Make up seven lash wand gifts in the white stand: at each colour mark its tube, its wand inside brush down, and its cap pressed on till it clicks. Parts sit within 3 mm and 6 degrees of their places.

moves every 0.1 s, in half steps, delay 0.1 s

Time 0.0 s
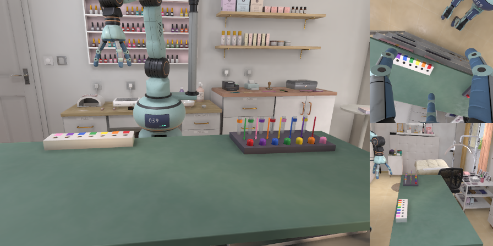C516 R427507504500600500600500500142t500418647i571541647m429541647e456425584

hold
B503502501
B510507503
B519513507
B528520510
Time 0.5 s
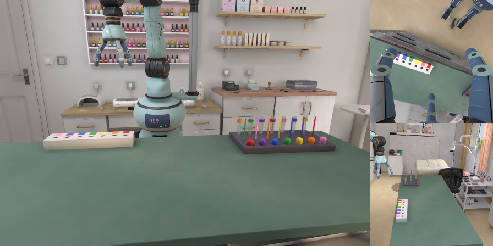C516 R429507502500600499600500500142t500418647i571541647m429541647e457425583

B536526513
B542531515
B546533517
B549535518
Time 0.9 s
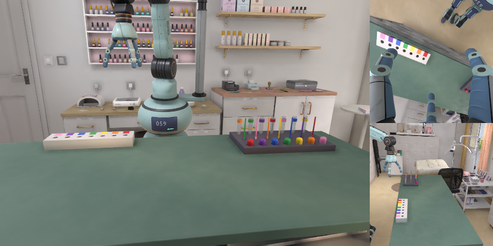C516 R445507485500600500600500504142t500418647i571541647m429541647e468425568

B549535518
B547534517
B543531516
B538527514
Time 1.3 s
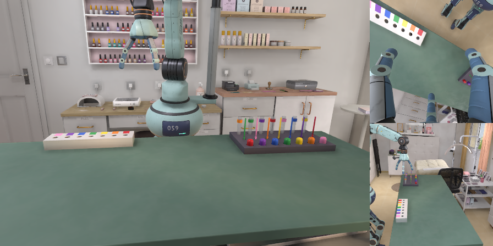C516 R470507460500600500599501510142t500418647i571541647m429541647e489425543

B531522511
B522516508
B513509505
hold
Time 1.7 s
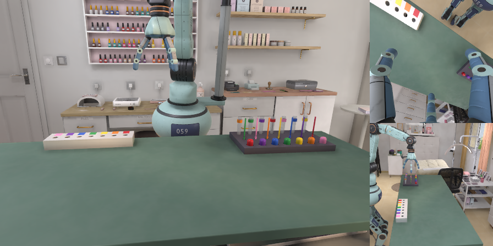C516 R481507450499600500599501513142t500418647i571541647m429541647e498425533

hold
hold
hold
hold
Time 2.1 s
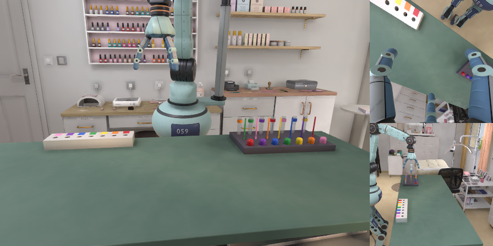C516 R480507451500600500599500513142t500418647i571541647m429541647e498425534

hold
hold
R521506508500492500500t500502500i498499500m502499500
R548512517500486500500t500512500i490494500m510494500
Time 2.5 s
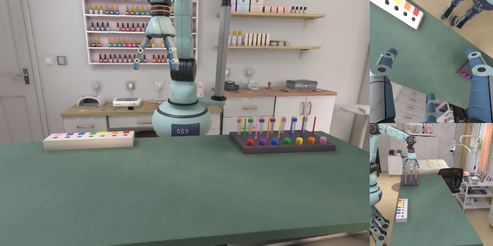C516 R481507451500600500599500513142t500418647i571541647m429541647e498425534

R572516524500482500500i490494500m510494500
R581520529500482500500t500510499i491495499m509495499
R585524529500482498500t500507499i491495499m509495499
R585524529500484498500t500506500i490495500m510495500
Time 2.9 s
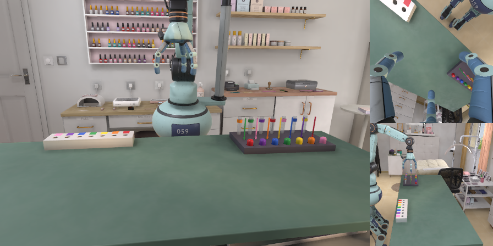C516 R499512457499600499596501528118t500432646i558533647m442533647e501423540

R587526529500484498500t500506500i489494500m511494500
R587528531500482500500t500506500i489494500m511494500
R585530531502482498500t500507500i490494500m510494500
R583532529502482498500t500508500i490494500m510494500
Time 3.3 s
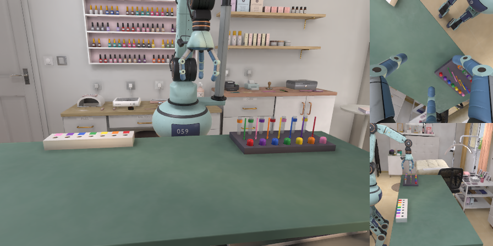C516 R515517462499600499592501539097t500439646i547527647m453527647e501423542

R584536527500482498500t500508500i490494500m510494500
R581538529500484498500t500509500i490494500m510494500
R581540529500484498500t500509500i490494500m510494500
R578544526500484498500t500511500i490494500m510494500
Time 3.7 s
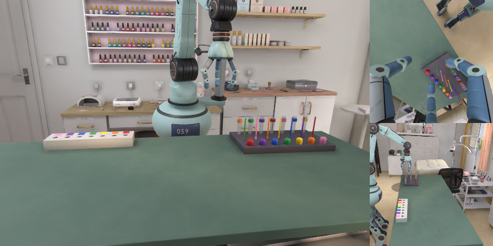C516 R535526469499600500586501551069t500450646i534520647m466520647e503424539

R576552524500486498500t500512500i490494500m510494500
R570560523500490498500t500512500i490494500m510494500
R558570520500494498500t500512500i496497500m504497500
R545574515t500512500i495497500m505497500
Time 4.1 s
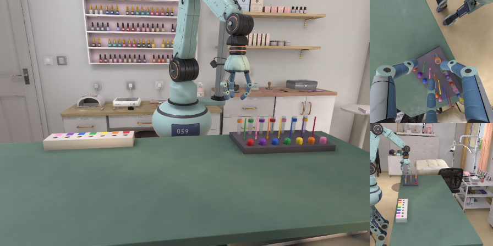C516 R551539474499600500581501558043t500465647i523513647m477513647e510426532

R525568509t500512500
R510554503t500507497i487493495m513493495
R502530502t500504500i499499500m502499500
R500510502t500509497i488493495m512493495
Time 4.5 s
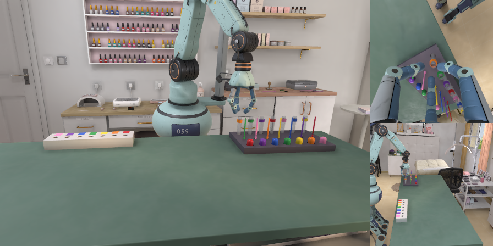C516 R554551475500600500581500558024t500476645i516509644m484509644e515429525

Rt500519493i480489488m520489488
Rt500499502i504503502m495503502
R500502498t500493504
R504518500
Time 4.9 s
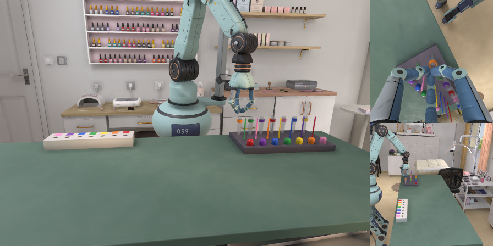C516 R554551476500600500581500558018t500481646i513508644m486508644e515429525

R508536503t500503501i500500502m500500502
R506542505i497498501m504498501
R502536502t500506500i496497500
R500522500t500506500i495497500m505497500
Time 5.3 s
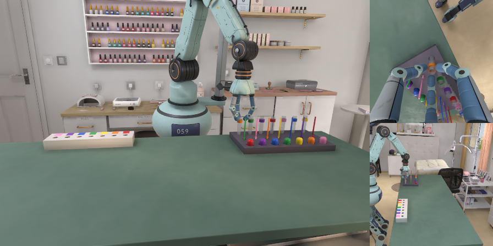C516 R555559476500600500581500558019t500483647i515509647m485509647e519431521

Rt500501500i497498500m501499500
R500500500t500504498i494497497m506496497
Rt500508495i489494493m511493493
R500498500t500511494i486492491m515491491
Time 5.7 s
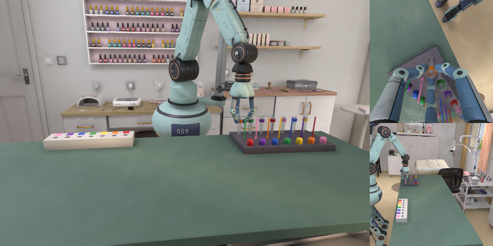C516 R555560476500600500581500558016t500485647i514508647m486508647e519432520

R500480500m515492492
R498458500i488493493
R488442499
R472436497
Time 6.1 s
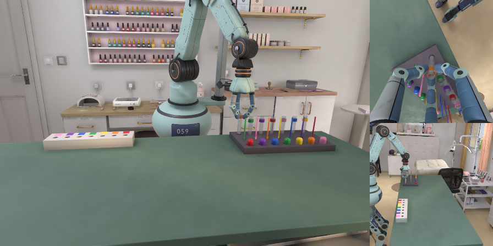C516 R554552476500600500581500558015t500485646i513507646m486508647e515429525

R443444492502506500500
R415458489502512500500
R399476487500518502500
R393488485500526502500
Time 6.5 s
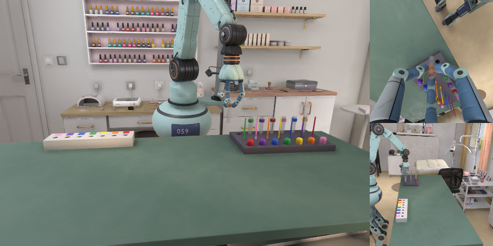C516 R538542474501600500586499551015t500485646i513507646m486508647e506425534

R393498485500530502500
R393504485500530502500
R393506487500530502500
R391504484500530502500
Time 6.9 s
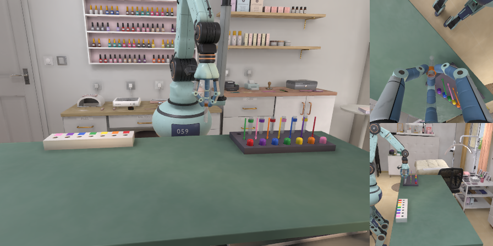C516 R515542471501600500595499532015t500485646i513507646m486508647e502424537

R391504484500530502500
R393506485500530502500
R391506484500530502500
R391504484500530502500
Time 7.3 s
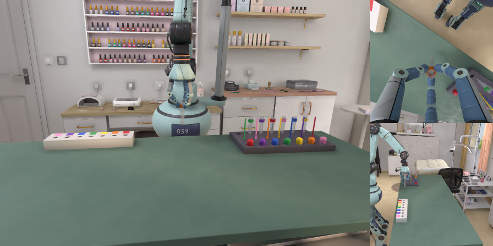C516 R491543468501600500600499510015t500485646i513507646m486508647e499425534

R391504484502530502500
R391506484502530502500
R391506484500530502500
R391506484500530504500
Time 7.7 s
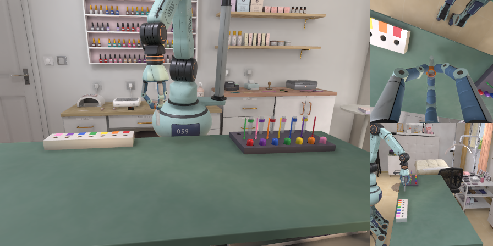C516 R471544465502600501600499490015t500485646i513507646m486508647e496426529

R393506485500530504500
R391506482500530502500
R393508485500526502500
R399512485500522502500
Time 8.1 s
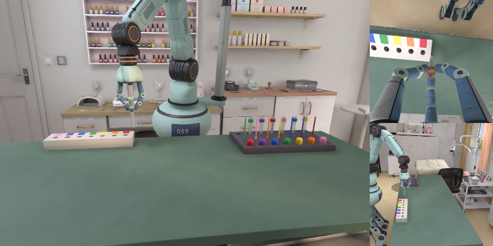C516 R445545462501600500594499467015t500485646i513507646m486508647e484431519

R423518490500514502500
R449520493
R474512495i488494494m514492492
hold
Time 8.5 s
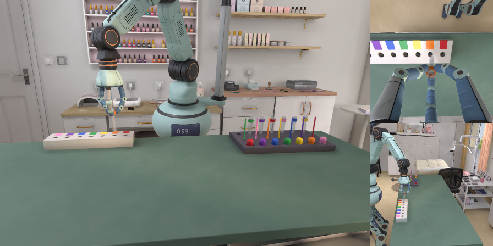C516 R433548460501600500592499461015t500485646i513507646m486508647e478434515

hold
hold
R501508506498500502500
R503514512496500504500
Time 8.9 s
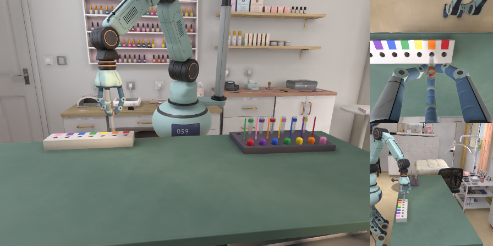C516 R433549461500600500592500461015t500485646i513508646m486508647e478435515

R501512510496500504500
R500508504
R500512500
R500518500
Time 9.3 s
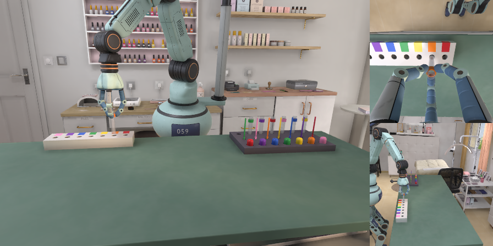C516 R433551462498600498592501461015t500485646i513508646m486508647e478434515

R500524500500500498500
R500530500498500496500
R500530500
R500524500
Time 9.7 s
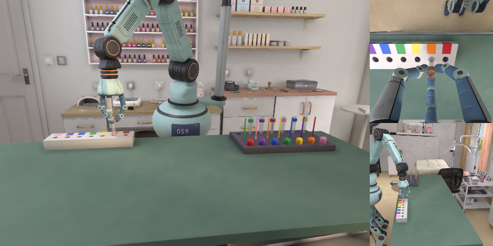C516 R433557462500600497592499461015t500485646i513508646m486508647e475437512

R500514500
R500504500
hold
hold
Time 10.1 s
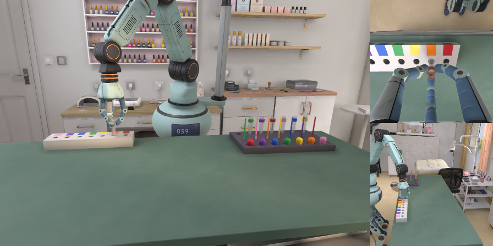C516 R433559462500600497592499461015t500485646i513508646m486508647e475437511

Rt500508497i491495496m511494494
Rt500503499i497498499m504498498
Rt500499500i501500500m499500500
Rt500497500i503502500m497501500
Rt500495500i504502500m496502500
Rt500493500i506504500m495503500
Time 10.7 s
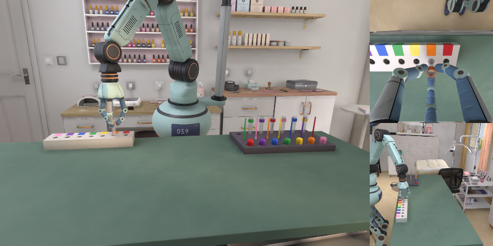C516 R433559462500600497592499461019t500483646i515509647m484509647e475437511

Ri504503500m496503500
hold
R500496500i501500500
R500476500
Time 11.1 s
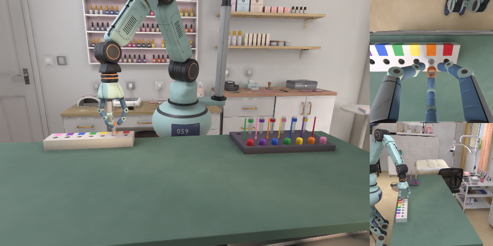C516 R433559462500600497592499461031t500477646i520512647m480512647e475437512

R506456501500498500500
R538450504500490500500
R574458508502480500500
R597474512502476500500
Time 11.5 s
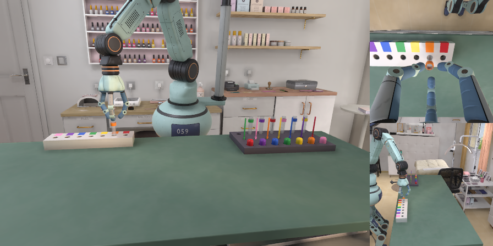C516 R436551462500600497593499464031t500477646i520511647m479512647e479434516

R607488513500476500500
R609496514500476500500
R609498514502476498500
R609500514502476498500
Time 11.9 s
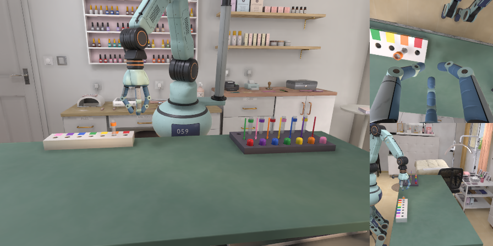C516 R461548465499600497599500484031t500477646i520511647m479512647e492427526

R611500514500476498500
R611500512500476498500
R611500512502476498500
R611500512502476498500
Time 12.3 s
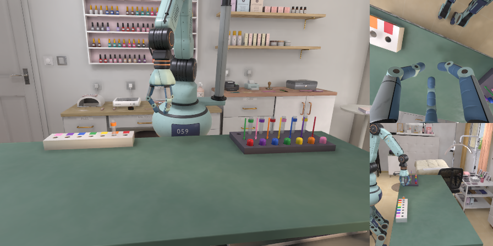C516 R485548468500600498600500502031t500477646i520511647m479512647e499425531

R609502514500476498500
R609500514500476498500
R611500514500476498500
R611502512502476498500
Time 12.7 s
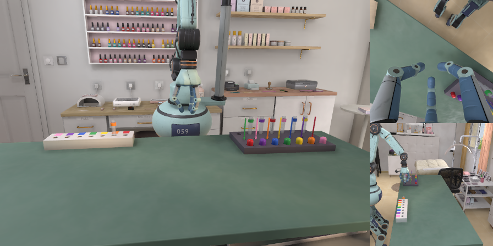C516 R509548471499600498598501520031t500477646i520511647m479512647e502425534

R611502512502476498500
R613500512502476498500
R613500512500476498500
R611502512500476498500
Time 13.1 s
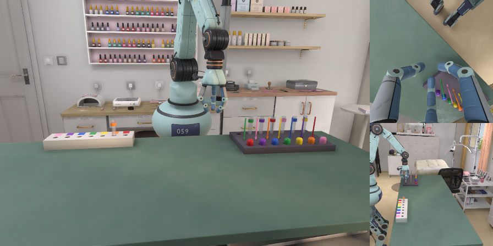C516 R533548473499600499593501537031t500477646i520511647m479512647e507426531

R611502512500476498500
R609504512502476498500
R603508511502478498500
R582514509500484498500
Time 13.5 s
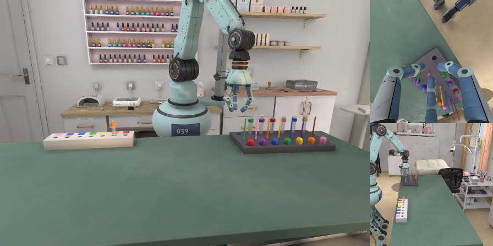C516 R557548476499600500585501553031t500477646i520511647m479512647e516429526

R556518506500490498500
R528512501
hold
R500500500
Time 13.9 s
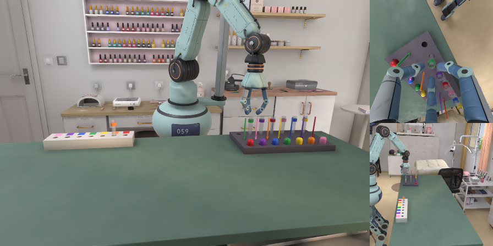C516 R567551477500600500581500558031t500477646i520511647m479512647e521431523

hold
R500504500
R500520500
R498536500t500505500i496498500m505497500
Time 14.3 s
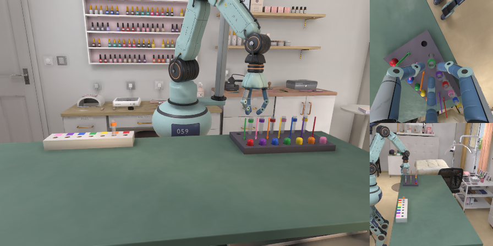C516 R567552477500600500581500558031t500477646i520511647m479512647e521431523

R498540500
R500534500t500505500i496498500
R500520500t500505500i496497500m505497500
Rt500505500i496497500m505497500
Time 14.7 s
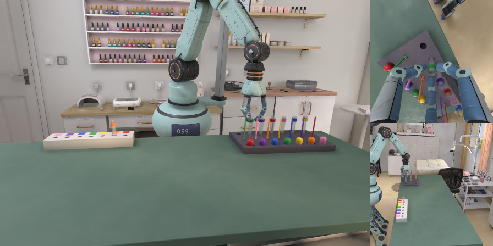C516 R567559477500600500581500558021t500482646i516510647m484509647e524434519

Rt500505500i496497500m505497500
R500500502t500502499i497499498m503498498
R500498502t500505497i492496495m508495495
R500480500t500509495i487493492m513492492
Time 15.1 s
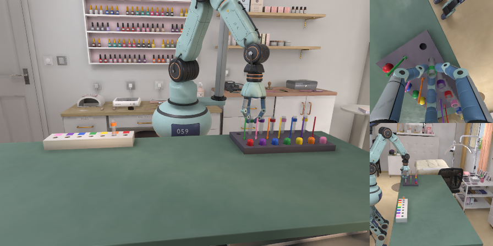C516 R567559477500600500581500558017t500484647i515508647m486508647e524433519

R498458500t500511495i486492493m514492492
R486438499t500510495
R470430497i487493493
R439436491
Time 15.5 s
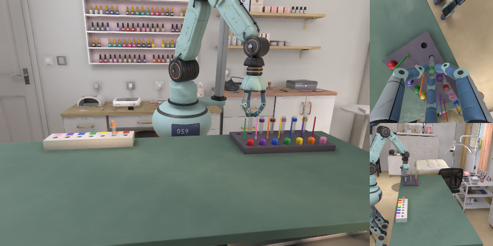C516 R565549477500600500581500558015t500485646i514508646m486507646e518429526

R411450489m514493492
R397466487502508500500
R391480484502516500500
R389488486500520502500
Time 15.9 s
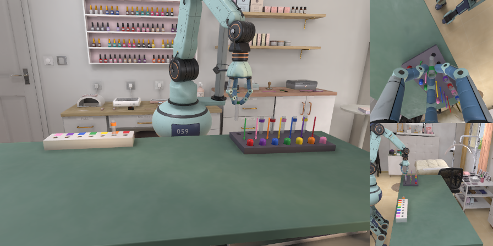C516 R545540475501600500583499555015t500485646i514508646m487507646e507425534

R387492486500522502500
R389492486500524502500
R387494486500526502500
R387492484500526502500
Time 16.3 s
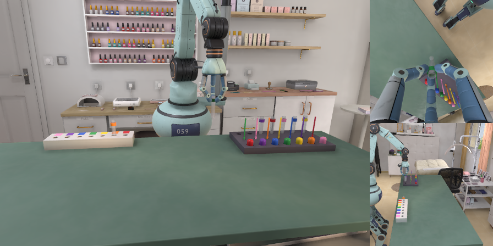C516 R521537472501600500591499540015t500485646i514508646m487507646e502423540

R387492484500524502500
R387494486500524504500
R387494486500526504500
R387492484502524502500
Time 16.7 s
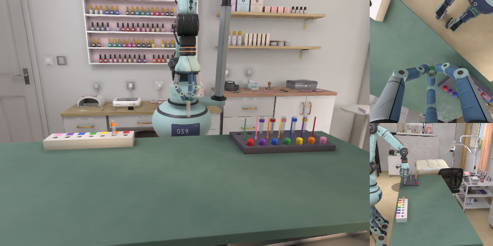C516 R500536469501600500597499525015t500485646i514508646m487507646e501423541

R385492484502524502500
R387494484500524502500
R387494486500526502500
R385494486500526502500
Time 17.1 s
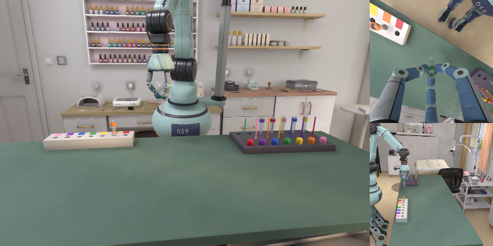C516 R473534466501600500600499505015t500485646i514508646m487507646e497425534

R387494484500524502500i488492493m514494493
R385494484500524502500
R385494486502524502500
R385496486502524502500
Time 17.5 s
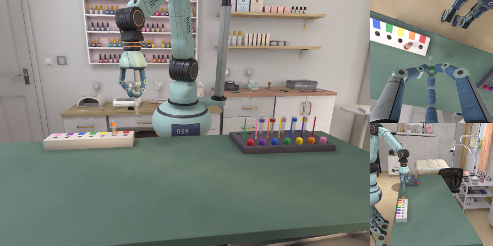C516 R452532464501600500599499489015t500485646i514507646m487508646e491427528

R387498484500526502500
R389510484500524502500
R395528487500522502500
R413554489500518502500
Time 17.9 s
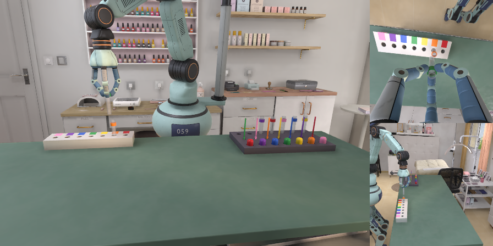C516 R424533460501600500595499470015t500485646i514507646m487508646e475434517

R435574491500514502500i486494493
R462572494
R484558498
R498532500
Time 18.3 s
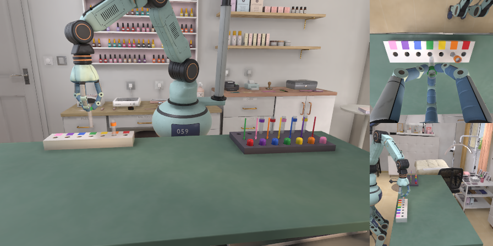C516 R412545459501600501592499462015t500485646i514508646m487508646e467441511

R502512500
hold
hold
R498504502
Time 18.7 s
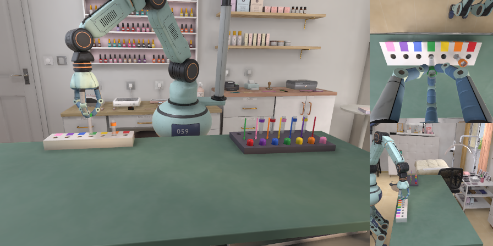C516 R412549459501600500592500462015t500485646i514508646m487508646e465442510

R496510502
R498514502m513492493
R500518500
R500524500498500498500
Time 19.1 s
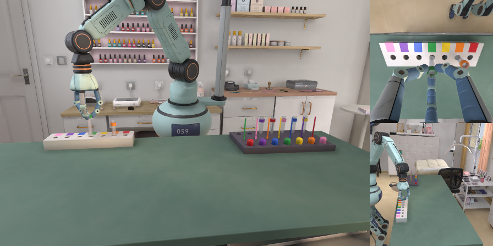C516 R411552459500600500592500462015t500485646i514508646m487508646e464443509

R500530500498500496500
R500530500
R500524500
R500514500
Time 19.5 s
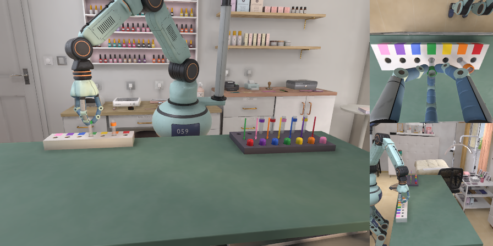C516 R411557459502600500592498462015t500485646i514508646m487508646e462445507

hold
hold
Rt500507497i490494495m510495495
Rt500502499i496498498m504498498
Rt500499500i501501500m499500500
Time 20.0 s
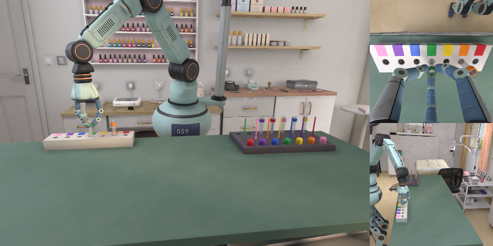C516 R411559459502600499592498462015t500485646i514508646m487508646e462445507

Rt500497500i503502500m497502500
Rt500495500i504502500m496502500
Rt500493500i506503500m494504500
Ri504502500m495503500
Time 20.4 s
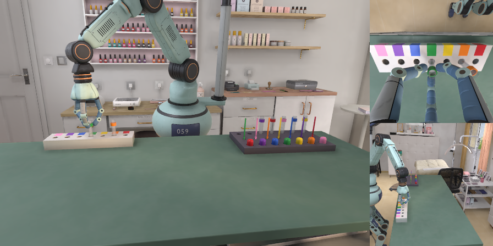C516 R411559459502600500592498462025t500480646i518510646m482510647e462445507

Rm497502500
R500496500
R500476500
R506456501
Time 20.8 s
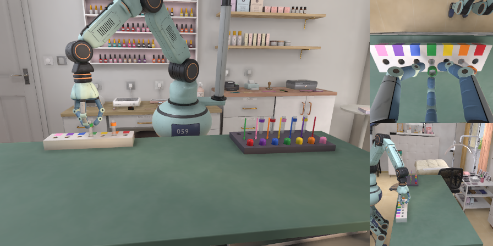C516 R411558459502600500592498462031t500477646i520512646m480512647e462445507

R538450504500492500500
R572458508500484500500
R595472512500482500500
R605486513500482500500
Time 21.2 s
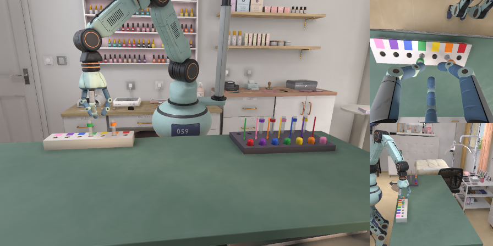C516 R425548460502600499596498470031t500477646i520512646m480512647e473437513

R607496513500480500500
R609498514500480500500
R609498514502480498500
R607500513502482498500
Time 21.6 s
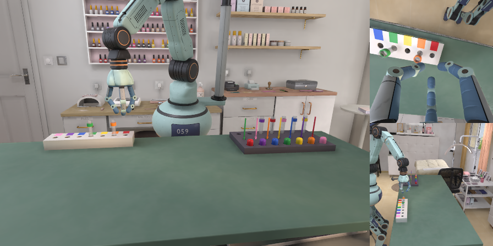C516 R448547463501600500599499485031t500477646i520512646m480512647e485431520

R607500513500482500500
R607500513500482500500
R609500514500480498500
R607500513500480498500
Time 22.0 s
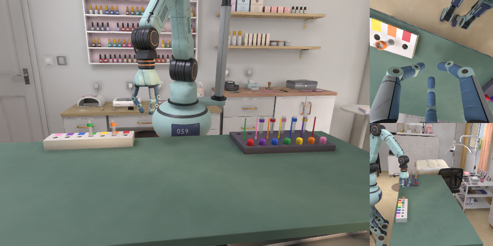C516 R472548466500600500600500499031t500477646i520512646m480512647e495427526

R607500511500480498500
R607500511500482498500
R607500513500482498500
R607500513500482498500
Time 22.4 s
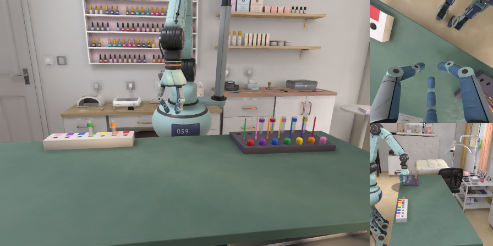C516 R492548468500600500599500511031t500477646i520512646m480512647e499426531

R607500511500480498500
R610500510500480498500
R609500512500482498500
R609500512500482498500
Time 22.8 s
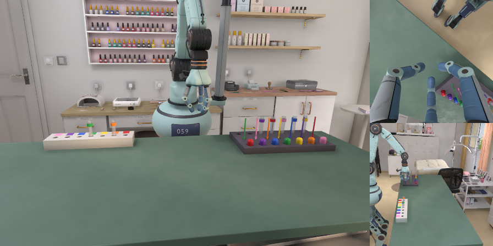C516 R516548471500600500597500526031t500477646i520512646m480512647e503425533

R609500512500480498500
R609500512500480498500
R609500512500482498500
R609500512500482498500
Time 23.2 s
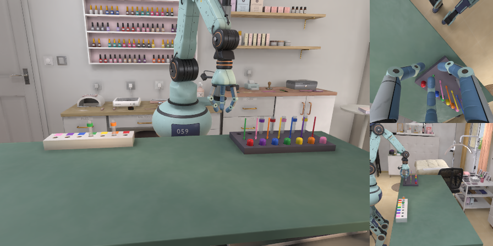C516 R542548475500600500591500541031t500477646i520512646m480512647e509426530

R610502510500480498500
R610502510500480498500
R605504511500482500500
R599508511500482500500
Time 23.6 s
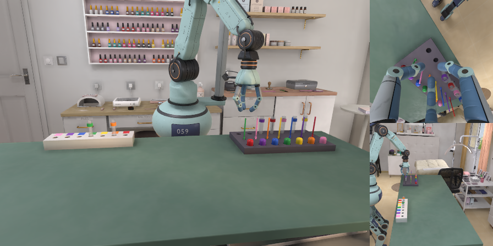C516 R563548477500600500585501552031t500477646i520512646m480512647e516429526

R582514507500488498500
R554516506
R526510503500498498500
hold
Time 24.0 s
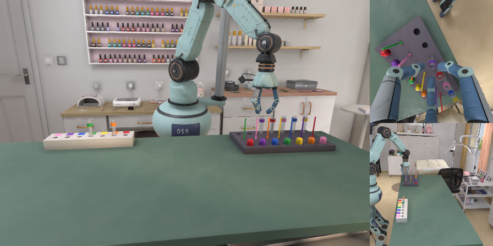C516 R578551478499600500581501558031t500477646i520512646m479512647e527433522

hold
hold
hold
R500520500
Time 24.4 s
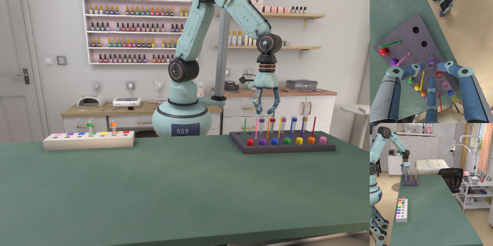C516 R578551478500600500581500559031t500477646i520512646m479512647e527433522

R500538500t500504500i496498500m504497500
R500544500
R500534500t500504500i496498500m505497500
R500520500t500504500i496498500m505498500
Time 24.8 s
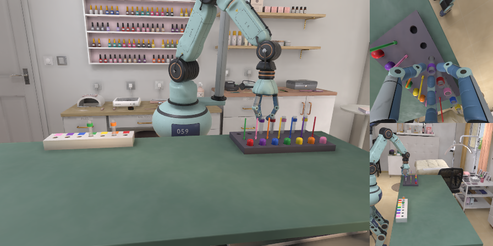C516 R578558478500600500581500559024t500480646i518510646m482510647e529435519

Rt500504500i496498500m505498500
Rt500504500i496498500m505498500
Ri500499500m501499500
R500498500t500503498i495497497m506497497
R500480500t500507496i489494494m511494493
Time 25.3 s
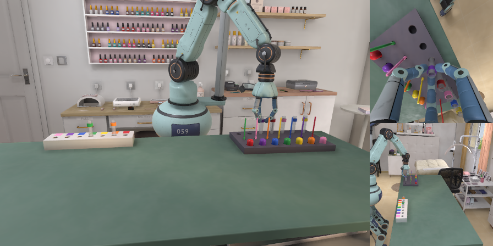C516 R578559478500600500581500559018t500483647i515509647m486508648e530436518

R498458500t500510495i485492492m514491491
R488438499m513492492
R472432497i487493493
R441438492i487492493m513495493
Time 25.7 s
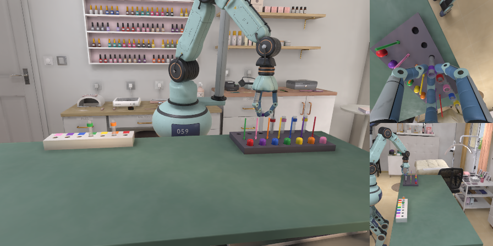C516 R576549478500600499581500559015t500484646i514508646m487506646e524431523

R413452489
R397466487502502500500t500508496i489493493m512496494
R395480487502506500500t500509496i487492493m513495494
R391488486500512502500
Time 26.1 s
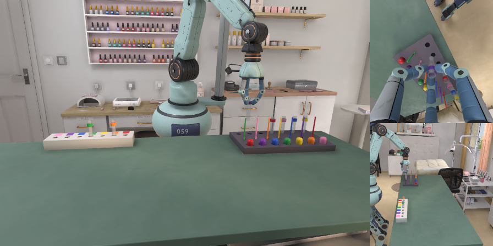C516 R557540476501600500582499558015t500484646i514508646m487507646e511426531

R391492486500516502500
R391494486500518502500
R391494486500520502500
R389494486500522502500
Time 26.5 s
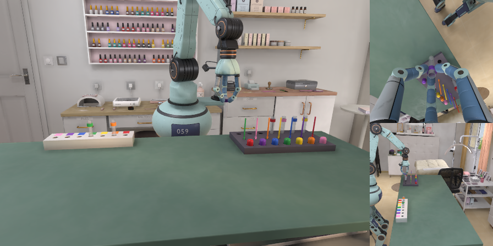C516 R534538473501600500588499547015t500485646i514508646m488507646e504424538

R389494486500522502500
R389494484500520502500
R391494484500520502500
R389494486500520504500
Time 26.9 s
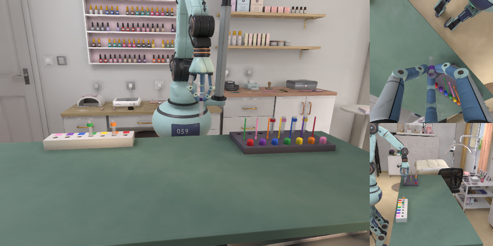C516 R510537470501600500594499533015t500485646i514508646m488507646e501423541

R389494486500522504500
R389494484500522502500
R389496484500520502500
R389496484502520502500
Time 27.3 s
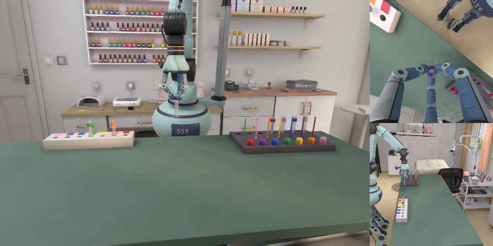C516 R489535468501600500598499520015t500485646i514508646m488507646e500424539

R387494484502520502500
R389494484500520502500
R389494486500522502500
R389494486500522502500
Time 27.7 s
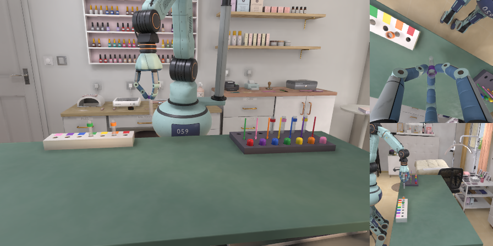C516 R465534465501600500600499505015t500485646i514508646m488507646e495425532

R387494484500520502500
R387496484500520502500i487491492m513496493
R387496484500520502500
R389494486500520502500
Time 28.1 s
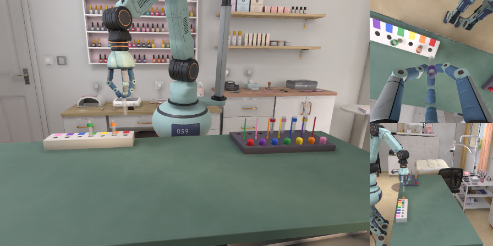C516 R441532462501600500599499490015t500485646i514508646m488507646e486429524

R391494486500520502500
R391496484500520502500
R391502484500520502500
R393514487500522502500
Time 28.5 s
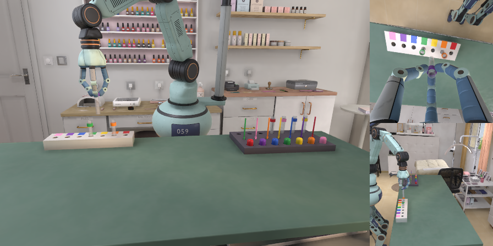C516 R414531459501600500596499473015t500485646i515508646m488507646e469437514

R399530487500520502500
R415554489500512502500
R439574491500506502500
R466572496
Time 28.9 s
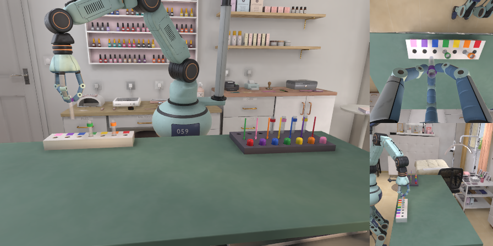C516 R394539457501600500593499462015t500485646i515508646m488507646e455449508

R486556499i486493492m512495494
R498530500
hold
hold
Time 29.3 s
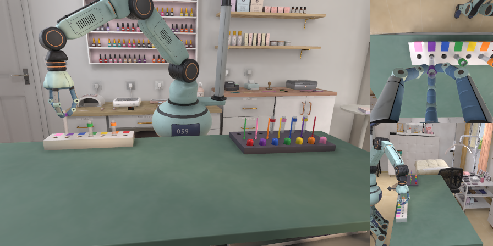C516 R391549456500600500592500461015t500485646i514508646m488507646e453452506

hold
R500506498502500500500
R498510498504500500500
R498514498
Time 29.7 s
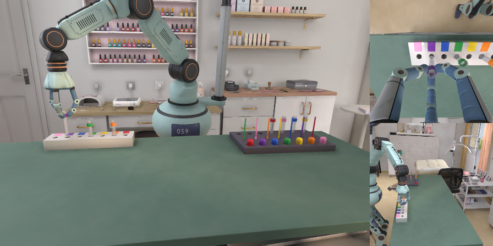C516 R391550456500600500592500461015t500485646i514508646m488507646e453452506

R498518500
R500524500500500498500
R500530500500500496500
R500530500
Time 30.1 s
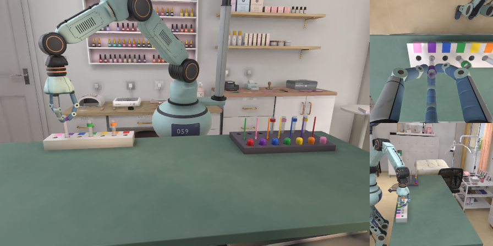C516 R391554456500600502592500461015t500485646i514508646m488507646e451454504

R500524500
R502514500
hold
hold
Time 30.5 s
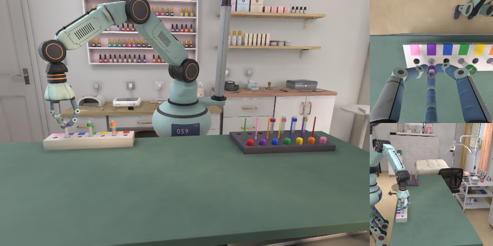C516 R391559456502600502592499461015t500485646i514508646m488507646e450456503

hold
Rt500504498i493496496m506498497
Rt500501500i499500500m501500500
Rt500498500i502501500m498501500
Rt500496500i503502500m497502500
Rt500493500i505503500m493504500
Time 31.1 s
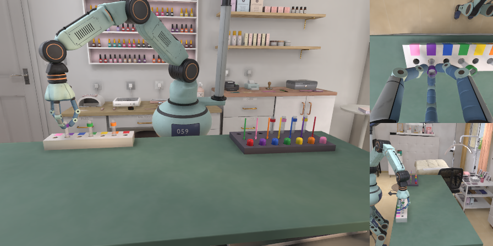C516 R391559456502600502592499461017t500484646i516509647m487508647e450456503

Rt500494500i505503500
Ri503501500
hold
R500486500t500500501
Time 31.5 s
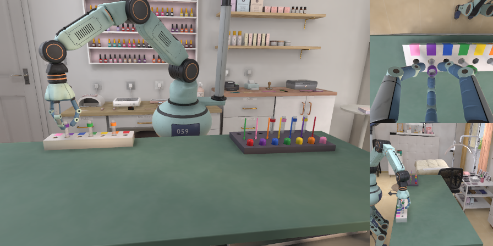C516 R391559456502600502592499461030t500477646i520512646m481512647e450456503

R500462500
R520450504500496500500
R559452508500488500500
R593466510500484500500
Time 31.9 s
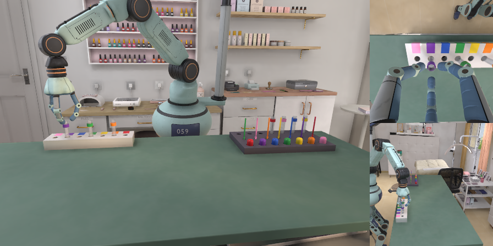C516 R394551457502600502593499464031t500477647i521511646m480512647e456450506

R609480512500484500500
R611492514500484500500
R611498516500482498500
R611500514500482498500
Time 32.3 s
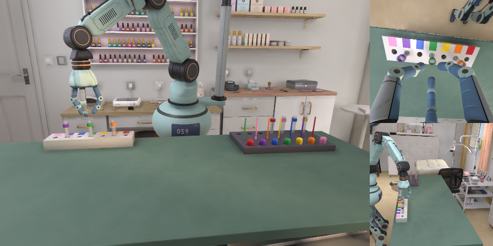C516 R417548459500600501597500475031t500477647i521511646m480512647e471439512

R613500514500484498500
R613500514500484500500
R611498514500484500500
R611498514500484498500
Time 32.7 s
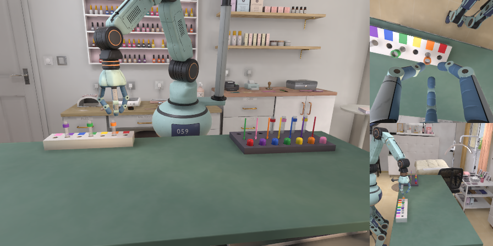C516 R442548462500600501599500488031t500477647i521511646m480512647e484432518

R611500514500484498500
R613500514500482498500
R613500514500482498500
R611500514500484498500
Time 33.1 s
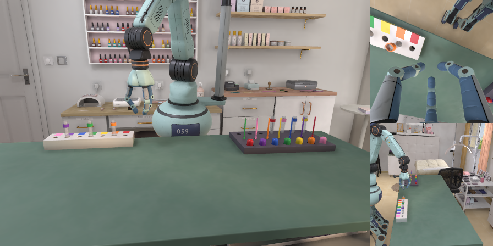C516 R466548465500600501600500501031t500477647i521511646m480512647e494428525

R611500514500484498500
R613500512500482498500
R611500512500484498500
R611500512500484498500
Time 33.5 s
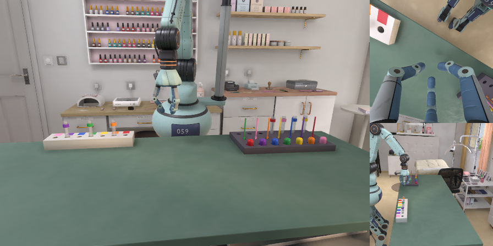C516 R488548468500600501599500512031t500477647i521511646m480512647e499426530

R613500512500484498500
R613500514500482498500
R613500512500484498500
R611500512500484498500
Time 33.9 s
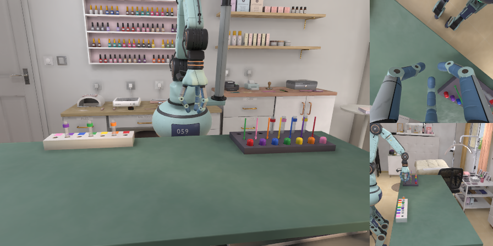C516 R515548471499600501597501526031t500477647i521511646m480512647e504425532

R613500512500484498500
R613500512500484498500
R616500510500482496500
R615500512500482496500
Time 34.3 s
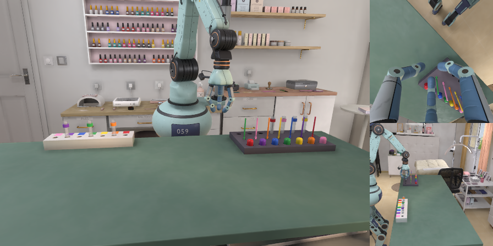C516 R539548474499600500593501538031t500477647i521511646m480512647e510427529

R615500512500484498500
R615502512500484498500
R616502510500484498500
R612502510500484498500
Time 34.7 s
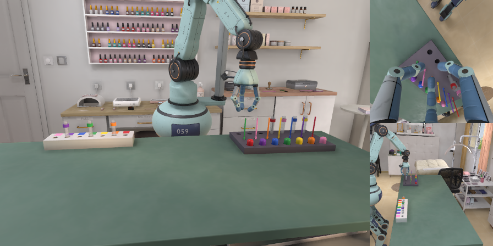C516 R561548477499600500588500548031t500477647i521511646m480512647e517429526

R611506512500482498500
R597512510500486498500
R570516507
R542514504500498498500
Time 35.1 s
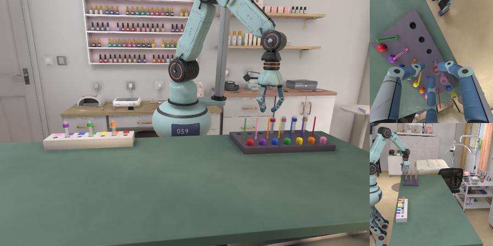C516 R584549479499600500582500558031t500477647i521511646m480512647e529434521

R518508502
R504502498
hold
hold
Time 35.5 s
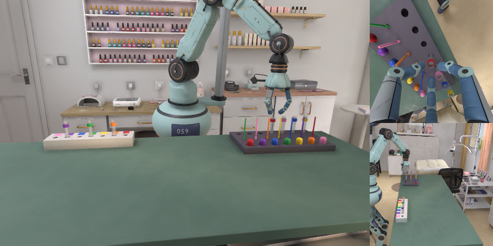C516 R590551480500600500581500559031t500477647i521511646m480512647e533436520

hold
R500518500
R500538500t500506500i496498500m504497500
R500542500
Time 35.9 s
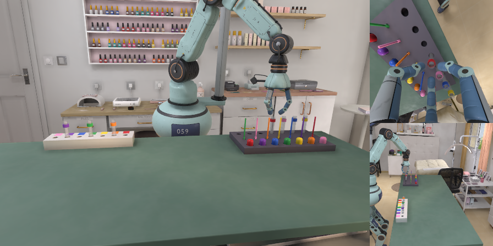C516 R590554480500600500581500558031t500477647i521511646m480512647e535438519

R500534500t500506500i496498500m504497500
R498520502t500506500i496498500m505497500
Rt500506500i496498500m505498500
R500500500t500506500i496498500m505498500
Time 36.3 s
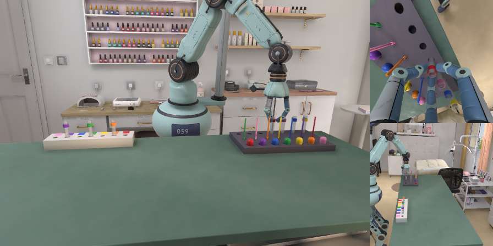C516 R590560480500600500581500558018t500485647i516509647m485509647e537439517

Rt500503498i497498498m503498498
R500498500t500506496i491495495m508494495
R500482500t500510494i486492492m513492492
R498460500t500511494m514492492
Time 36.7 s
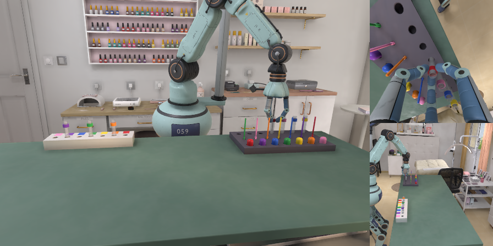C516 R589559480500600500581500558015t500486647i515509646m486508646e536439518

R488440499m513493493
R472434497t500510495
R442444494
R415460489500502500500
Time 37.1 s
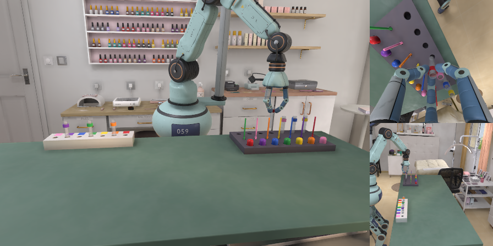C516 R587548479500600500581500558014t500487646i515509646m487508646e530435521

R397476487500510502500
R395490489500520502500
R393498489500526502500
R393502487500526502500
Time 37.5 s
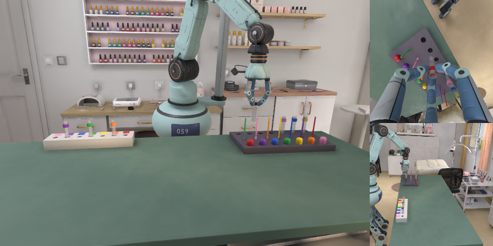C516 R563542477501600500587500550014t500487646i515509646m487508646e514427529

R391504486500526502500
R391506486500526502500
R393506487500526502500
R393504487500526502500
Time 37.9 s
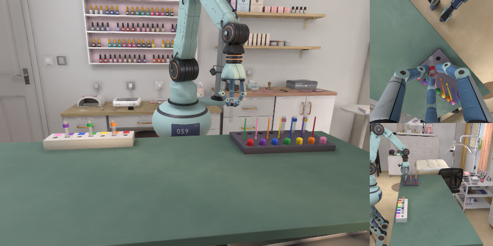C516 R543543474501600500594500535014t500487646i515509646m487508646e508426532

R393504487500526502500
R393504487500526502500
R393504487500526502500i486492492
R391504486500526502500
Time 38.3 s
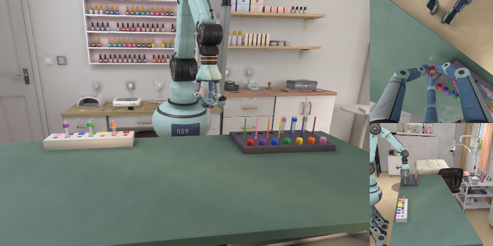C516 R516544471501600500599499513014t500487646i515509646m487508646e502424536

R393506487500526502500
R391506486500526502500
R391504484500526502500
R391504486500526502500
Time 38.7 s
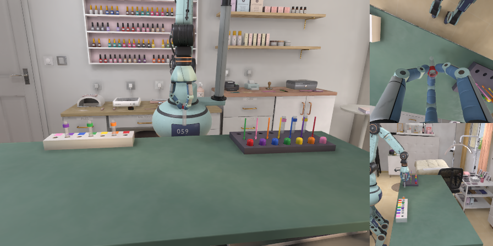C516 R493545469501600500600499494014t500487646i515509646m487508646e499425533

R391506486500526502500
R389506486500526502500
R389506484502526502500
R391506484502526502500
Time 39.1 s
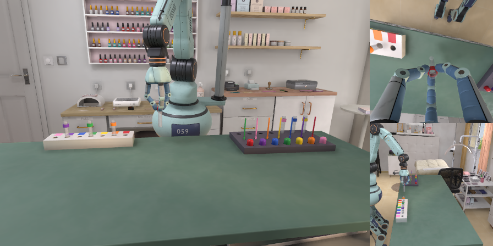C516 R470546466501600500597499475014t500487646i515509646m487508646e493427526

R395508485500520502500
R401512487500514502500
R421516490500508502500t500509496m513494493
R447518492
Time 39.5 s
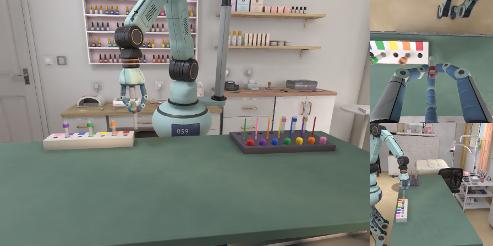C516 R448547464501600500593499462014t500487646i515509646m487508646e484431519

R474512495
R492506499
R500502500500500502500
hold
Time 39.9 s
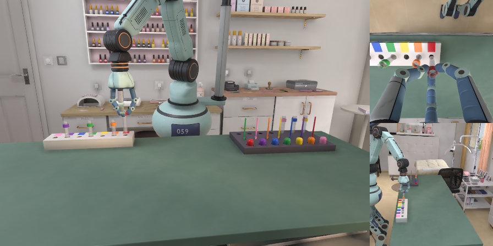C516 R443550463500600500592500462014t500487646i515508646m487508646e482432517

hold
R498504498502500500500
R496508496504500498500
R498514498
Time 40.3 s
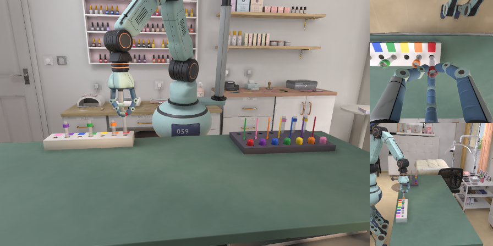C516 R443550463500600501592500462014t500487646i515508646m487508646e482433516

R498518500
R500524500
R500528500498500498500
R500530500
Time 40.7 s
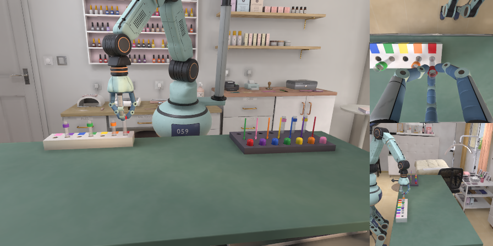C516 R442555463501600502592500462014t500487646i515508646m487508646e480435513

R500526500
hold
R500504500
hold
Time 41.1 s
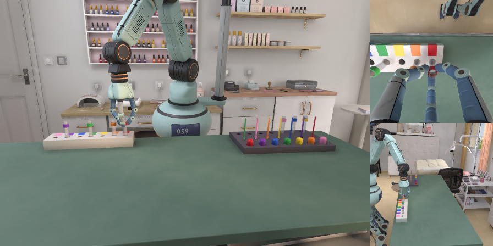C516 R442559463502600501592499462014t500487646i515508646m487508646e479436512

hold
Rt501507497i489494495m510495496
Rt500502499i496498499m503498499
Rt500499500i501501500m499501500
Rt500497500i503502500m497502500
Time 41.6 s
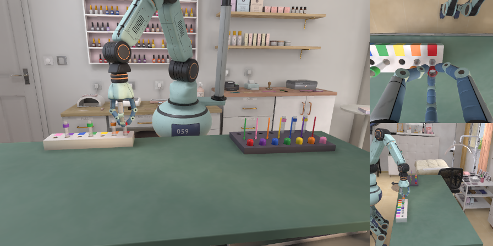C516 R442559463502600501592499462016t500486647i516509646m486508647e479436512

Rt500495500i504502500m496503500
Rt500490500i506504500m493504500
Rt500493500i504503500m495502500
Ri501501500m497501500
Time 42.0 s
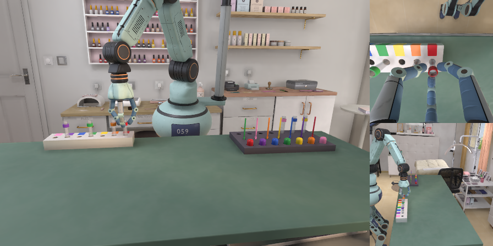C516 R442559463502600501592499462031t500477647i521512646m480512646e479436512

R500496500
R500478500
R504454500
R520434502500492500500
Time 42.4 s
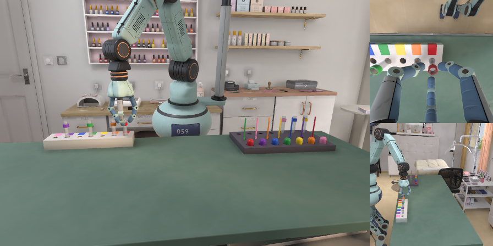C516 R443554463502600501592499462031t500477647i521512646m480512646e480434514

R542426504500484500500
R572442508500482500500
R593466510500482498500
R603486513500480498500
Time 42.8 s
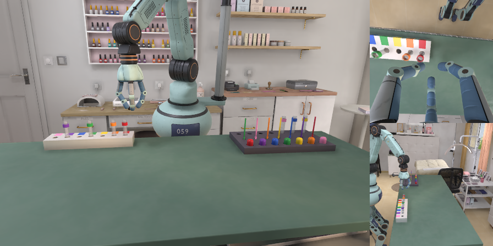C516 R454542464501600501596499472031t500477647i521512646m480512646e488429522

R605496513500480500500
R605502513500482500500
R605504511500482498500
R605506511500480498500
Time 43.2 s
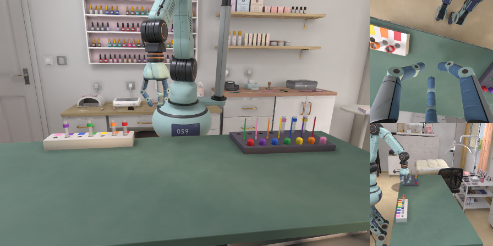C516 R480542467501600501599500488031t500477647i521512646m480512646e497425532

R607506513500480498500
R607506513500482498500
R605506511500482498500
R607506511500482498500
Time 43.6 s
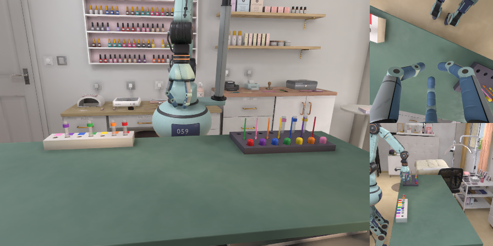C516 R500543469500600501600500501031t500477647i521512646m480512646e500424535

R607506511500480498500
R607506513500480498500
R607506511500482498500
R607506511498482498500
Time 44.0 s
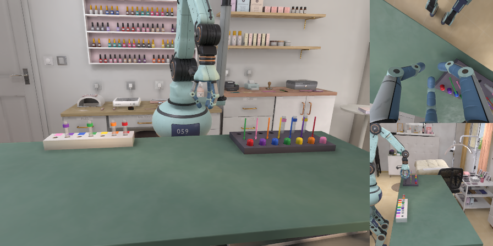C516 R523544472500600501599500515031t500477647i521512646m480512646e503425535

R609506512498480498500
R607506511500480498500
R607506511500482498500
R607506511500482498500
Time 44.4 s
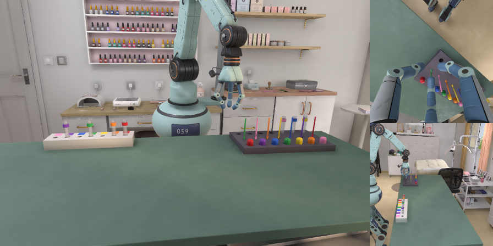C516 R546545475499600500596500529031t500477647i521512646m480512646e509426531

R609506512500480498500
R607508511500480498500
R605508511500482498500
R607508511500482498500
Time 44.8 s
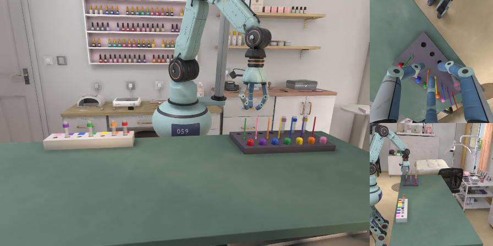C516 R569546477499600500590501543031t500477647i521512646m480512646e519430525

R605508511500482498500
R603510511500480498500
R597512510500482498500
R576516508500488498500
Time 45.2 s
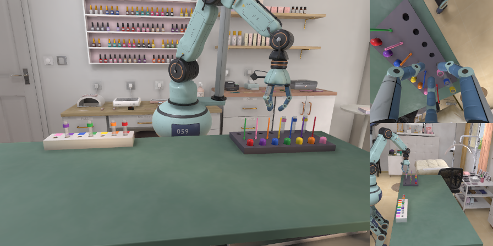C516 R594548480499600500583500556031t500477647i521512646m480512646e535437520

R550518505
R526512503498498498500
hold
hold
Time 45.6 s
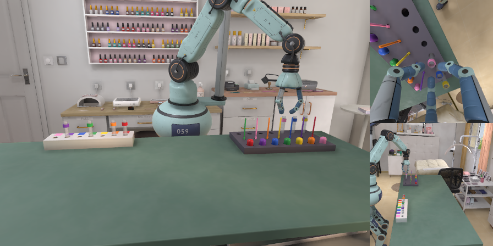C516 R601551481500600500581500558031t500477647i521512646m480512646e540440519

hold
hold
hold
R500520500
R498538500t500505500i496498500m504498500
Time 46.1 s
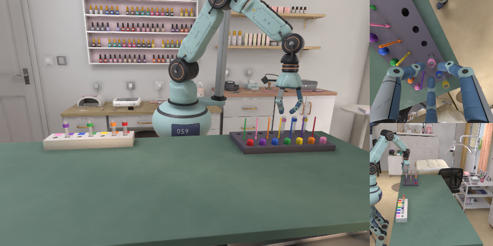C516 R601551480500600499581500558031t500477647i521512646m480512646e540440519

R500542500
R500536502t500505500i496498500m504498500
R500520502t500505500i496498500m504498500
R500506500t500505500i496498500m504498500
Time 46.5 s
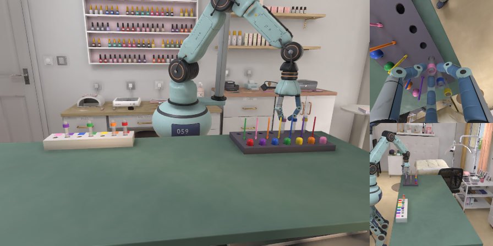C516 R601559481500600500581500558022t500482647i517510646m483510647e543443517

Rt500505500i496498500m504498500
Rt500501500i499499500m501499500
R500498500t500504498i494496497m506496497
R500480500t500508495i489493493m511493493
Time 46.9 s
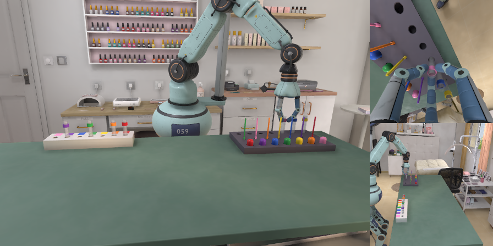C516 R601559481500600499581500558017t500485647i515509647m485509647e543443517

R498458500t500511494i486492492m514492492
R486440499
R470432497i488493493m512493493
R441438492
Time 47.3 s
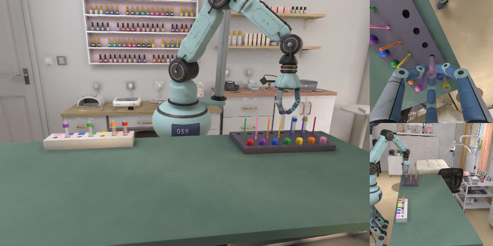C516 R599550480500600499581500558015t500485646i514508646m487508646e539440519

R415450489502500502500
R399468487
R393480487
R391490486500504500500
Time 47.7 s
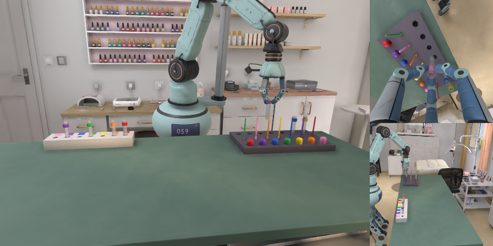C516 R577540478500600500581500558015t500485646i514508646m487508646e522430526

R389494486500510500500
R389494486500514502500
R389494486500516502500
R391494486500516502500
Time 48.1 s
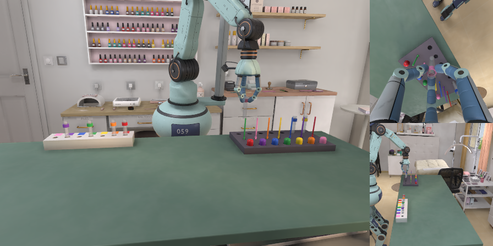C516 R553538475501600500586499551015t500485646i514508646m487508646e510426532

R391494486500518502500
R391494486500518502500
R391494486500518502500
R391494484500518502500i489492494m511492494
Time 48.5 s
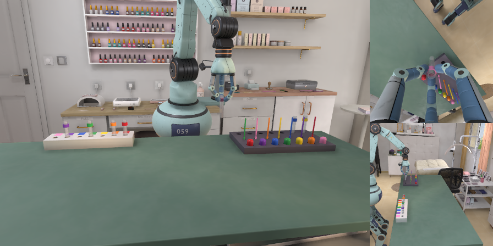C516 R532537473501600500591499540015t500485646i514508646m487508646e504424537

R391494484500518502500
R389494484500518502500
R389496486502518502500
R391496486502518504500
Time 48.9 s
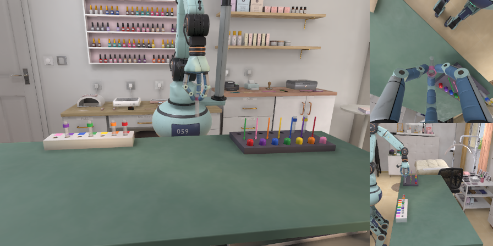C516 R505536470501600500596499526015t500485646i514508646m486508646e501423540

R389494484500518504500
R389494484500518502500
R389494484500518502500
R389494482500518502500
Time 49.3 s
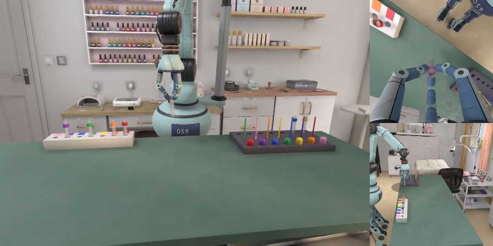C516 R485535467501600500599499515015t500485646i514508646m486508646e500424538

R389496484500518502500
R389496484500516502500
R389496484500516502500
R389496484500518502500
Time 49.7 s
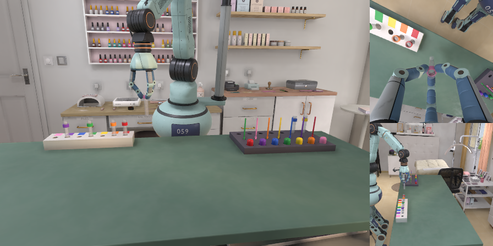C516 R458533464501600500600499501015t500485646i514508646m486508646e493426529

R389496484502518502500
R387494484502518502500
R389494484500518502500
R389496486500518502500
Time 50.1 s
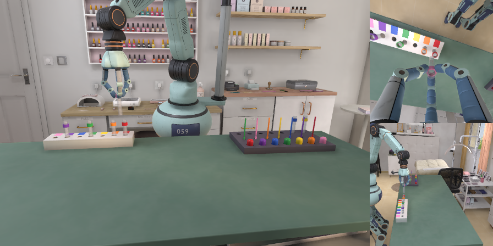C516 R437532461501600500599499489015t500485646i514508646m486508646e485429523

R391496486500518502500
R391496486500518502500
R389496486500518502500
R389494486500516502500
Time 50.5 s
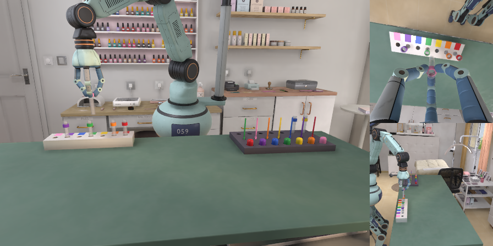C516 R410531458501600500596499474015t500485646i514508646m486508646e468438514

R391496484500516502500
R393508485500516502500
R403526488500514502500
R428558492500508502500
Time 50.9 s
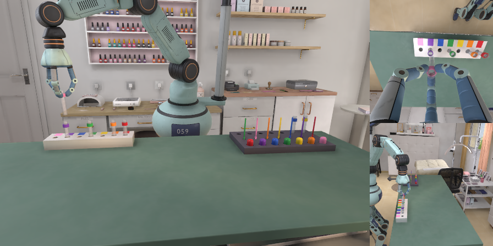C516 R387532455501600501593500463015t500485646i514508646m486508646e453450508

R456582495
R480578496
R494558499
R500532500
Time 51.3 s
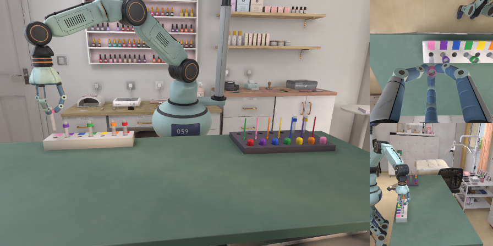C516 R380548455500600501592500462015t500485646i514508646m486508646e446458504

hold
hold
hold
R500504502500500502500
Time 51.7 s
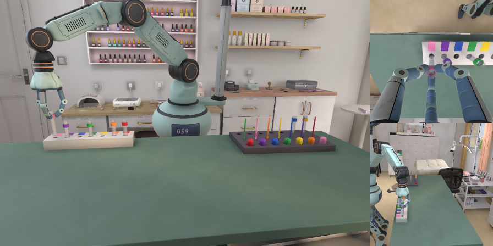C516 R381549455500600500592500462015t500485646i514508646m486508646e446459504

R498510502
R500514502500500502500
R500518502
R500524500498500498500
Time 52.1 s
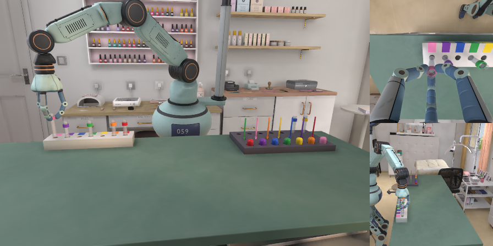C516 R380552455499600500592501462015t500485646i514508646m486508646e446459504

R500530500t500511495i489491494m511491494
R498530500
R500524500
R502514500
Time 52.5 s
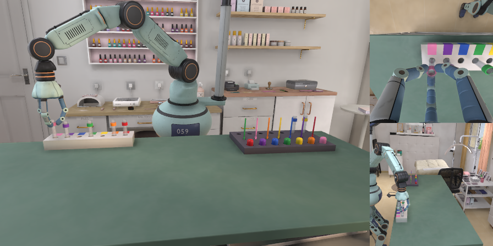C516 R380558455500600500592500462015t500485646i514508646m486507646e444461503

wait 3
Rt500506497i494496497m506496497
Rt500499500i499500500m501500500
Rt500498500i502501500m498501500
Rt500496500i504502500m496502500
Rt500493500i506504500m494503500
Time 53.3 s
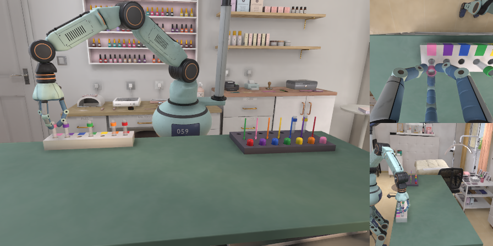C516 R380559455500600499592500462019t500483647i516508646m485508646e444461503

Ri506504500m494503500
Ri503502500m497502500
Rt500499500
R500486500
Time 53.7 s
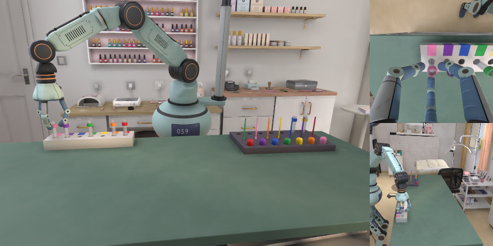C516 R380559455500600500592500462031t500476647i521512646m480511646e444461503

R500462500
R512440501500498500500
R538424504500492498500
R568430507500486498500
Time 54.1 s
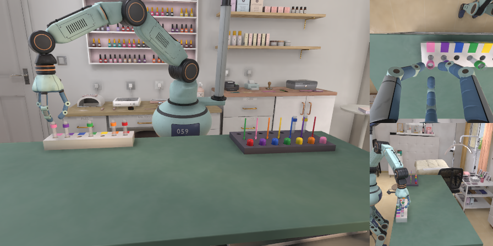C516 R384547455500600499593500464031t500476647i521512646m480511646e449455506

R593456512500486500500
R607478513502486500500
R613492514502486500500
R613500514500486498500
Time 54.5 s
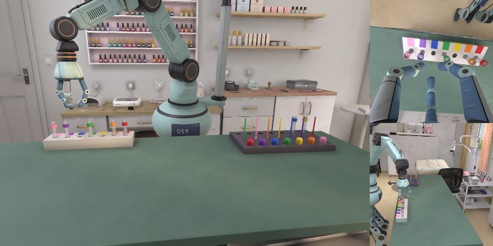C516 R406541458499600500597501474031t500476647i521512646m480511646e465441511

R613502514500486498500
R613502514500486498500
R611504514500486498500
R611504514500486498500
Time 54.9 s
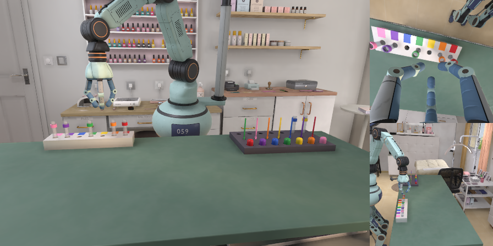C516 R427541461500600499599500483031t500476647i521512646m480511646e475435516

R613504512502484498500
R613502512502484500500
R611502514500486500500
R613504514500486498500
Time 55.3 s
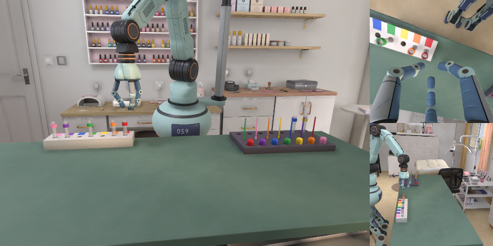C516 R455542464499600500600501496031t500476647i521512646m480511646e490428525

R613504514500486498500
R613504514500486498500
R613502514500486498500
R613504512500486498500
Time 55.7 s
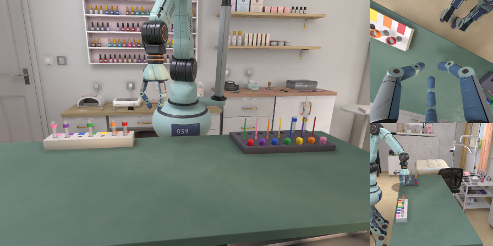C516 R476543466499600500600501505031t500476647i521512646m480511646e496426530

R613504512500486498500
R613504512500486498500
R613502512500486498500
R613504512500486498500
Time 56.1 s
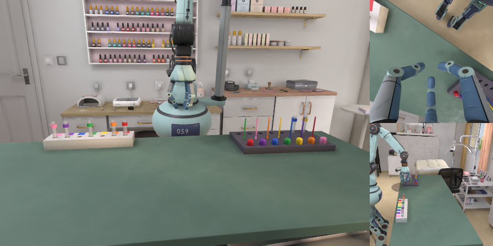C516 R504544469499600499598501517031t500476647i521512646m480511646e501424535

R613504512500486496500
R613504512502486496500
R616504510502486498500
R616504510500486498500
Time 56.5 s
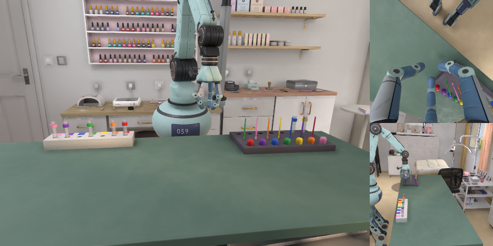C516 R525545472499600500597501526031t500476647i521512646m480511646e504425534

R615504512500484498500
R613504512500486498500
R614504510500486498500
R616504510500486498500
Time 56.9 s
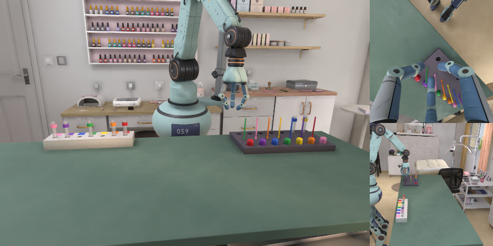C516 R550545475499600500593501537031t500476647i521512646m480511646e510427530

R615504512500486498500
R615504512500486498500
R616504510500486498500
R616506510500486498500
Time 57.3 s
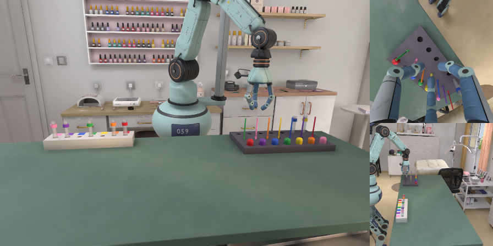C516 R575546478499600499589501546031t500476647i521512646m480511646e522431524

R615506512500486498500
R613506512502486498500
R609510512500486498500
R595514510500490498500
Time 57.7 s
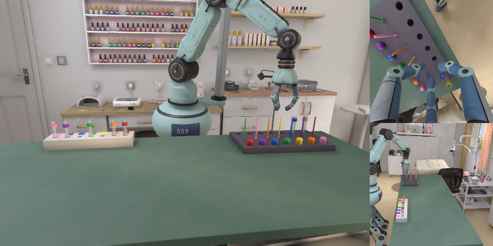C516 R602548480499600500582501557031t500476647i521512646m480511646e540440520

R571518510
R542516504500498498500
R516508502
hold
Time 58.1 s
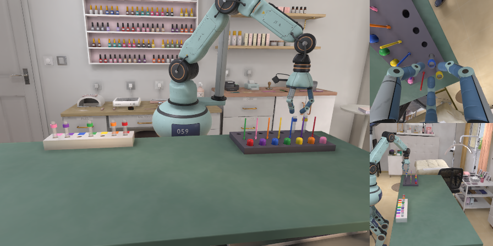C516 R613551482500600500581500559031t500476647i521512646m480511646e547445518

hold
hold
R500520500
R500538500t500505500i496498500m504498500
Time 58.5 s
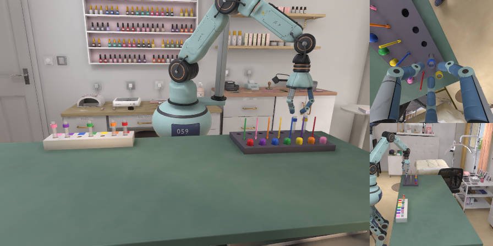C516 R612552482500600500581500559031t500476647i521512646m480511646e547445518

R500542500
R500534500t500505500m504498500
R500520500t500506500i496498500m504498500
Rt500505500i496498500m504498500
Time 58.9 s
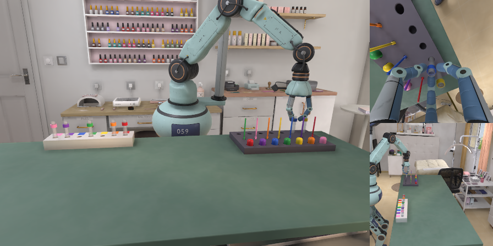C516 R613559482500600500581500559022t500482647i517510646m484509646e550447517

Rt500505500i496498500m504498500
R500500500t500501500i499500500m501500500
R500498500t500505497i494497497m506497497
R500480500t500509495i489494494m511493494
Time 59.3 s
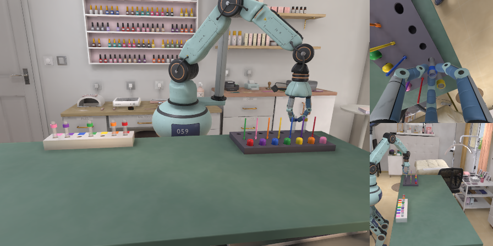C516 R612559482500600500581500558017t500485647i515509647m485509647e550448517

R498458500t500511494i486492492m514492492
R486438499i487492493
R470430497
R439438491
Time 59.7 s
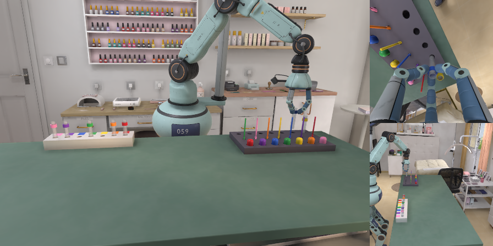C516 R609547481500600500581500558015t500487646i514509646m486508646e544442519

R411452489
R395468487
R391482486500502502500
R389490486500506502500
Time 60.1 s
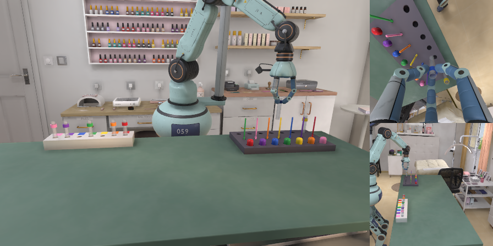C516 R588540479501600500581500558015t500487646i514508646m486508646e528433524

R389492486500512502500
R389494488502516502500
R389494486500518500500
R389494486500520502500
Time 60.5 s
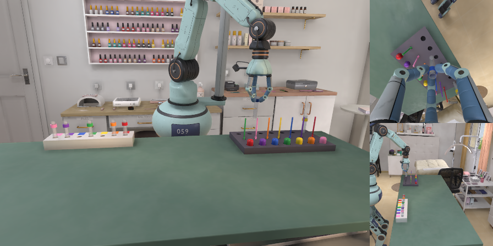C516 R564538476501600500587499549015t500487646i514508646m486508646e515427529

R387494486500518502500
R387494486500518502500
R389494486500520502500
R391494486500518502500
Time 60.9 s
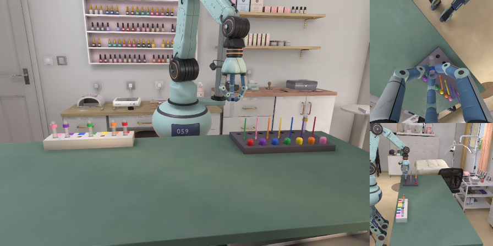C516 R540537473501600500593499536015t500487646i514508646m486508646e505424536

R391494486500518502500
R389494486500518502500
R387494486502518502500
R387494486502518502500
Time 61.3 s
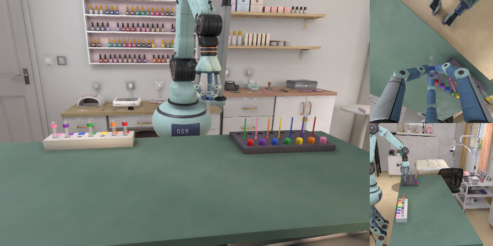C516 R516536471501600500597499524015t500487646i514508646m486508646e501423541

R387494484500520502500
R387494484500520504500
R389494484500518504500
R389494484500518502500
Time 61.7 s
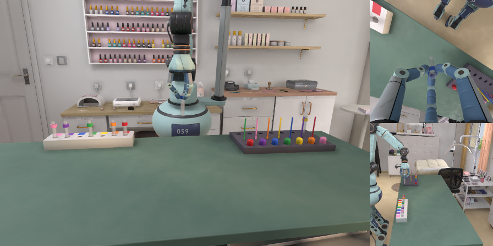C516 R492534468501600500600499510015t500487646i514508646m486508646e500423540

R389494484500518502500
R387494484500518502500
R387494484500518502500
R387494484500520502500t500509496i487493493m514492492
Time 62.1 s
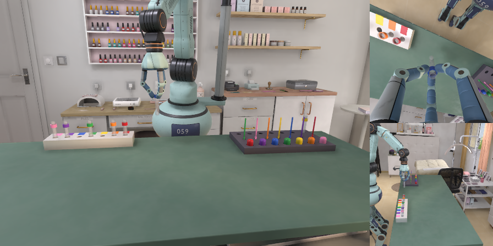C516 R468533465501600500600499496015t500487646i514508646m486508646e496425534

R387494484500520502500
R385496484500518502500
R387496484502518502500
R387496486502518502500
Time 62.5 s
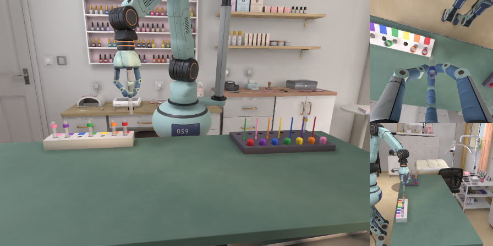C516 R443532463501600500598499482015t500486646i514508646m486508646e487428525

R389494486500518502500
R387494486500518502500
R387496484500518502500
R389508484500518502500
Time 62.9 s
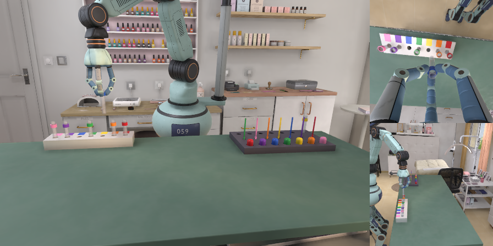C516 R419530460501600500595499469015t500486646i514508646m486508646e474434517

R399524487500516502500
R426556492500510502500
R456582493
R480580496
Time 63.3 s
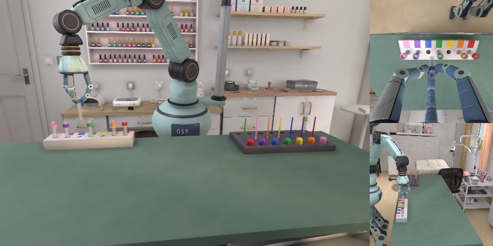C516 R403539458501600500592499461015t500486646i514508646m486508646e464441512

R492558499
R500532500
hold
hold
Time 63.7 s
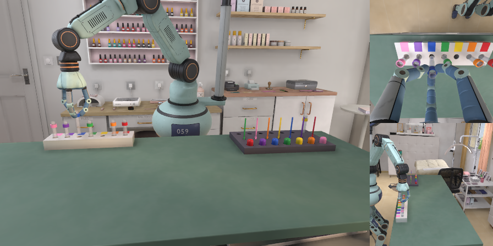C516 R401549458500600500592500462015t500486646i514508646m486508646e459446508

hold
R498504502
R496508502498500498500
R496514500
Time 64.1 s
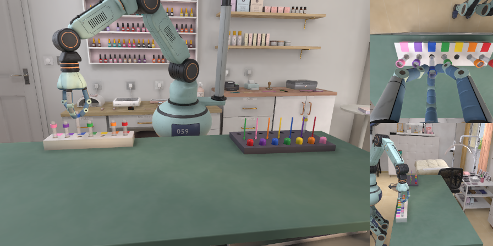C516 R401550458500600500592500462015t500486646i514508646m486508646e459446508

R498518500
R500524500500500498500
R502530500
R500530500
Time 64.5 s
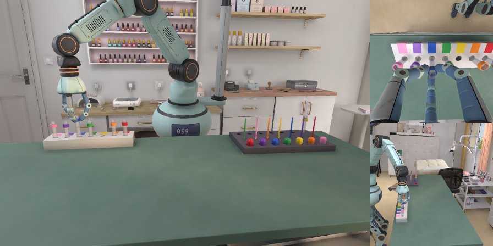C516 R401554458502600499592498461015t500486646i514508646m486508646e457448507

R500524500
R500514500
hold
hold
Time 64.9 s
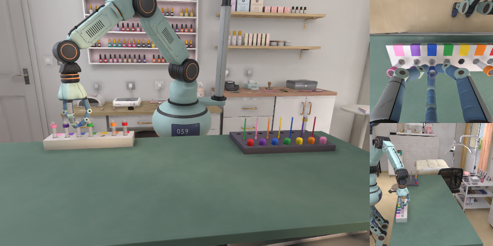C516 R401559458502600499592498462015t500486646i514508646m486508646e456450505

Rt500507497i490495495m511495494
Rt500502499i497498498m504498498
Rt500499500i501501500m499500500
Rt500497500i503502500m497501500
Rt500495500i504502500m496502500
Rt500491500i506503500m494504500
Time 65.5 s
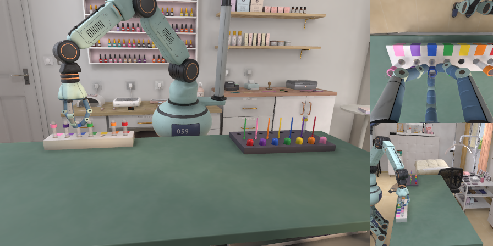C516 R401559458502600499592498461019t500484646i517510646m484509646e456450505

Rt500493500i504502500m496503500
Rt500496500i502501500
R500496500
R500476500
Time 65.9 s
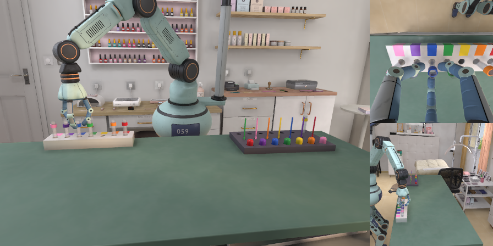C516 R401559458502600499592498461031t500477646i521512646m480512646e456450505

R504452500
R522432502498494500500
R546426505500488500500
R576442508500486500500
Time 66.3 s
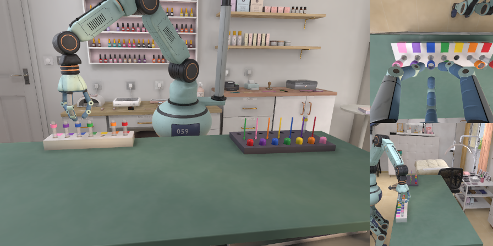C516 R403550458502600499593498463031t500476646i521512646m480512646e460446508

R595464512500486498500
R607484513500486498500
R609496512502486500500
R607502511502486500500
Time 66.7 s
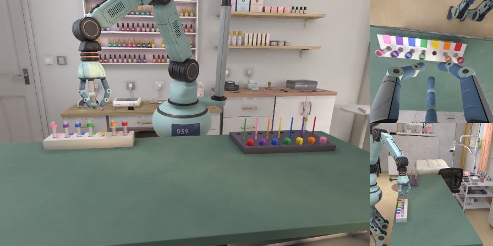C516 R425541461502600499597498474031t500476646i521512646m480512646e477434517

R609502514500486498500
R609504514500484498500
R607504513500486500500
R609504512500486498500
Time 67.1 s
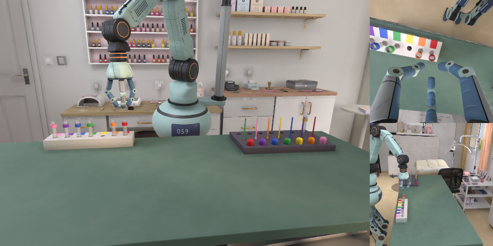C516 R448542463501600499599499485031t500476646i521512646m480512646e488429524

R611502514500486498500
R609502514500486498500
R607504513500486498500
R607504511500486500500
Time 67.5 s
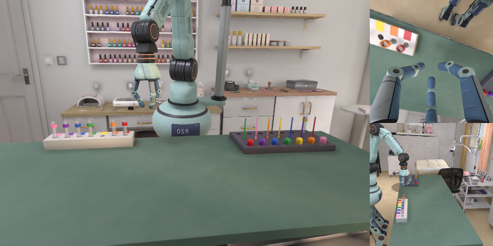C516 R472542466501600499600499496031t500476646i521512646m480512646e496426531

R607504511500486500500
R609504512500484498500
R609502512500486498500
R609504512500486498500
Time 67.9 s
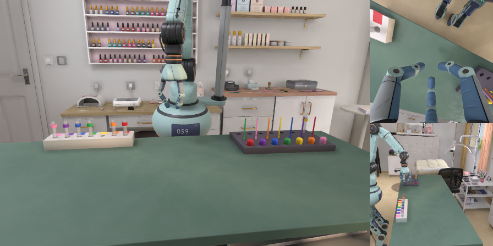C516 R493543468500600499600500505031t500476646i521512646m480512646e500425535

R607504511500486498500
R607504511500486498500
R609504512500486498500
R609504512500486498500
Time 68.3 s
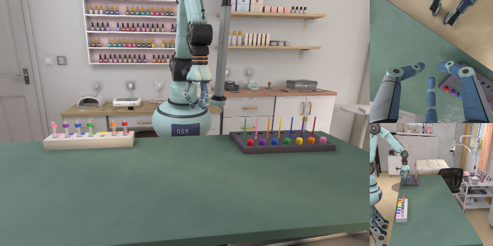C516 R520544471500600499599500517031t500476646i521512646m480512646e504425535

R609504512502486498500
R612504510502486498500
R612504510500486498500
R609504512500486498500
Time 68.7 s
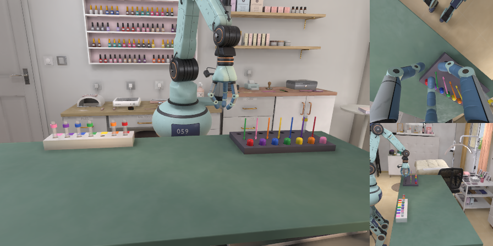C516 R540545474500600500597500526031t500476646i521512646m480512646e508426531

R609504512500486498500
R612504510500486498500
R614504510500486498500
R614504510500486498500
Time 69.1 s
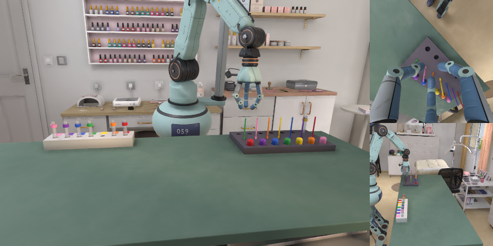C516 R564545476500600500593500536031t500476646i521512646m480512646e517429526

R609504512500486498500
R609506512500484500500
R610506510500486500500
R612506510500486498500
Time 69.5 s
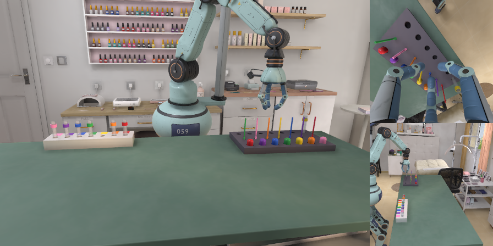C516 R591546479499600500588501548031t500476646i521512646m480512646e534437521

R609506512500486498500
R605508513500486498500
R599510513500488498500
R579516510500492498500
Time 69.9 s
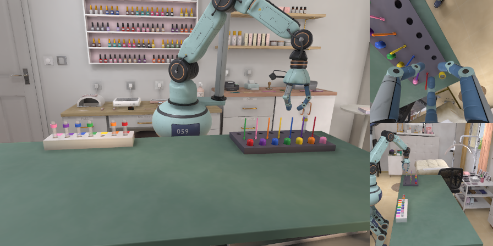C516 R614548482499600500583501556031t500476646i521512646m480512646e549446519

R554518506
R526512503
hold
R500500500
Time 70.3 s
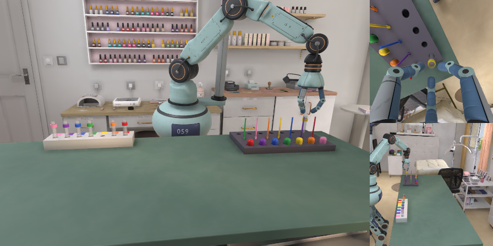C516 R624551483500600500581500558031t500476646i521512646m480512646e554450518

hold
R500504500
R500520500
R498536500t500505500i497498500m503498500
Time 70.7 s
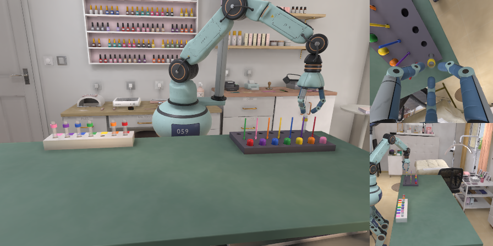C516 R624551483500600500581500558031t500476646i521512646m480512646e554450518

R498540500
R500534500t500505500m503498500
R500520500t500505500i497498500m504498500
Rt500505500i497498500m504498500
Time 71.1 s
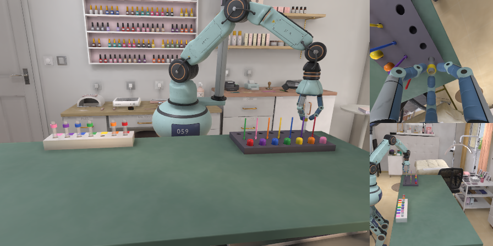C516 R624559483500600500581500558023t500482646i518510646m483510646e557453517

R500500500t500505500i497498500m504498500
Rt500505500i497498500m504498500
R500496500t500502499i497499499m503498499
R500480500t500506497i492496496m508495496
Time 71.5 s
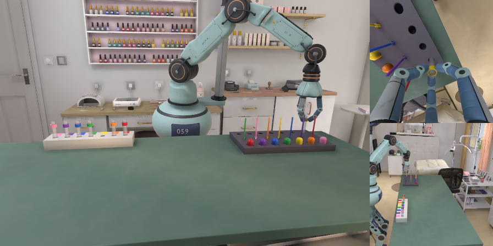C516 R624559483500600500581500558018t500486647i516509647m485509647e557453517

R496460500t500510494i487493493m513492492
R474452497i487492493m513492492
R447454492
R419464489
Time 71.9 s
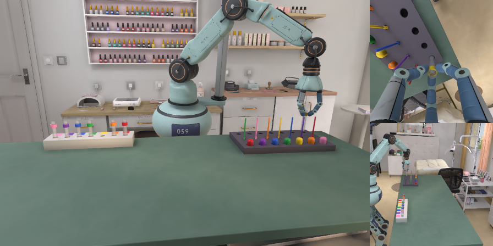C516 R620551483500600500581500558015t500487646i515509646m487508646e550447518

R399474489
R391484488i487493493
R389488486
R391488486500508502500
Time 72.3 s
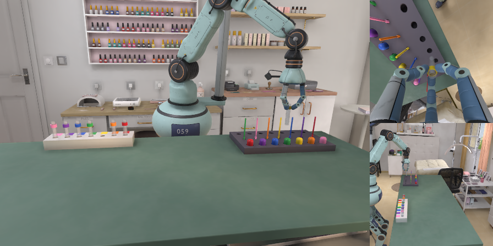C516 R598546480501600500581499558015t500486646i515508646m487508646e534437521

R391488486500516502500
R391490488500520502500
R391490488500520502500
R391490486502518502500
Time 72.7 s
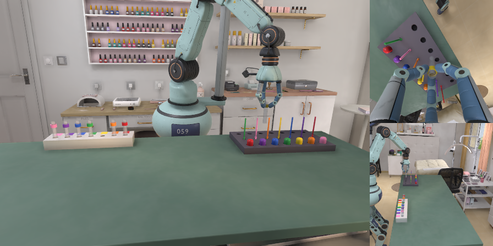C516 R578544478501600500587499550015t500486646i515508646m487508646e523431524

R391488486502518502500
R391490486500520502500
R391490486500520502500
R391490486500520502500
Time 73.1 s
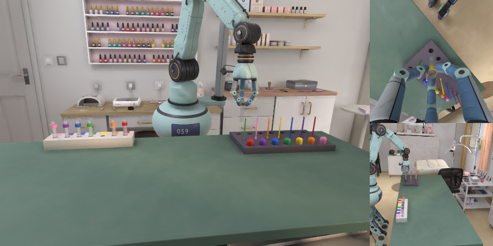C516 R554542475501600500593499537015t500486646i515508646m487508646e511427530

R391490486500520502500
R389490486500520502500
R391488486500518502500
R391488484500518502500
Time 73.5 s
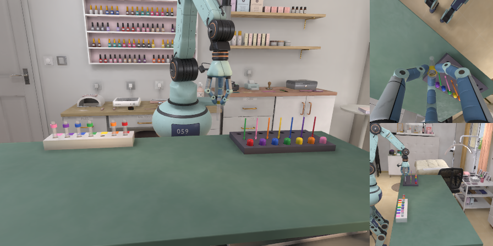C516 R527539472501600500598499521015t500486646i515508646m487508646e503424538

R389490486500520502500
R391490486500520502500
R389490484502520502500
R387490484502520502500
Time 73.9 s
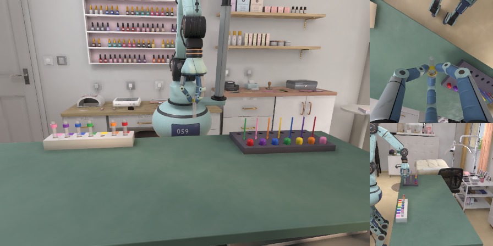C516 R503537470501600500600499507015t500486646i515508646m487508646e501423540

R389490484500518504500
R391490484500518504500
R389490484500520502500
R389490484500520502500
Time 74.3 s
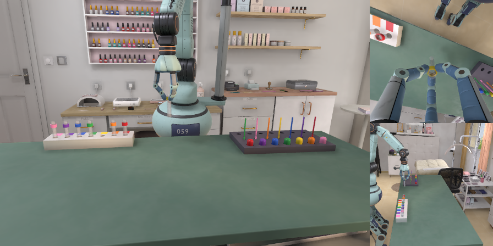C516 R482535467501600500600499495015t500486646i515508646m487508646e499424537

R387488484500520502500
R387490484500520502500
R389490484500520502500
R389490484500520502500
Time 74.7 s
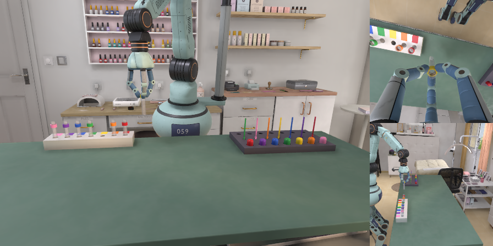C516 R458533465501600500598499480015t500486646i515508646m487508646e493426530

R387492484502518502500i487494493m511492493
R391504484502518502500
R399520485500518502500
R425552490500512502500
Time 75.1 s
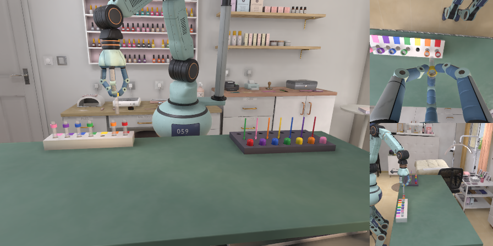C516 R434532462501600500594499466015t500486646i515509645m486508646e483430522

R454580495
R480578496
R492560497i489493494
R498532500
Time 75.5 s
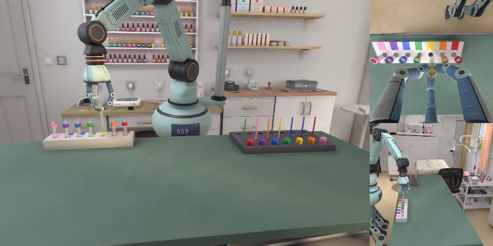C516 R422547460500600501592500461015t500486646i514509645m486508646e472438512

hold
hold
hold
R500504500500500502500
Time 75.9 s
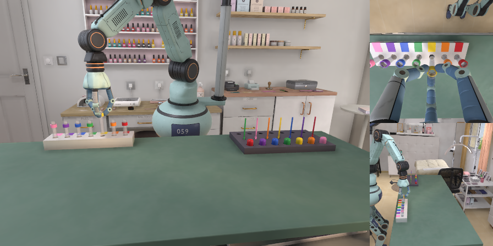C516 R422550460500600500592500462015t500486646i515509645m486508646e472438512

R500508498m512494494
R500514498
R500518500
R500524500
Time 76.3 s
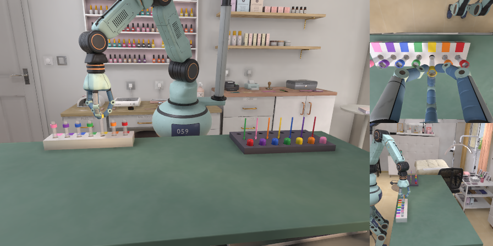C516 R422552460499600500592501461015t500486646i515508645m486508646e471439511

R500530500500500498500
R500530500
R500524500
R500514500
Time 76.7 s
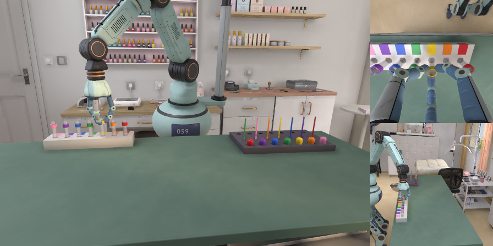C516 R422558460500600500592500462015t500486646i515509645m486508646e469441508

hold
hold
Rt500507497i491495496m509494496
Rt500502499i497498499m503498499
Rt500499500i501500500m499501500
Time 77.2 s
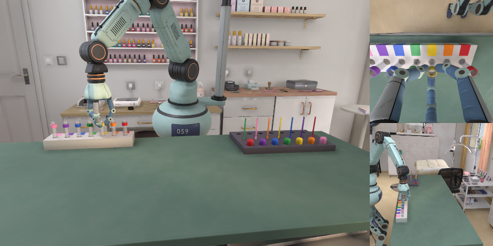C516 R422559460500600500592500461015t500486646i515509646m486508646e469441508

Rt500497500i503502500m497502500
Rt500495500i504503500m496503500
Rt500491500i506504500m494503500
Rt500493500i504502500m496502500
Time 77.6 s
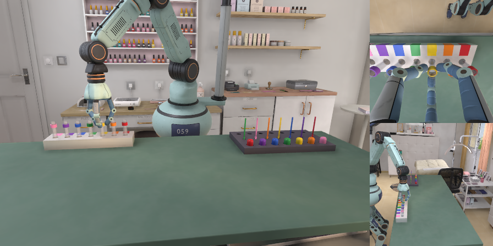C516 R422559460500600500592500461026t500480646i519511646m482511646e469441508

Rt500496500i501500500
R500496500
R500478500
R502456500t500505500i497498500m503498500
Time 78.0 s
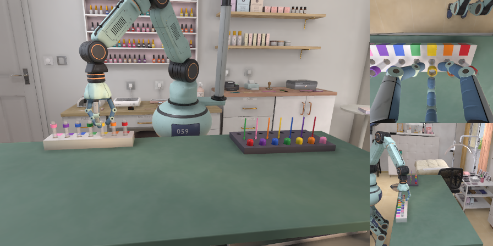C516 R422557460500600500592500461031t500476646i520512646m480512646e469441509

R518434500i497499501
R540424500m503498500
R570440499t500505500i497498500m504498500
R592462502i496497500m503498500
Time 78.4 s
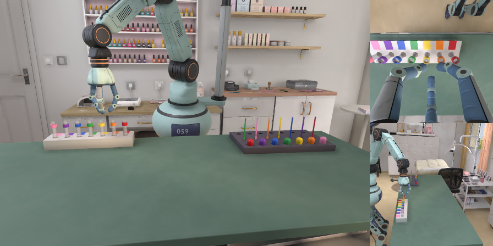C516 R430543460500600500592500461023t500482646i518510647m483510646e478434516

R602482501i496497500m504498500
R604494501500502498500t500503499i495498499m504498499
R606500501t500500501i498499500m501499500
R606502501t500499500
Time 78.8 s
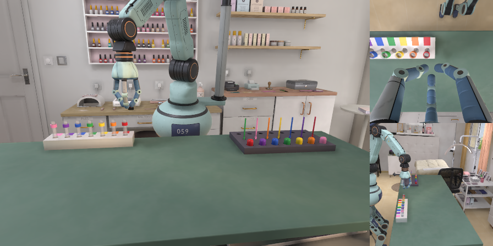C516 R453541460500600500592500461014t500486646i513508646m487508646e489429522

R607502499
R605502499
R604504501
R604504501
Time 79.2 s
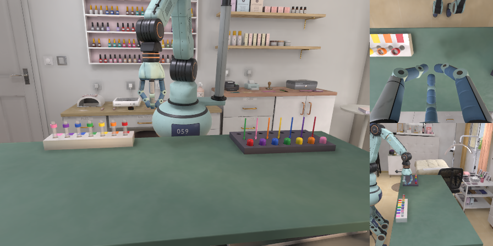C516 R476542460500600500592500461015t500484646i513508647m486508646e496427527

R604502501500502500500
R607502499
R605504499
R604504501
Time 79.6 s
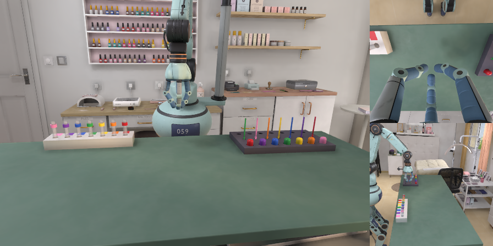C516 R499542460499600500592501460015t500484646i513508647m486508646e501426529

R606504501
R607504499
R607504499
R605502499
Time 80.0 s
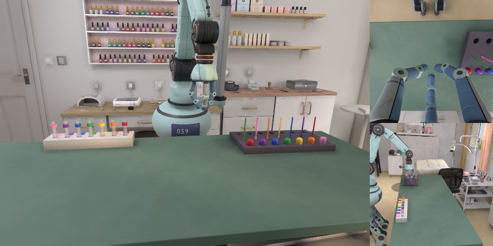C516 R519543461499600500592501460015t500484646i513508647m486508646e504427528

R607504499500502498500
R605506499
R603508499
R597510498
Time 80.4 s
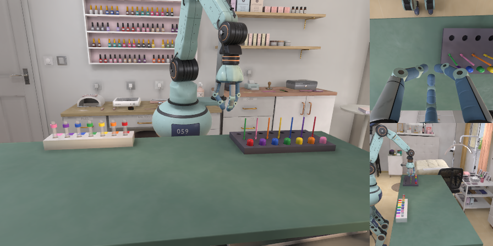C516 R545544461499600500591501459015t500484646i513508647m486508646e512430522

R577514498
R552518500
R526512501
hold
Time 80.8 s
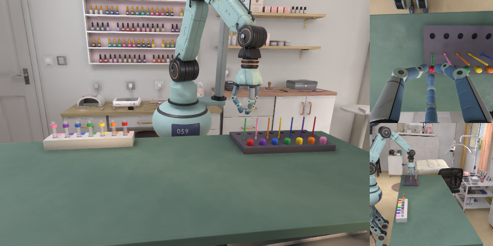C516 R557547461499600500591501459015t500484646i513508647m486508646e518432518

hold
hold
hold
R498516500
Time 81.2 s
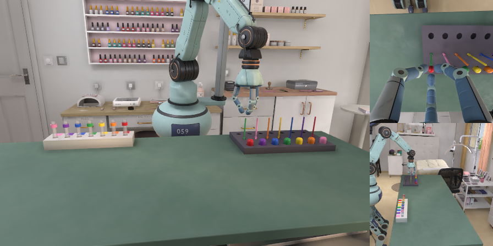C516 R557547461500600500591500459015t500484646i513508647m486508646e518432518

R496532502t500504500i496498500m503498500
R498534502
R500528500t500504500i495497500m504498500
R500516500t500504500i495497500m504498500
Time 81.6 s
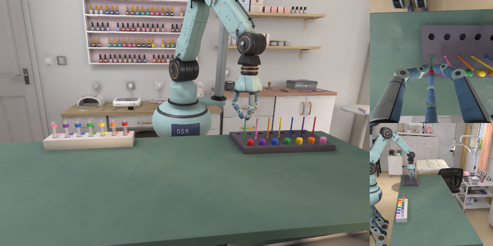C516 R557553461500600500591500459009t500487646i510506647m489506646e519434516

Rt500504500i495497500m504498500
Rt500504500i495497499m504498500
Rt500501500i499499499m501500500
R500498500t500503498i495497497m504497497
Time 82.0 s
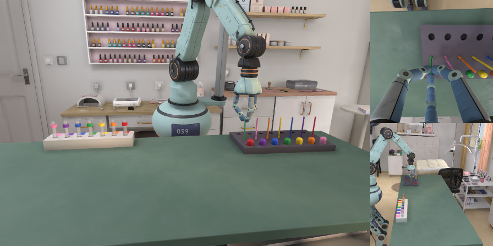C516 R557554461500600500591500459002t500490647i507504647m491505647e520434515

R500480500t500504497i494496496m506497496
R496460500t500505497i493496496m506496496
R474450499t500505498m506497497
R446452498i494497497
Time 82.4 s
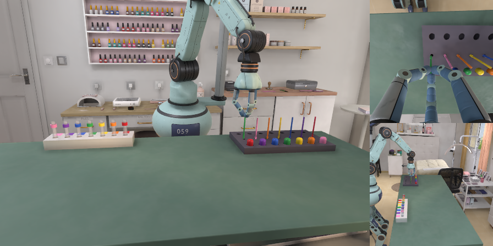C516 R556548461500600500591500459001t500491646i506503647m492505646e518433517

R418460497
R400470497
R390478498
R388482498
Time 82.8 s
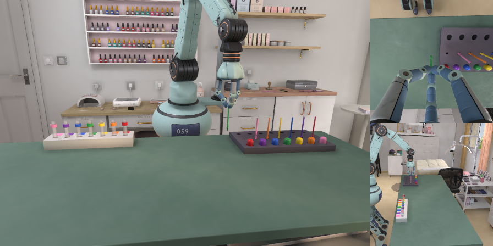C516 R534540460501600500591500459001t500491646i506504647m492505646e508427526

R388484496
R390484496
R390484496500498502500
R388484496
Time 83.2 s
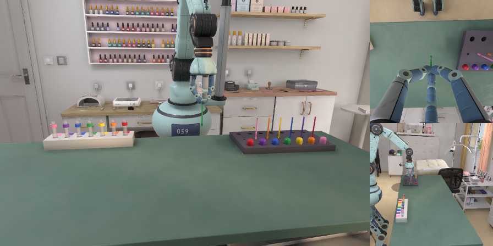C516 R513537460501600500591499459001t500491646i506504647m492505646e503426531

R388486496
R388486496
R388484496
R386484496
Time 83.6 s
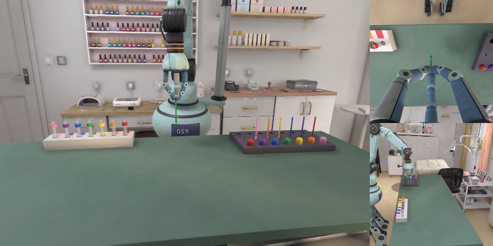C516 R486533459501600500592499460001t500491646i506504647m492505646e499425532

R388484496500498502500m505496497
R388486494
R386486496
R388486496
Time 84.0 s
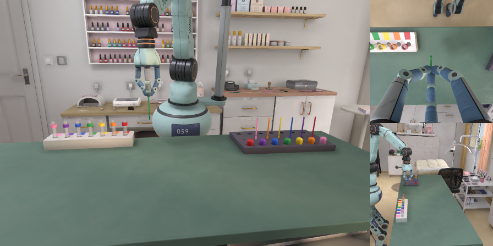C516 R461529459501600500592499461001t500491646i506504647m492505646e494426529

R388484496
R388484496
R386486494500498502500
R388488496
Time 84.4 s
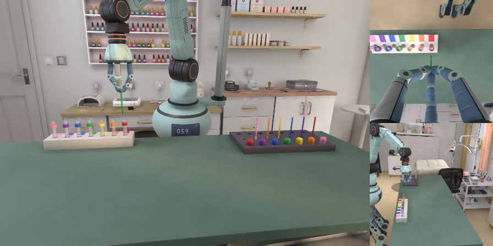C516 R437526458501600500592499461001t500491646i506504647m492505646e485430523

R390488496
R396492497
R418502497
R442510498
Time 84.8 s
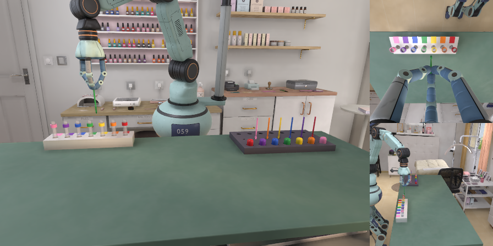C516 R416524458500600500592500462001t500491646i506504647m492505646e473435517

R470508499
hold
hold
hold
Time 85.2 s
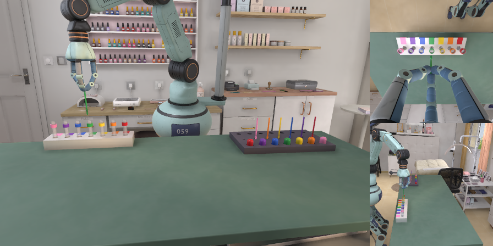C516 R412525458500600500592500461001t500491646i506504647m492505646e471436516

R501512506
R503526510
R501534508
R502538504
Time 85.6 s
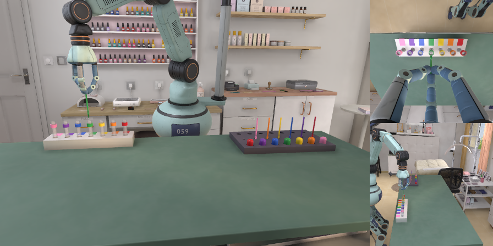C516 R412529459500600500592500461001t500491646i506504647m492505646e471436516

R500550500
R500562498
R500568500
R500568500
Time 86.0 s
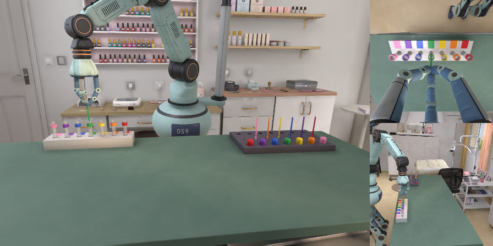C516 R412541459500600500592500461001t500491646i506504647m492505646e469438513

R500558500
R500546500
R500524500
R502508500
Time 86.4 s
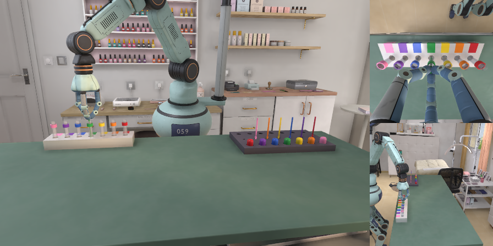C516 R412552459500600500592500461001t500491646i506504647m492505646e465442509

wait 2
Rt500504498i496497498m504497498
Rt500501499i499499499m501499499
Rt500499500i501501500m499501500
Rt500497500i503502500m497502500
Rt500495500i504503500m496503500
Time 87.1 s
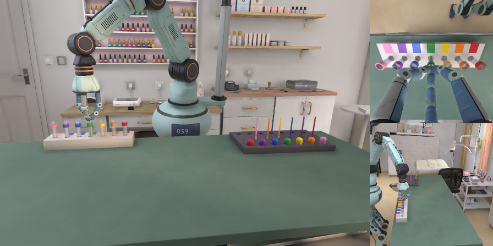C516 R412552459500600500592500461003t500490646i507504647m491505646e465442509

Rt500494500i507504500m495503500
Rt500496500i505503500m497501500
hold
R500496500
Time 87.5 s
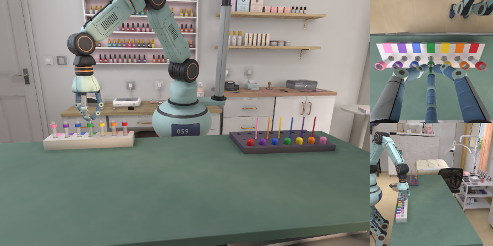C516 R412553459500600500592500461014t500485646i512507647m487508646e465442509

R502478500
R510458499
R542456500
R580468502
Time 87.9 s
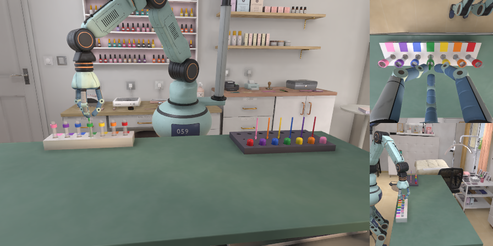C516 R414547459500600500592500461015t500484646i513508647m486507646e469439512

R600480503
R606492503500502498500
R606498501
R606500501
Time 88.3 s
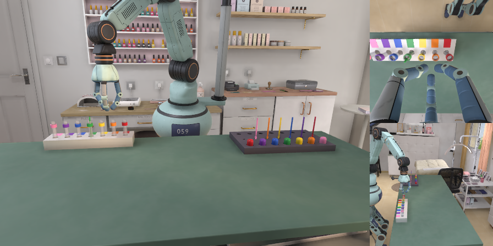C516 R436543460500600500592500461015t500484646i513508647m486507646e482432518

R608500501
R608500503
R606500503
R606500503
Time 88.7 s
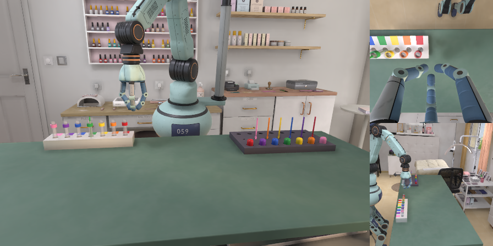C516 R456543460500600500592500461015t500484646i513508647m486507646e489429522

R606500501
R606500501
R606500501500502500500
R606500501
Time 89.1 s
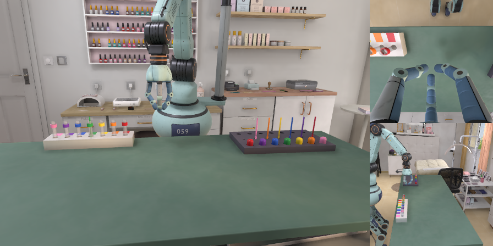C516 R483543460499600500592500460015t500484646i513508647m486507646e498427527

R608500501
R608500501
R608500501
R606500501
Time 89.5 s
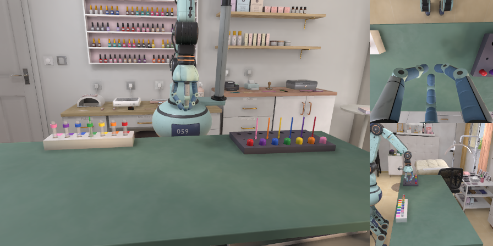C516 R506543461499600499592501460015t500484646i513508647m486507646e503426529

R608502501
R608502501
R606500501
R608500501500502498500
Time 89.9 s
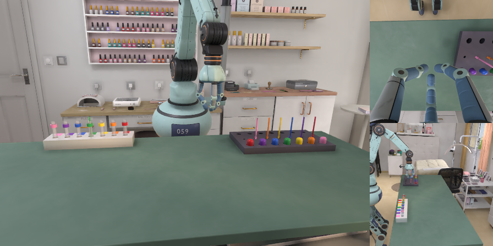C516 R529544461499600499592501460015t500484646i513508647m486507646e508428526

R609502499
R608504501
R606506501
R599508500
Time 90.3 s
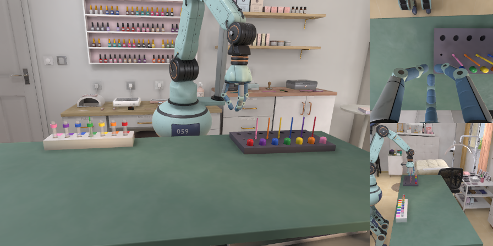C516 R553544462499600499591501459015t500484646i513508647m486507646e517431521

R576512500
R552516500
R526512499
R508504499
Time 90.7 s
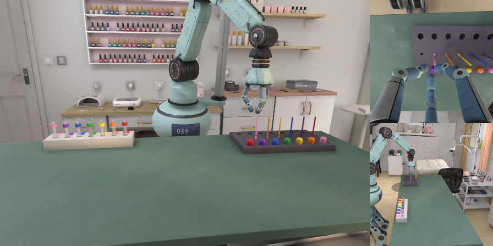C516 R568547462499600500591501459015t500484646i513508647m486507646e523434517

hold
hold
R500516500
R500532502t500505500i496497500m504498500
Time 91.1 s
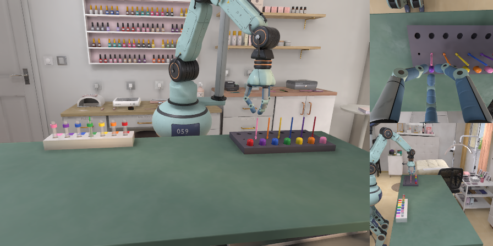C516 R568547462500600500591500459015t500484646i513508647m486507646e523434517

R498534502
R498528500i495497500
R500516500t500505500i495497500m504498500
R500506500i495497500m504498500
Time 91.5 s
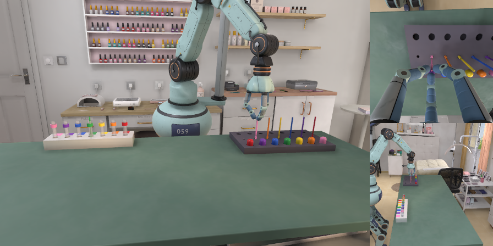C516 R568554462500600500591500459006t500489646i509505647m490505646e525436514

R500500500t500505500i495497499m504498500
Rt500501499i497498498m502499499
R500496500t500504497i494496495m506497496
R500480500
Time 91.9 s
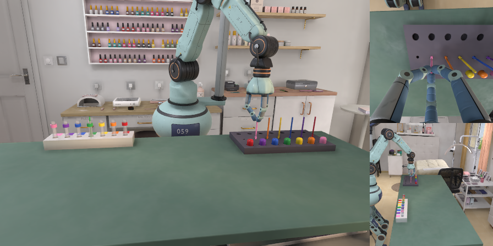C516 R568554462500600500591500459002t500492647i507504648m491505647e525436514

R496460500i494497497
R476452499m505497497
R450454497
R422462496
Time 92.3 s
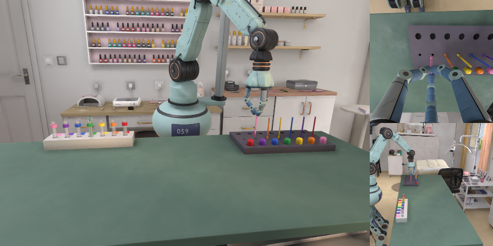C516 R564546462500600499591500459001t500492646i507504647m492504646e520432519

R400472495
R392480495
R392484495
R392486495
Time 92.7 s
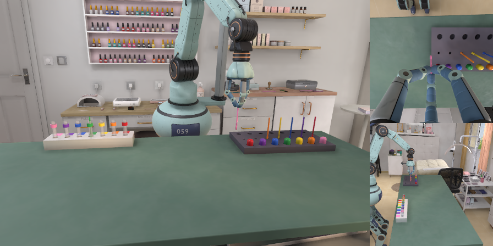C516 R546540461500600499591499459001t500492646i507504647m492504646e511429524

R392486495
R392486495
R390486494
R390488494
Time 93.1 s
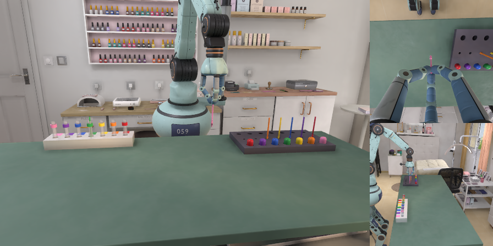C516 R520537460501600500591499459001t500492646i507504647m492504646e503426531

R390488492500498500500
R390486492
R390486494
R390486494
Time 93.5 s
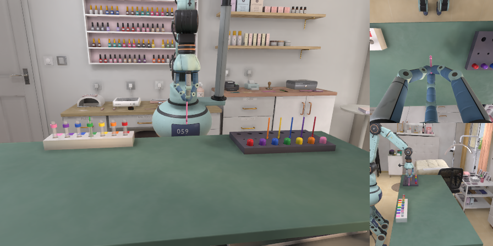C516 R496534459501600499592498460001t500492646i507504647m492504646e500425533

R390488494
R390488492
R390488492
R390486492
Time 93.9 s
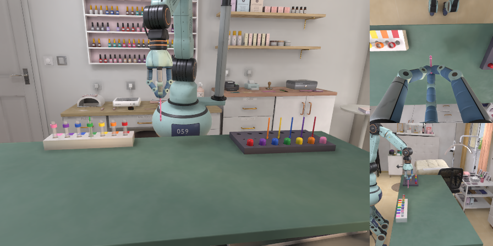C516 R472531458501600500592499460001t500492646i507504647m492504646e495426529

R390486494
R390486494500498502500
R390488492
R390488492
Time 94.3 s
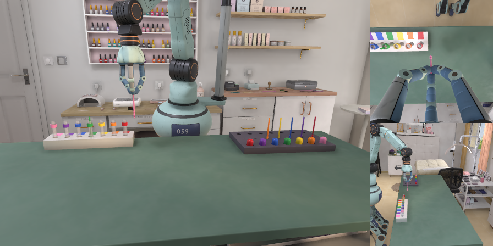C516 R448527457501600499592499461001t500492646i507504647m492504646e487429523

R390488494
R392488495
R390488494
R392488495
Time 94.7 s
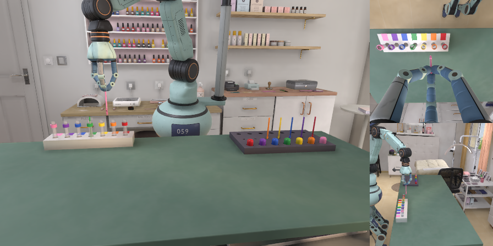C516 R425525456501600500592499461001t500492646i507504647m492504646e476434517

R392486495500498502500i494498497m504496498
R392488493
R392490495
R394498495
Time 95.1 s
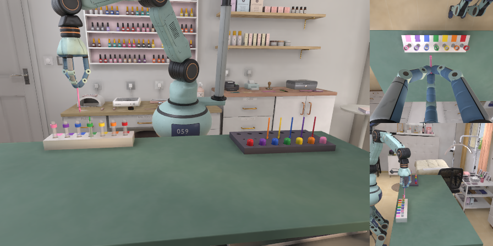C516 R401522455501600500592499462001t500492646i507504647m491504647e461443511

R400506495
R426518496
R454524497
R478518498
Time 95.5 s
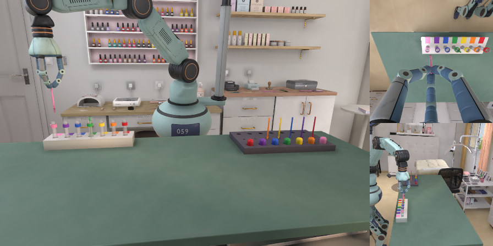C516 R383523454501600500592499461001t500492646i507504647m491504647e451452508

R494506499t500503499m506497497
hold
hold
R502514504498500498500
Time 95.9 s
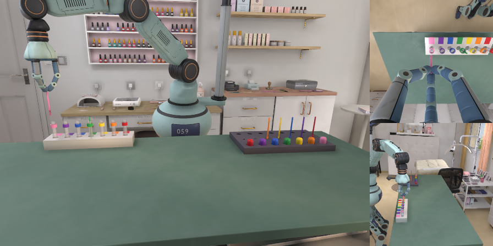C516 R380525454500600500592500461001t500491646i507504647m491504647e449454507

R501528508498500496500
R501534508
R502538504
R502550500498500500500
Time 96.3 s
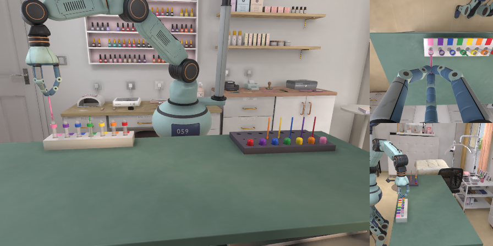C516 R381531455502600499592498461001t500491646i507504647m492504647e448455507

R500562498
R498568500
R498568500
R500558500
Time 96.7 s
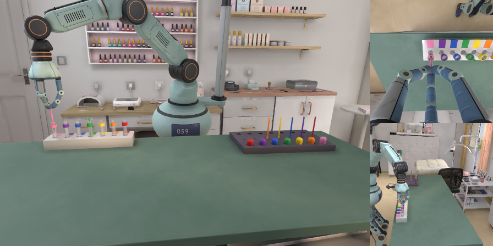C516 R381543455502600498592497462001t500491646i507504647m492504647e446457506

R500546500
R500526500
Ri495497497
hold
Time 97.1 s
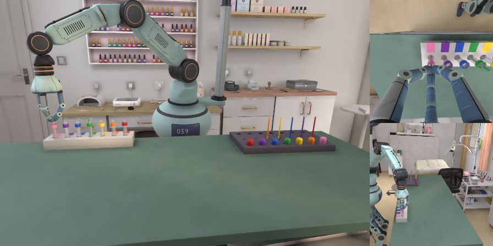C516 R381553455502600498592497462001t500491646i507504647m492504646e445460504

hold
hold
Ri497498498m504497498
Rt500501499i499499499m501499499
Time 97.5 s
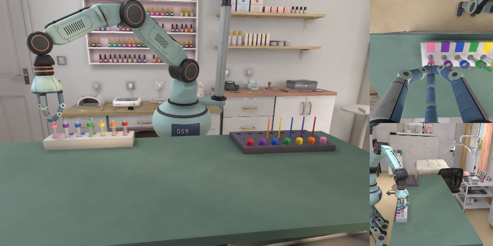C516 R381552455502600498592497462001t500491646i507504647m492504646e445460504

Rt500499500i501501500m499501500
Rt500497500i502502500m497502500
Rt500495500i504503500m495503500
Rt500494500i506504500m495503500
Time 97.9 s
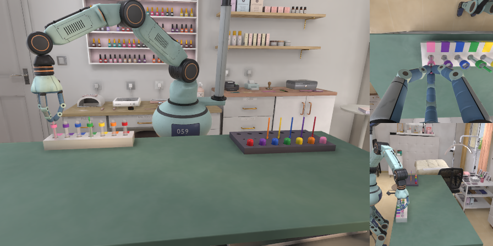C516 R381553455502600498592497462005t500489646i508505647m490505646e445460504

Rt500496500i505503500m497502500
Rm499501500
R502496500
R504476500
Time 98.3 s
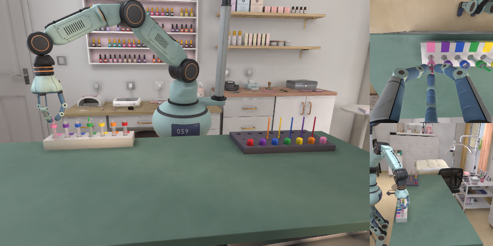C516 R381553455502600498592497462015t500485646i514508647m486507646e445460505

R512456501
R548456503
R584470503502500500500
R606482503
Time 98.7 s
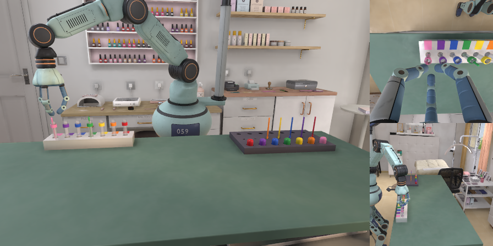C516 R385546455502600498592497461015t500485646i514508647m486508646e449454506

R610490506
R612496506500502500500
R610500506
R610500506
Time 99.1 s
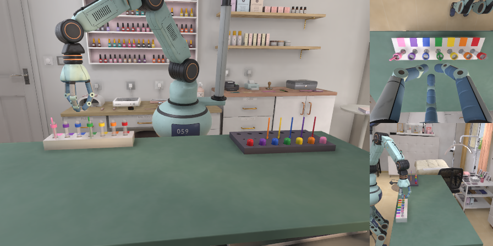C516 R409543456501600498592498461015t500485646i514508647m486508646e465442510

R612500504
R612500504
R612500506502500498500
R610500506
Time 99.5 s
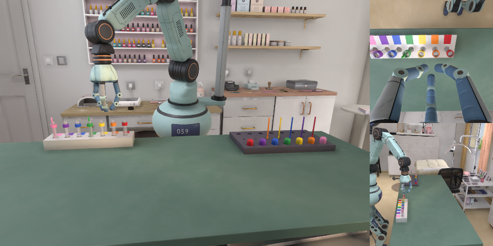C516 R436543457501600498592499461015t500485646i514508647m486508646e481433516

R610500506
R612500506500500500500
R612500504
R612500504
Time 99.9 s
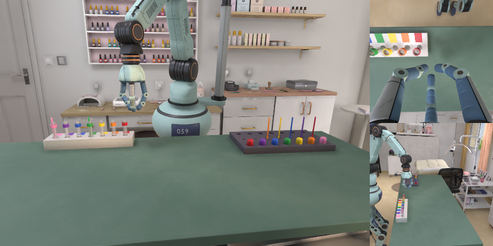C516 R460543458500600499592499460015t500485646i514508647m486508646e492429522

R610500506
R610500506500502498500
R610500504
R612500504
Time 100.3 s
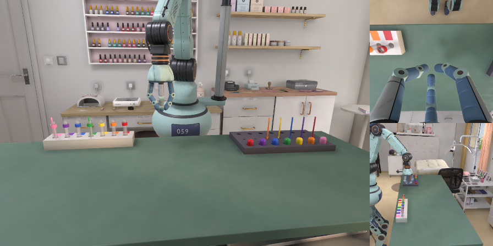C516 R482543459500600499592500460015t500485646i514508647m486508646e497427526

R612500504
R610500504502500498500
R612500504
R612500502
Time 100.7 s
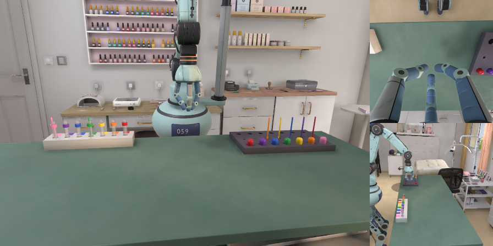C516 R506544460500600499591500460015t500485646i514508647m486508646e502426528

R610500504
R610500504
R614500502500500500500
R614502502
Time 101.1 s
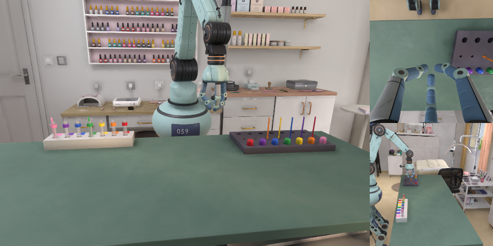C516 R530543461500600500591500460015t500485646i514508647m486508646e507427526

R614502502
R610500504500502498500
R610502504
R608504503
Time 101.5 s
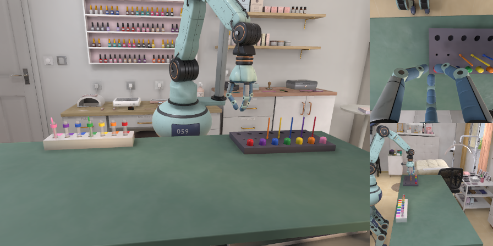C516 R557544462499600500591501459015t500485646i514508647m486508646e518432520

R604508503
R582514503
R556518502
R528512501
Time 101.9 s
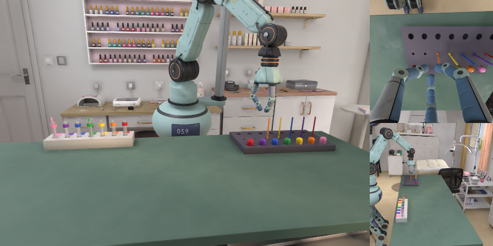C516 R577546463499600500591501459015t500485646i514508647m486508646e528437516

hold
hold
hold
hold
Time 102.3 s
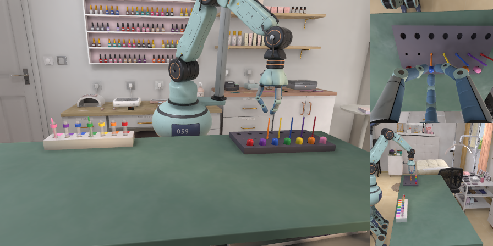C516 R579547463500600500591500459015t500485646i514508647m486508646e529437515

hold
R500516500
R500530500t500505500i496497500m504498500
R500534500
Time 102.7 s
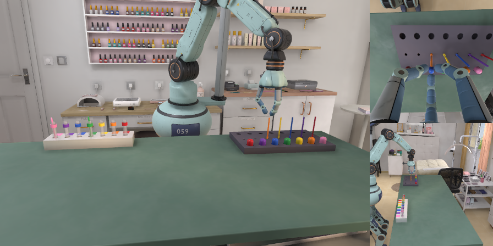C516 R579550463500600500591500459014t500485646i513508647m487507646e530438514

R500528500t500505500i495497500m504498500
R500518500t500505500i495497500m504498500
R500506500t500505500i495498500m504498500
Rt500505500i495497500m504498500
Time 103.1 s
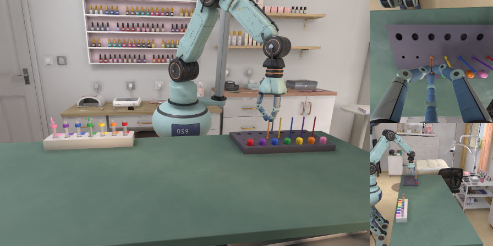C516 R579554463500600500591500459003t500492647i508505647m491505647e531439513

Rt500501499i497498498m503499498
R500496500t500504497i493496495m506496495
R500478500
R496458500i494497497m506497497
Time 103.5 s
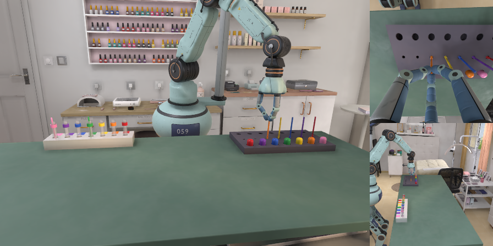C516 R579553463500600500591500459001t500492646i507504647m492505646e531439513

R472450499
R444452498
R416462499t500503498
R398472499
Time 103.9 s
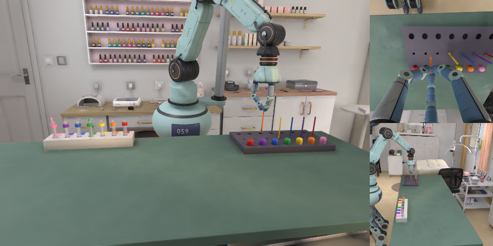C516 R568542463500600500591499459001t500492646i507504647m492505646e521433519

R390478498
R386482498
R388484498
R388484496502498502500
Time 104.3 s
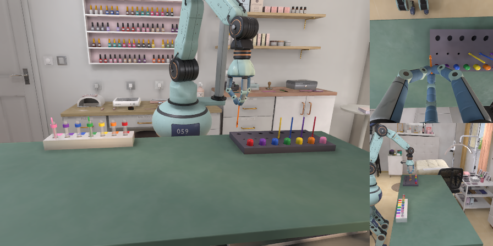C516 R544538463501600500591499459001t500492646i507504647m492505646e510427527

R388486496
R386486498
R388484498
R386484498
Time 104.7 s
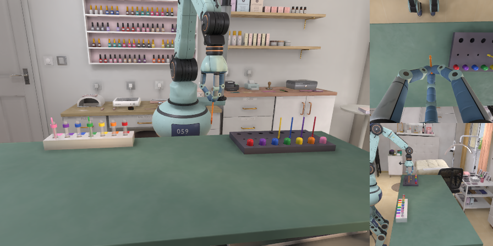C516 R523535462501600500591499460001t500492646i507504647m492505646e504425532

R386486496
R388486496500498502500
R388484496
R386484496
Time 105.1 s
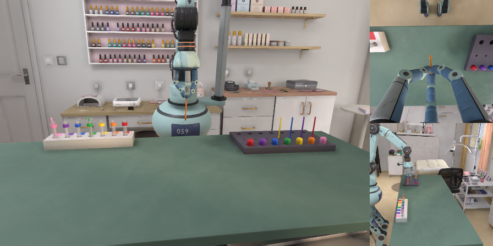C516 R495531462501600500592499460001t500492646i507504647m492505646e500424536

R386486496
R386486496i494497496m505496497
R386486496
R386486496500498502500
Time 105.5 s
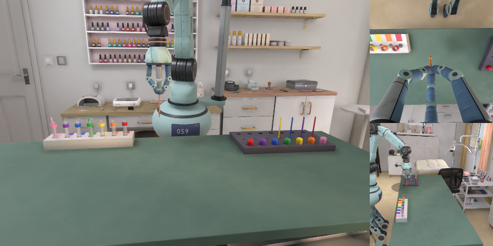C516 R471528462501600500592499460001t500492646i507503646m491504646e497425534

R386486496
R384486496
R386488496
R394494497
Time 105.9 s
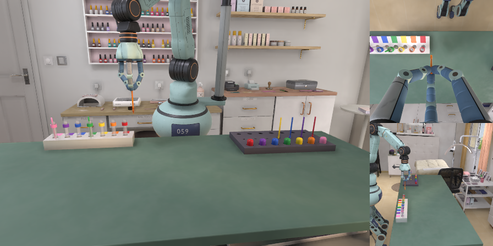C516 R446525461501600500592499461001t500492646i507503646m491504646e490427528

R414502497
R440508498
R468508499
hold
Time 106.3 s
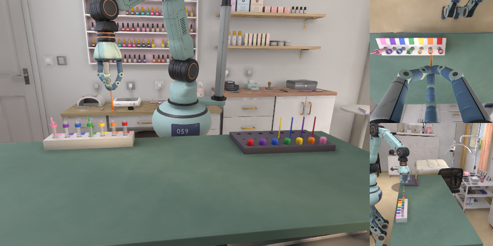C516 R432526461500600500592500461001t500492646i507503646m491504646e483430523

hold
hold
R502514500i495498498m506497497
R504528500
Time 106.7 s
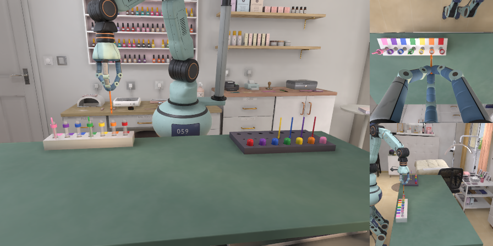C516 R433527461500600500592500461001t500492646i507503646m491504646e483430523

R504536500
R502538500
R500548500
R500560500
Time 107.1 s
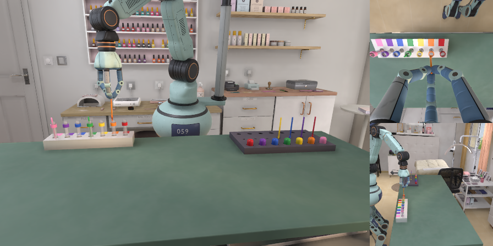C516 R433536461500600500592500461001t500492646i507504647m492504646e481431520

R500568500
R500568500
R500558500
R500544500
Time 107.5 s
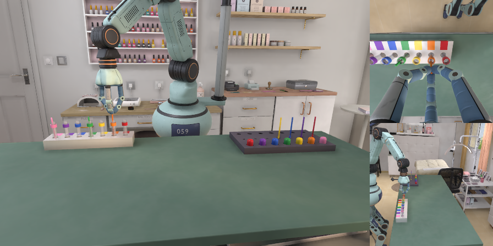C516 R433550461500600500592500461001t500492646i507504647m492504646e477435514

R500524500
hold
hold
hold
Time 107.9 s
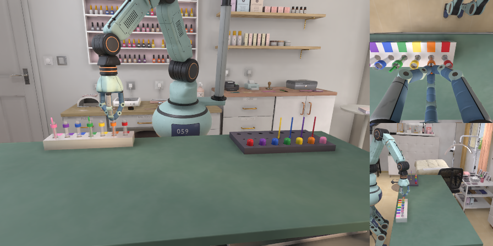C516 R433553461500600500592500461001t500492646i507504647m492504646e476436513

Rt500503499i496498498m504498498
Rt500501499i499499499m501499499
Rt500499500i501501500m499501500
Rt500497500i503502500m497502500
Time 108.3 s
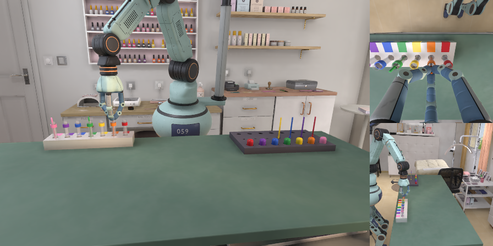C516 R433553461500600500592500461002t500492646i508504647m491504646e476436513

Rt500495500i504503500m496503500
Rt500494500i506504500m495503500
Ri504503500m497502500
hold
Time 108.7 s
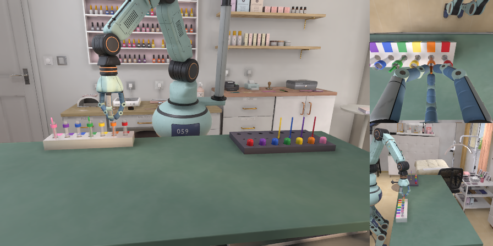C516 R433553461500600500592500461014t500485646i513507647m487507646e476436513

R500496500
R502478500
R512458501
R546456501
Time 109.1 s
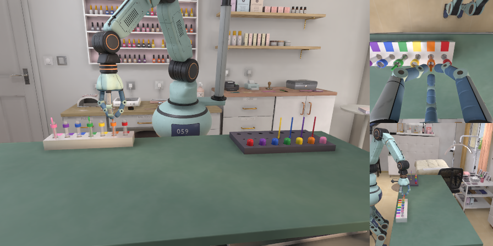C516 R434548461500600500592500461015t500485646i514508647m486508646e478434515

R582468503
R600482503
R606490501
R606496501
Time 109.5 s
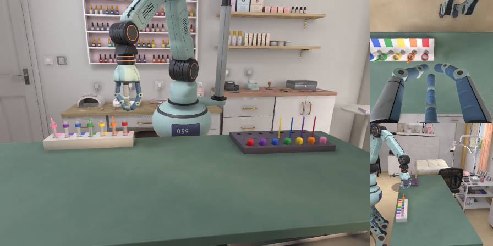C516 R454543461499600500592501461015t500485646i514508647m486508646e489429522

R608500503500502498500
R610500504
R608500503
R610500502
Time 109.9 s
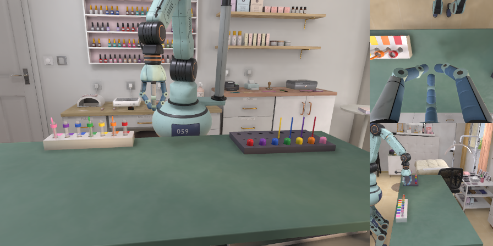C516 R478543462499600500592501460015t500485646i514508647m486508646e496427527

R610502502
R608502501
R608500503
R608500503
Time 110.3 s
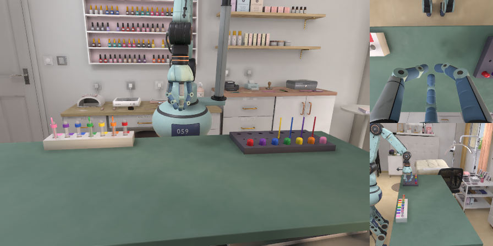C516 R498544462499600500592501460015t500485646i514508647m486508646e500426529

R608500501
R611500500500502498500
R610502502
R610502502
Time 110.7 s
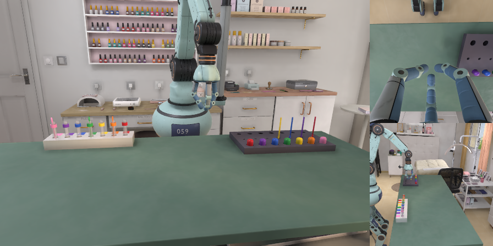C516 R525544463499600500592501460015t500485646i514508647m486508646e506427528

R608500501
R611500500
R612502502
R610502502
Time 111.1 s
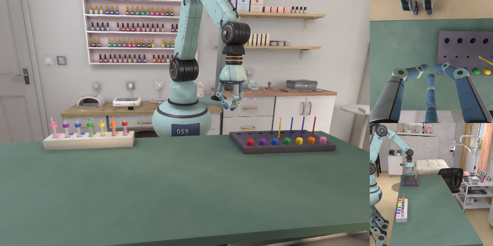C516 R549544463499600500591500460015t500485646i514508647m486508646e513429523

R610502502
R609502499
R610502502
R608504501500502498500
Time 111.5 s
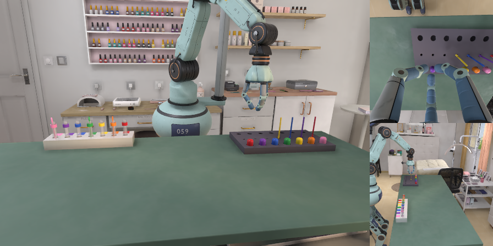C516 R569544464500600500591500460015t500485646i514508647m486508646e521433519

R600508501
R578514502
R554516502
R526510501
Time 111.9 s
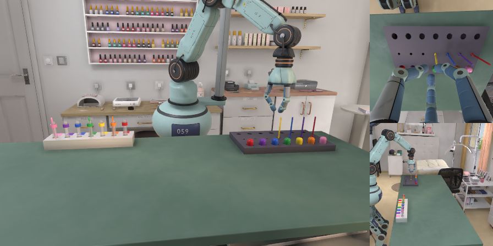C516 R590546464500600500591500459015t500485646i514508647m486508646e534440514

R508504499500500500500
hold
hold
R498516502
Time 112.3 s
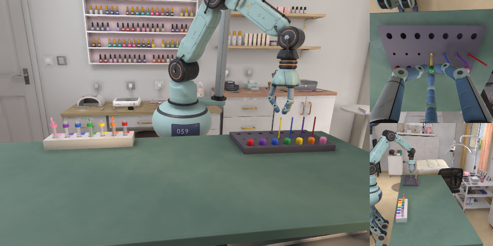C516 R591547464500600500591500459015t500485646i514508647m486508646e535440514

R498532502t500504500i496497500m504498500
R500534500
R500528500i495497500m504498500
R500518500t500504501i495497500m504498500
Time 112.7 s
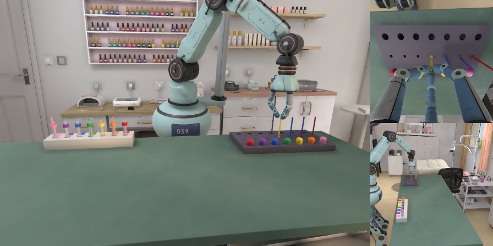C516 R591553464500600500591500459008t500488646i510506647m489506646e537442512

Rt500504501i495497500m504498500
Rt500504500i495497500m504498500
Rt500501499i498499499m501499499
R500496500t500504497i494497496m505497496
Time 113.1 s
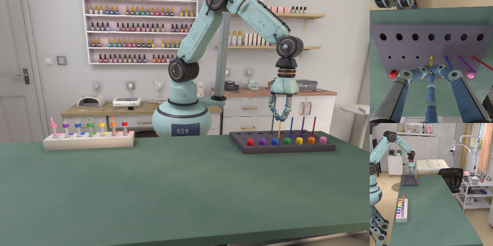C516 R591554464500600500591500459002t500491647i507504648m491505647e537443512

R500478500t500505497i493497495m506496496
R496460500i494497496m506497497
R474452499
R446454498i495497497
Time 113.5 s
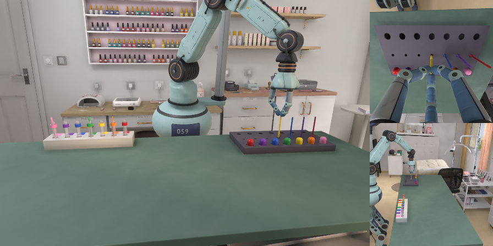C516 R589547464500600500591500459001t500491646i506504646m492505646e534440514

R416462497
R398472497
R392480497
R392484497
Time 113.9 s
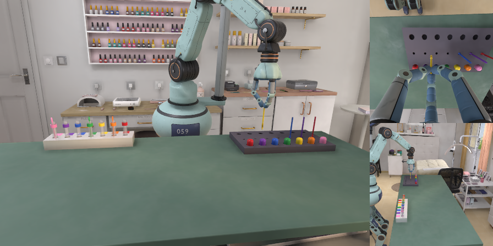C516 R568540464500600500591499459001t500491646i507504646m492505646e521432520

R390486496
R388486496
R386486496
R388486496500498500500
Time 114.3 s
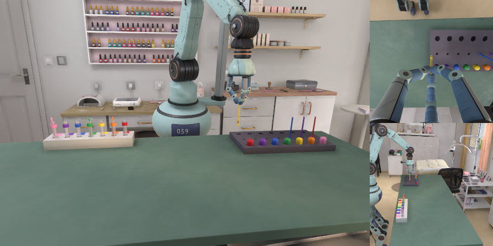C516 R544537463501600500591499459001t500491646i507504646m492505646e510427527

R390486494
R388486494
R388488496
R390488496
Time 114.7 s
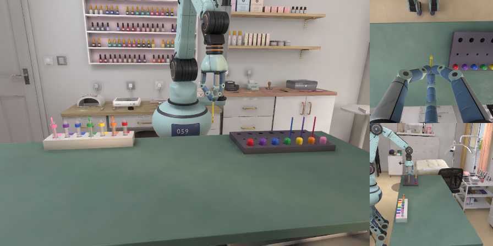C516 R523535462501600500592499460001t500491646i507504646m492505646e504425532

R390486494
R388486494
R390488494502498502500
R388488494
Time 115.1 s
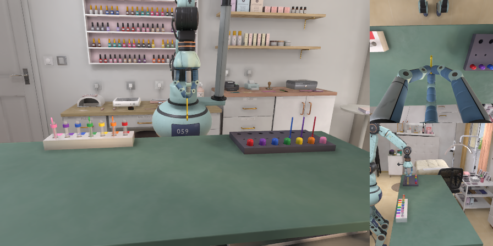C516 R496531462501600500592499460001t500491646i507504646m492505646e500424536

R388486494
R386486496
R388488494
R388488494500498502500
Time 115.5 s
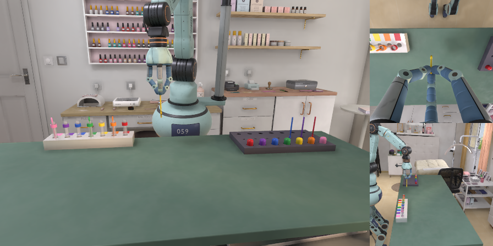C516 R472529461501600500592499461001t500491646i507504646m492505646e497425533

R386486494
R386488494
R386488494
R390488494m505496496
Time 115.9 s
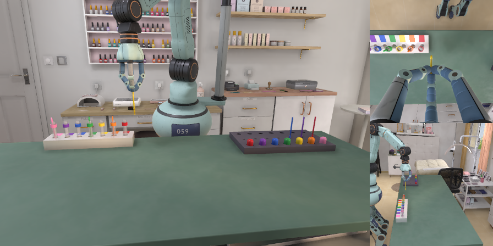C516 R448526460501600500592499461001t500491646i507504646m492505646e490427527

R390490494
R396496495
R418504495
R442510498
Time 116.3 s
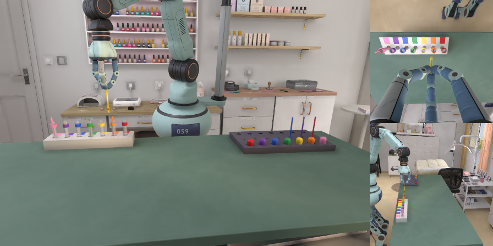C516 R428524460501600500592499461001t500491646i507504646m492504646e482431521

R470508499
hold
R500500500
R500500500500500502500
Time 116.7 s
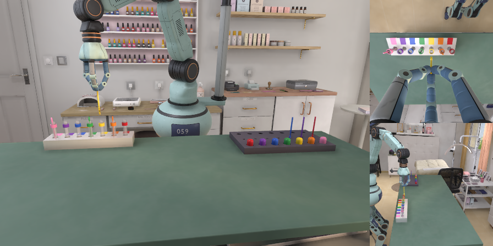C516 R422526459500600500592500461001t500491646i507504646m492504646e477433519

R500500500
R502502500
R502514502504500502500
R502526504510500503500
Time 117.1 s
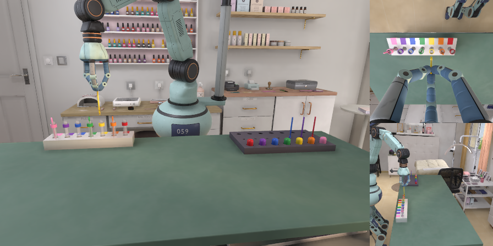C516 R422527460499600501592501461001t500491646i507504646m492504646e477433518

R502534502
R502540500
R502550500
R500560502
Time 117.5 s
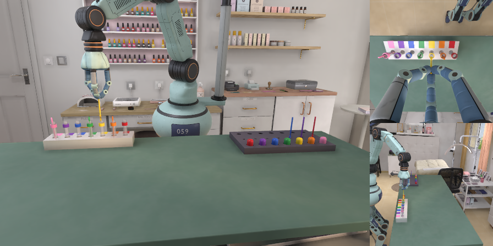C516 R422534460498600505592503462001t500491646i507504646m492504646e476434516

R500568500
R500568500m505497498
R500558500
R500544500
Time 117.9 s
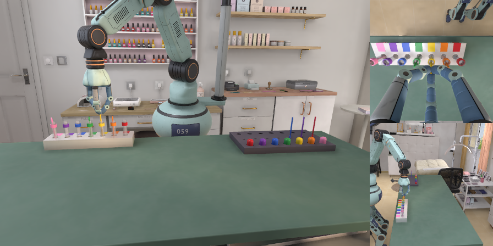C516 R422550460499600505592503462001t500491646i507504646m492504646e472439510

R502524500
hold
R500500502
hold
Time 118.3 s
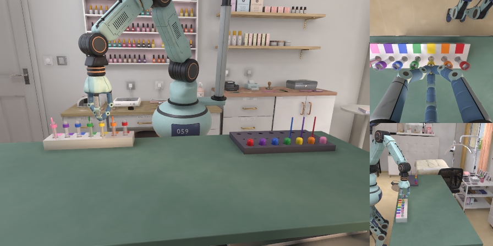C516 R423553460499600505592503462001t500491646i507504646m492504646e471440509

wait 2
Rt500502499i498498499m503498499
Rt500501500i499500500m501500500
Rt500498500i502501500m498501500
Rt500496500i504502500m496502500
Rt500494500i506504500m495503500
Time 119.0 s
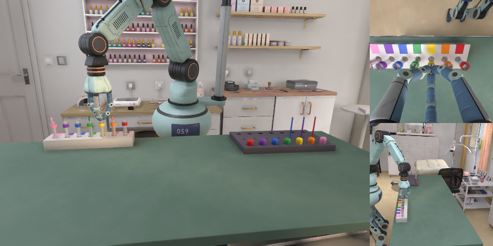C516 R422553460498600505592503462004t500490647i508504647m491505647e471440510

hold
hold
hold
R500488500
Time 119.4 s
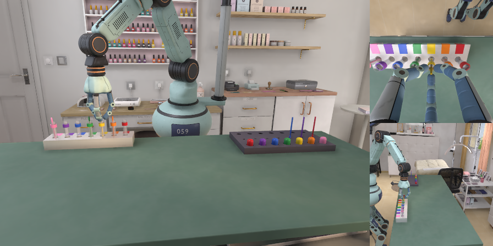C516 R422553460499600505592503462015t500485647i513508647m486508647e471440509

R502464498
R522448500
R554446502
R584458503
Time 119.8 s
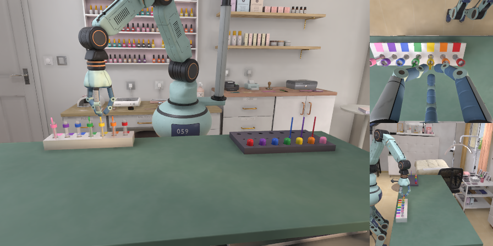C516 R424546460498600504592503461015t500484647i513508647m486508647e474437512

R600476503
R606490503
R608498503
R610502504498500498500
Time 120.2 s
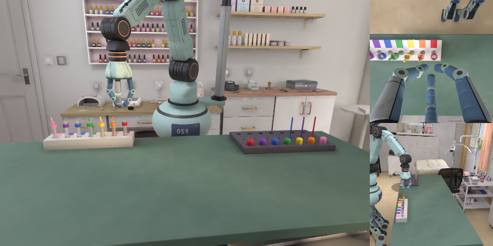C516 R448540461498600504592504462015t500484647i513508647m486508647e488430521

R610502506
R610502504
R608502503500502498500
R608502503
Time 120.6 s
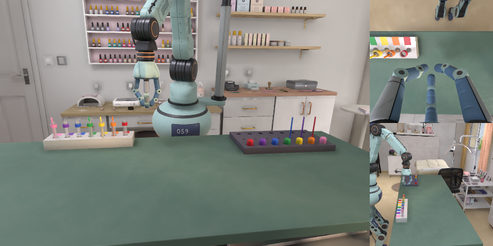C516 R471541462498600504592503461015t500484647i513508647m486508647e496427527

R608502503
R608502503498500498500
R608504503
R610504504
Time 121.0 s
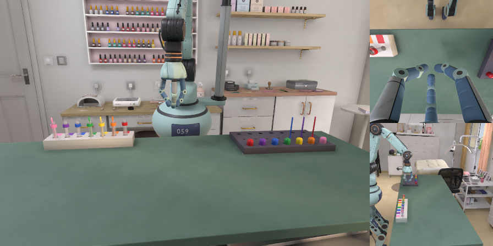C516 R492541462498600503592503461015t500484647i513508647m486508647e500426529

R610504502
R608502501498502498500
R608502501
R610504504
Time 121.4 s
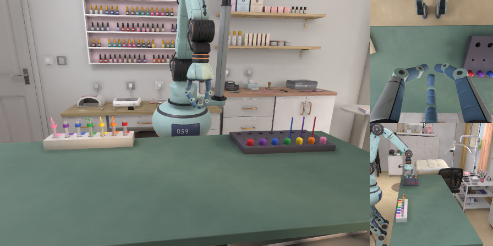C516 R516542463498600502592503460015t500484647i513508647m486508647e504426529

R610504502
R610502502
R610504502
R610504502498500498500
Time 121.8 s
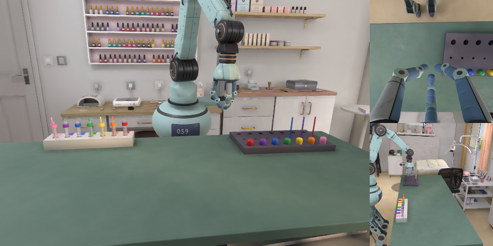C516 R542542464498600502592502460015t500484647i513508647m486508647e512429524

R610504502
R610504502
R608504501500502498500
R610504502
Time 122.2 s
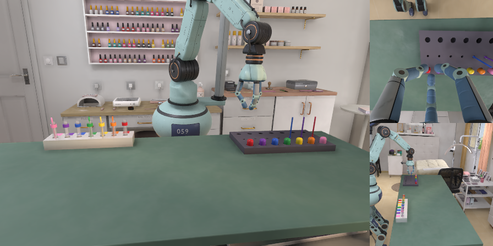C516 R566543464498600501591502460015t500484647i513508647m486508647e522433519

R610504504498500498500
R608506503
R604508503
R590512502
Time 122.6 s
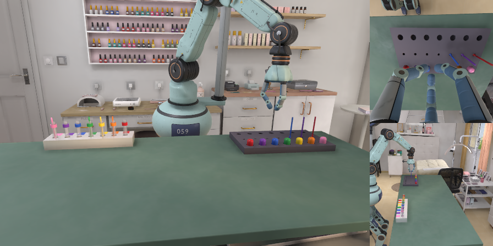C516 R590544465499600500591501459015t500484647i513508647m486508647e535440515

R566516503
R538516502
R514508501
hold
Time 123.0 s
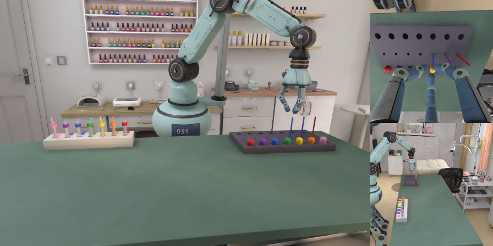C516 R602547465499600500591501459015t500484647i513508647m486508647e542445513

hold
hold
R500516498
R500530500t500505500i495497500m505497500
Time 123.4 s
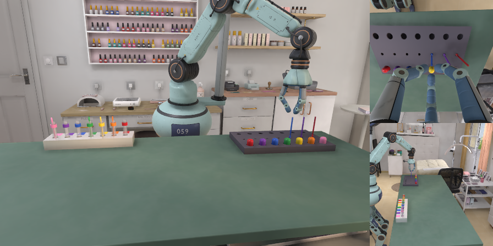C516 R602547465500600500591501459015t500484647i513508647m486508647e542445513

R500534500
R500528500t500505500i495497500
R500516500t500505500i494497500m505497500
Rt500505500i495497500m505497500
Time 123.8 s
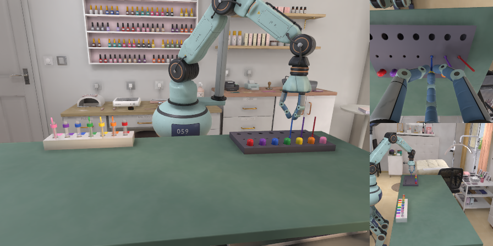C516 R602553465500600500591500459006t500489647i509506647m490505647e544447511

Rt500505500i495497499m505497500
Rt500503498i495497496m505498497
R500500500t500504497i493496495m507496495
R500482500
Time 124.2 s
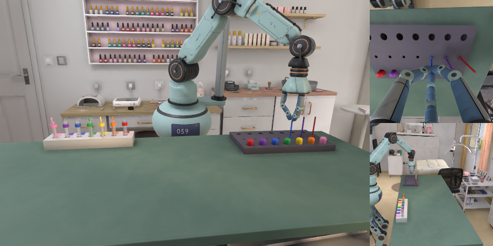C516 R602554465500600500591500459001t500491648i507504648m492504648e544447511

R496460500m506497496
R474450499
R448452497
R420462496
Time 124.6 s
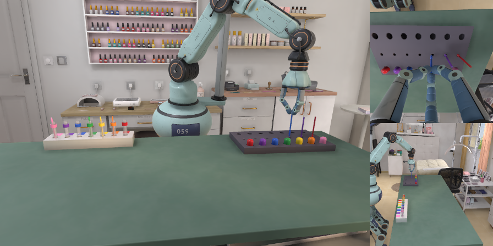C516 R599546465500600500591500459001t500491647i507504647m492504647e538442514

R400472495
R390480494500502500500
R390484494
R392486495
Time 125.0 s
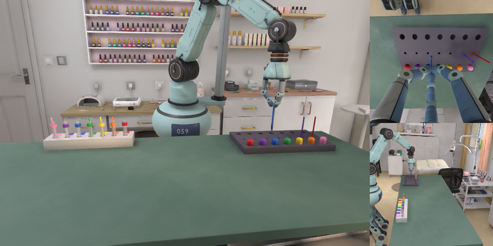C516 R577540464501600500591499458001t500491647i507504647m492504647e523433519

R390486494500498502500
R392486495
R390486494
R390488494
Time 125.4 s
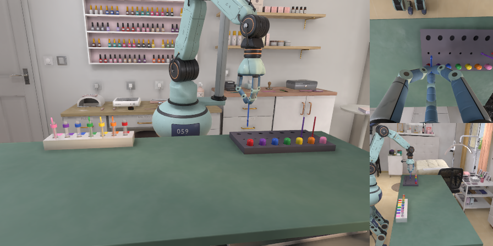C516 R556537463501600500591499459001t500491647i507504647m492504647e514429524

R392488495
R392486495
R390486494
R390488492
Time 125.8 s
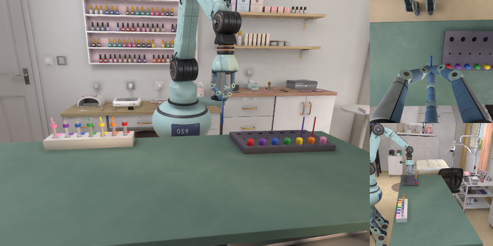C516 R532534462501600500591499459001t500491647i507504647m492504647e506426531

R392488493500498502500
R390486492
R390486494
R388486494
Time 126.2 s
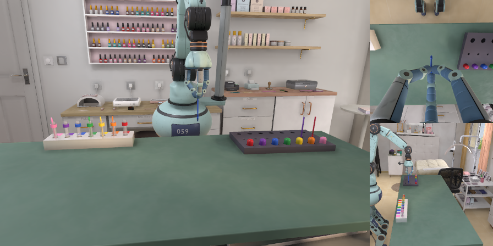C516 R506531461501600500592499460001t500491647i507504647m492504647e501424536

R390486492
R390488492
R390488492
R388486490
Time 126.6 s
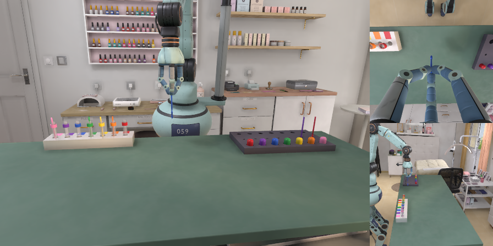C516 R482529460501600500592499460001t500491647i507504647m492504647e498425535

R388488492502498500500
R388488492
R388488492500500502500
R390488492
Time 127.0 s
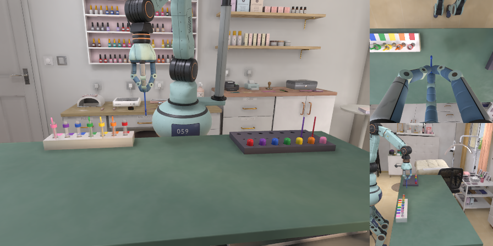C516 R461526459501600500592499461001t500491647i507504647m492504647e494426530

R390488492
R388488492500498502500
R388488494i494497497m505496497
R390488494
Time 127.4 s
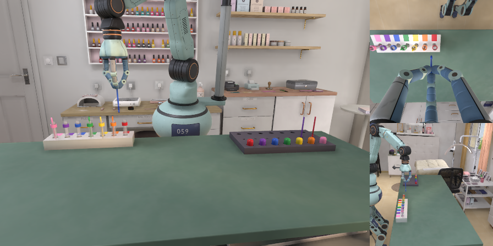C516 R437523458501600500592499461001t500491647i507504647m492504647e485429523

R390490494
R394498493
R400506493
R424518496
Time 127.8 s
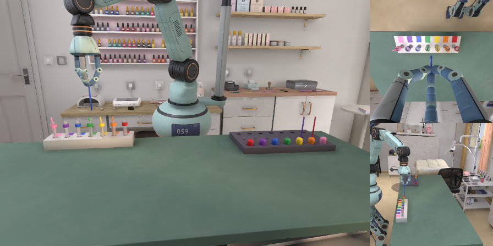C516 R410521457501600500592499461001t500491647i507504647m492504647e468438515

R452526499
R480518500
R496506500
hold
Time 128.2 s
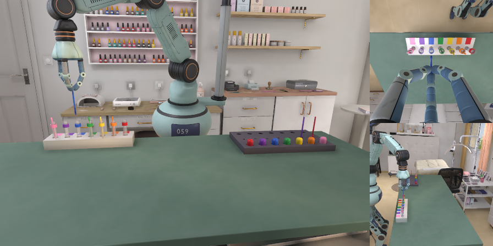C516 R401525457500600500592500461001t500491647i507504647m492504647e464441512

hold
R502512504
R501526510
R501534508
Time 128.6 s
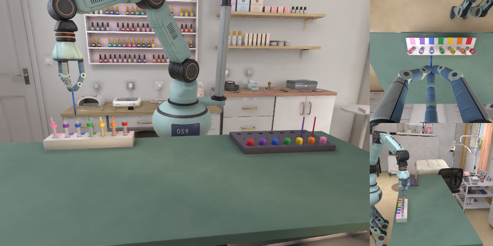C516 R401527457500600500592500461001t500491647i507504647m492504647e464441513

R500538502
R502550500
R500562500
R500570500
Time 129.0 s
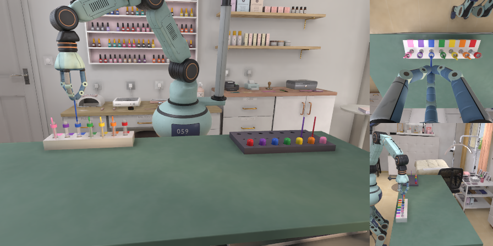C516 R401537458500600500592500461001t500491647i507504647m492504647e462443511

R500568500
R500558500
R500544500
R500524500t500505497i495496497m506498497
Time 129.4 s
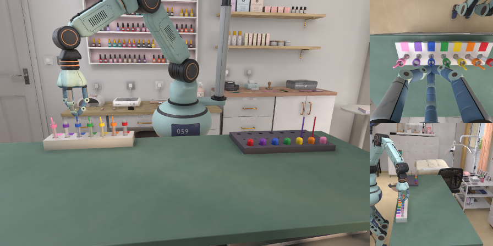C516 R401549458500600500592500462001t500491647i507504647m492504647e459446508

R500508500
hold
hold
Rt500503499i496497498m504498498
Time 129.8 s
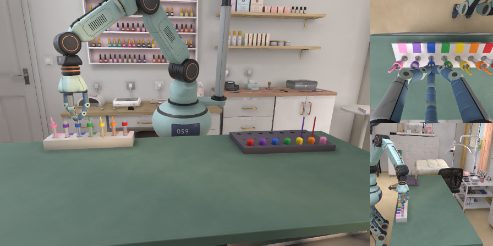C516 R401552458500600500592500461001t500492646i507504647m492504647e459447507

Rt500501499i499499499m501499499
Rt500499500i501501500m499501500
Rt500497500i503502500m497502500
Rt500495500i504503500m496503500
Rt500493500i506504500m495503500
Rt500496500i504503500
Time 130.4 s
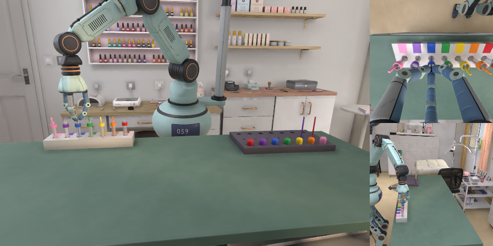C516 R401552458500600500592500461009t500487646i510506647m489506647e459447507

Ri503501500m498501500
R500496500
R502474500
R508452501
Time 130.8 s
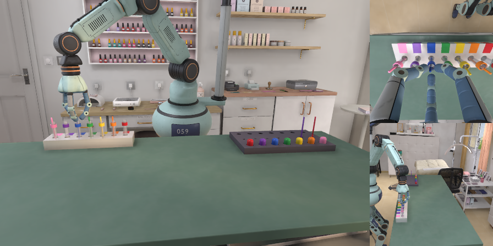C516 R401552458500600500592500461015t500484646i514508647m487508647e459447507

R540446502
R576450502i500500499
R600466505
R610484506
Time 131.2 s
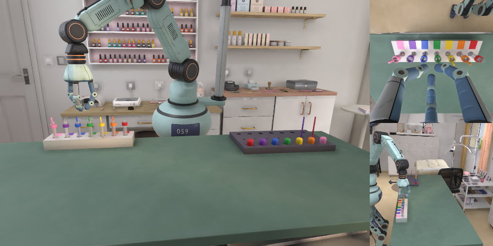C516 R410542458500600500592500461015t500484647i514508647m487508647e467440512

R612496506
R612500504
R614502504
R614502506
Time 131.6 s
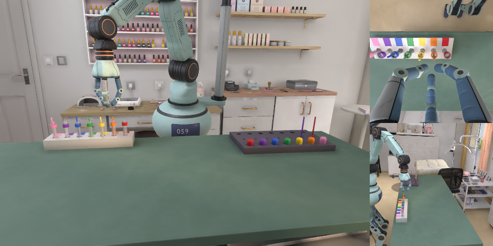C516 R437540459499600500592500461015t500484647i514508646m487508647e484431519

R614502506500502498500
R614502504
R612502504
R614502506
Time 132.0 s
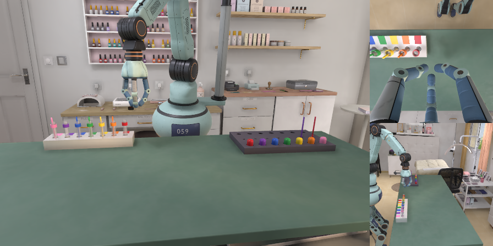C516 R462540460499600500592500461015t500484647i514508646m487508647e493427526

R612502506
R612502504
R612502504
R614504504
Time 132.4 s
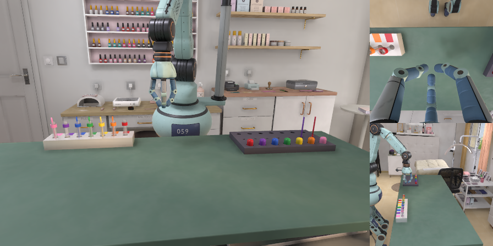C516 R486541461499600499592500460015t500484647i514508646m487508647e499426530

R614504504
R612502502
R614502502500502498500
R614502504
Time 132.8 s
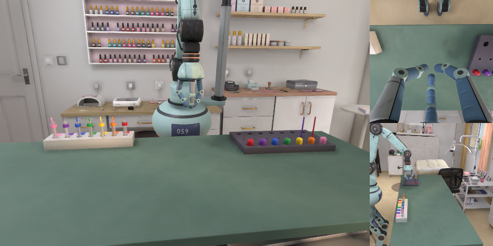C516 R511541462499600499592500460015t500484647i514508646m487508647e503426530

R614502504
R614502502
R614504502
R614504502
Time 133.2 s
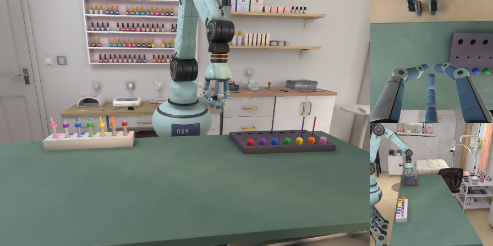C516 R536542463499600499591500460015t500484647i514508646m487508647e509427527

R616504504
R616502502
R614502502
R614504502
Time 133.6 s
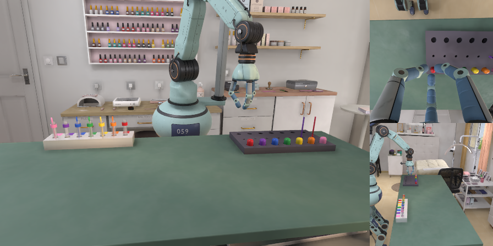C516 R557542464500600499591500460015t500484647i514508646m487508647e516430522

R614504504
R614504504500502500500
R614504504
R614504504500500498500
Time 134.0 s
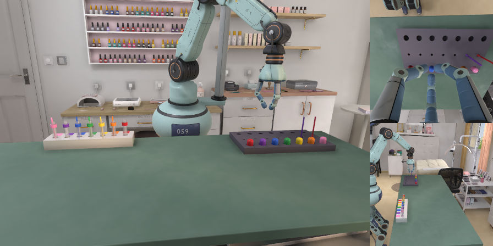C516 R585543465499600500591501459015t500484647i514508646m487508647e533438516

R612506504
R602510503
R582516503
R556518502
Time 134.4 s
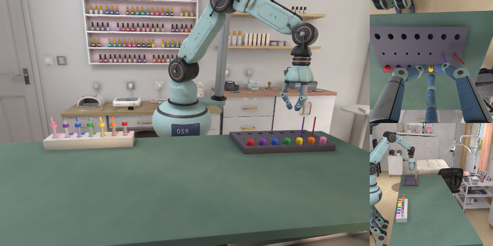C516 R608545466499600500591501459015t500484646i514508646m487508647e546447513

R528512501
R508504501
hold
hold
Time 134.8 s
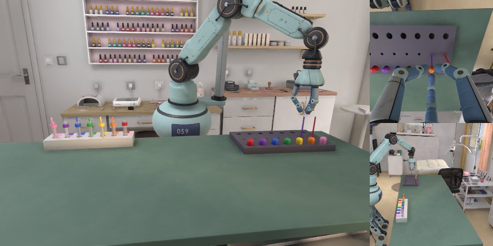C516 R614547466500600500591500459015t500484646i514508646m487508647e549450512

R500516498
R500530500t500505500i496498500m505497500
R500534500
R498528500t500505500
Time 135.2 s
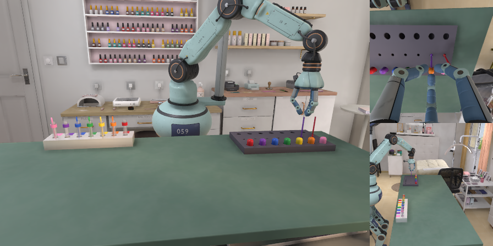C516 R614551466500600500591500459012t500487647i512507646m488507647e550451511

R498518500t500505500i496498500m505497499
Rt500505500i496498500m505497500
Rt500505500i496498500
Rt500502499i498499499m502498499
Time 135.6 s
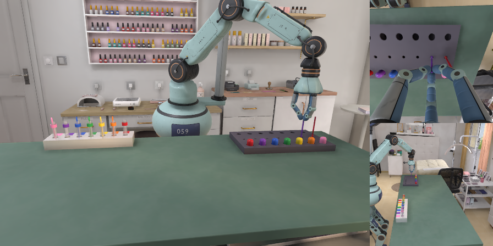C516 R614554466500600500591500459002t500492647i509505647m493504647e550452511

R500496500t500504497i494497496m506497495
R502480500
R498460500
R474452499i495497497m505497497
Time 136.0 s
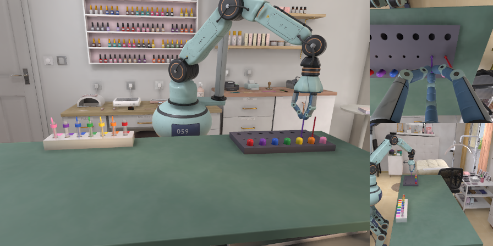C516 R614552466500600500591500459001t500492646i508505646m493504646e550451511

R448454497
R420464496
R402474496
R392480493
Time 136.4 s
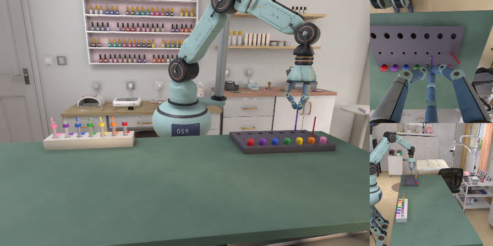C516 R603543466500600500591499459001t500492646i508505646m493504646e541443514

R390484494
R392488495
R392488495
R392488495
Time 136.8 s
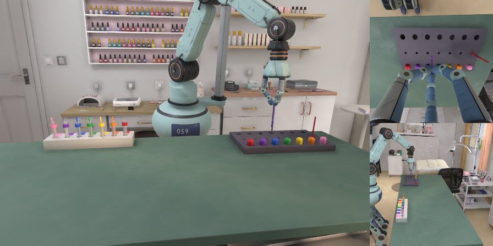C516 R577539465501600500591499459001t500492646i508505646m493504646e523433520

R392488495
R390488492
R392488493
R392490495
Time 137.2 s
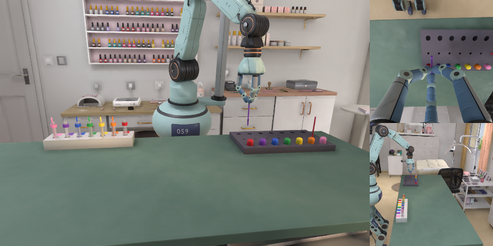C516 R553536463501600500591499459001t500492646i508505646m493504646e511428527

R392490495
R392488493
R392488493
R392488493502498502500
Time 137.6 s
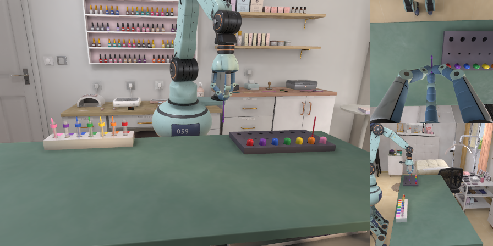C516 R530534462501600500591499459001t500492646i508505646m493504646e504425533

R390488492
R390488492500500502500
R392488493m505498497
R390488492
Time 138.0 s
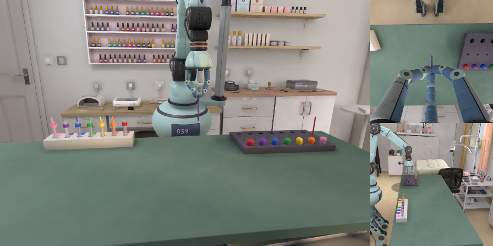C516 R506531461501600500592499460001t500492646i508505646m493504646e501424536

R390488490
R390488490500498502500
R390488492
R390488492
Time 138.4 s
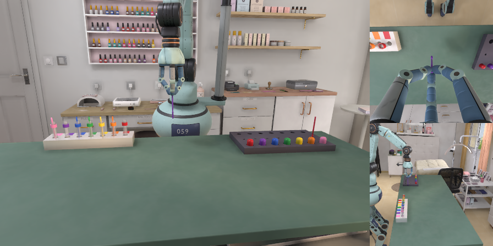C516 R482529460501600500592499461001t500492646i508505646m493504646e498425534

R390490492
R390490490
R388490490
R388488490
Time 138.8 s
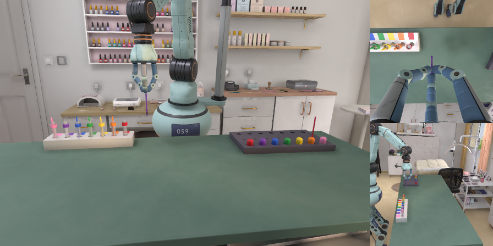C516 R462527459501600500592499461001t500492646i508505646m493504646e494426530

R388488492
R390488492
R390490492
R390490492500498502500
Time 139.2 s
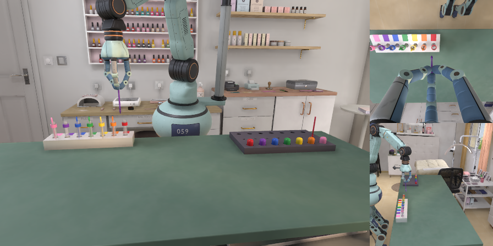C516 R438524458501600500592499461001t500492646i508505646m493504646e485429523

R390490492
R392490495
R390492494
R394500495
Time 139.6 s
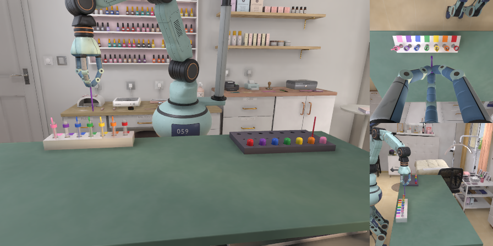C516 R411521456500600500592500461001t500492646i508505646m493504646e469438514

R400508493
R426518496
R454526497
R480518498
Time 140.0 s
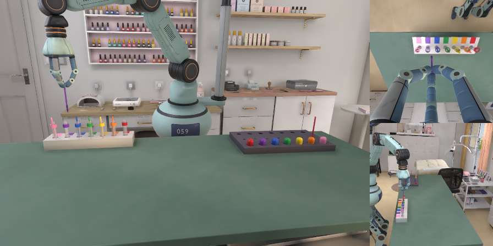C516 R392524456500600500592500461001t500492646i508505646m493504646e457446510

Ri495496497m505498498
R500500500
hold
R500502500
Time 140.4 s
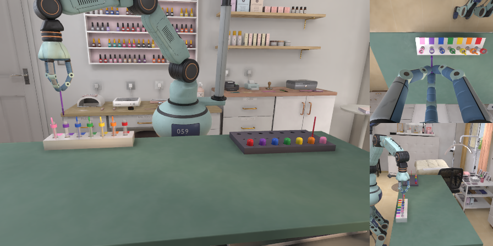C516 R391525455500600500592500461001t500492646i509505646m493504646e457446510

R500512504
R501526510
R501534508
R500538502
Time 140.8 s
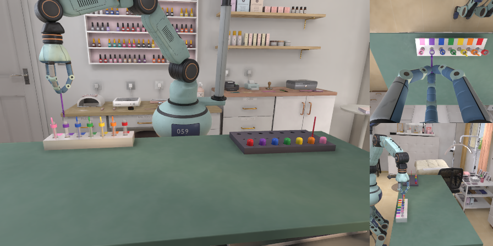C516 R391529457500600500592500461001t500492646i509505646m493504646e456447510

R500550500
R500562500
R500570500
R500568500
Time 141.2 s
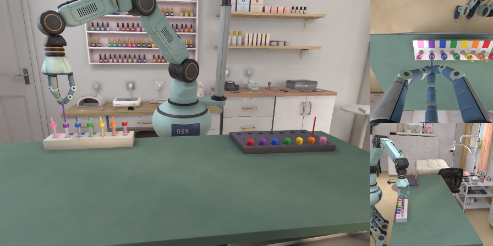C516 R391541457500600500592500461001t500492646i509505646m493504646e454450507

R500558500
R500544500
R500524500
R500508500
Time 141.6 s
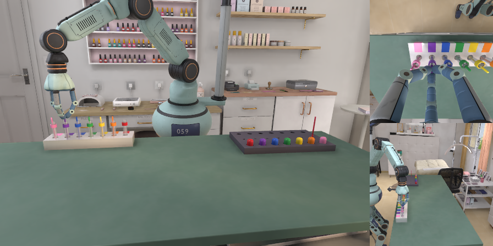C516 R391552457500600500592500461001t500492646i509505646m493504646e452453506

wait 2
Rt500502499i497499499m502499499
Rt500499500i499500500m501500500
Rt500498500i502501500m498501500
Rt500496500i504502500m496502500
Rt500494500i505503500m494503500
hold
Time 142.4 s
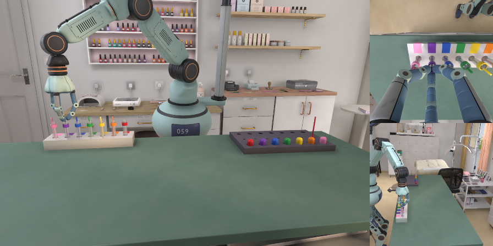C516 R391552457500600500592500461007t500489646i511506646m491506646e452453506

Ri502501500
hold
R500488500
R502464500
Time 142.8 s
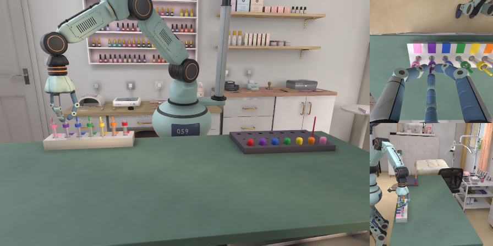C516 R391552457500600500592500461015t500485646i514508646m487508647e452452506

R522448500
R558446502
R590458506
R606474507
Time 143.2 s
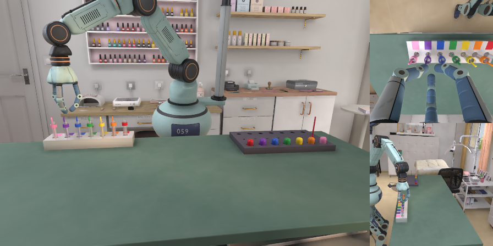C516 R396543457500600500592500461015t500485646i514508646m487508647e458447508

R610490506
R612498504
R614500506
R612500508
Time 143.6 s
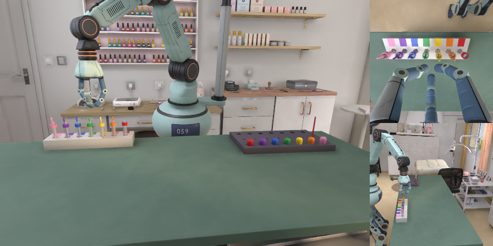C516 R423540458499600500592501461015t500485646i514508646m487508647e476435515

R612502506500502498500
R612502506
R610502506
R612502506
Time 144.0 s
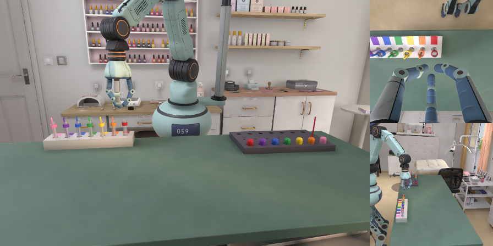C516 R447540459499600500592501461015t500485646i514508646m486508647e488429522

R612502506
R610502506
R612502506
R612502504
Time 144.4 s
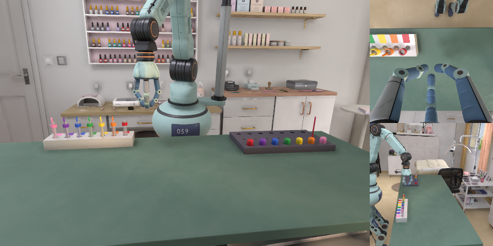C516 R472541460499600500592501461015t500485646i514508646m486508647e496427527

R614502504
R612502506
R610502506
R612500504500502498500
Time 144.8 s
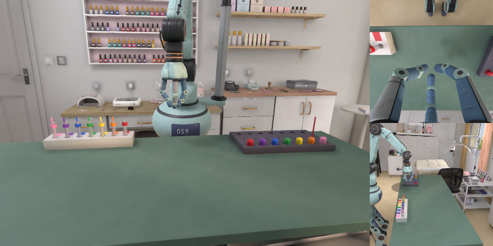C516 R496541462499600500592501461015t500485646i514508646m486508647e501426531

R612502504
R612502504
R612502504
R614502502
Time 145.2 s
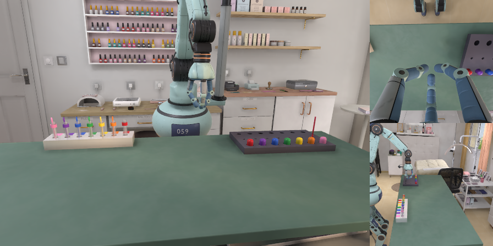C516 R520542463499600500592501460015t500485646i514508646m486508647e505426529

R614502504
R614502504
R612502504
R612502502
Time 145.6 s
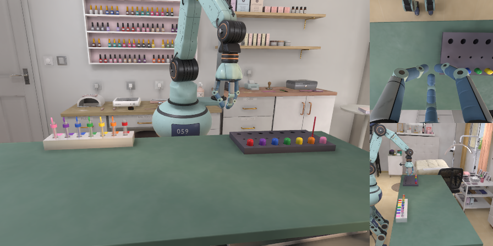C516 R545542464499600500592501460015t500485646i514508646m486508647e512429525

R614504504
R614504504
R614502504
R612502504
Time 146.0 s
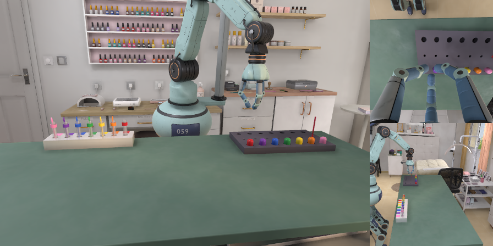C516 R569542465499600500592500460015t500485646i514508646m486508647e523433519

R614504504500502498500
R612504504
R612504504
R612504506
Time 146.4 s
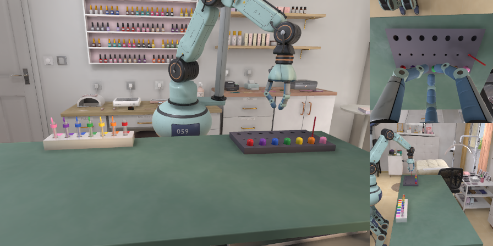C516 R591543466499600500591500459015t500485646i514508646m486508647e534439516

R610504506
R608506505
R592512504
R568518503
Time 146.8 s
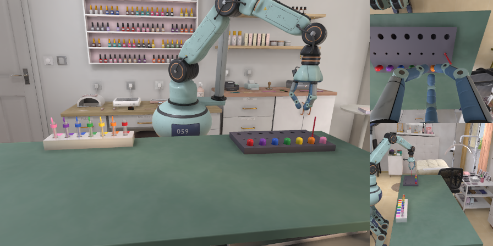C516 R618544467500600500591500459015t500485646i514508646m486508647e552452512

R542516500
hold
hold
hold
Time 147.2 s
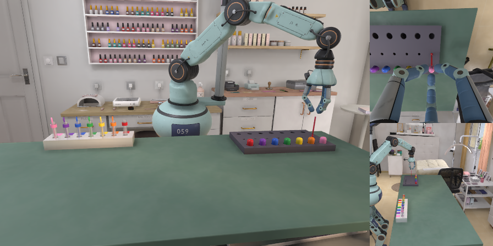C516 R625547467500600500591500459015t500485646i514508646m486508647e556456512

R500500500
R500502500
R500516500
R500530500t500505500i496498500m505497500
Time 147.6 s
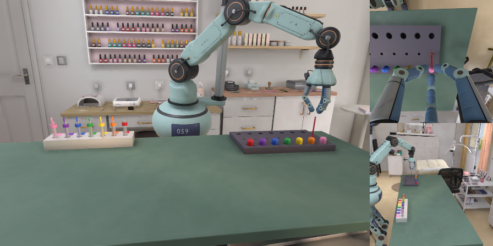C516 R625547467500600500591500459015t500485646i514508646m486508647e556456511

R500534500
R500530500t500505500i496498500
R500518502t500505500i496498500m505497500
Rt500505500i496498500m505497500
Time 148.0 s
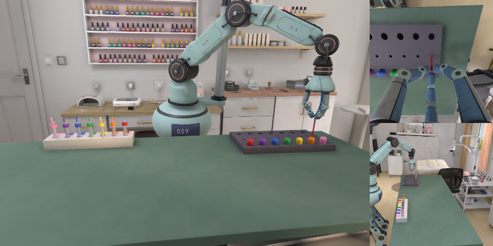C516 R625553467500600500591500459006t500490646i510506646m491505647e557458511

Rt500505500i496498500m505497500
Rt500502498i497498498m504498497
R500498500t500504497i494496496m507496495
R500480498
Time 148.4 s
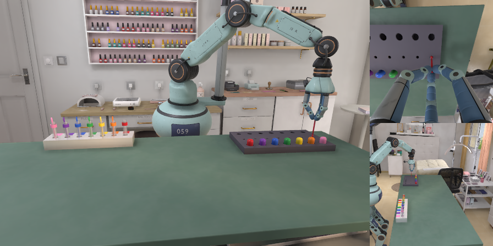C516 R625554468500600500591500459002t500492647i509505647m493504648e557458511

R496458500m505497497
R472450499
R444454498
R416462497
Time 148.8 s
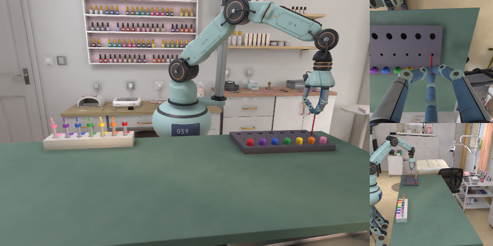C516 R623547467500600500591500459001t500492646i509505647m493504647e554454512

R398474497
R390482496
R388486496
R388486496
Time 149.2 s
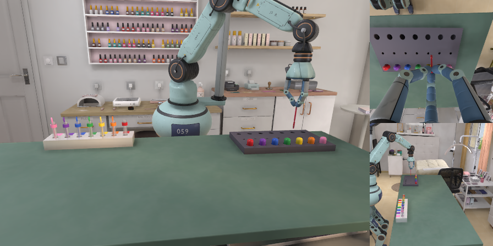C516 R602540467501600499591499459001t500492646i509505647m493504647e539442515

R388486496
R390486496
R388488496
R388488496502498502500
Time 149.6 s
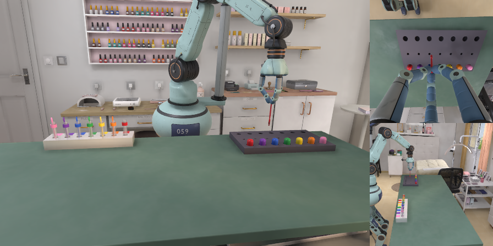C516 R578538466501600500591499459001t500492646i509505647m493504647e524433521

R388488496
R390488494
R388486494
R388486496
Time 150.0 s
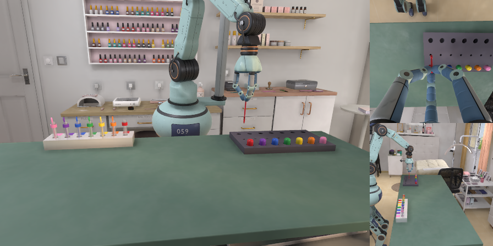C516 R554535465501600500591499460001t500492646i509505647m493504647e512428527

R390488496
R390488494
R390488494
R390488494500498502500
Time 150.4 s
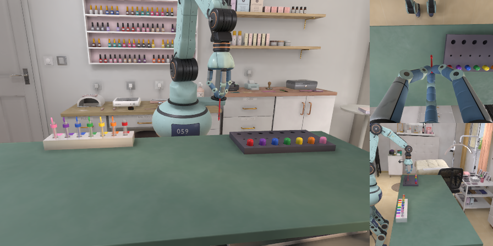C516 R526532465501600500592499460001t500492646i509505647m493504647e503424536

R388486494
R388488494
R386488494
R386486494
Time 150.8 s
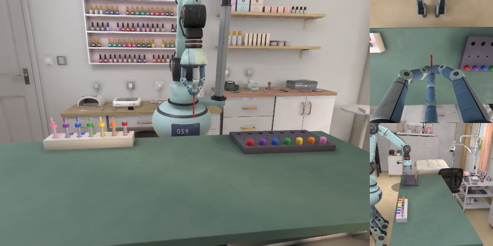C516 R502529464501600500592499461001t500492646i509505647m493504647e501424539

R388486494
R388488494
R386488492500498502500
R386488492
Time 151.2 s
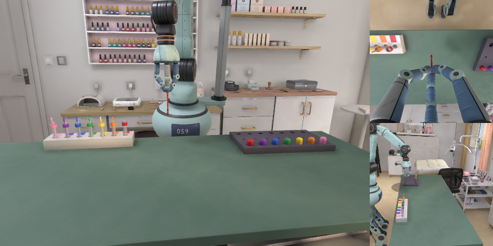C516 R481527464501600500592499461001t500492646i509505647m493504647e499424538

R386490494
R388492494
R394496493
R416504495
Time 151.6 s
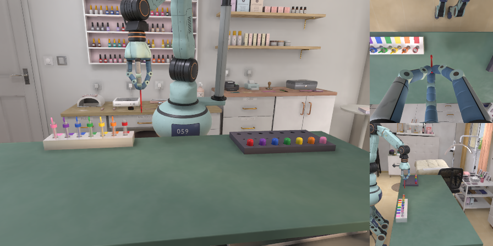C516 R454524463501600500592499461001t500492646i509505647m493504647e492426530

R442510496
R470508497
R490502499
hold
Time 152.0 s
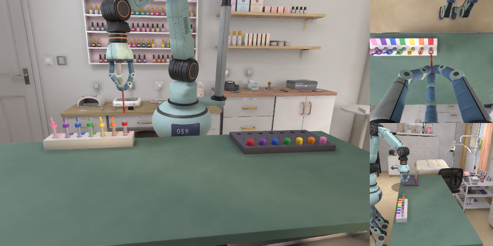C516 R443526462500600500592500461001t500492646i509505647m493504647e488427527

hold
R500514498
R502530498
R502536500
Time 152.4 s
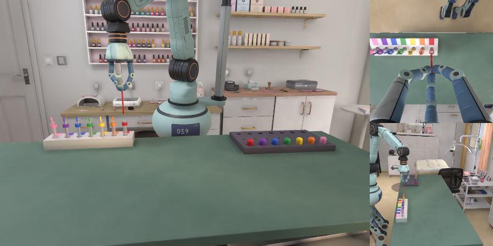C516 R443527462500600500592500461001t500492646i509505647m493504647e488428526

R502538500
R500548500
R500562500
R500566500
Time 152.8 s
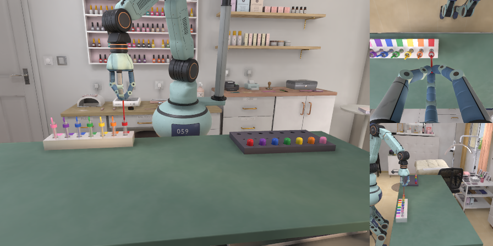C516 R443536462500600500592500461001t500492646i509505647m493504647e486429523

R502566502
R500558502
R500544500
R500524500
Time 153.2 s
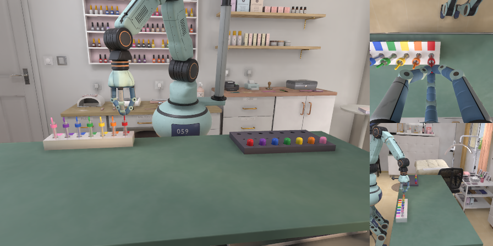C516 R443551462500600500592500461001t500492646i509505647m493504647e482433516

hold
hold
hold
Rt500503499i496498498m504498498
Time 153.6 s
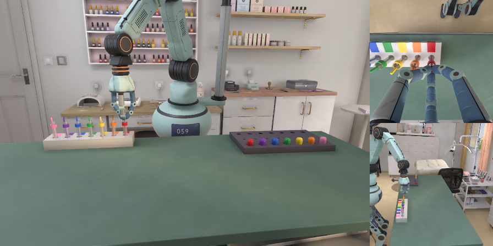C516 R443553462500600500592500461002t500492647i509505647m492504647e482433515

Rt500501499i498499499m501499499
Rt500499500i501501500m499501500
Rt500497500i503502500m497502500
Rt500495500i505503500m496503500
Rt500493500i506503500m494504500
Rt500495500i503502500m496503500
hold
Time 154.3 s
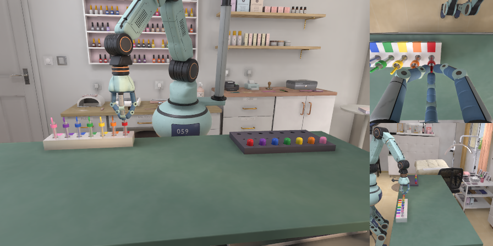C516 R443553462500600500592500461013t500486647i514508646m488507647e482433515

R500498500t500494500i504502500m495503500
R502478500t500492500i506504500m493504500
R508458499
R537450494
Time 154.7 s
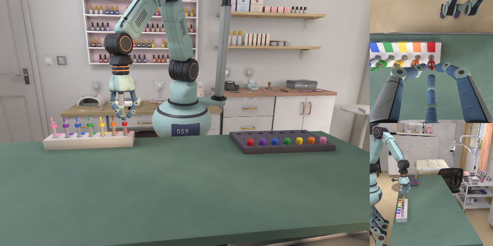C516 R443551462500600500592500461022t500480647i517509646m484510647e482433516

R570458489
R592478486
R600500484
R604510485
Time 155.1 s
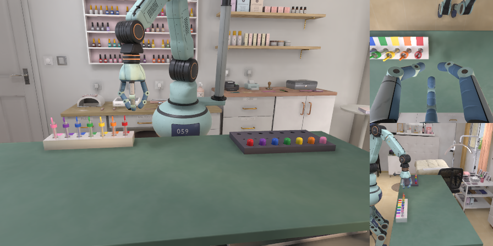C516 R459543460499600500592501461031t500477647i520512647m480512647e491429523

R604516485500502498500
R604518485
R604518485
R604518485
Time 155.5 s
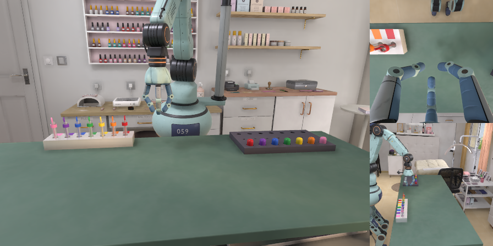C516 R479546457499600500592501460031t500477647i520512647m480512647e496429522

R604518485
R602518485
R604518485500502500500
R604518485
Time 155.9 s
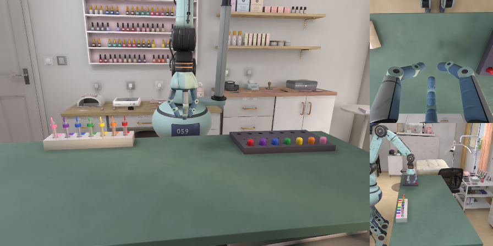C516 R504550453499600500592501460031t500477647i520512647m480512647e503431518

R604520485
R602518483
R602518485
R604520485
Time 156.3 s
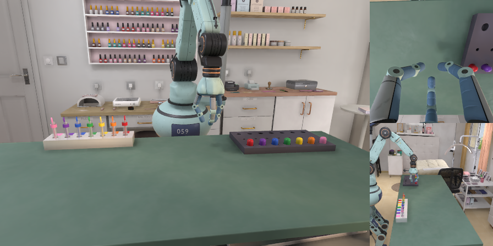C516 R524553450499600500591501460031t500477647i520512647m480512647e509433513

R604520485498502498500
R600522484
R594524486
R572524489500500498500
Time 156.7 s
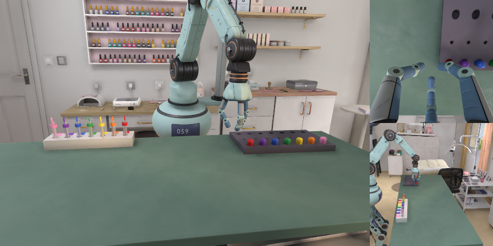C516 R549558446499600500591501459031t500477647i520512647m480512647e521441505

R547522493
R523514496
R506506499
hold
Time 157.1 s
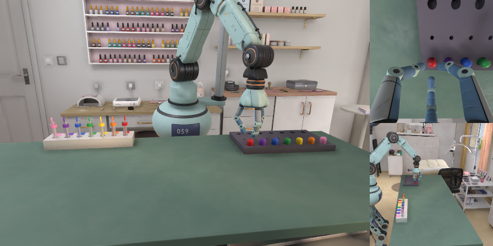C516 R558562445499600500591501459031t500477647i520512647m480512647e525444502

hold
hold
R500518502
R500534504t500505500i496497500m505497500
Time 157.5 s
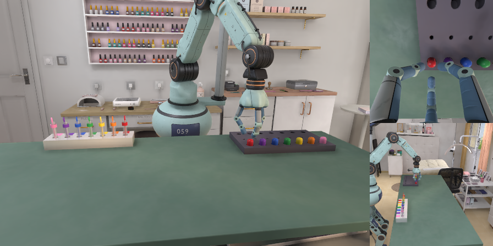C516 R558562445500600500591500459031t500477647i520512647m480512647e525444502

R500538502
R500532500t500505500i496497500m505497500
R500518500t500505500i495497500m505497500
Rt500505500m505497500
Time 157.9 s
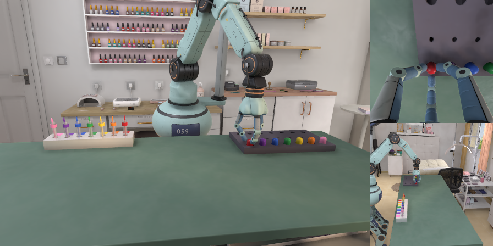C516 R558569445500600500591500459022t500481647i517509647m484510647e526447499

Rt500501500i499500500m503498500
Rt500505497i493496496m508495495
R500498500t500511494i485492491m515491490
R500480500i486492492m514492491
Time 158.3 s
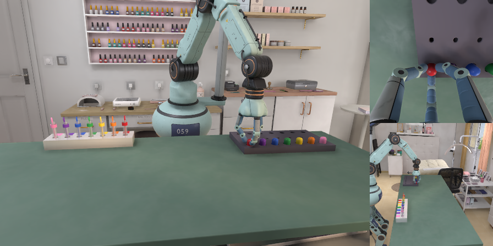C516 R558570445500600500591500459017t500483647i515508647m487508647e527447499

R496460500
R477450504m512493493
R451450507m512492493
R425456510
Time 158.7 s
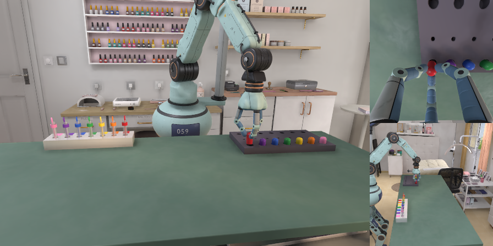C516 R555562446500600500591500459016t500484646i515508646m487508646e522441504

R406464512
R396472513
R392474515500498500500t500512494i485492492m514491492
R392476515t500513493i484491490m516490490
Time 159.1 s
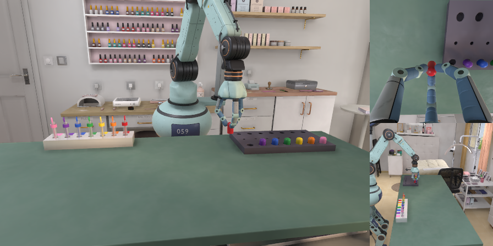C516 R534554449501600500591499459016t500484646i515508646m487508646e511434512

R394478513t500515493i482490489m518489489
R394478513i482489489
R394478513502498502500t500514493
R394478515
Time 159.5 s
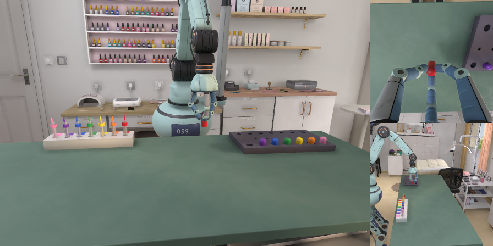C516 R511549452501600500591499460016t500484646i514508646m487508646e503430519

R394478513
R394478513
R392478513
R392478513
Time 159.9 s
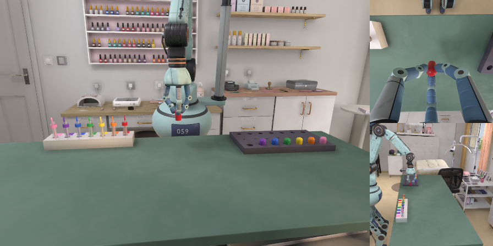C516 R488544455501600500592499460016t500484646i514508646m487508646e497428523

R392478515500498502500
R392478513
R394478513
R394482513
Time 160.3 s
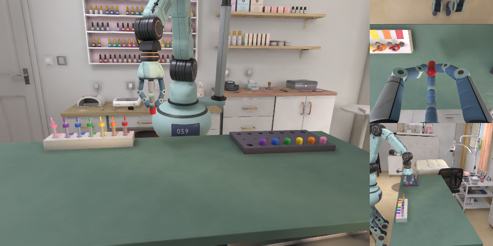C516 R465539458501600500592499461016t500484646i514508646m487508646e492428524

R400486512
R419496507
R443504506
R472506503
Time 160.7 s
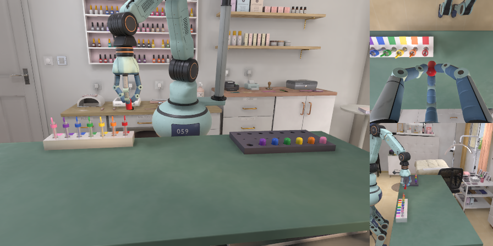C516 R447537461501600500592499461016t500484646i514508646m487508646e487429523

hold
hold
hold
R501516506502500504500t500523486i473484480m527483479
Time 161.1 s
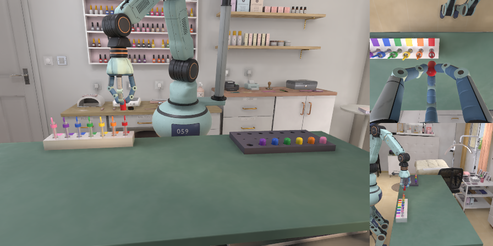C516 R443538461500600500592500461016t500484646i514508646m487508646e486430522

R501530512505500509500t500532478i464478467m536478466
R501532508t500532477i463478466m537478465
R502526502
R500522500m536477465
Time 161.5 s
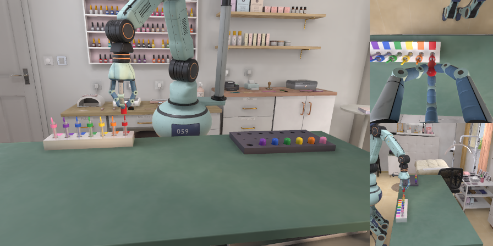C516 R443543463496600502592504461014t500485645i514508645m488508646e485431520

R500520500i463478466
R500518498
R500520498
R500524500
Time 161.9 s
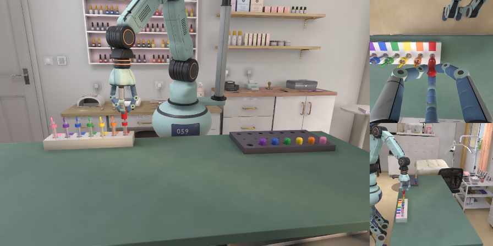C516 R443548462496600502592504461014t500485645i514508645m488508646e484432517

R500530500
R500526500
R502526502t500531479m537477465
R500528502
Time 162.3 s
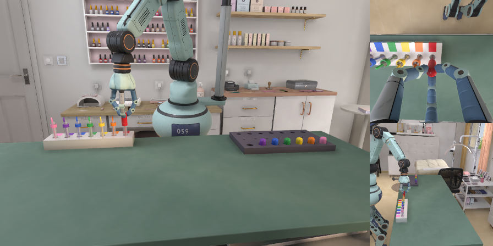C516 R443551462496600502592505461014t500485645i514508645m488508645e483433516

R500522500
R500506500500500496500
R500490502499500492500
R500490500
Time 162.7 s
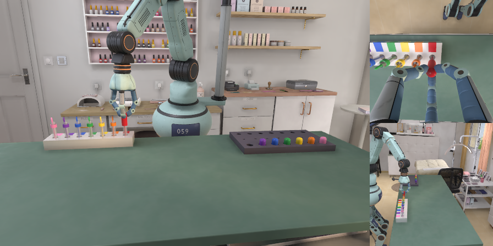C516 R443550462497600502592503461014t500485645i513507645m488508645e483433517

R500492500
hold
hold
R500500500
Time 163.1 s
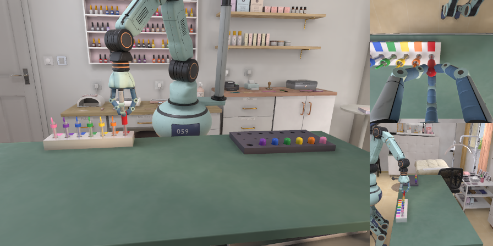C516 R443549462499600501592501461014t500485645i514507645m488508645e483432517

hold
hold
hold
hold
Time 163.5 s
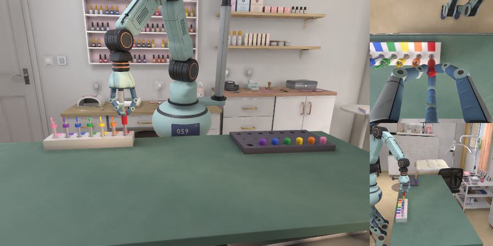C516 R443549462499600501592501461014t500485645i514507645m488508645e483432517

hold
hold
R502506500
R504510498t500525485i470483477m530482476
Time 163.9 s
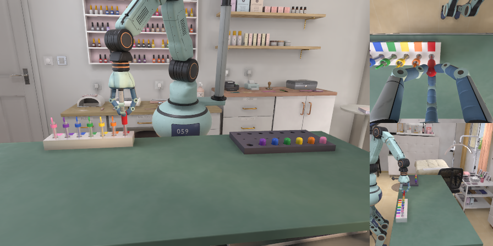C516 R443549462499600501592501461014t500485645i514507645m488508645e483432517

R504508498t500509496i488493494m511493494
Rt500499500i501500500m499500500
Rt500497500i502501500m497501500
Rt500496500i503502500m496502500
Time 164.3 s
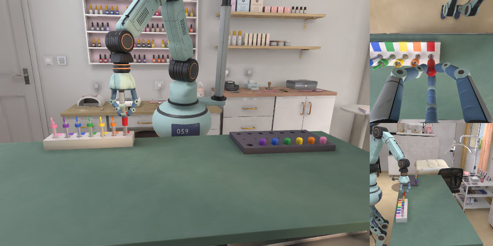C516 R444550462499600501592501461019t500482646i516508646m486509646e483433516

hold
hold
Rt500499500i502502500m497502500
R500496500t500498500m497501500
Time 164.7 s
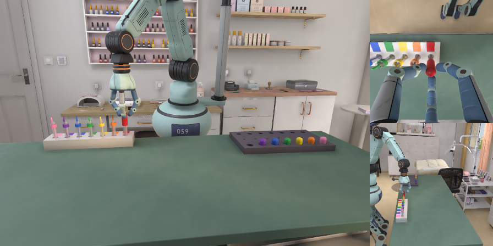C516 R444551462499600501592501461024t500479646i518509646m484511646e483433516

R500478500t500498501i502502501m497501501
R506458499
R537452496t500499501
R569458493m499500500
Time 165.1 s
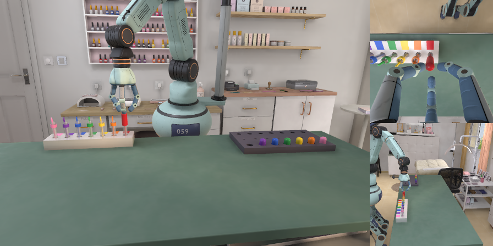C516 R447543462499600501592501461030t500477647i520511647m480512647e486430520

R592478490
R602498487
R604512487
R604516487
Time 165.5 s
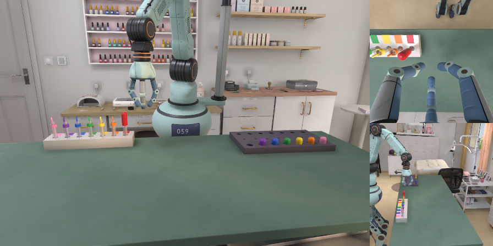C516 R465541460498600501592502461030t500477647i520511647m480512647e492428524

R604518489
R604518489
R602518487500502498500
R602518487
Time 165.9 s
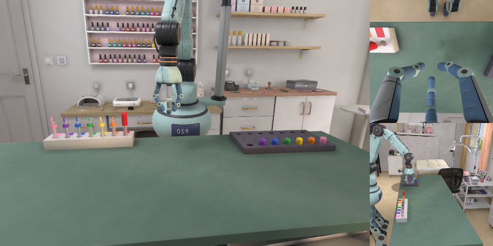C516 R488545457498600501592502461030t500477647i520511647m480512647e498428524

R604520487
R606520487498500498500
R604518487
R604518487
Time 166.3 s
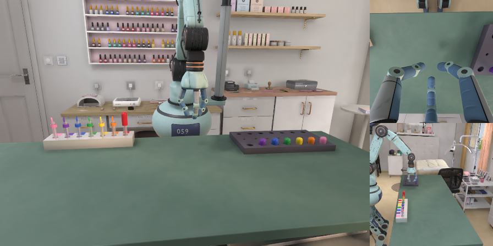C516 R513549454499600501592502460030t500477647i520511647m480512647e505430518

R602518487
R602518487500502498500
R604520487
R604520487
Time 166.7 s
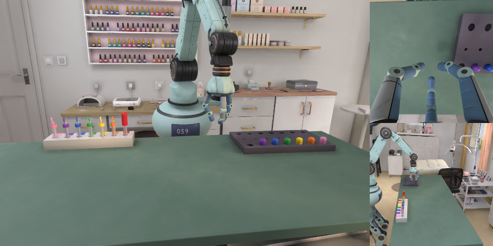C516 R533553451499600501591501459030t500477647i520511647m480512647e511433514

R602518487498500498500
R604520487
R602522487
R594524488
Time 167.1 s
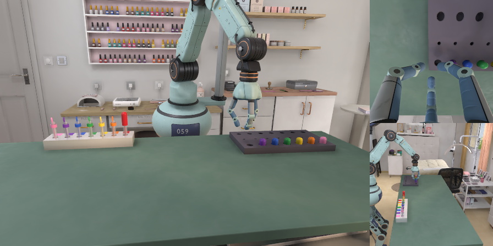C516 R558558448499600500591501459030t500477647i520511647m480512647e524441506

R571526491
R547524495
R523514496
R506504499
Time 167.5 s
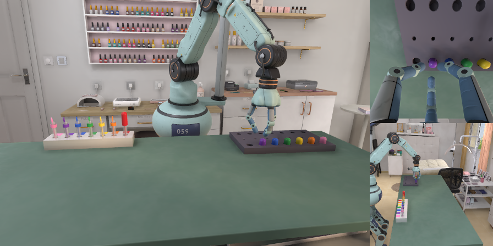C516 R569562447499600500591501459030t500477647i520511647m480512647e530446502

hold
hold
R500518500
R500534500500502500500t500506500i496497500m504497500
R500540500
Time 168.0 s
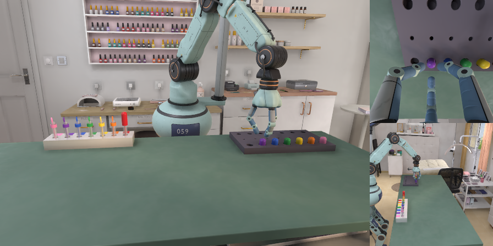C516 R570563447500600500591500459030t500477647i520511647m480512647e531447502

R498532500t500506500i495497500m504497500
R498518500t500506500i495498500m505497500
R500506500t500506500i495498500m505498500
Rt500503498i496498498m503498498
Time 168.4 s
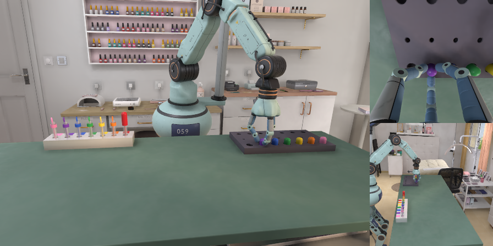C516 R569570446500600500591500459019t500484647i516509647m484509647e532449499

Rt500508495i489494493m510494494
R500498500t500513492i482490489m517490489
R500478500t500511494i486492492m514493492
R498458500t500510495
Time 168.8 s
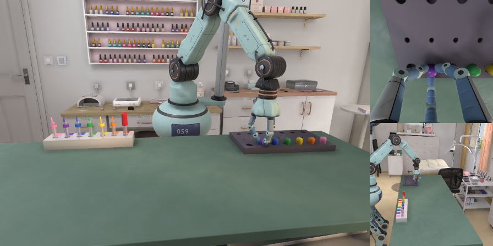C516 R569570447500600500591500459016t500485646i514508646m485508646e532449499

R482444500m513493493
R458438502
R427446504
R405460504t500510495m514492492
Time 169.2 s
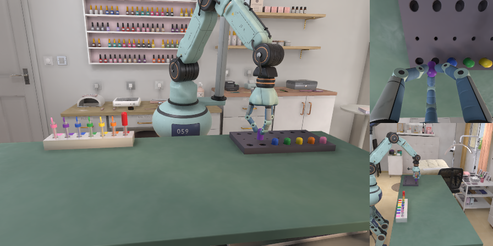C516 R563557447500600500591500459016t500485646i514508646m485508646e524441506

R395474503t500510496i487492493m513493493
R391482505500500500500t500511495i485491492m515492492
R391486505t500513494i483490490m517491490
R387486504t500514493i482489489m519490489
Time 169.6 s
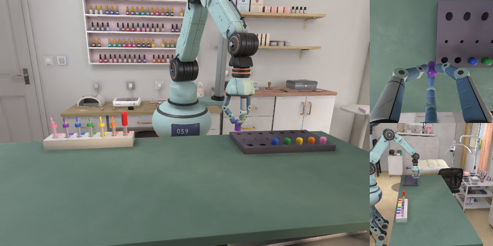C516 R543553448501600500591499459016t500485646i514508646m485508646e516436510

R389488504
R389488504500498502500
R391488505m518490489
R391486503
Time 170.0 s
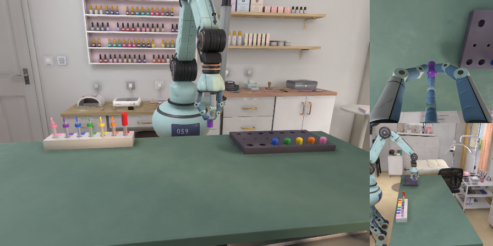C516 R516549449501600499591499459016t500485646i514508646m486508646e504431516

R389486502
R389488502
R389488504
R391488505502498502500
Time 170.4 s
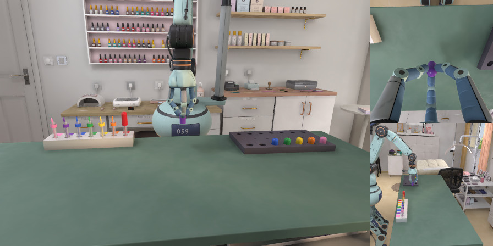C516 R495547450501600500591499459016t500485646i514508646m486508646e499430518

R389488502
R389488502
R389488502
R389488504
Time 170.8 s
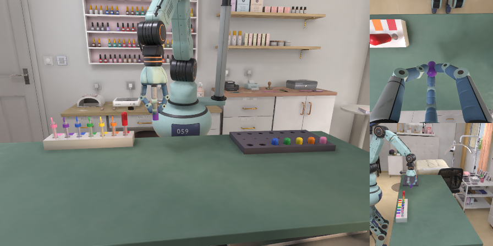C516 R468544451501600500592500460016t500485646i514508646m486508646e491431517

R389486502
R389488502500498500500
R389488502
R389488504
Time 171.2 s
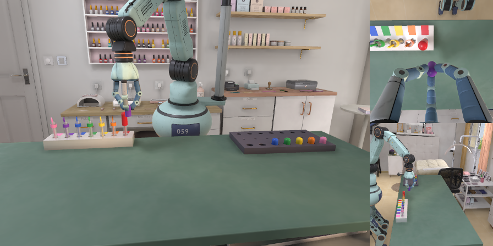C516 R447541452501600500592499461016t500485646i514508646m486508646e484433515

R389488504500500502500i481490489
R389488504
R389488504
R389488502
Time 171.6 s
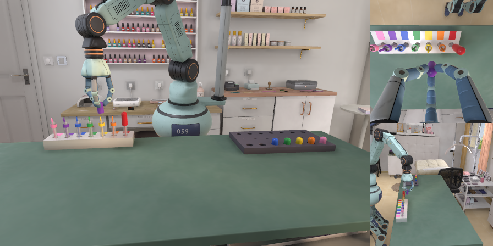C516 R419538453501600500592499461016t500485646i514508646m486508646e470439511

R391492503
R397496503
R419504504
R443510502
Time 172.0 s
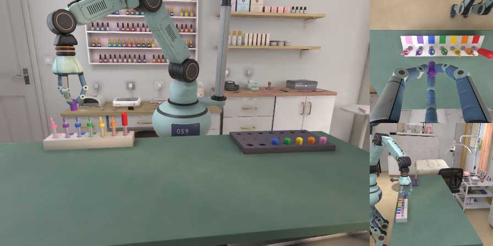C516 R396536454501600500592499461016t500485646i514508646m485508646e457447508

R472508501t500512494i484492491m515492491
Rt500510495i487493493m513493493
hold
R502500500500498502500
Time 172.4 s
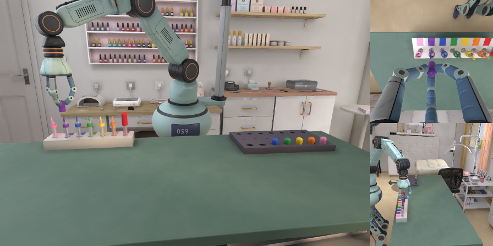C516 R391538454500600500592500461016t500485646i514508646m485508646e455449507

hold
hold
R497514508t500512494i484491491m516491491
R496528516t500520489i475486483m525486483
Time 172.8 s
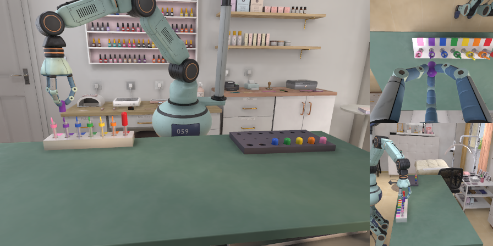C516 R391538454500600500592500462016t500485646i514508646m485508646e455449507

R497532512t500523486i471483478m529484479
R500528504t500523486m529484478
R502524500
R502520500
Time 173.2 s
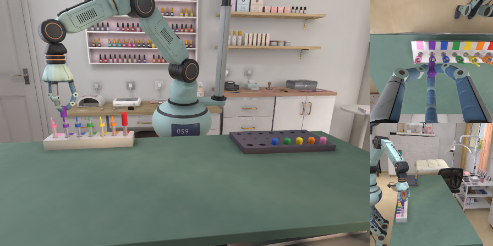C516 R391545457500600500592500462015t500486646i514508646m486508646e454450507

R500518500
R500518500500500498500
R500524500
R500530500
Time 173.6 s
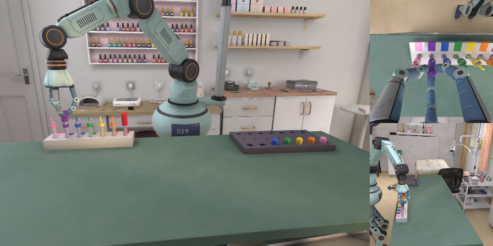C516 R391549457501600500593500462015t500486646i514508646m486508646e452452506

R502526500
R502528500t500525484i468482474m532482475
R500526500t500528481i465480470m535480471
R500522500t500531478i462478465m538479466
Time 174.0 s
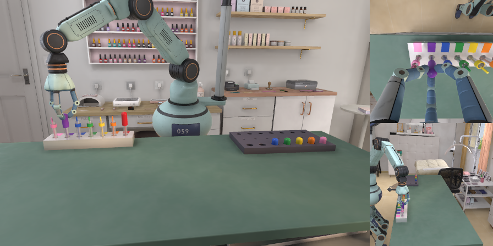C516 R391551457500600500593500462014t500487645i513508645m486508645e452452506

R500506500500500496500i463478466
R500490500499500492500
R500488500
R500492500t500528481i464479469m536480469
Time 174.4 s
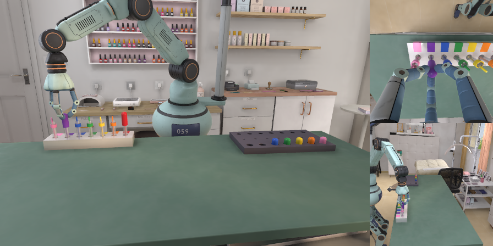C516 R391550457503600499592497462014t500487645i514508645m486508645e452453506

Rt500523486i469482476m531483477
Rt500521487i471483478m529484479
hold
R502504500t500522487
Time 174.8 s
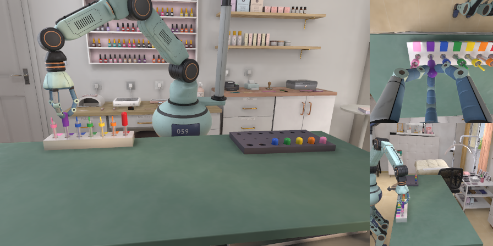C516 R391549457503600499592497462014t500487645i514508646m485508646e452453506

R504510498t500517491i477487485m523487485
Rt500506497i491495496m508495496
Rt500499500i501500500m499500500
Rt500497500i502501500m498501500
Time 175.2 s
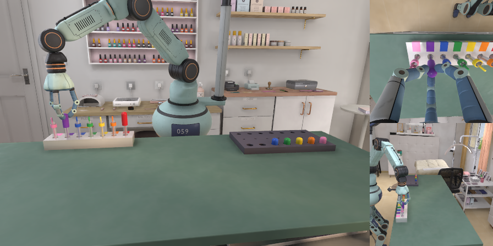C516 R391550456503600499592497462015t500486645i514508646m485508646e452453506

Rt500496500i504502500m496502500
Rt500493500i505503500m496503500
Rt500493501m496503500
Rm498502500
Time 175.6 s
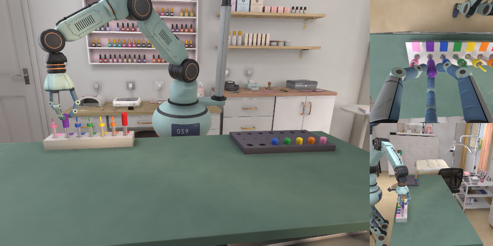C516 R391551456504600499592496462026t500480646i519511646m481511646e451453506

R500496500
R502476500
R506454501
R530440499
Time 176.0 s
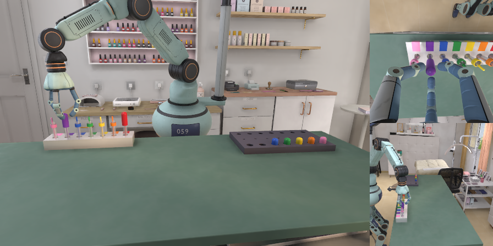C516 R392547456503600499592496462031t500476646i520512646m479512646e453451507

R561438498500502500500
R587458497
R603482497
R609502493502500500500
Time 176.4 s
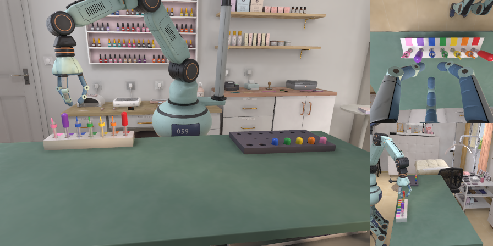C516 R403537456503600499592497461031t500476646i521512646m479512646e462443510

R609510495
R607514495
R607514495
R609514495
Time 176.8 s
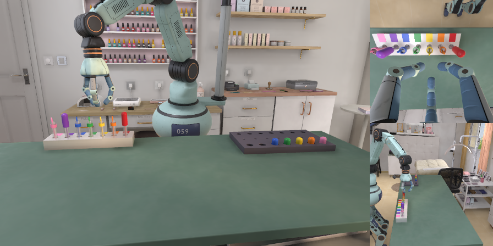C516 R430539455502600500592498461031t500476646i521512646m479512646e478435514

R609514495500502500500
R609514495
R609514497
R607514497
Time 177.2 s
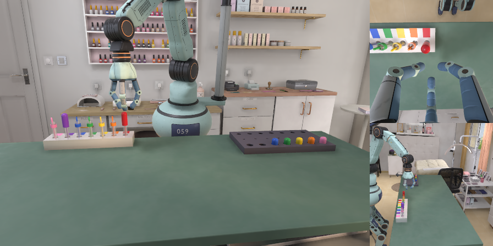C516 R451542454502600500592498460031t500476646i521512646m479512646e486432517

R607514495
R607514493500500500500
R609514495
R609514495
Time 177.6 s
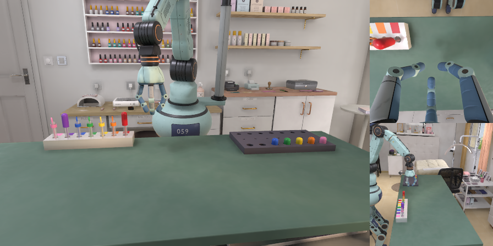C516 R477545452501600500592499460031t500476646i521512646m479512646e495430519

R607514495
R607514495
R609514495
R609514495500502500500
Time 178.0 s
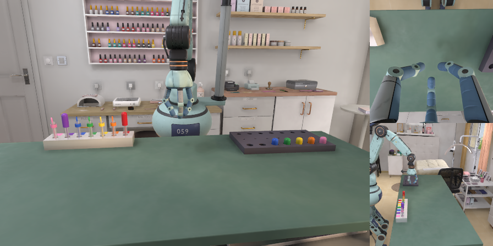C516 R498548451501600500592499460031t500476646i521512646m479512646e500430519

R607514495
R607516495
R607516495
R609516495
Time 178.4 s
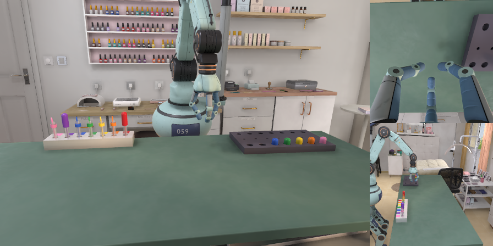C516 R524552450500600500591500459031t500476646i521512646m479512646e509433514

R609514493
R609514493
R607516495500500500500
R609516495
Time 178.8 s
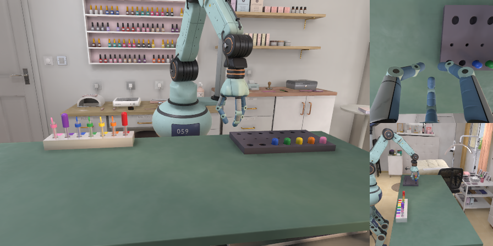C516 R548555449500600500591500459031t500476646i521512646m479512646e520438509

R609516495
R605518495500502498500
R599522496
R577524496
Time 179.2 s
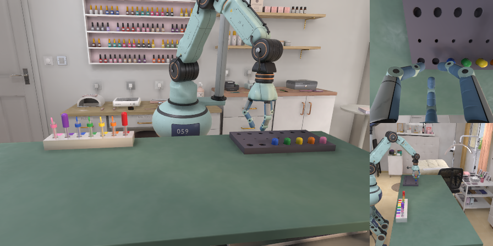C516 R571558448500600500591500458031t500476646i521512646m479512646e532445504

R551522497
R524514499
hold
hold
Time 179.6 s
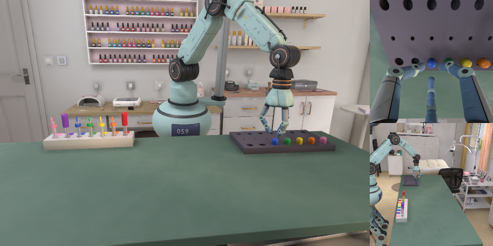C516 R581562448500600500591500458031t500476646i521512646m479512646e536449502

hold
hold
R500518500
R500534500t500505500i496498500m503498500
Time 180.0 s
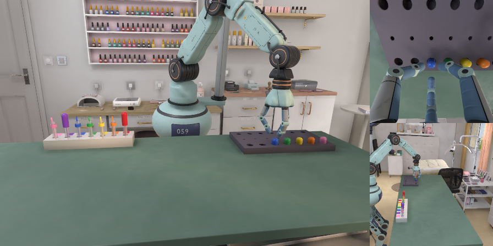C516 R581563448500600500591499458031t500476646i521512646m479512646e536449501

R500538500
R500534500t500505500
R500518500t500505500i496498500m503498500
Rt500505500i496498500m503498500
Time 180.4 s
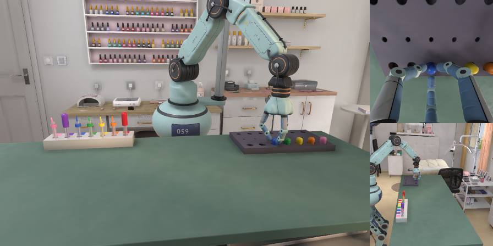C516 R581570448500600500591500458023t500482646i517510646m482510646e538452499

R500500500t500505500i496498500m503498500
Rt500499500i501500500m504498501
R500498500t500501499i499499499m500501500
R500480500t500507497i492495496m506496497
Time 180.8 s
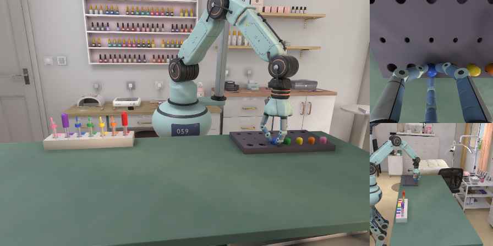C516 R581570448500600500591500458019t500483647i516509647m485509647e538452499

R496458500t500513494i485491492m511493493
R480442502m513492493
R460440502
R429448503
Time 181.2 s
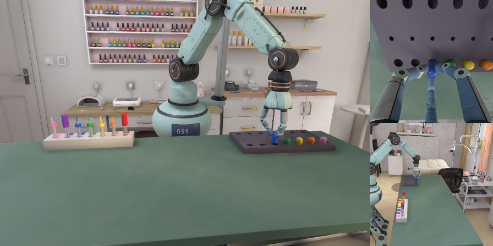C516 R578561448501600500591499459016t500485646i514509646m485508646e533446504

R403462504
R391472505t500511495i486491492m513492492
R391480505t500513494i484490491m515491491
R389486504t500514493i482489490m517490490
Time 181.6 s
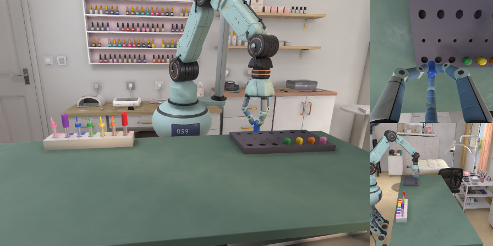C516 R560553449501600500591499459016t500485646i514509646m485508646e523439508

R387488504500498502500t500515493i481489489m517490490
R387488504
R391486505
R389486504
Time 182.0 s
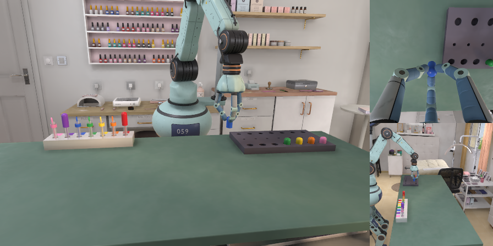C516 R536550450501600499591499459016t500486646i514509646m485508646e512433514

R389488504
R387488504
R389488504502498502500
R389488504
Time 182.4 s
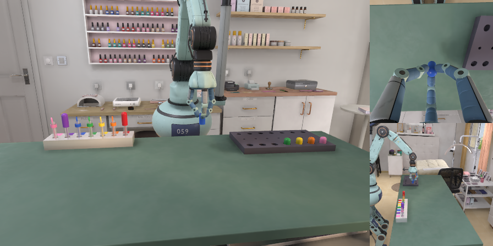C516 R509547451501600499591499459016t500486646i514509646m485508646e502430519

R389488504
R387486504
R387488504
R389488504
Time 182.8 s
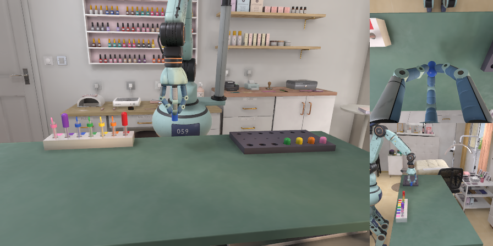C516 R484544452501600500592499460016t500486646i514509646m485508646e496429520

R389488502
R389488502500498502500
R387488502
R389488504
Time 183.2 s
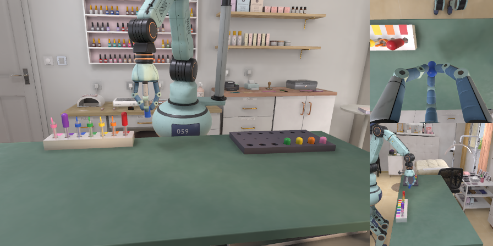C516 R460542453501600500592499461016t500486646i514509646m485508646e489431518

R387488504
R389488504
R389488504
R389488504
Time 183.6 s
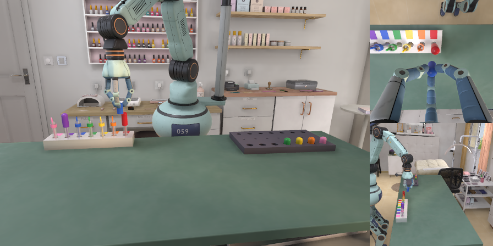C516 R436539455501600500592500461016t500486646i514509646m485508646e479434515

R387490504t500512494i485490491m515492491
R389492502500498502500t500514493i483489490m517491490
R397496503i482488489m518490489
R417504503i482489489
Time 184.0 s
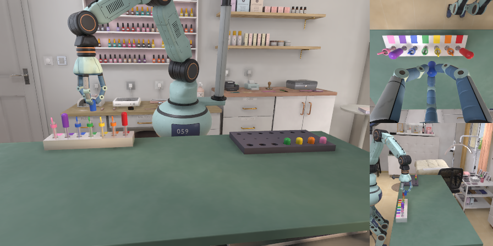C516 R412537456500600500592500462016t500486646i514508646m486508646e467440511

R443510502
R472508501t500512494i484491491m515491491
R492502501t500510495i487492493m512493493
hold
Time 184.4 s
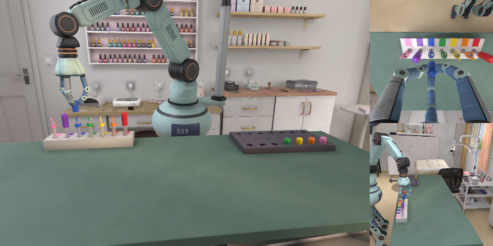C516 R401538456500600500592500462016t500486646i514509646m486508646e462444510

hold
R499514506t500513494i484490491m516491491
R497528512t500520488i475485483m525486483
R497532510t500524485i471483478m529483478
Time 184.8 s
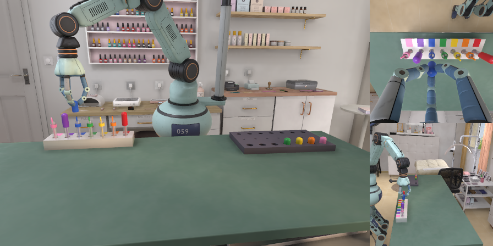C516 R401540457500600500592500462016t500486646i514508646m485508646e461444510

R500528504
R502522500t500523486
R502518498
R500518498500500498500
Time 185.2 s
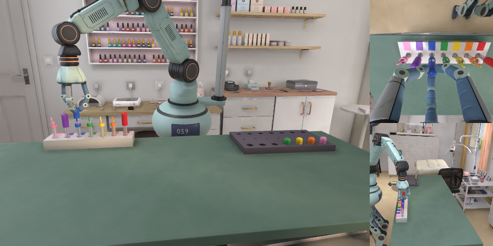C516 R401546458500600500592500462015t500487646i514508646m486508645e460445509

R500520500
R500526500
R500530500
R500526500
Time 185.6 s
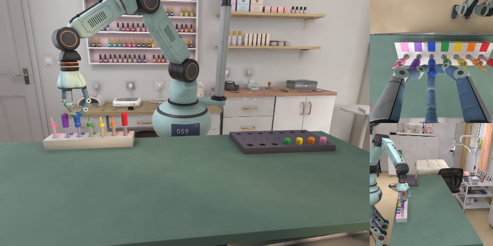C516 R401550458501600500592500462015t500487646i514508646m486508645e459446508

R502528502t500526484i468481475m532481475
R500528500t500529480i465479470m534480471
R500524500t500532477i462478465m537479467
R500508500500500496500
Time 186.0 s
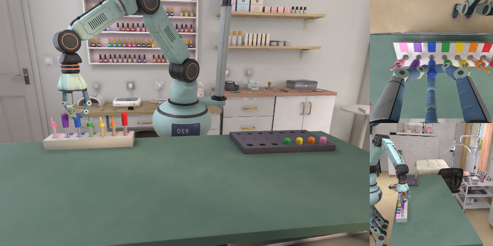C516 R401551458500600500592500462014t500487645i513508645m486508645e459447507

R500492502499500492500t500531478
R500490500
Rt500529480i464479468m535479470
Rt500524485i469482476m530483478
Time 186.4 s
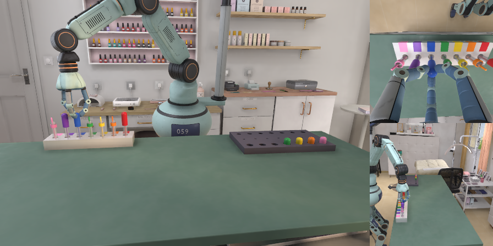C516 R401550458503600499592496462014t500487645i513508645m486508645e458447508

Rt500523487i471483479m528484480
hold
Rt500523486i471482478m528483479
hold
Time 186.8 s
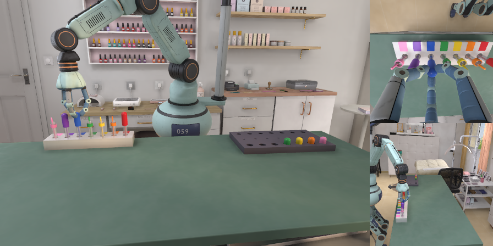C516 R401549458503600499592497462015t500487646i514508646m486509645e458447508

R502504500
R504510500t500519489i475486483m523486484
Rt500508496i490494495m510494495
Rt500499500i501500500m499500500
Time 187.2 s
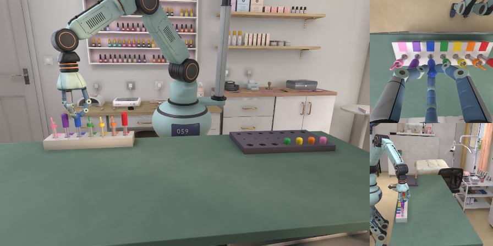C516 R402550458503600499592497462015t500487646i514508646m486508645e458447508

Rt500497500i503501500m498501500
Rt500495500i504502500m496502500
Rt500492500i505503500m495503500
R500502500t500493500m494503500
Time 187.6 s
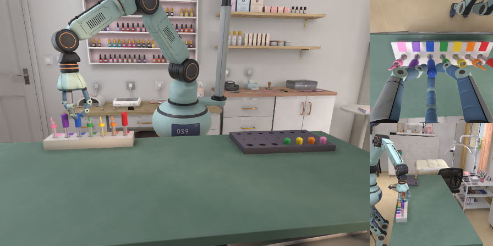C516 R402550458503600499592496462021t500483646i517510646m483510646e458447508

Rm498501500
R500498500i501500500m500500501
R500478500t500500501
R504452498
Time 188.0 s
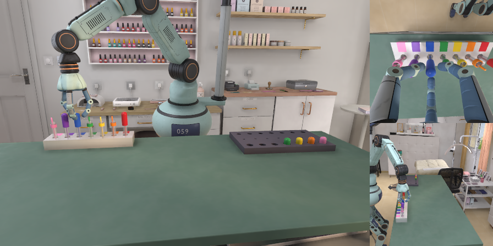C516 R402550458504600499592496462031t500476646i520512646m479512646e459446508

R520430498
R542420498
R571436497502502500500
R595462496
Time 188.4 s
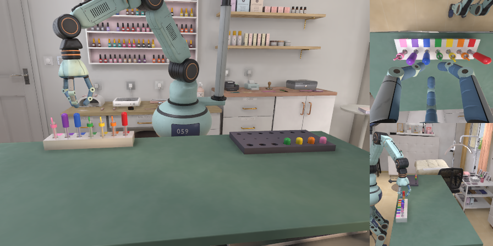C516 R408535457503600499592497462031t500477647i521512646m480512647e467439513

R609488495
R611506496500500500500
R611514496
R611516496
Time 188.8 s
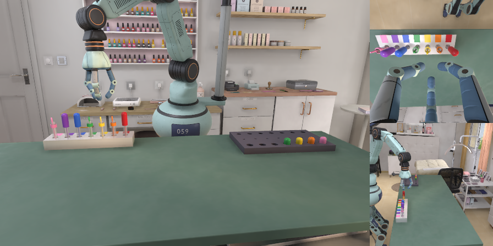C516 R429533456502600499592498461031t500477647i521512646m480512647e478434517

R611518496
R611518496500500500500
R611518496
R609518495
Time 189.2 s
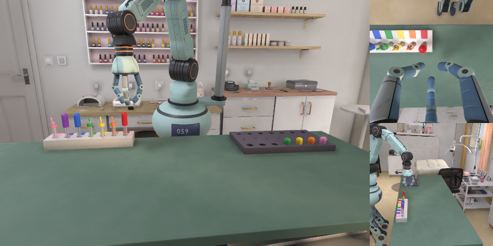C516 R456537455501600499592498461031t500477647i521512646m480512647e490429521

R611518496
R609516495500502498500
R609516495
R611518494500500500500
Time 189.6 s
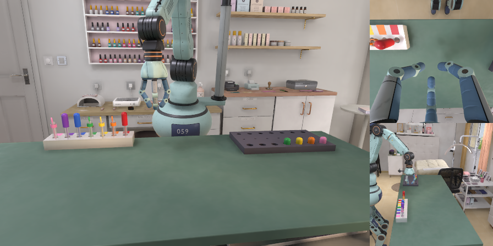C516 R480541454501600499592499460031t500477647i521512646m480512647e497428523

R611518494
R611518496
R609518495
R609518493500502498500
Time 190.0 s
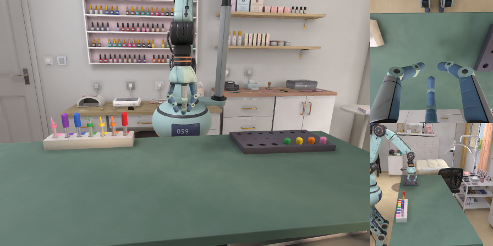C516 R501545453501600500592499460031t500477647i521512646m480512647e501429522

R611518494
R611518494
R609516495
R609518493500500500500
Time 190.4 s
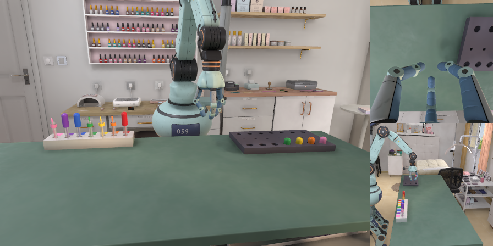C516 R525548452501600500591499459031t500477647i521512646m480512647e508431517

R611518494
R611518494
R611518496
R611518496
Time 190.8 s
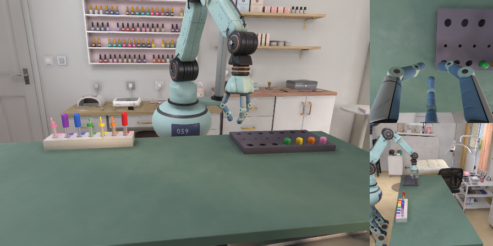C516 R549552451500600500591500459031t500477647i521512646m480512647e518436511

R609518493
R609520493
R609522495500502500500
R603524497
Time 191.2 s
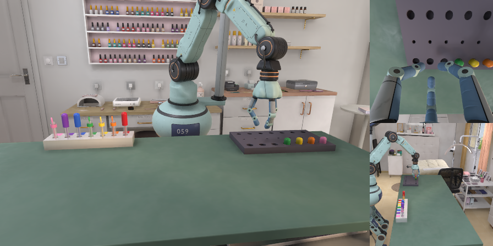C516 R576557449500600500591500459031t500477647i521512646m480512647e534446504

R581524496
R555524496
R528516497
hold
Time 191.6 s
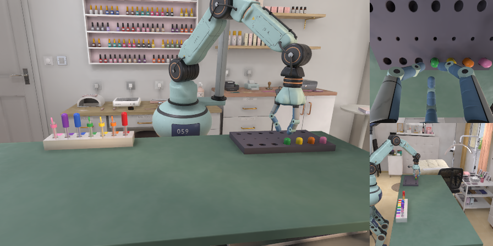C516 R592562449499600500591501458031t500477647i521512646m480512647e542453502

hold
hold
hold
hold
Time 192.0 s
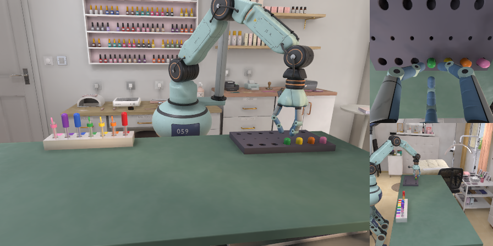C516 R592562449500600500591500458031t500477647i521512646m480512647e542453502

R500518500
R500536500t500506500i496498500m505497500
R500540500
R500532500t500506500i496498500m505497500
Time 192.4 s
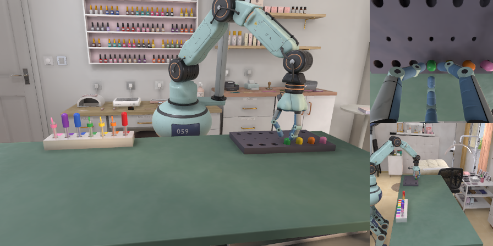C516 R592568449500600500591500458024t500481647i518510647m483510647e543455500

R500518500t500506500i496498500m505497500
Rt500506500i496498500m505497500
Rt500502499i499500500m501499499
Rt500506496i493496496m508495495
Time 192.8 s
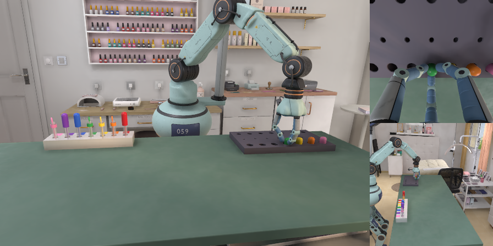C516 R592570449500600500591500458018t500484647i516510647m485508647e544456499

R500498500t500512493i485491491m515491490
R500480500t500516491i481489488m520489487
R498458500t500515492i482489489m519489488
R480442502m518490489
R458436502t500514493
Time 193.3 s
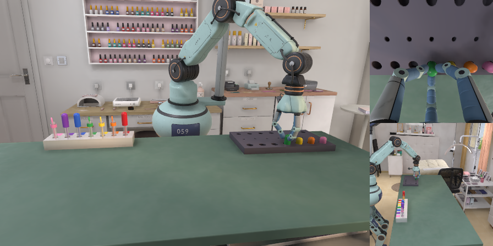C516 R592566449500600500591500458015t500486646i515509646m487508646e543454501

R425444504
R401458504
R391472505
R389480504
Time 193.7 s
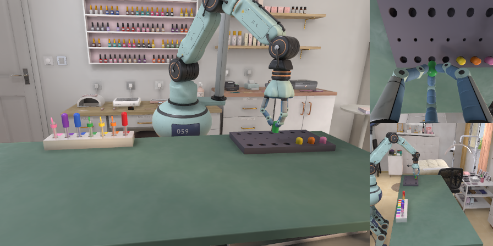C516 R575553450501600500591499458015t500486646i515509646m487508646e528441507

R387484504
R387486504
R387484504500498502500
R387484506
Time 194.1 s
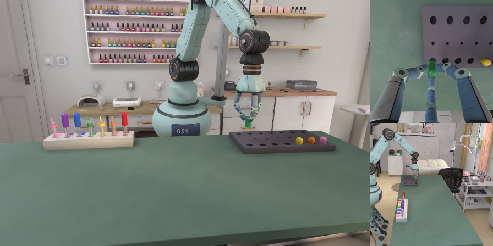C516 R550550451501600500591499459015t500486646i515509646m487508646e516434513

R387486506
R387486504
R389484502
R387484504
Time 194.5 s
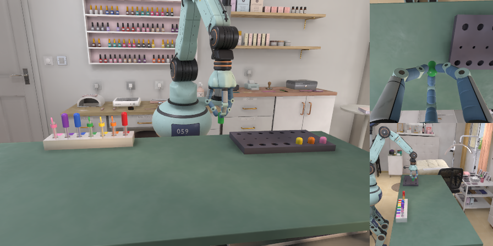C516 R525547452501600499591499459015t500486646i515509646m487508646e507430519

R387486504502498500500
R387486504
R387486504
R387484504500500502500
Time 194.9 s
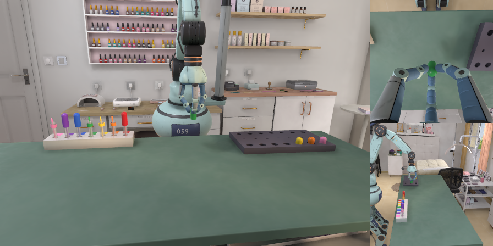C516 R501543453501600500592499460015t500486646i515509646m487508646e500428523

R389484504
R387486502
R385486502
R387486502500498502500
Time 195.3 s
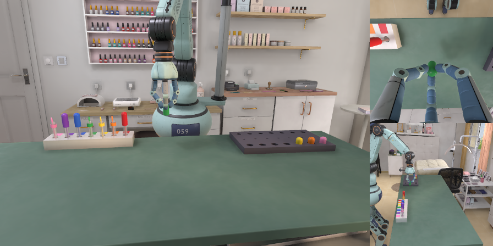C516 R480540454501600500592499460015t500486646i515509646m487508646e496428523

R387486504
R385484504
R387486504
R387486502
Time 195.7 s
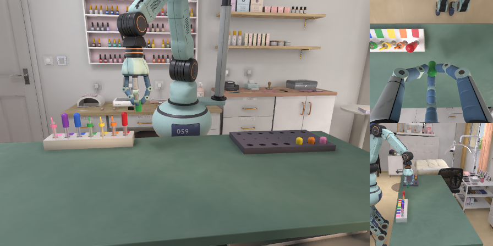C516 R455537456501600500592499461015t500486646i515509646m487508646e489429521

R387488502
R385488504
R389494504
R395502505
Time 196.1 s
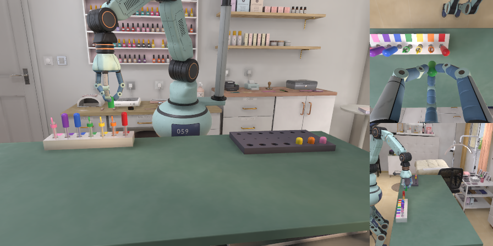C516 R427534457501600500592499461015t500486646i515509646m487508646e476435516

R419516504
R452526501
R478520500t500512495i485490491m515492492
Rt500509496i487491493m512493494
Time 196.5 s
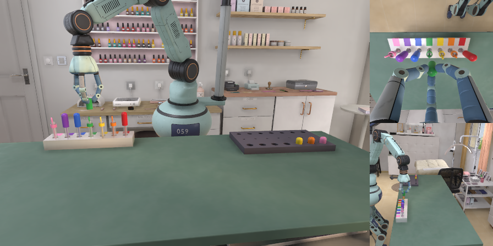C516 R413537458501600500592499461015t500486646i515509646m487508646e469439513

hold
Ri487492493
R502502500500498502500t500513494i484490491m516491491
R499514506t500520489i475485483m525486483
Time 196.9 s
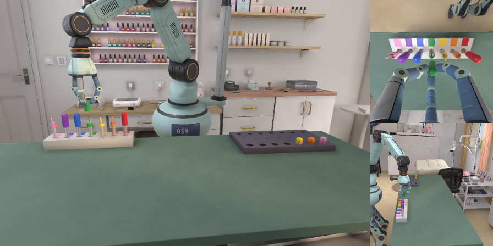C516 R412538457500600500592500461016t500485646i515509646m486508646e468439512

R499528510502500504500t500524486i471483478m529484479
R497530508
R500526502i471483478m528484479
R500522500t500523486
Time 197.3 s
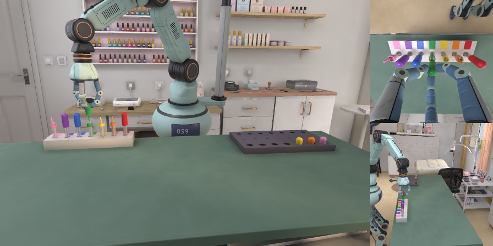C516 R411543459498600501592502461015t500486646i515508646m487508646e468440511

R500520500
R500518500
R500520500
R500526500
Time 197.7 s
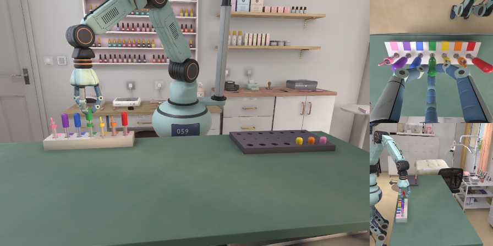C516 R412547459498600501592502461015t500486646i515508646m487508646e467441510

R500530500
R500526500
R502528502t500526483i468481474m531482475
R500526500t500529480i465480471m535480469
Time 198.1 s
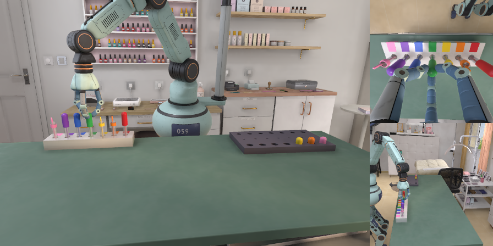C516 R412551459498600500592502462014t500486646i515508645m487508645e466442509

R500522500t500532477i463479467m537478465
R500506502501500494500
R500490502501500492500
R500490500i463478467
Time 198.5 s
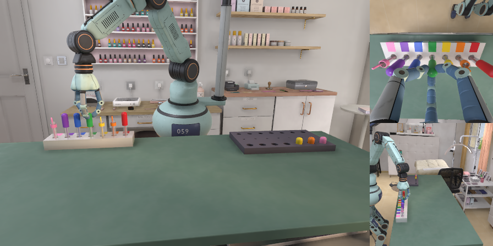C516 R412550459500600500592500462014t500487645i515509645m487507645e465442509

R502492500498500498500
R502496500
hold
hold
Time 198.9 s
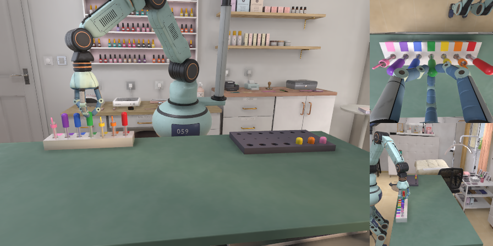C516 R412549459501600499592499462014t500487645i515509645m488507645e465442510

R502506498
R504510498t500525484i469482476m530483476
Rt500509496i488493494m512494494
R502502500t500499500i501500500m499500500
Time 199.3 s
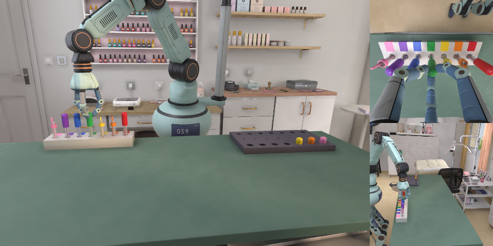C516 R412550459501600499592499462014t500486645i515509645m487507645e465442509

Rt500497500i502501500m498501500
Rt500495500i504502500m496502500
Rt500493500i505503500m494503500
Rt500493501m494503501
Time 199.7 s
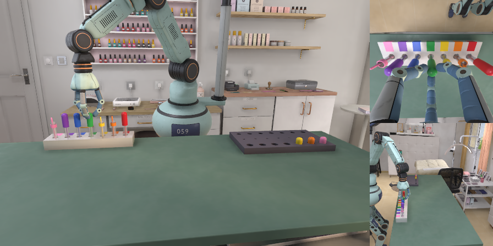C516 R412551459501600500592499462022t500482646i518510646m484509646e465442509

Rt500496501i501501501m496502501
R500496500
R500476500
R506454501
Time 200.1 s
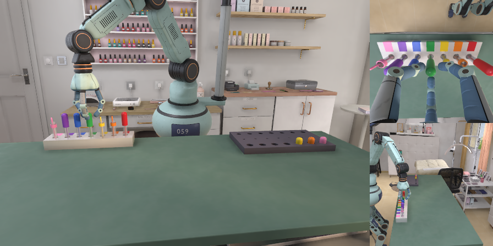C516 R412550459501600500592499462031t500477647i521512647m480511647e465442509

R532438499
R563438497
R587458495
R603484495
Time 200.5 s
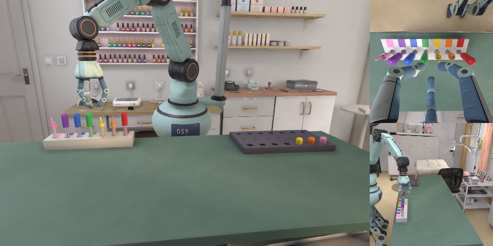C516 R421537458501600499592499462031t500477647i520512647m480511647e475435516

R611502496502502500500
R611510496
R611514496
R607514497
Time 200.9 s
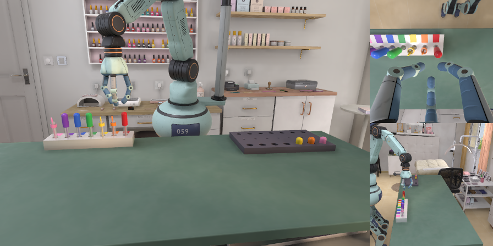C516 R445538457500600500592500461031t500477647i520512647m480511647e487430520

R609514495
R609514495
R611514496
R609514495
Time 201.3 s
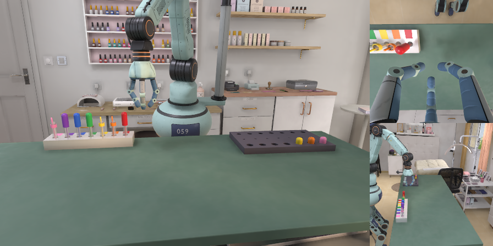C516 R469541456500600500592500461031t500477647i520512647m480511647e494428523

R609514495
R609514495
R609516495
R609516495
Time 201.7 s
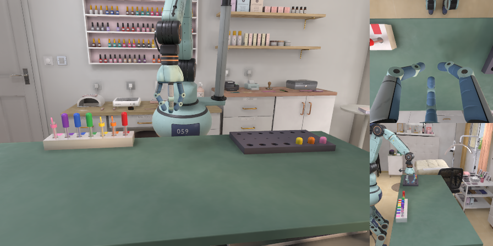C516 R490544455500600500592500461031t500477647i520512647m480511647e498428523

R609516493500502498500
R609514493
R611514496
R609514495
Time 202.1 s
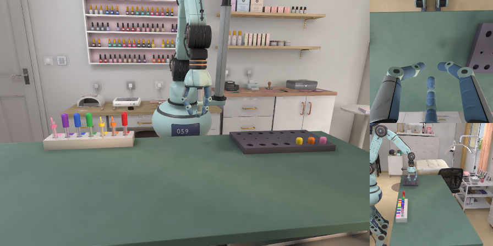C516 R517547454500600500592500460031t500477647i520512647m480511647e506430519

R609516493
R609516493500500500500
R609516493
R609514493
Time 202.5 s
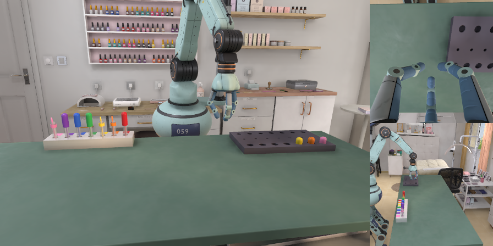C516 R538550453500600500592500460031t500477647i520512647m480511647e513433515

R611514494
R611516496
R609516495500502498500
R609514493
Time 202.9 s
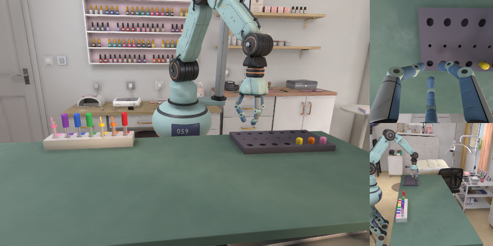C516 R565554452499600500591501460031t500477647i520512647m480511647e527441508

R609516493
R607516495
R605518497
R601520497
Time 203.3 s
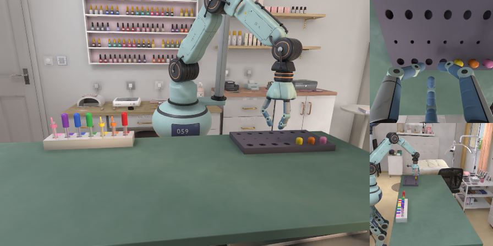C516 R585557451499600500591501459031t500477647i520512647m480511647e537447505

R579524496
R553524498
R524514499
hold
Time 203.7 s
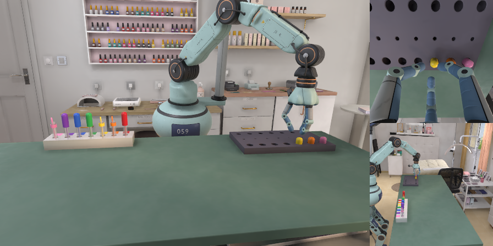C516 R604562450500600500591501459031t500477647i520512647m480511647e548458502

R500500500
hold
R500504500
R500518500
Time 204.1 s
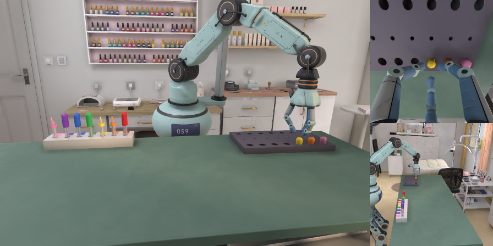C516 R604562450500600500591500459031t500477647i520512647m480511647e548458501

R500532500t500505500i495497500m505498500
R500536500
R500532500t500505500i495497500m505498500
R500518500t500505500i495497500m505497500
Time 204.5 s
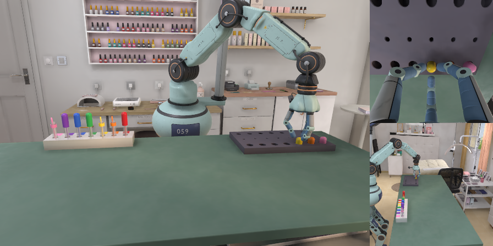C516 R604569450500600500591500459022t500481647i516510647m483510647e550461500

Rt500505500i495497500m505497500
Rt500501499i498499499m502499499
R500502500t500506497i491495495m508495495
R500498500t500512493i484491490m515491490
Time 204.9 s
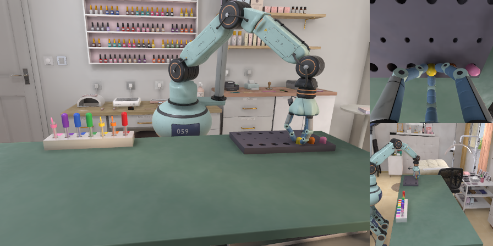C516 R604570450500600500591500459019t500483647i515509648m485509647e550461500

R500480500t500515492i481489488m519489488
R498460500
R484446500
R464440500
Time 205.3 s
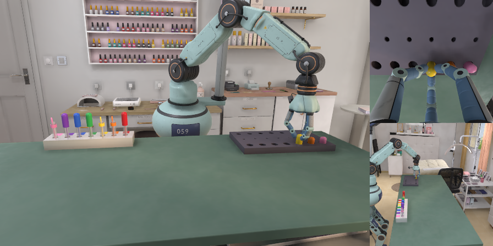C516 R604566450500600500591500459016t500484646i513508646m486508646e549459501

R435446503
R411458505
R397470505
R393478505500500502500
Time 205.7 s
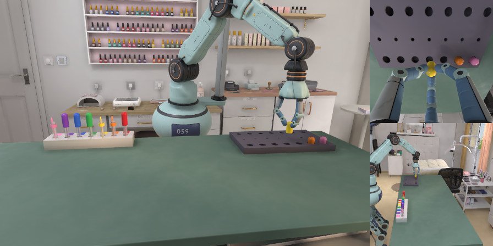C516 R588554451501600500591499459016t500484646i513508646m486508646e535445506

R393484503
R393486503
R393486505
R393484505
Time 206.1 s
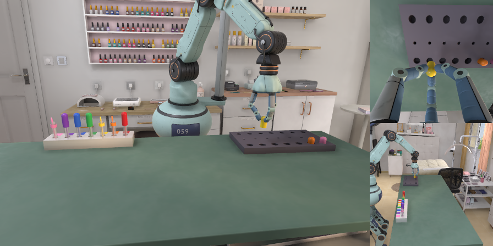C516 R567551451501600500591499459016t500484646i513508646m486508646e525439510

R393484505
R393486505
R395488505500498502500
R393486505
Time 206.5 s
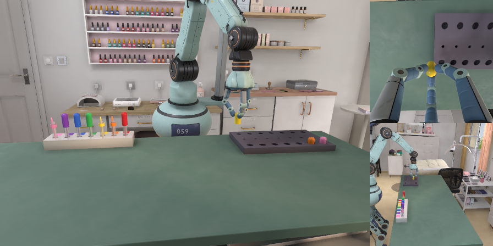C516 R541547453501600500591499459016t500484646i513508646m486508646e512432517

R393486505
R393486503i483488488
R395486503
R393486503
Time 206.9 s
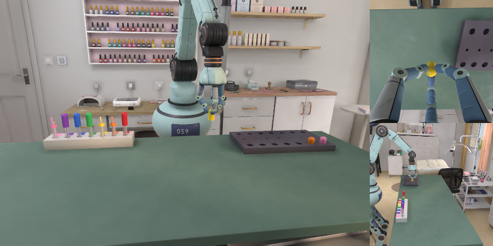C516 R521545454501600499592499460016t500484646i513508646m486508646e506429521

R393486503
R393486505
R393486505502498500500
R395486503
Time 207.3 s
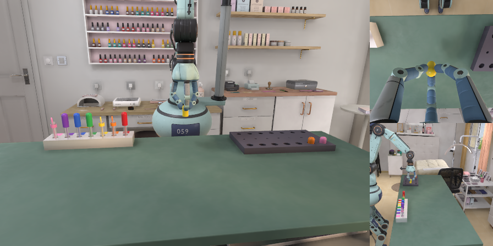C516 R495541455501600500592499460016t500484646i513508646m486508646e499427525

R393486503500500502500
R393486503
R391486505
R391486505500498502500
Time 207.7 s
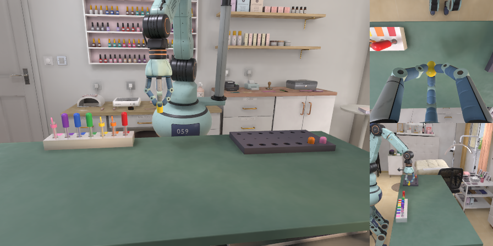C516 R471538456501600500592499460016t500484646i513508646m486508646e494428525

R393486503
R395488501
R393488503
R393490505
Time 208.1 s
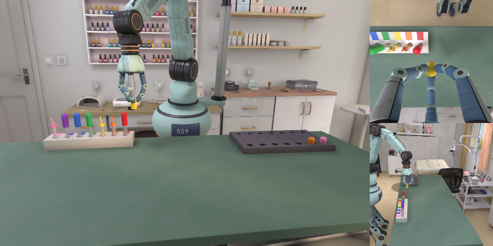C516 R448535457501600499592499461016t500484646i513508646m486508646e486430521

R393496505
R403504504
R427516502
R456524501
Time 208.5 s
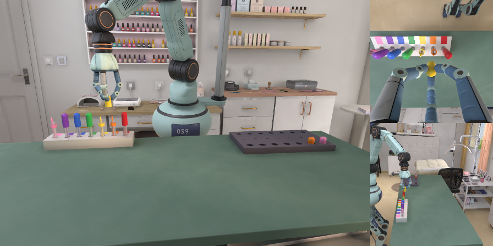C516 R428534459501600500592499461016t500484646i513508646m486508646e478433518

R480518500
hold
hold
Ri483489490
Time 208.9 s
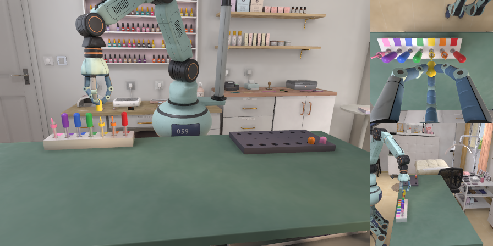C516 R422538459500600500592500461016t500484646i513508646m486508646e475435515

R500502500t500518491i479486486m521487486
R500516504t500527483i468480473m532481473
R501528510502500502500t500532478i463478466m537478466
R501530508i463478465
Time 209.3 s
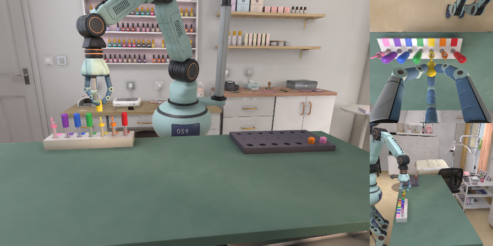C516 R422540459500600500592500461015t500484646i513507646m487508645e474435515

R502528504
R500522502
R500520502
R500518500
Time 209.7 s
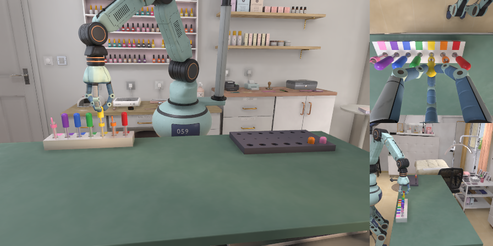C516 R422546460499600500592501461014t500485645i513508646m487508645e473437513

R500518500
R500524500
R500530500
R500526500
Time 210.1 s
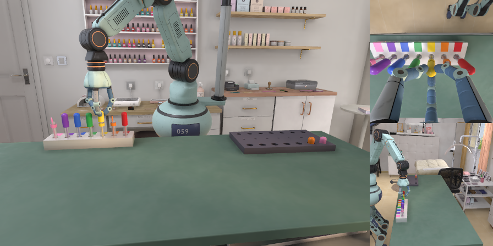C516 R422550460499600501592501461014t500485645i513508646m487508645e472438512

R502526502
R500528500
R500522500500500498500
R500506500501500494500
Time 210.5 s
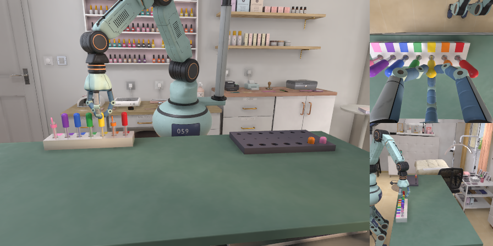C516 R422551460498600500592501461014t500485645i512508645m487508645e472438512

R500490500499500492500
R500490500
hold
hold
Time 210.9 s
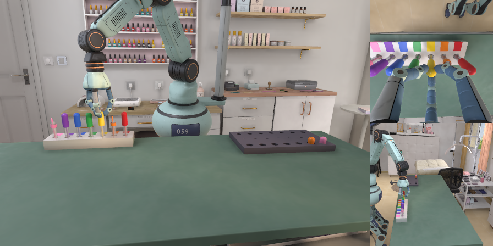C516 R422550460502600499592498461014t500485645i512508645m487508645e471438512

hold
hold
hold
R502504498
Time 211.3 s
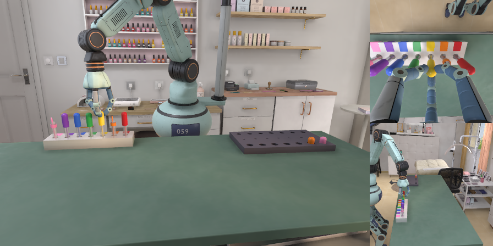C516 R422549460502600499592498461014t500485645i512508645m487508645e471438512

R504510498t500524485i470482475m530482476
Rt500509496i488493494m512493494
Rt500499500i501500500m499500500
Rt500497500i502501500m498501500
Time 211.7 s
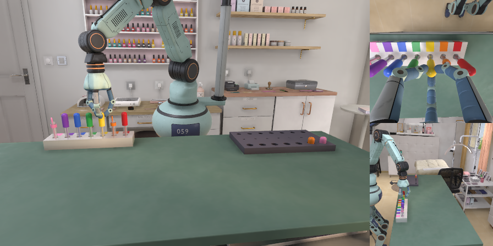C516 R423550460502600499592498461016t500484645i513509646m486508646e471438512

Rt500496500i504502500m497502500
hold
Rt500498500i502501500
Ri502501500m498501500
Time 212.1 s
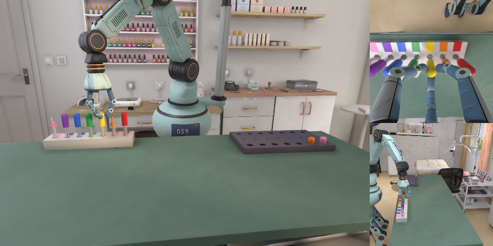C516 R423551460502600499592498461023t500480645i516510646m483510646e471438512

R500496500t500498500i503501500m498501500
R502476500t500498501m498501500
R506452499t500498501m498501500
R532438499t500498501m498501501
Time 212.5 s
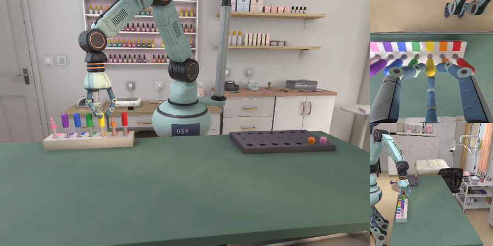C516 R423547460502600499592498461028t500478646i519512646m481511646e473436514

R562438499i501500501
R589458495
R603484495
R611502496
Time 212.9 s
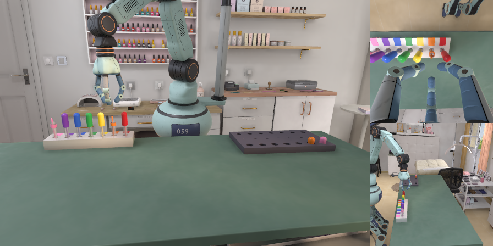C516 R435537460502600499592498461031t500477646i520512647m480512647e481432519

R609510495
R609514495
R611516496
R611516496500502500500
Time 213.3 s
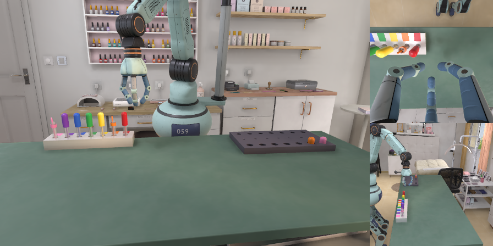C516 R462539458501600499592498461031t500477646i520512647m480512647e493428525

R611514496
R609514495
R611516494
R609516493
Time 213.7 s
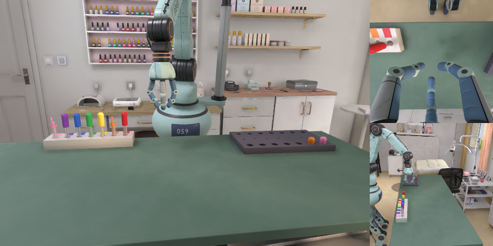C516 R486542457501600499592499460031t500477646i520512647m480512647e498427526

R611514496502500498500
R611514496
R609516493
R609516493
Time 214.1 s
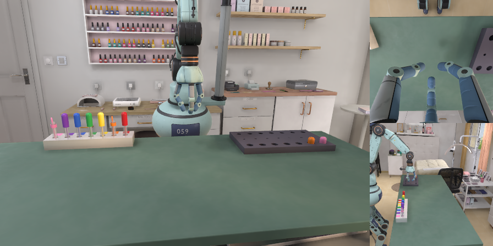C516 R507545456501600500592499460031t500477646i520512647m480512647e502428524

R611516494500500500500
R613514494
R611516494
R609516495500502498500
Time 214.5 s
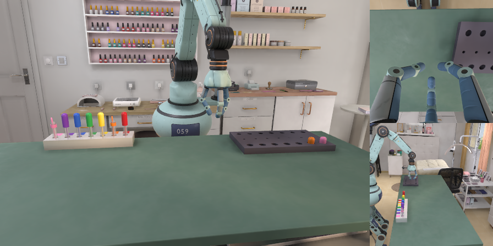C516 R531548455500600500592500460031t500477646i520512647m480512647e509431519

R609516495
R609514493
R611514494
R611516494
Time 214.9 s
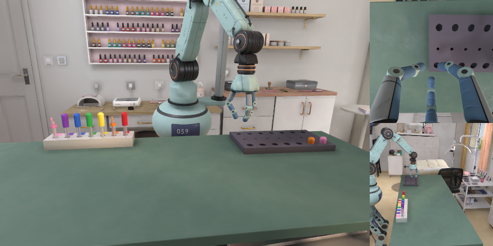C516 R555551454500600500591500460031t500477646i520512647m480512647e519435513

R611516494
R611516494
R611516496500500500500
R609516495
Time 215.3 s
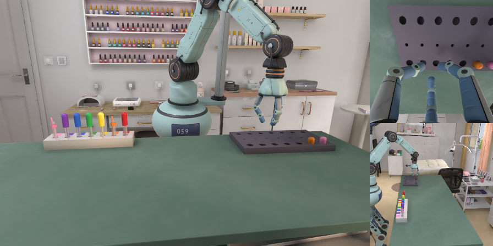C516 R582555453500600500591500460031t500477646i520512647m480512647e536446506

R607516493
R607518493
R601522495
R581524498
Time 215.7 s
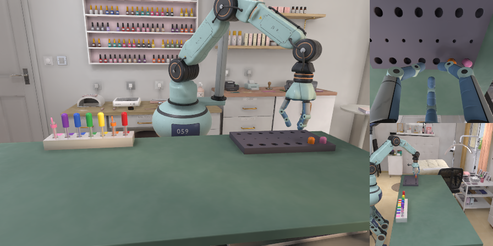C516 R605558451499600500591501459031t500477646i520512647m480512647e550458503

R555522498
R524514499
hold
R500500500
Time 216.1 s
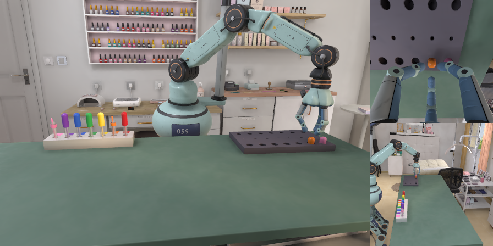C516 R615562451500600500591501459031t500477646i520512647m480512647e555464502

hold
R500502500500502500500
R500518500
R500534500t500505500i495497500m505497500
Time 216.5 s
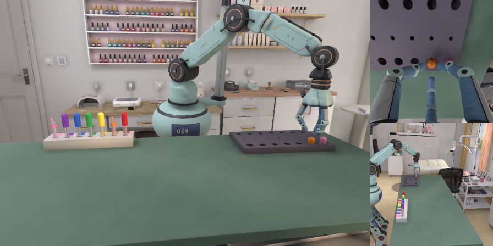C516 R615563451500600500591500459031t500477646i520512647m480512647e555465501

R500538500
R500532500t500505500i495497499
R500518500t500505500i495497499m505497499
R500506500t500505500i495497500m505497500
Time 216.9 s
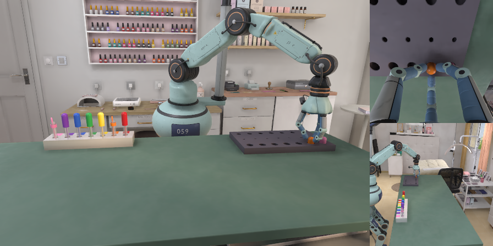C516 R615570451500600500591500459021t500482646i516509647m484510647e556467500

Rt500501500i499500500m501499500
Rt500505497i493496496m507495496
R500500500t500511494i486492491m515491491
R500482500t500515492i481489488m519489488
R498460500t500512494i485491491m516491491
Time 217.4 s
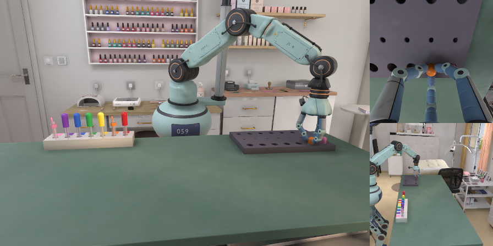C516 R615570451500600500591500459017t500484646i514508646m486508647e556467500

R484444500
R464440502
R435448503
R409458502
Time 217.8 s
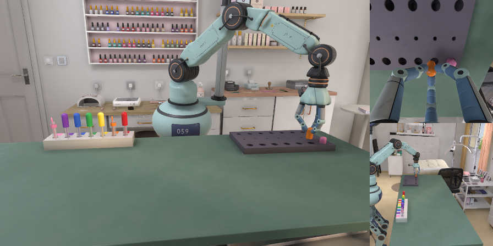C516 R610558451500600500591500459016t500484646i514508646m486508646e549457503

R397472503t500512494i484491491m516491490
R395480505t500514493i483490489m518490489
R393484505
R393488505
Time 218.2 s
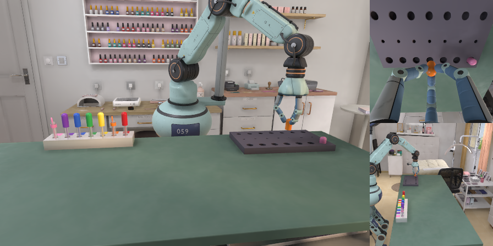C516 R588552452501600500591499459016t500484646i514508646m486508646e535444507

R393488505
R395488505500498502500
R393488505
R393488505
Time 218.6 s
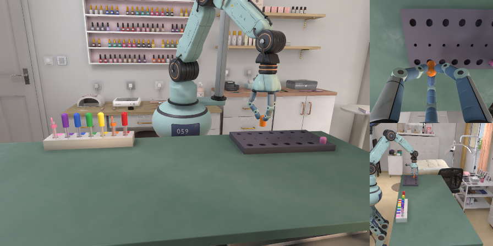C516 R567550453500600500591499459016t500484646i513508646m486508646e525438511

R395488505
R395488505
R395488505
R393486503
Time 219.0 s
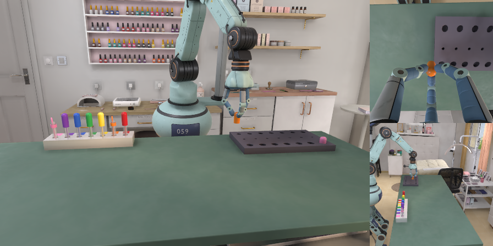C516 R541547455500600500591500460016t500484646i513508646m486508646e512431518

R393486503
R395488505500498500500
R395490505
R395488503
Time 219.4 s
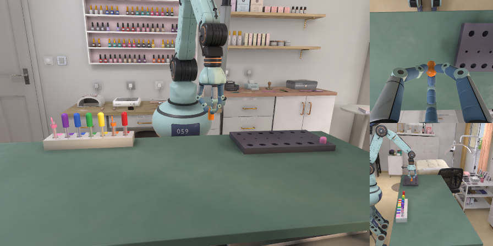C516 R518544456501600499592499460016t500484646i513508646m486508646e504428524

R393488503
R391488503
R393488505
R395488505
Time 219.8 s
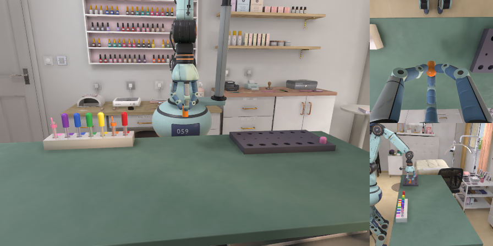C516 R494542457501600499592499460016t500484646i513508646m486508646e499427526

R395488503
R393488503500498502500
R393488503
R393488503
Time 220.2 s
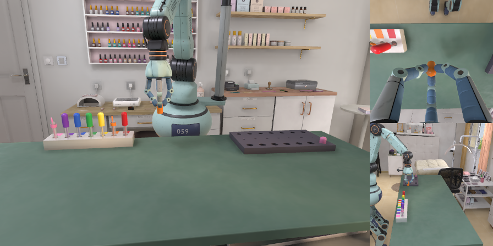C516 R471539458501600499592499461016t500484646i513508646m486508646e494427526

R391490503
R393490503
R395492503
R401496504
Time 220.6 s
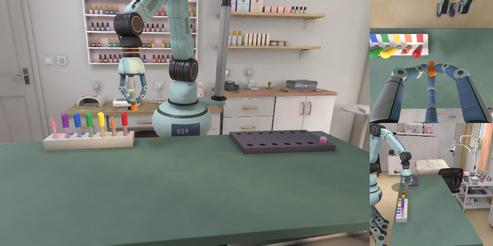C516 R448537459501600499592499461016t500484646i513508646m486508646e486430522

R421504502
R448510500
R474508499
hold
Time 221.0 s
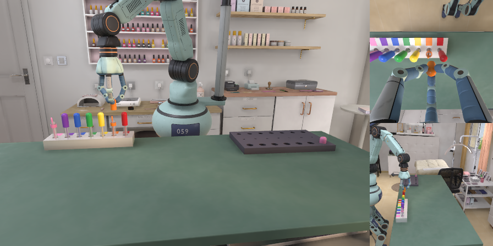C516 R433538460501600500592499461016t500484646i513508646m486508646e480432518

R500500500
hold
R500504502t500517490i479487486m522487485
R499516506t500527482i468481473m533480472
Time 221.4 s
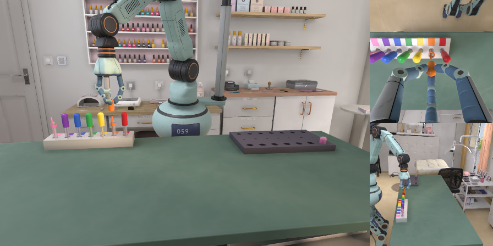C516 R433538460500600500592500461016t500484646i513508646m486508646e480432518

R501528510t500531478i464478466m537478465
R501530508i463478466
R500526504m537477465
R500522500
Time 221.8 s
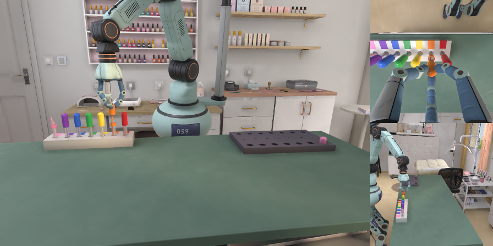C516 R433543461500600500592500461014t500485645i513508645m487508646e479433517

R502520500
R500518500
R500518500
R500524500
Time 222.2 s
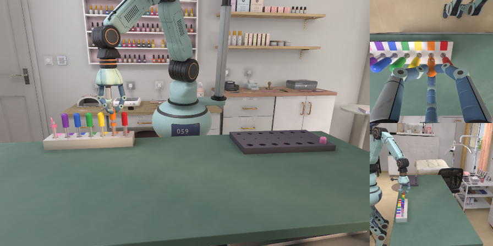C516 R433548462500600500592500461014t500485645i513508645m487508646e478434515

R500530500
R500528500
R502526502
R502526502
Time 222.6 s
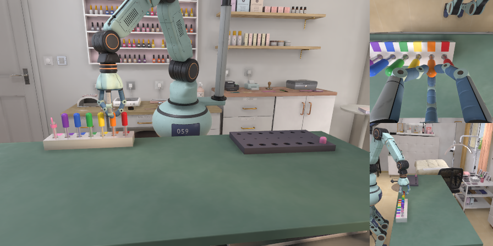C516 R433551461500600499592500461014t500486644i513508645m487508645e477435514

R500524500502500498500
R500508500503500494500
R500492502501500492500
R500492500
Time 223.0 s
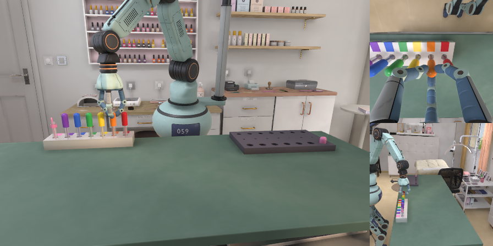C516 R433550461502600500592498461014t500486644i513508645m487508645e477435514

R500494500
hold
hold
hold
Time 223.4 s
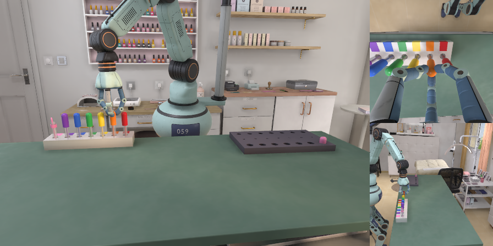C516 R433549462503600499592497461014t500486644i513508645m487508645e477435515

hold
hold
hold
R502504500i463478465m537478465
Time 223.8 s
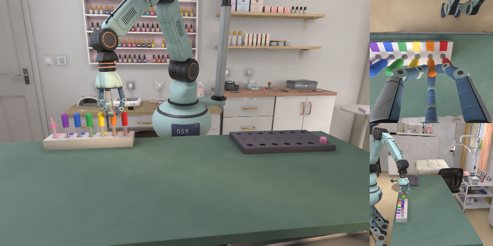C516 R433549462503600499592497461014t500486644i513508645m487508645e477435515

R504510498t500523486i470482476m530482476
Rt500508496i488493494m511493494
Rt500499500i501500500m499500500
Rt500497500i503502500m497501500
Rt500496500i503502500m497502500
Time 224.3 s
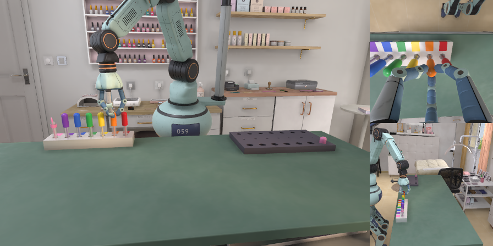C516 R434550461503600499592497461016t500484645i514508646m486509646e477435514

hold
hold
Ri503502500m497501500
R500496500t500498501
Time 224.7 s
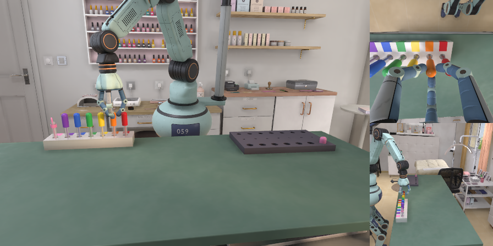C516 R434551461503600499592497461023t500480645i517510646m483511646e476435514

R500476500t500497502i503502501
R506452501i502501501m498501501
R532438499t500498501
R563438497
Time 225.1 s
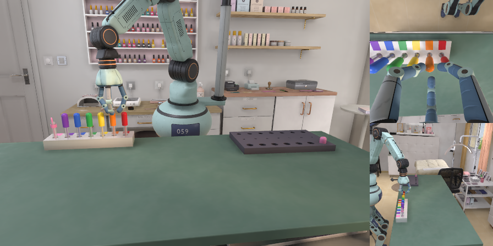C516 R435544461503600499592497461029t500477647i520512646m480512646e480432518

R591460496
R605484495
R611502496500500500500
R611510496
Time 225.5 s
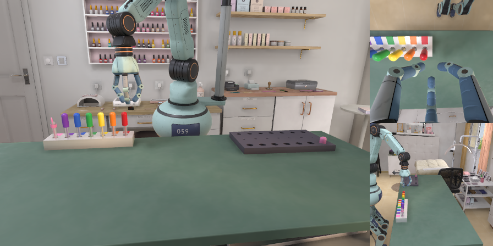C516 R455537460503600499592497461030t500477647i520512647m480512647e491428525

R613514496
R609514495
R609516495500502500500
R611516496
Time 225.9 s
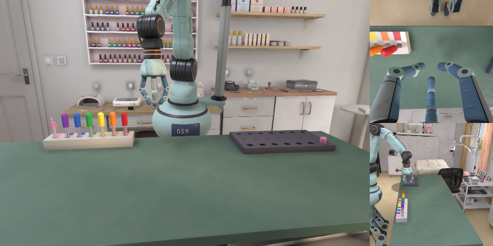C516 R479540459502600499592498461030t500477647i520512647m480512647e497426528

R611516494
R613516494
R611516494
R609514493500500498500
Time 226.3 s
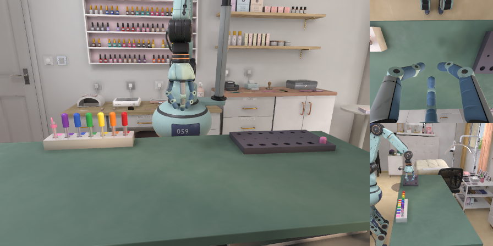C516 R500542458501600499592498460030t500477647i520512647m480512647e501427527

R611514494
R613516496
R611516496502500500500
R609516493
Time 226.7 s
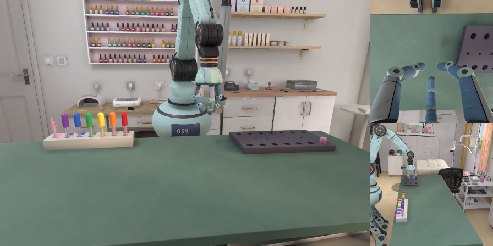C516 R524545457501600499592498460030t500477647i520512647m480512647e506428523

R611516494
R611516494
R611516494
R611516494
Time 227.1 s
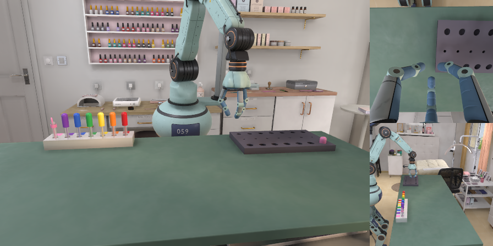C516 R551549456500600500592500460030t500477647i520512647m480512647e518434515

R611514494500502500500
R611514496
R613516494
R611516494
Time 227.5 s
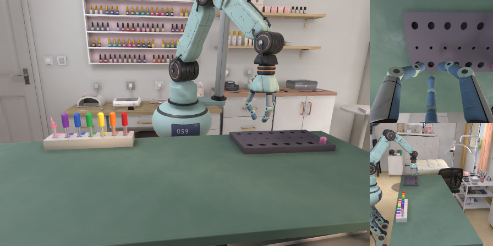C516 R575552455500600500591500459030t500477647i520512647m480512647e531442509

R609516495
R611516496
R609516493
R609516493
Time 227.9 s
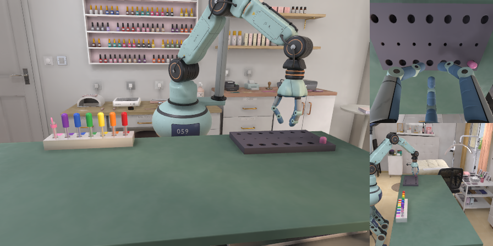C516 R599555453500600500591500459030t500477647i520512647m480512647e546453505

R607518495
R601522497498502500500
R581524496
R553524498
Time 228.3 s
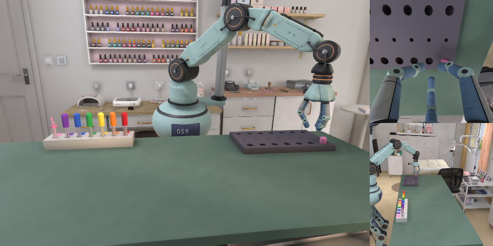C516 R619559452499600500591501459030t500477647i520512647m480512647e557465503

R524514499
R506504499
hold
hold
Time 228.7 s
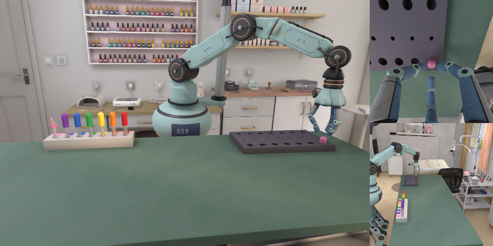C516 R627562452499600500591500458030t500477647i520512647m480512647e562472502

R500518498
R500534498t500505500i496497500m505497500
R500540500
R500532500t500505500i496497500
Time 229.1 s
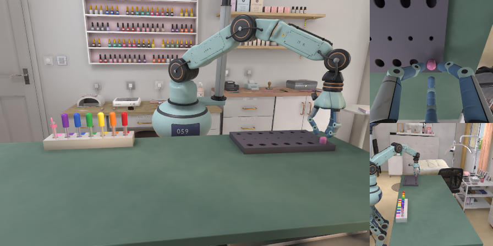C516 R627567452500600500591500458026t500479647i519511647m481511647e562474501

R498518500t500505500i495498500m505497500
Rt500505500i496498500m505497500
R500502500t500501500i499500500m503498500
Rt500505497i492495496m507495496
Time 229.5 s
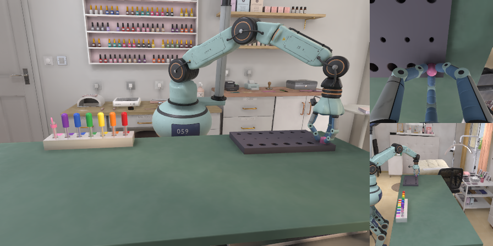C516 R627570452500600500591500458019t500483647i516509647m485509648e563475501

R500498500t500511494i485491491m514491491
R500482500t500515492i480489488m519489487
R496460500t500510495i486492492m513493492
R476450501i487493493
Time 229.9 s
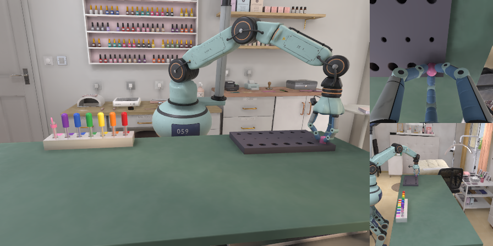C516 R627567452500600500591500458016t500484646i515508646m487507646e562473502

R450454501
R422462500
R401472500
R391480501502500500500t500510495i486492492m514493492
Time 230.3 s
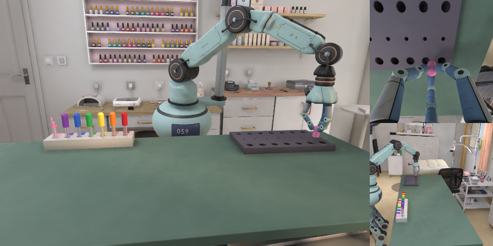C516 R614558452500600499591499458016t500484646i515508646m486508646e551458503

R391484501t500512495i484491491m516492491
R393486501t500513493i482490489m518490489
R392488499t500514493i481489489
R392488499
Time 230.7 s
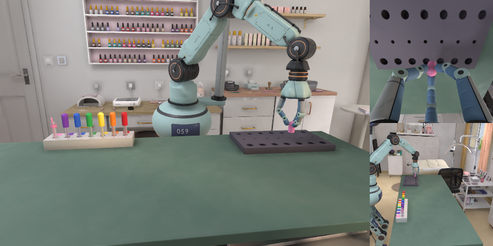C516 R590555452501600500591499459016t500485646i514508646m486508646e537446506

R391486501t500511495i484491491m516491491
R393486501500498502500t500510495i486492492m514492492
R393488501t500511495i484491491m516491491
R393488501t500513493i483490489m518491489
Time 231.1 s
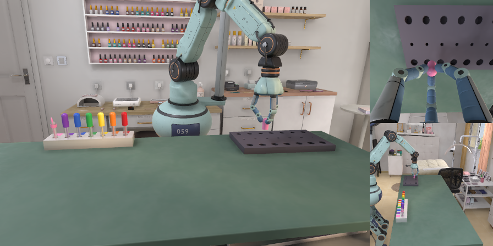C516 R566552452501600500591499459016t500485646i514508646m486508646e524438510

R392488499t500514493i482489489m519490489
R392488499
R392488499
R393488501
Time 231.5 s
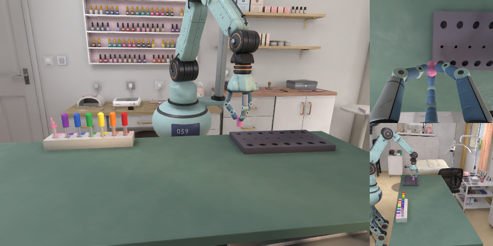C516 R546550452501600500591499459016t500485646i514508646m487508646e515434514

R391488501
R391486501
R394486499
R394488499
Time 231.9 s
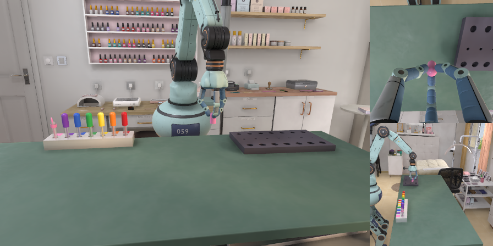C516 R522547452501600500591499459016t500485646i514508646m487508646e507430519

R391488501500498502500
R391488501
R392488499
R392488497
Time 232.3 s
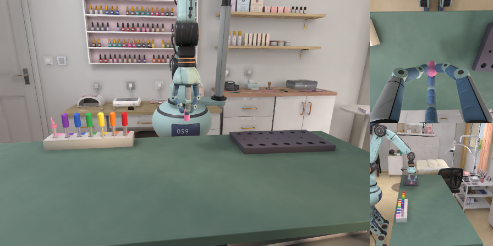C516 R498545453500600500592499460016t500485646i514508646m487508646e500429522

R390488498
R394488499
R392488499
R392488499
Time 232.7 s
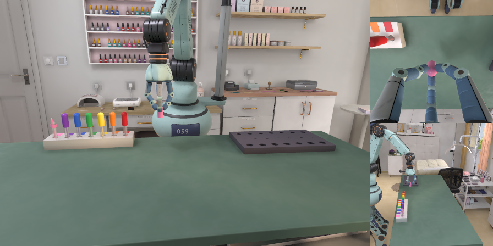C516 R472542453500600499592499460016t500485646i514508646m487508646e493429520

R392488499
R392488499500498500500
R392488499
R392488499
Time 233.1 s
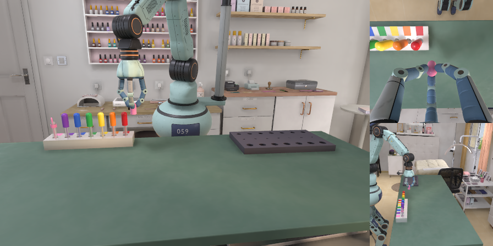C516 R448539453501600500592499461016t500485646i514508646m487508646e484432517

R392488499
R392490499
R394490499t500512494i483491490m517491490
R391488501t500513493i481490489m519490488
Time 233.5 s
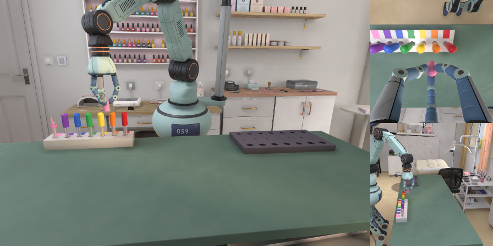C516 R425536453501600500592499461016t500485646i514508646m487508646e473437512

R391488501
R391490501t500512494i483491490m517491490
R392492499500498502500t500513494i482490489m519490489
R396498499
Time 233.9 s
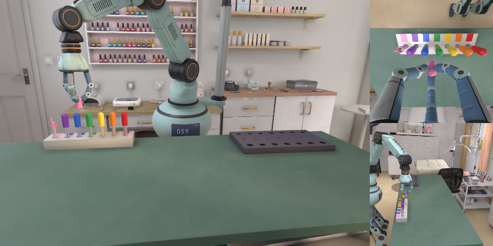C516 R401534453501600500592499461016t500485646i514508646m487508646e460446508

R400506499
R426518500
R454526499
R480518500t500511495i484491491m516492491
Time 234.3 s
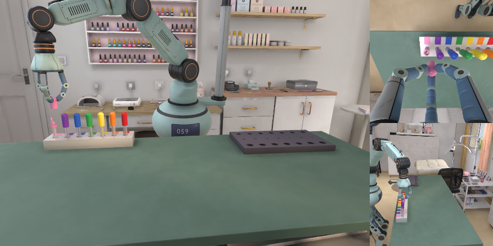C516 R382536453501600500592499462016t500485646i514508646m487508646e448456505

Rt500509496i487493493m513493493
hold
hold
R499516508500500502500t500512494i484491491m517492490
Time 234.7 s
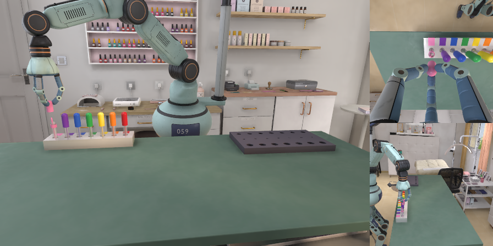C516 R381537453500600500592500462016t500484646i515508646m486508646e448456505

R496530516498500502500t500520489i475486483m525486482
R499532512t500523486i471484478m529484478
R500526504i470484478
R502524500m529484478
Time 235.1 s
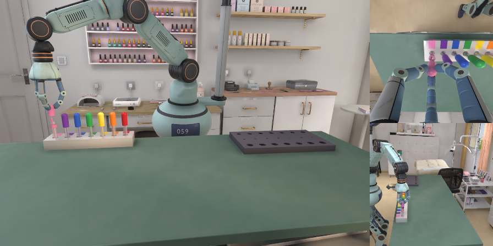C516 R380542455499600499592500462015t500485646i514508646m487508646e447456506

R502520500
R500518500i471483478
R500518498
R500524498
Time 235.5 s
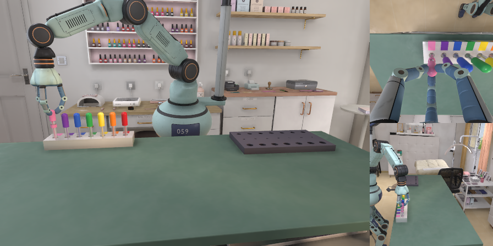C516 R380547455499600499592500462015t500486645i514508646m487508646e447457505

R500530500
R500528500
R502528502t500523486i469483476m531482476
Rt500526483i466481473m533480472
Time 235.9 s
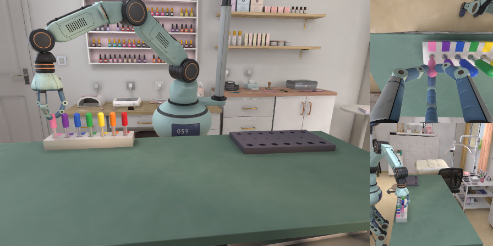C516 R381551455499600498592501462014t500486645i514508645m487508646e446458505

R500522500t500529480i464479468m536478467
R500506500500500496500t500530479i462479466m538478465
R500492500499500492500
R498490500
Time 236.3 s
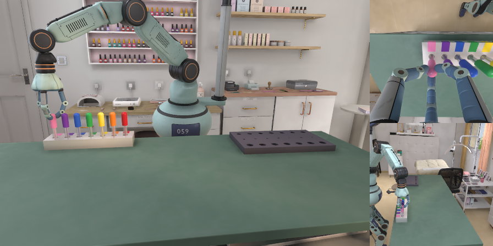C516 R381550455500600498592499462014t500486645i514508645m487508646e446458505

Rt500528481i464480469m535479468
Rt500523486i469483477m530482476
Rt500522487i471484479m528483478
R500500500
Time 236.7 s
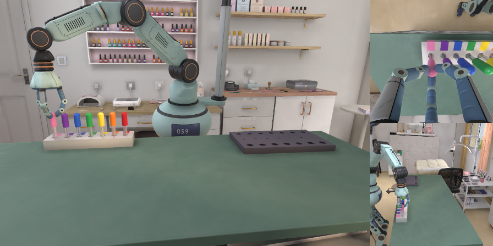C516 R381549455502600498592497462014t500486645i514508646m487508646e445458505

R502504500
R504508498t500517491i477487485m522486485
R504508498t500506497i491495496m508495496
Rt500499500i501500500m499500500
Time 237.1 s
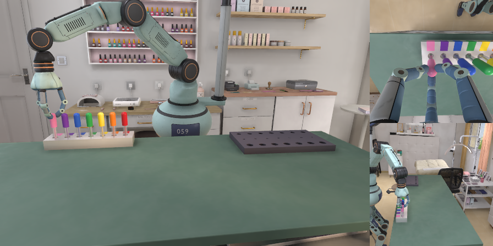C516 R381550455502600498592497462015t500486645i514508646m487508646e446458505

Rt500497500i503502500m498502500
Rt500496500i504502500m497502500
hold
Rt500498500m498501500
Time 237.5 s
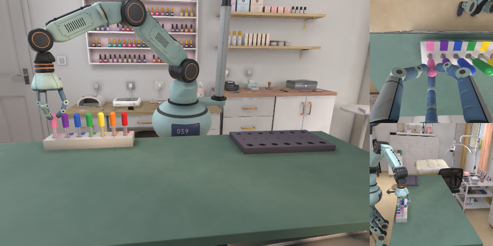C516 R381550455502600498592497462022t500482645i518510646m484510646e446459505

Rt500498500i501501500m497501500
R500496500t500497501i501501500
R500482500t500497501
R500466500t500492501i506504500m494503500
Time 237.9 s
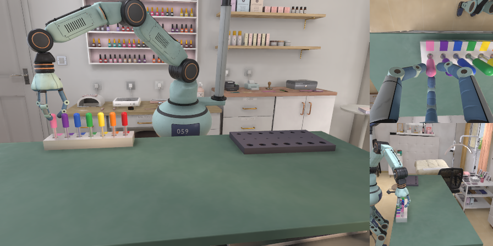C516 R381550455502600498592497462027t500479646i519511646m481511646e446458505

R500446504t500491500i507504500m493504500
R497432510t500493500
R496430522
R495436530
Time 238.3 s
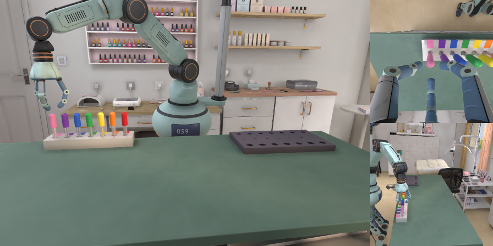C516 R381538456502600498592497462043t500470646i525514646m475515646e448453508

R497452528
R497466524
R499484514
hold
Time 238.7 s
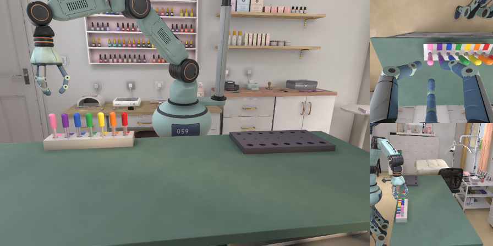C516 R380529462502600497592497462044t500470646i526515646m474515646e449450511

hold
hold
hold
hold
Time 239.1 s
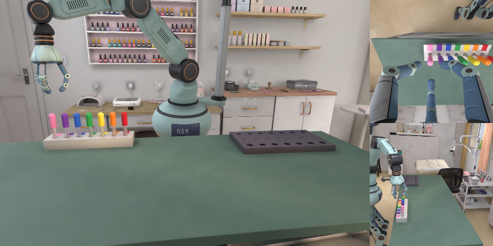C516 R380528462502600498592497462044t500470646i526515646m474515646e450450512

hold
hold
hold
hold
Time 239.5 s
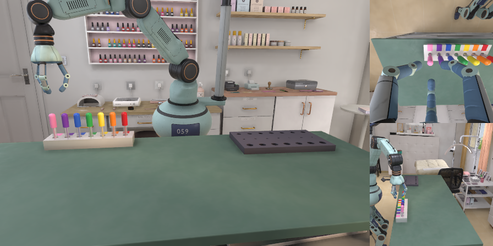C516 R380528462502600498592497462044t500470646i526515646m474515646e450450512

done
